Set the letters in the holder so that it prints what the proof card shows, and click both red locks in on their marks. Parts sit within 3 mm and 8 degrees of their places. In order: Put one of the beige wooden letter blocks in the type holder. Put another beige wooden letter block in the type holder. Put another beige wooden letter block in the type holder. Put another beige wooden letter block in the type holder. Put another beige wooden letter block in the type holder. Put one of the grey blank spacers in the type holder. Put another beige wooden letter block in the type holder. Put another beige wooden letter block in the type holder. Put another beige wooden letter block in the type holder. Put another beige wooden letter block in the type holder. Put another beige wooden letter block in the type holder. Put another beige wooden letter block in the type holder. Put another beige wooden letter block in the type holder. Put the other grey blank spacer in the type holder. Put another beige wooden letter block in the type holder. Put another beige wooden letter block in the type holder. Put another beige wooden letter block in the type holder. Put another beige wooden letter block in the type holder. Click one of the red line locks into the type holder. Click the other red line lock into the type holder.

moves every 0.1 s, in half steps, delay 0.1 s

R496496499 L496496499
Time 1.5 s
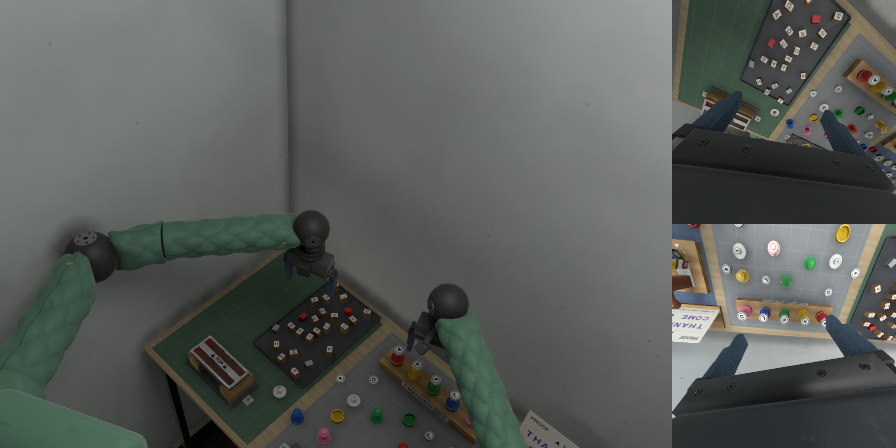C547 R570852471500600500410500544110e592814347 L495852523500600500590500456110e369798496

L497486500
L500466500
L506432499
L510396500
L494502501
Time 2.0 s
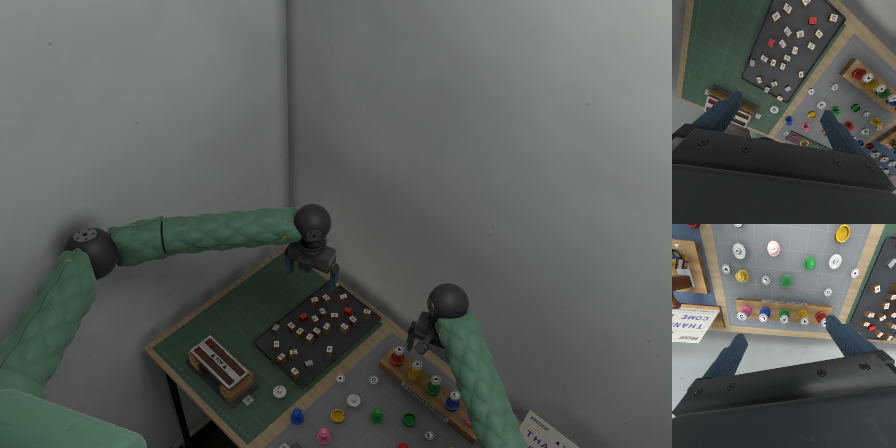C547 R570852471500600500410500544110e592814347 L496847522500600500590500456110e370795497

hold
hold
hold
hold
L504496501
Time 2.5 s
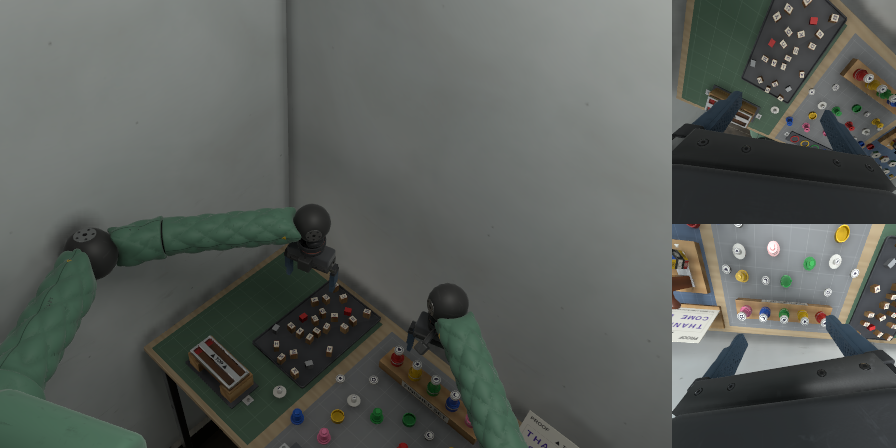C547 R570852471500600500410500544110e592814347 L495847523500600500590500456110e370795497

L516494502
R498496499500502500500 L534488504
R500496497500506500500 L548478505
R498496496500510500500 L558456502
R498496496500516500500 L558432502
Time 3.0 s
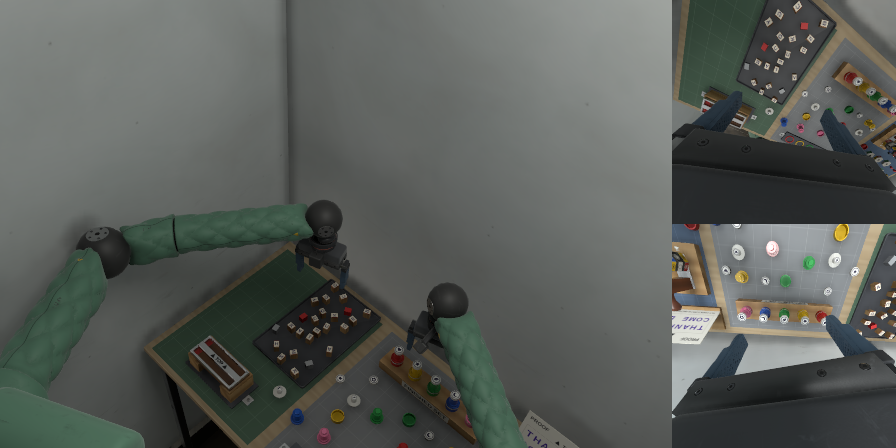C547 R570852471500600500412500547110e592814347 L505843525500600500590500456110e381793496

R497496498500522500500 L548412498
R493496500500528500500 L537402492
R485496504501532498500 L526396487
R479494509501534498500 L522394483
R467496516500536500500 L514398480
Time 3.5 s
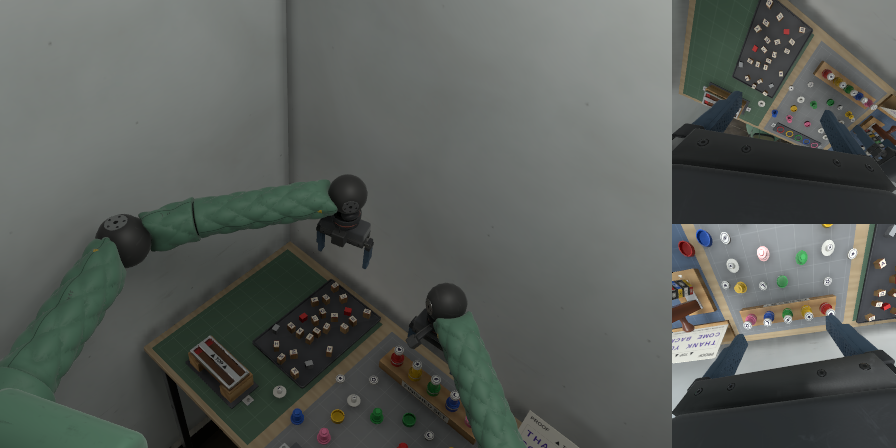C547 R568852472500600500427500568110e591816348 L516819523500600500590500456110e392779495

R453496525500538500500 L512392476
R436498535500536500500 L509394474
R420496544500536500500 L506394470e533430489
R408496550500536500500e462510581 L503398468e526420487
R399496553500538500500e460496587 L501394464e523410482
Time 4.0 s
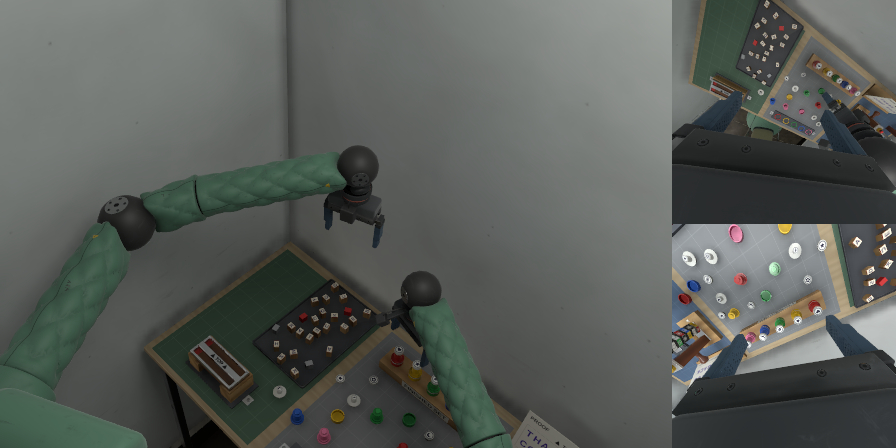C547 R551852482500600500454500589110e585820362 L519791516500600500590500456110e396761493

R397496555500536500500 L500398458e524424483
R396494556500536500500 L501398457e527424480
R393498557501536498500e448492591 L501406454e523426477
R395496558501538498500e449484589 L501410454e523434477
R398494557502538501500 L499426457e519438477
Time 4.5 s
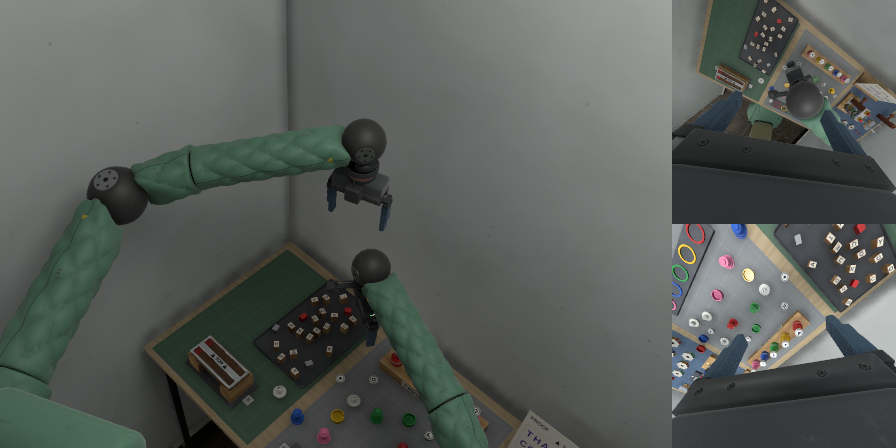C547 R527852496500600500483500599110e576819379 L520768506500600500590500456110e396743490

R396498556502536501500 L499442463e518450478
R393498557500536500500 L499458474e520472485
R395496555500536500500e425492584 L497476483
R396498556500538500500e430474581 L497490490
R398494557501538498500 L498494496
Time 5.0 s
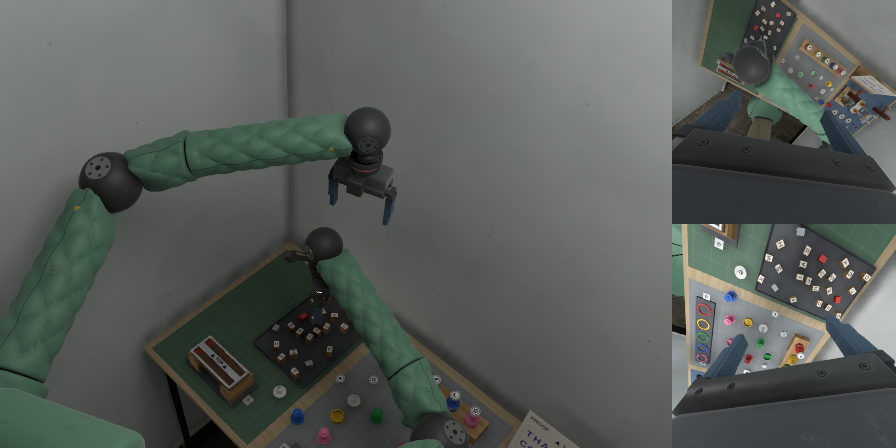C547 R497852513500600499521501598110e557817403 L520757499500600500590500456110e397729486

R396496556501536498500
R399496553502534501500
R406496549502532501500
R418496542503530500500
R431496535501526498500
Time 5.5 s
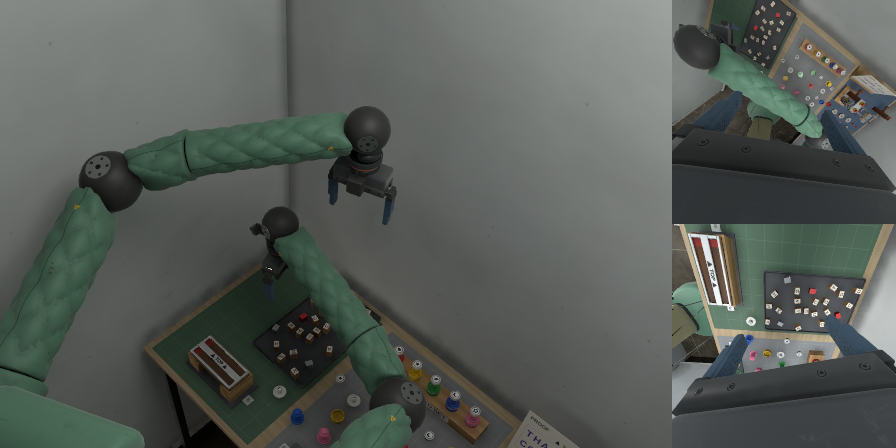C547 R474852526500600499548501588110e540816417 L520757499500600500590500456110e397729486

R447496526500520500500
R466498517502512501500e453506525
R483498507502506501500
R492496501
R498494499
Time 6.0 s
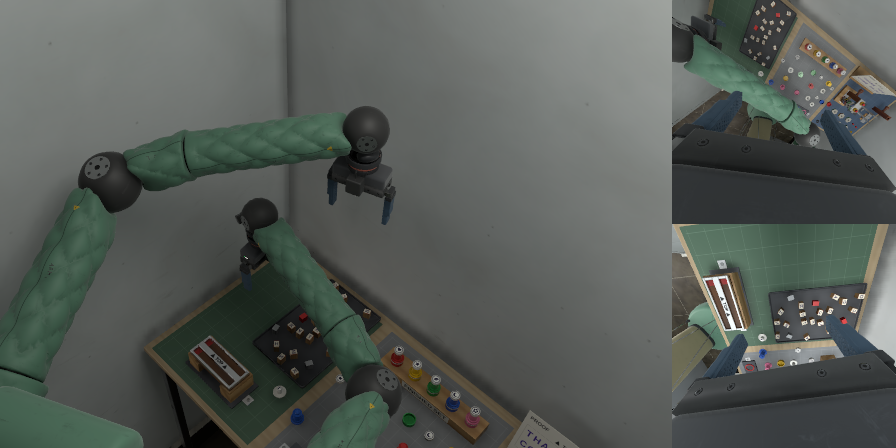C547 R464852532500600500559500581110e528816424 L520757499500600500590500456110e397730486

hold
hold
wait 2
R499496494 L499496494
R499494494 L500494493
hold
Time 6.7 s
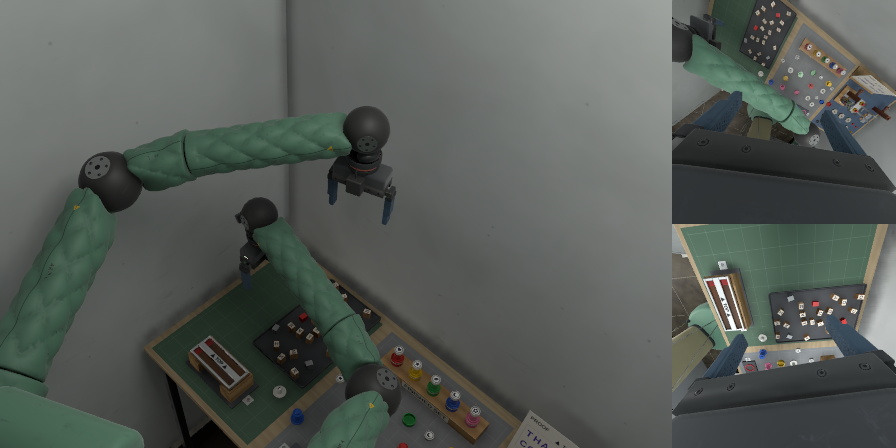C547 R464852532500600500559500581110e528816424 L520757499500600500590500456110e397730486

hold
hold
hold
B502499500
B505498500
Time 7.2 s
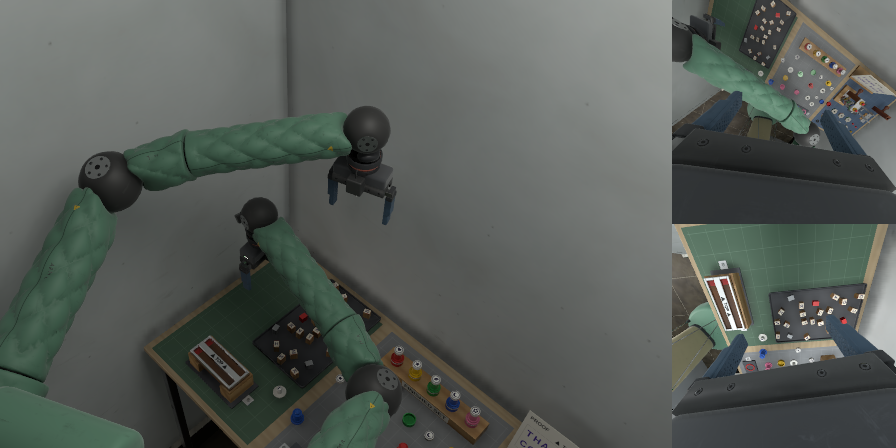C547 R464852532500600500559500581110e528816425 L520757499500600500590500456110e397729486

R502498497 B509498500
B512497500
B515497500
B517496500
L499496494 B519495500
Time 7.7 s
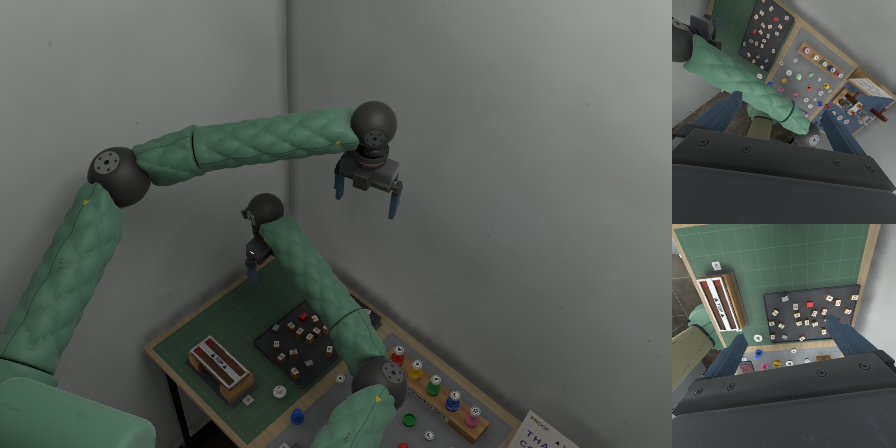C547 R469852538500600500559500581110e533816430 L525757505500600500590500456110e402730491

B520495501
B521495500
B521495500
B522494500
B521494500
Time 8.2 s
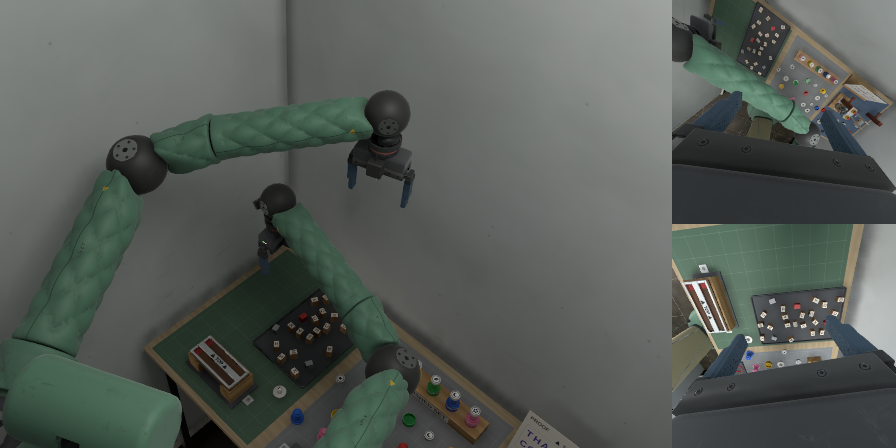C547 R476852546500600500559500581110e540816439 L532757513500600500590500456110e409729500

B520495500
B518496500
B517496500
B515496500
B512497500
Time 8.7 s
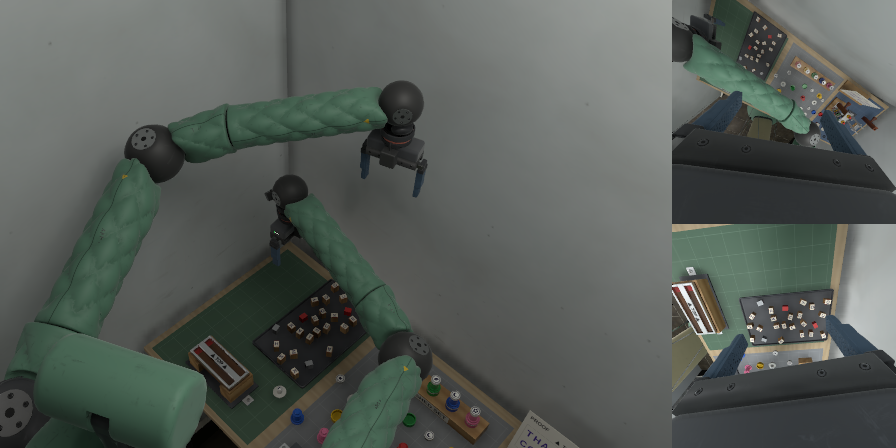C547 R482852554500600500559500581110e547816446 L538757521500600500590500456110e415729508

B509498500
B505499500
hold
hold
hold
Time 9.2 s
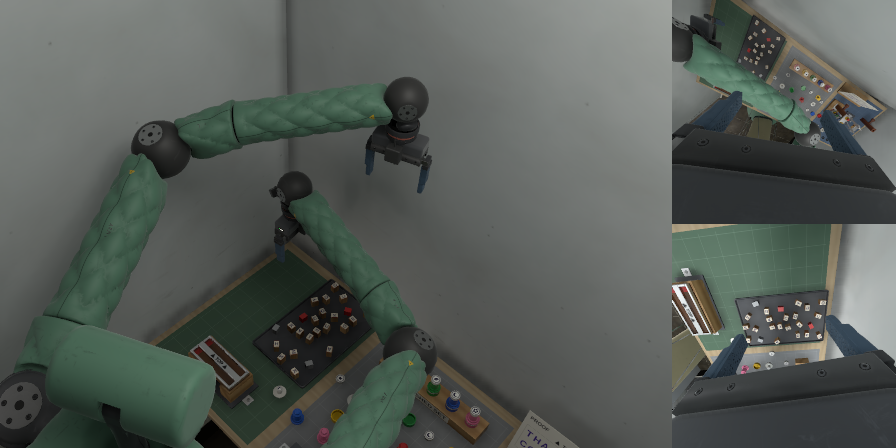C547 R484852556500600500559500581110e548816448 L540757522500600500590500456110e416729510

hold
hold
hold
hold
hold
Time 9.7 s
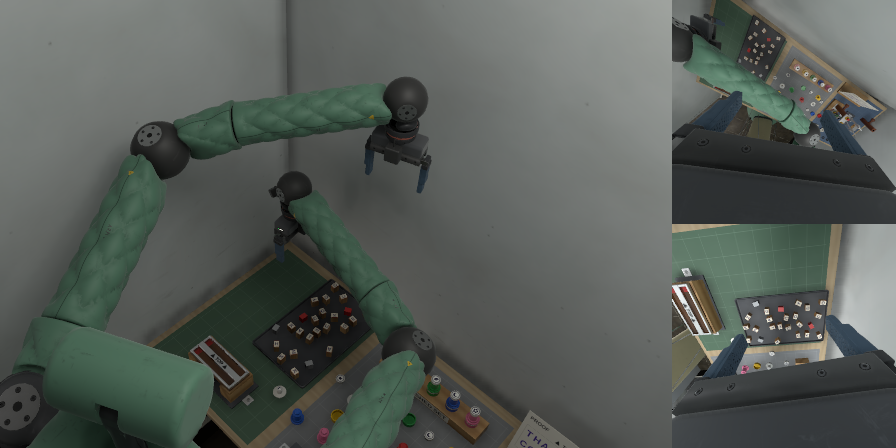C547 R484852556500600500559500581110e548816448 L540757523500600500590500456110e416729510

hold
R506496477500512500460
R515500454500526500460
R529516425500548500460e549534459 L501498496
R537536403500566500500e569536441
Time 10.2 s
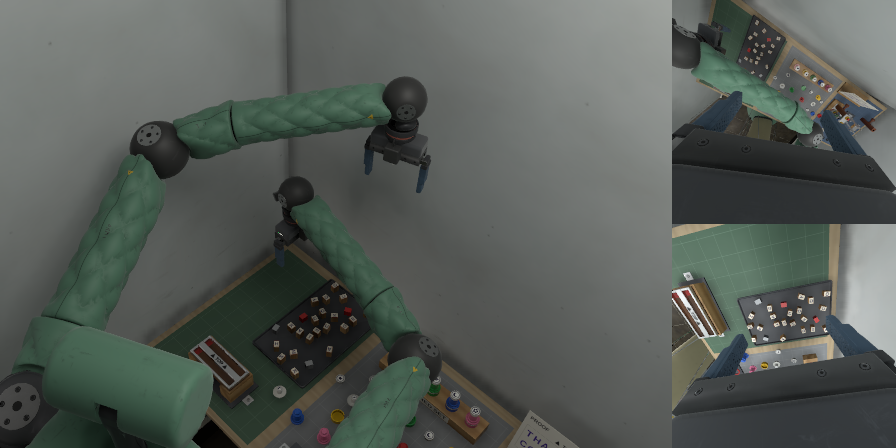C547 R486853547500600500573500568089e555820443 L539757523500600500590500456110e416729510

R540570399500580500460e561558431
R533596413500584500460
R521618436499586502460
R515630454499586502470
R509634470498586499500
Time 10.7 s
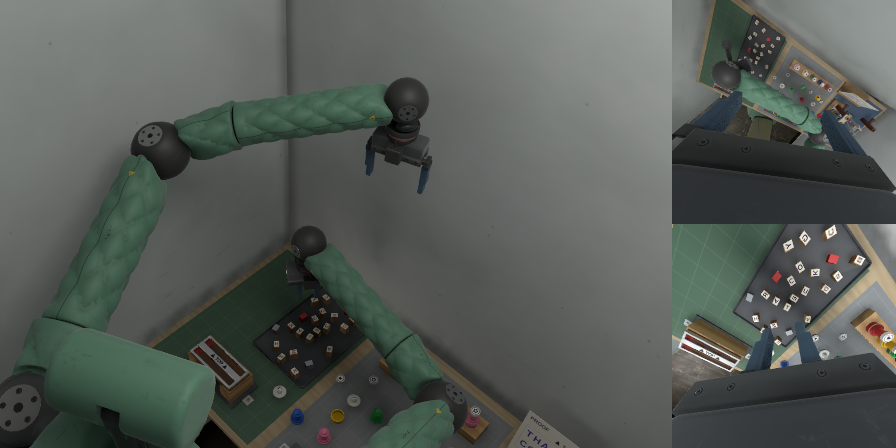C547 R494879527499600500600501499030e565839424 L540757522500600500590500456110e416729510

R504630481498584499500
R500608490500568500500
R500590493500550500500e463556479
R498558496501528498500
R497534498501512498500
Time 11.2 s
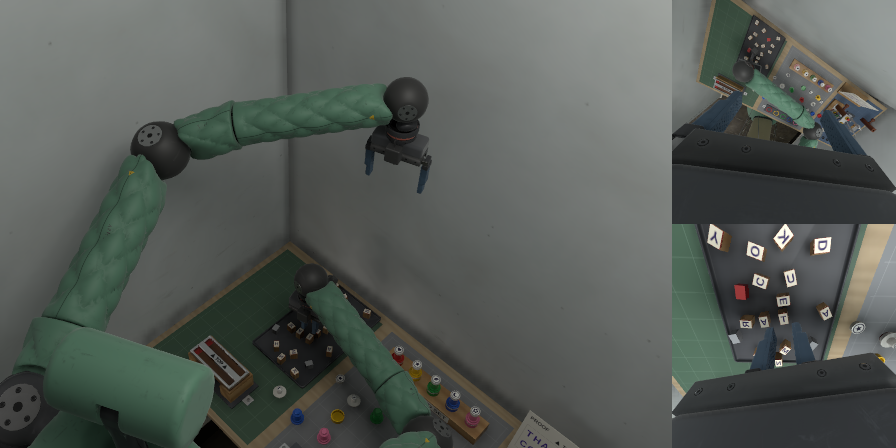C547 R495906525500600499585500448023e560854416 L540757523500600500590500456110e416729510

R500512500
hold
hold
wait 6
R497498500
hold
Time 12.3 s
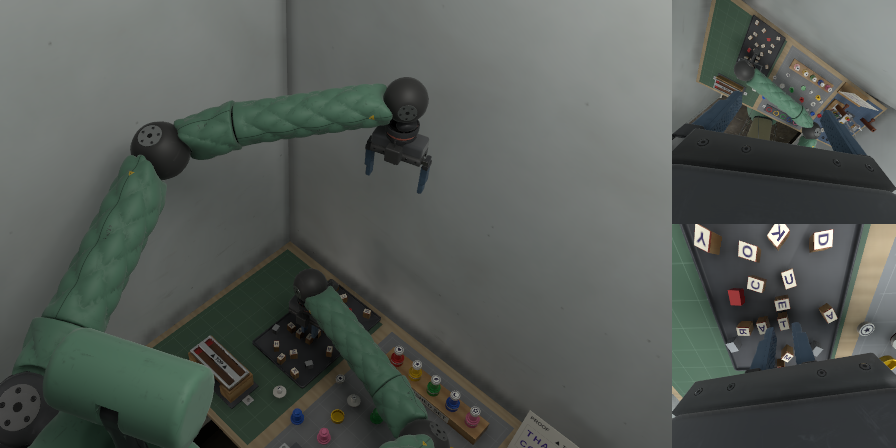C547 R495909525500600500584500446023e558856415 L540757522500600500590500456110e416729510

hold
hold
R498506499500498500500
R498516499
R498526499
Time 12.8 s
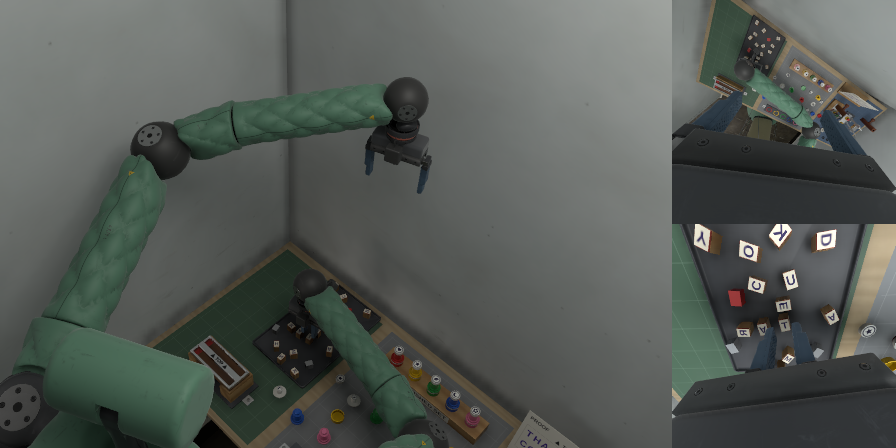C547 R495911525500600500585500447023e558857415 L540757522500600500590500456110e416729510

R501530498
R500528497
R498518499
R497508498
hold
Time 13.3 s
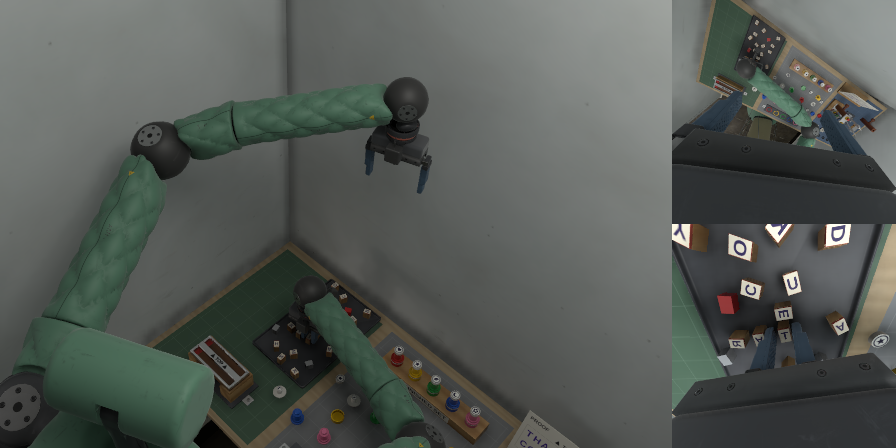C547 R495917525500600500585500447023e556858415 L540757523500600500590500456110e416729510

hold
hold
R498498499500500500477
hold
hold
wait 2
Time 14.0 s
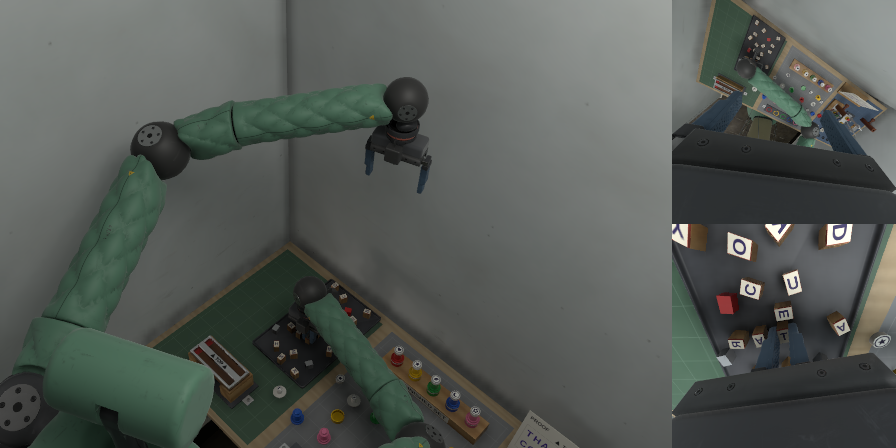C547 R495917525500600500585500447013e556859415 L540757523500600500590500456110e416729510

hold
R500480497
R500458497
R493426495
R485400487500502500500
R463396469500504500500
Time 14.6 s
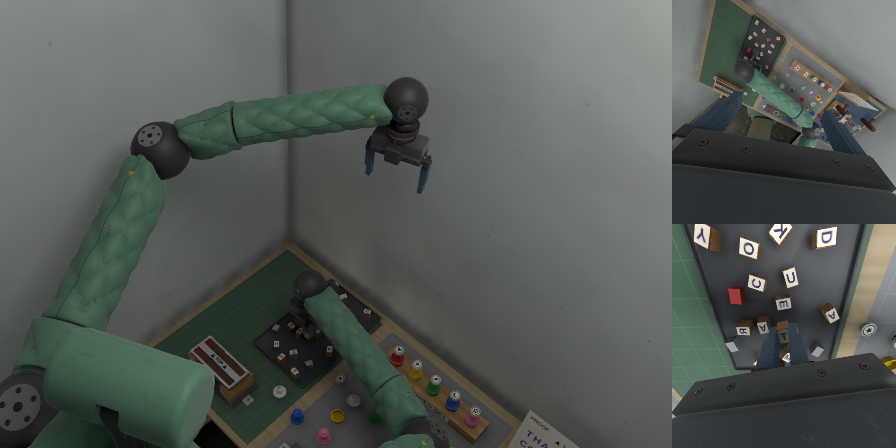C547 R494904524500600500584500446013e559855416 L540757523500600500590500456110e416729510

R437408450500508500500
R414428434500510500500e492492514
R404448424499512502500e494486518
R400468419497512500500e498478523
R398480420499512502500e495474528
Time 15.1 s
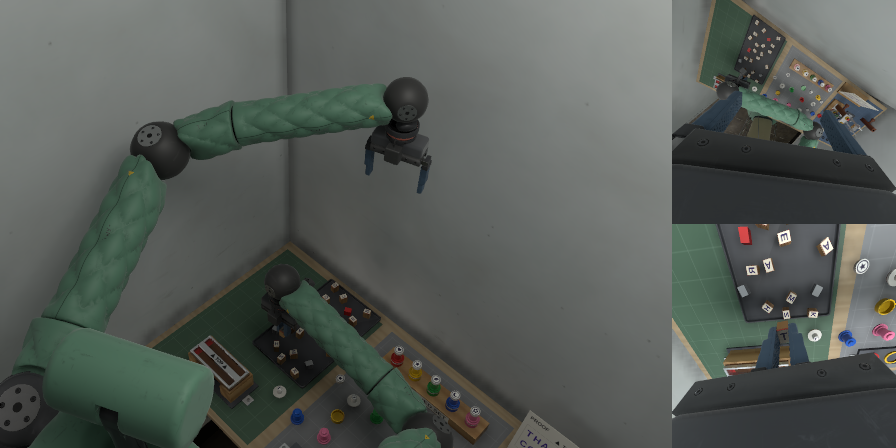C547 R473887507500600501579500439013e560851419 L540757522500600500590500456110e416730510

R400492419499512502500e487482525
R408502425499512502500e472506515
R424514438498510499500
R442524454498508499500
R470526474
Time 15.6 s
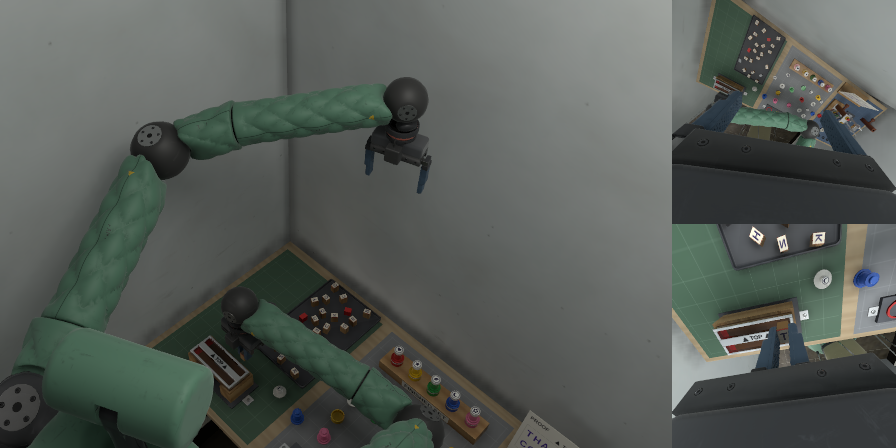C547 R451889490501600500573500431013e554853422 L539757522500600500590500456110e417729510

R491522491
R501512498
hold
R500498497502500501500
hold
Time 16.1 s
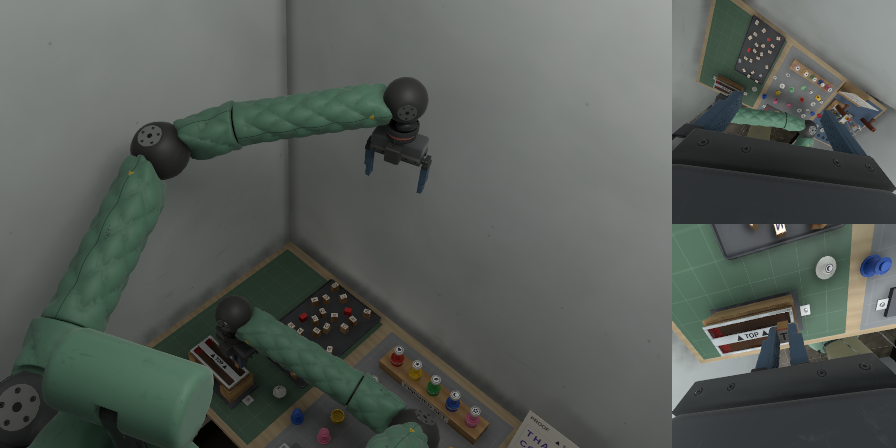C547 R450892489500600500572500431013e553855421 L540757523500600500590500456110e417730510

hold
R498496499
hold
L500498497
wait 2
R501500498
R502506497
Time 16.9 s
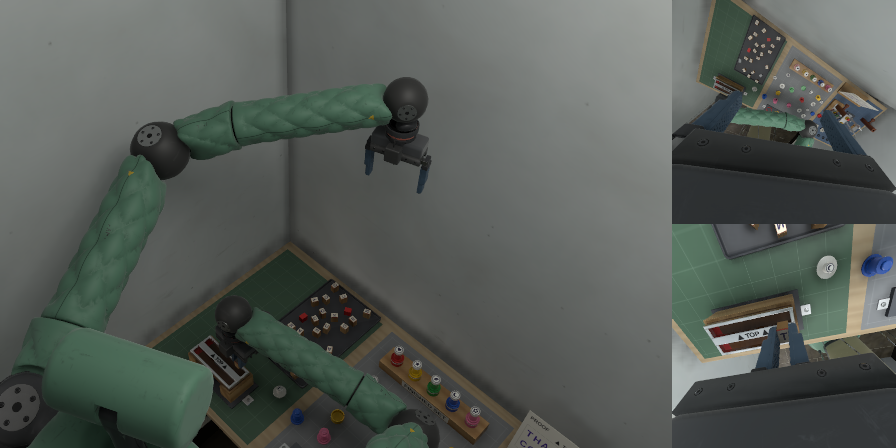C547 R450892490500600500572500431013e553855420 L540757523500600500590500456110e417730510

R501520496
R500530497500502500500
R500530497
R500524497500500500500
R500520497
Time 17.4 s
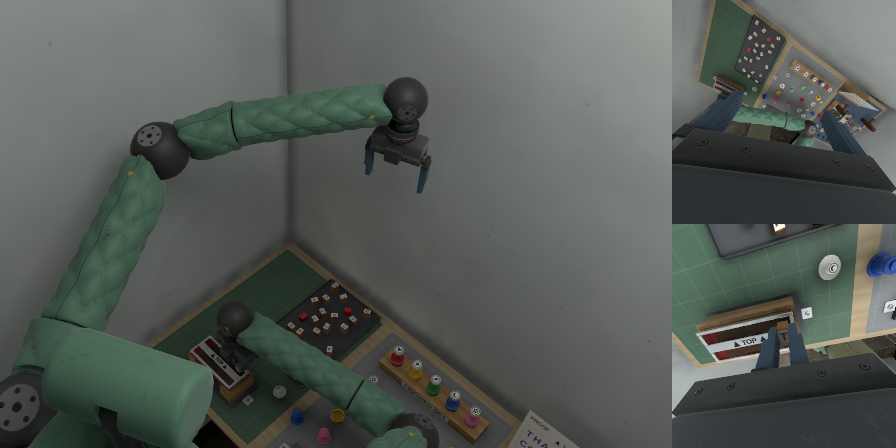C547 R450899489500600500572500430013e553857418 L540757523500600500590500456110e417730510

R500516497
R502512497
R502510497
hold
hold
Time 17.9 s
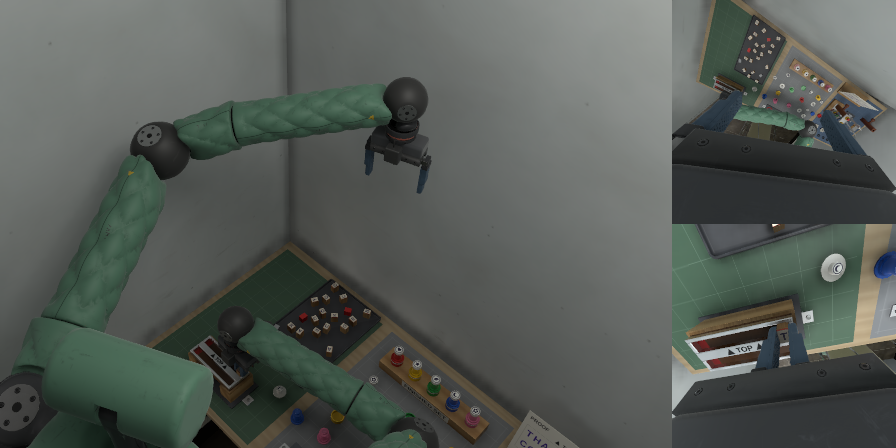C547 R451903489500600500572500430013e553858417 L540757523500600500590500456110e417730510

hold
R498498499500500500510
R498498499500500500505
hold
hold
R500488497
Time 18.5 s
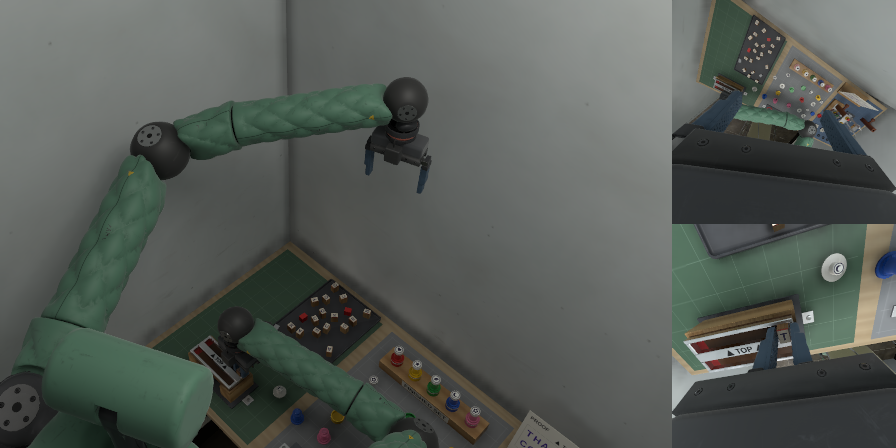C547 R451903489500600500572500430018e553858417 L540757523500600500590500456110e417730510

R500470497
R500468497
R500480497
R500494497
hold
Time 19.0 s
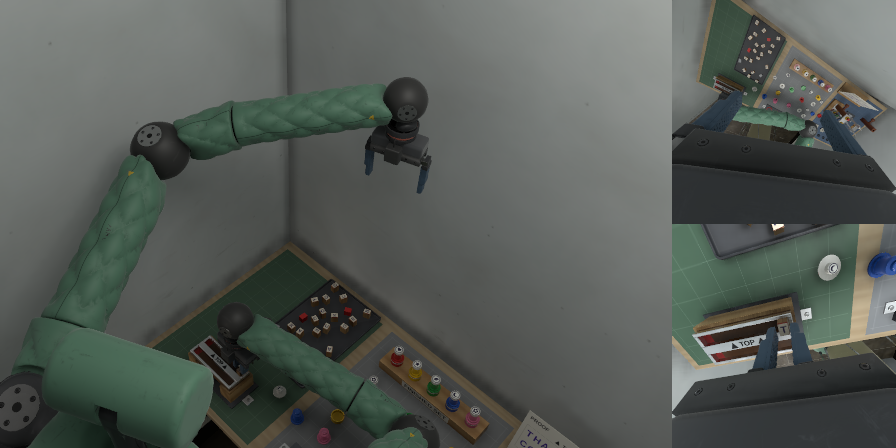C547 R451898489500600500572500430018e553857418 L540757523500600500590500456110e417730510

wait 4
R500498497
hold
hold
R509492511500512500509
R524488532500526500500
R546490562500544500500
R568498588500558500500
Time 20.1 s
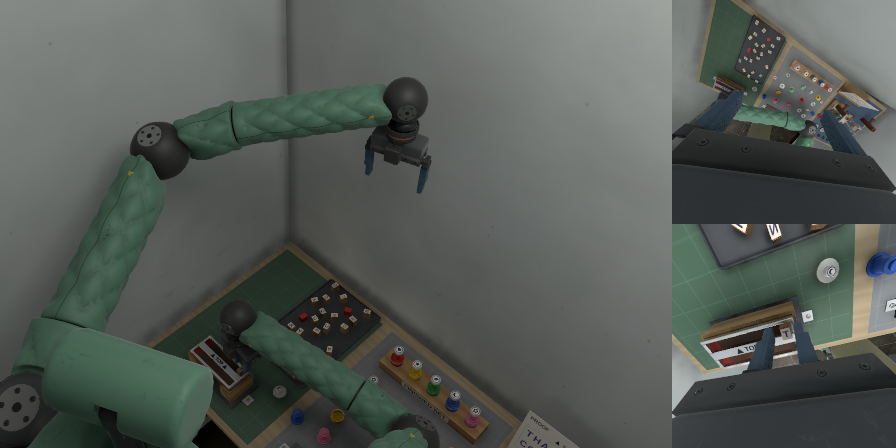C547 R454897494500600500563500422027e553857418 L540757523500600500590500456110e417730510

R577510599500564500500
R574524597501562498500
R555542574501556498500
R534552546503546500500
R517546522503530500500
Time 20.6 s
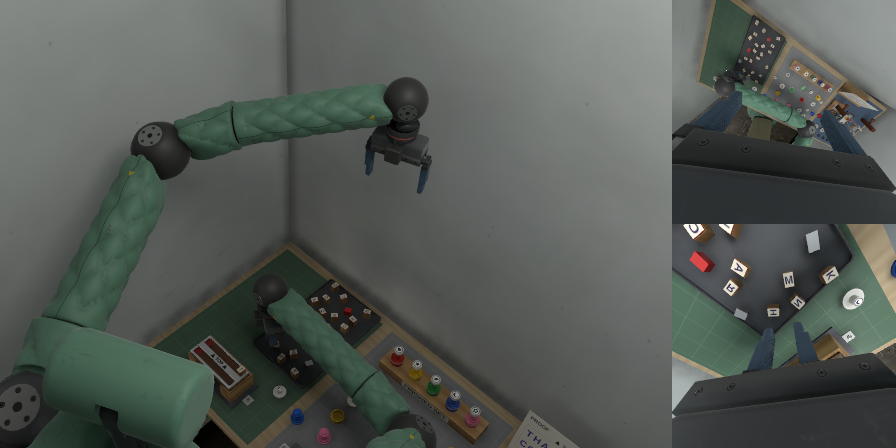C547 R472905517500600499513499401027e550860418 L540757523500600500590500456110e416729510

R504532505
R501514498
hold
R498498499500500500500
R498498499
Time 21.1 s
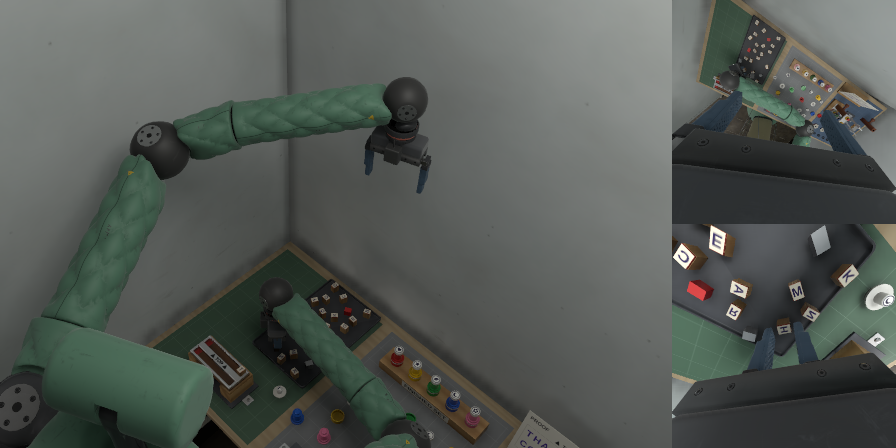C547 R473911518500600500504500400027e549861417 L540757522500600500590500456110e416729510

hold
hold
hold
R498504499
R498512499500502500500
R498520499
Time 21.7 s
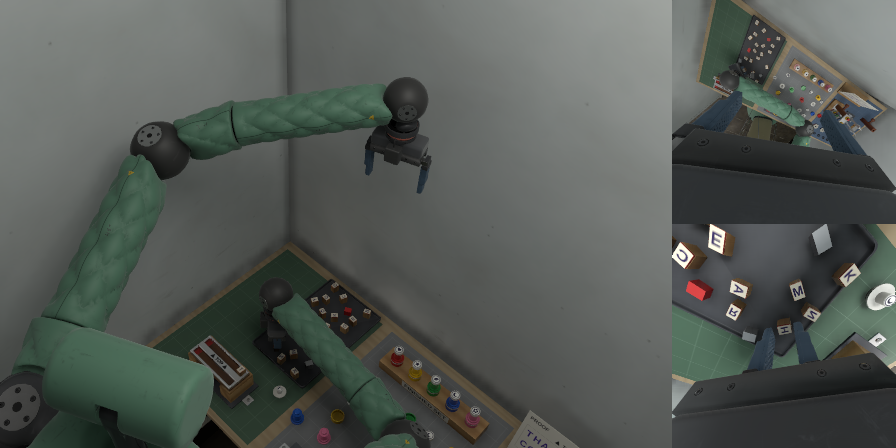C547 R473912519500600500504500400027e548862417 L540757523500600500590500456110e416729510

R498524499
R498522499
R500514497
R498504496
R500500497
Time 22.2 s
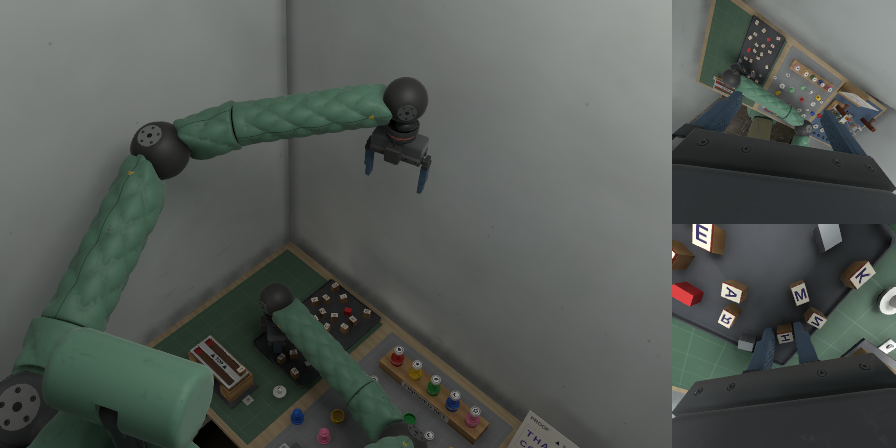C547 R473917519500600500503500400027e547863417 L540757523500600500590500456110e416729510

R498498499
hold
R498496499500500500472
hold
hold
R500498497
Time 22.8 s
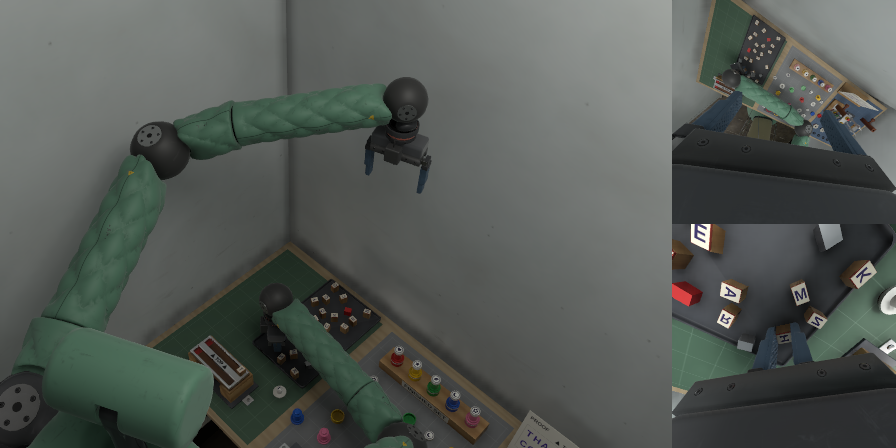C547 R473917519500600500503500400019e547863417 L540757523500600500590500456110e416729510

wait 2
R500482497
R500464497
R498448499501498498500
R498440496500492500500
R493434493500474500500
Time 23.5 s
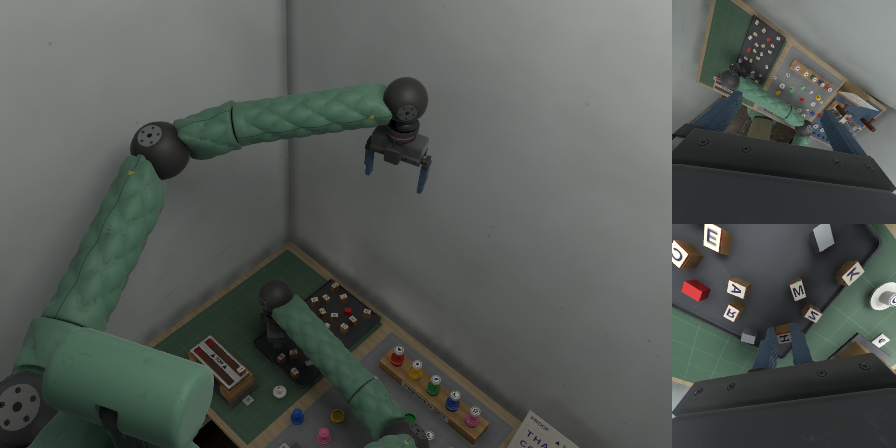C547 R472910519500600500504500400019e549860418 L540757523500600500590500456110e416729510

R489436487500452500500
R482442480500426500500
R475446473500406500500
R467456467500398500500
R463464462500396500500
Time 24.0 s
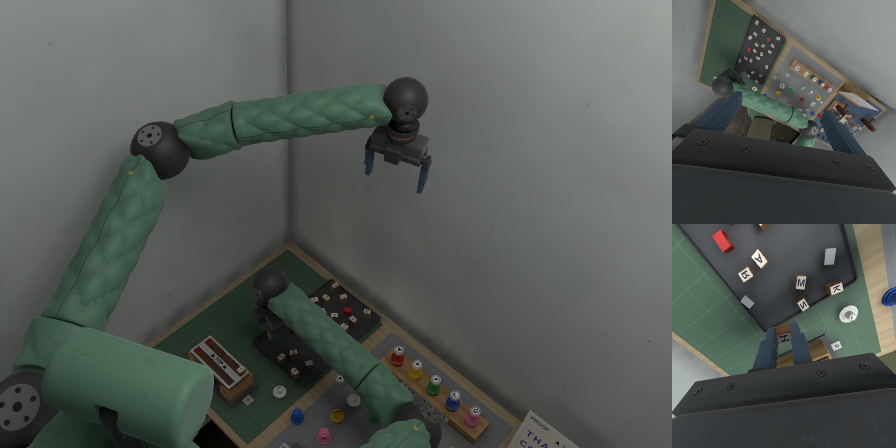C547 R468895514500600501562500421019e556848424 L540757523500600500590500456110e416729510

R460472457498394499500
R456478454498390499500
R456486454499392502500
R456490454499392502500
R458494453500396500500e498474520
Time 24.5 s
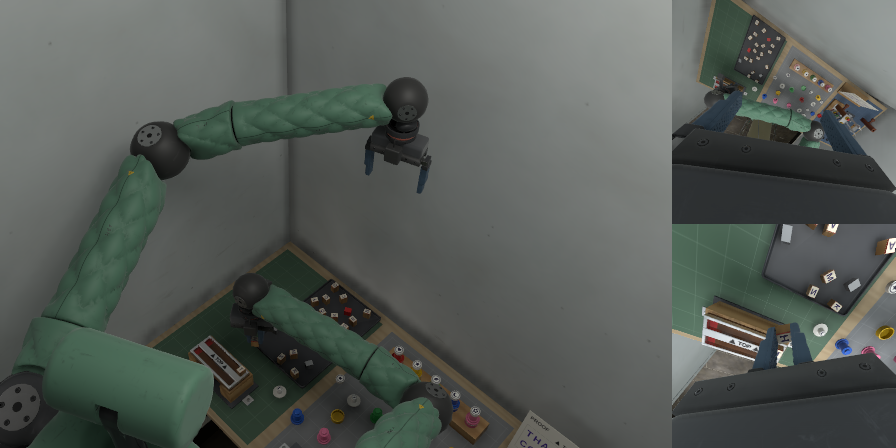C547 R458890504500600500600500498019e559838429 L540757523500600500590500456110e416729510

R456498454500404500500
R460512457500424500500
R467522467500448500500
R479526478499472502500
R494520491499488502500
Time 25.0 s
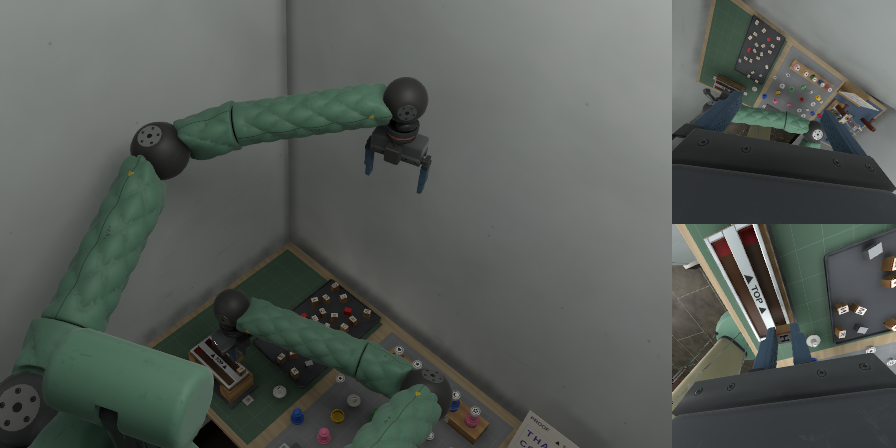C547 R447893493500600500571500570019e558834434 L539757523500600500590500456110e417730510

R500512497
hold
hold
hold
hold
R500504497
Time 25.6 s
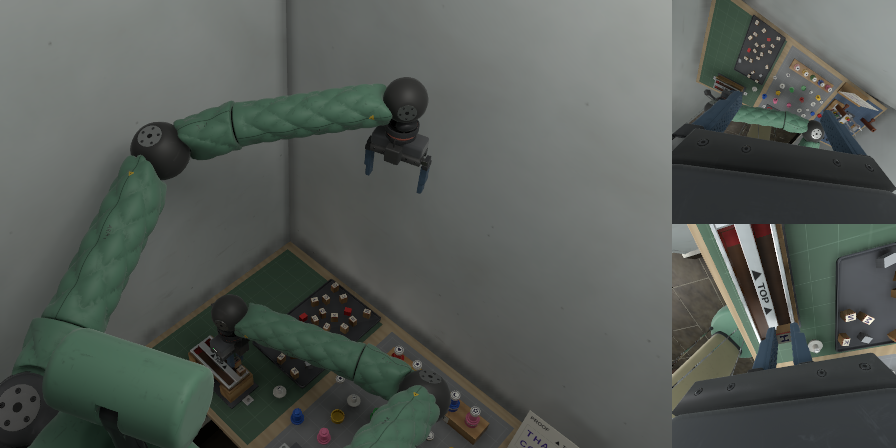C547 R447896492500600500569500572019e557835433 L540757523500600500590500456110e417730510

R500512497
R500518497
R498520499
R498518499
R501516498
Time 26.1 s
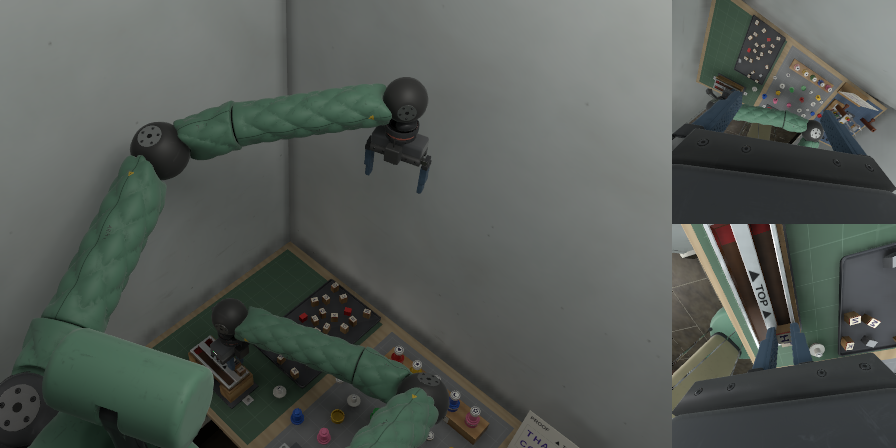C547 R447900492500600500569500572019e557837433 L540757523500600500590500456110e417730510

R502512497
R501510496
R501504496
hold
hold
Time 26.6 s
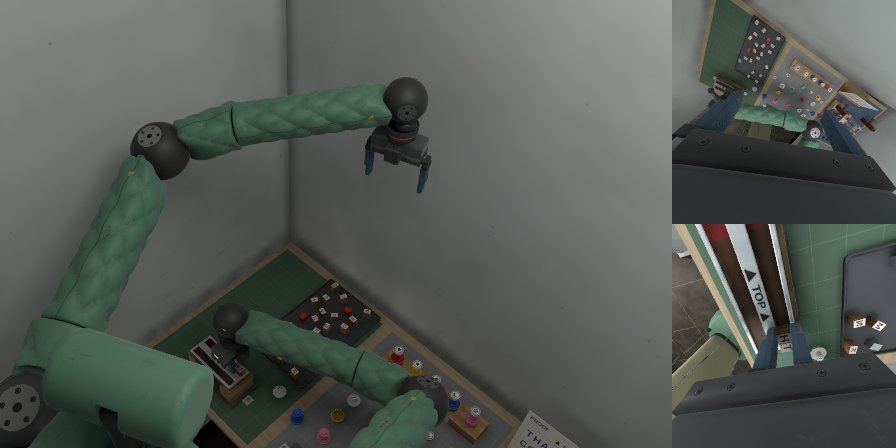C547 R447903492500600500569500572019e557838432 L540757523500600500590500456110e417730510

hold
R500498497501500498510
R500498497501500498509
R498498499500500500500
hold
R500488497
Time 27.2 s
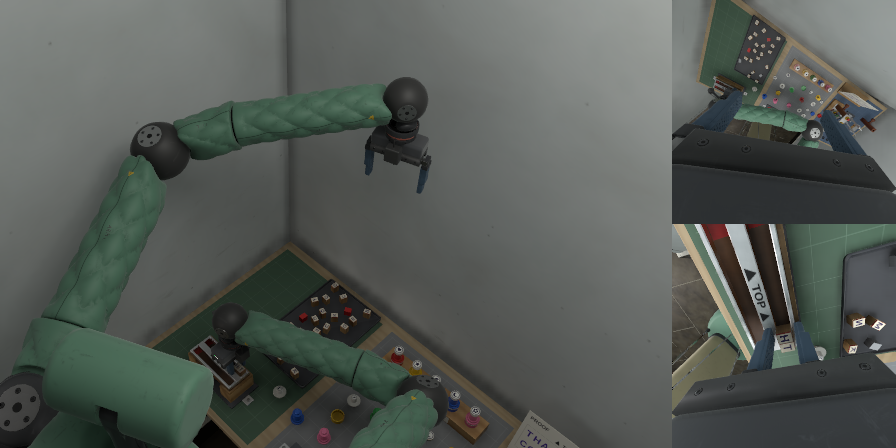C547 R447903492500600500569500572028e557838432 L540757523500600500590500456110e417730510

R500472497
R510460503500506500500
R532452510500514500500
R556460518500532500500
R575474526500556500500
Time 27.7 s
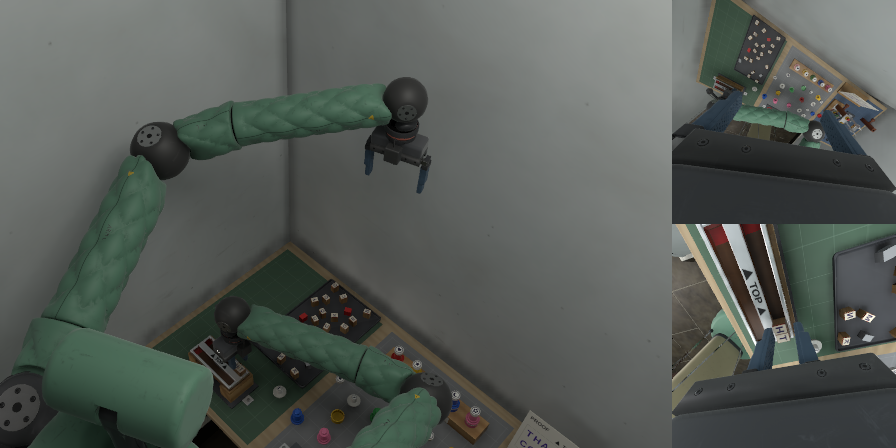C547 R452895494500600500574500567028e561834431 L539757523500600500590500456110e417730510

R586490527500580500500
R590496529500598500500
R588498531500608500500
R588498531500612500500
R588498531500614500500
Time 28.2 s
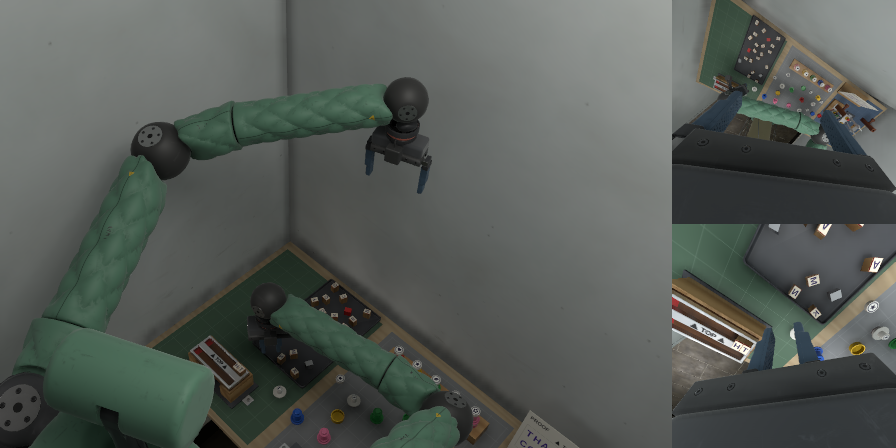C547 R474893502499600500600501490028e571840419 L540757523500600500590500456110e416730510

R588502531501614498500
R586506531501612498500
R586510531500614500500
R584524530498610499500
R576536527498602499500
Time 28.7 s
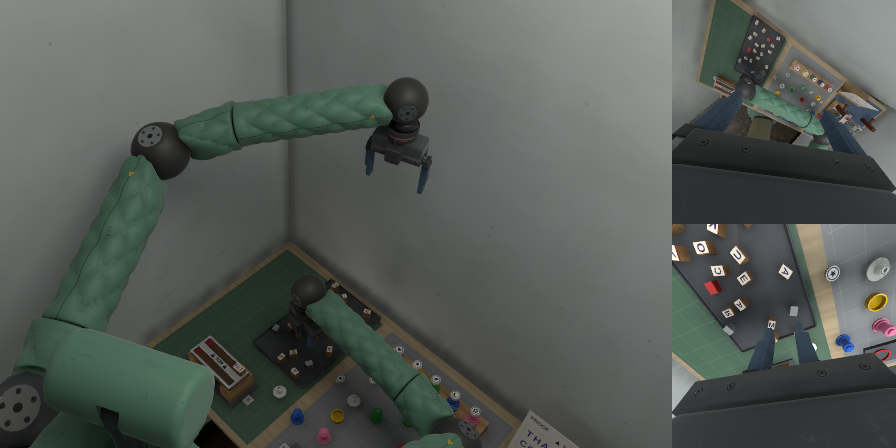C547 R498895511499600500542500409028e573848408 L540757522500600500590500456110e416730510

R561548521501586498500
R538558512501564498500
R517554507501540498500
R503538502501518498500
R498518499501506498500
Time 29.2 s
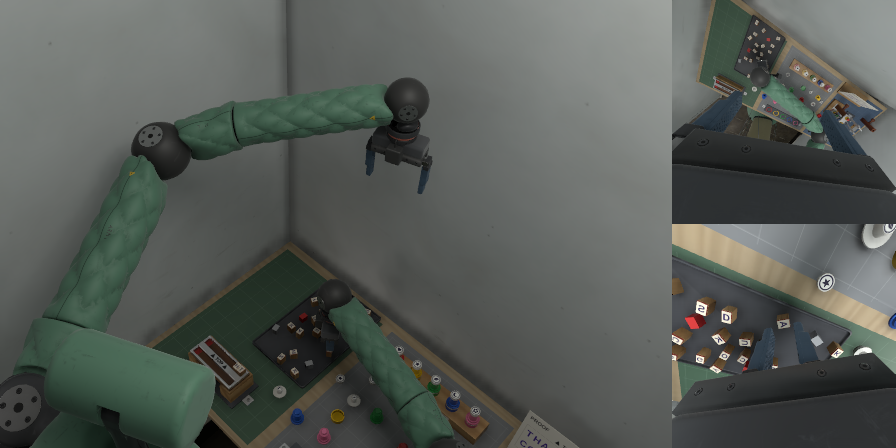C547 R510908515500600500483500401028e570856404 L540757522500600500590500456110e416730510

hold
hold
hold
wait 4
R497496500
hold
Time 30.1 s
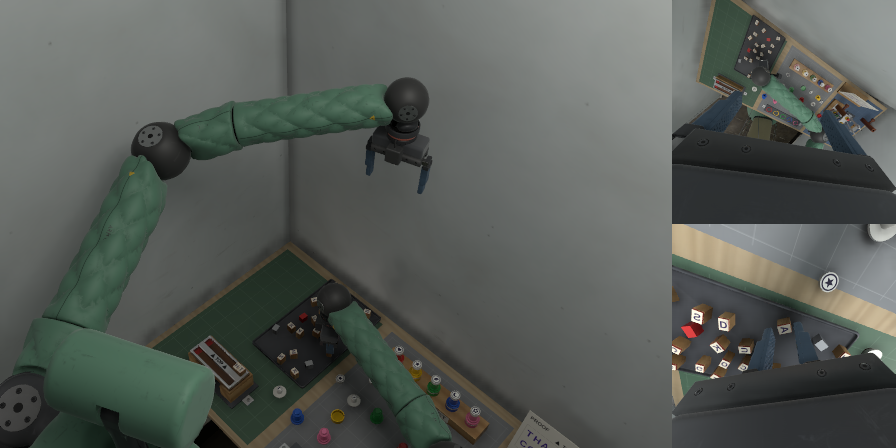C547 R510911515500600500481500402028e570857403 L540757522500600500590500456110e417730510

hold
hold
R496504499
R496512499500498500500
R497522498
R498526499
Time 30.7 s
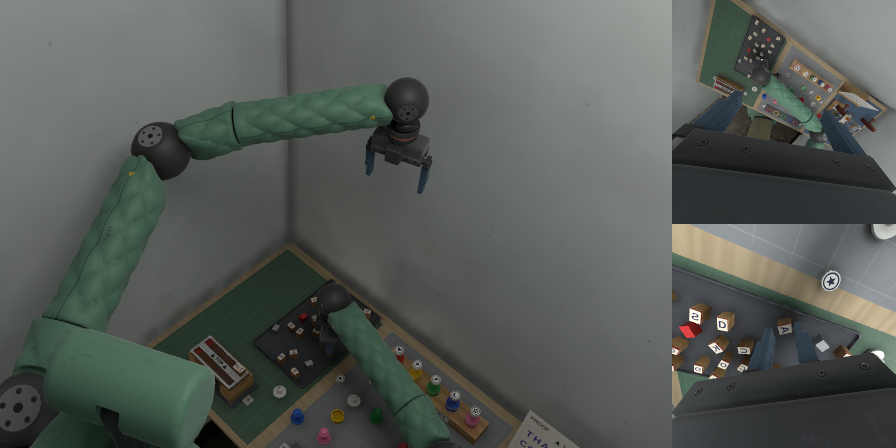C547 R510913515500600500482500402028e569858403 L540757522500600500590500456110e417730510

R498522499
R498516499
hold
hold
hold
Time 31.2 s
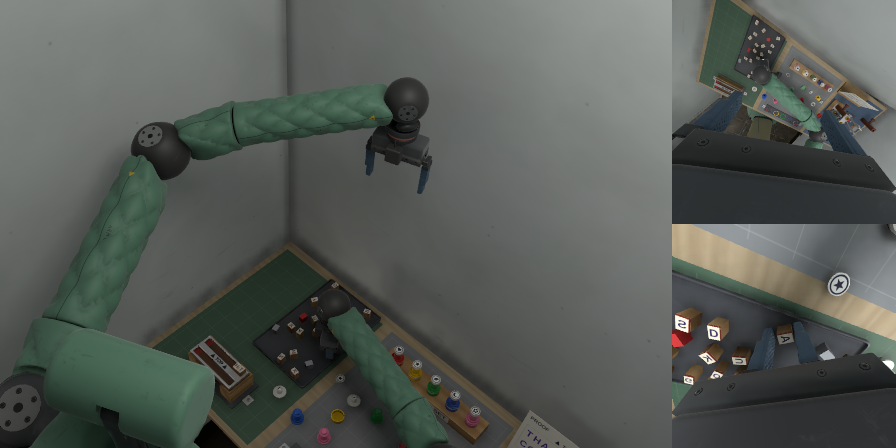C547 R510917515500600500482500402028e568859402 L540757522500600500590500456110e417730510

R497498498
hold
hold
R498496499500500500472
hold
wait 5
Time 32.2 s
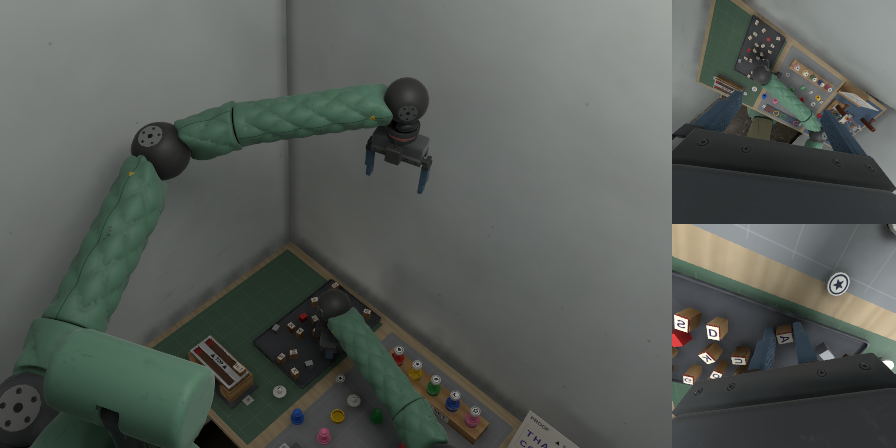C547 R510917515500600500482500402019e568859402 L540757522500600500590500456110e417730510

hold
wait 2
R498480499
R496460499
R491430499500494500500
R485414494500486500500
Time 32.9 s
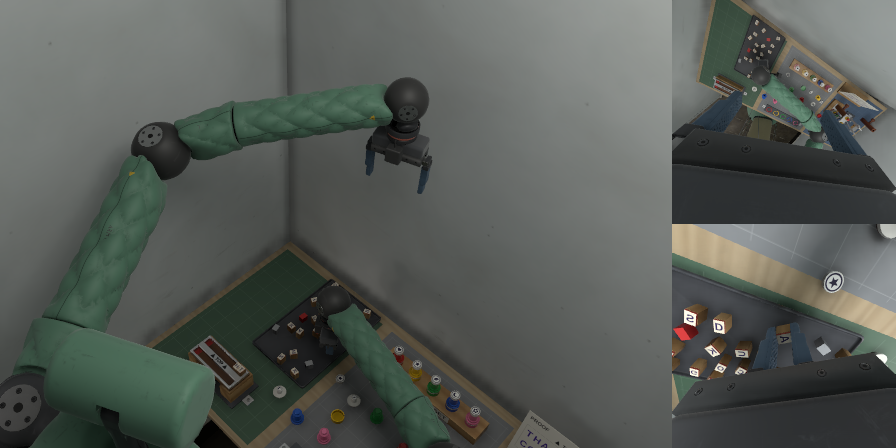C547 R510912515500600500482500402019e569858403 L540757522500600500590500456110e417730510

R464408489500464500500
R441424480498440499500
R423440477500416500500
R409454472500396500500
R405470472500388500500
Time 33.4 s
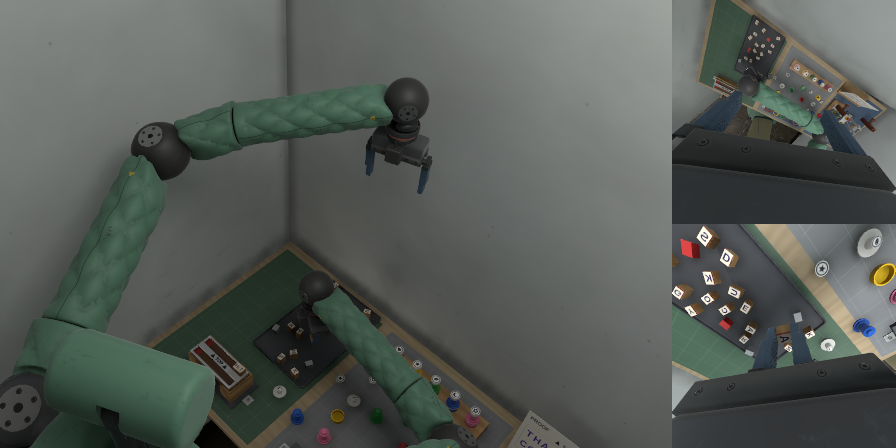C547 R497893511500600501534500406019e572849409 L540757522500600500590500456110e416730510

R403478470500386500500
R400486468500384500500
R402492469498386499500
R399494470498384499500
R400496468500384500500
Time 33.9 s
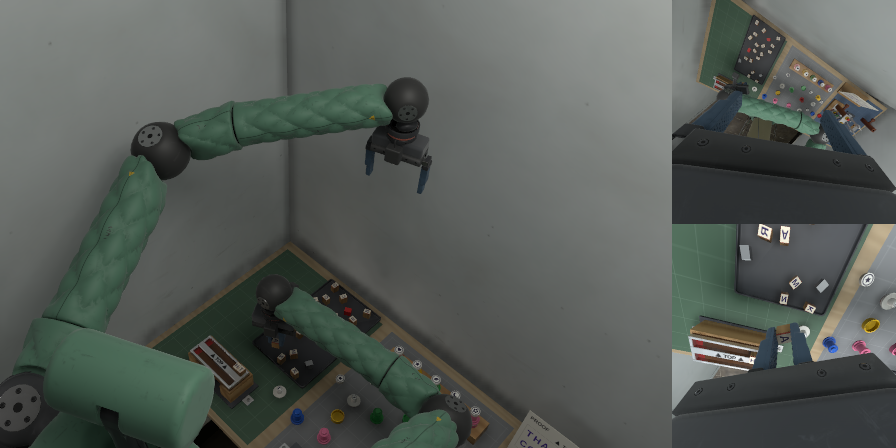C547 R471889503501600500599499483019e568839422 L540757522500600500590500456110e417730510

R398498467499388502500
R402502469499398502500
R418510474500422500500
R437522478500444500500
R465524487499470502500
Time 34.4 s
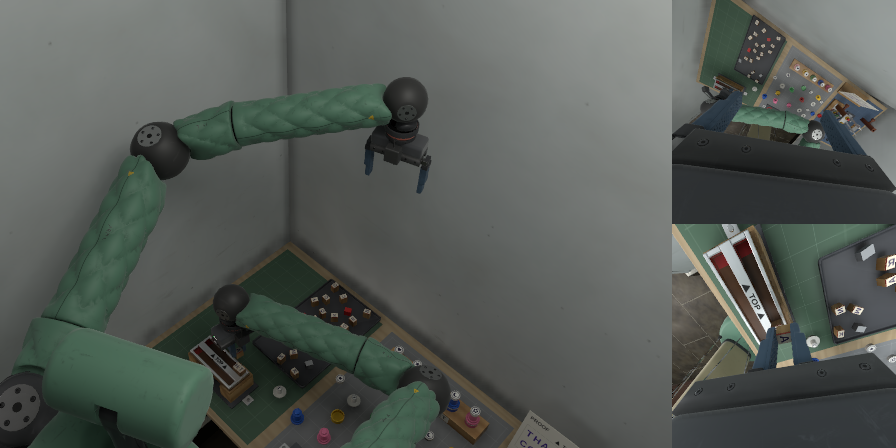C547 R445892496501600500573499569019e555832436 L539757523500600500590500456110e417730510

R489522495499490502500
R500512497
hold
hold
hold
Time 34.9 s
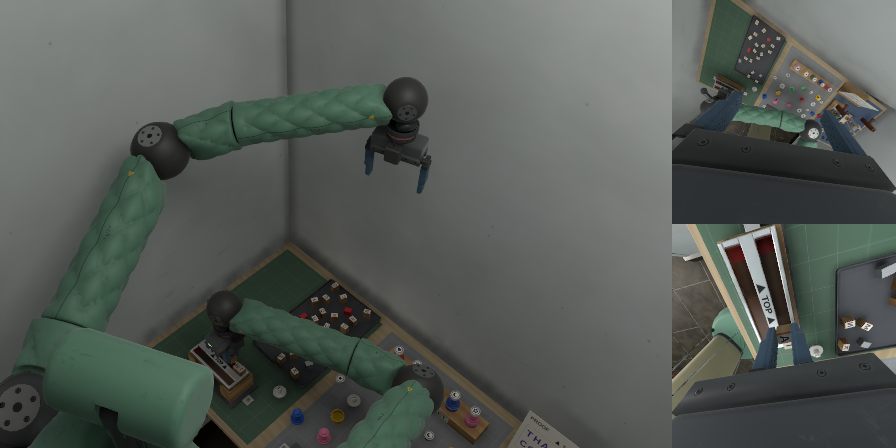C547 R444895495500600500570500572019e554833436 L540757523500600500590500456110e417730510

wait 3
R502498497
hold
R502498497
hold
hold
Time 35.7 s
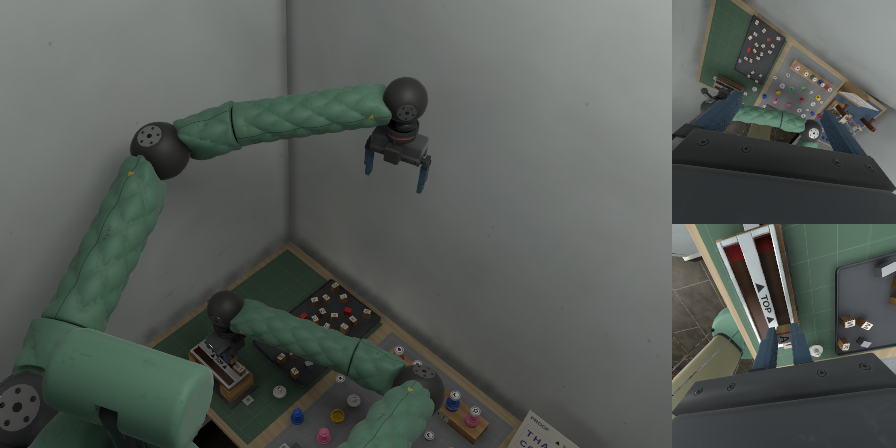C547 R444895495500600500570500572019e554834436 L539757523500600500590500456110e417730510

R500504497
R500512497
R500518497
R500520497
R500520497
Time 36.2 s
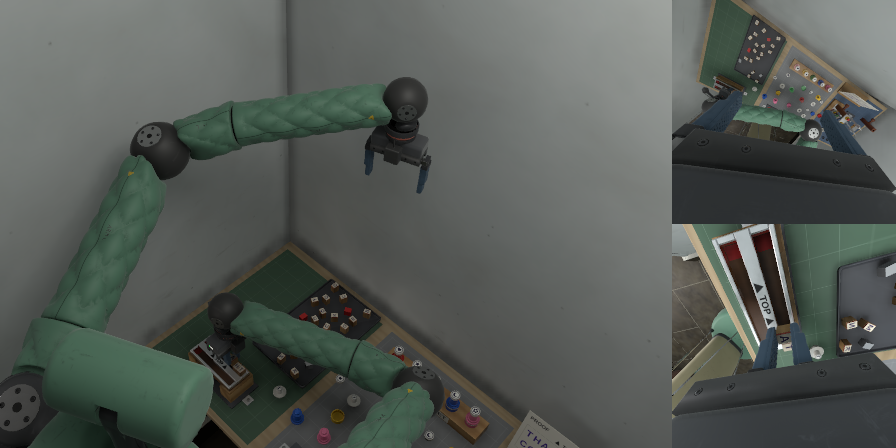C547 R444898495500600500570500572019e554835435 L539757523500600500590500456110e417730510

R500518497502498501500
R501512496
R502508497
hold
hold
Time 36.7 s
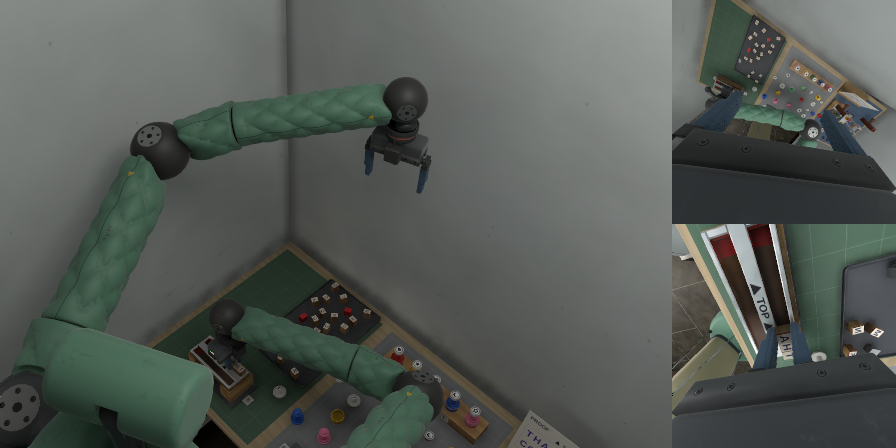C547 R445903495500600500569500572019e554837434 L539757523500600500590500456110e417730510

R500498497
R500498497500500500510
R500498497500500500509
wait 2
R500494497
R500480497
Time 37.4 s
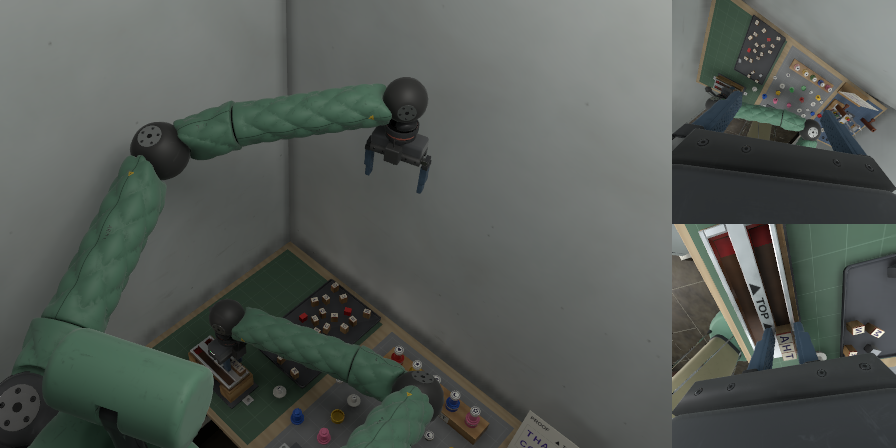C547 R445903495500600500569500572028e554837434 L540757523500600500590500456110e417730510

R503464500
R522452511
R548452522501498498500
R582470536500496500500
R604496547500494500500
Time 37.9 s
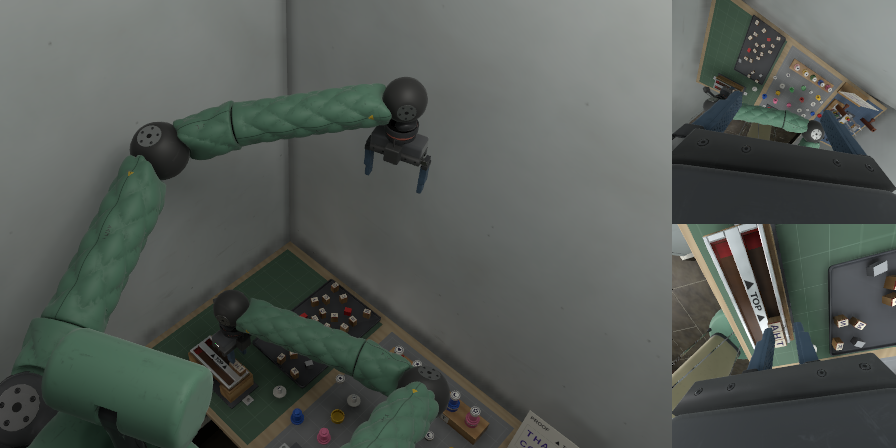C547 R451894498500600501568499573028e561830433 L539757523500600500590500456110e417730510

R610526549500492500500
R593548542500492500500
R564562528500494500500
R530562514501496498500
R508550503
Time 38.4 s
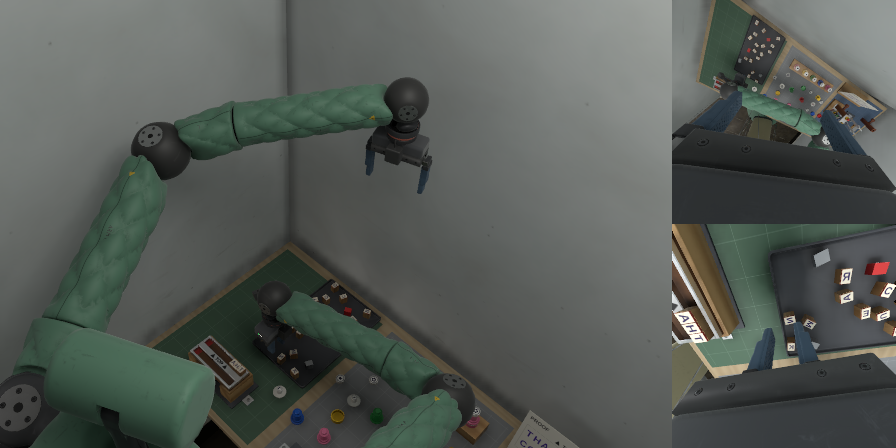C547 R474905509499600500564500577028e569831427 L540757523500600500590500456110e416730510

R498530499500498500500
R498512499
hold
R500498497
hold
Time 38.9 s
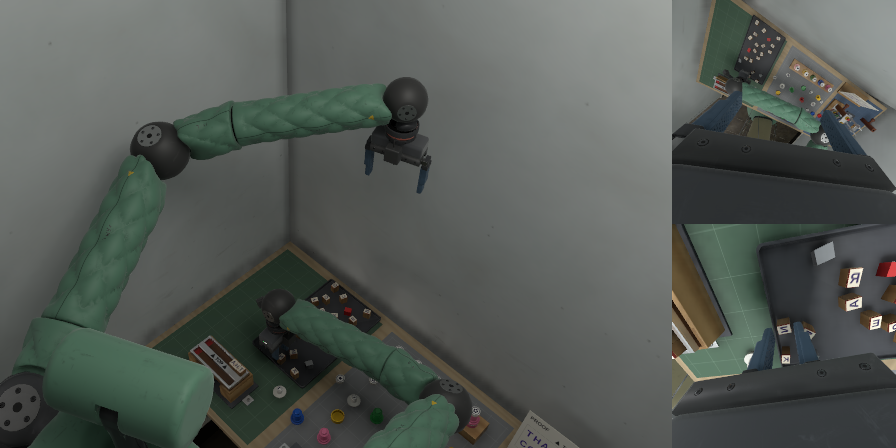C547 R475911509500600500563500578028e568832427 L540757523500600500590500456110e416730510

hold
hold
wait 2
R496496499
hold
hold
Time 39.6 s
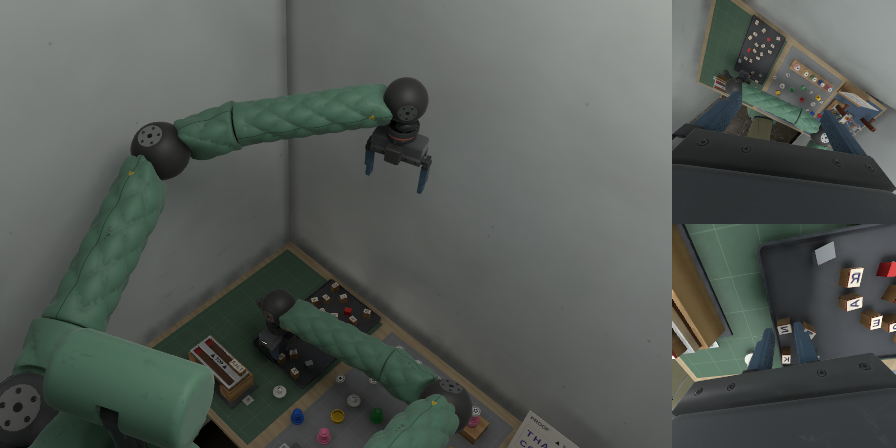C547 R475911509500600500563500578028e568832427 L540757523500600500590500456110e416730510

hold
R501506498
R502514497
R500522497
R498524499
R500520497
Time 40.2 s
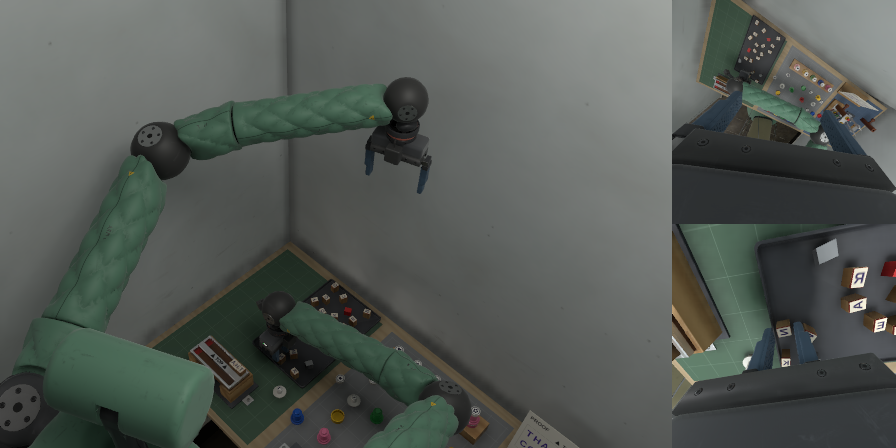C547 R475914509500600500563500578028e567834426 L540757523500600500590500456110e416730510

R500514497
hold
R498500499
hold
hold
R498496499501500498472
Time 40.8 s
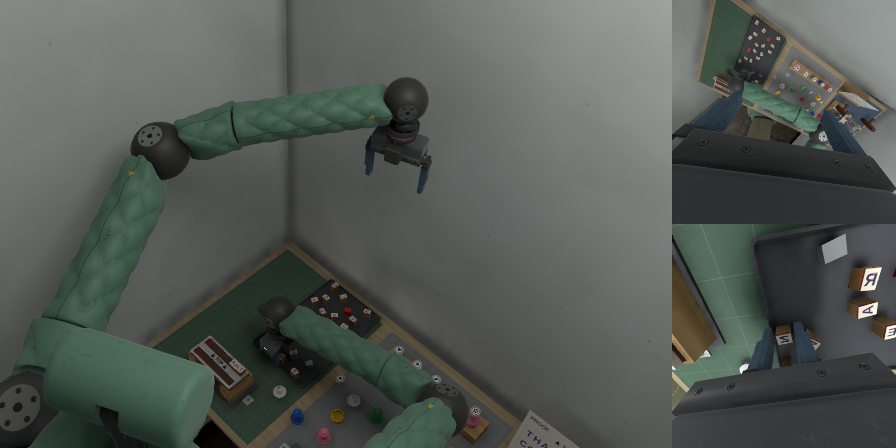C547 R475918509500600500563500578028e566835426 L540757523500600500590500456110e416730510

hold
hold
hold
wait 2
R500478497
R497454498
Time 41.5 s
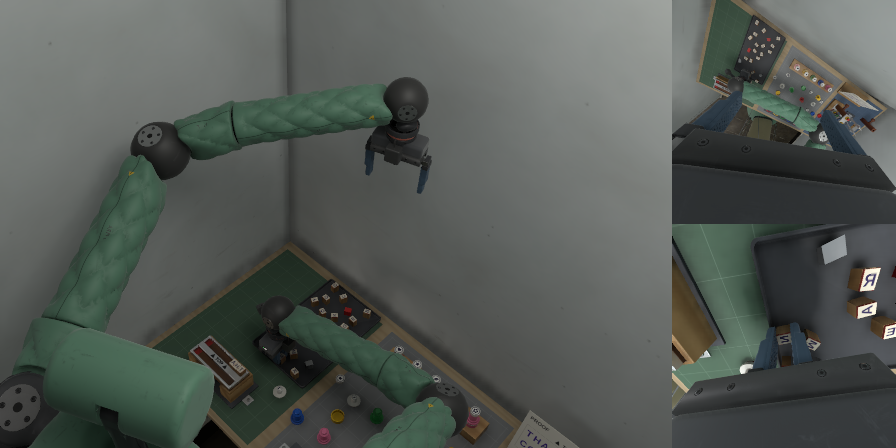C547 R475917509500600500563500578019e567835426 L540757523500600500590500456110e416730510

R491418496
R475394490500502500500
R443392479500506500500
R410412468497506500500
R385442462498506499500
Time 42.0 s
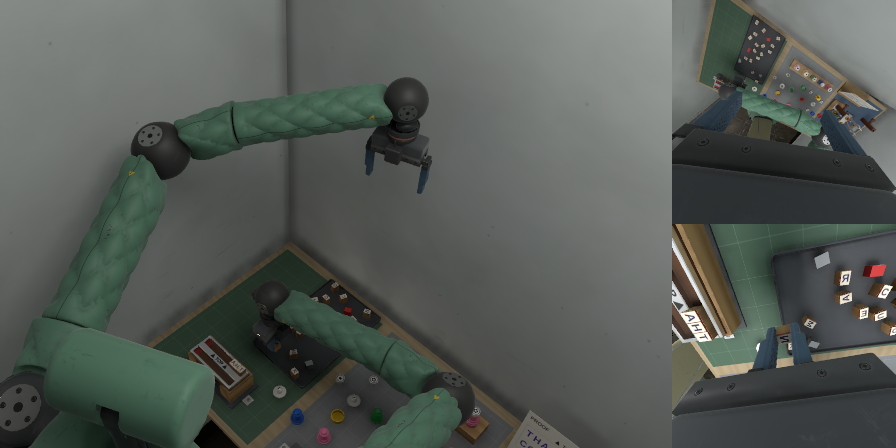C547 R467895506500600501565499576019e566827432 L540757522500600500590500456110e416730510

R379472460500508500500
R393502463500508500500
R424520473
R460526484500502500500
R486524492
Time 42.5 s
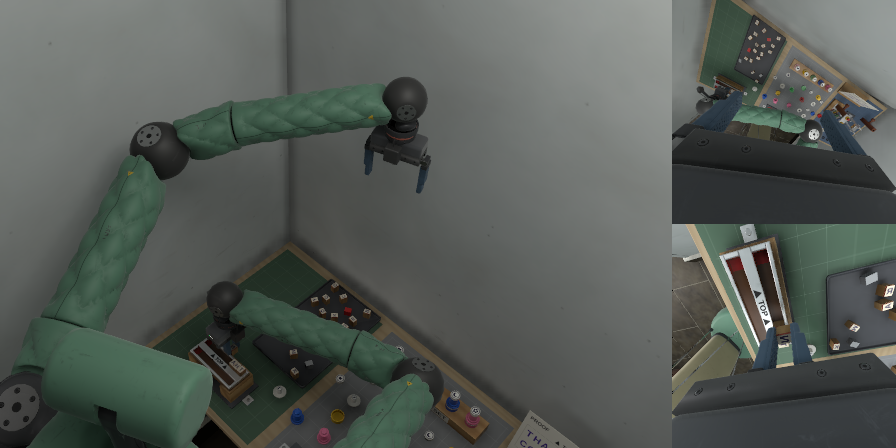C547 R443892498501600500569500573019e553831439 L539757523500600500590500456110e417730510

R501514496
R502504497
hold
hold
hold
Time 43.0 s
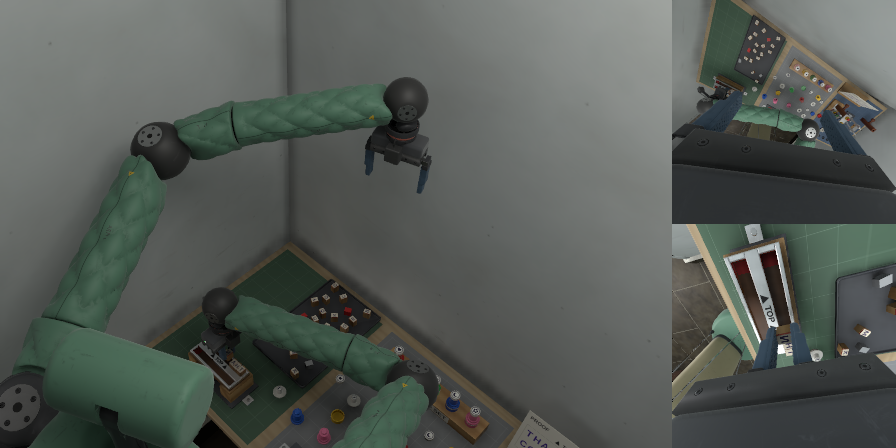C547 R441895498500600500569500572019e551833439 L540757523500600500590500456110e417730510

R501504498
R502514497
R502520497e497520490
R501520498
R500518497
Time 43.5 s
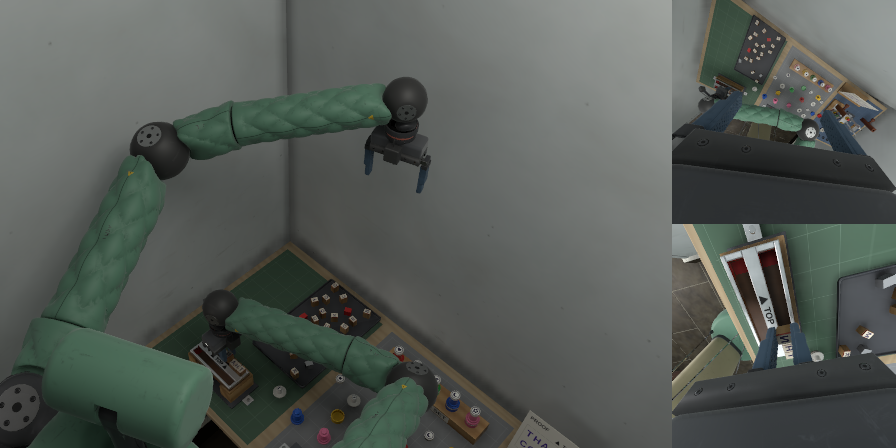C547 R441899498500600500569500572019e551835437 L539757523500600500590500456110e416730510

R500516497
R501512496
R501510496
hold
R501498498
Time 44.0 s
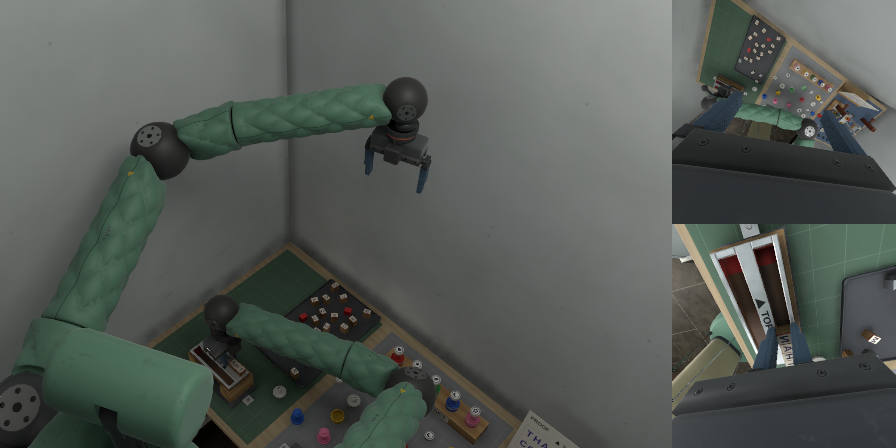C547 R441903498501600500569500572019e550837436 L539757523500600500590500456110e417730510

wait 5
R502498497
hold
hold
hold
R500498497500500500510
R500498497500500500509
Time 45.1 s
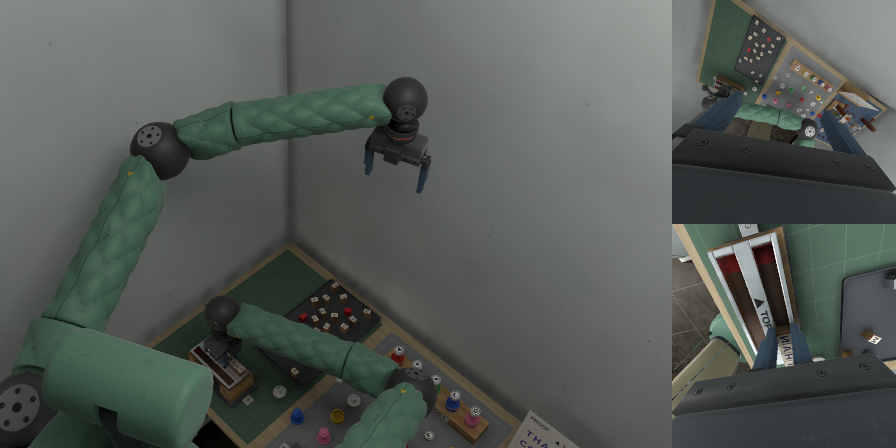C547 R442903497500600500569500572019e551837436 L539757523500600500590500456110e417730510

hold
hold
R500488497
R500474497
R511460498500494500500
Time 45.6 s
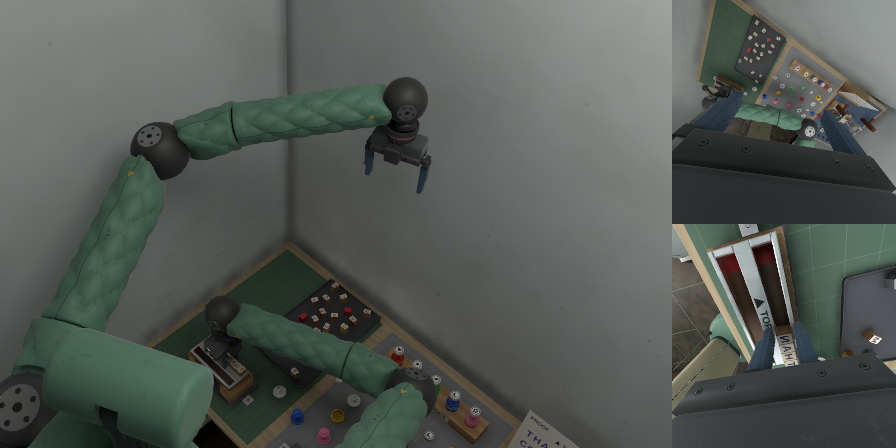C547 R442902497500600500569500572028e551836437 L539757523500600500590500456110e417730510

R531452498500482500500
R564458496500460500500
R597474495500432500500
R618492496500414500500
R621506495499408502500
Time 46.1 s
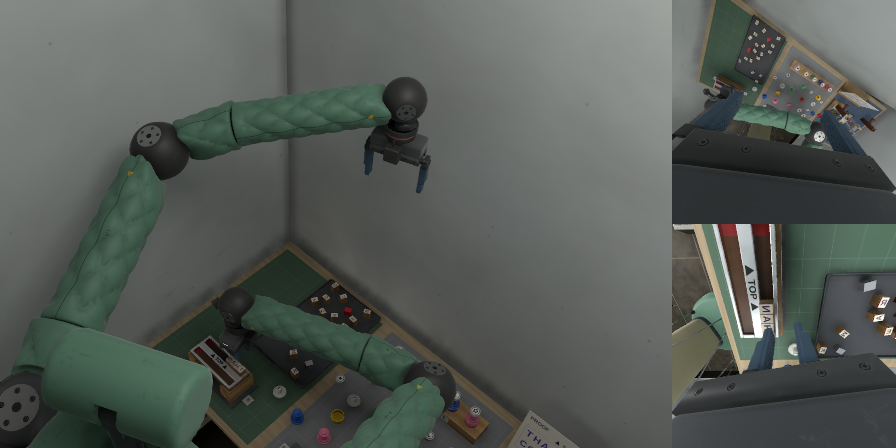C547 R454894497501600500545499589028e562827434 L539757523500600500590500456110e417730510

R614522495500406500500
R601540496500402500500
R577554496498408499500
R544560497498422499500
R520554499501442498500
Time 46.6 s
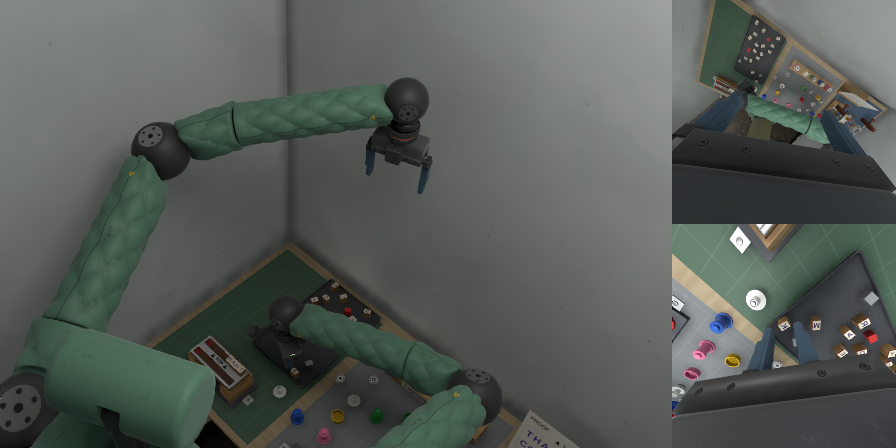C547 R484903496500600500456500590028e581816423 L540757522500600500590500456110e416730510

R504538501501470498500
R498520499500490500500
hold
hold
hold
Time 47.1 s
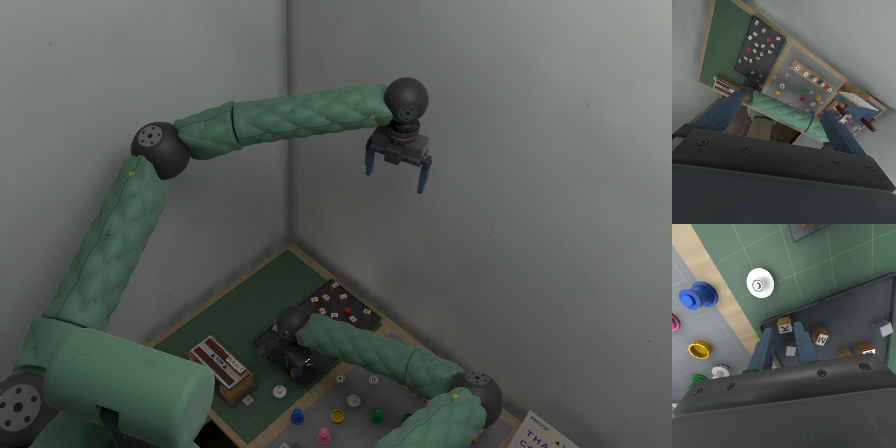C547 R485911496500600500439500579028e581818423 L540757522500600500590500456110e416730510

R498498499
hold
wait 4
R496498499
hold
hold
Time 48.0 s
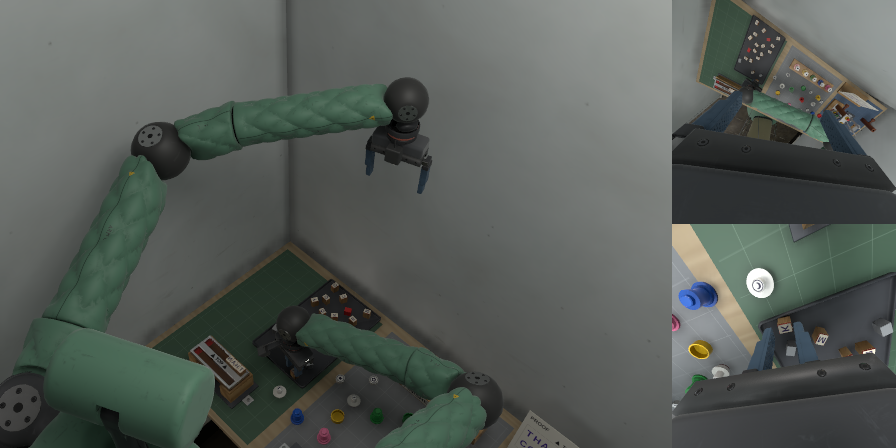C547 R485911496500600500439500579028e580818423 L540757522500600500590500456110e416730510

hold
R497504498
R497512498
R497520498
R497522498501498498500
R498520499
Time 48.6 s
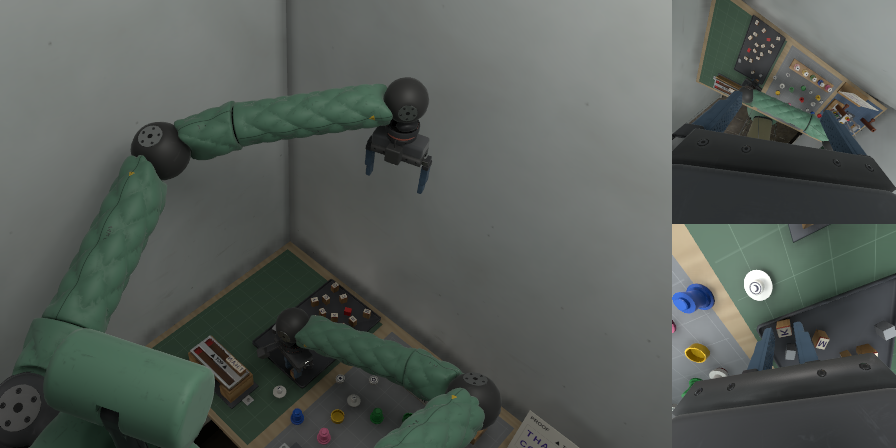C547 R485914496500600500439500579028e579820423 L540757522500600500590500456110e416730510

R498514499500500500500
hold
hold
hold
R498498499500500500472
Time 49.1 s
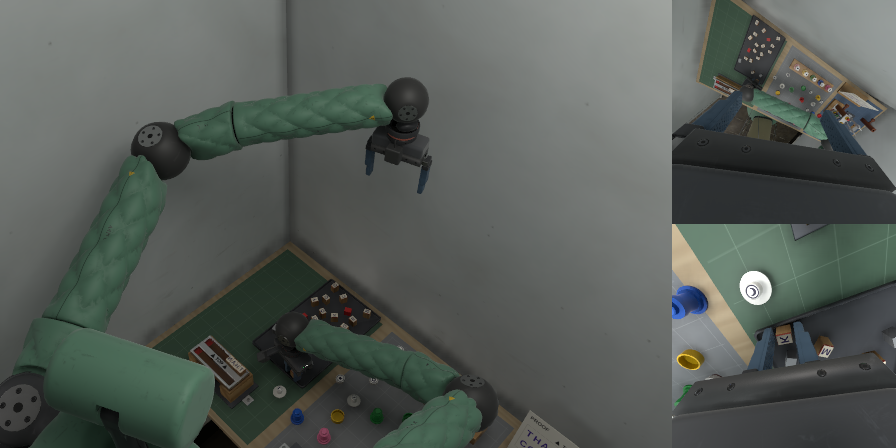C547 R485917496500600500439500579028e579821423 L540757522500600500590500456110e416730510

hold
hold
hold
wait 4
R498480499
R498458499
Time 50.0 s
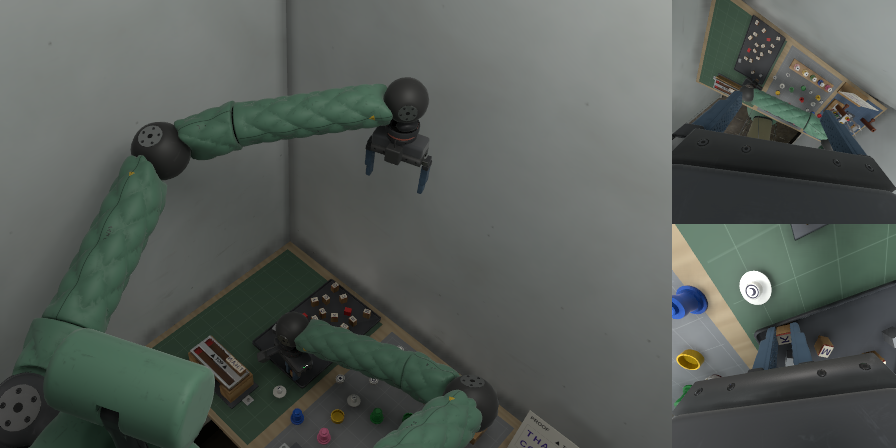C547 R485917496500600500439500579019e579821423 L540757522500600500590500456110e416730510

R491424499501508498500
R476400500500520500500
R443398504500548500500
R412414506498576499500
R385442507498592499500
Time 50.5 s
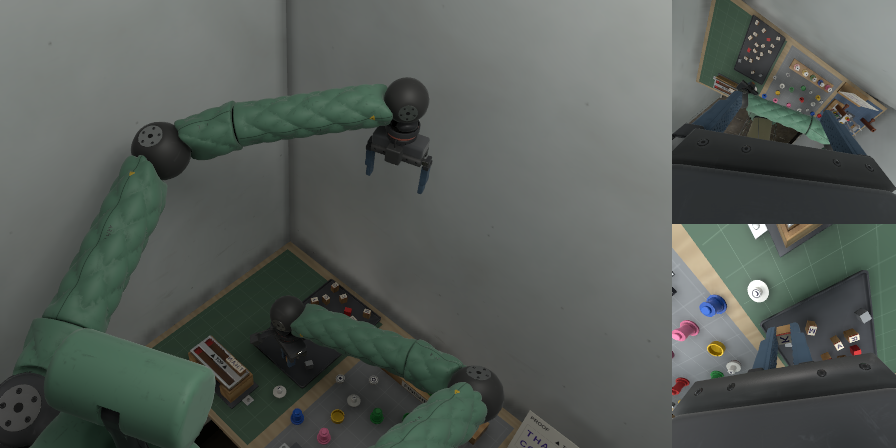C547 R477896497500600501460499592019e576815428 L540757522500600500590500456110e416730510

R375462510500598500500
R373480510500602500500
R379494507500600500500
R399510504502590501500
R427522502503574500500
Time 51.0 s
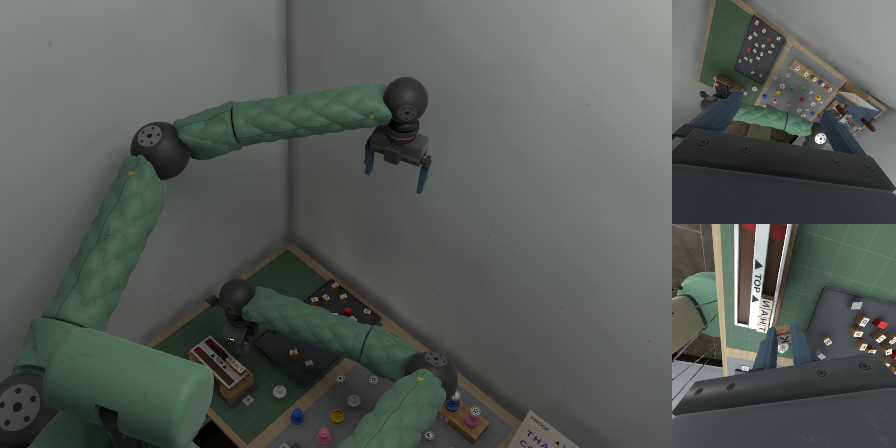C547 R445890500500600499547500588019e553828440 L539757523500600500590500456110e417730510

R463524501502544501500
R488522499500518500500
R501514498
hold
R501496498502500501500
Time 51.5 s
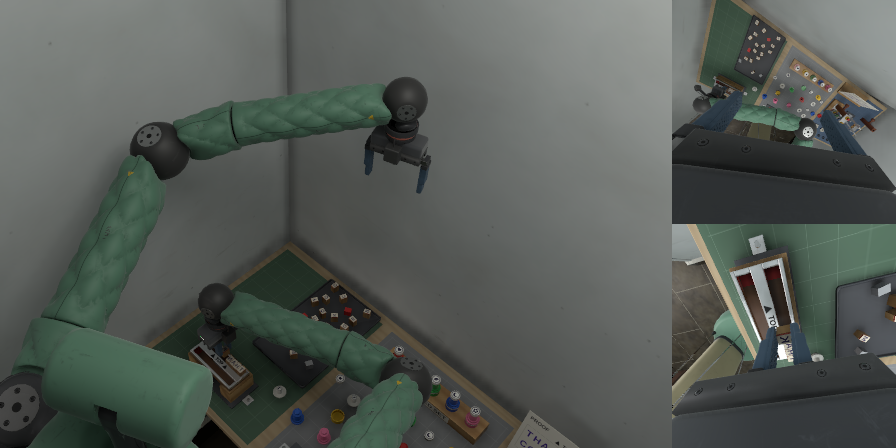C547 R438896501500600500569500572019e548833440 L539757523500600500590500456110e417730510

R500496497
hold
hold
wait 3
R502496497
hold
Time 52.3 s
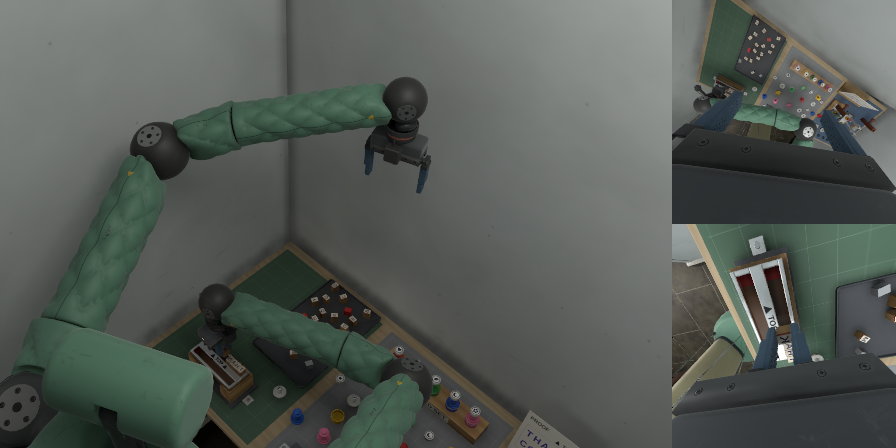C547 R438896501500600500569500572019e548833440 L539757523500600500590500456110e416730510

hold
hold
R502506497
R502514497
R502518497
R500518497
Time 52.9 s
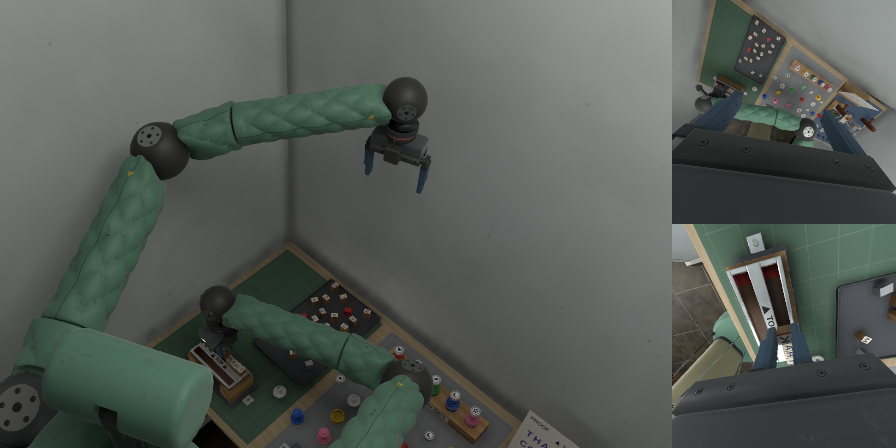C547 R439898500500600500569500572019e548834439 L539757523500600500590500456110e417730510

R500520497
R501518496
R502512497
R502508497
hold
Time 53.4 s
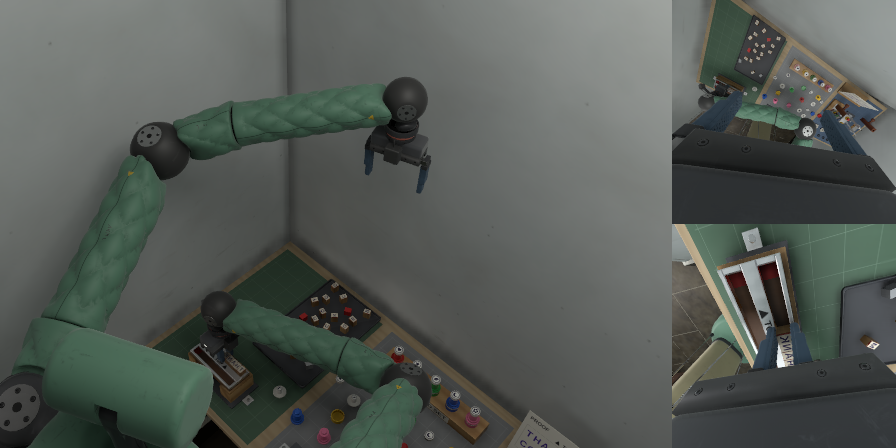C547 R439903500500600500569500572019e548836438 L539757523500600500590500456110e417730510

hold
R500498497500500500510
R500498497500500500509
hold
hold
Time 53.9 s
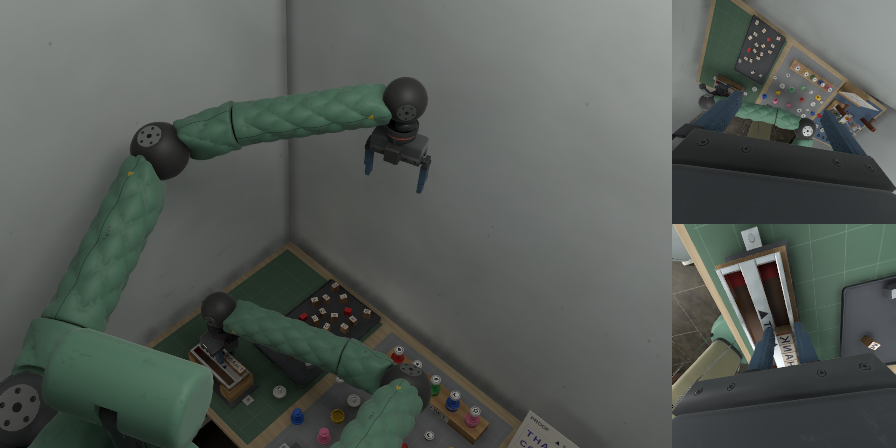C547 R439903500500600500569500572028e548836438 L539757523500600500590500456110e417730510

R501494498
R501480498
R503466500
R515456513500498500500
R533454533500496500500
R558466561500490500500
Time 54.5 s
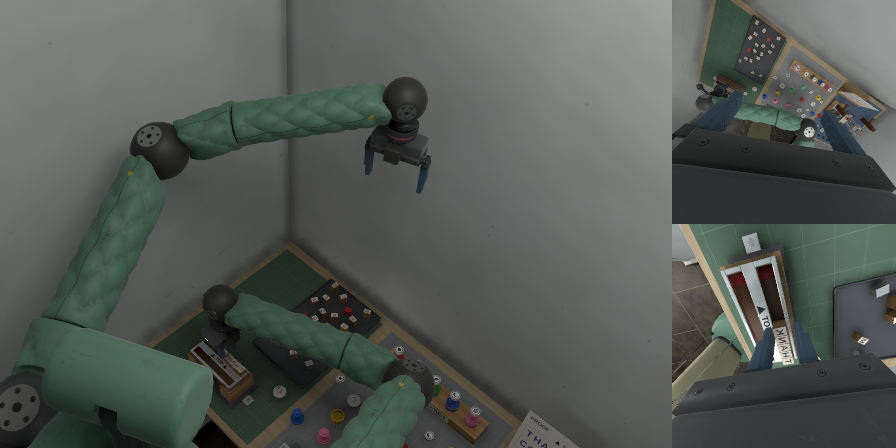C547 R442895504500600500568500573028e550831440 L539757523500600500590500456110e417730510

R577484582500486500500
R586500593500484500500
R584512592500484500500
R577532582501482498500
R567548572501482498500
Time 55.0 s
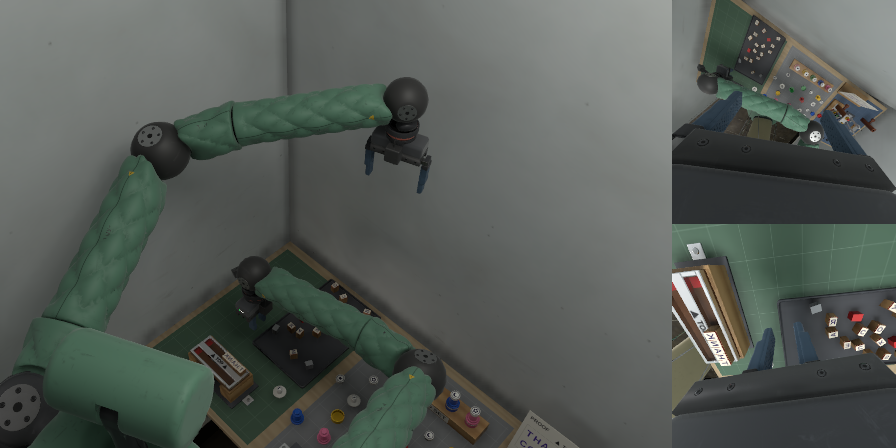C547 R463897527500600500557500582028e554825441 L540757523500600500590500456110e416730510

R544558546501486498500
R523560523502490501500
R505546506502494501500
R501528498
R500512497
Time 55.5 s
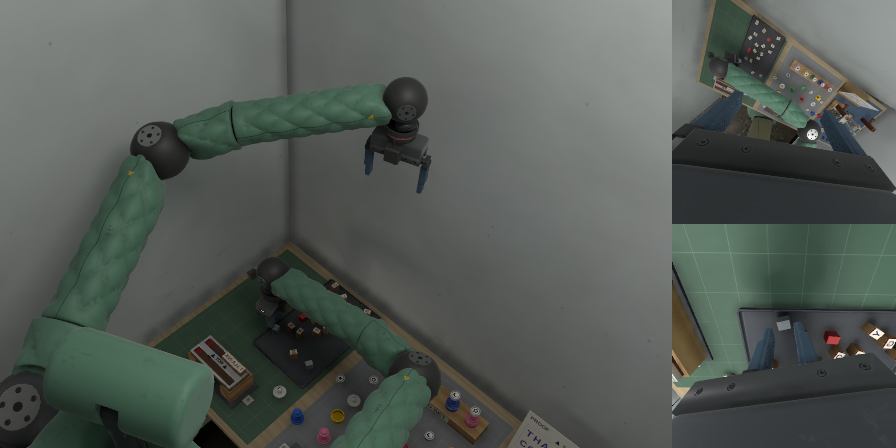C547 R470910534500600500550501587028e552828441 L539757523500600500590500456110e416730510

hold
hold
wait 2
R498504496500498500500
R498512496
R497520498
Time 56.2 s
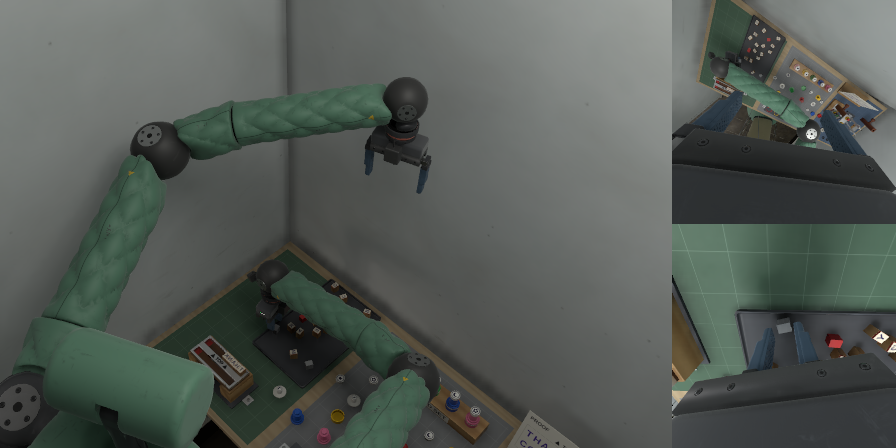C547 R470913534500600500549500587028e551829440 L539757523500600500590500456110e416730510

R498524499
R500522497
R501514496
R500506497
hold
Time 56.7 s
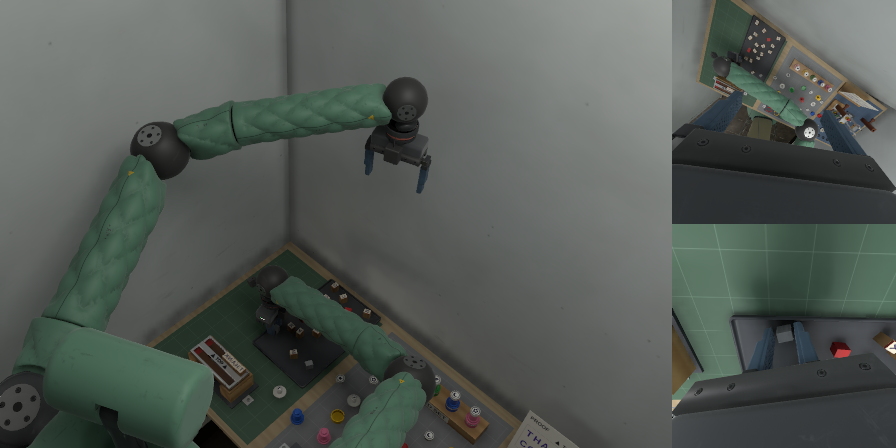C547 R470918534500600500549500587028e550831440 L539757523500600500590500456110e416730510

hold
hold
hold
R500496497501500498472
hold
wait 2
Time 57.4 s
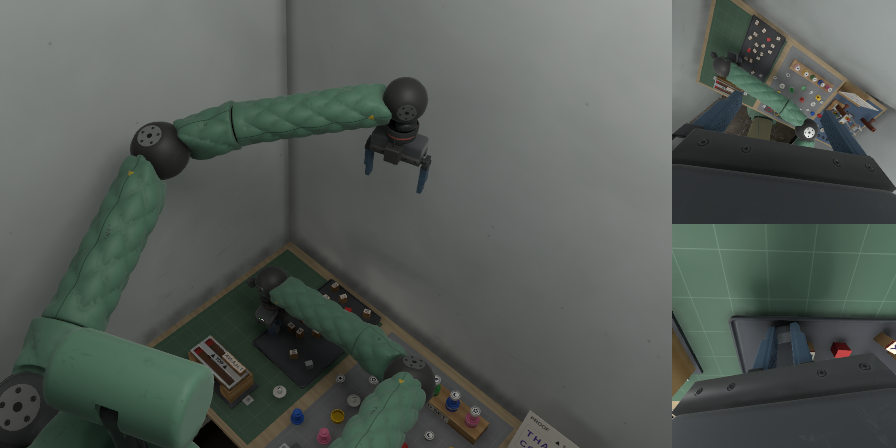C547 R470918534500600500549500587018e549831440 L539757523500600500590500456110e416730510

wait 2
R500480497
R500458497
R495424494
R484400484499502502500
R462396463499508502500
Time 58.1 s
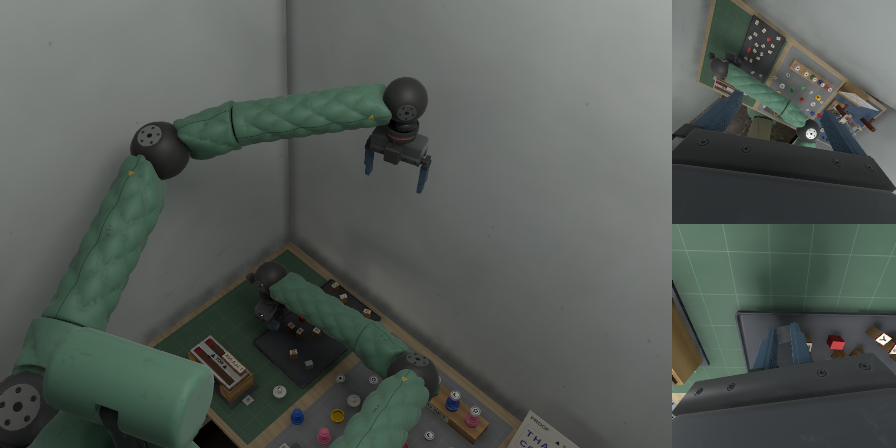C547 R469907533500600501550499587018e553825441 L539757523500600500590500456110e416730510

R438416439500514500500
R418436422500518500500e487506505
R408460415498518499500
R407482414498518499500
R413496419500518500500
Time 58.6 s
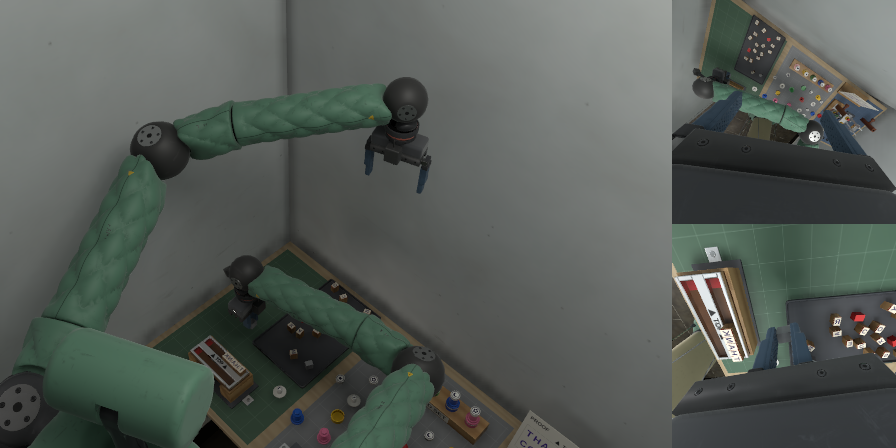C547 R452890518500600500560500580018e552824442 L539757522500600500590500456110e416730510

R431512431499516502500
R450522452499512502500
R473526473
R493522490500502500500
R501512496
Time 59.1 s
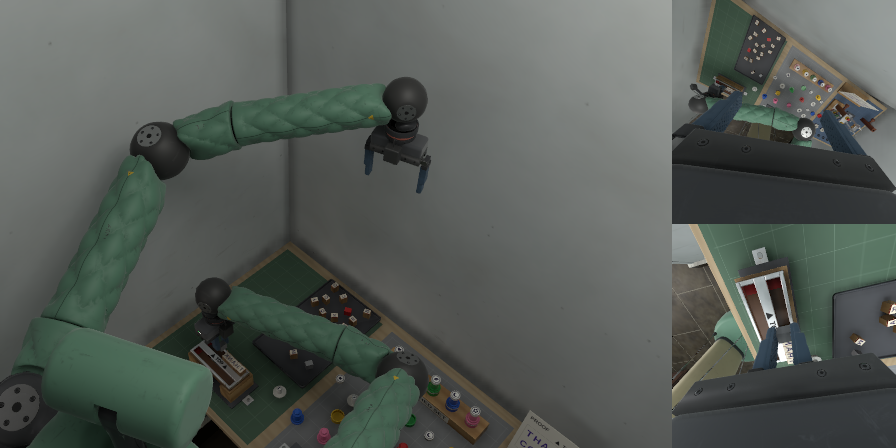C547 R436894503500600500569500572018e546831442 L539757523500600500590500456110e417730510

R502502497
hold
hold
hold
R500504497
R498512499
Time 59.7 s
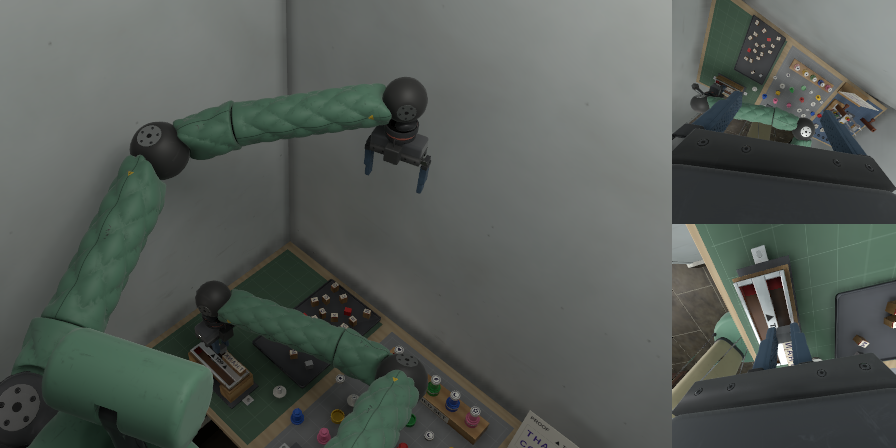C547 R436896503500600500569500572018e545832442 L539757523500600500590500456110e416730510

R500518497
R501520498
R501518498
R502516497
R501512496
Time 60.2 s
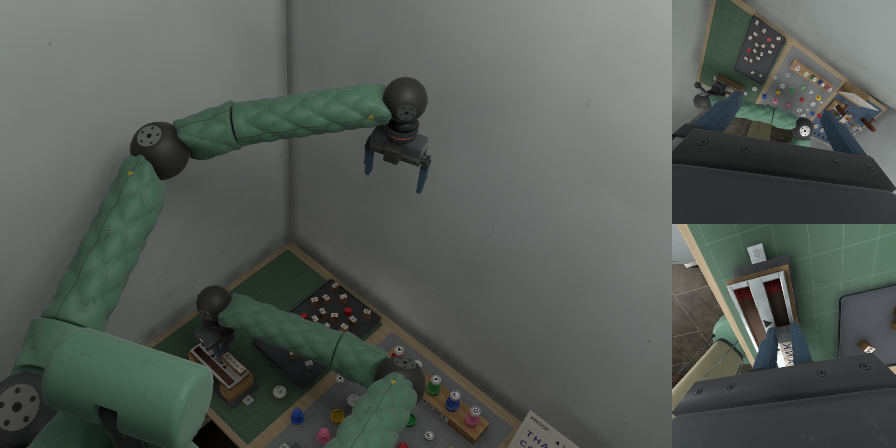C547 R436901503500600500569500572018e545834441 L539757523500600500590500456110e417730510

R502512497
hold
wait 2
R501498496500500500510
R501498496500500500507
hold
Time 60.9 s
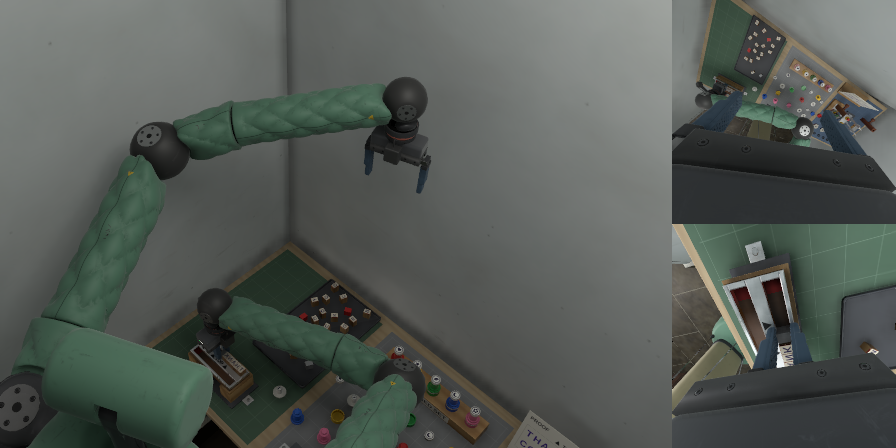C547 R436903503500600500569500572018e545835441 L539757523500600500590500456110e417730510

hold
R500488497
R500472497
R510458507500496500500
R528450522500486500500
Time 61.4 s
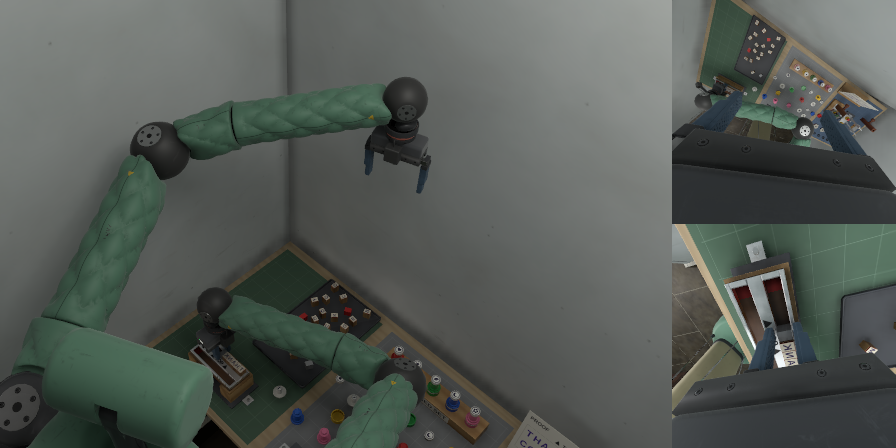C547 R436901503500600500569500572025e545834441 L539757523500600500590500456110e417730510

R552458544500466500500
R574476562500442500500
R582490568500422500500
R578494566500412500500
R572494561502408501500
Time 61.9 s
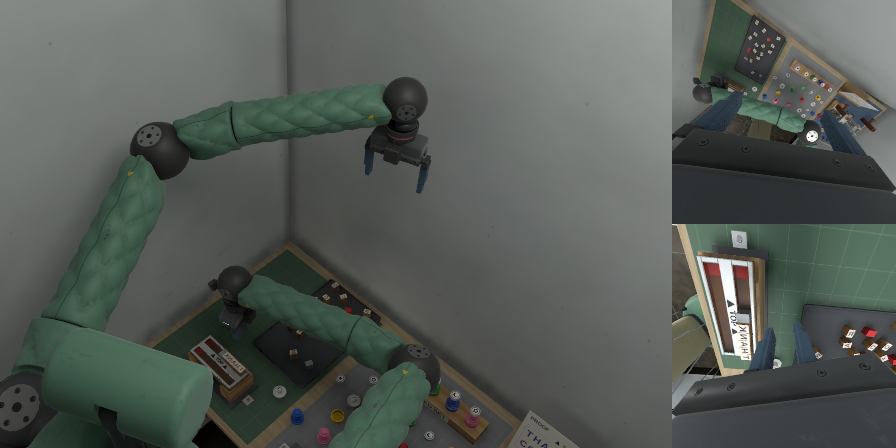C547 R453894517500600500528500596025e554820443 L540757523500600500590500456110e416730510

R570496560502406501500
R572496561501406498500
R569496559501406498500
R569496559500408500500e496468512
R569498559500408500500
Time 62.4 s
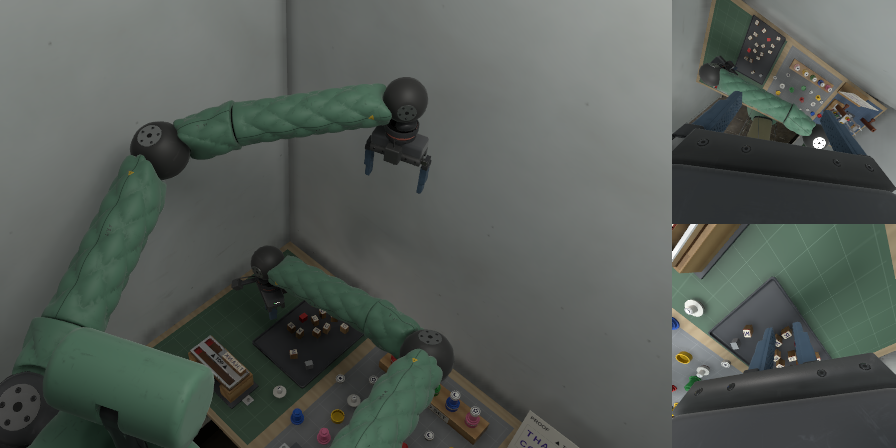C547 R470893532500600500454500589025e557811445 L539757523500600500590500456110e416730510

R567500558500410500500
R565508556500410500500
R567514558503410500500
R564526555503410500500e467508518
R560540550501414498500e458512521
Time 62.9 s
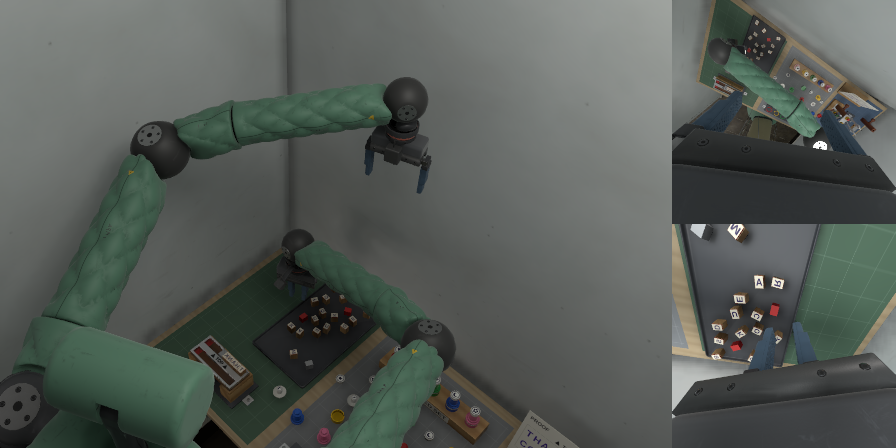C547 R490897549500600500402500518025e556805447 L540757523500600500590500456110e416729510

R542550537500430500500
R525556520501448498500
R510546507501470498500
R501526498501488498500
R500512497
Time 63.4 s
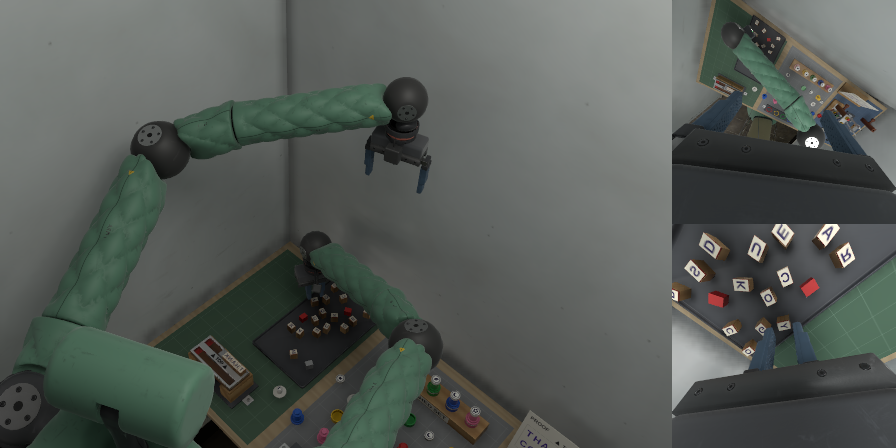C547 R498909557500600500405500469025e550810449 L540757523500600500590500456110e416729510

R500502497
hold
hold
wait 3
R500502497
R500510497
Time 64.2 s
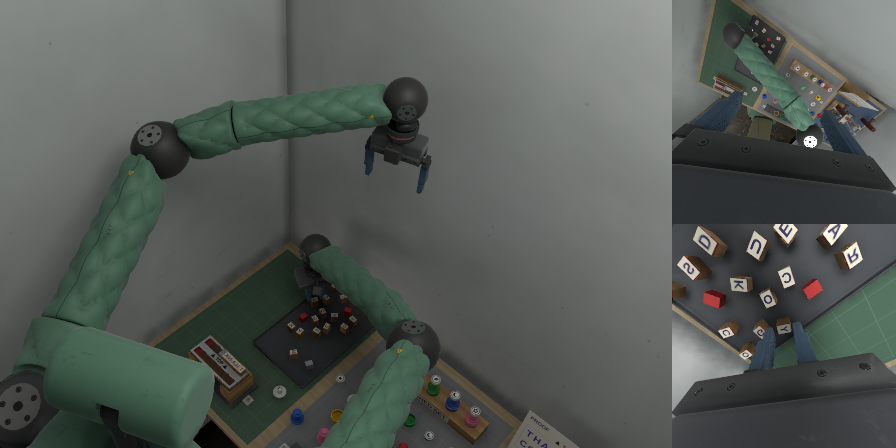C547 R498911557501600500405501469025e550811449 L540757523500600500590500456110e416729510

R500520497
R500524497
R500522497
R500514497
hold
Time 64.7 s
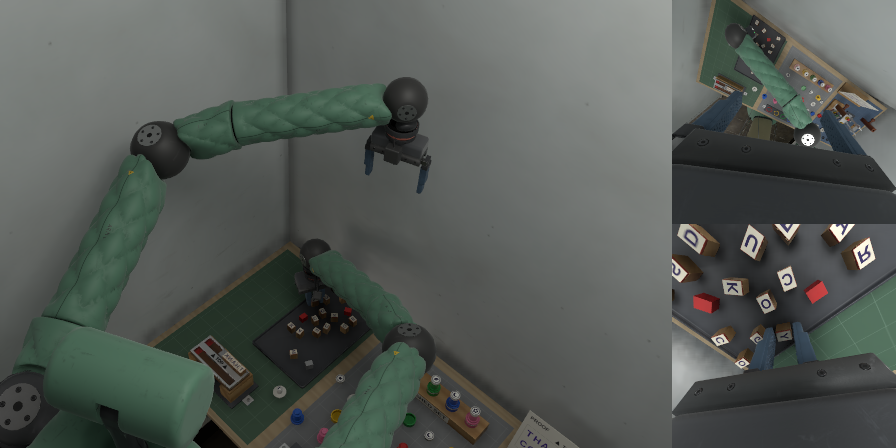C547 R498917557500600500405500469025e547814449 L539757523500600500590500456110e416729510

R500498497
hold
hold
R500496497500500500474
hold
hold
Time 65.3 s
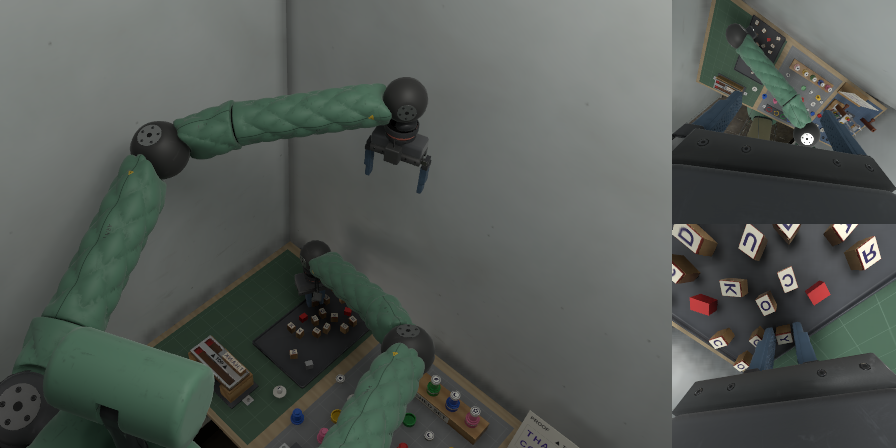C547 R498917557500600500405500469022e547814449 L539757523500600500590500456110e416729510

hold
hold
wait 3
R500480497
R500460497
R495430494502504501500
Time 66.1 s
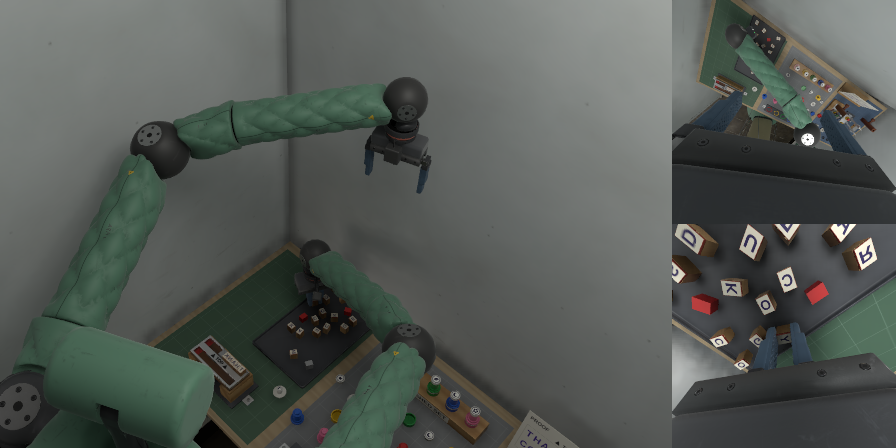C547 R498914557501600500405501469019e549812449 L539757523500600500590500456110e416729510

R488412486499512502500
R471406475500530500500
R449418458500548500500
R437438448500566500500
R433458445499580502500
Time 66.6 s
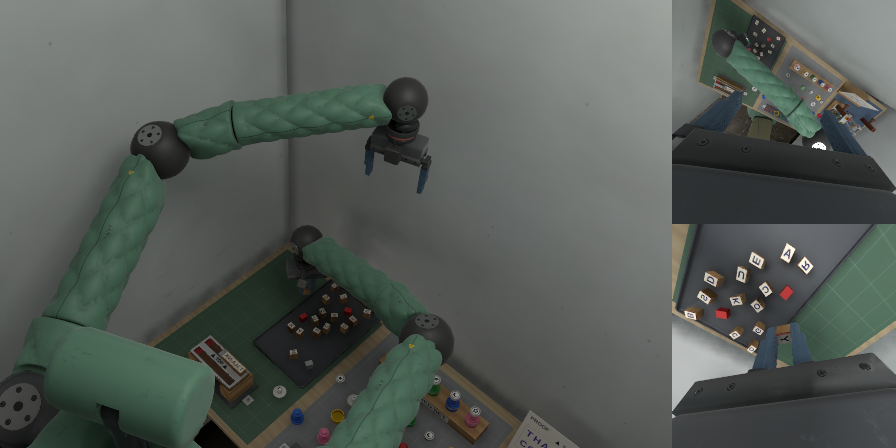C547 R490895551500600501400500495019e555803448 L540757523500600500590500456110e416729510

R432474444499586502500
R430480443499588502500
R429486442499590502500e487554494
R429490442500592500500e481598482
R430496440500594500500e479594481
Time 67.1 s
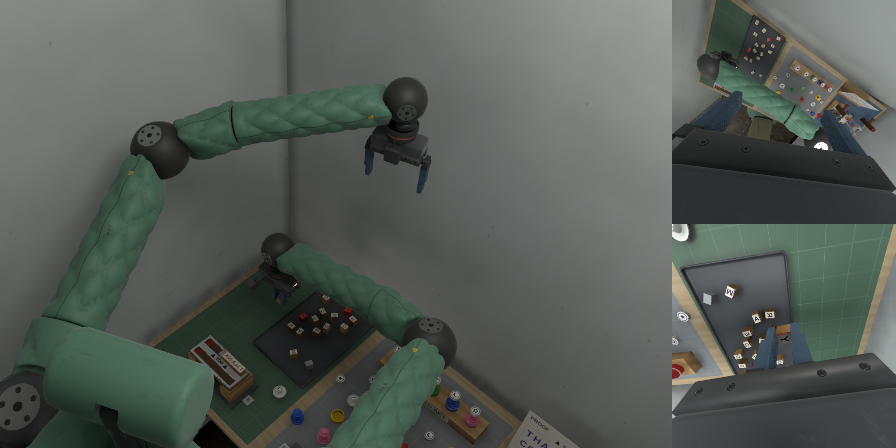C547 R472889536500600500427500568019e557804447 L539757523500600500590500456110e416730510

R430496440500592500500e474564491
R428498439500594500500
R428500439500592500500
R427498441499592502500
R427498441499592502500
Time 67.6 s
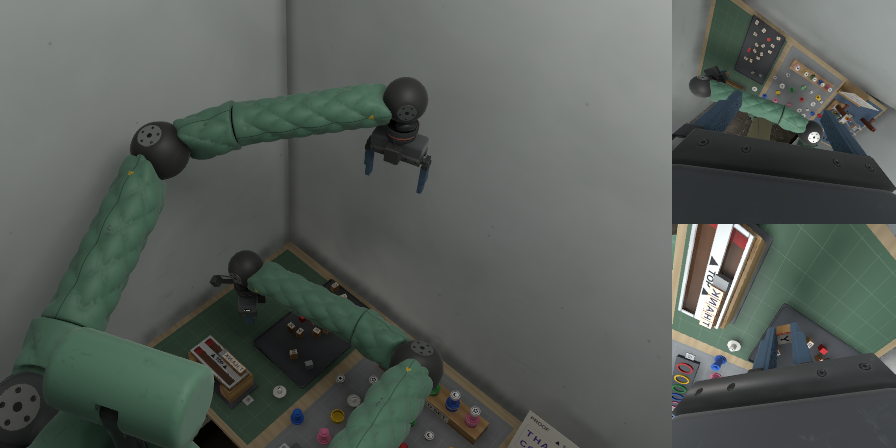C547 R453889521500600500504500600019e552821443 L539757523500600500590500456110e416729510

R423500436500590500500
R425506437500578500500e460544498
R441518448500558500500e466534500
R458524465500538500500e474528499
R480524483500518500500
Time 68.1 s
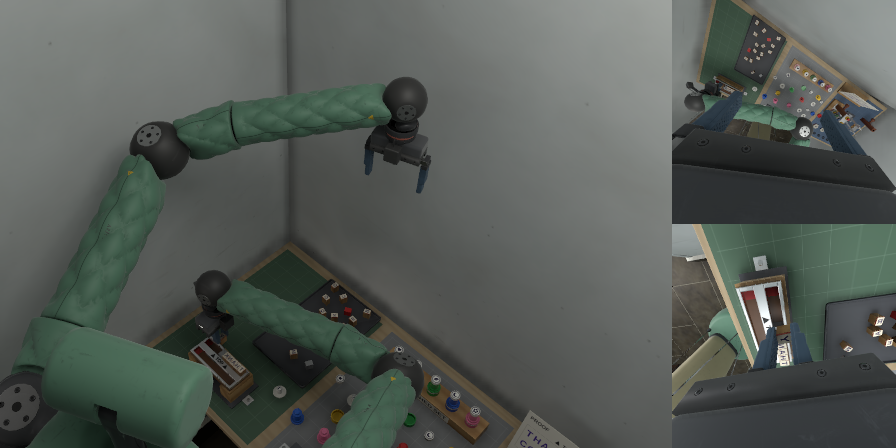C547 R434893506500600500567500574019e542834443 L539757523500600500590500456110e417730510

R497516493
R502508497
hold
hold
hold
hold
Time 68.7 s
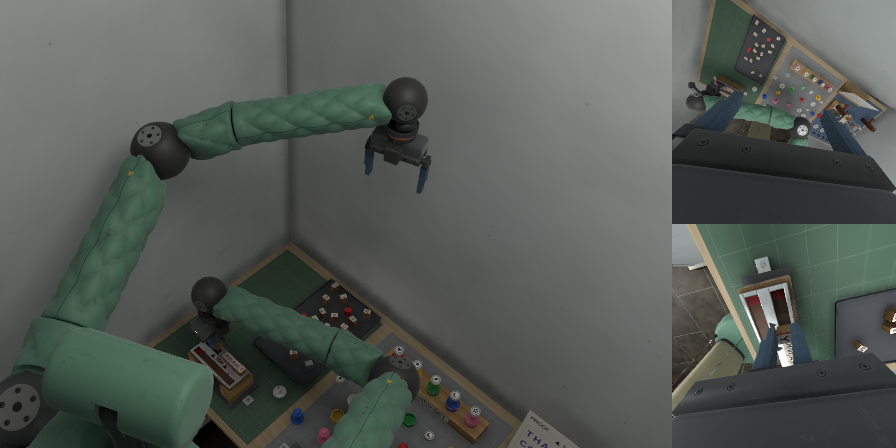C547 R433895506500600500569500572019e542835442 L539757523500600500590500456110e416730510

R501506498
R501514498
R501518498
R501518498
R502518497
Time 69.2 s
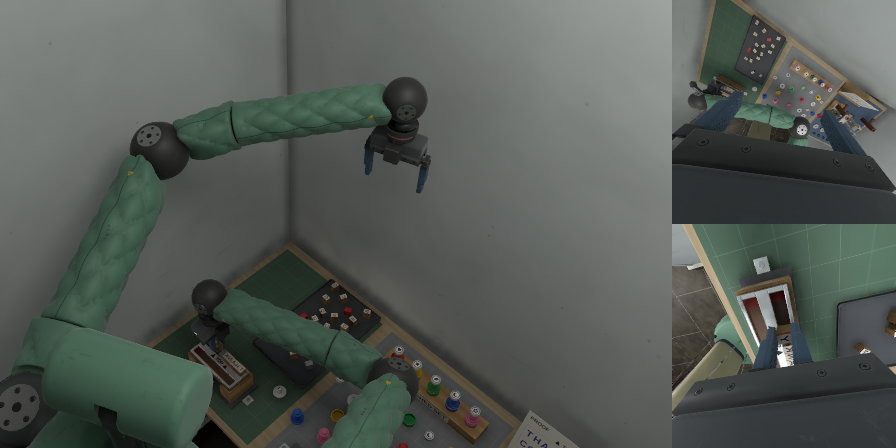C547 R433899506500600500569500572019e541836442 L539757523500600500590500456110e416730510

R501516496
R501512496
R502510497
hold
hold
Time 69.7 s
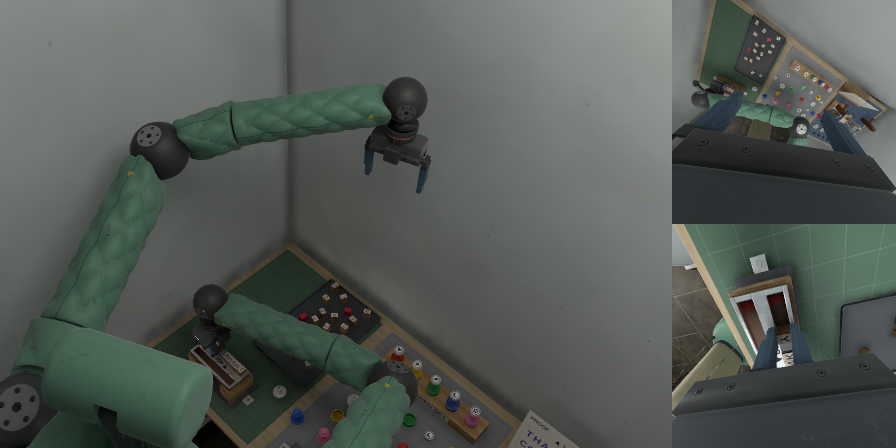C547 R434903505500600500569500572019e541838441 L539757523500600500590500456110e417730510

hold
R501498496500502500510
R501498496500502500509
hold
hold
R501486498
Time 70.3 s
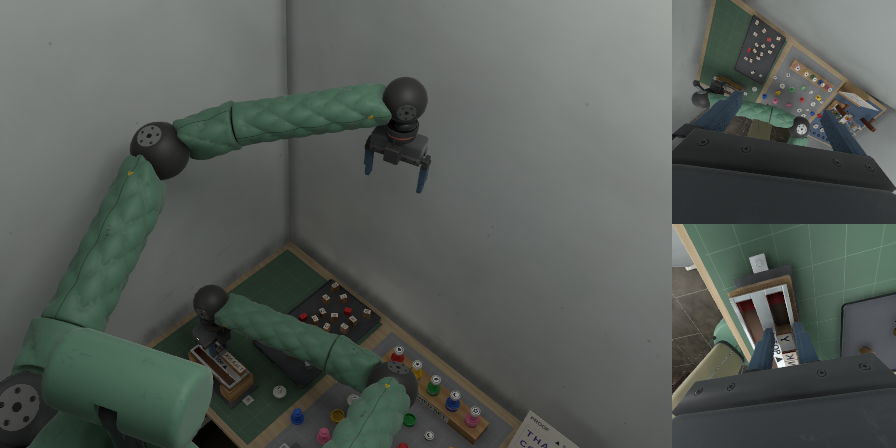C547 R434903505500600500570500572028e541838441 L539757523500600500590500456110e417730510

R501468498
R513456506500496500500
R537452521500490500500
R570460540500478500500
R597478554500462500500
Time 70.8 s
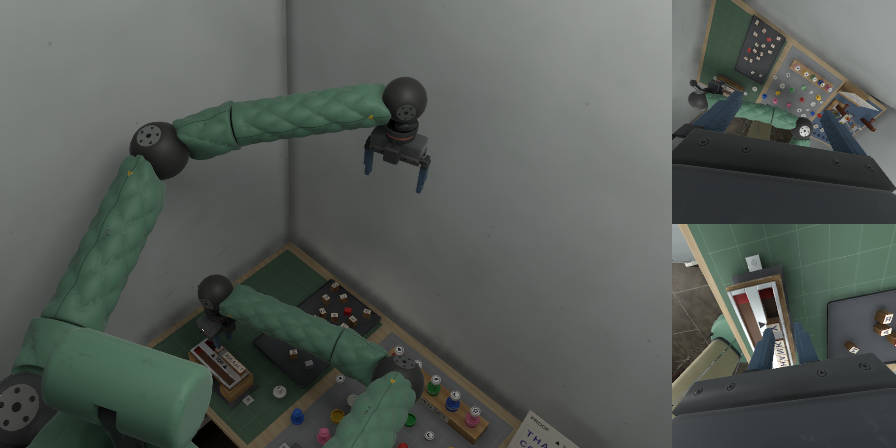C547 R441894510500600500563500577028e547832442 L539757523500600500590500456110e417730510

R615490567500450500500
R618494569500442500500
R616496568502438501500
R616496568503436500500
R618500569501436498500
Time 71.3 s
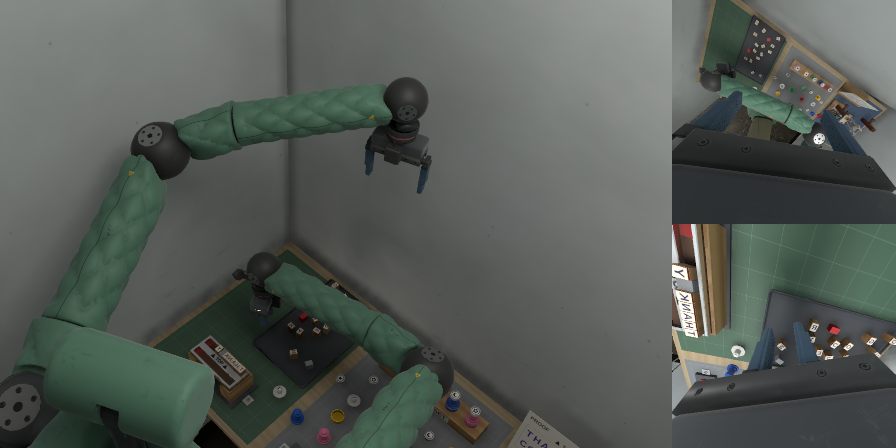C547 R469893526500600500522500598028e558822440 L540757523500600500590500456110e416730510

R617502571500436500500
R612518567500438500500
R605534563500438500500
R582552546501446498500
R551562529501460498500
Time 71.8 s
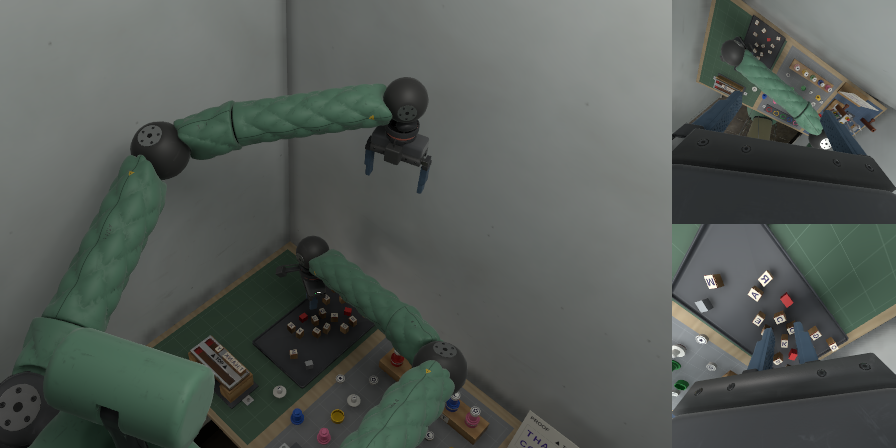C547 R500900545500600500463500593028e563815439 L540757523500600500590500456110e416730510

R525560513501474498500
R506540502
R498520499503496500500
R497508498
R497500498500500500500
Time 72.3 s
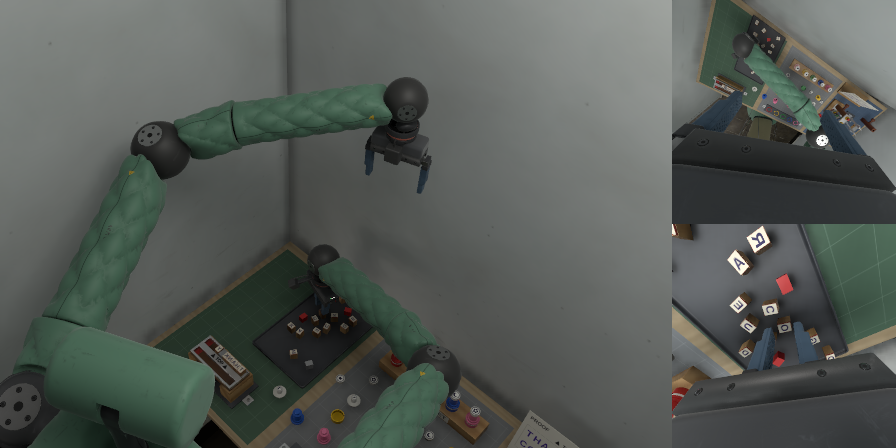C547 R504911547500600500452500587028e561819439 L540757522500600500590500456110e416729510

hold
hold
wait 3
R497496498
hold
hold
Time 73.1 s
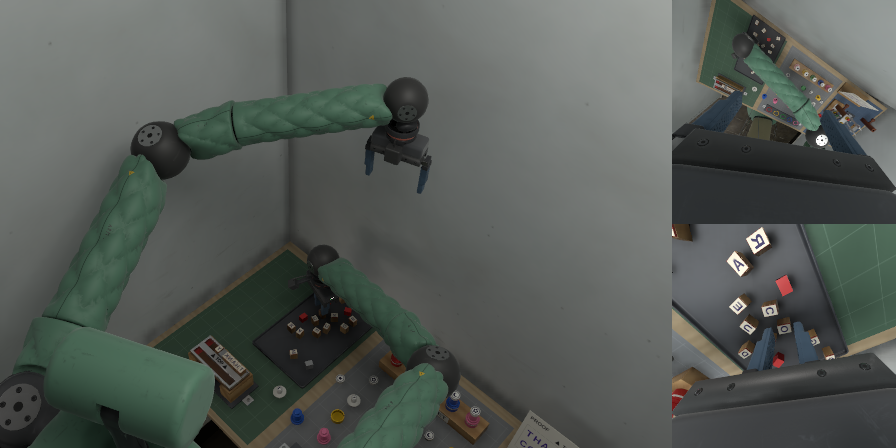C547 R503911547500600500452500588028e560819439 L540757523500600500590500456110e416729510

R500496497
hold
R500498497
R500504497
R501512498
R501520498
R498524499
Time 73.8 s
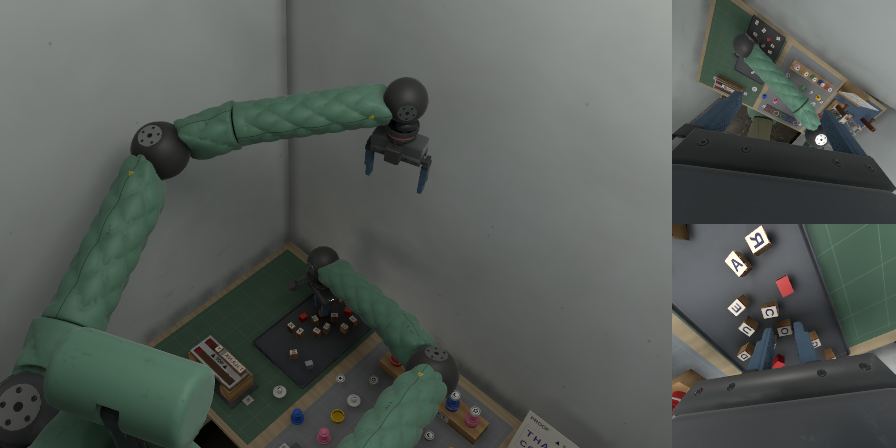C547 R503914547500600500452500588028e560821439 L540757523500600500590500456110e416729510

R498520499
R500514497
R500506497
hold
hold
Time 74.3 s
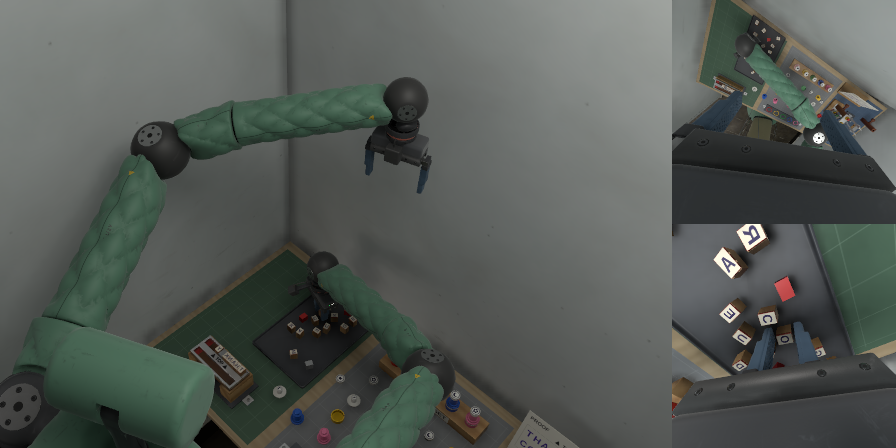C547 R503917547500600500452500588028e558823439 L540757523500600500590500456110e416729510

hold
R500496497500500500472
hold
hold
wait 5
R498478499
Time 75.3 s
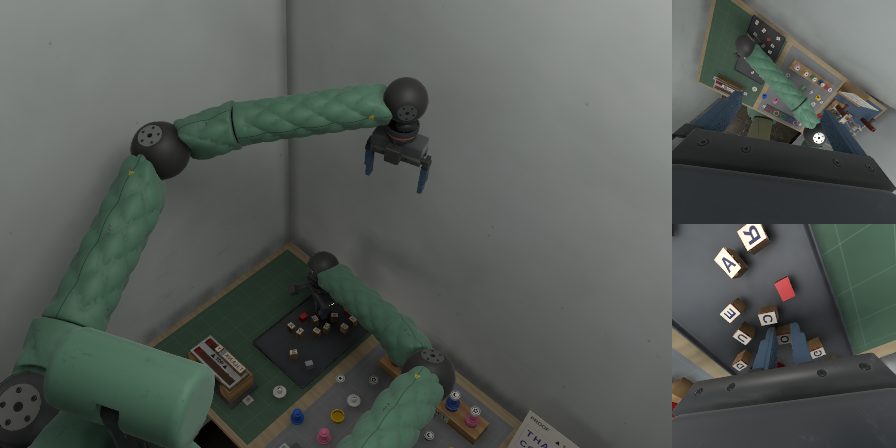C547 R503917547500600500452500588019e558823439 L540757523500600500590500456110e416729510

R497454498
R489418492500504500500e505478506
R473394483500512500500e511470505
R441398465500526500500
R410416451500540500500
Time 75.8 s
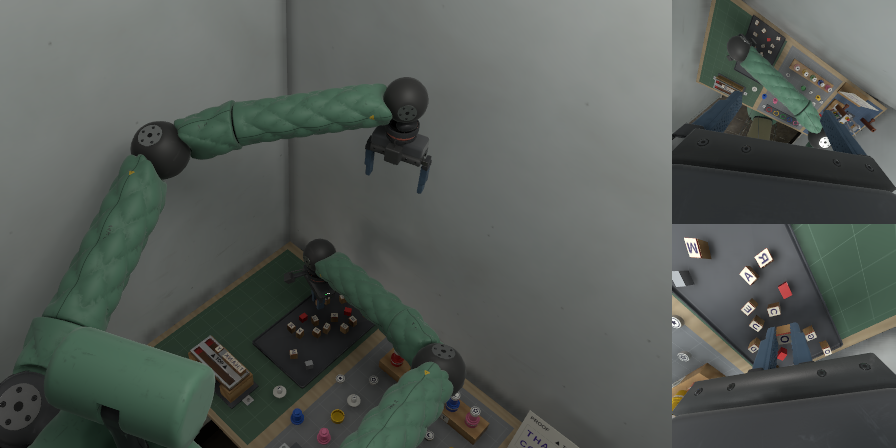C547 R497897544500600501461499592019e564815439 L540757523500600500590500456110e416729510

R389446438497552500500
R377466435499560502500
R375484434500564500500
R375490431500566500500
R375496431500566500500
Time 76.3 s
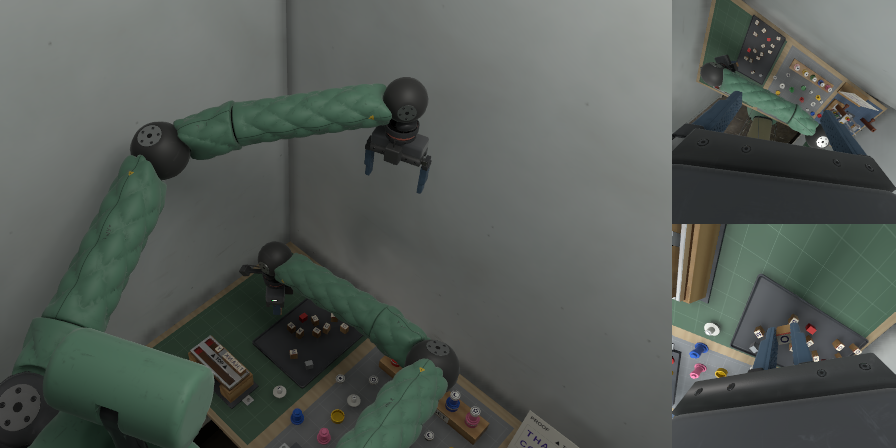C547 R466889527500600501513499599019e558818442 L540757523500600500590500456110e416730510

R377496432499564502500
R381500433499564502500e435554512
R386500436500560500500e431554510
R402512445500548500500
R430520460500534500500
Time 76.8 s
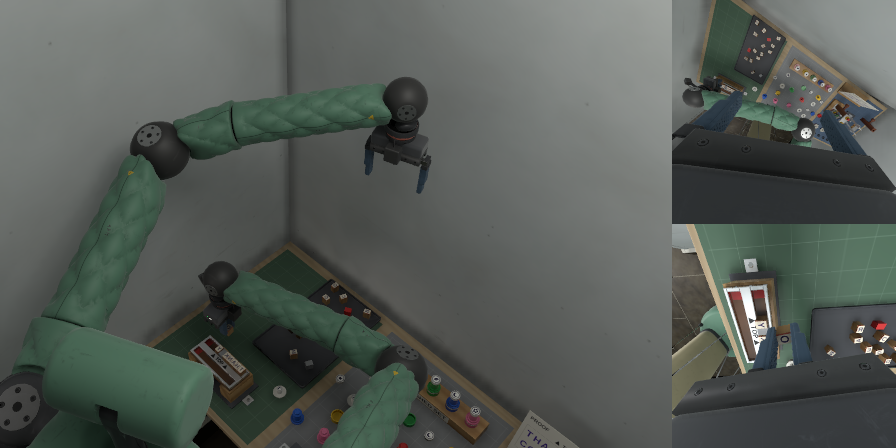C547 R435890511500600500563500578019e542830445 L539757523500600500590500456110e416729510

R465526477500518500500
R490524490500508500500
R502512497
hold
hold
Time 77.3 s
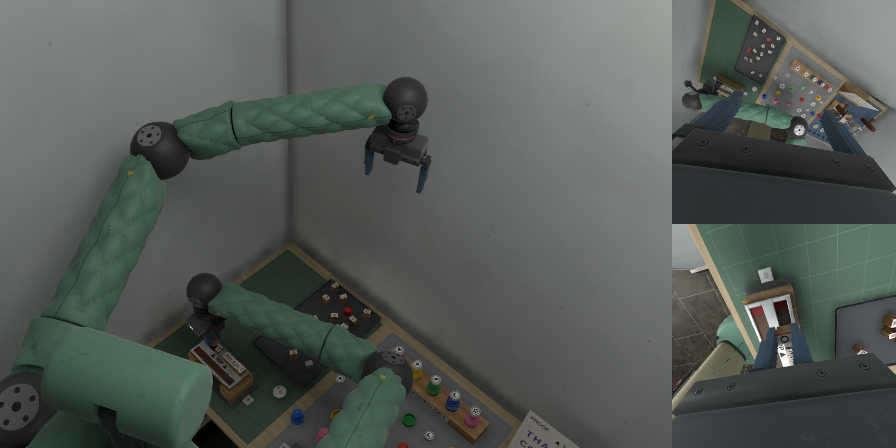C547 R430895508500600500570500572019e538834444 L540757523500600500590500456110e417730510

R500498497
hold
hold
hold
hold
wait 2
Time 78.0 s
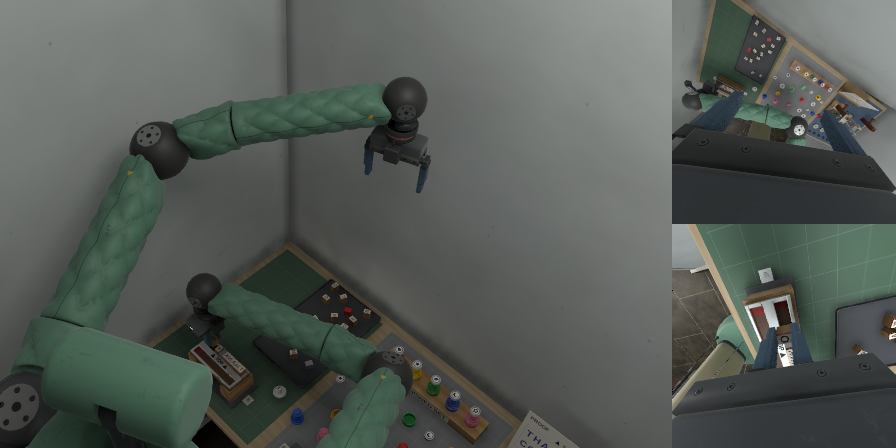C547 R430895508500600500570500572019e538834444 L539757523500600500590500456110e417730510

R502496497
hold
hold
R502498497
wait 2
R501504498
R501512498
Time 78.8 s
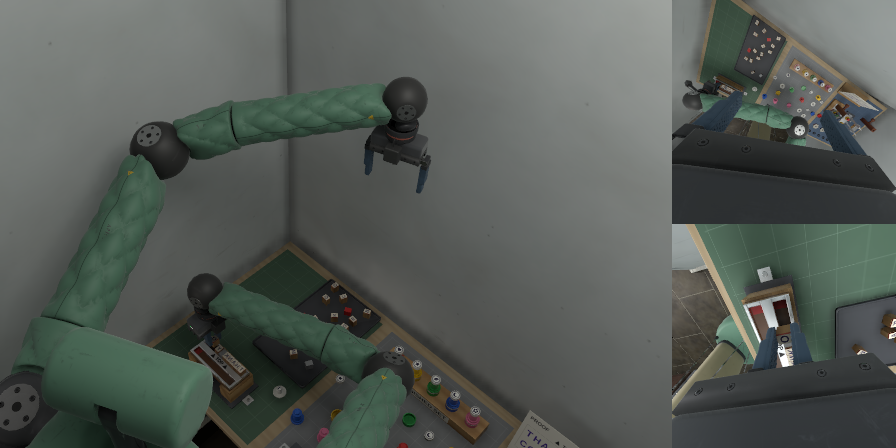C547 R431896508500600500570500572019e538834444 L539757523500600500590500456110e416729510

R500518497
R500520497
R502518497
R502516497
R502512497
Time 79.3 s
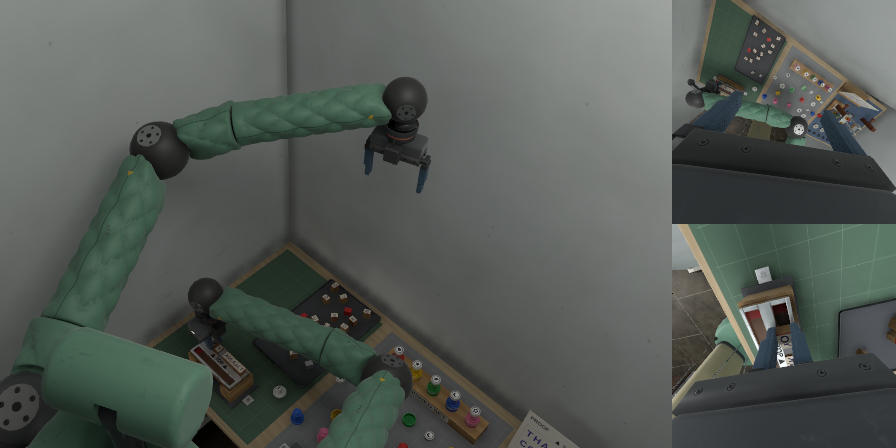C547 R431901508500600500570500572019e538837443 L539757523500600500590500456110e416730510

R502508497
hold
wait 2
R501498496500500500510
R501498496500500500509
hold
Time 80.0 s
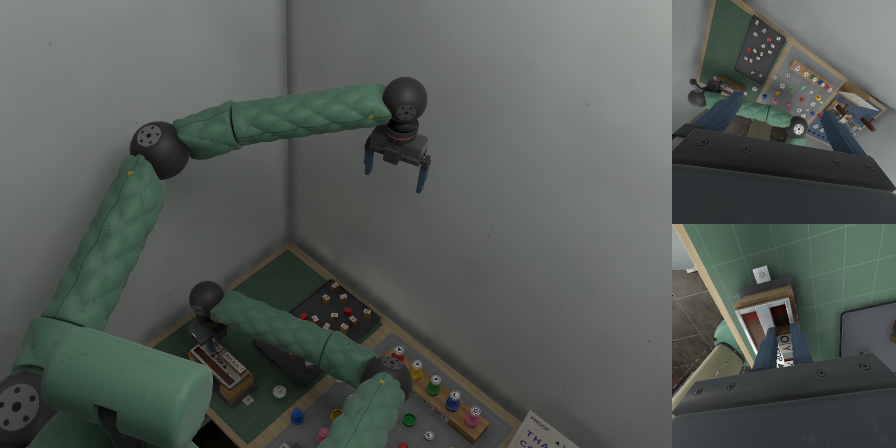C547 R431903508500600500570500572019e538837443 L539757523500600500590500456110e416730510

hold
hold
hold
R501486498
R501470498
R512458504502504501500
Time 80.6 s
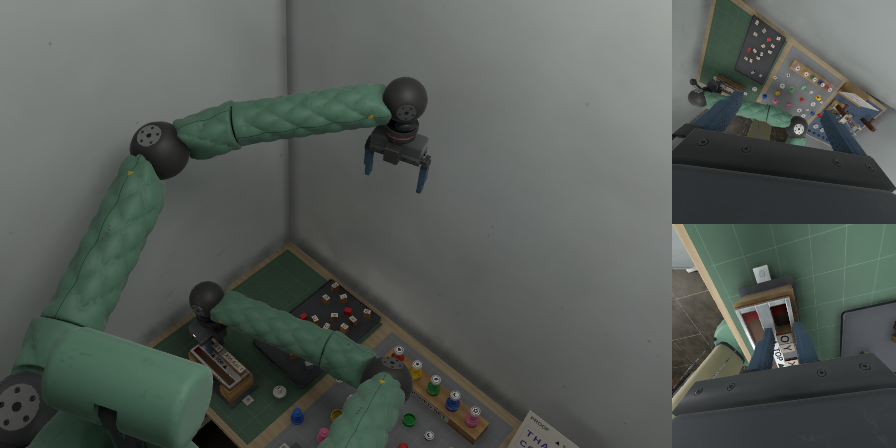C547 R431902508500600500570500572028e538837443 L539757523500600500590500456110e416730510

R532452513502512501500
R564460528500532500500
R593476542500554500500
R614488554500574500500
R618494555500586500500
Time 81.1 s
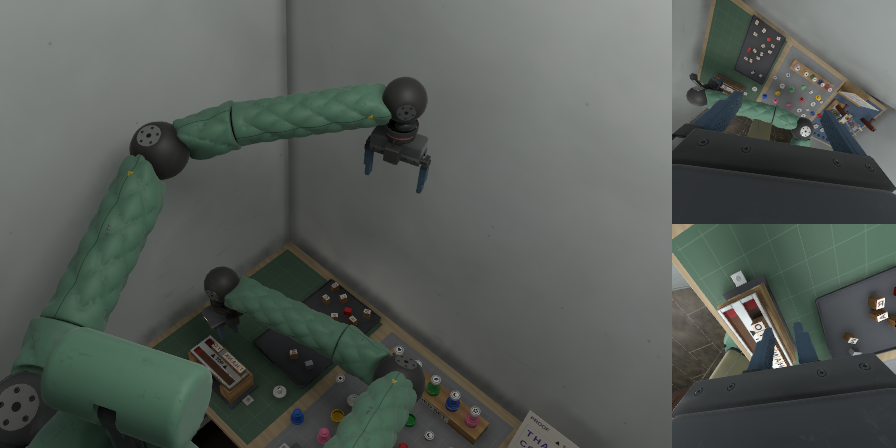C547 R447893516500600500588500548028e549834439 L539757523500600500590500456110e417730510

R615498555500592500500
R618498555500596500500
R615500555500594500500e517520476
R614508554501594498500e509522480
R612524553501594498500
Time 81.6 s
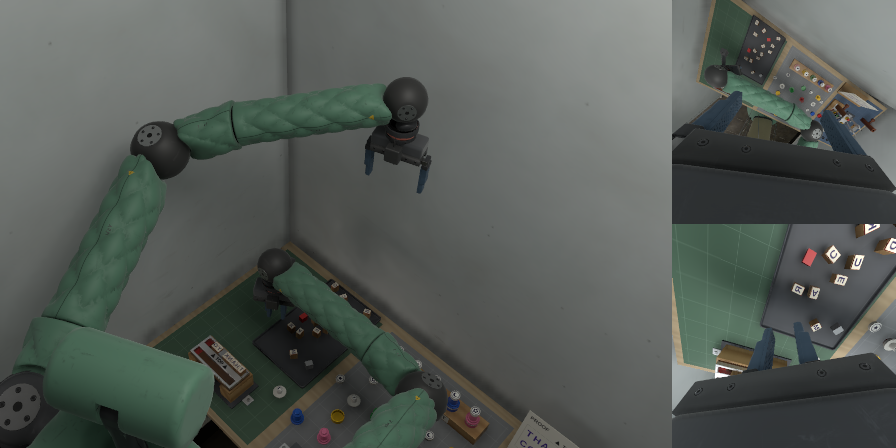C547 R478893531499600500594501465028e557838431 L540757523500600500590500456110e416729510

R600538549501590498500
R577552537500578500500
R547562521501560498500
R519556508501538498500
R502540501501518498500
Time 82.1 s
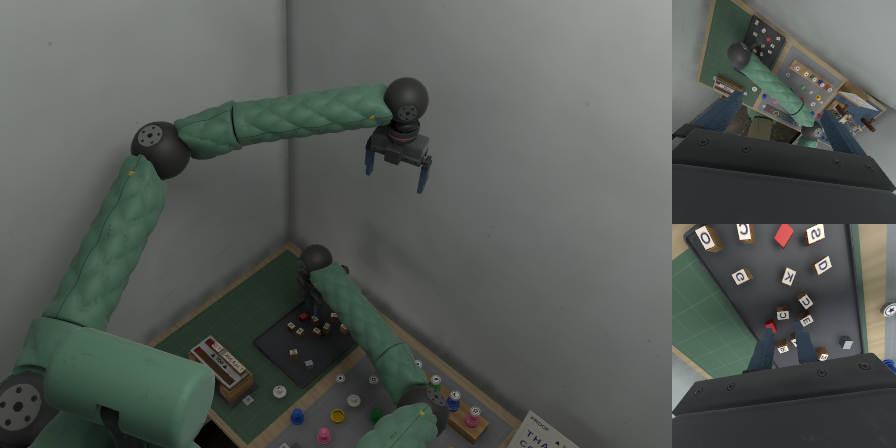C547 R499906541500600500550500413028e556845427 L540757523500600500590500456110e416729510

R497518500
hold
hold
hold
hold
hold
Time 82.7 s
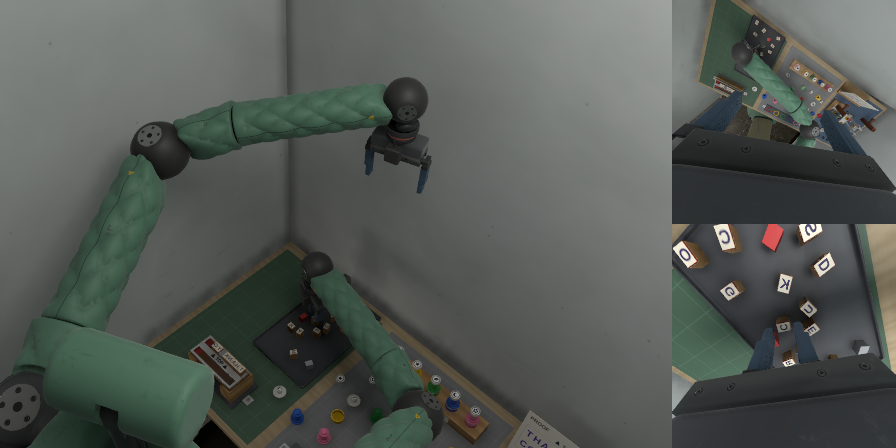C547 R499911541500600500546500411028e555846427 L540757523500600500590500456110e416729510

hold
hold
R497496498
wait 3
R498504499
R498514499
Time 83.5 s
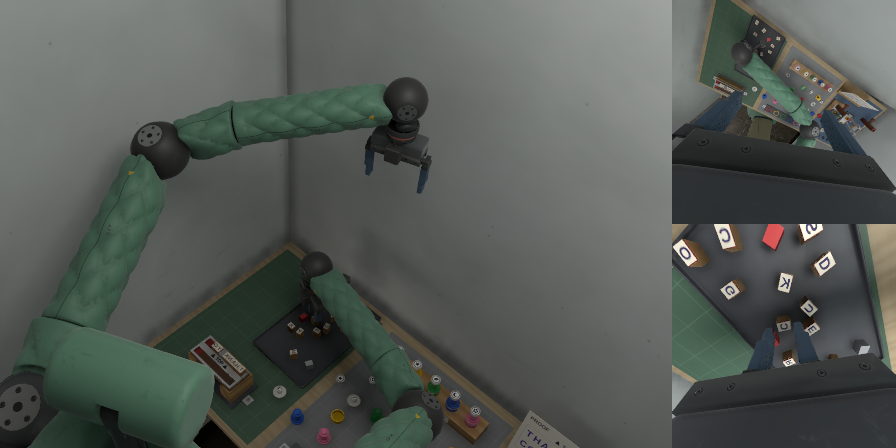C547 R499911541500600500546500411028e555846427 L540757523500600500590500456110e416729510

R500522497
R501524498
R500520497
R498514499
hold
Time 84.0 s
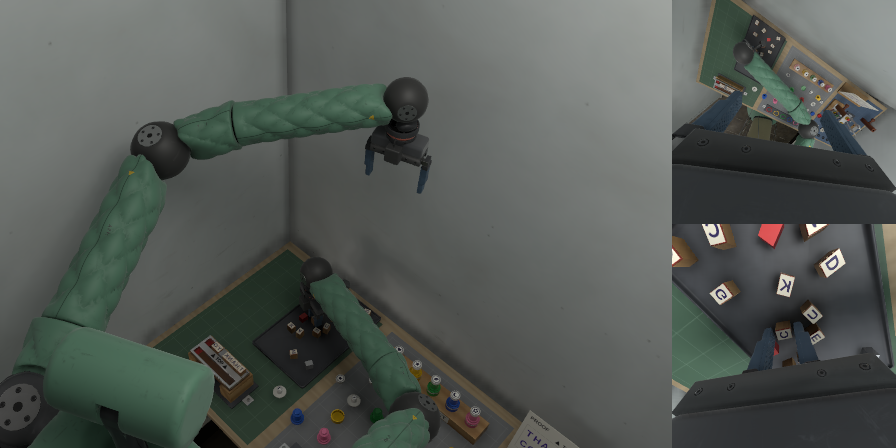C547 R499917541500600500546500411028e553848427 L540757523500600500590500456110e416729510

hold
hold
R500496497500502500472
hold
hold
hold
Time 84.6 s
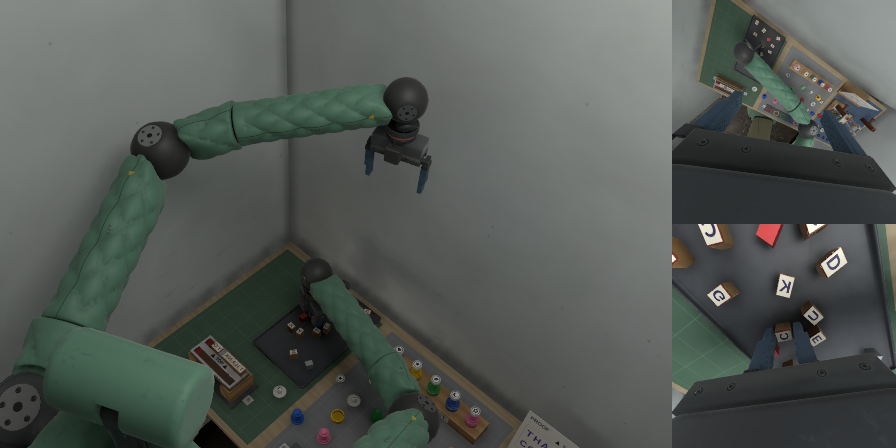C547 R499917541500600500545500411019e553848427 L540757523500600500590500456110e416729510

hold
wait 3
R498478499
R497456498500498500500
R493420490500492500500
R480396476500484500500
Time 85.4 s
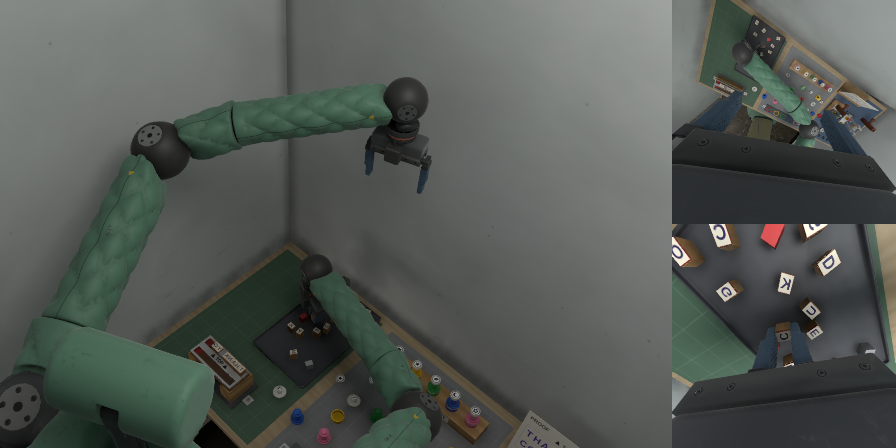C547 R498909540500600500547500412019e556845427 L540757523500600500590500456110e416729510

R456400451500464500500
R430414426500440500500
R416442408500420500500
R406462401497408500500
R405482398497402500500
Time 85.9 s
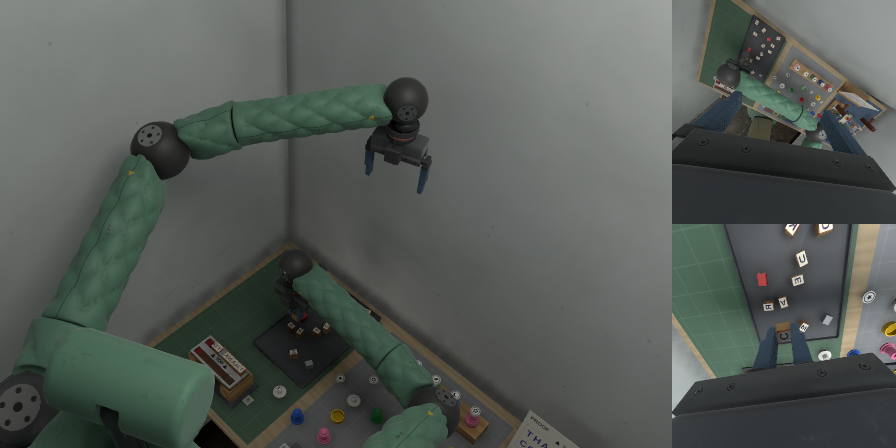C547 R481890522500600501587500451019e563839426 L540757522500600500590500456110e416729510

R404492397497402500500e497498505
R404498397500402500500
R401498395500400500500
R404498397497404500500
R411502405497410500500
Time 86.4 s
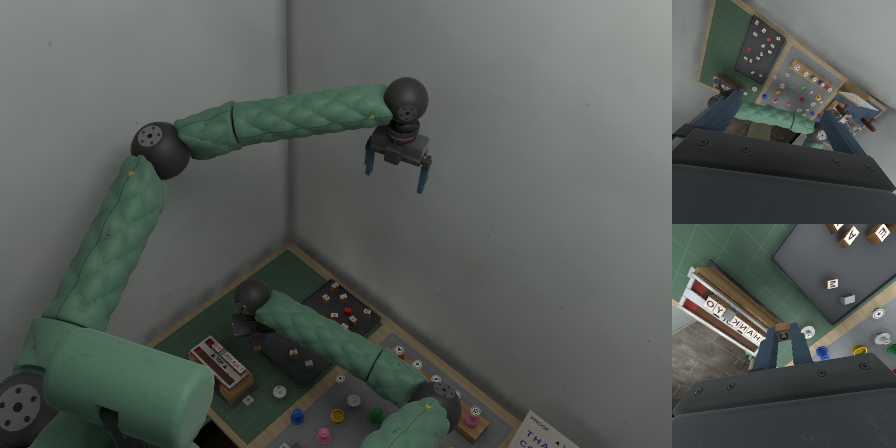C547 R456889495500600501593499537019e562836429 L540757523500600500590500456110e416730510

R423514418499426502500
R442522439500446500500
R472526468500472500500
R488524486500488500500
R498514496
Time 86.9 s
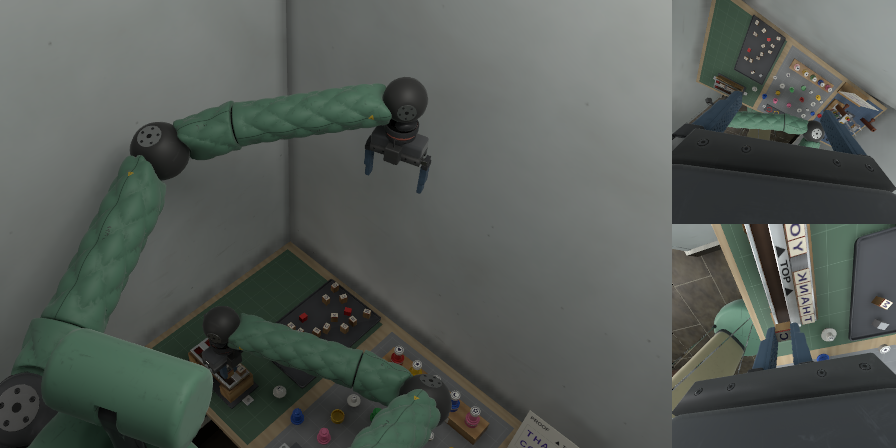C547 R444895482500600500569500572019e558837432 L539757523500600500590500456110e417730510

hold
R501498498
hold
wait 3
R500506497
R500514497
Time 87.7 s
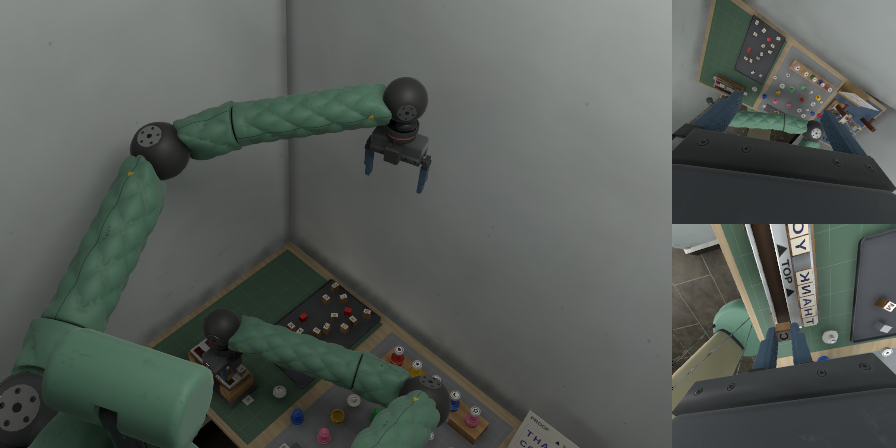C547 R444895483500600500569500572019e558837431 L539757523500600500590500456110e417730510

R500520497
R500520497
R500518497
R500516497
R500512497
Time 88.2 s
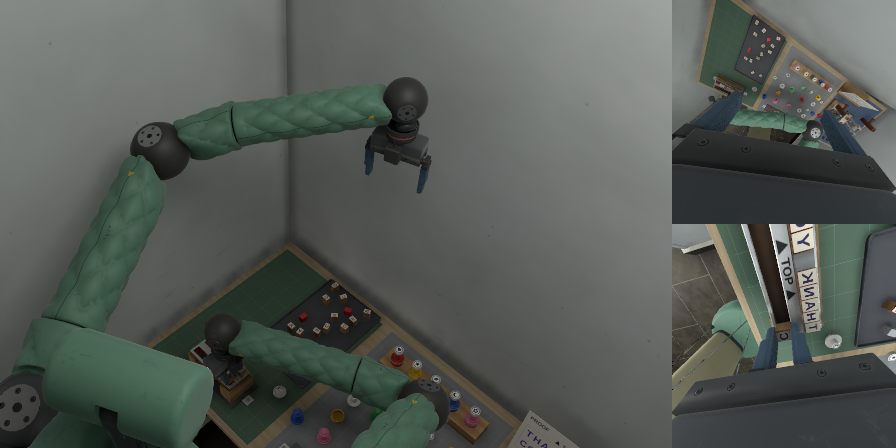C547 R444901482500600500569500572019e557840430 L540757523500600500590500456110e417730510

R501510496
hold
R501500498
hold
hold
hold
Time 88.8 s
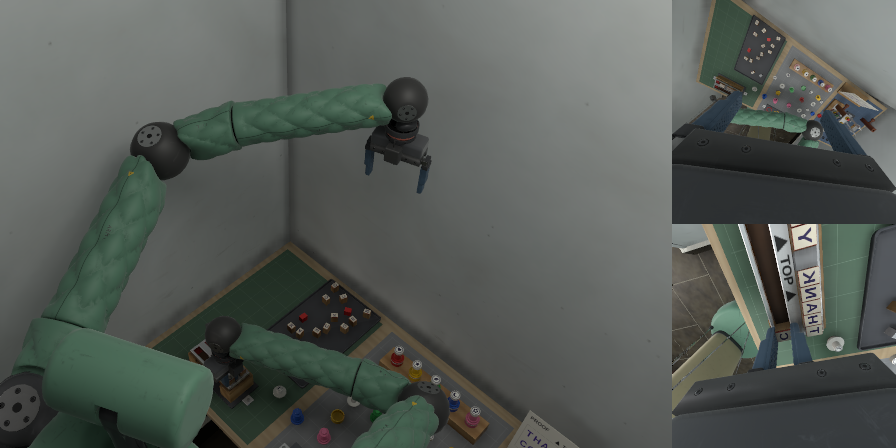C547 R444903482500600500569500572019e557840430 L540757523500600500590500456110e417730510

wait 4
R501500498500500500510
R501500498500500500509
hold
hold
R498486499
R498468499
R509456511
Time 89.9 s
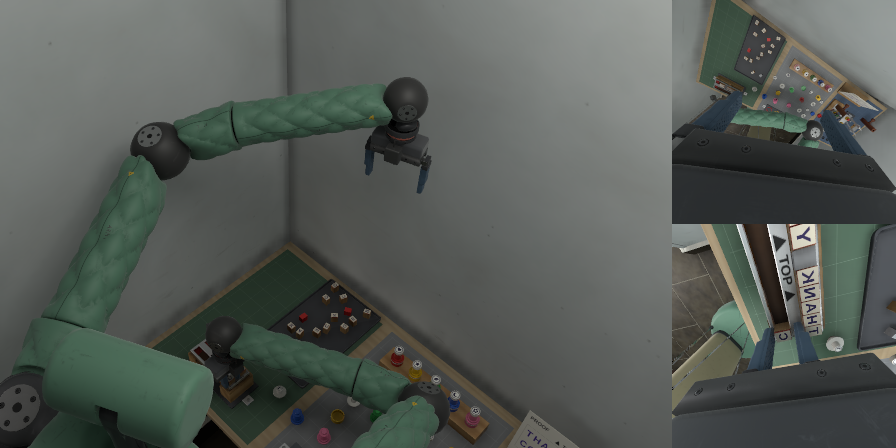C547 R444903482500600500569500572028e558840430 L540757523500600500590500456110e417730510

R527452534
R550460565500502500500
R568478590
R581492604500502500500
R586496610500504500500
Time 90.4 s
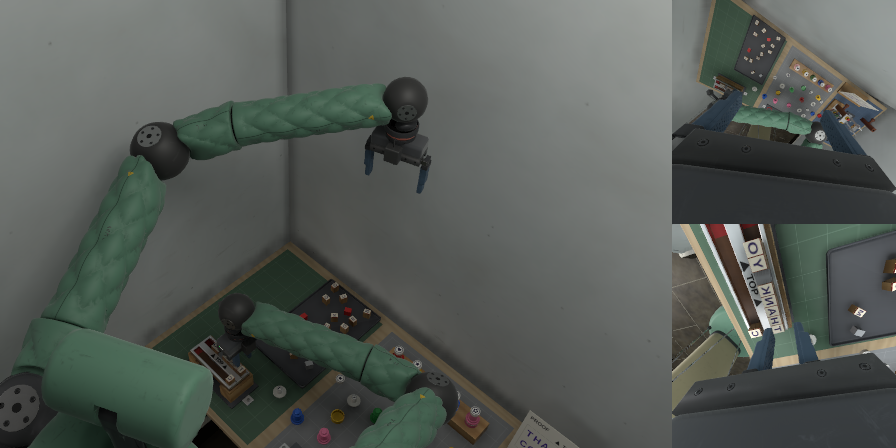C547 R454893495500600500570500571028e562832432 L539757523500600500590500456110e417730510

R583496608500504500500
R583496611500504500500
R583496608501504498500
R583496611503506500500
R582498610
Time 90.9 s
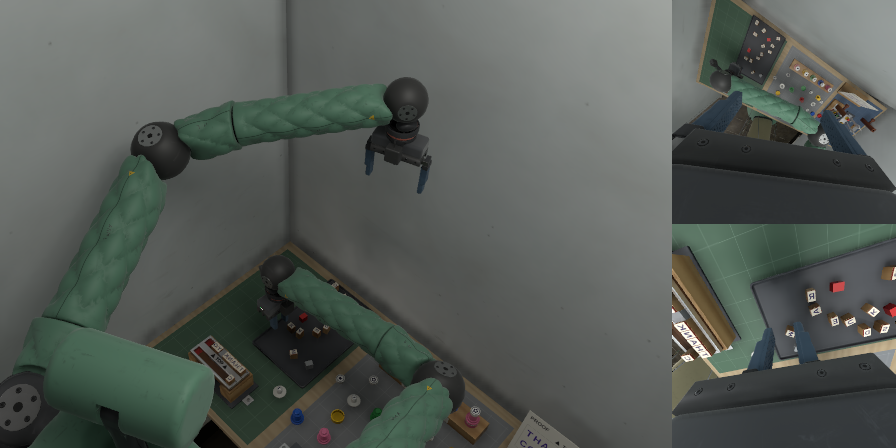C547 R477893525500600499572501569028e563825434 L540757523500600500590500456110e416730510

R583498608501504498500
R585498612501504498500
R580504608503504500500
R578516604503504500500
R573532598501504498500
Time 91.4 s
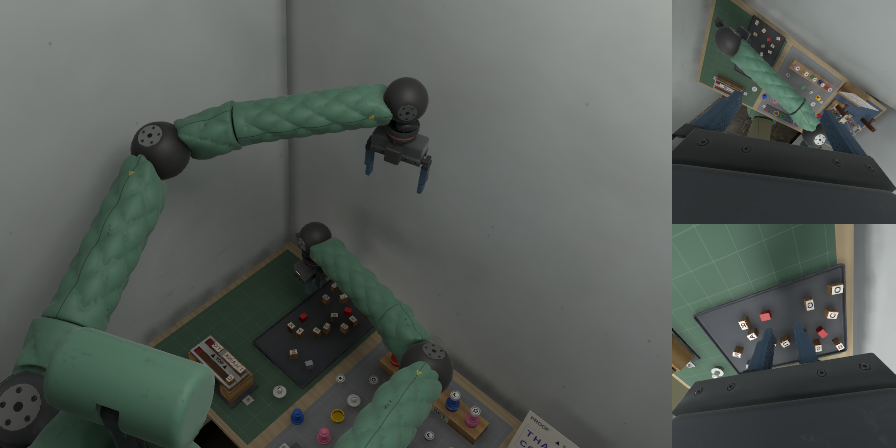C547 R501894557499600500575501566028e553818444 L540757523500600500590500456110e416730510

R559550579501504498500
R537564548
R518562520
R506546502
R501522496
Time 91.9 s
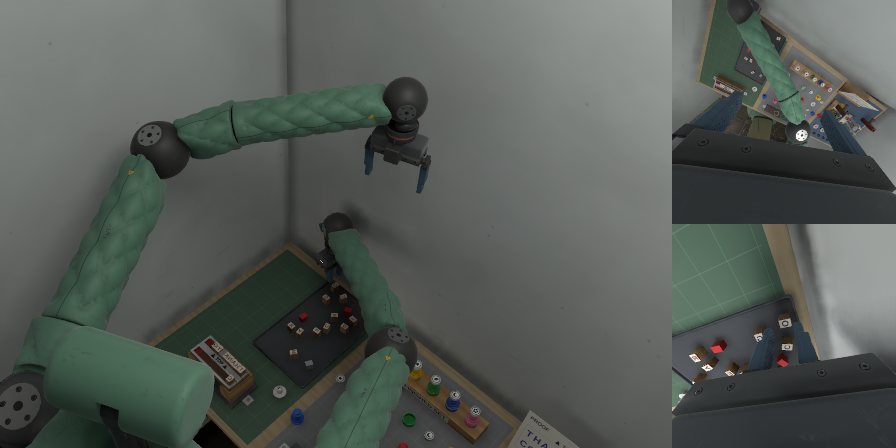C547 R513907573499600499577501564028e538821451 L539757523500600500590500456110e416729510

R499506494
hold
hold
hold
hold
R499504494
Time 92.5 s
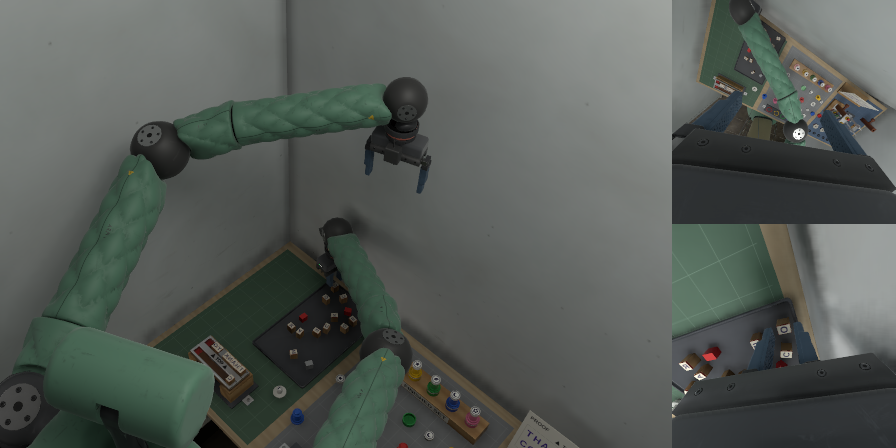C547 R513911573500600500577500564028e536822451 L539757523500600500590500456110e416729510

R499510494
R499518494
R498520496
R499520494
R498510496
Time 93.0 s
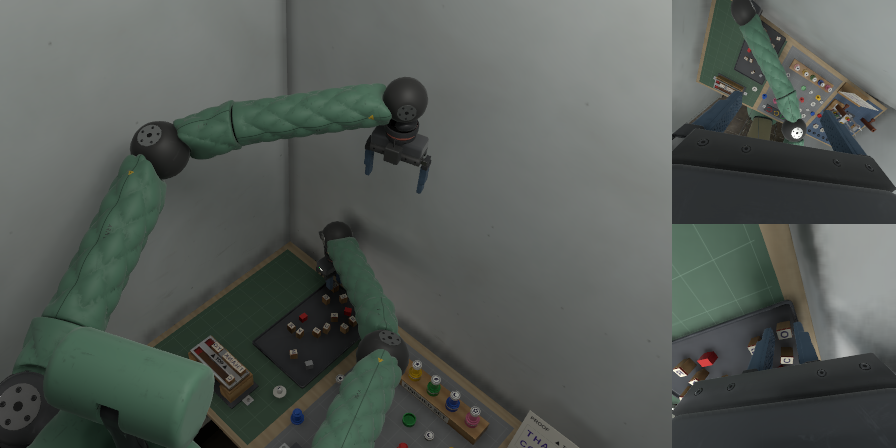C547 R512916573500600500577500564028e533824451 L539757523500600500590500456110e416729510

R501502496
hold
hold
hold
hold
hold
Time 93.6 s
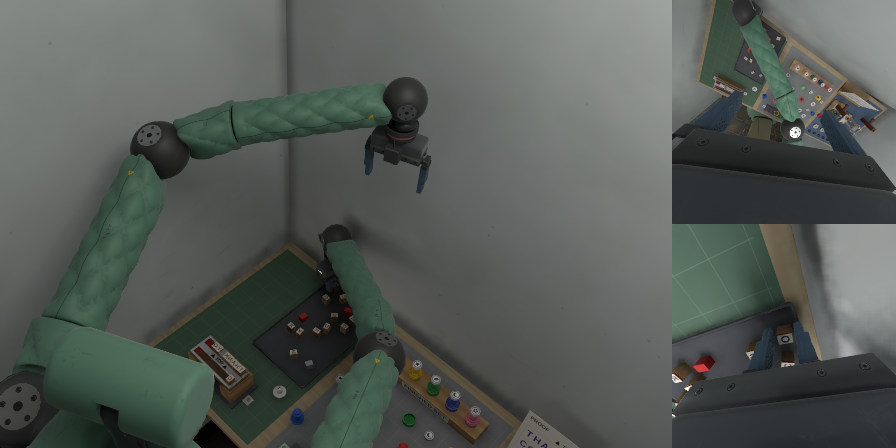C547 R513917572500600500577500564028e533825451 L539757523500600500590500456110e416729510

R501494496
hold
hold
R500494497500500500472
hold
R499494494
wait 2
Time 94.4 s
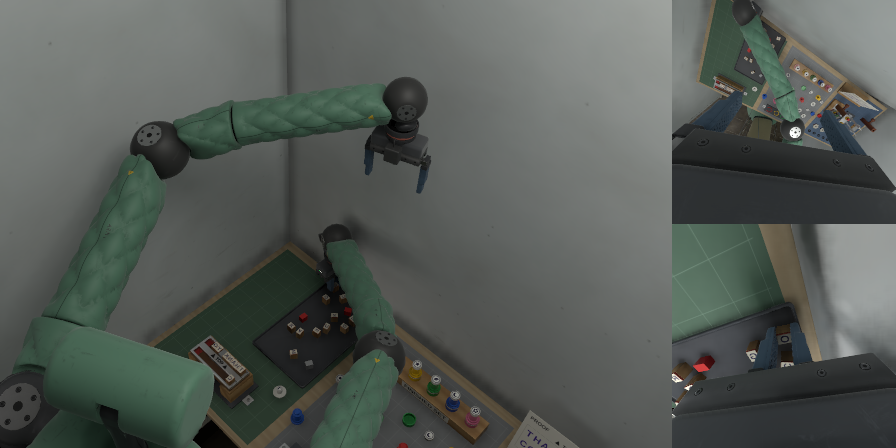C547 R513917572500600500577500564019e533825451 L539757523500600500590500456110e416729510

hold
R500476497
R498452496
R492416487
R480394473e536474494
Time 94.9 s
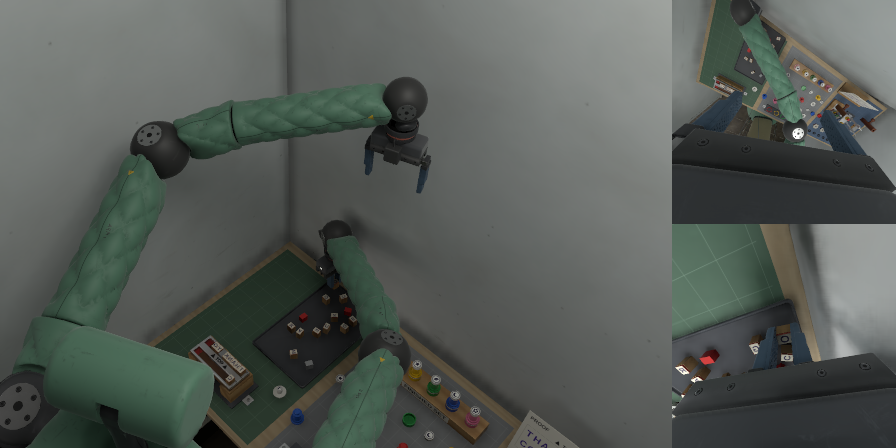C547 R512909572500600500577500564019e539821450 L539757523500600500590500456110e416729510

R459396447
R436414418499498502500
R420444399499496502500
R413466394
R408484391497496500500
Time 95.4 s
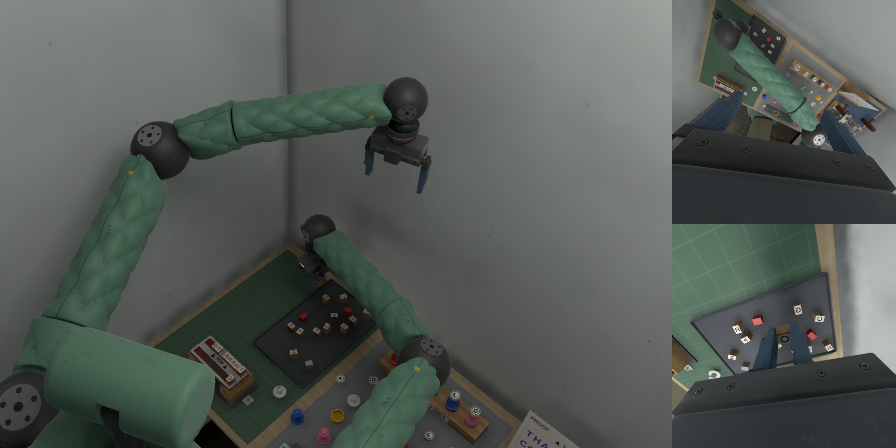C547 R498890554500600501576499565019e556818443 L540757522500600500590500456110e416729510

R407494390497496500500
R405498386497494500500
R408498388e499534484
R408500388500496500500
R406502387500496500500
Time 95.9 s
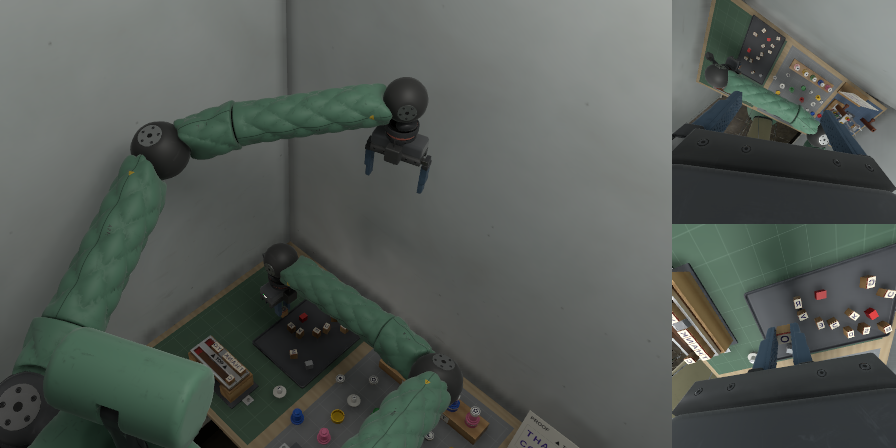C547 R471889522500600501573499568019e562824435 L540757523500600500590500456110e416729510

R411498390498496499500
R410498392497494500500
R408500391
R415502398500496500500
R428512412
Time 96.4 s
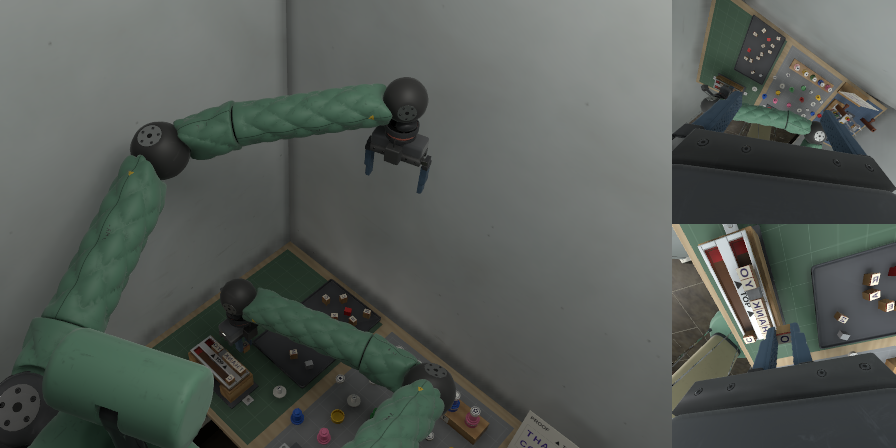C547 R450889497500600500571500571019e559829435 L540757523500600500590500456110e416730510

R448522436
R471526462
R489524485
R500514497
hold
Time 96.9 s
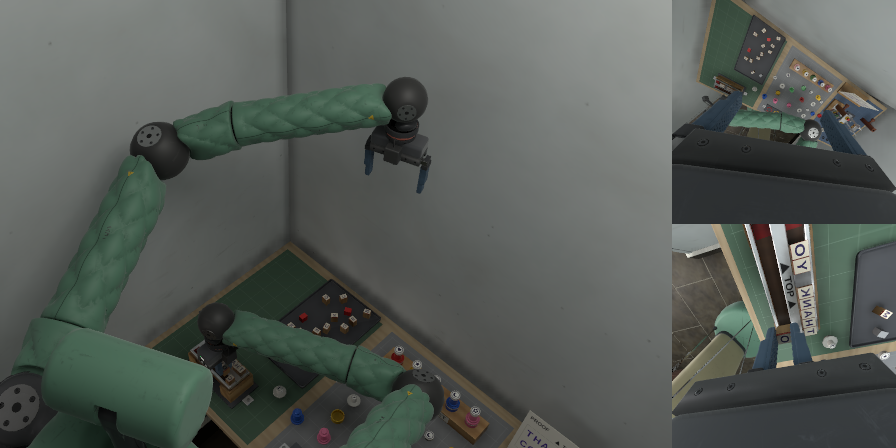C547 R440895486500600500570499572019e554836435 L539757523500600500590500456110e417730510

hold
R500496497500498500500
hold
hold
hold
R500506497
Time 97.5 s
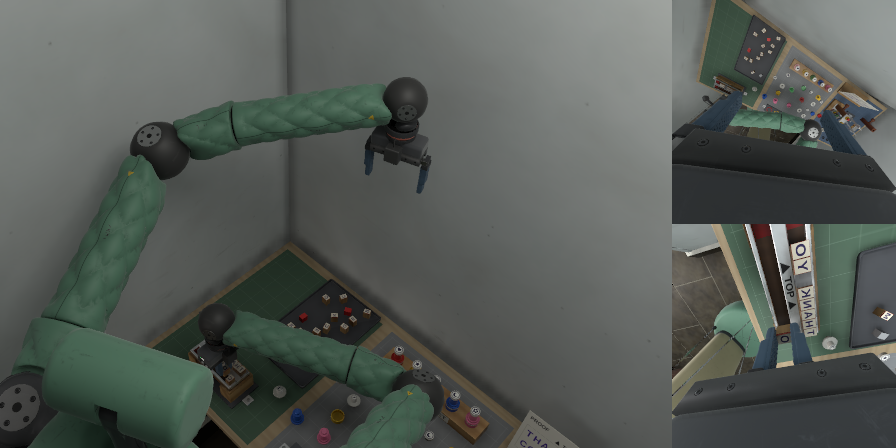C547 R440895486500600500569500572019e554836434 L539757523500600500590500456110e416730510

R500514497
R500518497
R500518497
R500520497
R501518496
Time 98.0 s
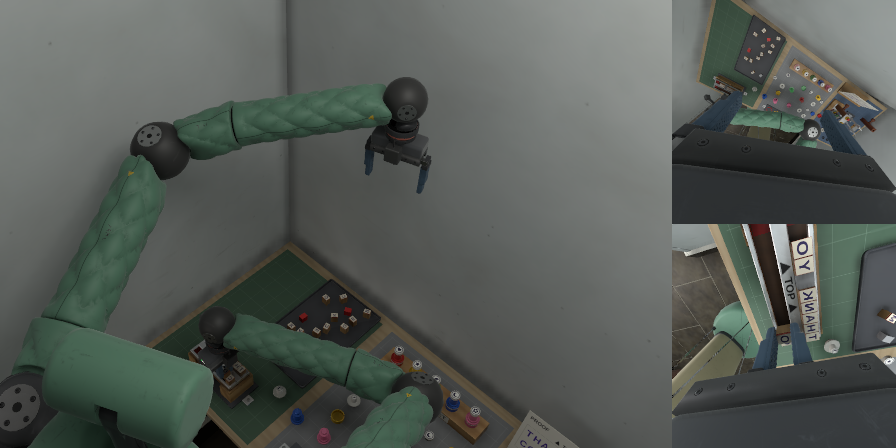C547 R440900486500600500569500572019e554838433 L539757523500600500590500456110e417730510

R501514496
R502508497
hold
R500500497
hold
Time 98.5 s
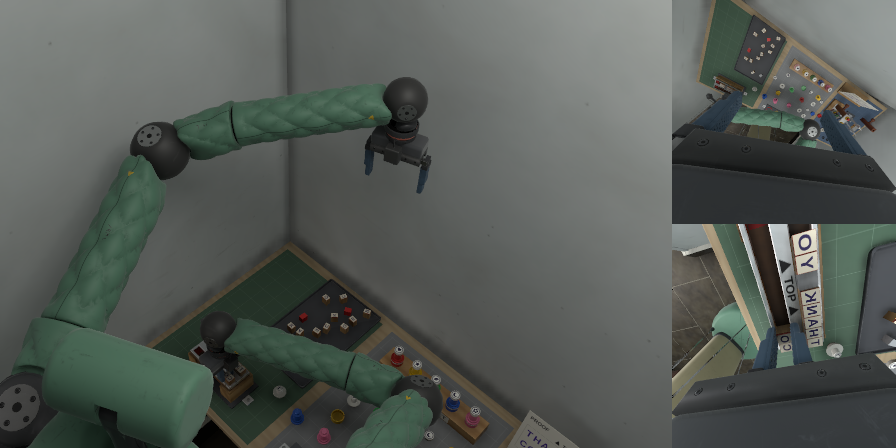C547 R441903485500600500569500572019e554839433 L539757523500600500590500456110e417730510

hold
R500496497500500500510
R500496497500500500509
hold
hold
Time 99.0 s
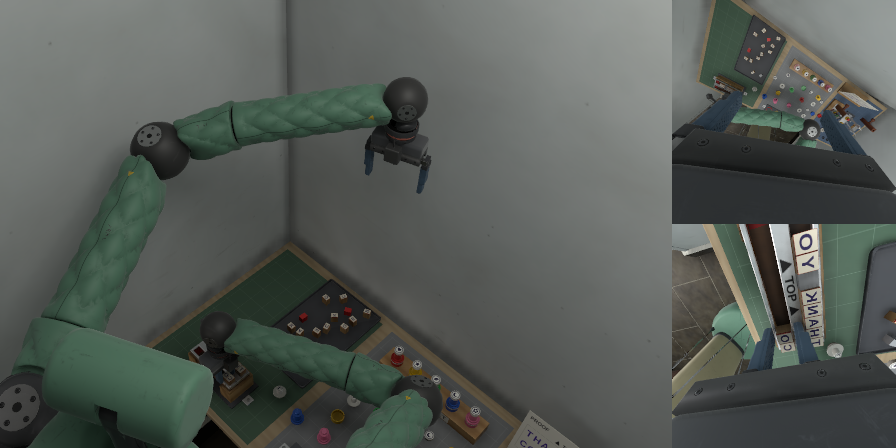C547 R441903485500600500569500572028e554839433 L539757523500600500590500456110e417730510

R501496498
R501480498
R504462501500502500500
R522454513500506500500
R548456529500514500500
R582466551500526500500
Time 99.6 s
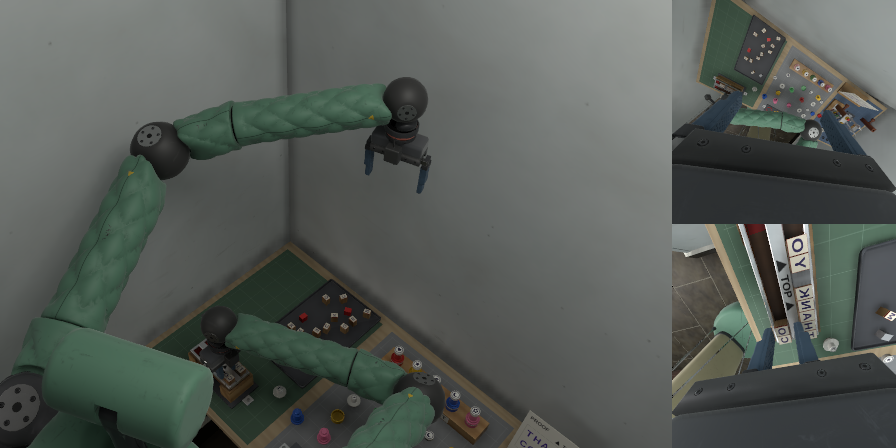C547 R444896488500600500571500570028e558835433 L539757523500600500590500456110e417730510

R604486564500536500500
R614500571500540500500
R612510570500542500500
R604528564500542500500
R594544557501542498500
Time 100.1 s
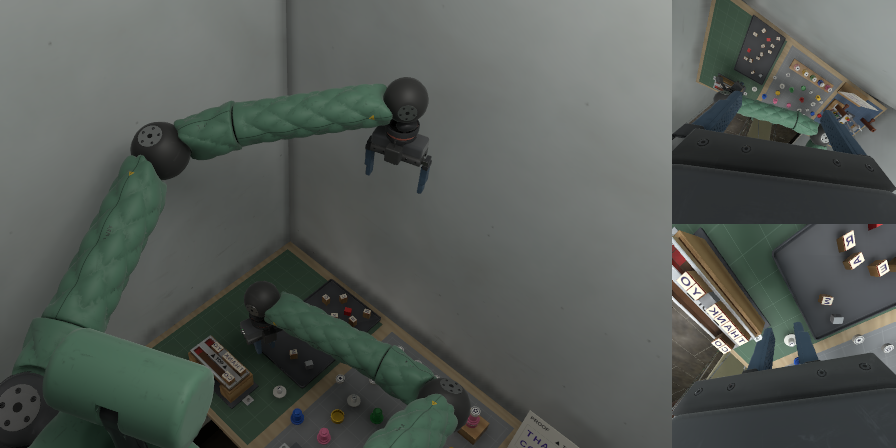C547 R472895505500600500591500542028e569833425 L540757523500600500590500456110e416730510

R563558540501534498500
R535562523501528498500
R511552508503516500500
R502532501503506500500
R498512499
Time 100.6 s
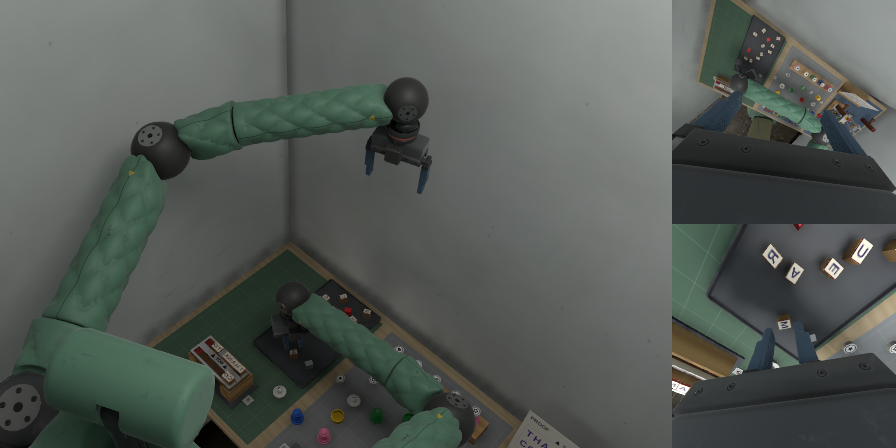C547 R484909513500600500598500519028e569838421 L540757523500600500590500456110e416730510

R497502498500500500500
R497498498
hold
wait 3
R497498498
hold
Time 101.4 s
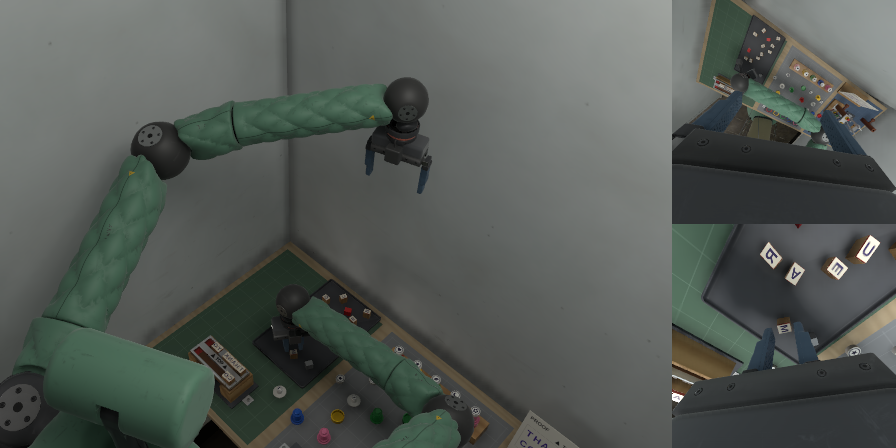C547 R484911513500600500598500518028e569839421 L540757523500600500590500456110e416730510

hold
hold
R499504502
R499512502
R498520499
R500524497
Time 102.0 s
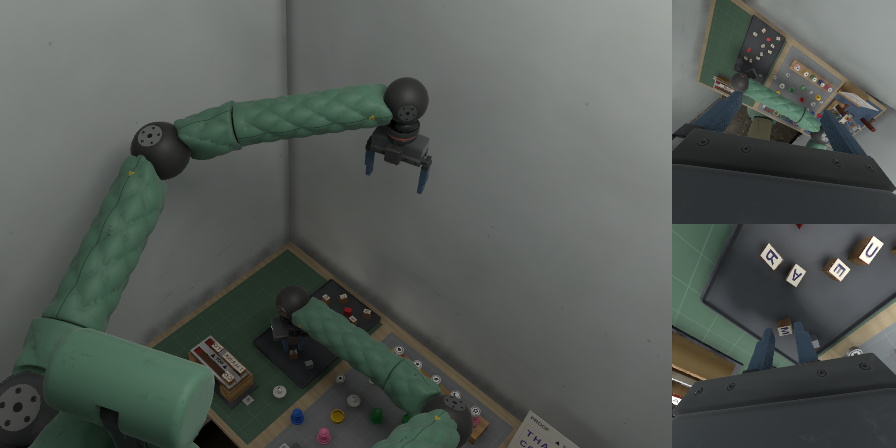C547 R484913513500600500598500518028e568840421 L540757523500600500590500456110e416730510

R498522499
R498514499
R498506499
hold
hold
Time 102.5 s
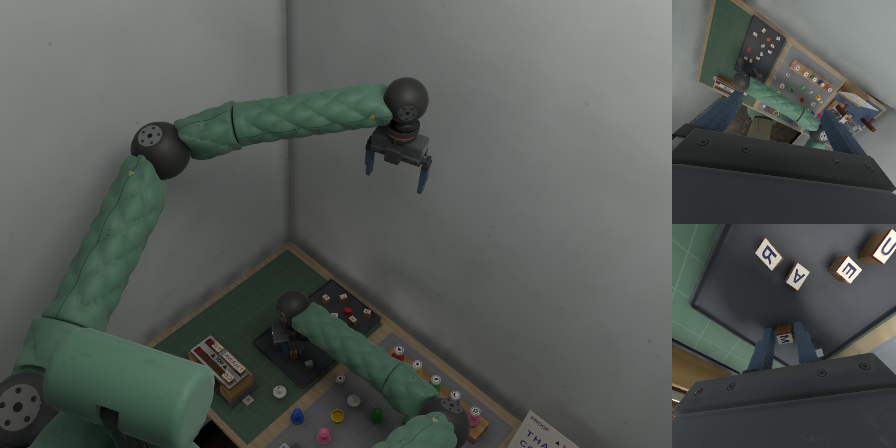C547 R484917513500600500598500518028e567842420 L540757523500600500590500456110e416730510

hold
R498496499500500500472
hold
hold
hold
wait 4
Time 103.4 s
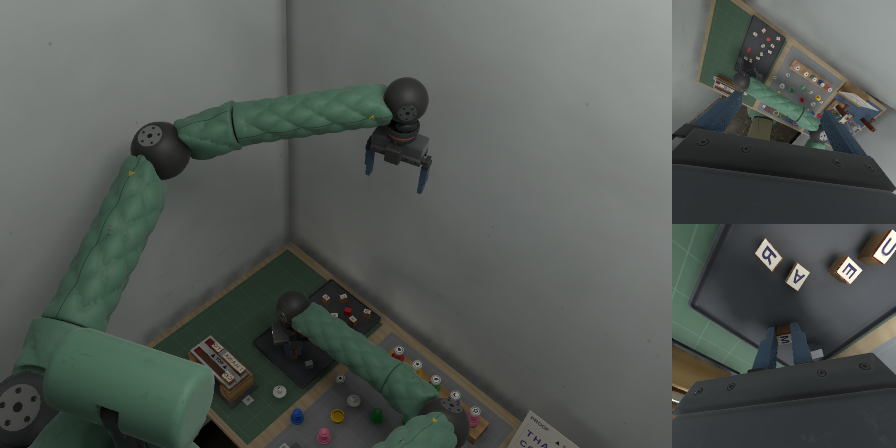C547 R484917513500600500598500518019e567842420 L540757523500600500590500456110e416730510

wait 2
R500478497
R497454498
R487418494500496500500
R473396483500490500500
R440398467500478500500
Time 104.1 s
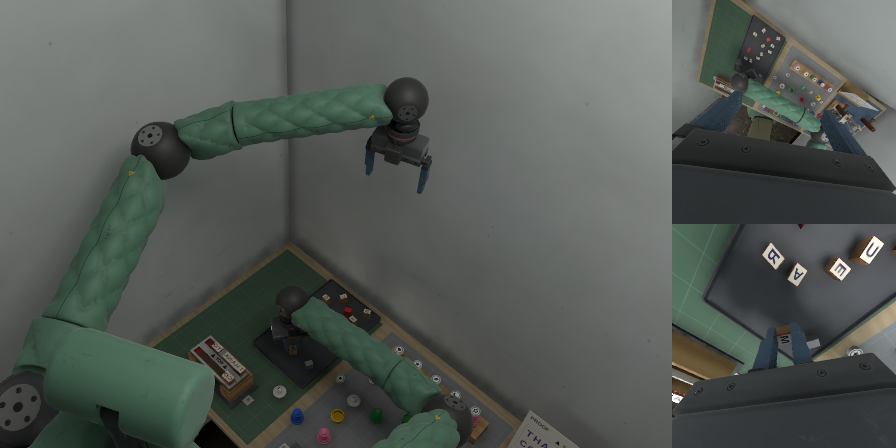C547 R482905513500600501598500520019e570836422 L540757523500600500590500456110e416730510

R408420450498466499500
R385444438498458499500
R377464435500456500500
R377484435500456500500
R382496435500456500500
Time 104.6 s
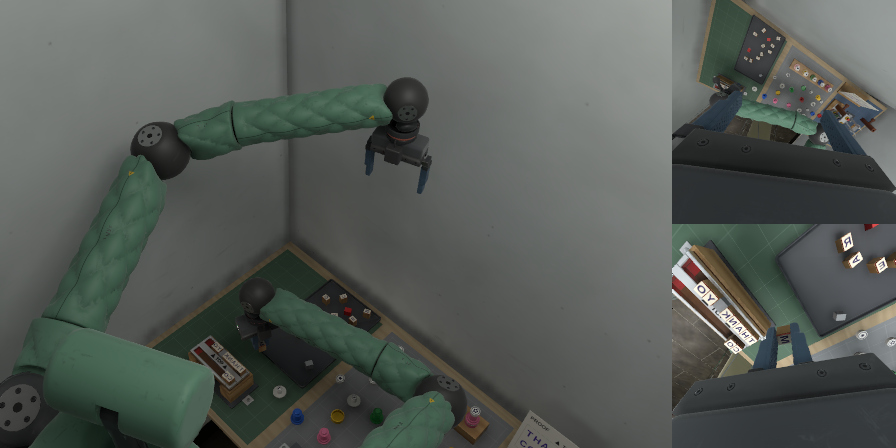C547 R456889499500600501586500551019e561832432 L540757522500600500590500456110e416730510

R403510446498462499500
R429520459499472502500
R462524478499484502500
R487524491
R500514497500498500500
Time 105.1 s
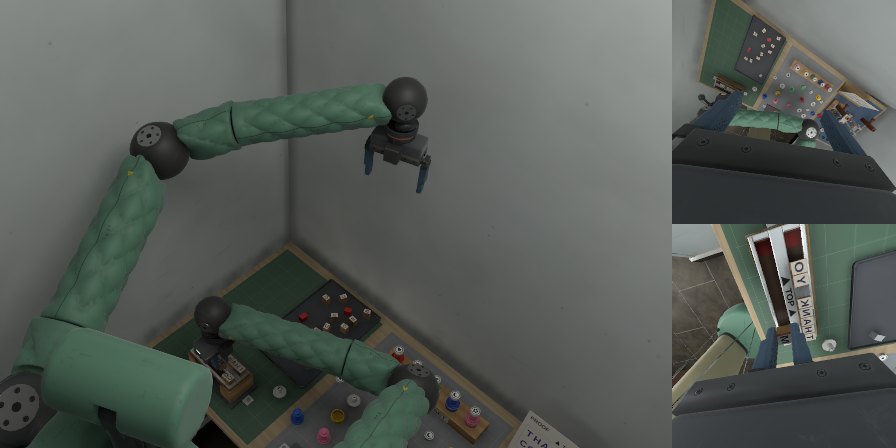C547 R437894489500600500570500572019e551835437 L539757523500600500590500456110e417730510

hold
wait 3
R500498497
hold
R502498497
R502498497
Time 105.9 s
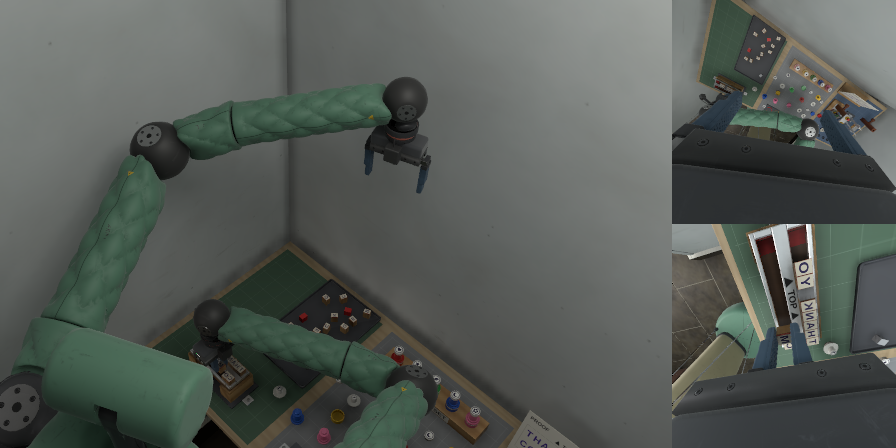C547 R437895489500600500569500572019e551835437 L539757523500600500590500456110e416730510

hold
hold
R500504497
R500512497
R501518498
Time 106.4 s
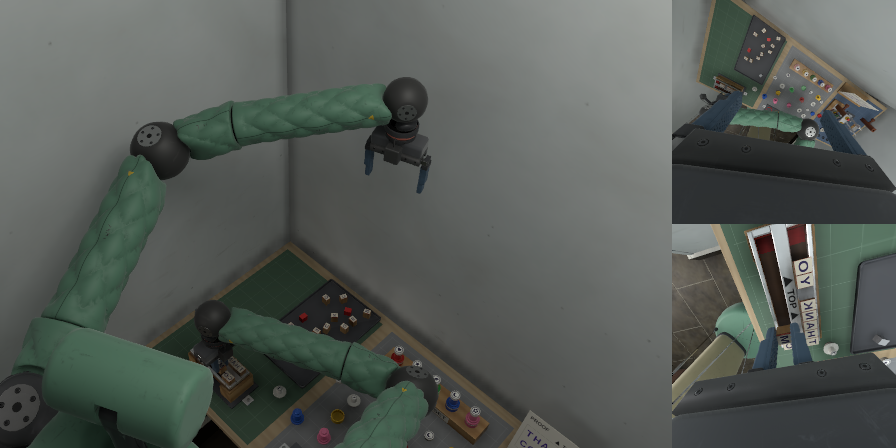C547 R437897488500600500569500572019e551836436 L539757523500600500590500456110e417730510

R501518498
R502518497
R501516496
R501514496
R501512496
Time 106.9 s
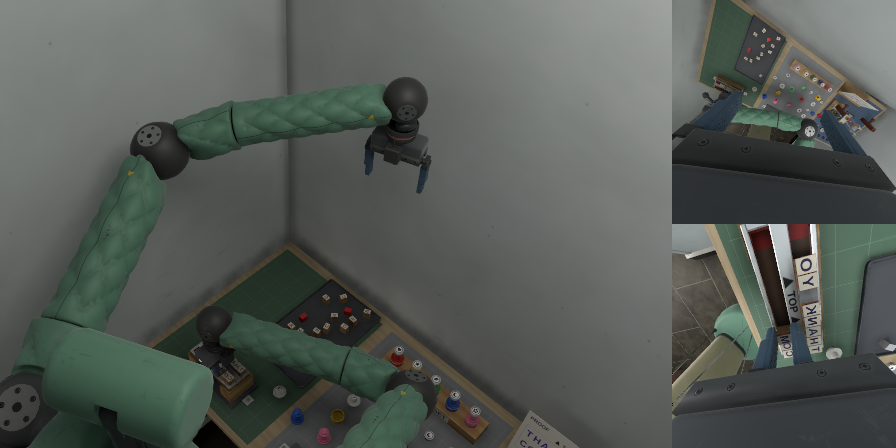C547 R438902488500600500569500572019e551838435 L539757523500600500590500456110e417730510

hold
hold
R501498498500500500510
R501498498500500500509
hold
R500498497
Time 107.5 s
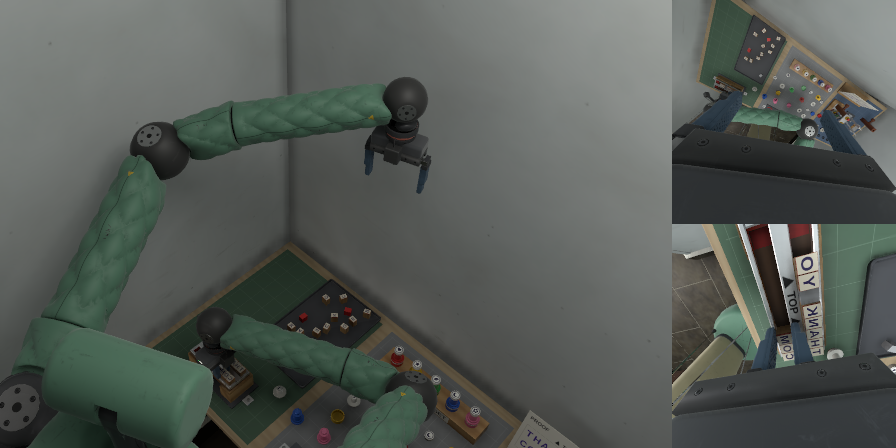C547 R438903488500600500569500572028e551839435 L539757523500600500590500456110e417730510

R500496497
R500482497
R503464500500498500500
R519452511500492500500
R542452527500482500500e529468501
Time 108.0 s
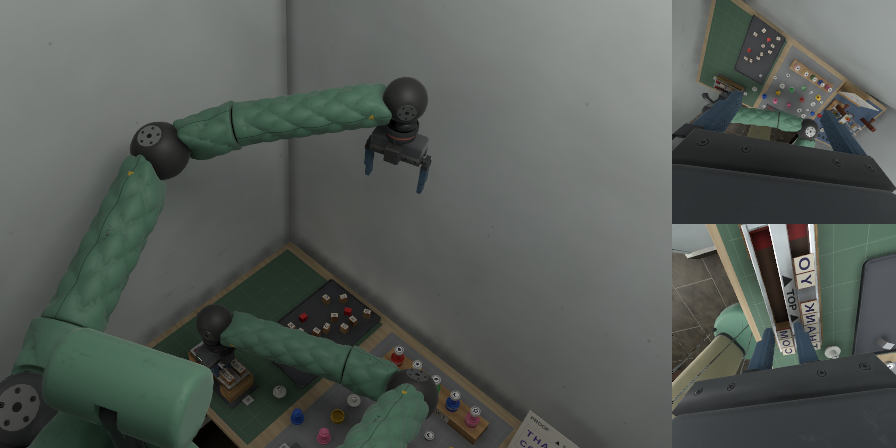C547 R438899488500600500569500573028e551837436 L539757523500600500590500456110e417730510

R572466547500462500500
R596484561500442500500
R608492572500426500500
R608496572500418500500
R605496570500414500500
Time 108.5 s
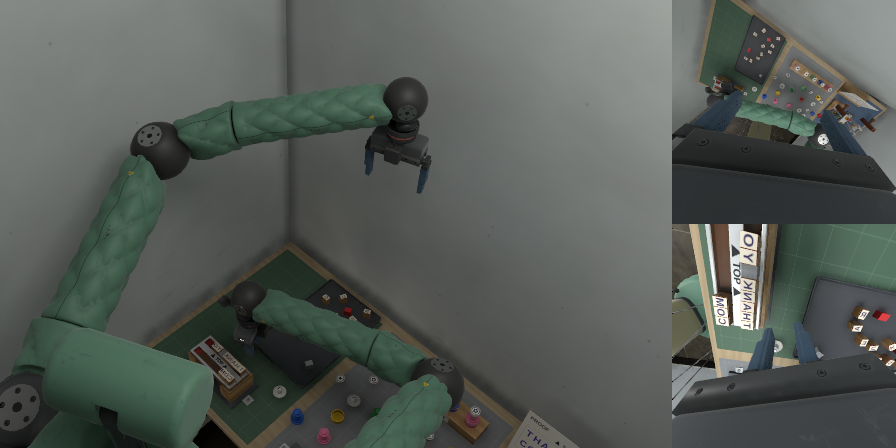C547 R461893504500600500527500596028e563824435 L540757523500600500590500456110e417730510

R607498571502412501500
R605504570502414501500
R603514569501416498500
R595530563501416498500
R581544555501420498500
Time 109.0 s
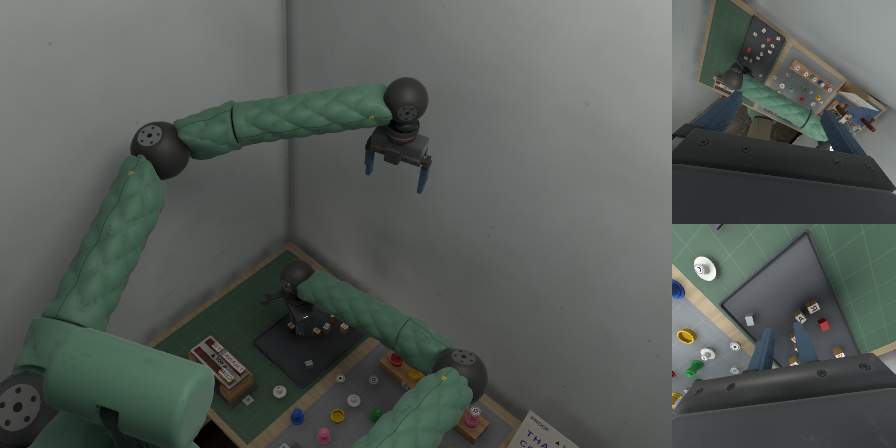C547 R491897524500600500445500583028e573811433 L540757522500600500590500456110e416729510

R555558537500436500500
R528560520500454500500
R508546506501474498500
R500526500
R498512496
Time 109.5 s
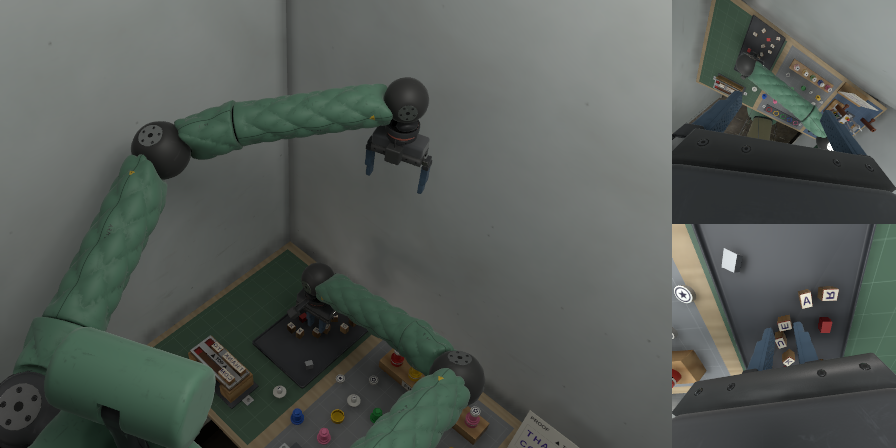C547 R500910530500600500419500558028e571814433 L540757523500600500590500456110e416729510

R497502498500500500500
hold
hold
R500498497
hold
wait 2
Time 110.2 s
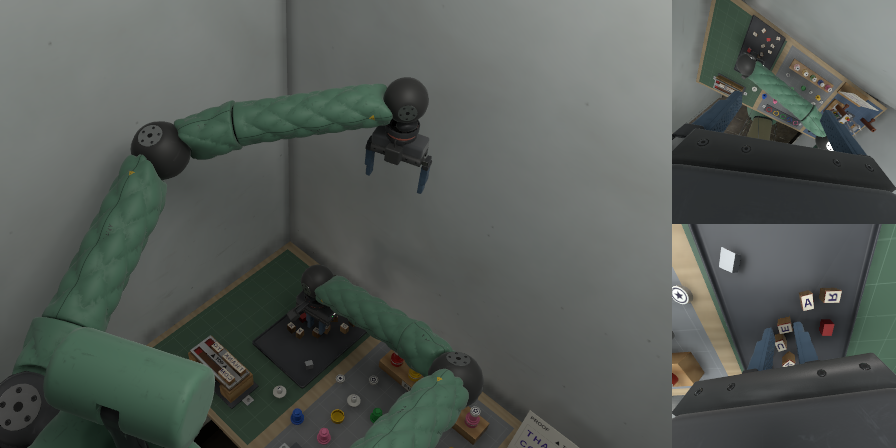C547 R500911530500600500419500558028e571815433 L540757522500600500590500456110e416729510

hold
R498496499
R497496500
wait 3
R498504496
R498512496
R498520496
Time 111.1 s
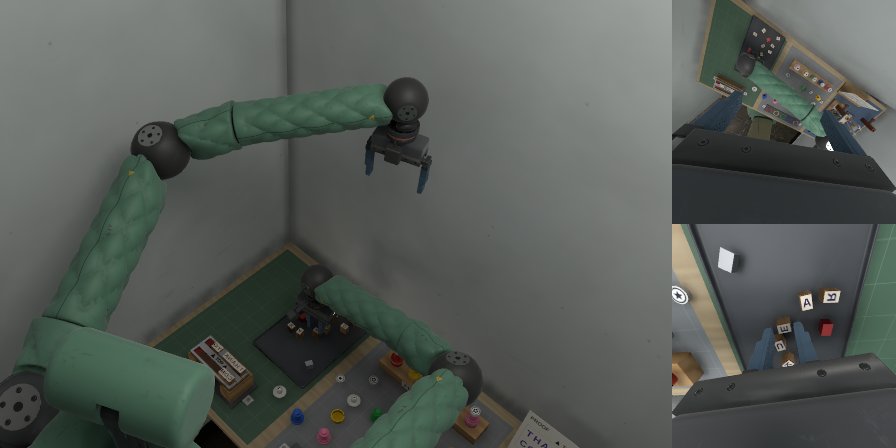C547 R500911530500600500419500558028e571815433 L540757523500600500590500456110e416729510

R498522499
R498520499
R498514499
R500506497
hold
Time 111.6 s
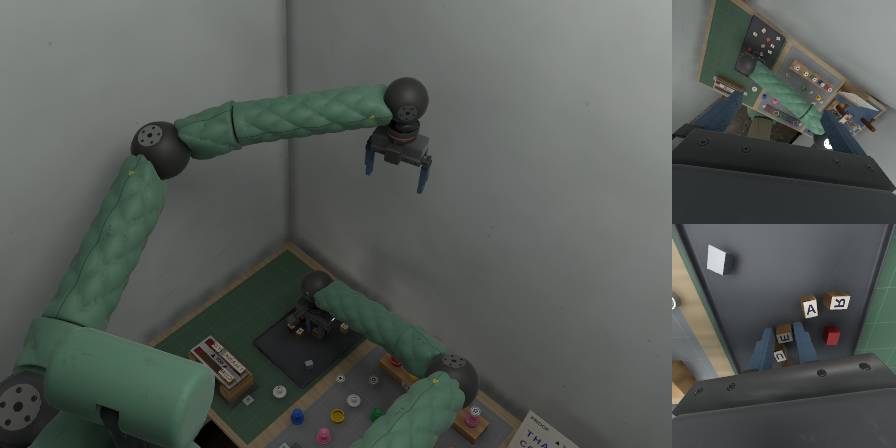C547 R499917530500600500419500558028e569818433 L540757523500600500590500456110e416729510

hold
hold
R498496499500500500472
hold
hold
hold
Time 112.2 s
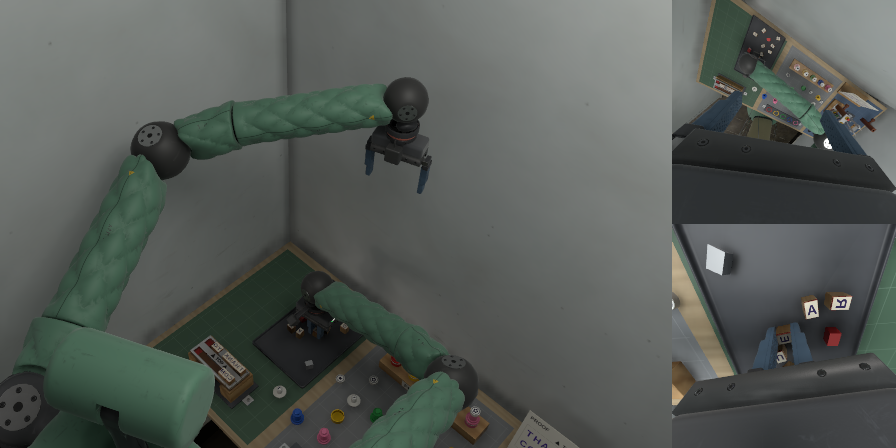C547 R500917530500600500419500558019e569818433 L540757523500600500590500456110e416729510

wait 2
R498480499
R497458498
R490424493500504500500
R479402485500512500500
R450402470500532500500
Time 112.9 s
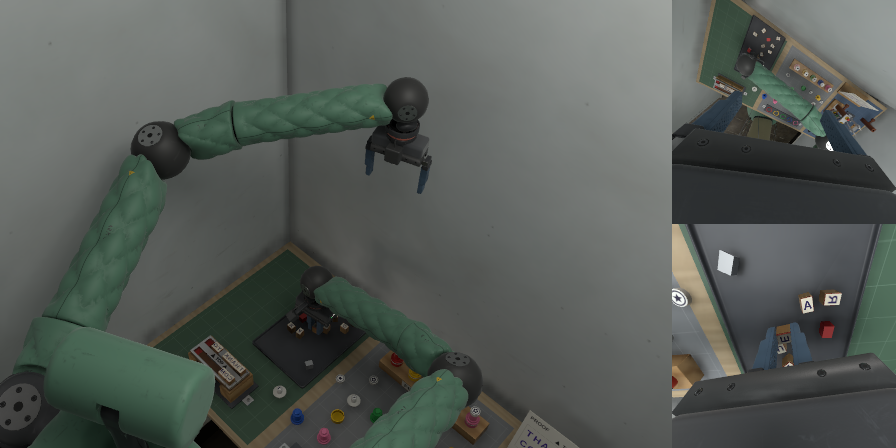C547 R498906529500600500420500560019e573812433 L540757523500600500590500456110e416729510

R420414453500552500500
R402442440500568500500
R395460437500580500500
R390478434499586502500
R388488433499586502500
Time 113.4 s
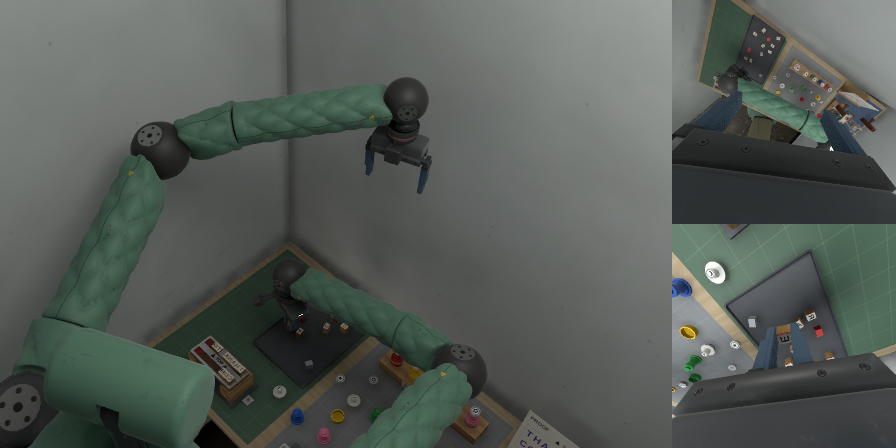C547 R479890517500600501457499590019e571810434 L540757522500600500590500456110e416729510

R389496431499586502500
R388496430500588500500
R389498431500586500500
R393502433500584500500
R412510447500570500500
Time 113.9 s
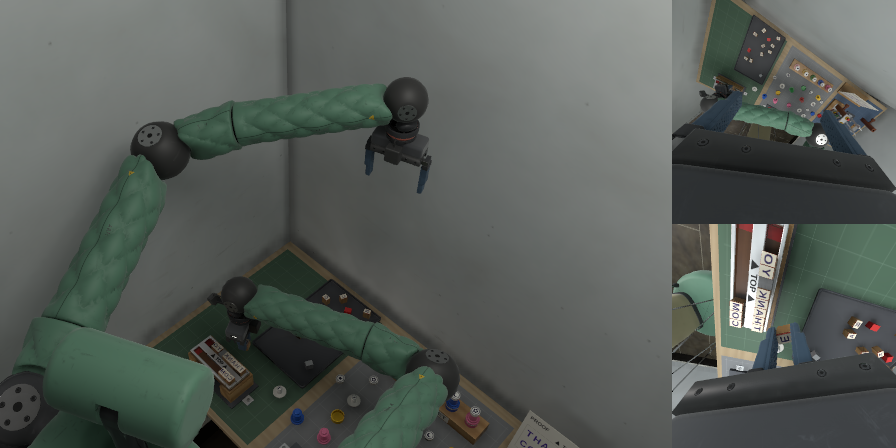C547 R450889500500600500535500594019e559823439 L540757523500600500590500456110e416730510

R432520457500554500500
R464526475499530502500
R488524489500512500500
R501514498500504500500
hold
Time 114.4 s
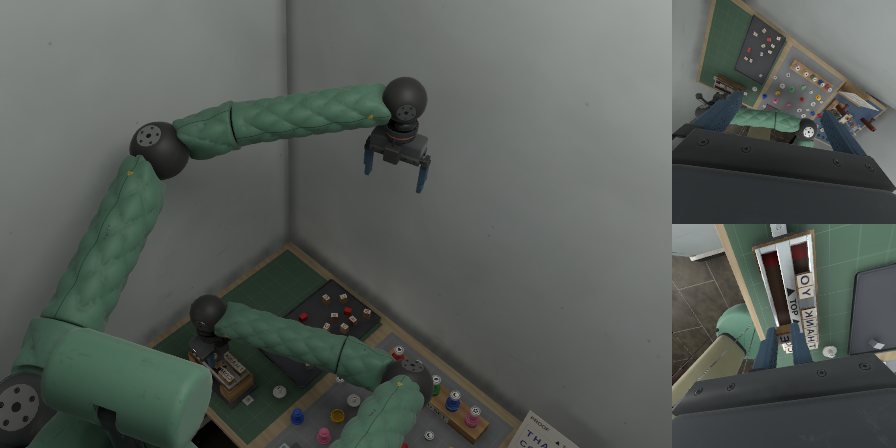C547 R435895491500600500569500572019e549834439 L539757523500600500590500456110e417730510

hold
R500496497
hold
hold
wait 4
R502496497
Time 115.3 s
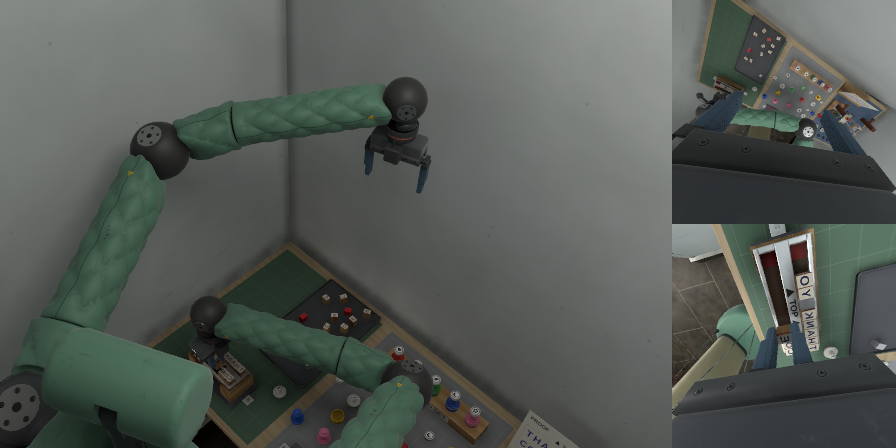C547 R435895491500600500569500572019e549834439 L539757523500600500590500456110e417730510

hold
hold
hold
R500506497
R500514497
R500520497e497518490
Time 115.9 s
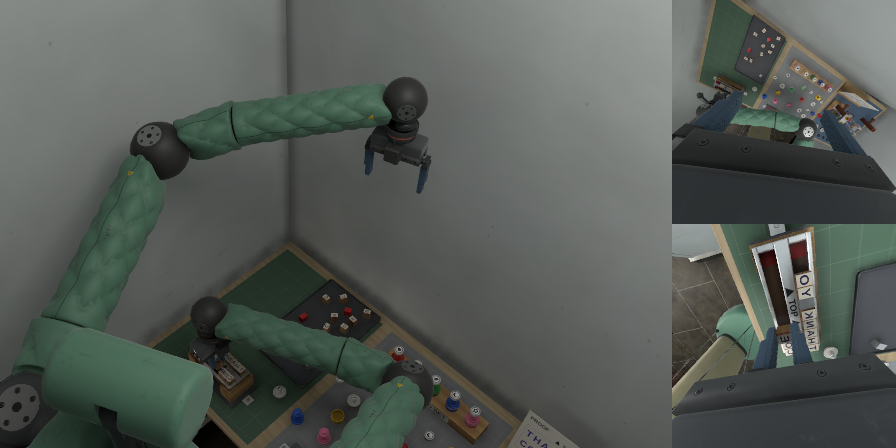C547 R435897491500600500569500572019e549835439 L539757523500600500590500456110e417730510

R500520497
R501520496
R502516497
R502512497
R502508497
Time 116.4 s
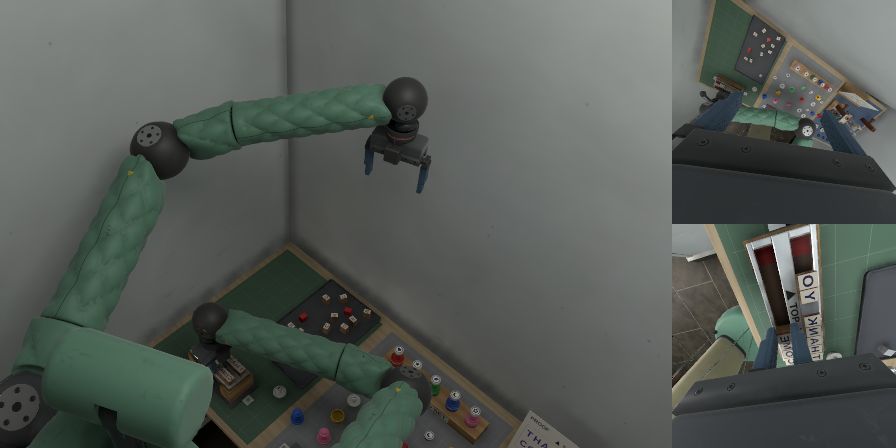C547 R435902491500600500569500572019e548838437 L539757523500600500590500456110e417729510

hold
R500500497
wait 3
R500498497500500500510
R500498497500500500509
hold
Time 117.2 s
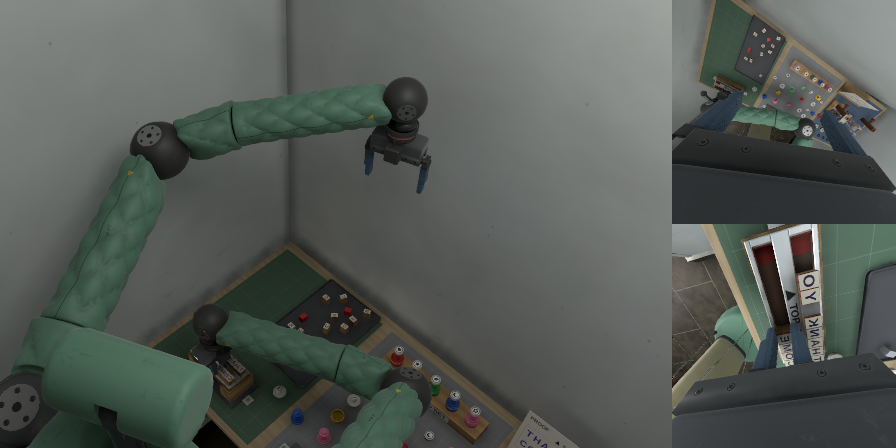C547 R435903491500600500569500572019e548838437 L539757523500600500590500456110e417730510

hold
R501494498
R501478498
R504460501
R527452514500498500500
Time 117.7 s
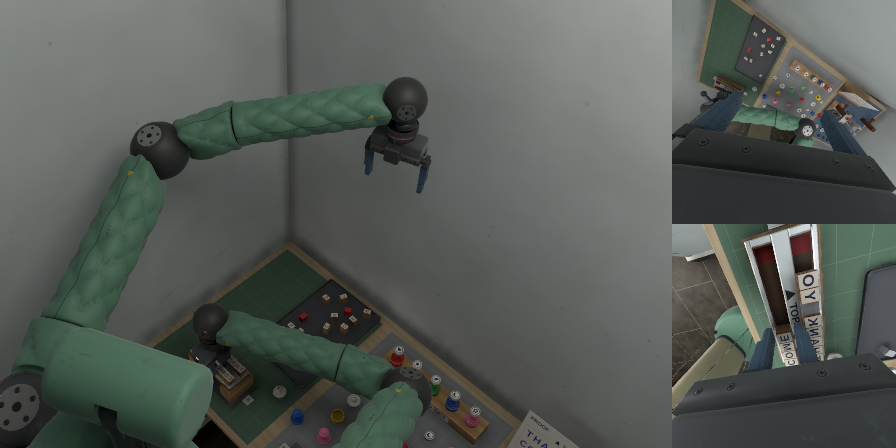C547 R435900491500600500569500572028e549836438 L539757523500600500590500456110e417729510

R556454532500496500500
R588468553500494500500
R608486565500490500500
R618496569500488500500
R620496573500488500500
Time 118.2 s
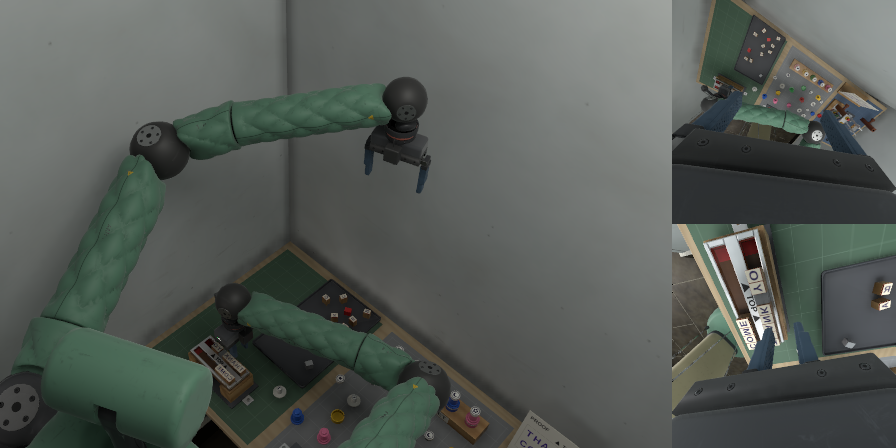C547 R452893501500600500566500575028e559829436 L539757523500600500590500456110e417730510

R618496572500486500500
R615498570500486500500
R617502571503488500500
R615508572503488500500
R612526570501486498500
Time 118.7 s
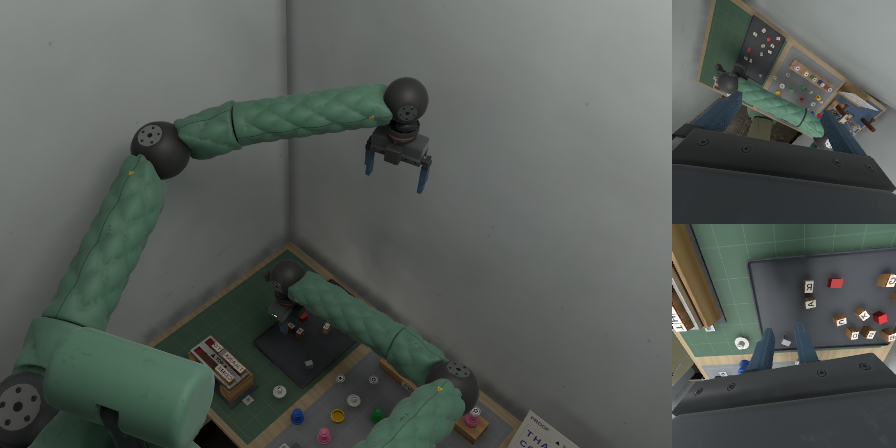C547 R487894523500600500555500583028e572820430 L540757523500600500590500456110e416729510

R596542561500486500500
R570558543500490500500
R540564523501494498500
R511552508
R500534500
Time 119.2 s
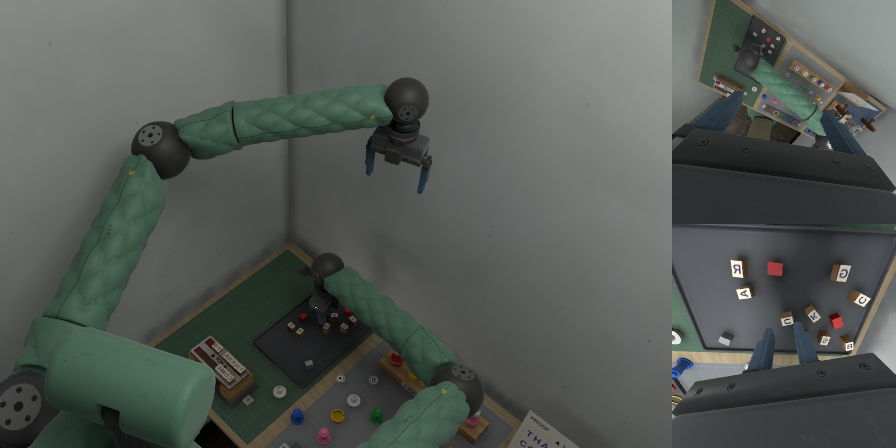C547 R507907535500600500548500588028e571823429 L540757523500600500590500456110e416729510

R496514499
hold
hold
hold
hold
hold
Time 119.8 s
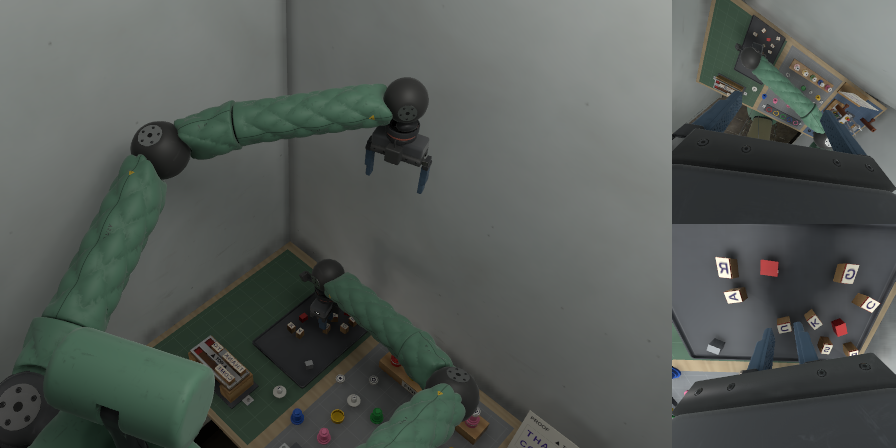C547 R507911535500600500548500588028e570824429 L540757523500600500590500456110e416729510

hold
R497496498
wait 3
R497504500500498500500
R497512500
R497520498
R498524499
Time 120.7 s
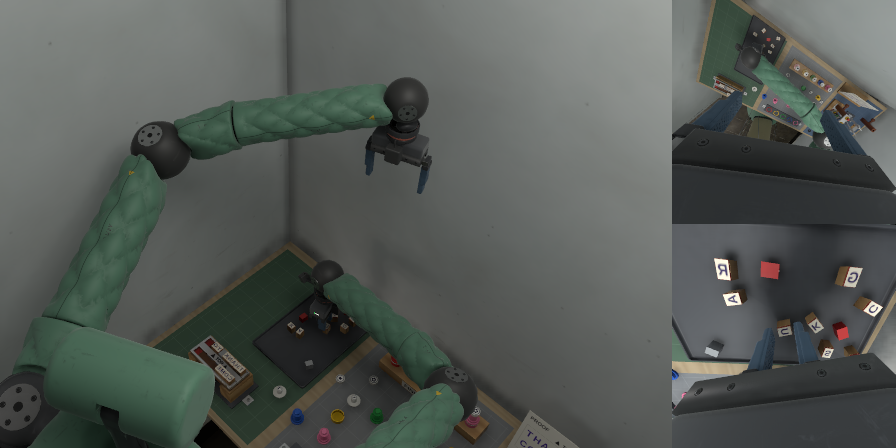C547 R506913535500600500547500588028e569825430 L540757523500600500590500456110e416729510

R498522499
R500514497
hold
R498500499
hold
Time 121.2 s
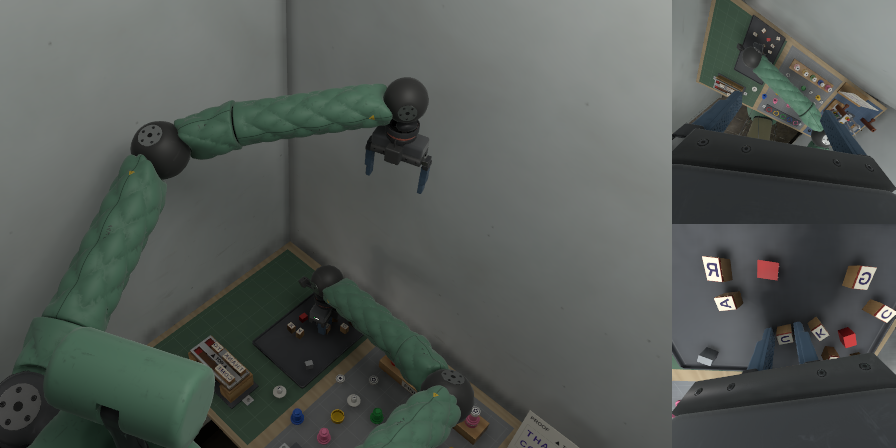C547 R506917535500600500547500588028e568827429 L540757522500600500590500456110e416729510

hold
R500496497500500500472
hold
hold
R498496499
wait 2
R498478499
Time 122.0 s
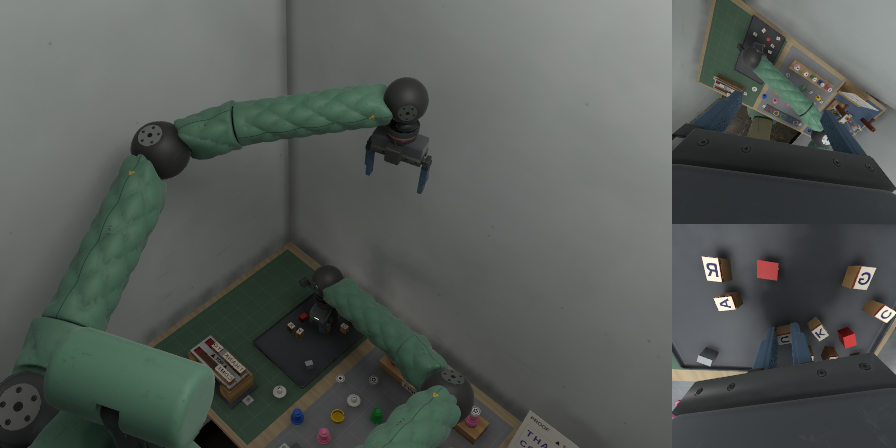C547 R506917535500600500547500588019e568827429 L540757523500600500590500456110e416729510

R497454498
R486420495
R469396488500502500500
R435396478500506500500
R401418466500510500500
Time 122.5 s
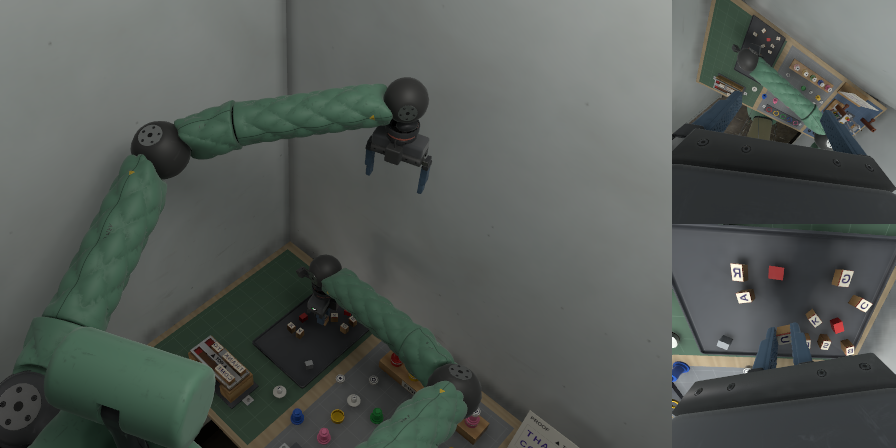C547 R502900534500600501548499588019e572819431 L540757523500600500590500456110e416729510

R377446462498512499500
R369466461498512499500
R364482457499514502500
R368490458499514502500
R366494457500514500500
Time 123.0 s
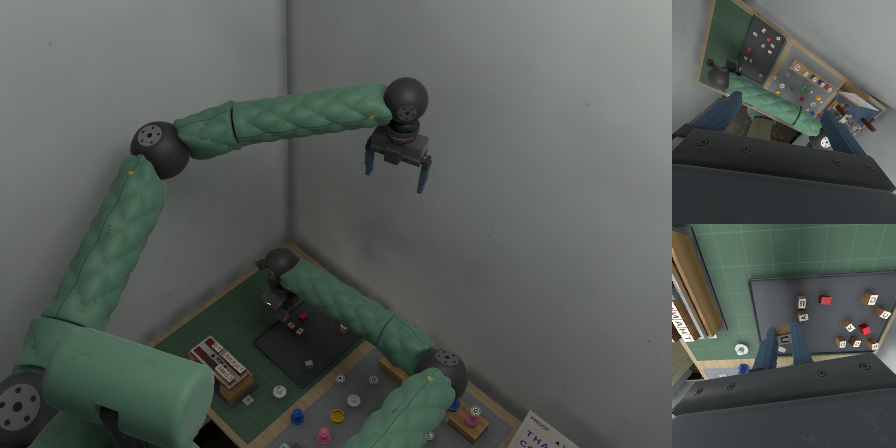C547 R469889524500600500558500582019e560820439 L540757523500600500590500456110e416729510

R366496457500514500500e420534534
R369500456500514500500
R375502458500512500500
R398508467500510500500
R424520473500508503500
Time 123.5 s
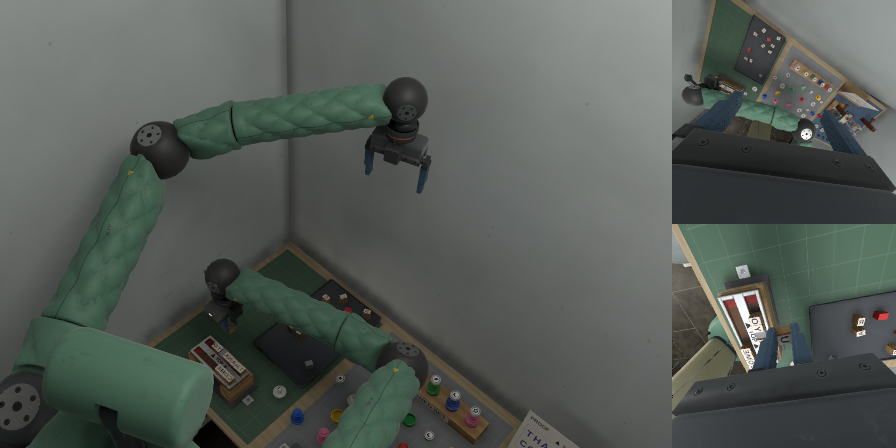C547 R435889513500600500567500574019e540827447 L539757523500600500590500456110e416729510

R458526483
R489522495
R501514498500500500500
R502504497
hold
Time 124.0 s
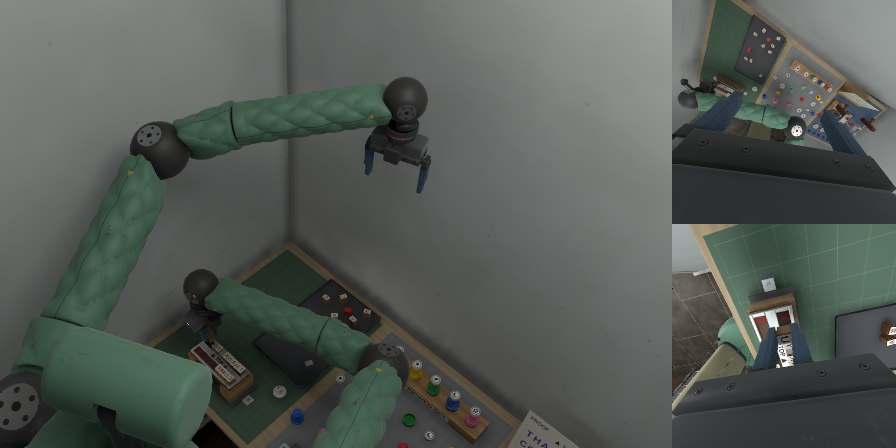C547 R428895511499600500569500572019e536831447 L540757523500600500590500456110e417729510

hold
hold
hold
hold
hold
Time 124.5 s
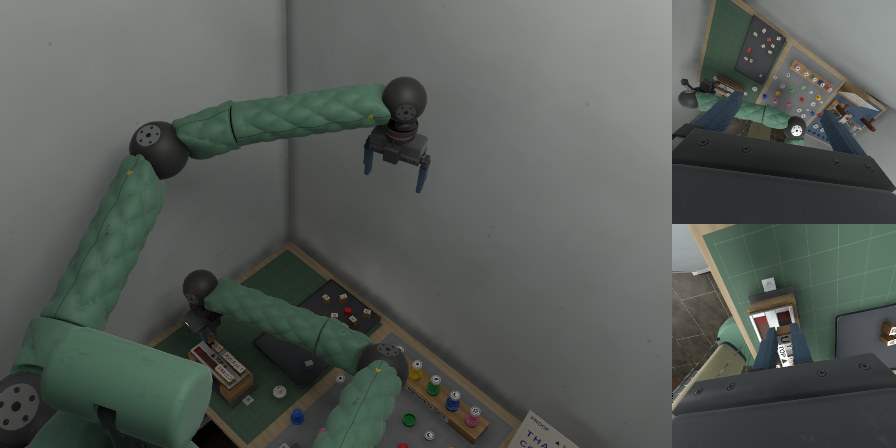C547 R427895511500600500569500572019e536831447 L539757523500600500590500456110e416729510

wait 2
R502496497
hold
R502496497
hold
R502498497
hold
R501504496
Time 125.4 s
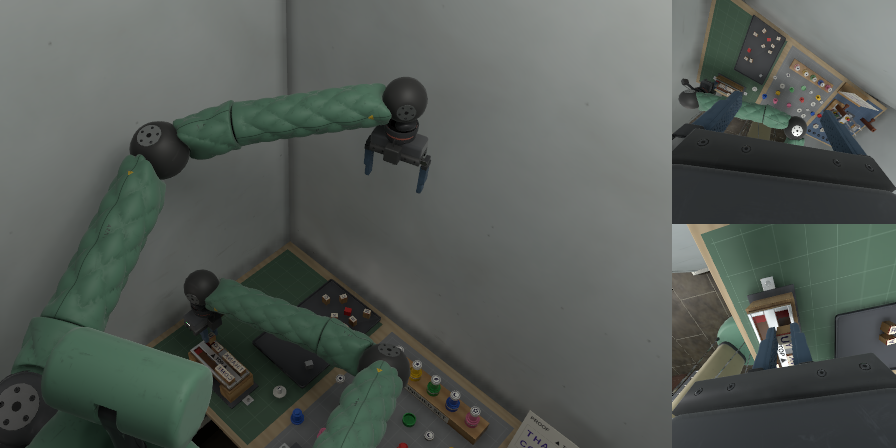C547 R428895511500600500569500572019e536831447 L539757523500600500590500456110e417729510

R501512496
R500518497
R501520498
R501518498
R502516497
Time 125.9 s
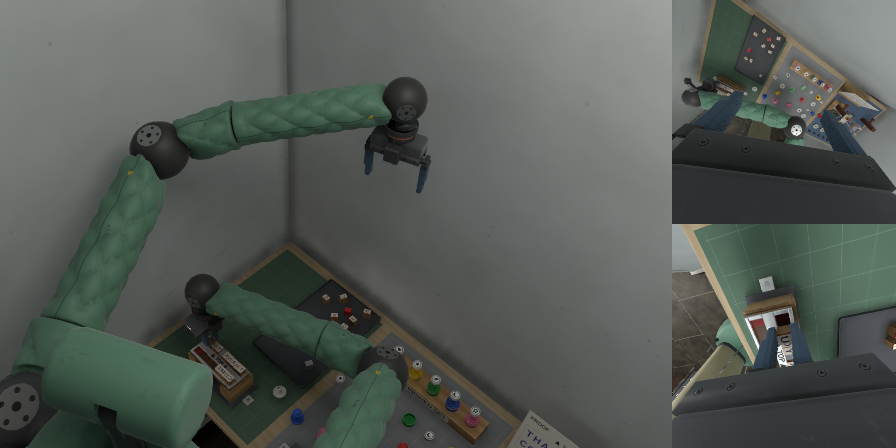C547 R428901511500600500569500572019e535833446 L539757523500600500590500456110e416729510

R502510497
R502508497
hold
R501500496
hold
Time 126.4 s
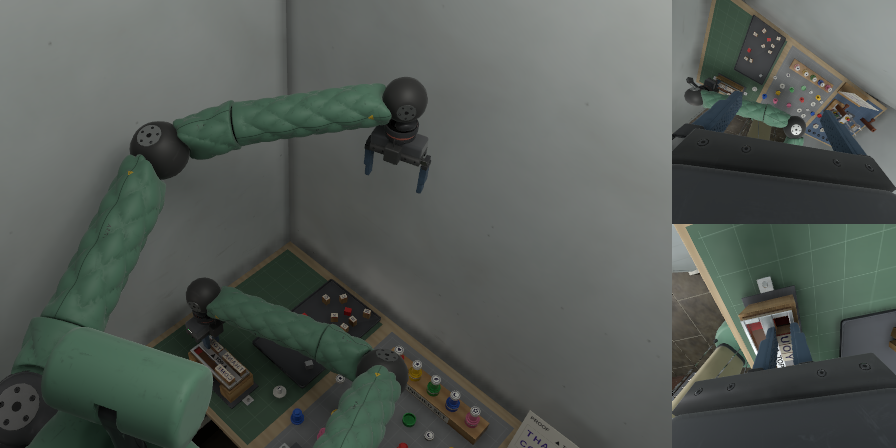C547 R428903511500600500569500572019e535834446 L539757523500600500590500456110e417729510

hold
hold
R501498498500500500510
R501498498500500500509
hold
R501496496
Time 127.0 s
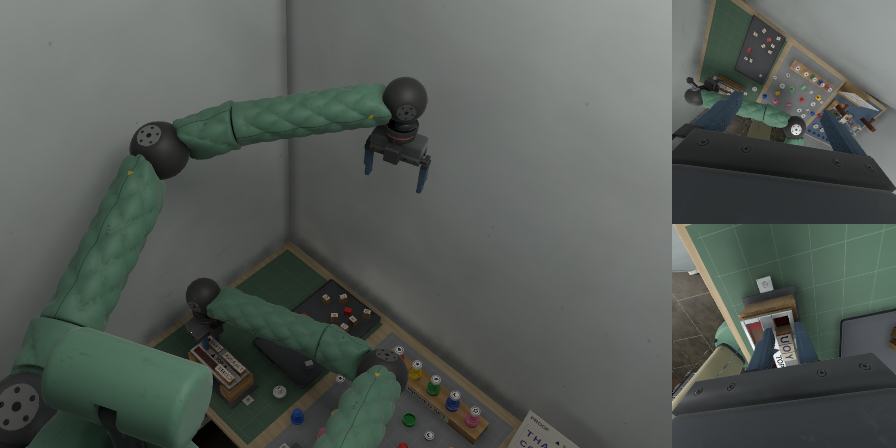C547 R428903511500600500569500572029e535834446 L539757523500600500590500456110e417729510

R501492496
R500478497
R505462496
R531452495500504500500
R561454494500508500500
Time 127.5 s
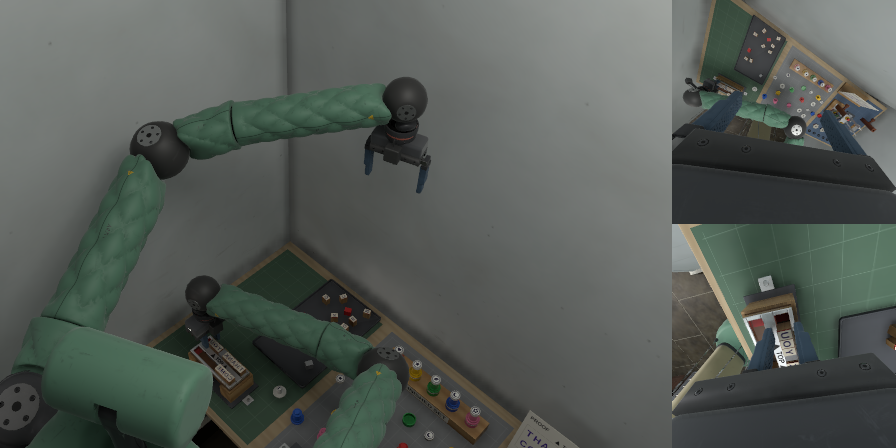C547 R429898510500600500569500572028e539831446 L539757523500600500590500456110e417729510

R597468491500516500500
R624484488500522500500
R641494488500526500500
R637498487500528500500
R634504487500528500500
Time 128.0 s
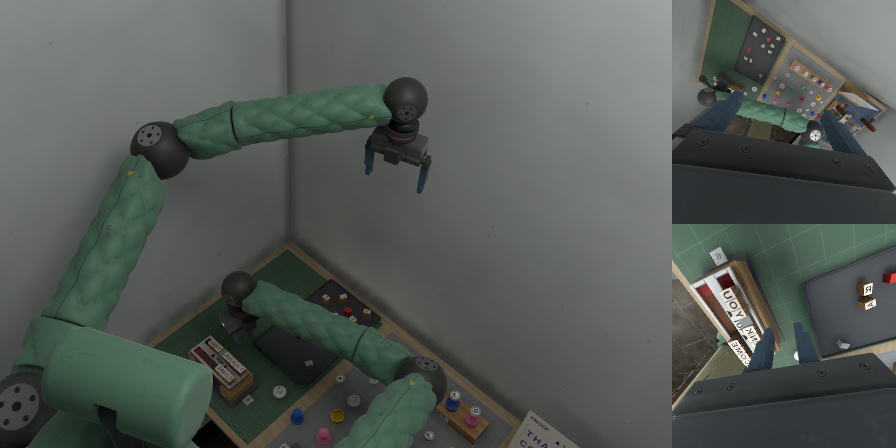C547 R459893508500600500581500558028e563828433 L540757523500600500590500456110e416729510

R633512489500528500500
R623528489498528499500
R611546488498528499500
R576560493500522500500
R542562496501516498500
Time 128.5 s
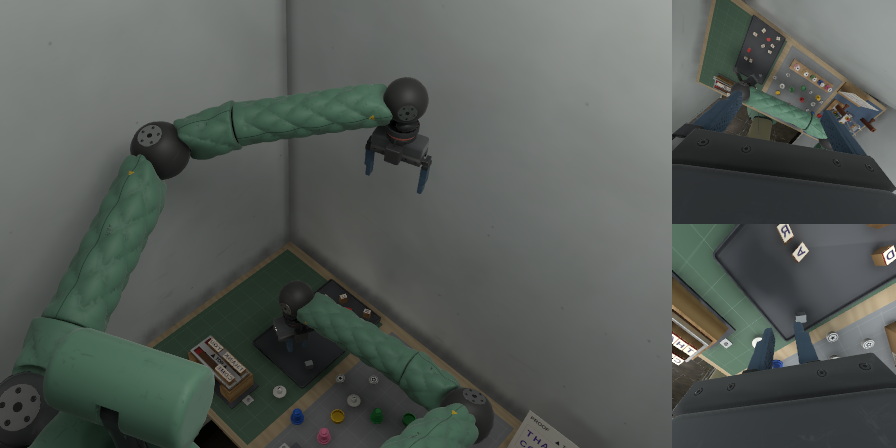C547 R489899505500600500593500538028e579829418 L540757522500600500590500456110e416729510

R514550498
R501532498
R496514499500500500500
hold
hold
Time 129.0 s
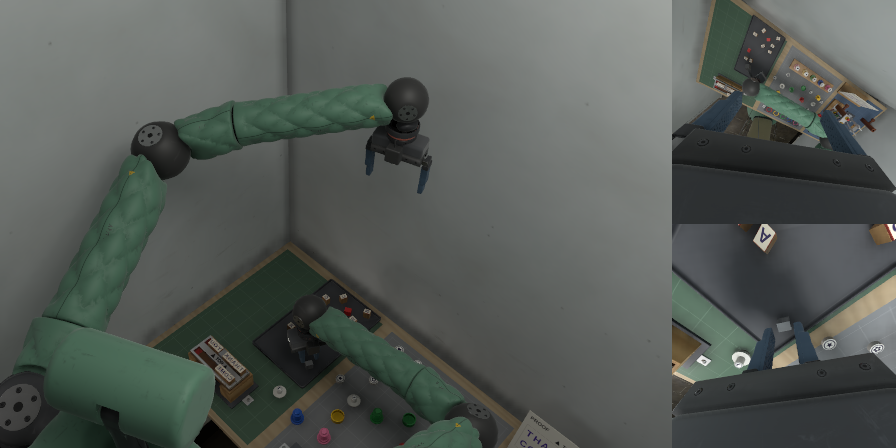C547 R495911505500600500595500531028e580834413 L540757523500600500590500456110e416729510

hold
hold
hold
hold
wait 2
R494498501
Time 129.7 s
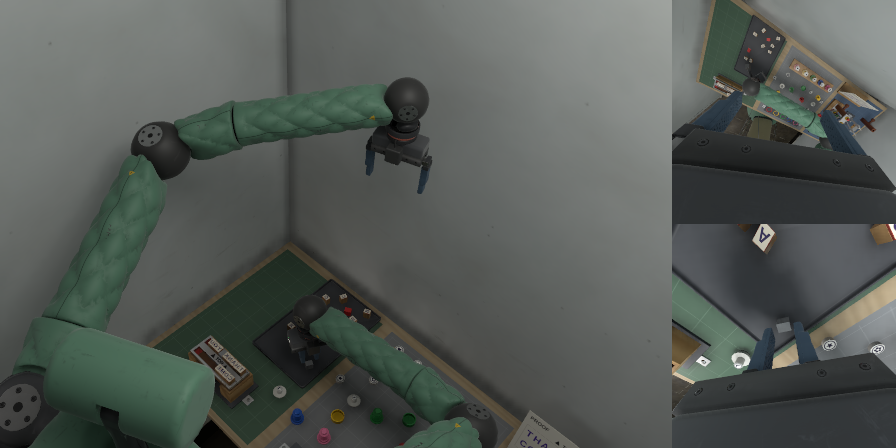C547 R495911505500600500595500531028e580834413 L540757522500600500590500456110e416729510

hold
R496498499
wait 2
R497504498
R498512496
R500520497
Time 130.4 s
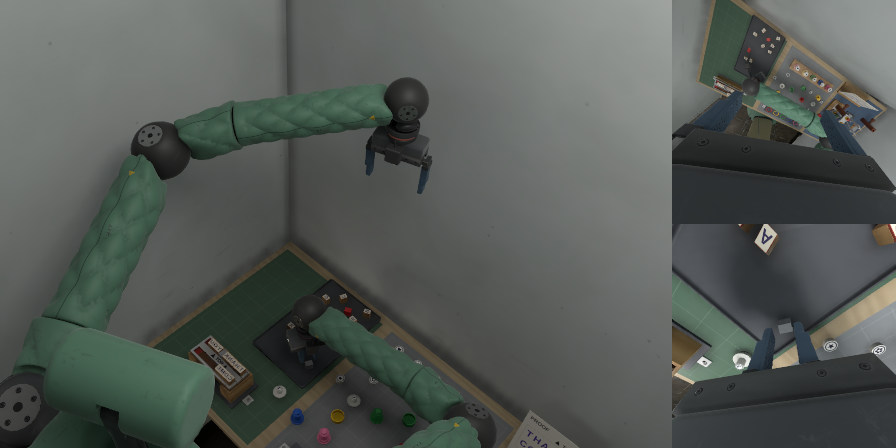C547 R495912505500600500595500531028e579835414 L540757522500600500590500456110e416729510

R498522499
R497520500
R497514500
R498506499
hold
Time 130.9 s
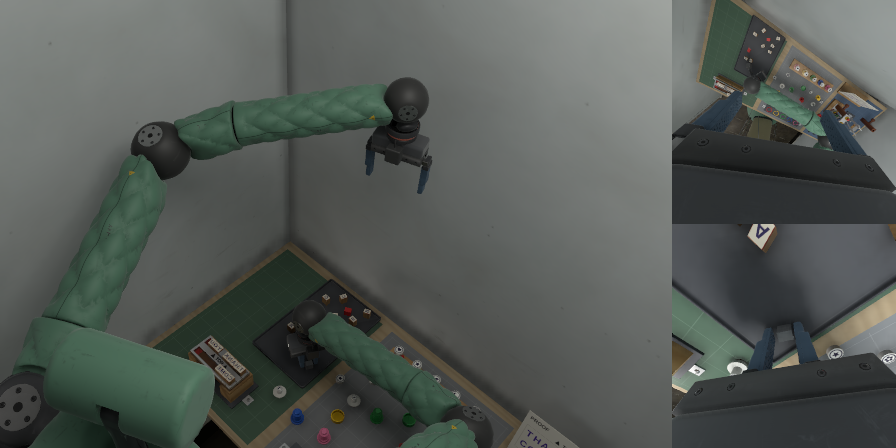C547 R495918505500600500595500531028e578837413 L540757522500600500590500456110e416729510

hold
hold
R498496499500500500472
hold
hold
hold
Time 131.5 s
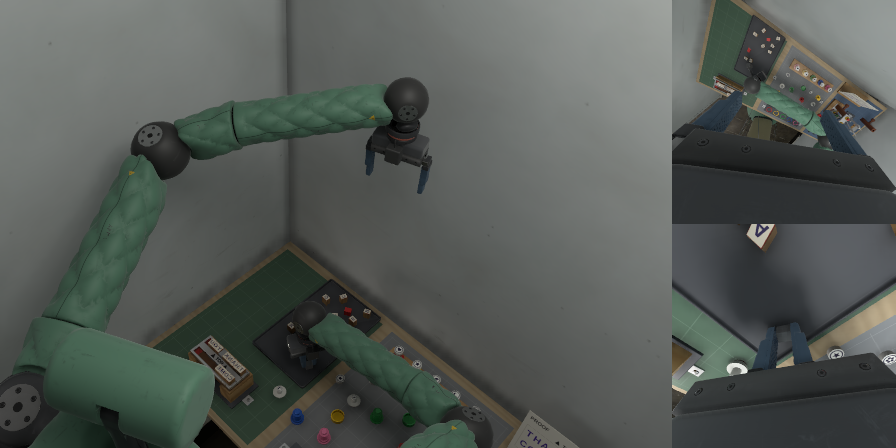C547 R495918505500600500595500531018e578837413 L540757522500600500590500456110e416729510

R497498498
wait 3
R498480499
R496458499
R487422498500498500500
R472398495500494500500
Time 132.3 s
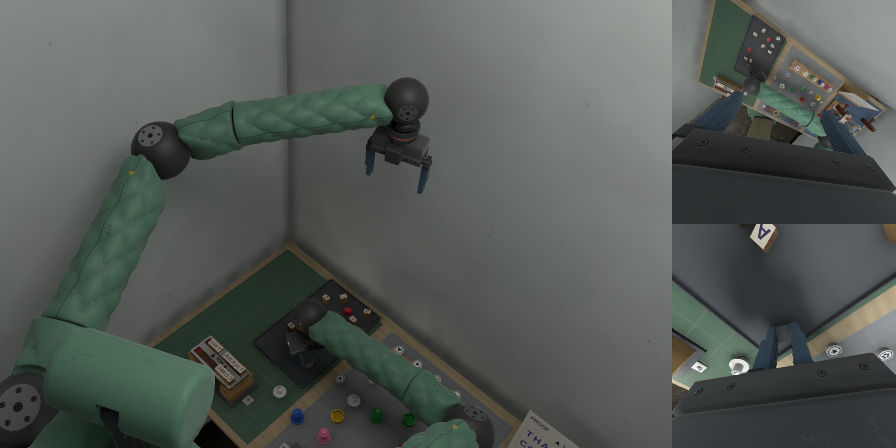C547 R494912505500600500595500531018e579834414 L540757523500600500590500456110e416729510

R440400487500486500500
R403416480498480499500
R380442476498474499500
R370462476500472500500
R368480475500472500500
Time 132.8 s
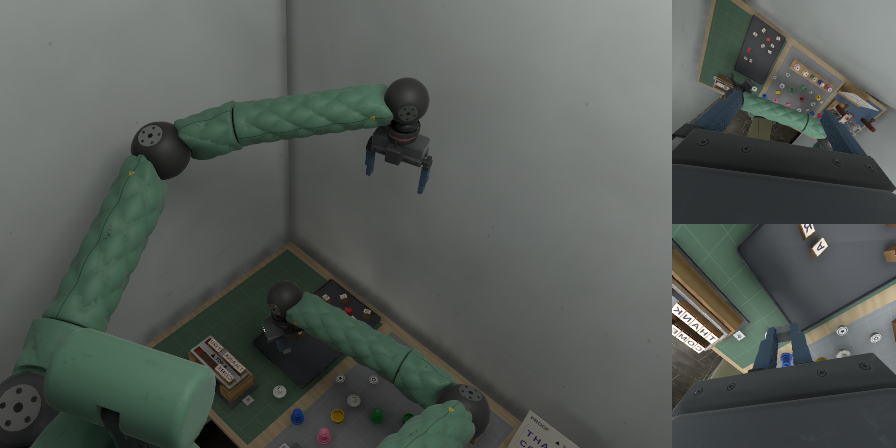C547 R473891501500600500589500546018e571828426 L540757522500600500590500456110e416729510

R368490472500472500500
R368496472500470500500
R376500474500472500500
R397512479500476500500
R426522484502482501500
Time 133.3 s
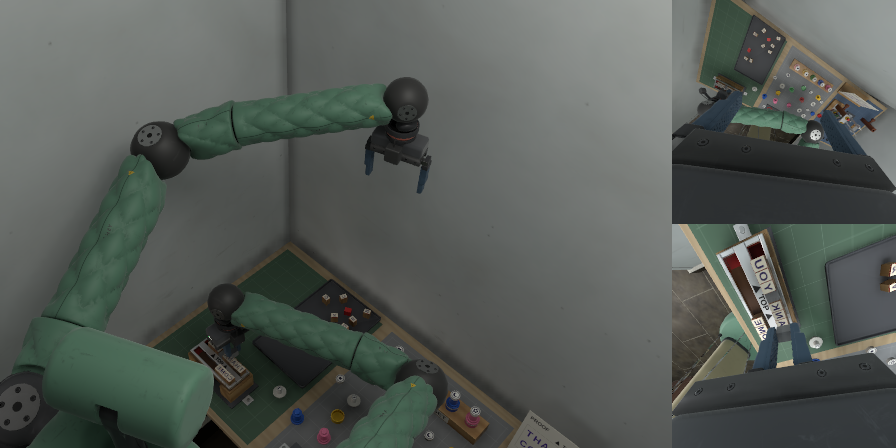C547 R442890495500600500575500566018e553830438 L540757523500600500590500456110e417729510

R461526489
R489522495
R502512497500500500500
hold
hold
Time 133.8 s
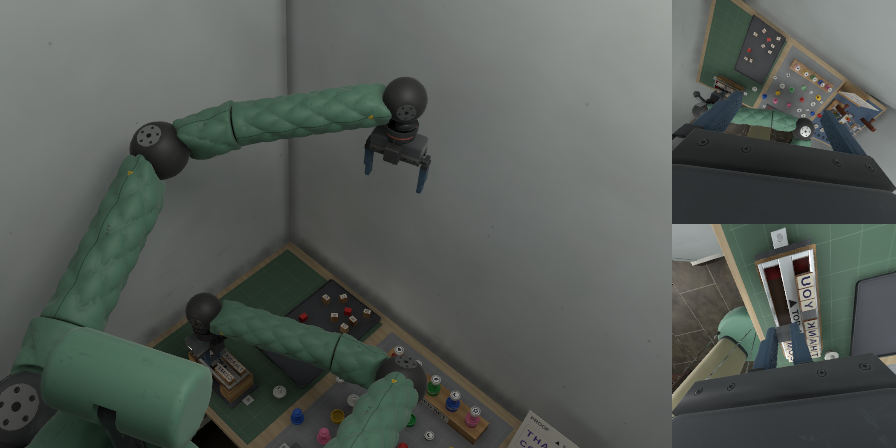C547 R432896493500600500570500572018e546833441 L539757523500600500590500456110e417729510

hold
hold
hold
hold
hold
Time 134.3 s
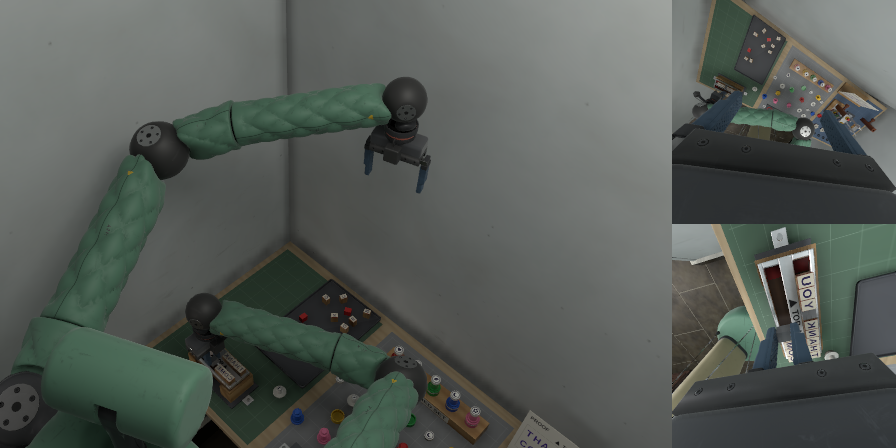C547 R432896493500600500570500572018e545833441 L539757523500600500590500456110e416729510

hold
hold
R502496497
R504496498
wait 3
R501506496
R501514496
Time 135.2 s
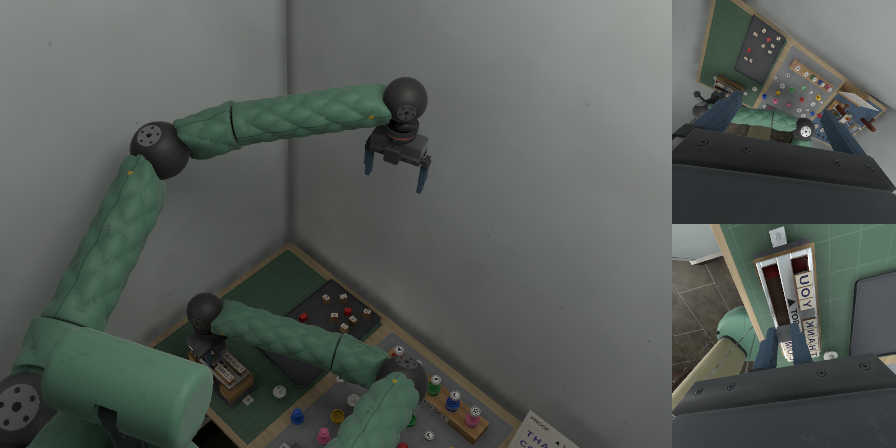C547 R432896494500600500570500572018e546833441 L539757523500600500590500456110e416729510

R501518498
R501520498
R500518497
R501516496
R501512496
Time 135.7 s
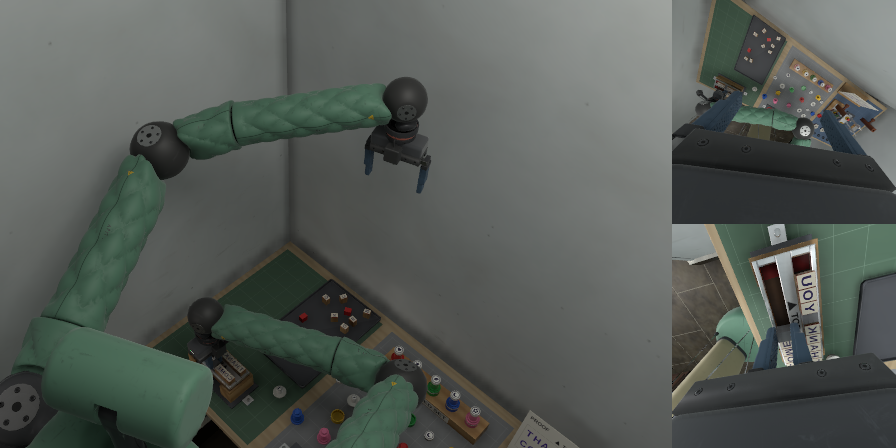C547 R432901493500600500570500572018e545835440 L539757523500600500590500456110e416729510

R502510497
R502504497
hold
hold
hold
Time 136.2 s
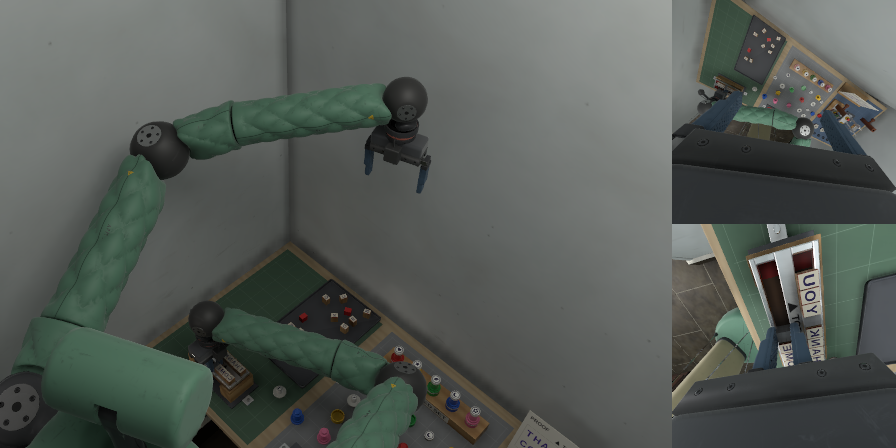C547 R433903493500600500570500572018e545836439 L539757523500600500590500456110e416729510

R500498497500498500510
R500498497500498500509
R501498498500500500500
hold
hold
hold
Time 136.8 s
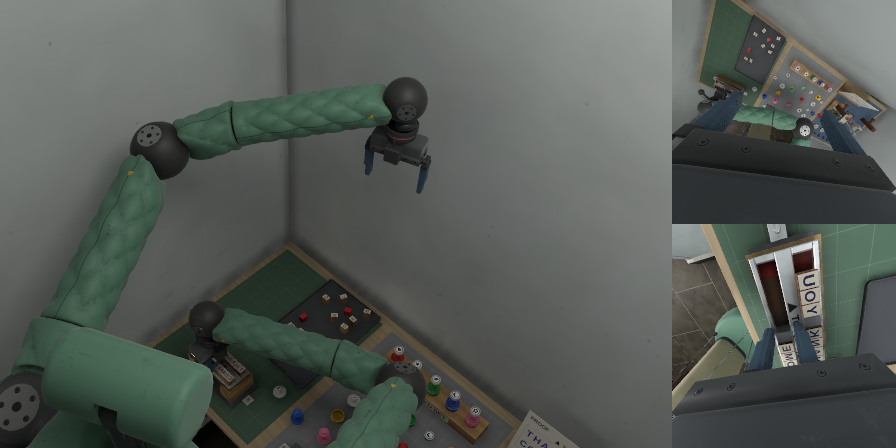C547 R433903493500600500569500572027e545836439 L539757523500600500590500456110e417730510

R500486497
R500468497
R515454506500496500500
R545452520500490500500
R578464538500478500500
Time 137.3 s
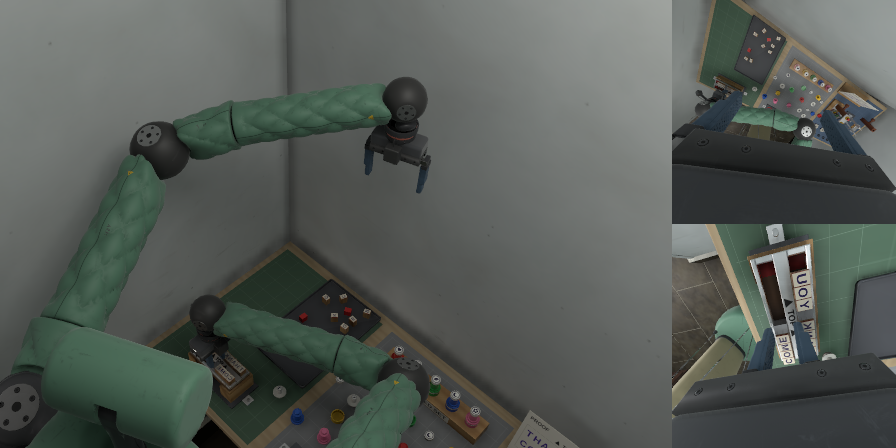C547 R435897494500600500568500573027e547834440 L539757523500600500590500456110e417729510

R608478555500464500500
R625490562500450500500
R625496562500438500500
R628496564500428500500e557460479
R625498562500426500500
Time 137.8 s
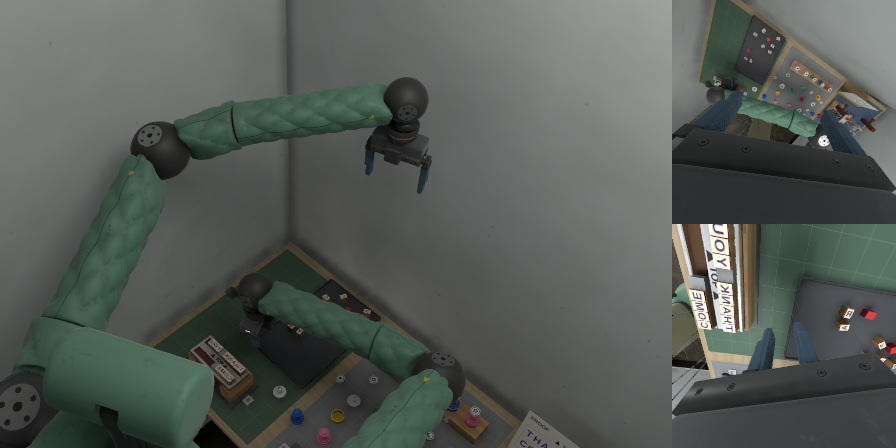C547 R465893510500600500531500595027e563821436 L540757523500600500590500456110e416730510

R624496564500424500500
R626496565500424500500
R622496563500426500500
R627496566501424498500
R627498566501422498500
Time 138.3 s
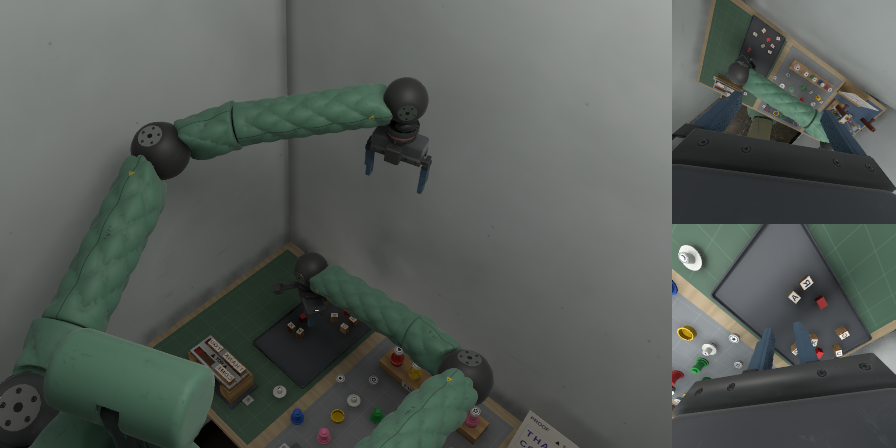C547 R502893529500600500458500591027e577809431 L540757523500600500590500456110e416730510

R626504565501422498500
R620514563502428501500
R613530558500434500500
R594548547501446498500
R558562529501462498500
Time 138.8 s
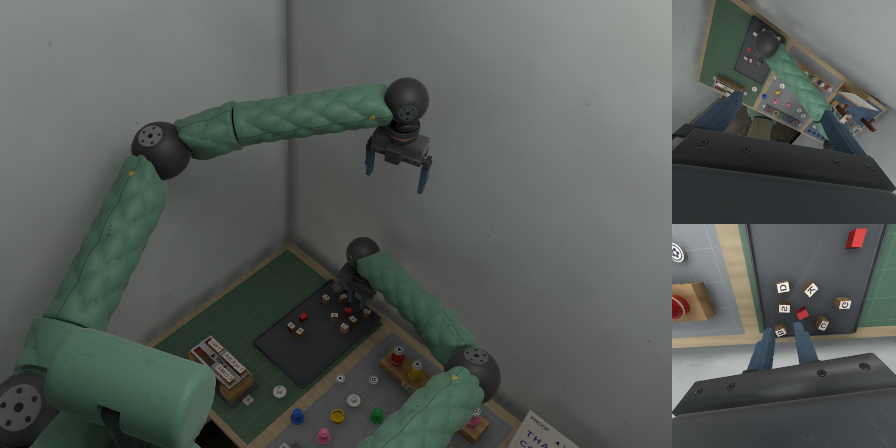C547 R533900545499600500413500549027e577807431 L540757522500600500590500456110e416730510

R528562515501476498500
R505544506501488498500
R496524499
R495508497
hold
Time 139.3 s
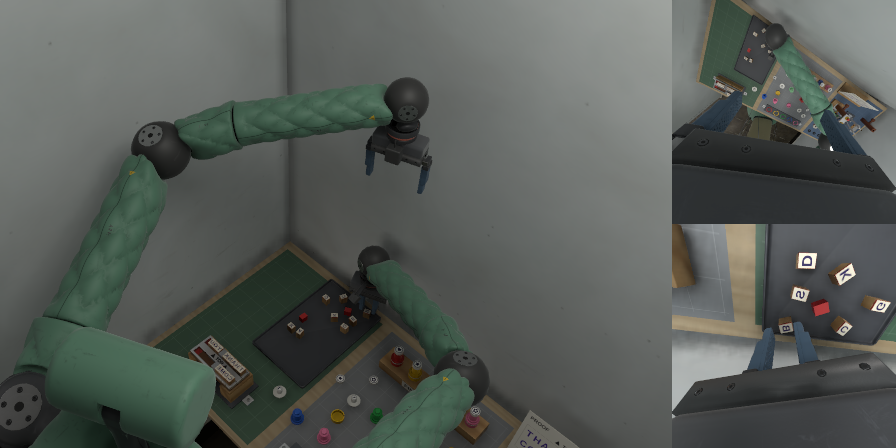C547 R537911547500600500408500539027e573813432 L540757522500600500590500456110e416729510

hold
hold
hold
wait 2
R494496498
hold
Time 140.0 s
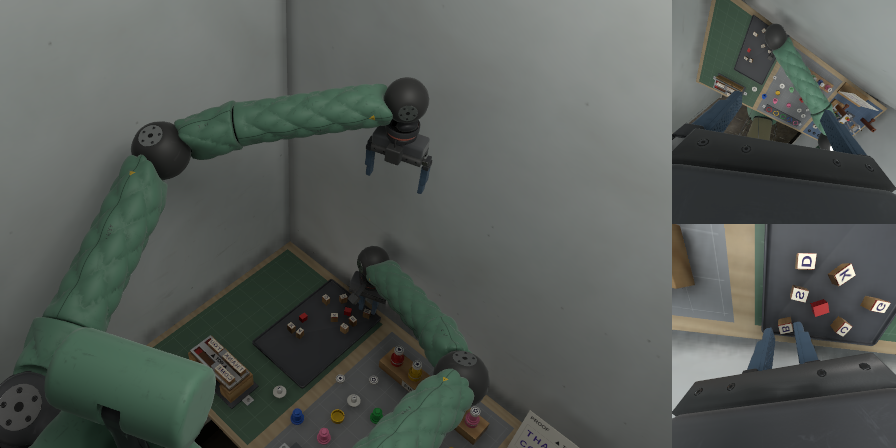C547 R537911547500600500408500539027e573813432 L540757522500600500590500456110e416730510

R496496499
hold
hold
R498504499
R498512499
R498520499
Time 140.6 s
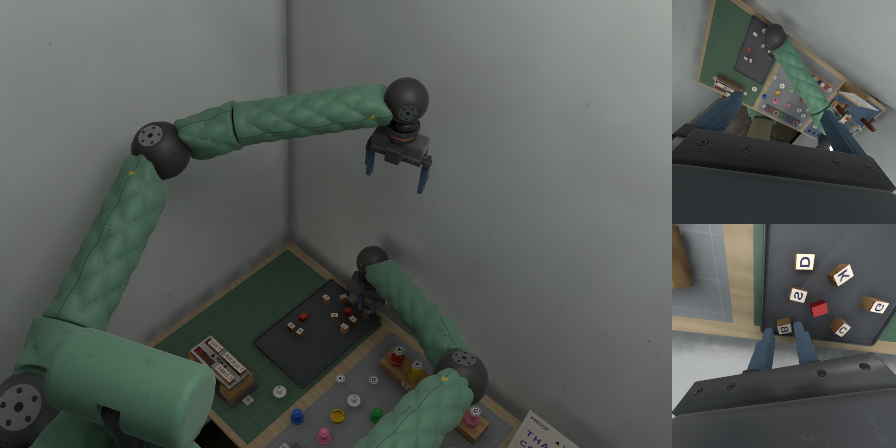C547 R537911547500600500408500539027e573813432 L540757522500600500590500456110e416730510

R498522499
R497522498
R497516498
hold
hold
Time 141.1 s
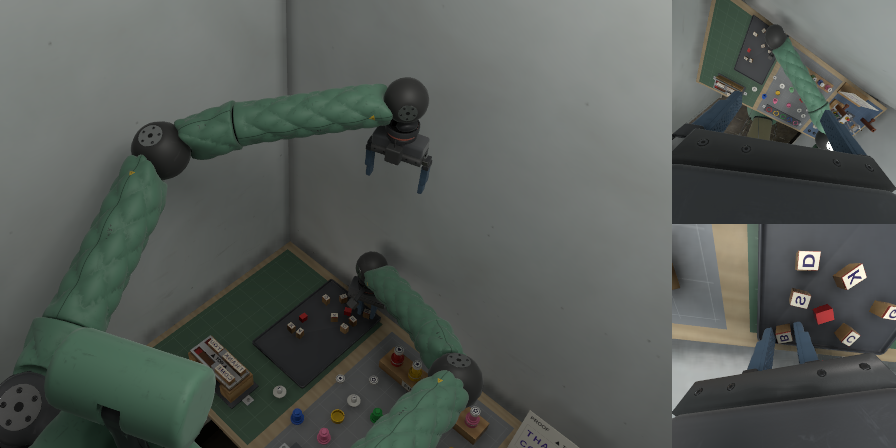C547 R536917547500600500408500539027e571816433 L540757522500600500590500456110e416730510

hold
hold
R498498499500500500472
hold
hold
hold
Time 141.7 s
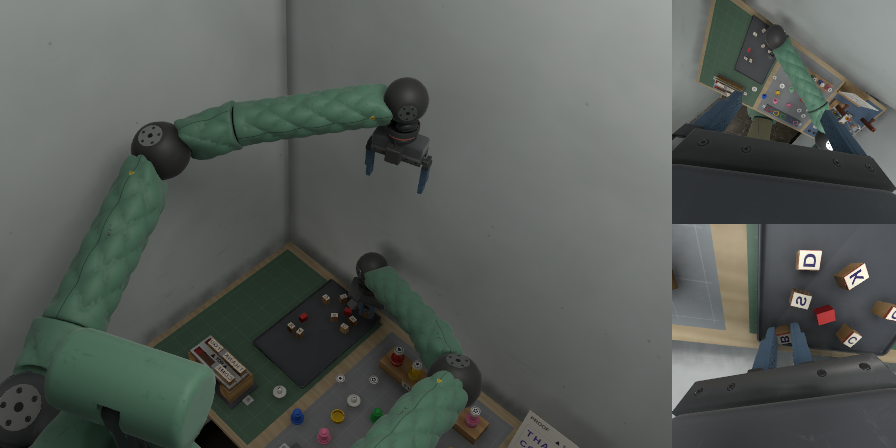C547 R537917547500600500408500539019e571816433 L540757522500600500590500456110e416730510

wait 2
R498478499
R497456498
R489422495500502500500
R473400486500506500500
R445396473500518500500
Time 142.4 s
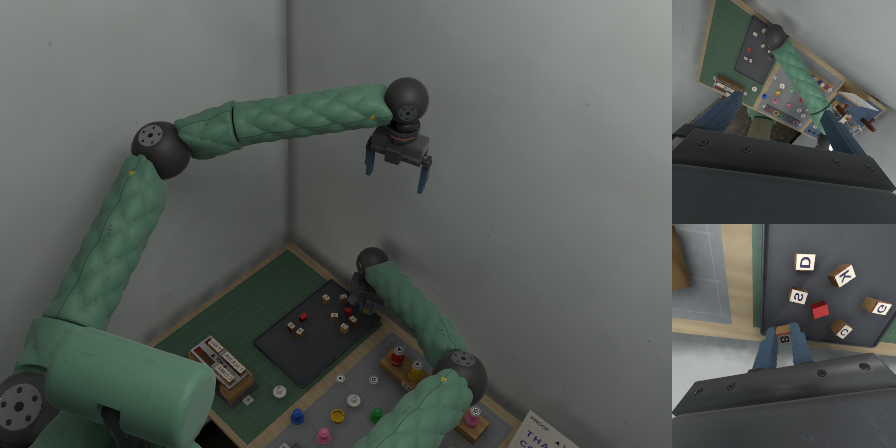C547 R536910547500600500408500540019e574812432 L540757523500600500590500456110e416730510

R417416458500530500500
R392442448500544500500
R383462444499556502500
R377478442499564502500
R377488442497568500500
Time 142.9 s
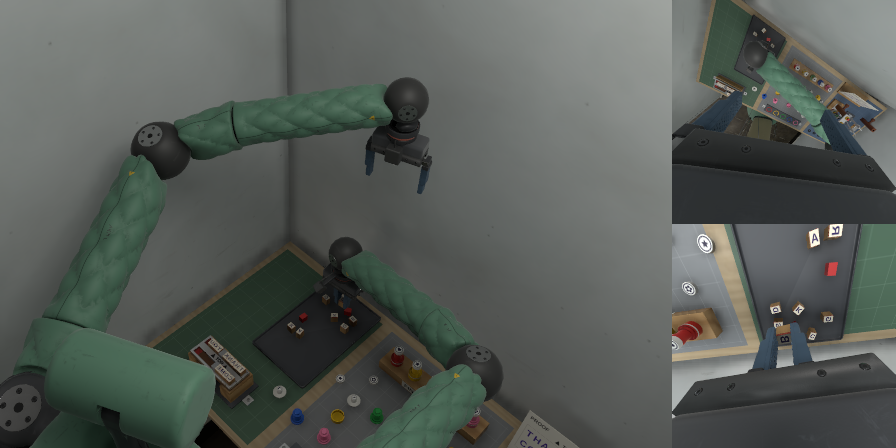C547 R514890536500600501425499567019e578804430 L540757522500600500590500456110e416730510

R375496441497570500500
R375498441500570500500
R379498439500570500500
R376496439500572500500
R376498439500572500500
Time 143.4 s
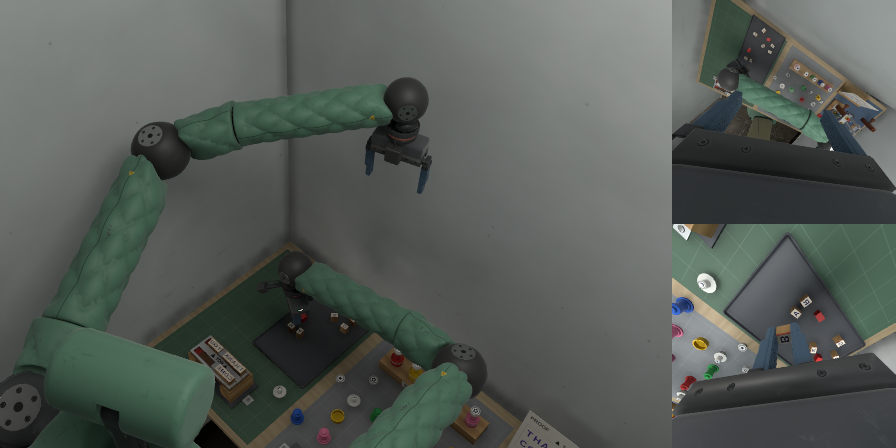C547 R482889521500600500479500598019e571810435 L540757523500600500590500456110e416730510

R380498441500570500500
R381498440500570500500
R376498439499570502500
R380498441502562501500
R390502444500552500500
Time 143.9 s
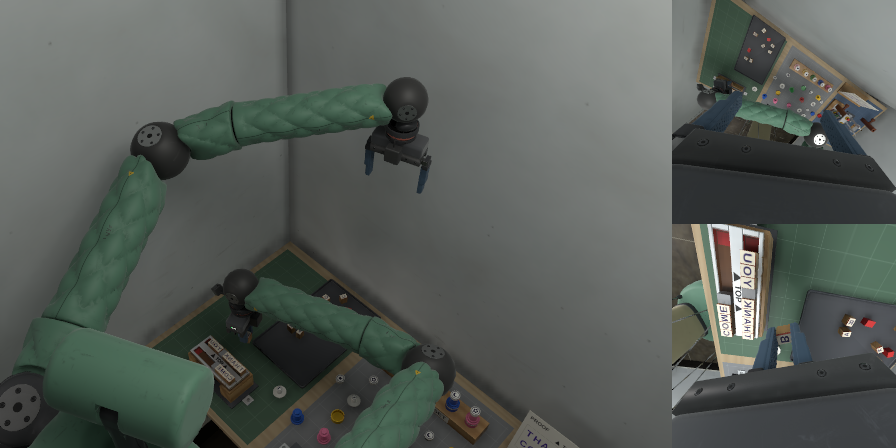C547 R447889505500600500547500588019e553823442 L540757523500600500590500456110e416730510

R412512455500540500500
R436522466500528500500
R468524482500514500500
R490522490
R502514497500502503500
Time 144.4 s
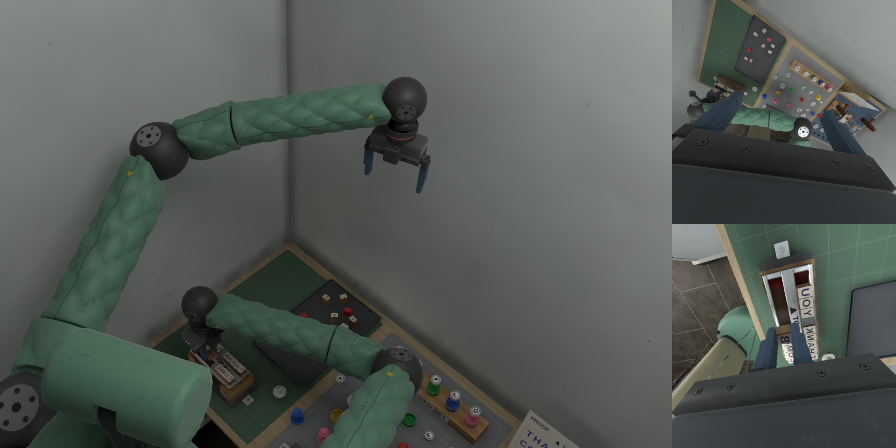C547 R429894496501600500569500572019e542831444 L539757523500600500590500456110e417730509

hold
hold
R500496497
hold
hold
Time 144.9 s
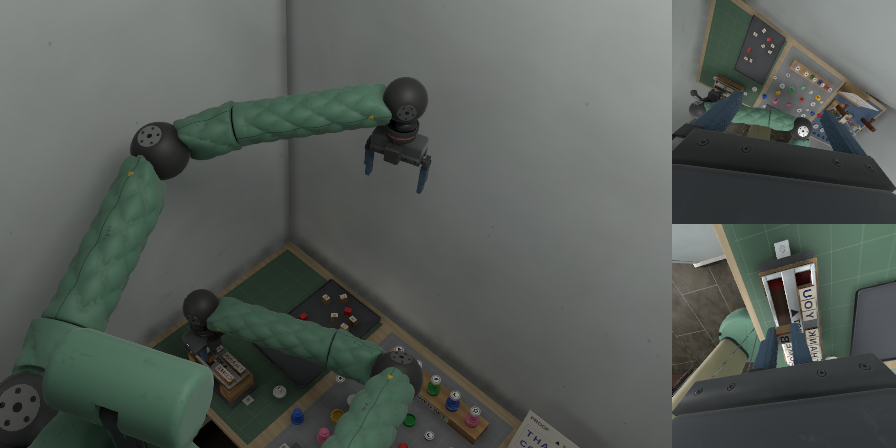C547 R429896496499600500569500572019e543832443 L539757523500600500590500456110e416730510

hold
R501496498501500498500
hold
R501498496
R502500497
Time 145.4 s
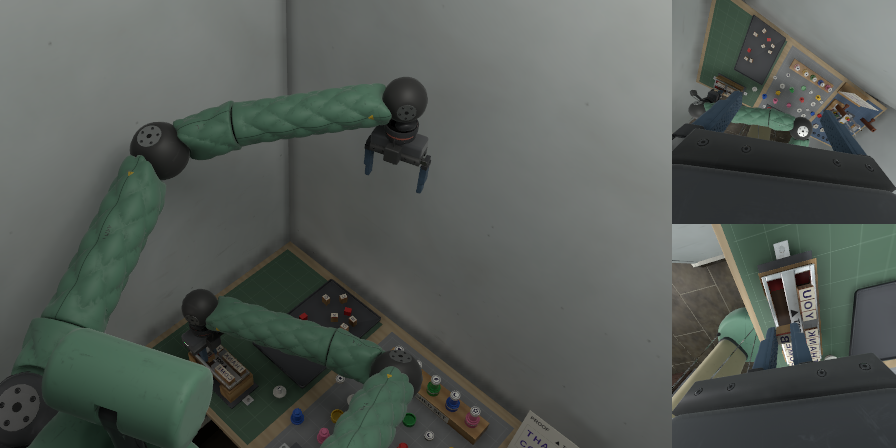C547 R429895496500600500569500572019e543832444 L539757523500600500590500456110e417730510

R504502498
R502506497
R501508496
R500512497
R501516498
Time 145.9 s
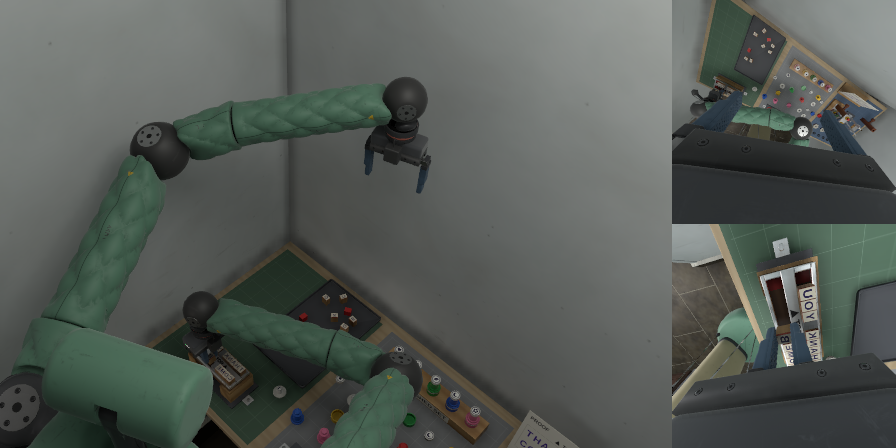C547 R430898496500600500569500572019e543832443 L539757523500600500590500456110e417730510

R502518497
R502516497
R502512497
R502508497
R502504497
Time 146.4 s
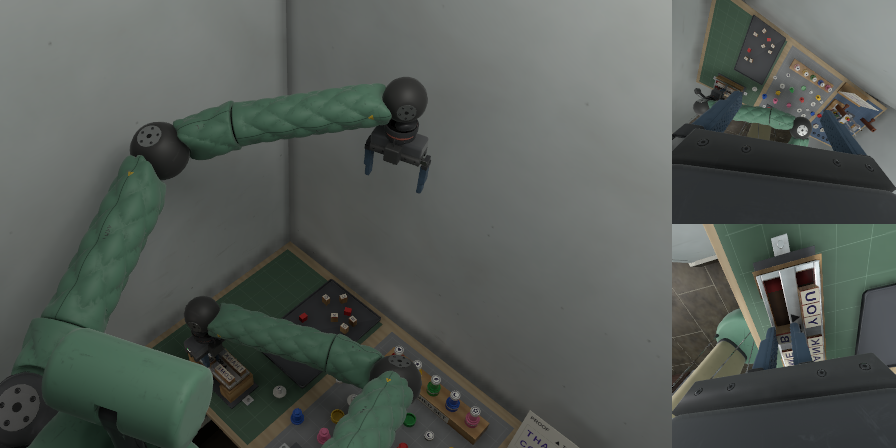C547 R430902496500600500569500572019e542835442 L539757523500600500590500456110e417730510

R500500497
R500498497
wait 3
R502498497
hold
R502498497
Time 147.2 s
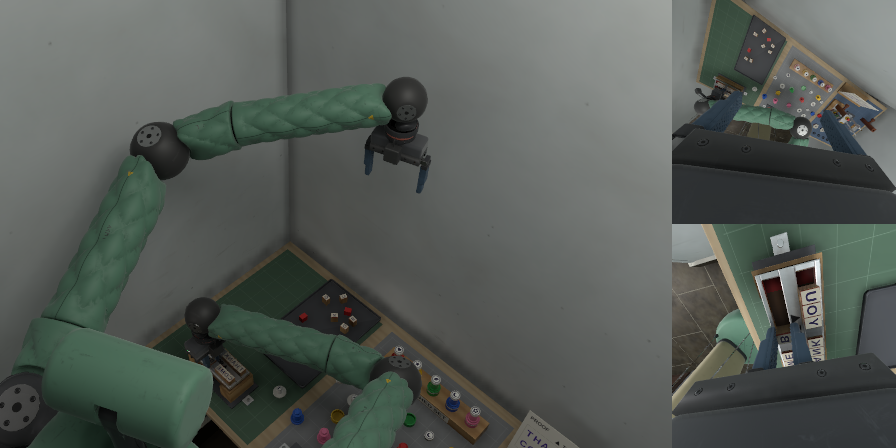C547 R430903496500600500569500572019e543835442 L539757523500600500590500456110e417730510

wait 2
R502498497500500500510
R502498497500500500509
hold
R500496497
R500486497
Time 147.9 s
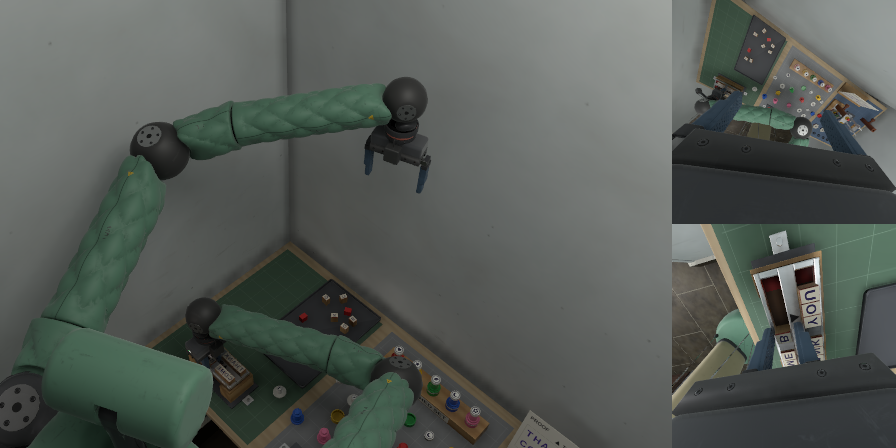C547 R430903496500600500569500572028e543835442 L539757523500600500590500456110e417730510

R500468497
R515456506
R539452521500498500500
R569460537500496500500
R599476553500494500500
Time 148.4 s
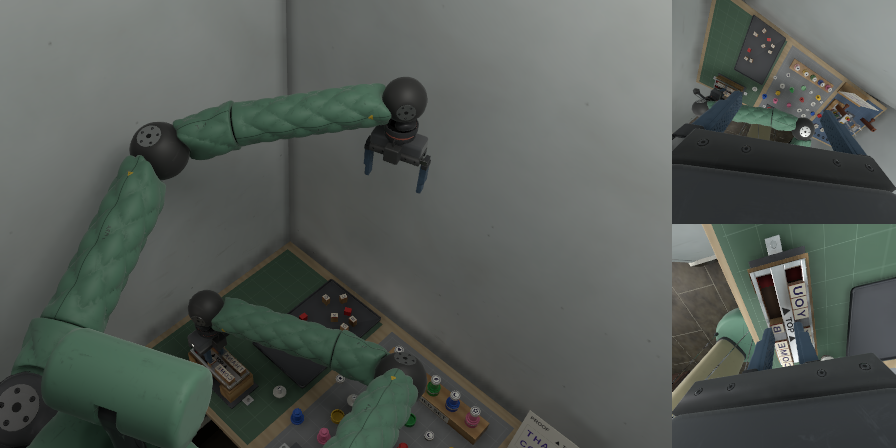C547 R434896498500600500569500572028e546831442 L539757523500600500590500456110e417730510

R617490563500492500500
R623496568500492500500
R619500567500492500500
R619504567500490500500
R614518564500490500500
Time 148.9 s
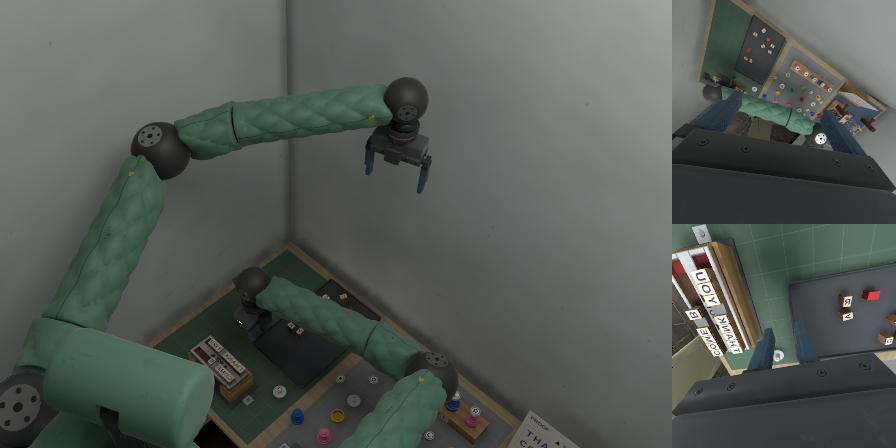C547 R467893516500600500563500578028e564821436 L540757523500600500590500456110e416730510

R606534558501492498500
R586550549501492498500
R555562529500494500500
R525560513
R506542502501498498500
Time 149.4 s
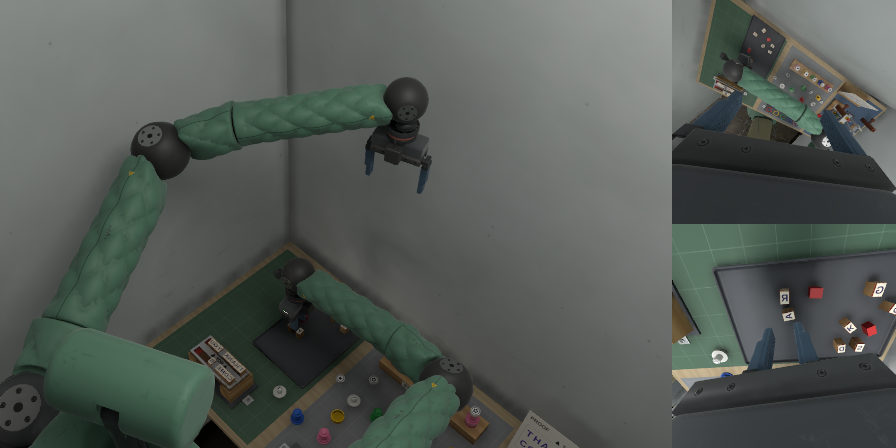C547 R489906529500600499558501582028e566824433 L540757523500600500590500456110e416730510

R498520499
hold
hold
hold
R498498499
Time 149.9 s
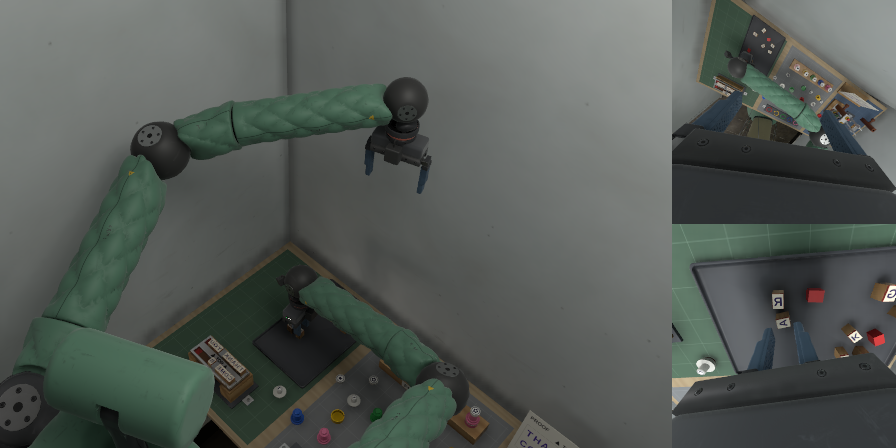C547 R489910529500600500557500582028e566825433 L540757522500600500590500456110e416730510

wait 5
R498496499
hold
hold
hold
R498504499
R498512499
R498522496
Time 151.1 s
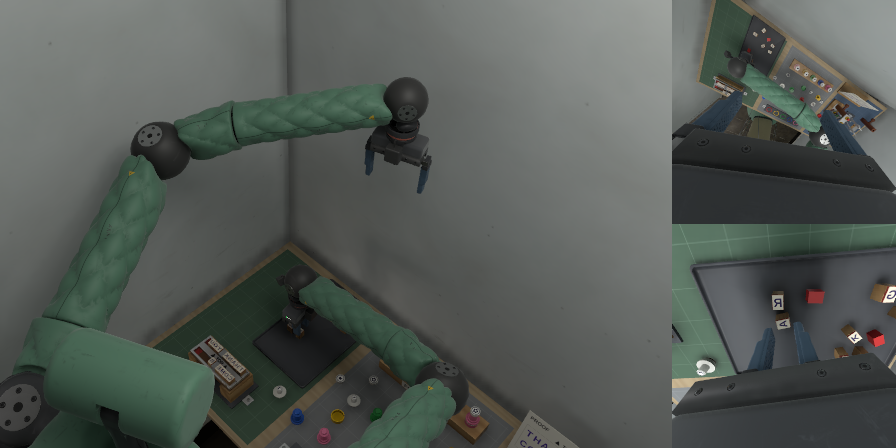C547 R489911529500600500557500582028e565826433 L540757523500600500590500456110e416730510

R498526496
R498522499
R498514499
R498506499
hold
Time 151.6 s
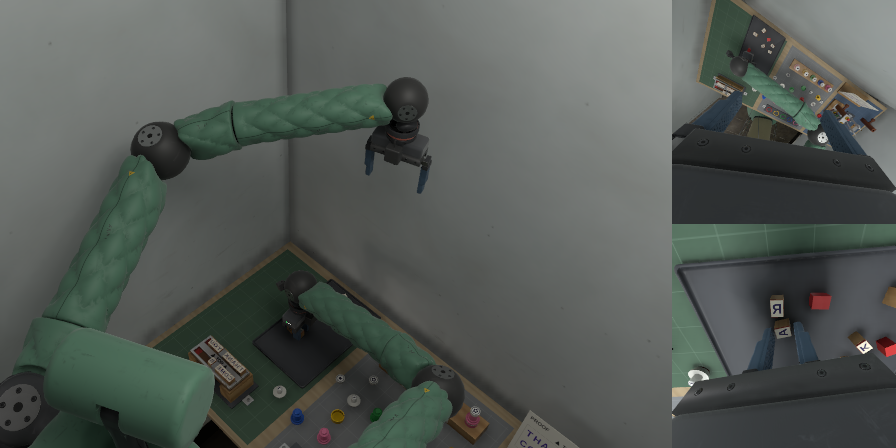C547 R489917529500600500557500582028e563828432 L540757523500600500590500456110e416730510

hold
hold
R500496497502500501472
hold
R500498497500500500500
hold
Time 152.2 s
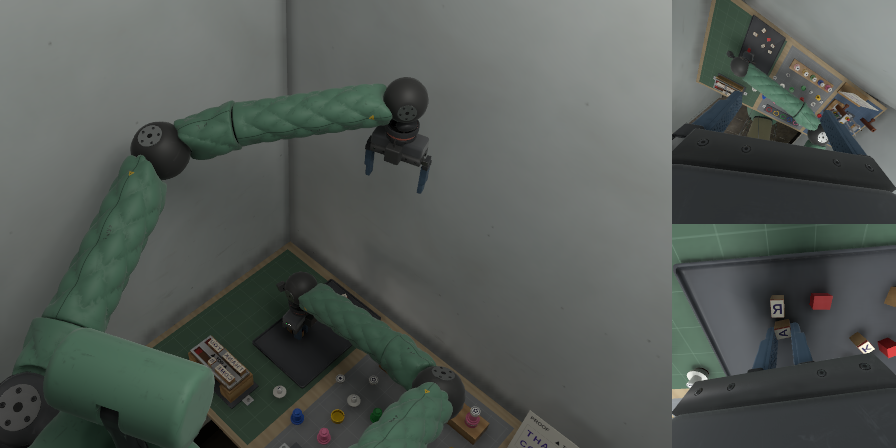C547 R489917529500600500557500582019e564829432 L540757523500600500590500456110e416730510

hold
hold
R498480499
R498460499
R497438498500496500500
R492426494500490500500
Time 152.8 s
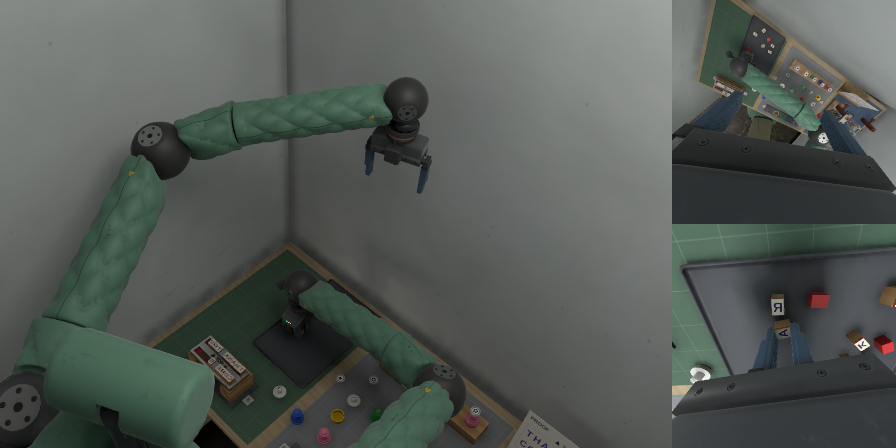C547 R489912529500600500557500582019e566825433 L540757523500600500590500456110e416730510

R479422488500476500500
R467430481500458500500
R451440475500434500500
R442452471498414499500
R434464465498400499500
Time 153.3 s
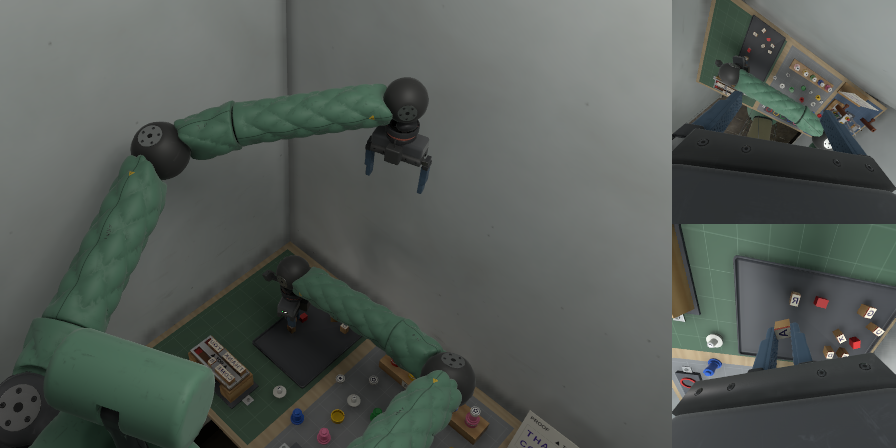C547 R481895525500600501521499598019e567815436 L540757522500600500590500456110e416730510

R432472464500396500500
R429478465500394500500
R428484463500392500500
R431488463498394499500
R427490461500390500500
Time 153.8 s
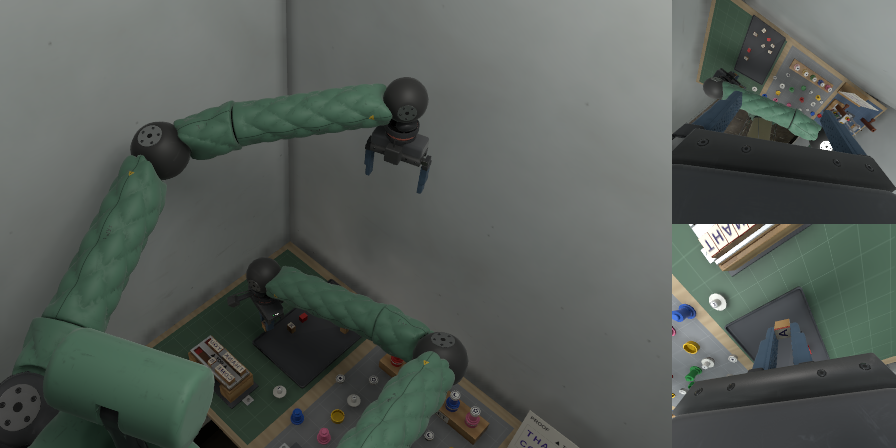C547 R463890516500600501431500573019e561807443 L540757523500600500590500456110e416730510

R429494462500390500500
R428496463500390500500
R428498463498390499500e453494528
R429498462500394500500
R429498462500404500500
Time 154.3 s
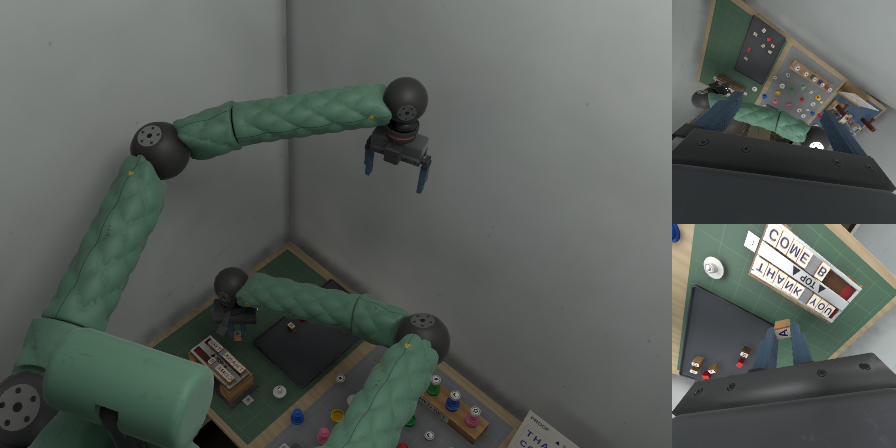C547 R446889508500600500400500491019e553803449 L539757523500600500590500456110e416730510

R431500463500418500500
R435510464500438500500
R449522471500458500500
R471526482499478502500
R489522492500490500500
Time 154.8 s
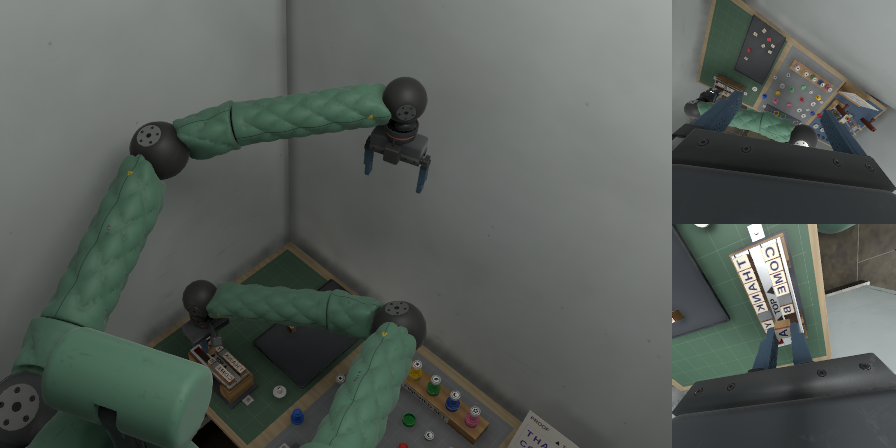C547 R428892499500600500428500431019e541802456 L539757523500600500590500456110e416730510

R502510497
hold
hold
hold
R500498497
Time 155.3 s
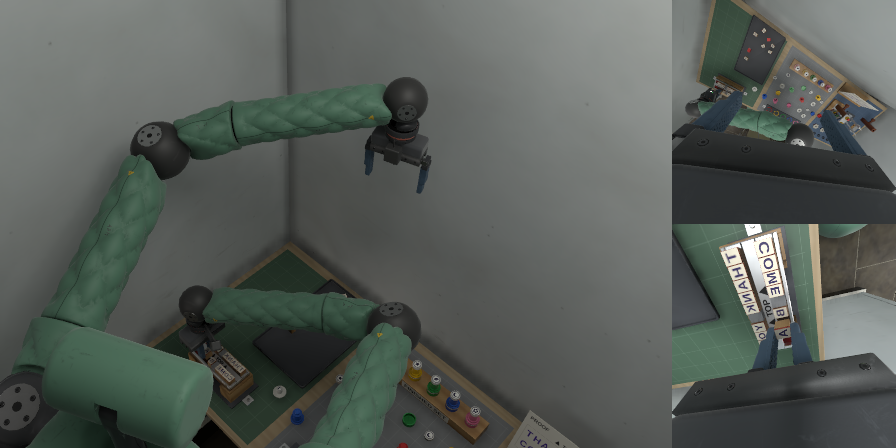C547 R427895498500600500431500428019e539804456 L539757523500600500590500456110e416730510

hold
hold
hold
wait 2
R502496497
hold
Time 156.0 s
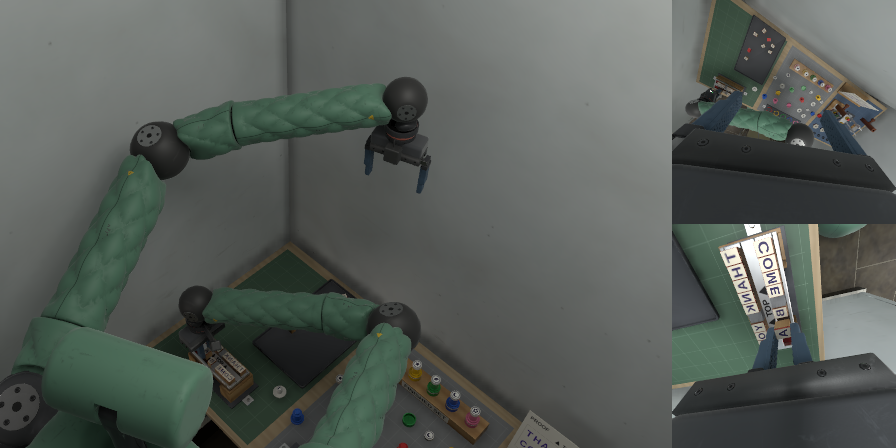C547 R427895498500600500431500428019e539804456 L539757523500600500590500456110e417730510

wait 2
R501506498
R501514498
R501518498
R500518497
R501518496
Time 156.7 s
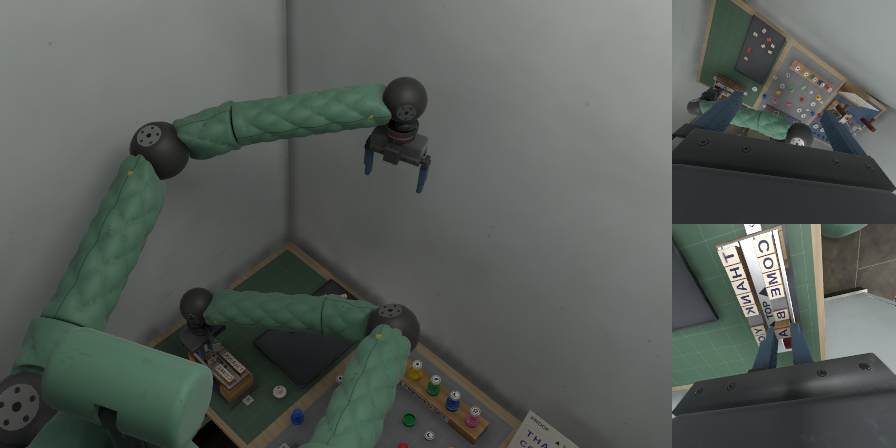C547 R427899499500600500431500428019e539806456 L539757523500600500590500456110e417730510

R501516496
R502514497
R502510497
R502504497
hold
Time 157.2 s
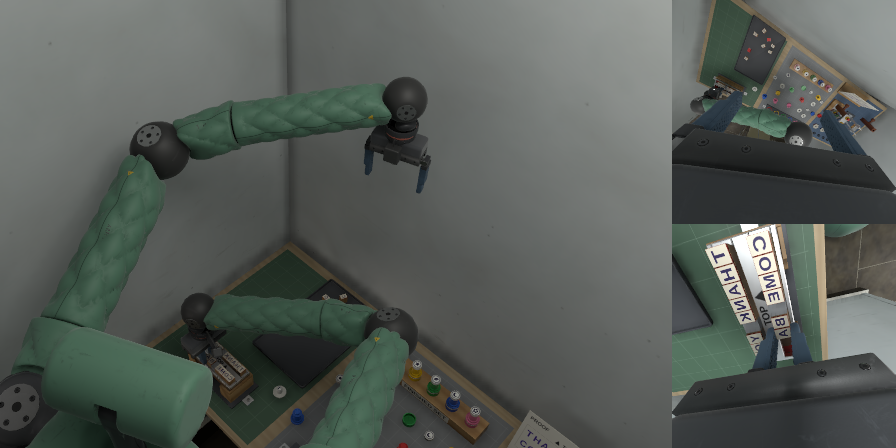C547 R427903498500600500431500428019e538808455 L539757523500600500590500456110e417730510

hold
R501496498500500500510
R501496498500500500509
hold
hold
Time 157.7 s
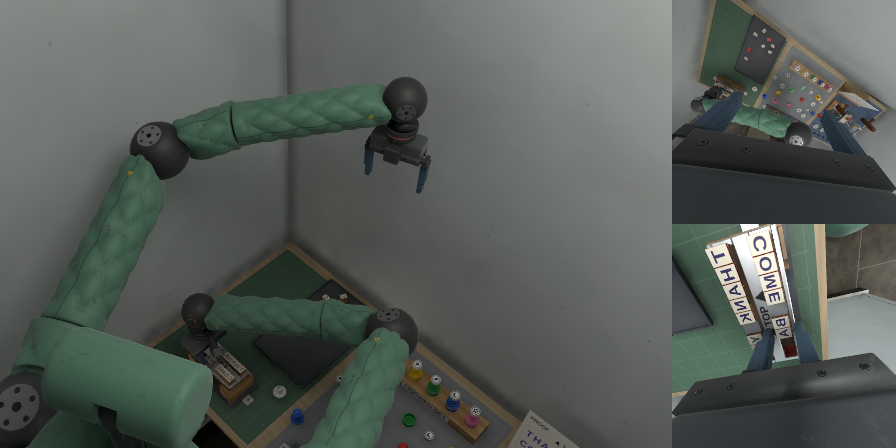C547 R428903499500600500431500428028e538808455 L539757523500600500590500456110e417730510

R501494496
R501480496
R503464500500502500500
R522454513500508500500
R545454527500516500500
R568468543500534500500
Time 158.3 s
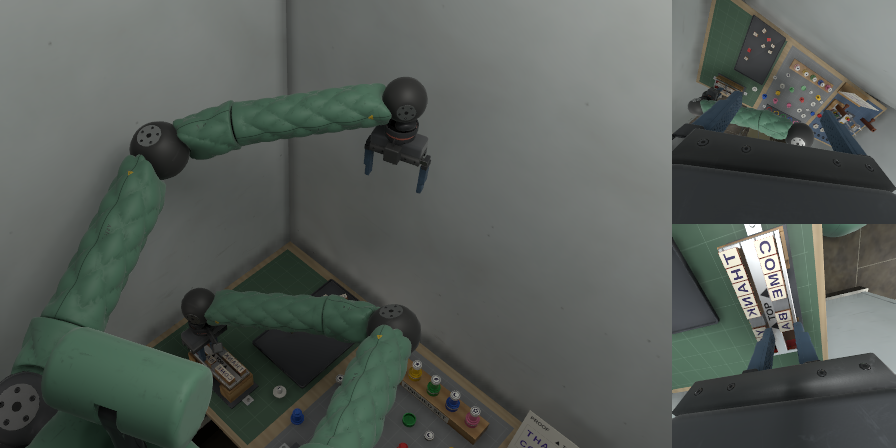C547 R429897500500600500429500430028e540804455 L539757523500600500590500456110e417730510

R583482556500552500500
R589494558500572500500
R589496558502590501500
R588498560502602501500
R588496560500608500500
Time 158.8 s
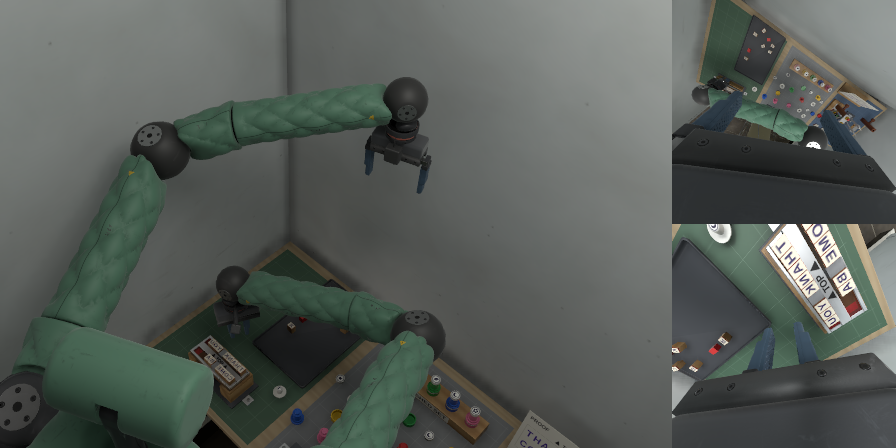C547 R450893514500600500403500477028e553803449 L540757523500600500590500456110e416730510

R590498559500614500500
R588498560500614500500
R589498561501614498500
R589496561501614498500
R588498560500612500500
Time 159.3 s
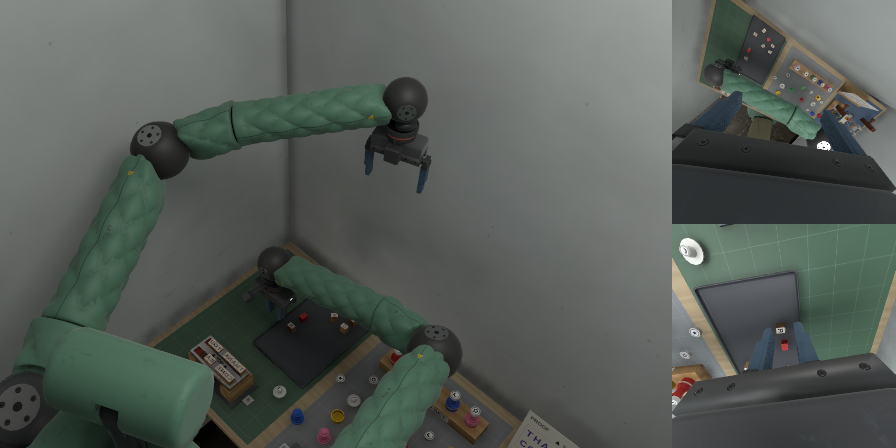C547 R476893532500600500437500578028e561808443 L540757523500600500590500456110e416729510

R589498561500614500500
R586498559501612498500
R589498561501614498500
R588504560501612498500
R586514559501608498500
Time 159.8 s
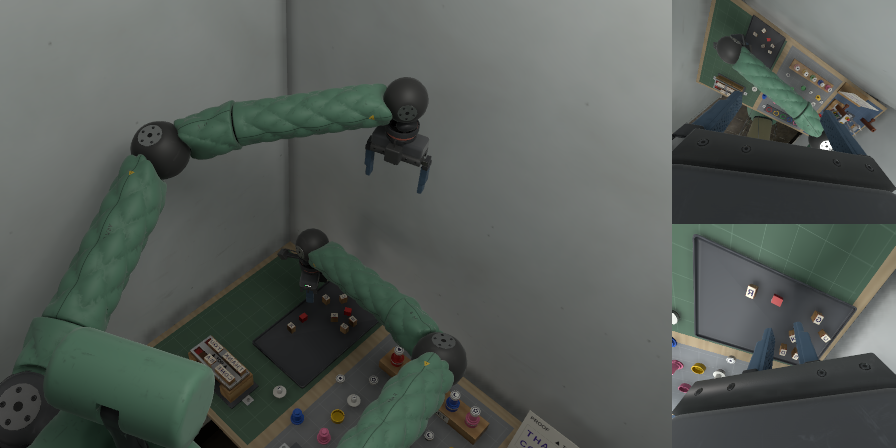C547 R501893549500600499536501593028e562811441 L540757523500600500590500456110e416729510

R578530556503592500500
R573544549503578500500
R552554534501558498500
R528560520501538498500
R508548506501520498500
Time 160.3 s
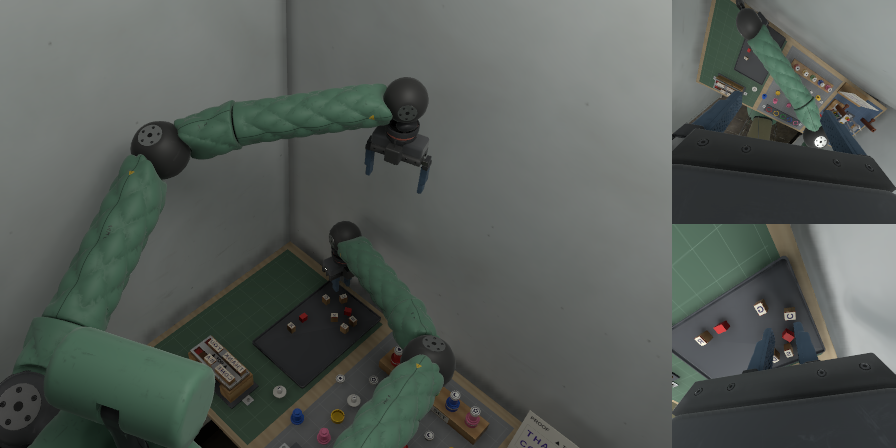C547 R518903561500600500587501549028e556816443 L540757523500600500590500456110e416729510

R500528500
R497512498
hold
hold
hold
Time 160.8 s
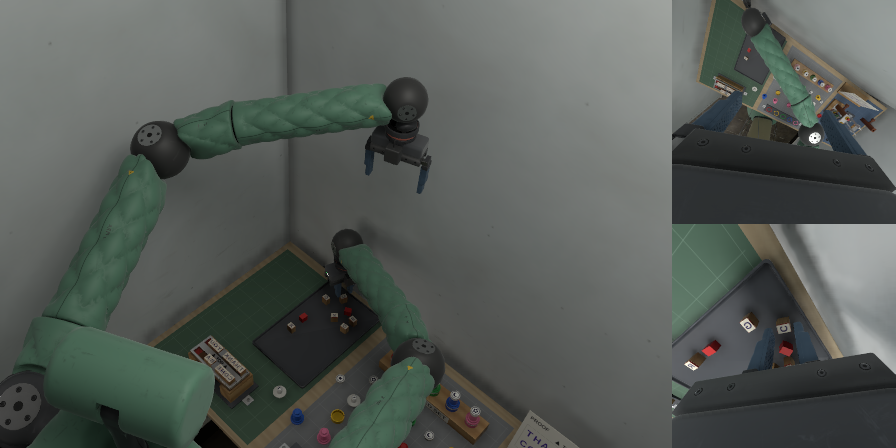C547 R520911562500600500591500541028e553820444 L540757523500600500590500456110e416729510

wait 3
R497494498
hold
R497496498
hold
hold
R500504497
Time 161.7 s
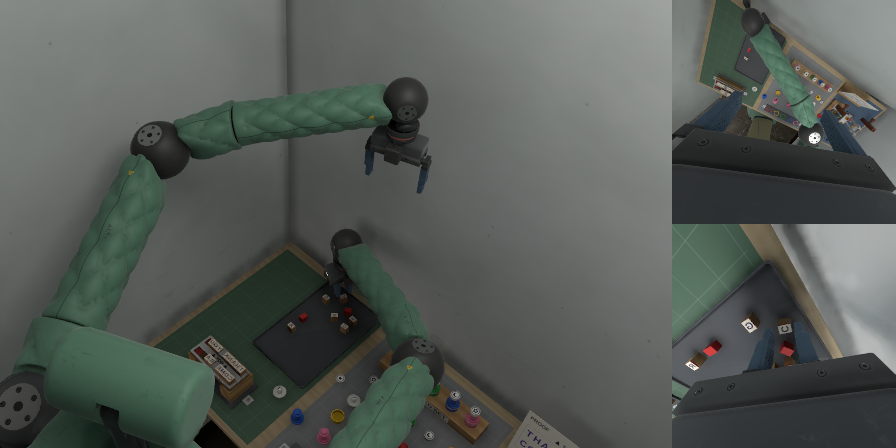C547 R519911562500600500591500541028e553820444 L540757523500600500590500456110e416729510

R500512497
R500520497
R501522498
R500518497
R500512497
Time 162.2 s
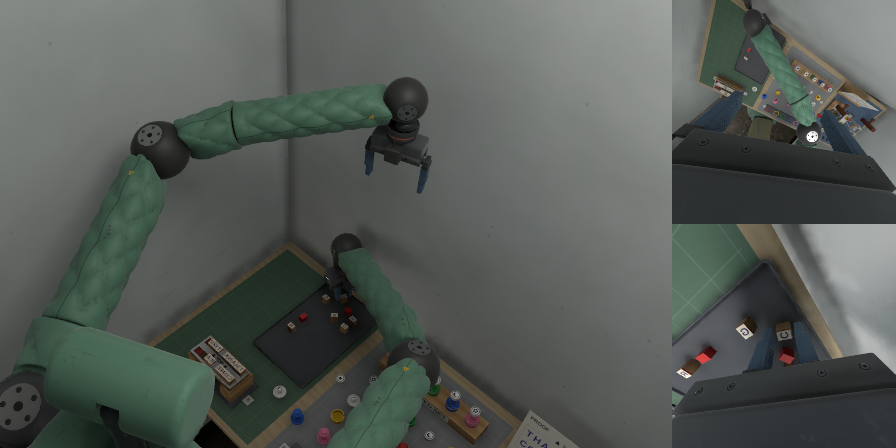C547 R519916562500600500591500541028e551822444 L540757523500600500590500456110e416729510

hold
R497498498
R497496498
hold
R500496497500500500472
R500496497
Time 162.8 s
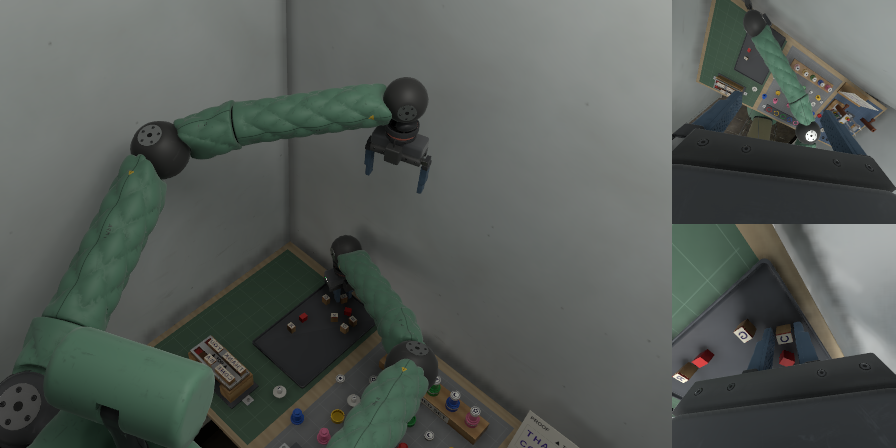C547 R519917562500600500591500541028e550823444 L540757523500600500590500456110e416729510

hold
hold
hold
hold
R500478497
R498452496
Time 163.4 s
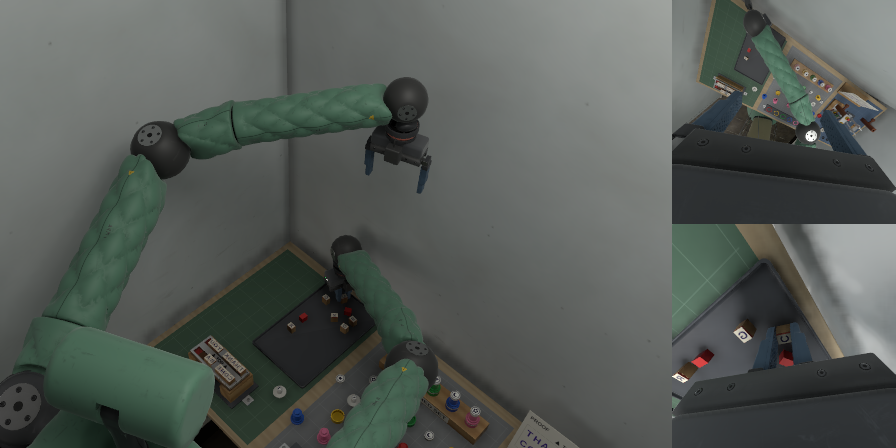C547 R519917562500600500591500541019e550823444 L540757523500600500590500456110e416729510

R489416492
R474392481500498500500e519470501
R443398459500496500500e521476498
R412416440499492502500
R394444432499490502500
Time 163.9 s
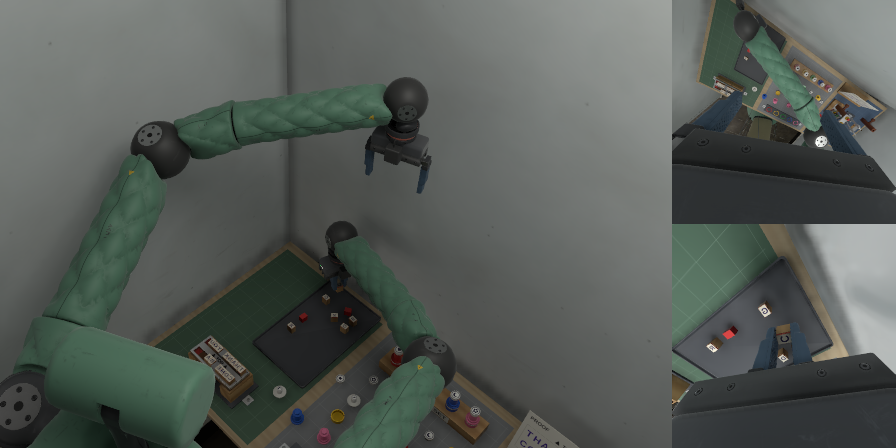C547 R511895556500600501590499543019e561814441 L540757523500600500590500456110e416729510

R386466426499488502500
R379482421498484499500
R378490420498484499500
R379496421499486502500
R379498421499486502500
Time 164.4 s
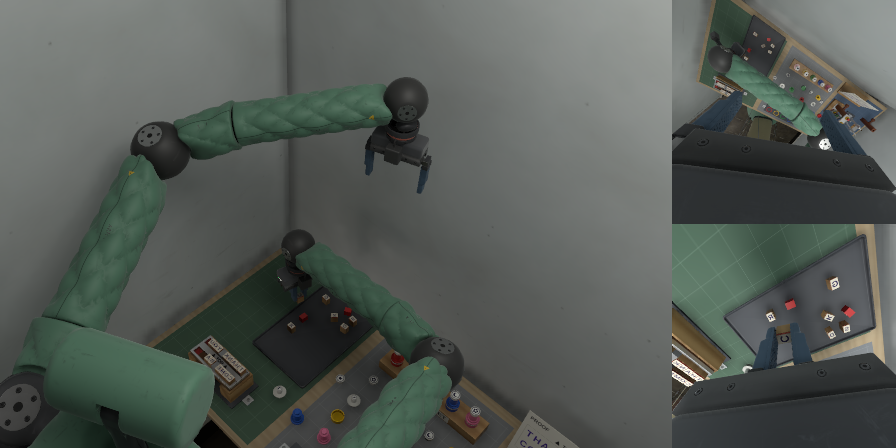C547 R484889539501600501585499553019e561814441 L540757523500600500590500456110e416730510

R379498421499484502500
R376498419500484500500
R380498420500484500500
R380498420498484499500
R387498424497486500500
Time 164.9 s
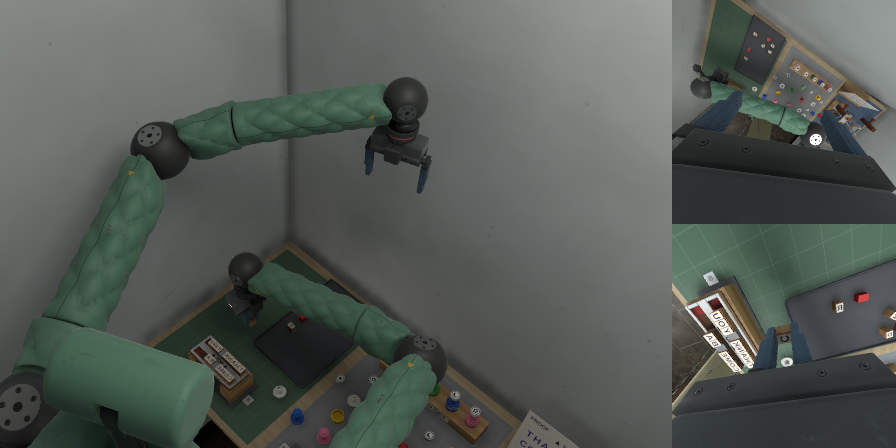C547 R449889517500600501576499565019e550818446 L539757523500600500590500456110e416730510

R387502424499488502500
R409510438500492500500
R433520452500494500500
R463526473
R490524490
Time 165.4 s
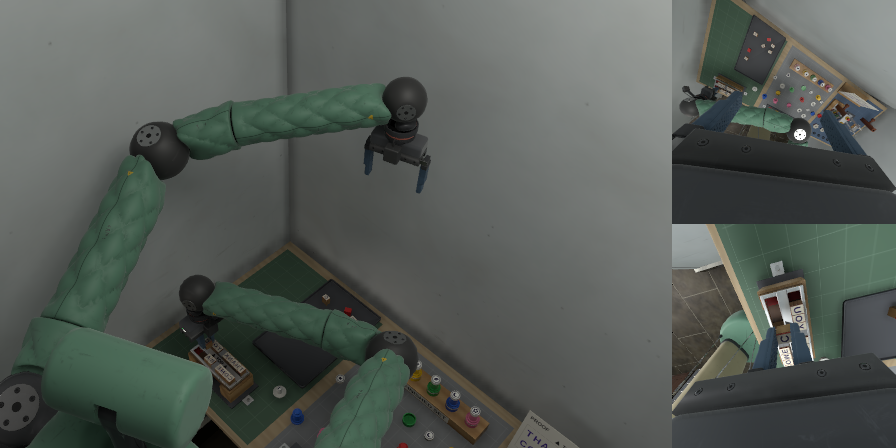C547 R425892501500600500570500572019e538823450 L539757523500600500590500456110e417730510

R502512497
R502502497
hold
hold
hold
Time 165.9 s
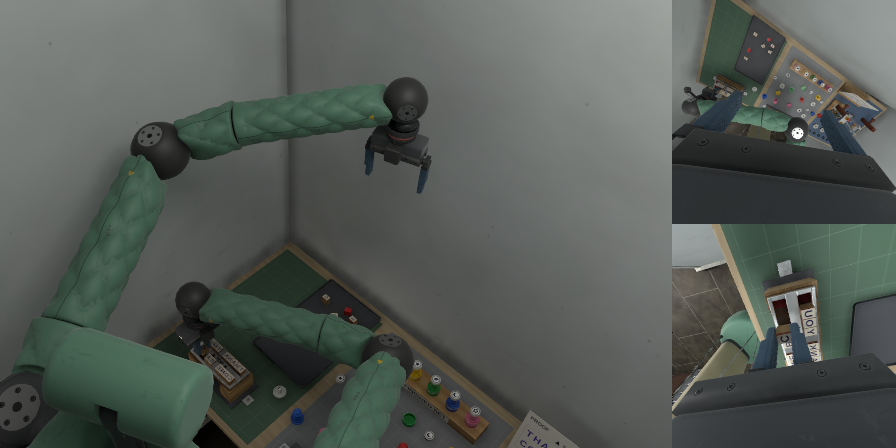C547 R424895501500600500570500572019e537825450 L539757523500600500590500456110e416730510

hold
hold
hold
hold
hold
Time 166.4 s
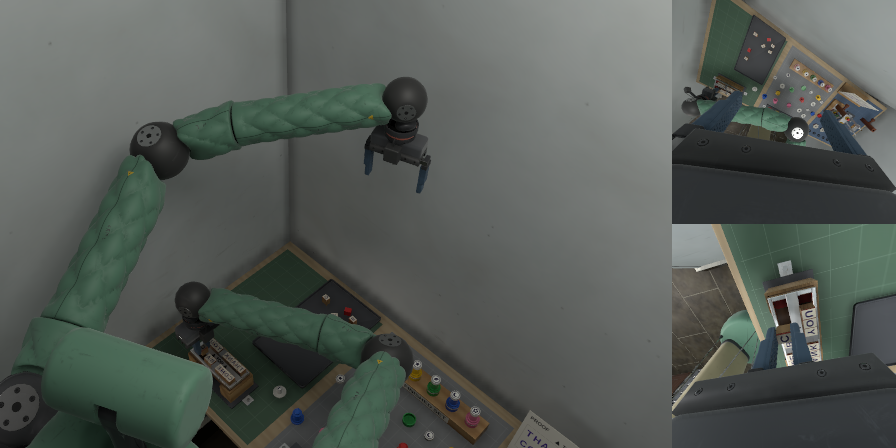C547 R424895501500600500570500572019e537825450 L539757523500600500590500456110e417730510

R502498497
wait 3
R500504497
R500512497
R500518497
R501518498
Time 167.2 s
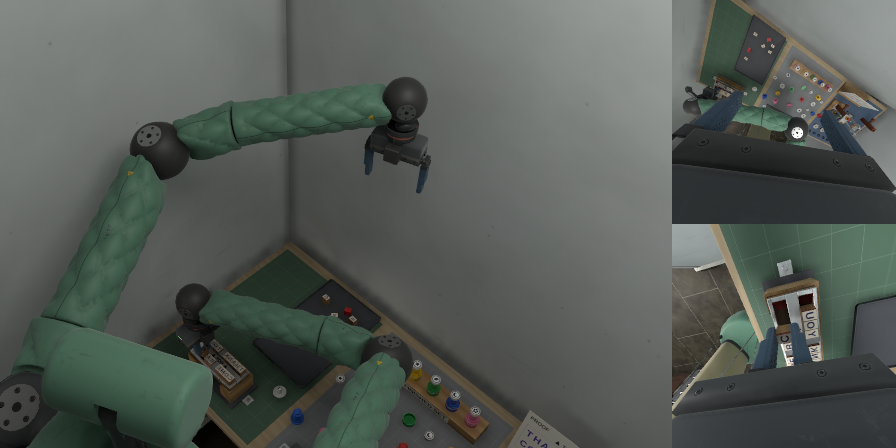C547 R424898501500600500570500572019e537826449 L539757523500600500590500456110e417730510

R502518497
R502516497
R502512497
R502508497
R502504497
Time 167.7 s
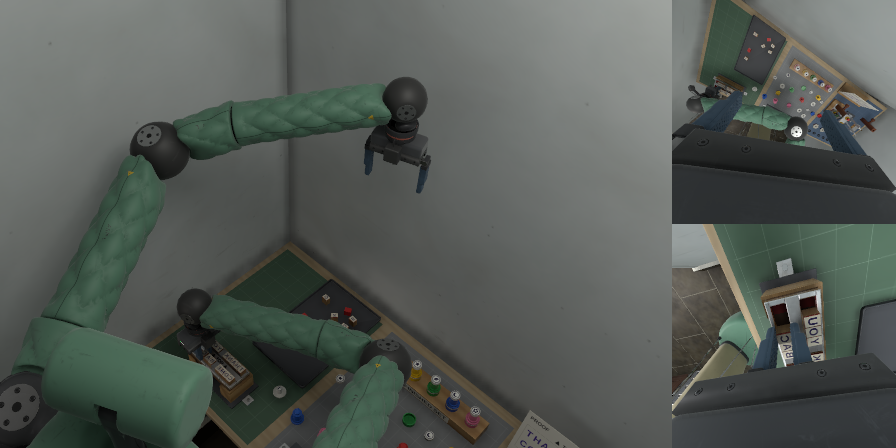C547 R425902501500600500570500572019e537828448 L539757523500600500590500456110e417730510

hold
hold
hold
R500496497500498500510
R500496497500498500509
hold
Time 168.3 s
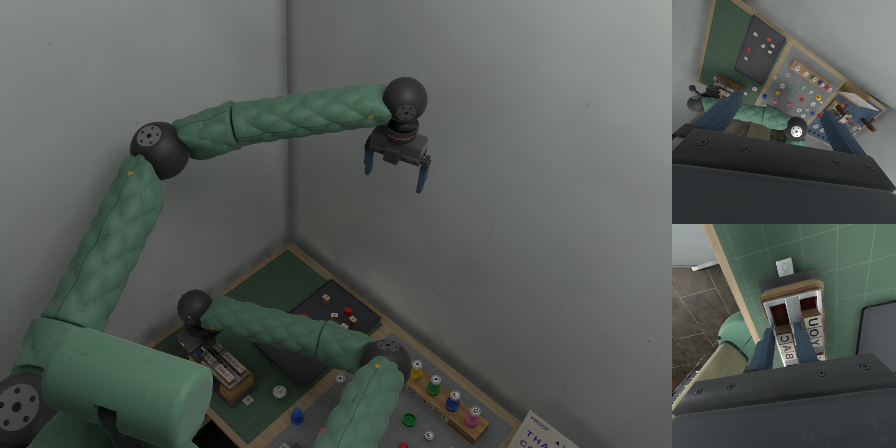C547 R425903501500600500569500572029e537828448 L539757523500600500590500456110e417730510

hold
R502488497
R502468497
R515454506502502501500
R542450520500506500500
R576464534500512500500
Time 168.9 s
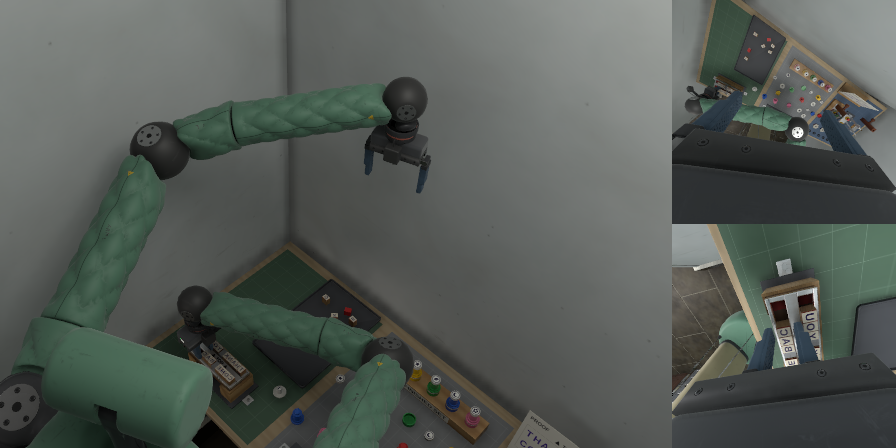C547 R427897502500600500570500572028e541824448 L539757523500600500590500456110e417730510

R606478548500520500500
R621492557500526500500
R626496560500530500500
R624496561500532500500
R622496560501534498500
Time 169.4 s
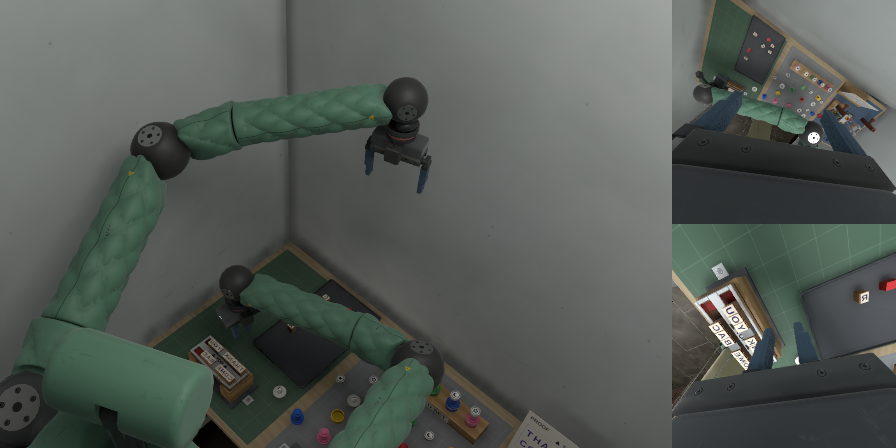C547 R453893515500600500582500557028e555820442 L540757523500600500590500456110e417730510

R625496562501536498500
R622498560500534500500
R624502561500534500500
R622504560501534498500
R619516557501534498500
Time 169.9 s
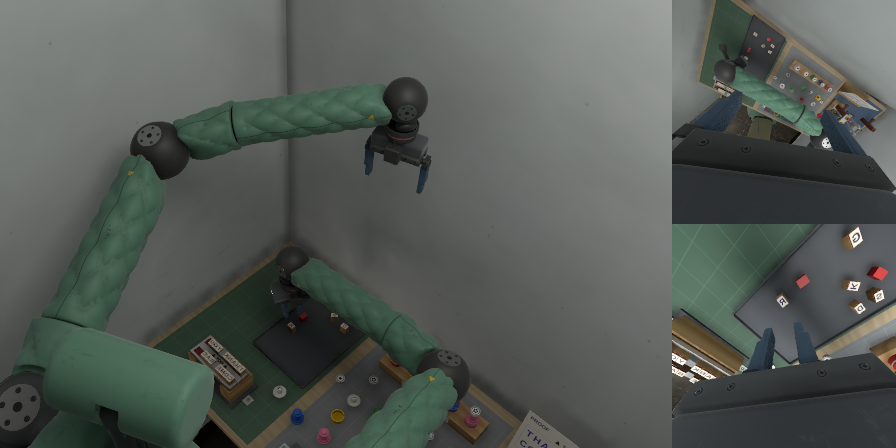C547 R486893532499600500596501529028e566818435 L540757523500600500590500456110e416730510

R614534557501532498500
R586552544500526500500
R553562525500520500500
R526560511501512498500
R505544503
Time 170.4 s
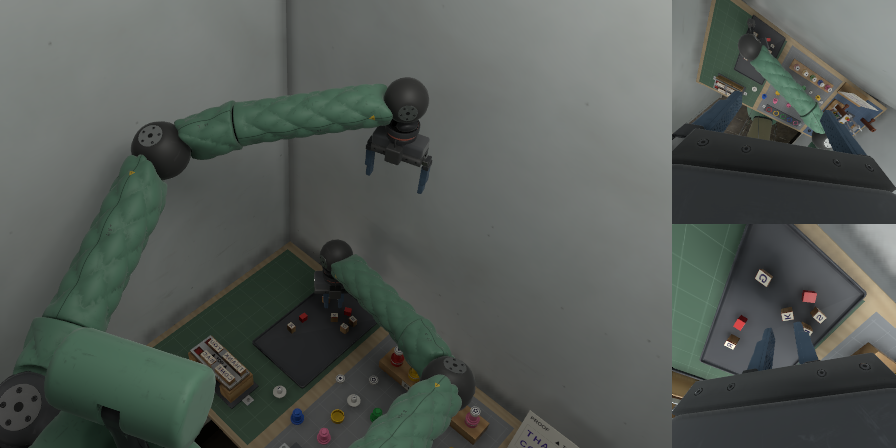C547 R512904544499600499600501503028e567821433 L540757523500600500590500456110e416729510

R498522499
R497506498
hold
hold
R498498499500502500500
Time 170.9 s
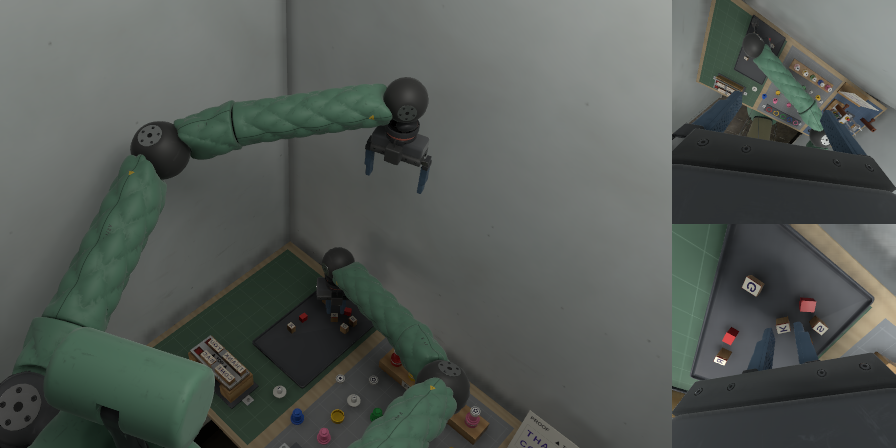C547 R513911545500600500600500501028e566824433 L540757522500600500590500456110e416729510

hold
hold
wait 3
R496496499
hold
hold
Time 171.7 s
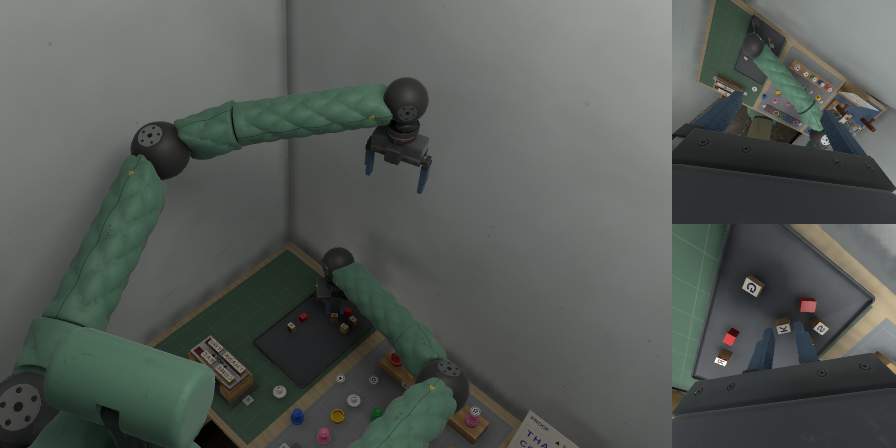C547 R513911545500600500600500500028e565824433 L540757522500600500590500456110e416729510

hold
R500504497
R500512497
R497520498
R497522498
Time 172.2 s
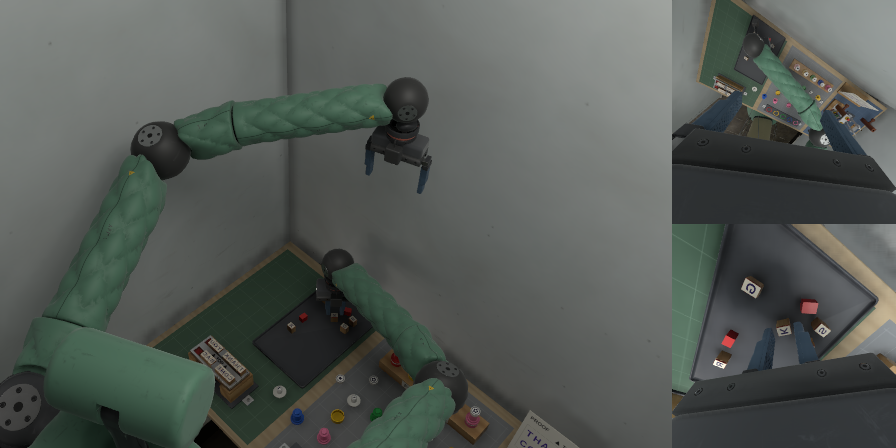C547 R513913545500600500600500500028e564825433 L540757522500600500590500456110e416729510

R497520498
R498514499
R498506499
hold
hold
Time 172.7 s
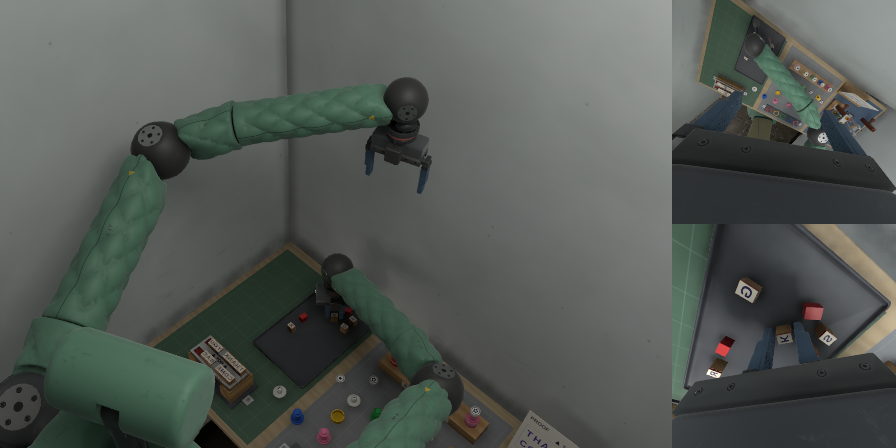C547 R513917545500600500600500500028e563827433 L540757523500600500590500456110e416729510

hold
R498496499502498501472
hold
R500496497500500500500
hold
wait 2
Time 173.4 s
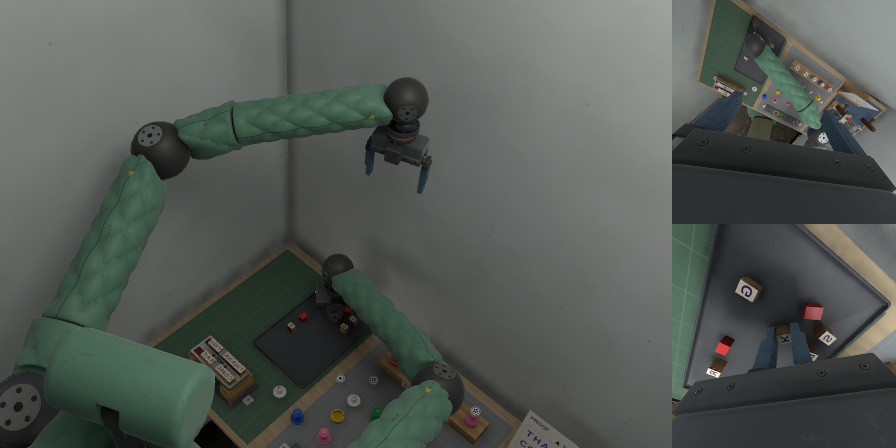C547 R513917545500600500600500501019e563827433 L540757523500600500590500456110e416729510

R498478499
R497452498
R486416492500498500500
R468392482500494500500
R436396469500488500500
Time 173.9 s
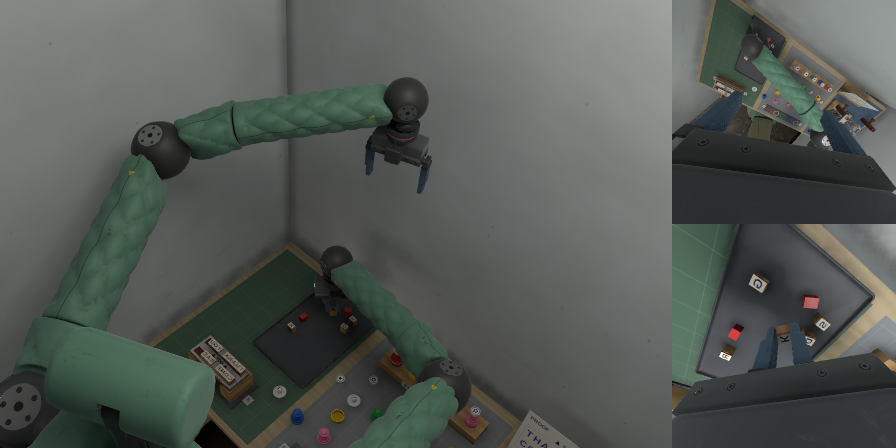C547 R511905544500600500600500502019e566823433 L540757523500600500590500456110e416729510

R400416454498480499500
R379446443498472499500
R372468441498468499500
R368484441499466502500
R366490439499464502500
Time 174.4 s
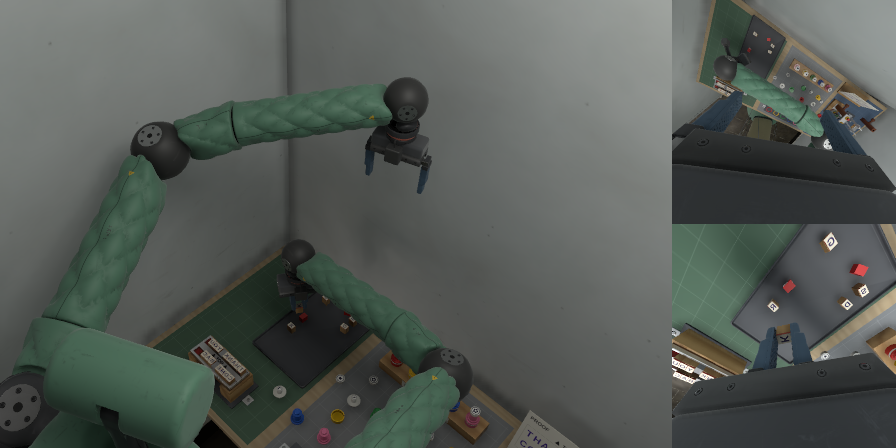C547 R480889530500600500596500527019e565817437 L540757522500600500590500456110e416730510

R366496437500462500500
R368498438500464500500
R371498440500466500500
R369498439500466500500
R374498440500466500500
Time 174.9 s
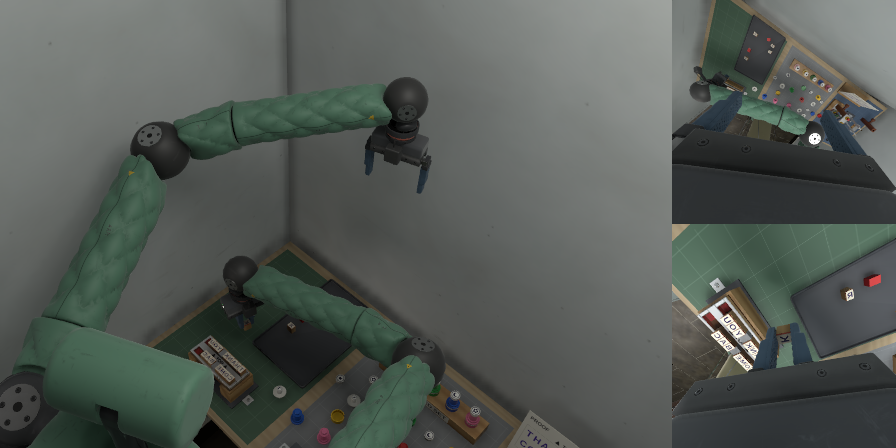C547 R445889515500600501582499557019e550819446 L539757523500600500590500456110e416730510

R378500440499468502500
R398510450499476502500
R425518464500484500500
R459524478500492500500
R485524490
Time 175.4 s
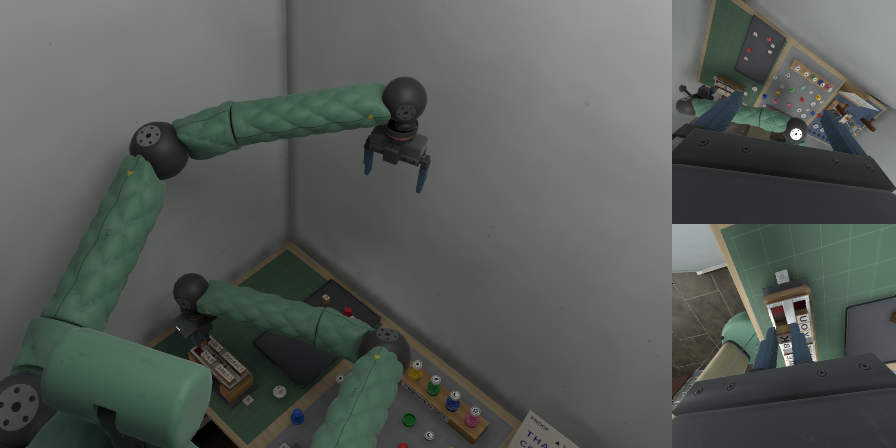C547 R421893504501600500569500572019e534823452 L539757523500600500590500456110e417730510

R502514497
hold
hold
hold
hold
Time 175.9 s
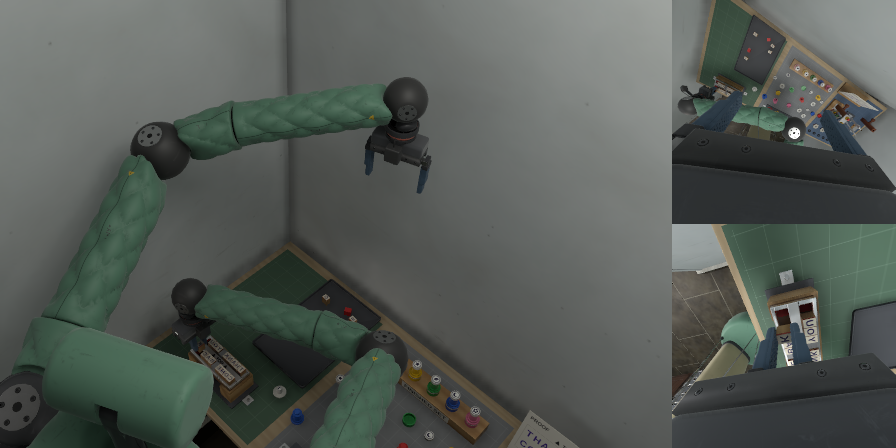C547 R422895504500600500570500572019e534824451 L539757523500600500590500456110e417730510

hold
hold
hold
hold
hold
hold
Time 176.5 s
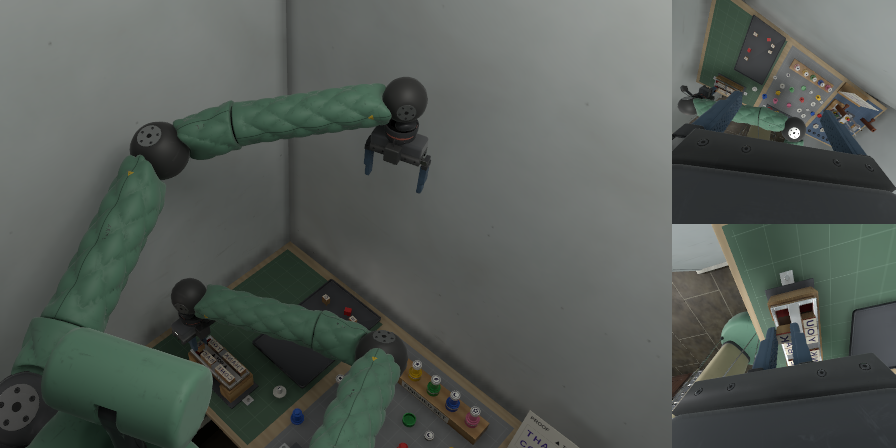C547 R422895504500600500570500572019e534824451 L539757523500600500590500456110e417730510

R502498497
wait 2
R500496497
R500498497
R500504497
R500512497
R501516498500498500500
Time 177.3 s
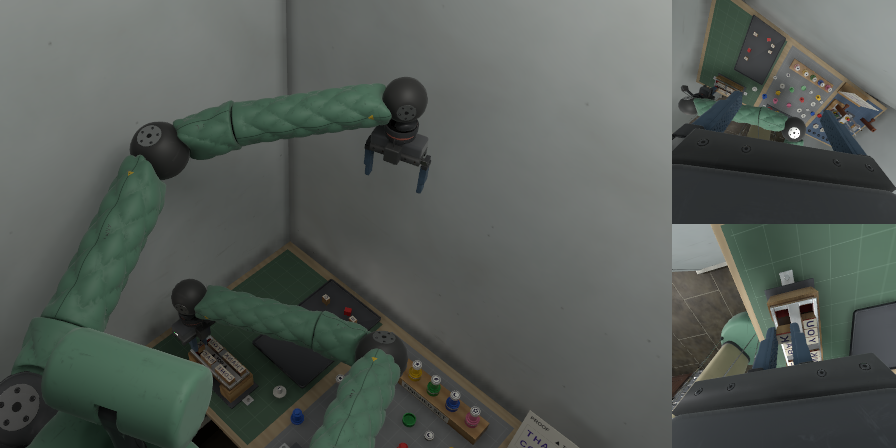C547 R422897504500600500570500572019e534825451 L539757523500600500590500456110e417730510

R502518497
R502518497
R502518497
R502512497
R501508496
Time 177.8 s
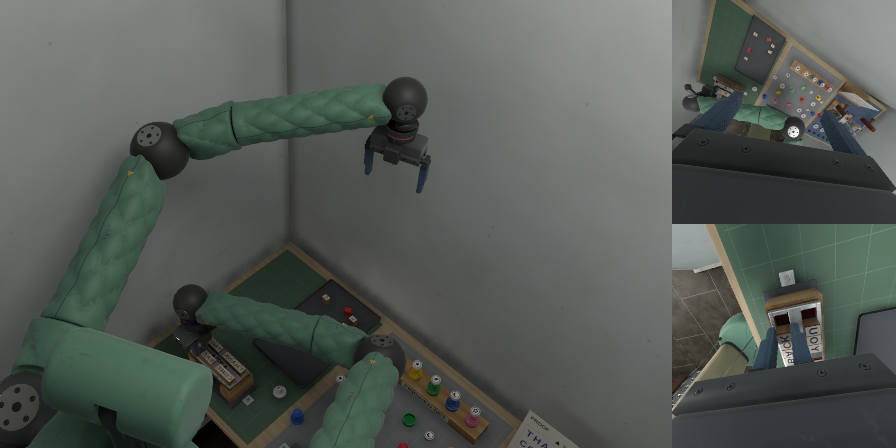C547 R422902504500600500569500572019e534827450 L539757523500600500590500456110e417730510

hold
hold
hold
R501496498500500500510
R501498498500500500509
hold
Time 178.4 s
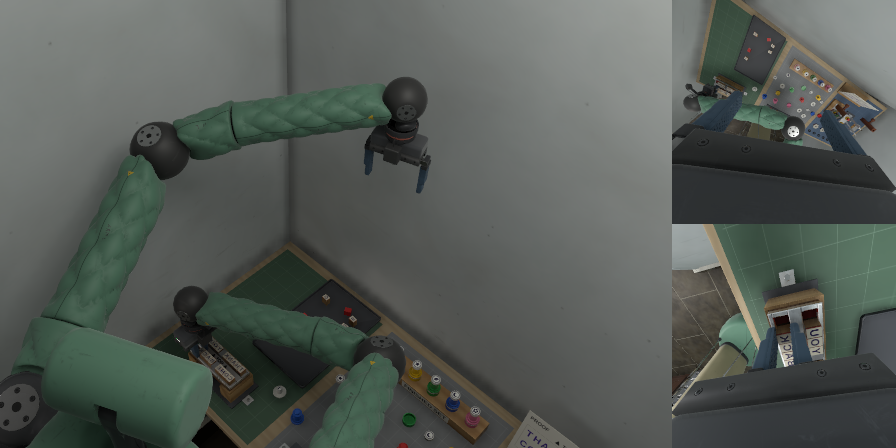C547 R422903504500600500569500572019e534827450 L539757523500600500590500456110e417730510

hold
R501486496
R501470496
R514456505
R535452520
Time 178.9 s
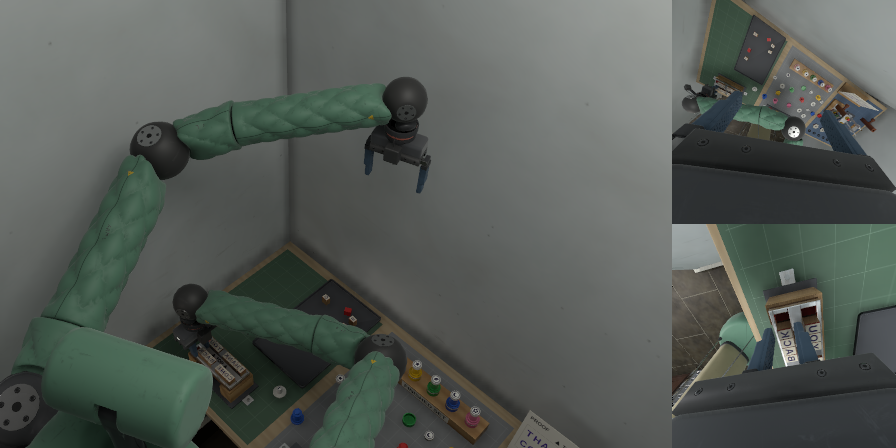C547 R423898504500600500569500572028e535825450 L539757523500600500590500456110e417730510

R567460538500502500500
R597476554500504500500
R613488566500504500500
R618496569500504500500
R615498567500504500500
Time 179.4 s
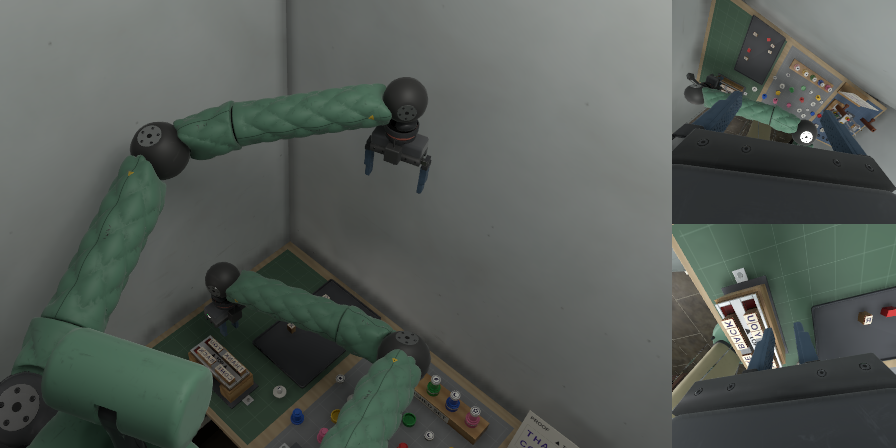C547 R444893517500600500571500571028e546819448 L540757523500600500590500456110e417730509

R615496567
R612500567503504500500
R615506567
R610520563500504500500
R602538560500504500500
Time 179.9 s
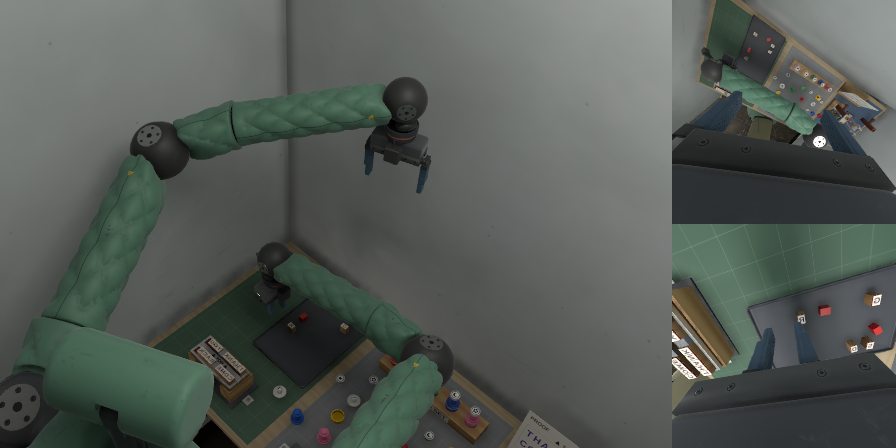C547 R475894535500600500573500568028e557815443 L539757523500600500590500456110e416730510

R576554544501504498500
R546564528
R521556512
R503540502
R500522497
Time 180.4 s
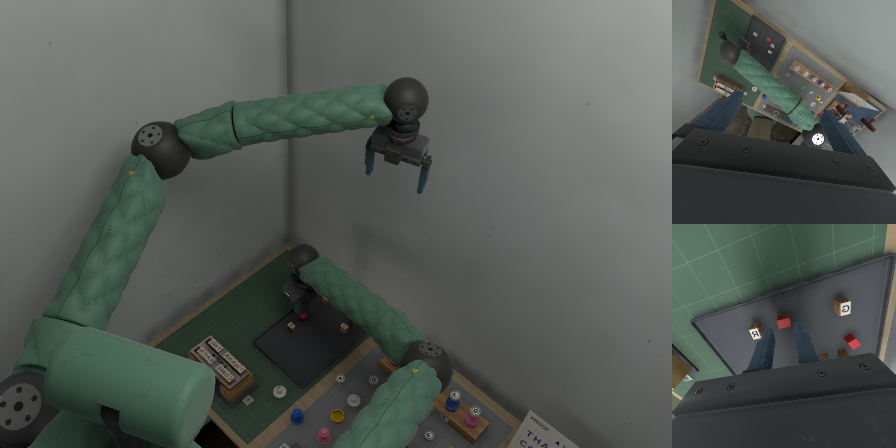C547 R490908545500600500575500567028e557820441 L540757523500600500590500456110e416730510

hold
hold
hold
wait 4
R497496498
hold
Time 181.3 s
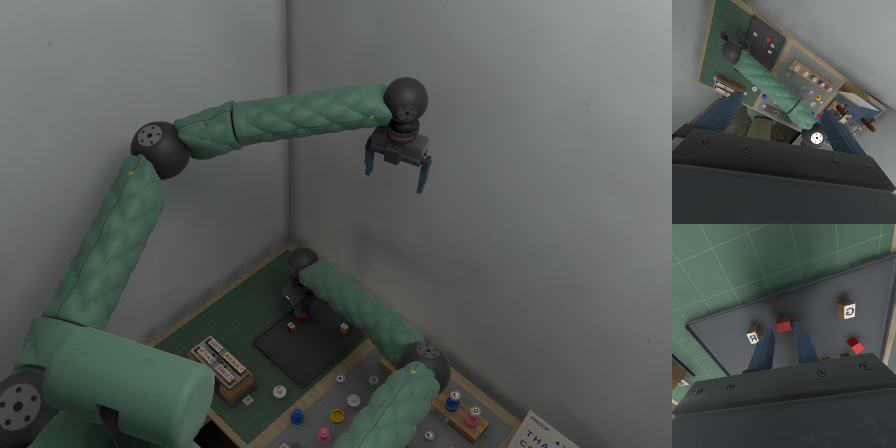C547 R490911544500600500575500567028e556821441 L540757523500600500590500456110e416729510

hold
hold
R498504499
R498512499500502500500
R500522497
R500524497
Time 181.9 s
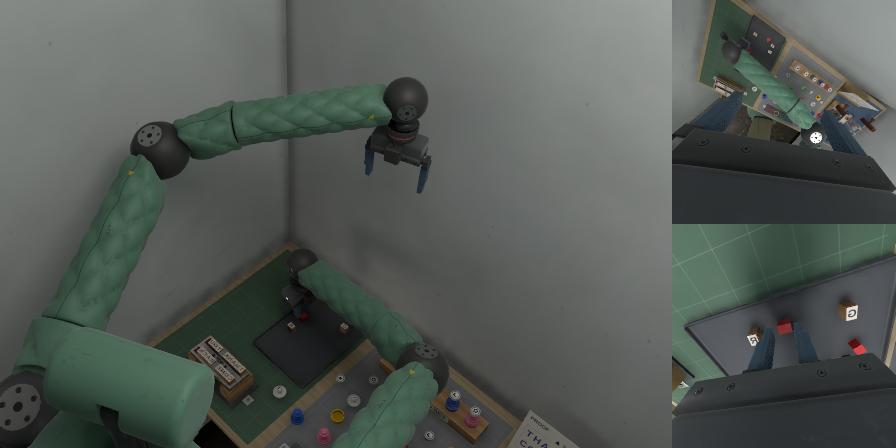C547 R489913545500600500575500566028e555823441 L540757523500600500590500456110e416729510

R500522497
R500514497
R500506497
hold
hold
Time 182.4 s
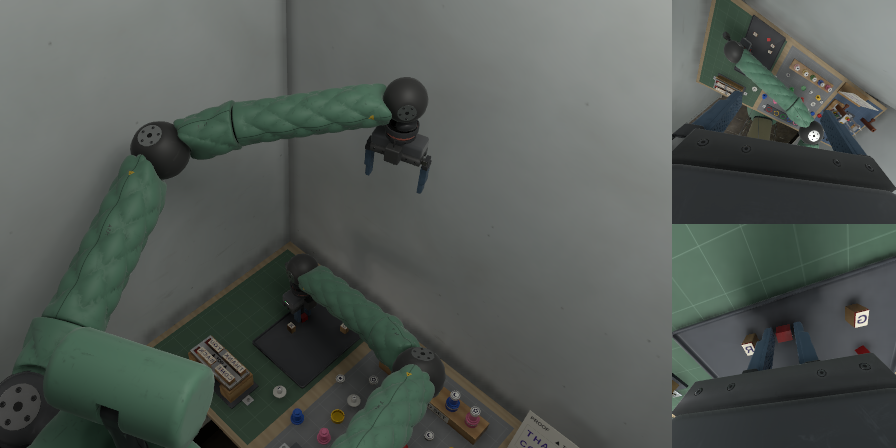C547 R490918544500600500575500566028e554825441 L540757523500600500590500456110e416729510

hold
R498496499500500500472
hold
hold
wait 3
R500480497
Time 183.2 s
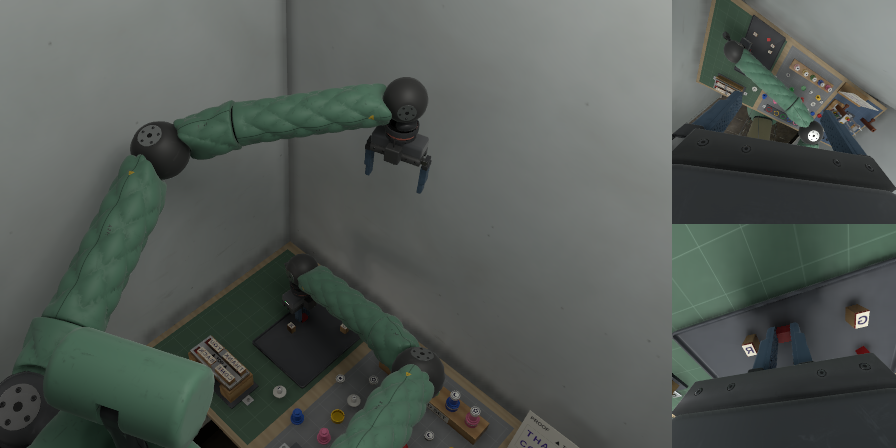C547 R489918545500600500575500566018e553825441 L540757523500600500590500456110e416729510

R500460497
R493428495
R482406487
R454400475500498500500
R425414461
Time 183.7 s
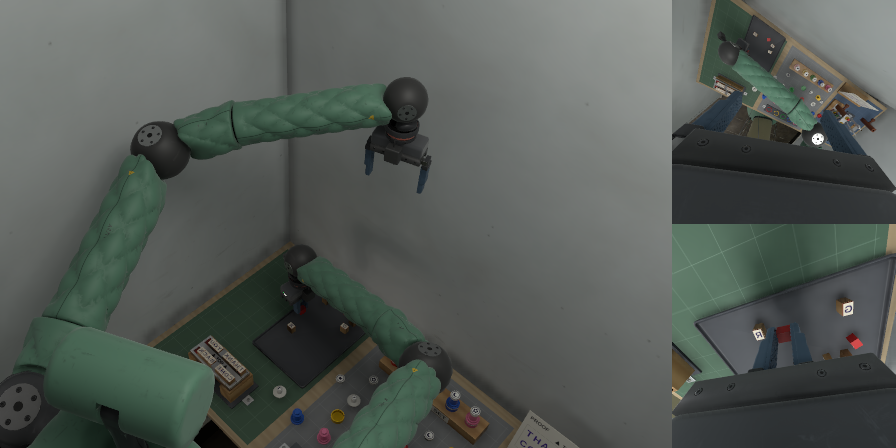C547 R487902543500600500575499566018e558816442 L540757523500600500590500456110e416729510

R402438452499496502500
R391460447499496502500
R386476443500496500500
R384484442500496500500
R384492442498496499500
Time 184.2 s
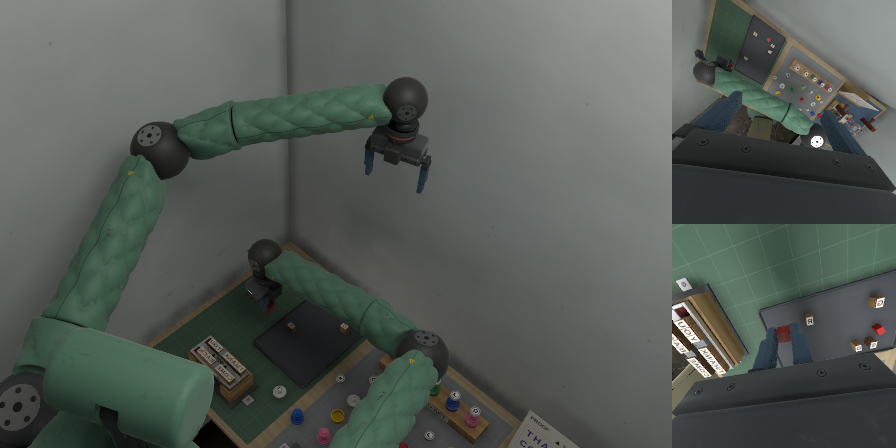C547 R463890532500600501573500568018e553814446 L539757523500600500590500456110e416730510

R387496442498496499500
R390500444500494500500
R398502447e440530516
R416512455499496502500
R443522469
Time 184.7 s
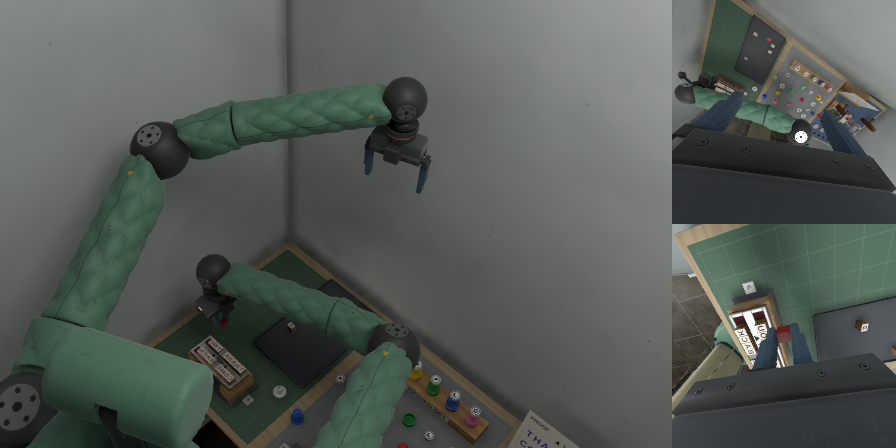C547 R431890516501600500570500572018e536819452 L539757523500600500590500456110e417730510

R470524484
R490520493502500501500
R502510497
hold
hold
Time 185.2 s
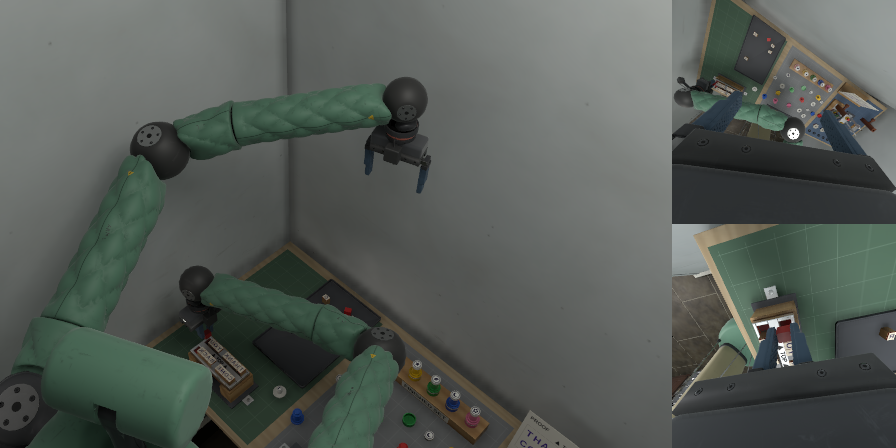C547 R425895514500600500569500572018e533822452 L539757523500600500590500456110e417730509

hold
hold
R501498498
hold
hold
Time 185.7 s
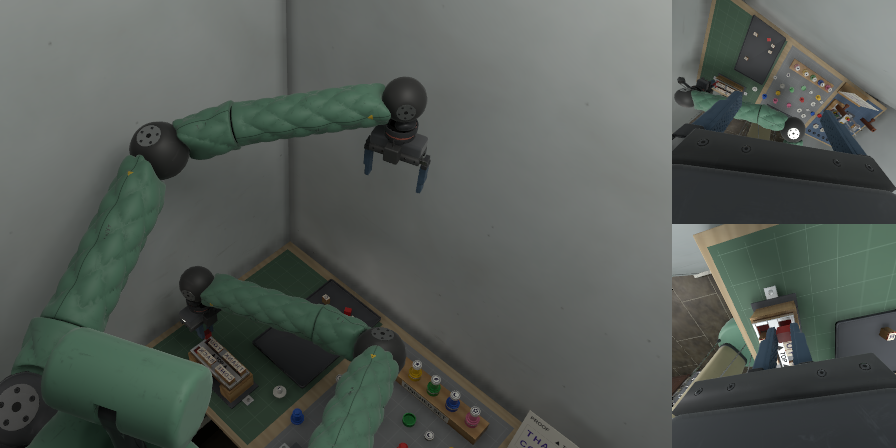C547 R425895514500600500569500572018e533822452 L539757523500600500590500456110e416730510

hold
hold
hold
R501496496
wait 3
R502506497
R502514497
R502518497
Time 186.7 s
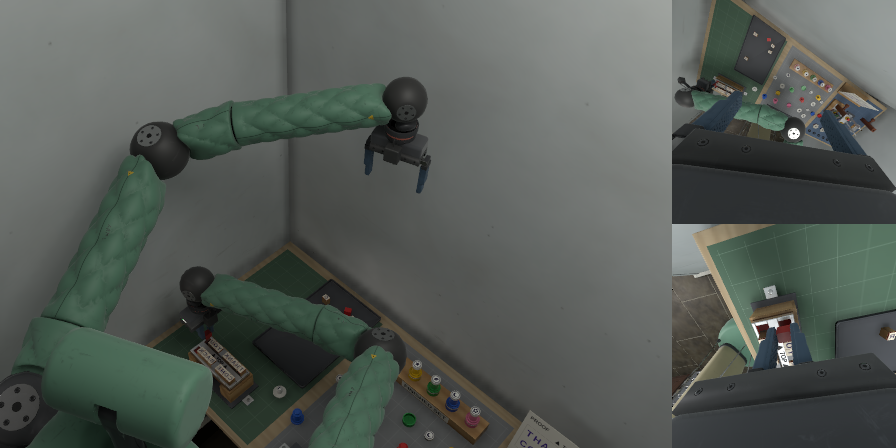C547 R425897513500600500569500572018e533823452 L539757523500600500590500456110e417730510

R502516497
R501516496
R501516496
R500516497
R501516498
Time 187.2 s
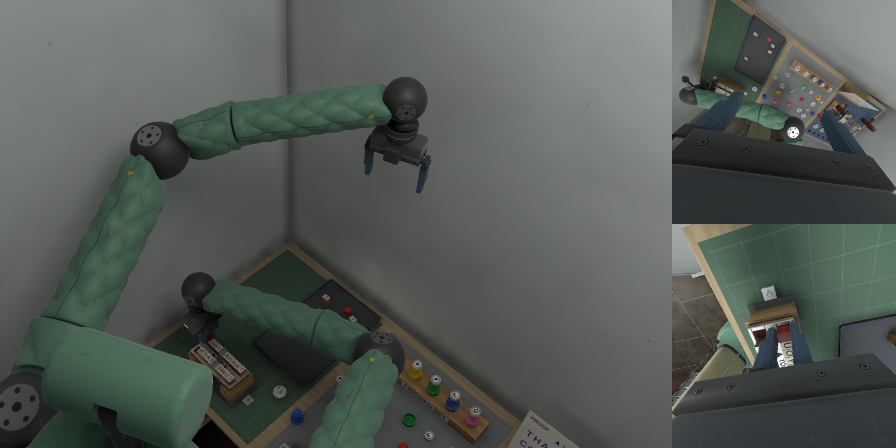C547 R425901513500600500569500572018e533825451 L539757523500600500590500456110e417730510

R502520497
R501518498
R501524498
R501528498
R501530498
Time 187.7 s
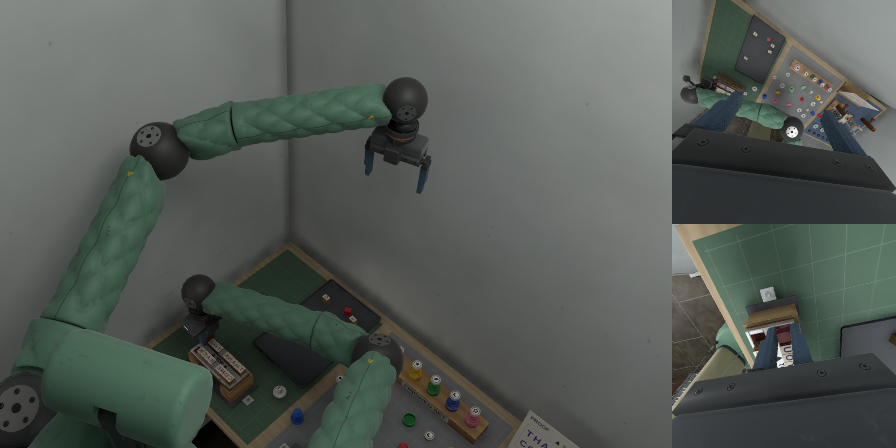C547 R425903513500600500569500572018e532826451 L539757522500600500590500456110e417730510

hold
hold
hold
R502518497
R502508497
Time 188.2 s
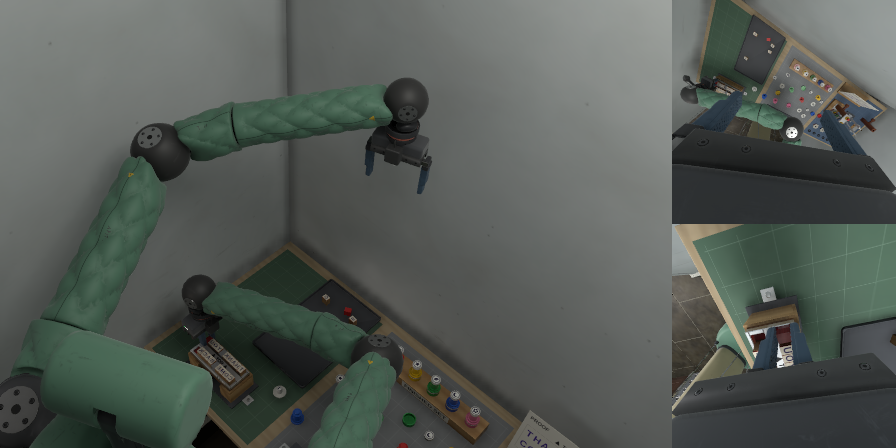C547 R425903513500600500569500572018e532826451 L540757522500600500590500456110e417730510

R502502497
R502496497
R501492498
R500490497
hold
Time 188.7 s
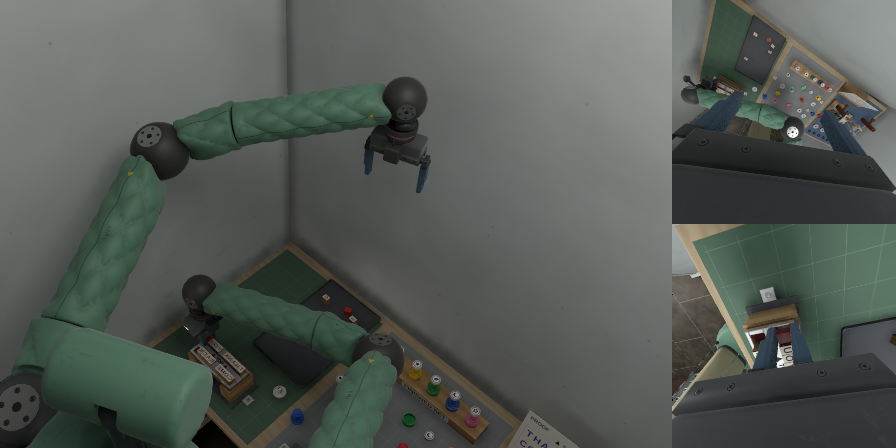C547 R425903513500600500569500572018e533826451 L539757523500600500590500456110e417730510

hold
R502492497
hold
hold
hold
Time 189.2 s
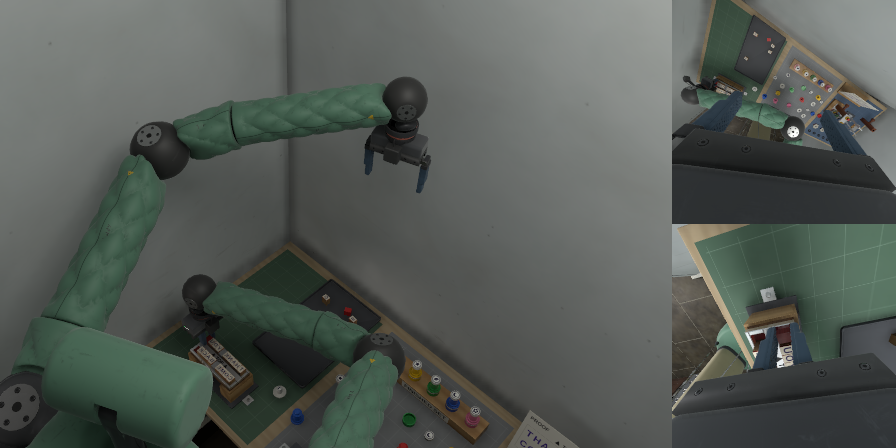C547 R425903513499600501569500572018e533826451 L539757523500600500590500456110e417730510

R500500497
R501502496
R502502497
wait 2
R501498498500500500510
R501498498500500500509
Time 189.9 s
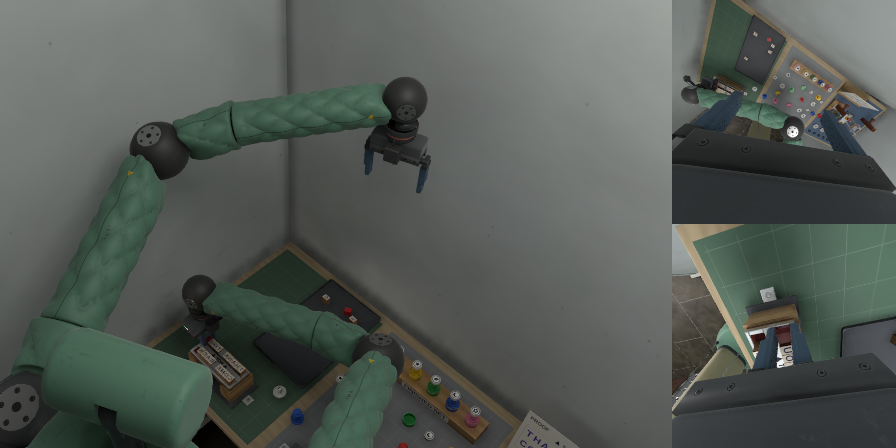C547 R425903513500600500569500572018e533826451 L539757523500600500590500456110e417730510

hold
hold
R501488496
R501472496
R513458502500496500500
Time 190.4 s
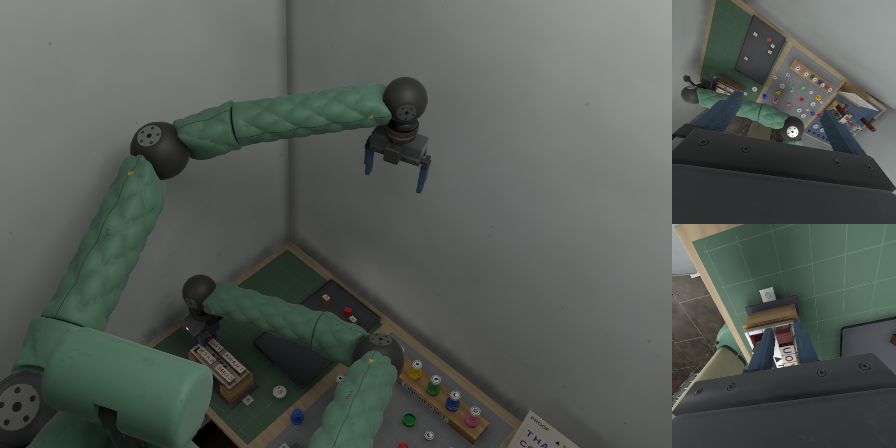C547 R425902513500600500569500572027e533825451 L539757523500600500590500456110e417730510

R535452510500490500500
R567458520500480500500
R597474532500464500500
R617490542500448500500
R625496545500434500500
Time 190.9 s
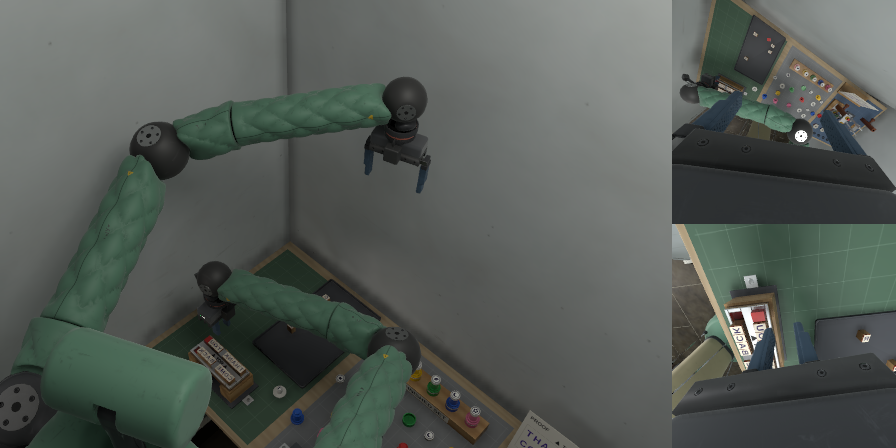C547 R438894518500600500557500582027e543818450 L539757523500600500590500456110e417730509

R624496544500426500500
R625496542501420498500
R620496541501420498500
R620496541500420500500
R625496545500418500500
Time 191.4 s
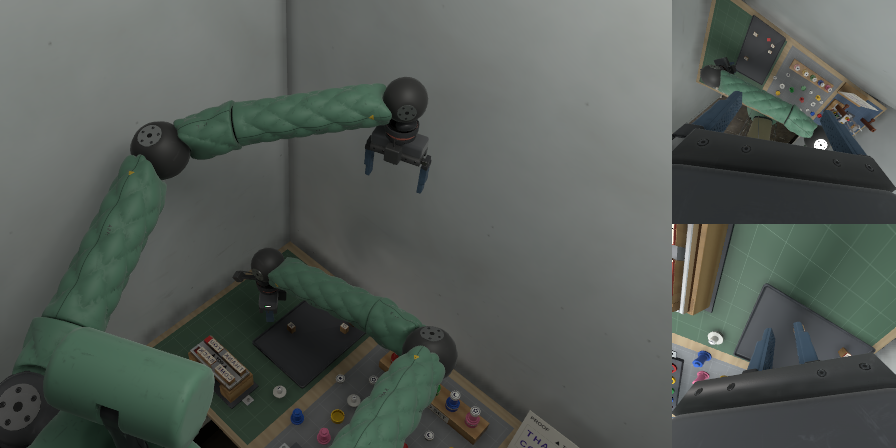C547 R474893531500600500487500599027e562807443 L539757523500600500590500456110e416730510

R624500544500418500500
R622502545500418500500
R622506543501420498500
R613518538501424498500
R604536537501430498500
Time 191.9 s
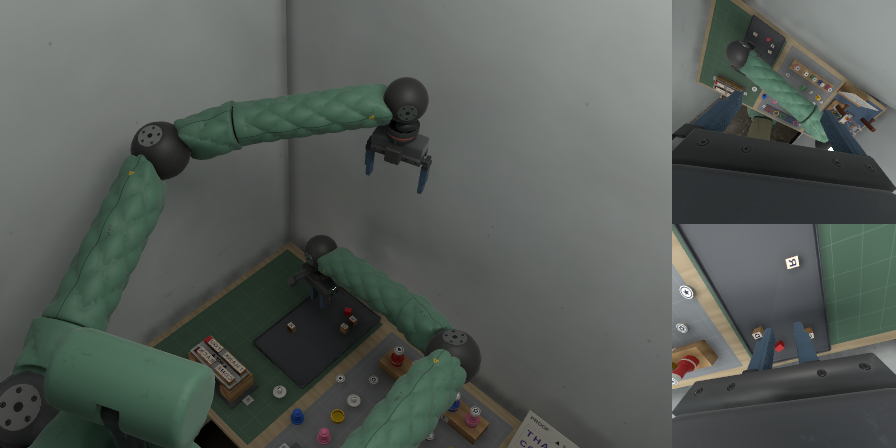C547 R504895542500600500428500569027e569803439 L540757523500600500590500456110e416730510

R580552530500442500500
R549560518500458500500
R521554508501474498500
R504536501
R498520499501496498500
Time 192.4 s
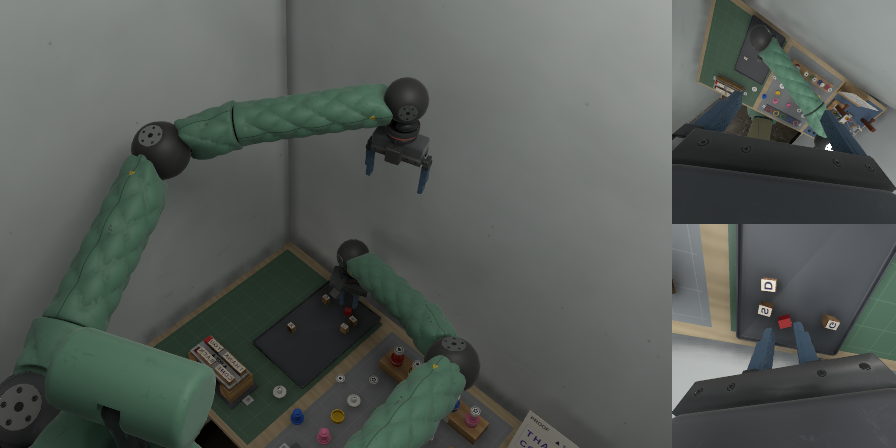C547 R523908549500600500405500530027e568809438 L540757523500600500590500456110e416729510

hold
hold
hold
hold
hold
hold
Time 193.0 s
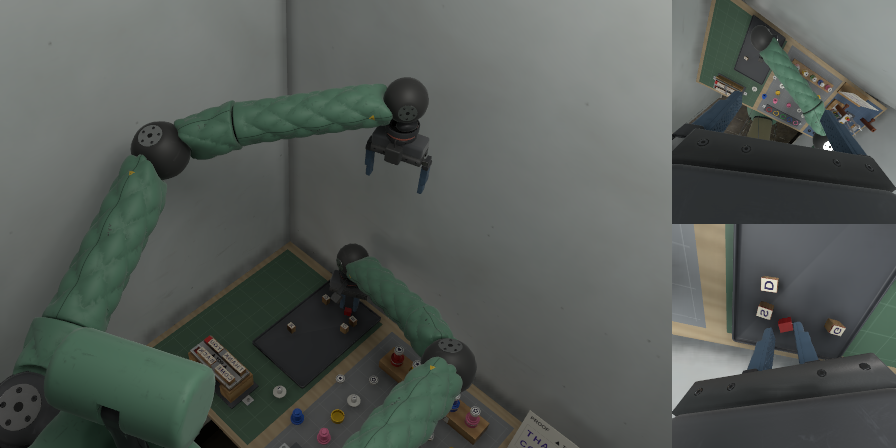C547 R523911549500600500404500528027e567810438 L540757523500600500590500456110e416729510

hold
R496496499
hold
R497496498
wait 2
R498504499
R497512498
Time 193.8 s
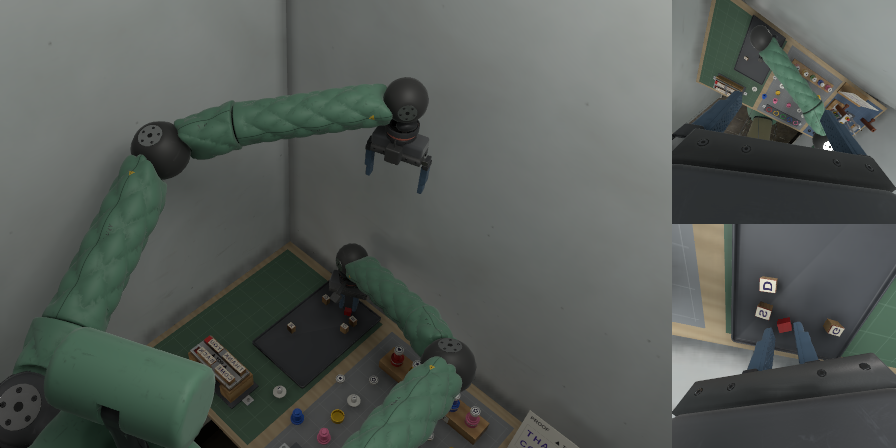C547 R523911549500600500404500528027e567810438 L540757523500600500590500456110e416729510

R497520498
R497524498
R497520498
R500514497
hold
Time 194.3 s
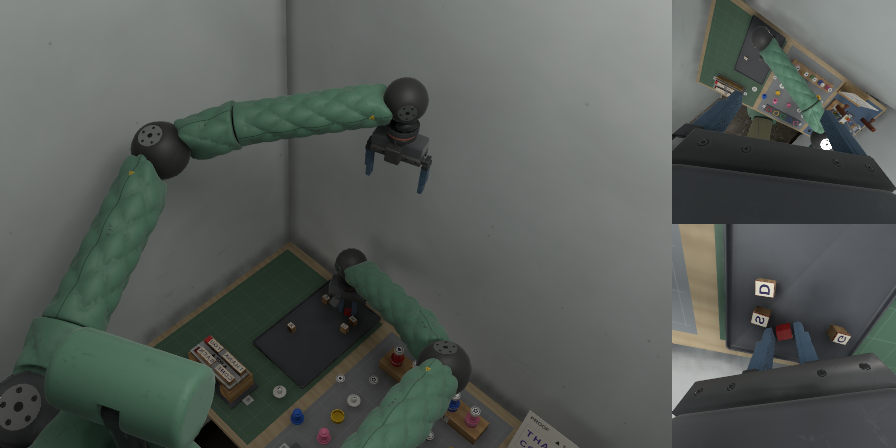C547 R522916549500600500404500528027e565813438 L540757523500600500590500456110e416729510

hold
R498496499
hold
R498496499500498500472
R498496499
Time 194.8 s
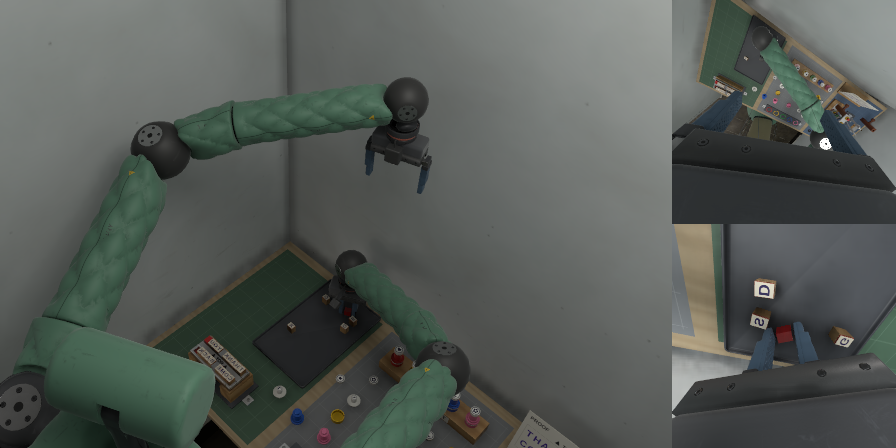C547 R523918549500600500404500528027e565814438 L540757522500600500590500456110e416729510

hold
hold
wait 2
R500478497
R497454498500502500500
R487416494500506500500
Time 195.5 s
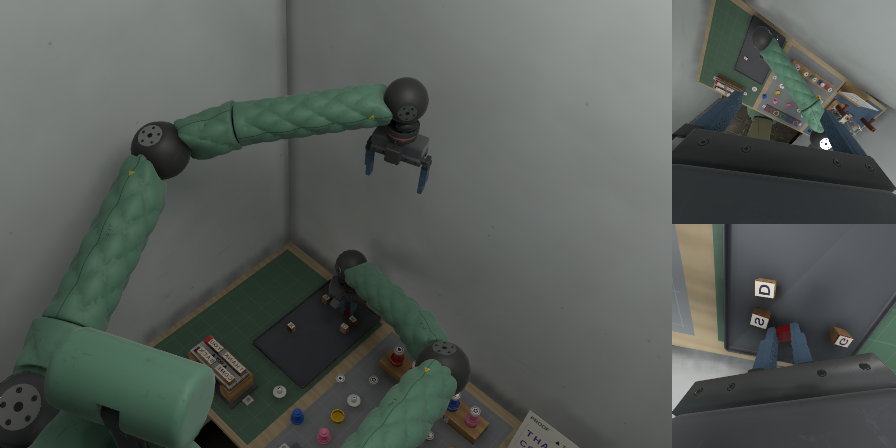C547 R523915549500600500404500528018e566811438 L540757523500600500590500456110e416729510

R469396485500510500500
R436394472500524500500
R404416459500540500500
R383446451500556500500
R374466450499570502500
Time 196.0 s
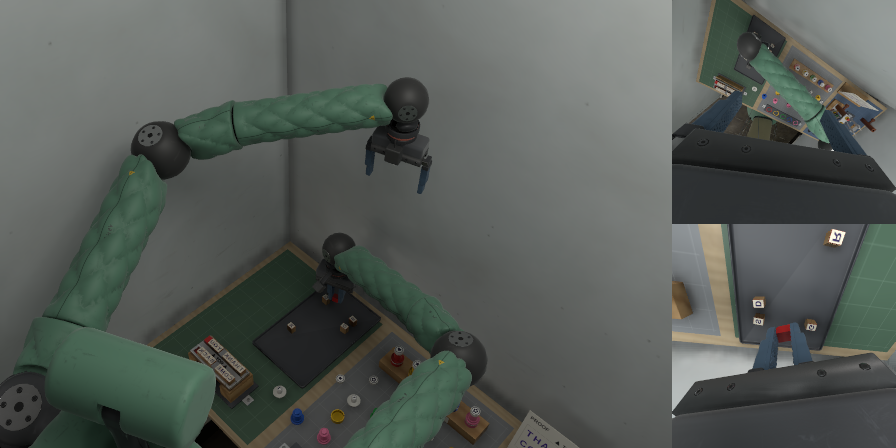C547 R507892543500600501413500549018e570801438 L540757522500600500590500456110e416729510

R368482448499578502500
R367490445499582502500
R370496444499582502500
R369498443500584500500
R367498442500584500500
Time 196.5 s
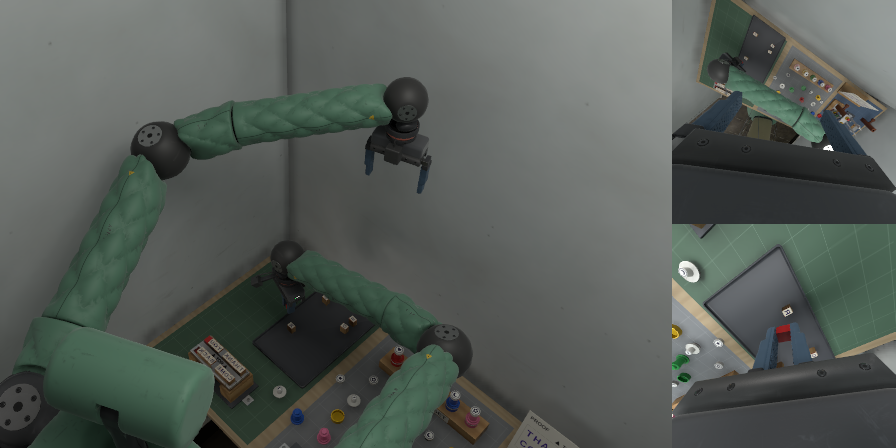C547 R473889529500600500467500594018e561806444 L540757523500600500590500456110e416730510

R369496443500582500500
R372496446499580502500
R370498444499582502500
R372498446500576500500
R379502449500566500500
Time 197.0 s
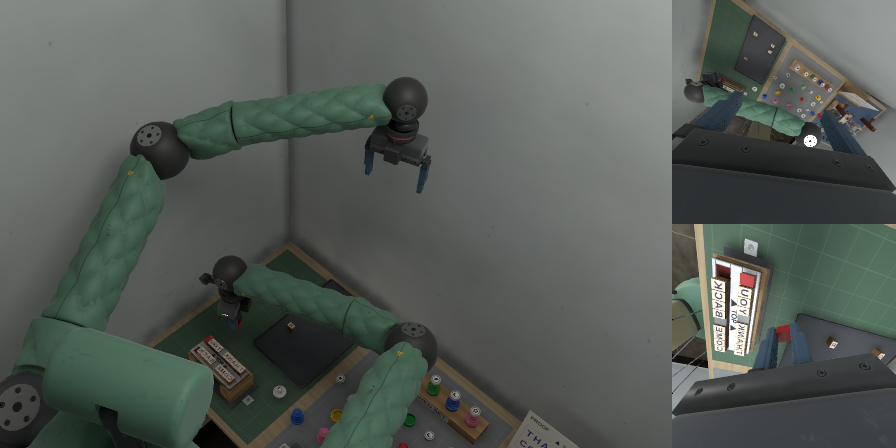C547 R442889516500600500534500594018e547813450 L539757523500600500590500456110e416730510

R399510455500552500500
R428520466500536500500
R462524481502518501500
R489524492502508501500
R502512497
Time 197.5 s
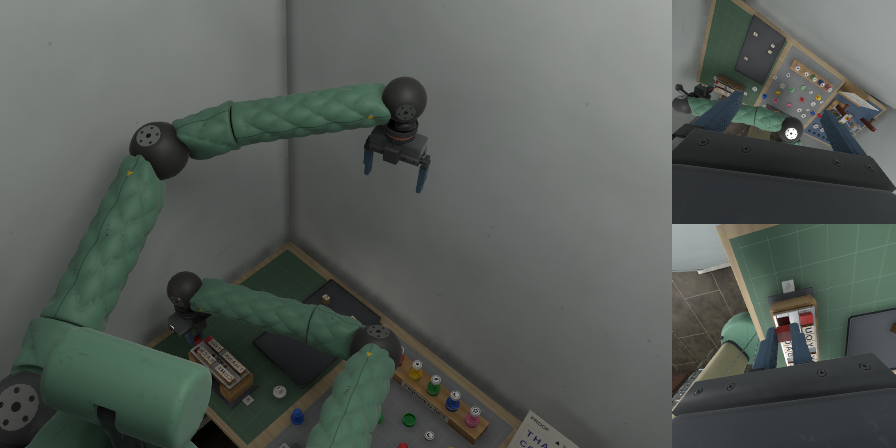C547 R418894507500600500569500572018e531823453 L539757523500600500590500456110e417730509

R502502497
hold
hold
hold
hold
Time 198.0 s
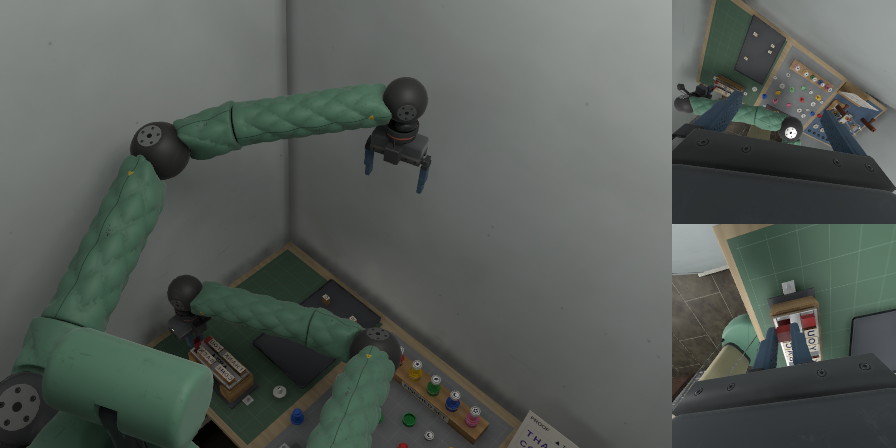C547 R419895507500600500569500572018e531823453 L539757523500600500590500456110e417730510

hold
hold
hold
hold
R502498497
hold
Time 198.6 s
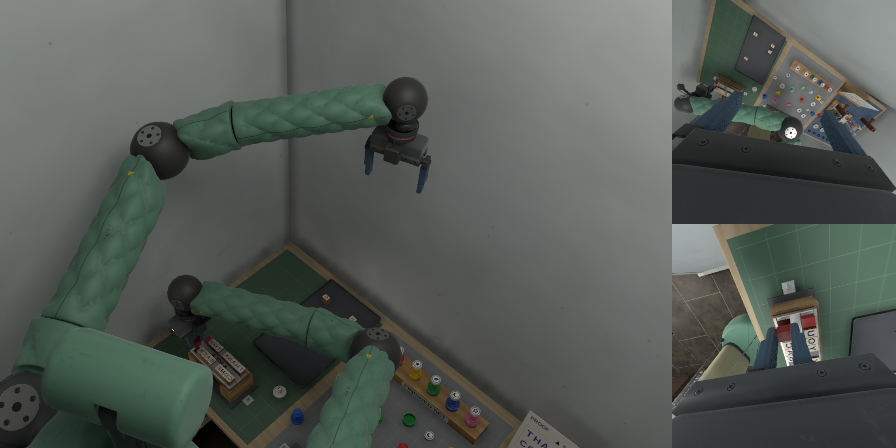C547 R419895507500600500569500572018e531823453 L539757523500600500590500456110e417730510

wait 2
R501504496
R501512496
R502516497
R502516497
R502518497
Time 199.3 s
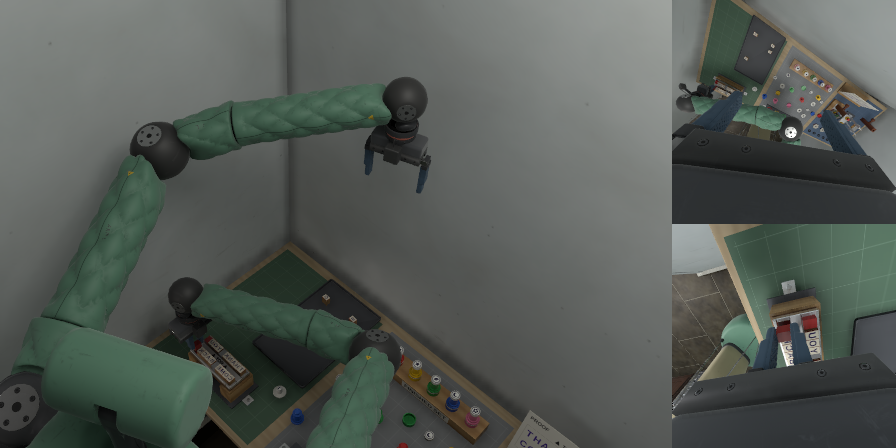C547 R419898506500600500569500572018e531825452 L539757523500600500590500456110e417730510

R500518497
R500514497
R501516498
R501516498
R502520497
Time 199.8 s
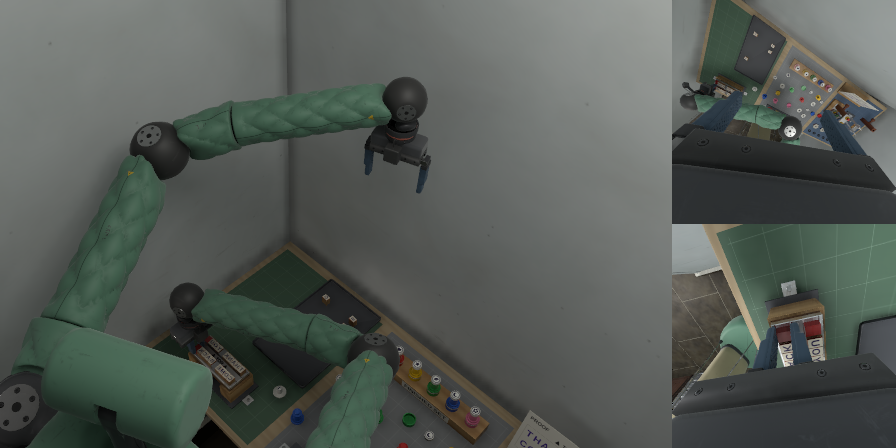C547 R419903506500600500569500572018e530827451 L539757523500600500590500456110e417730510

R502526497
R502530497
R502530497
hold
hold
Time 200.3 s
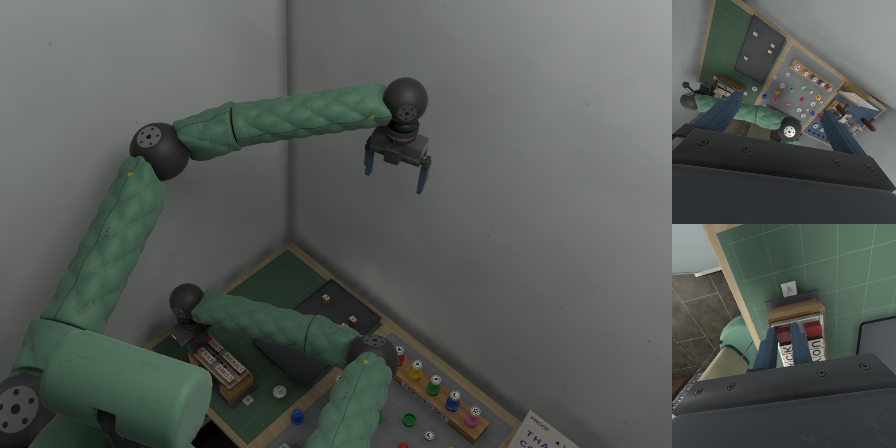C547 R419903506500600501569500572019e530827451 L540757522500600500590500456110e417730510

hold
R502518497
R502508497
R502500497
R502496497
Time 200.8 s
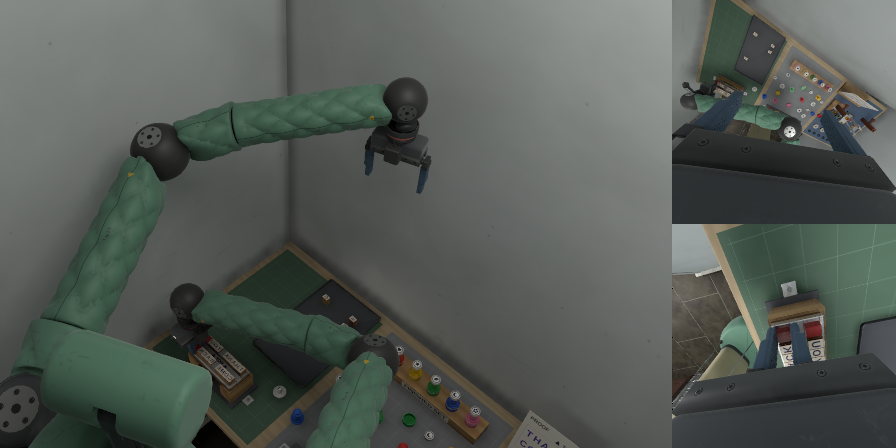C547 R419903506500600500569500572018e530827451 L539757523500600500590500456110e417730510

R502492497
R502490497
hold
hold
hold
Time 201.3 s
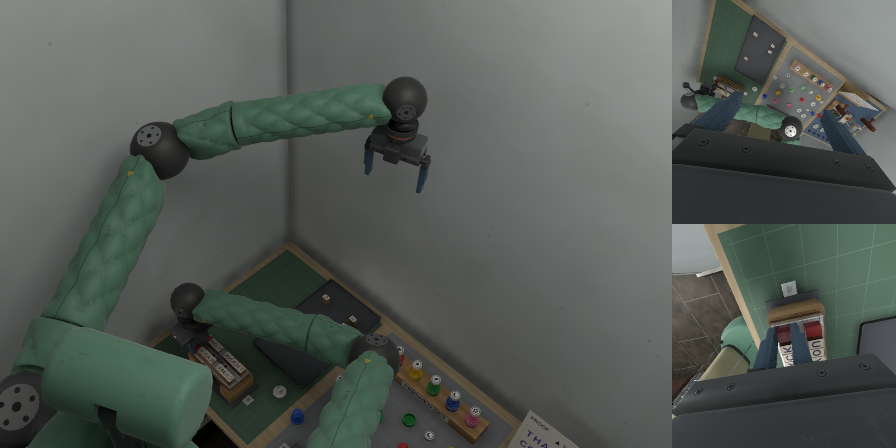C547 R419903506499600501569500572018e531827451 L539757523500600500590500456110e417730509

hold
hold
R501498498
R501502498
hold
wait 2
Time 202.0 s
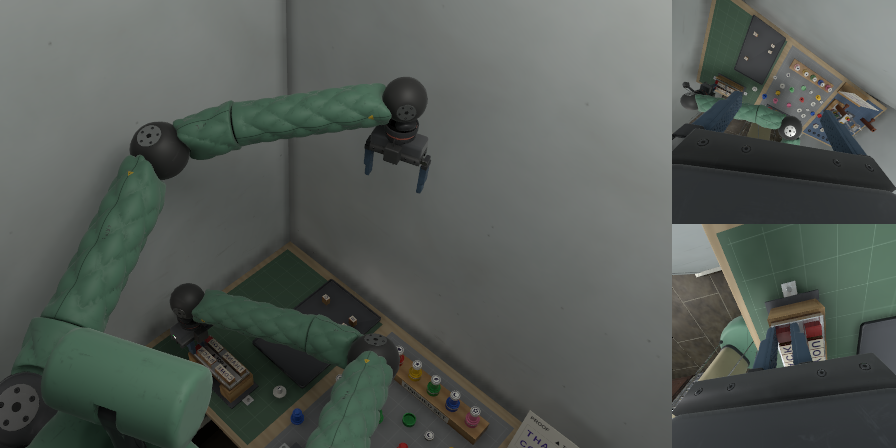C547 R419903506500600500569500572018e530827451 L539757523500600500590500456110e417730510

R502498497500500500510
R502498497500500500508
hold
hold
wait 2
R500486497
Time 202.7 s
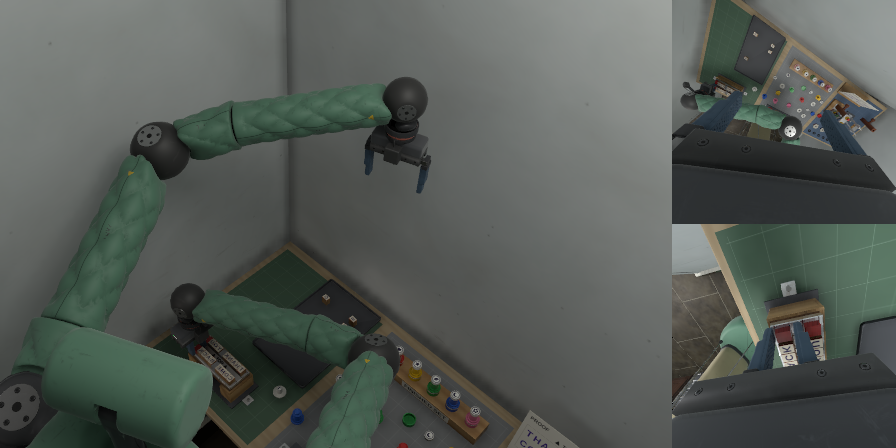C547 R419903506500600500569500572026e530827451 L539757523500600500590500456110e417730510

R500468497
R500466497
R500480497
hold
hold
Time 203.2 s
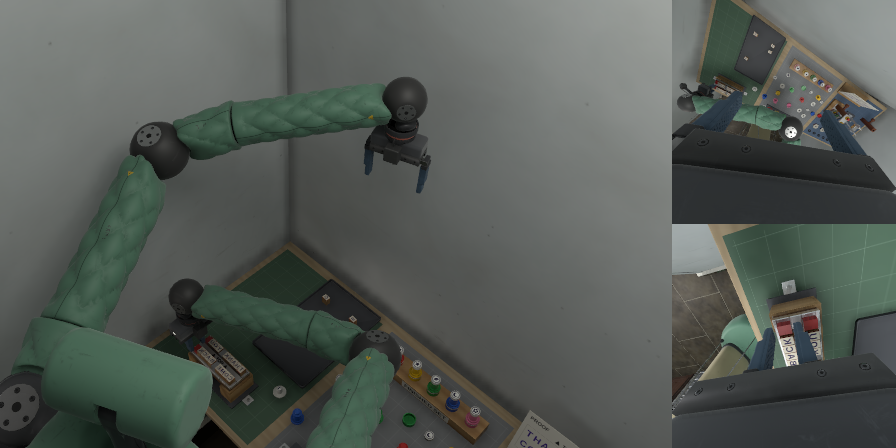C547 R419899506500600500569500572026e531825452 L539757523500600500590500456110e417730510

R508450496500500500540
R516404494500500500540
R529400494500500500540
R537420492500500500540
R533448492500500500530
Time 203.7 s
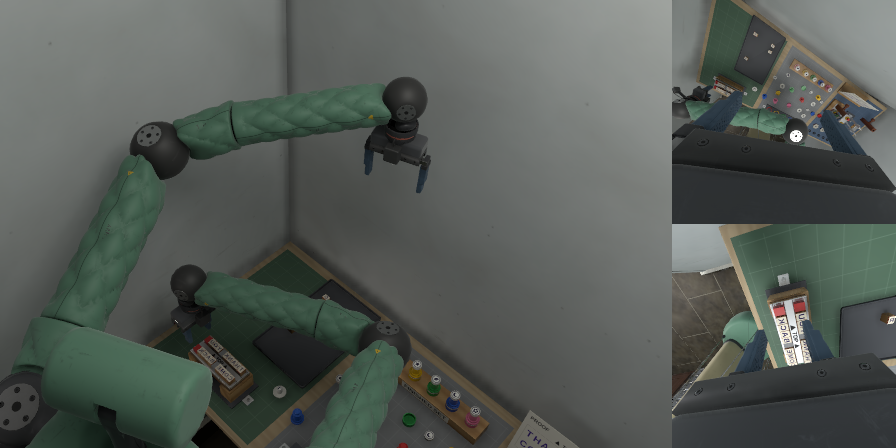C547 R424881505500600500569500572068e538816453 L539757523500600500590500456110e417730509

R523468495
R511488495
hold
hold
hold
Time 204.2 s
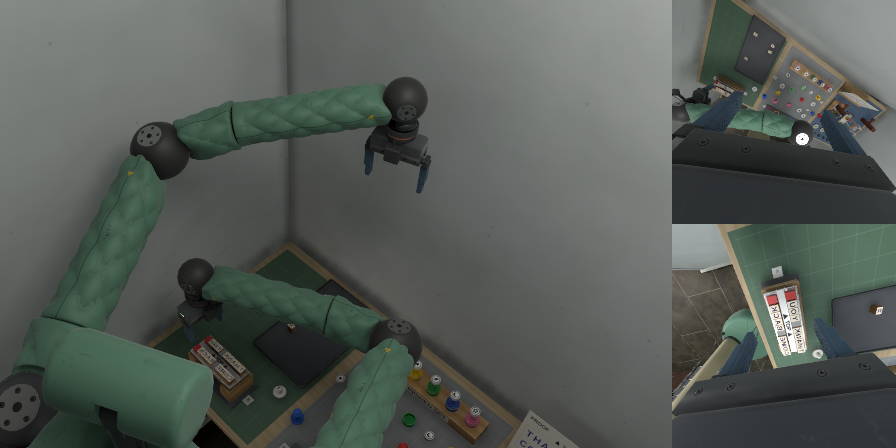C547 R427877505500600500569500572080e541814452 L539757523500600500590500456110e416730510

hold
hold
hold
hold
hold
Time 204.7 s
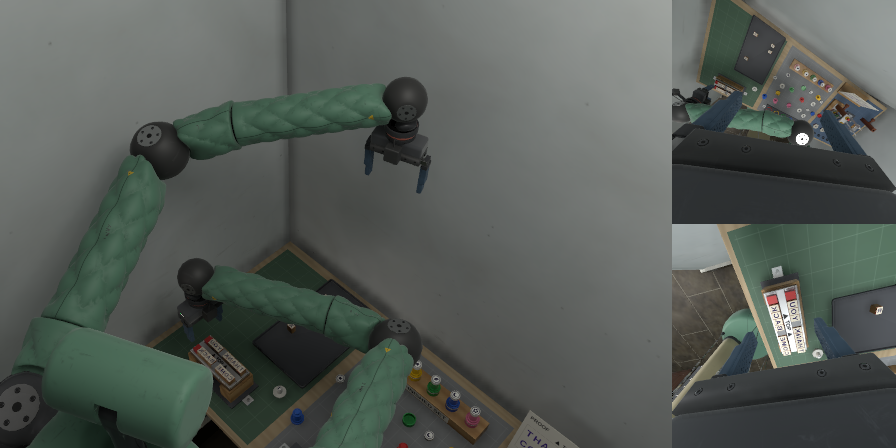C547 R427877505500600500569500572080e541814452 L539757523500600500590500456110e417730510

hold
hold
hold
hold
hold
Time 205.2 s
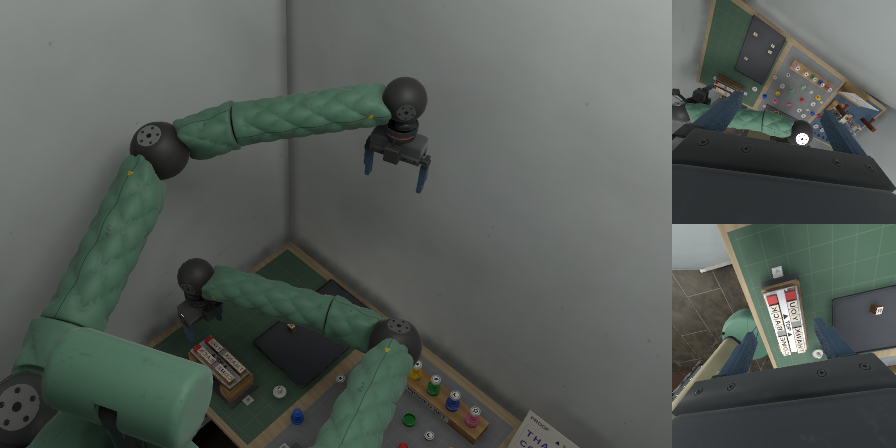C547 R427877505500600500569500572080e541814452 L539757523500600500590500456110e417730510

hold
hold
hold
hold
hold
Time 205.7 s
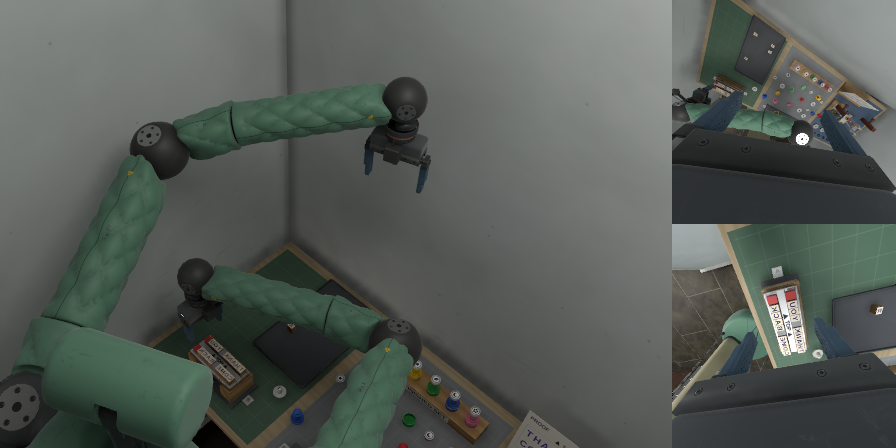C547 R427877505500600500569500572080e541814452 L539757523500600500590500456110e417730510

done
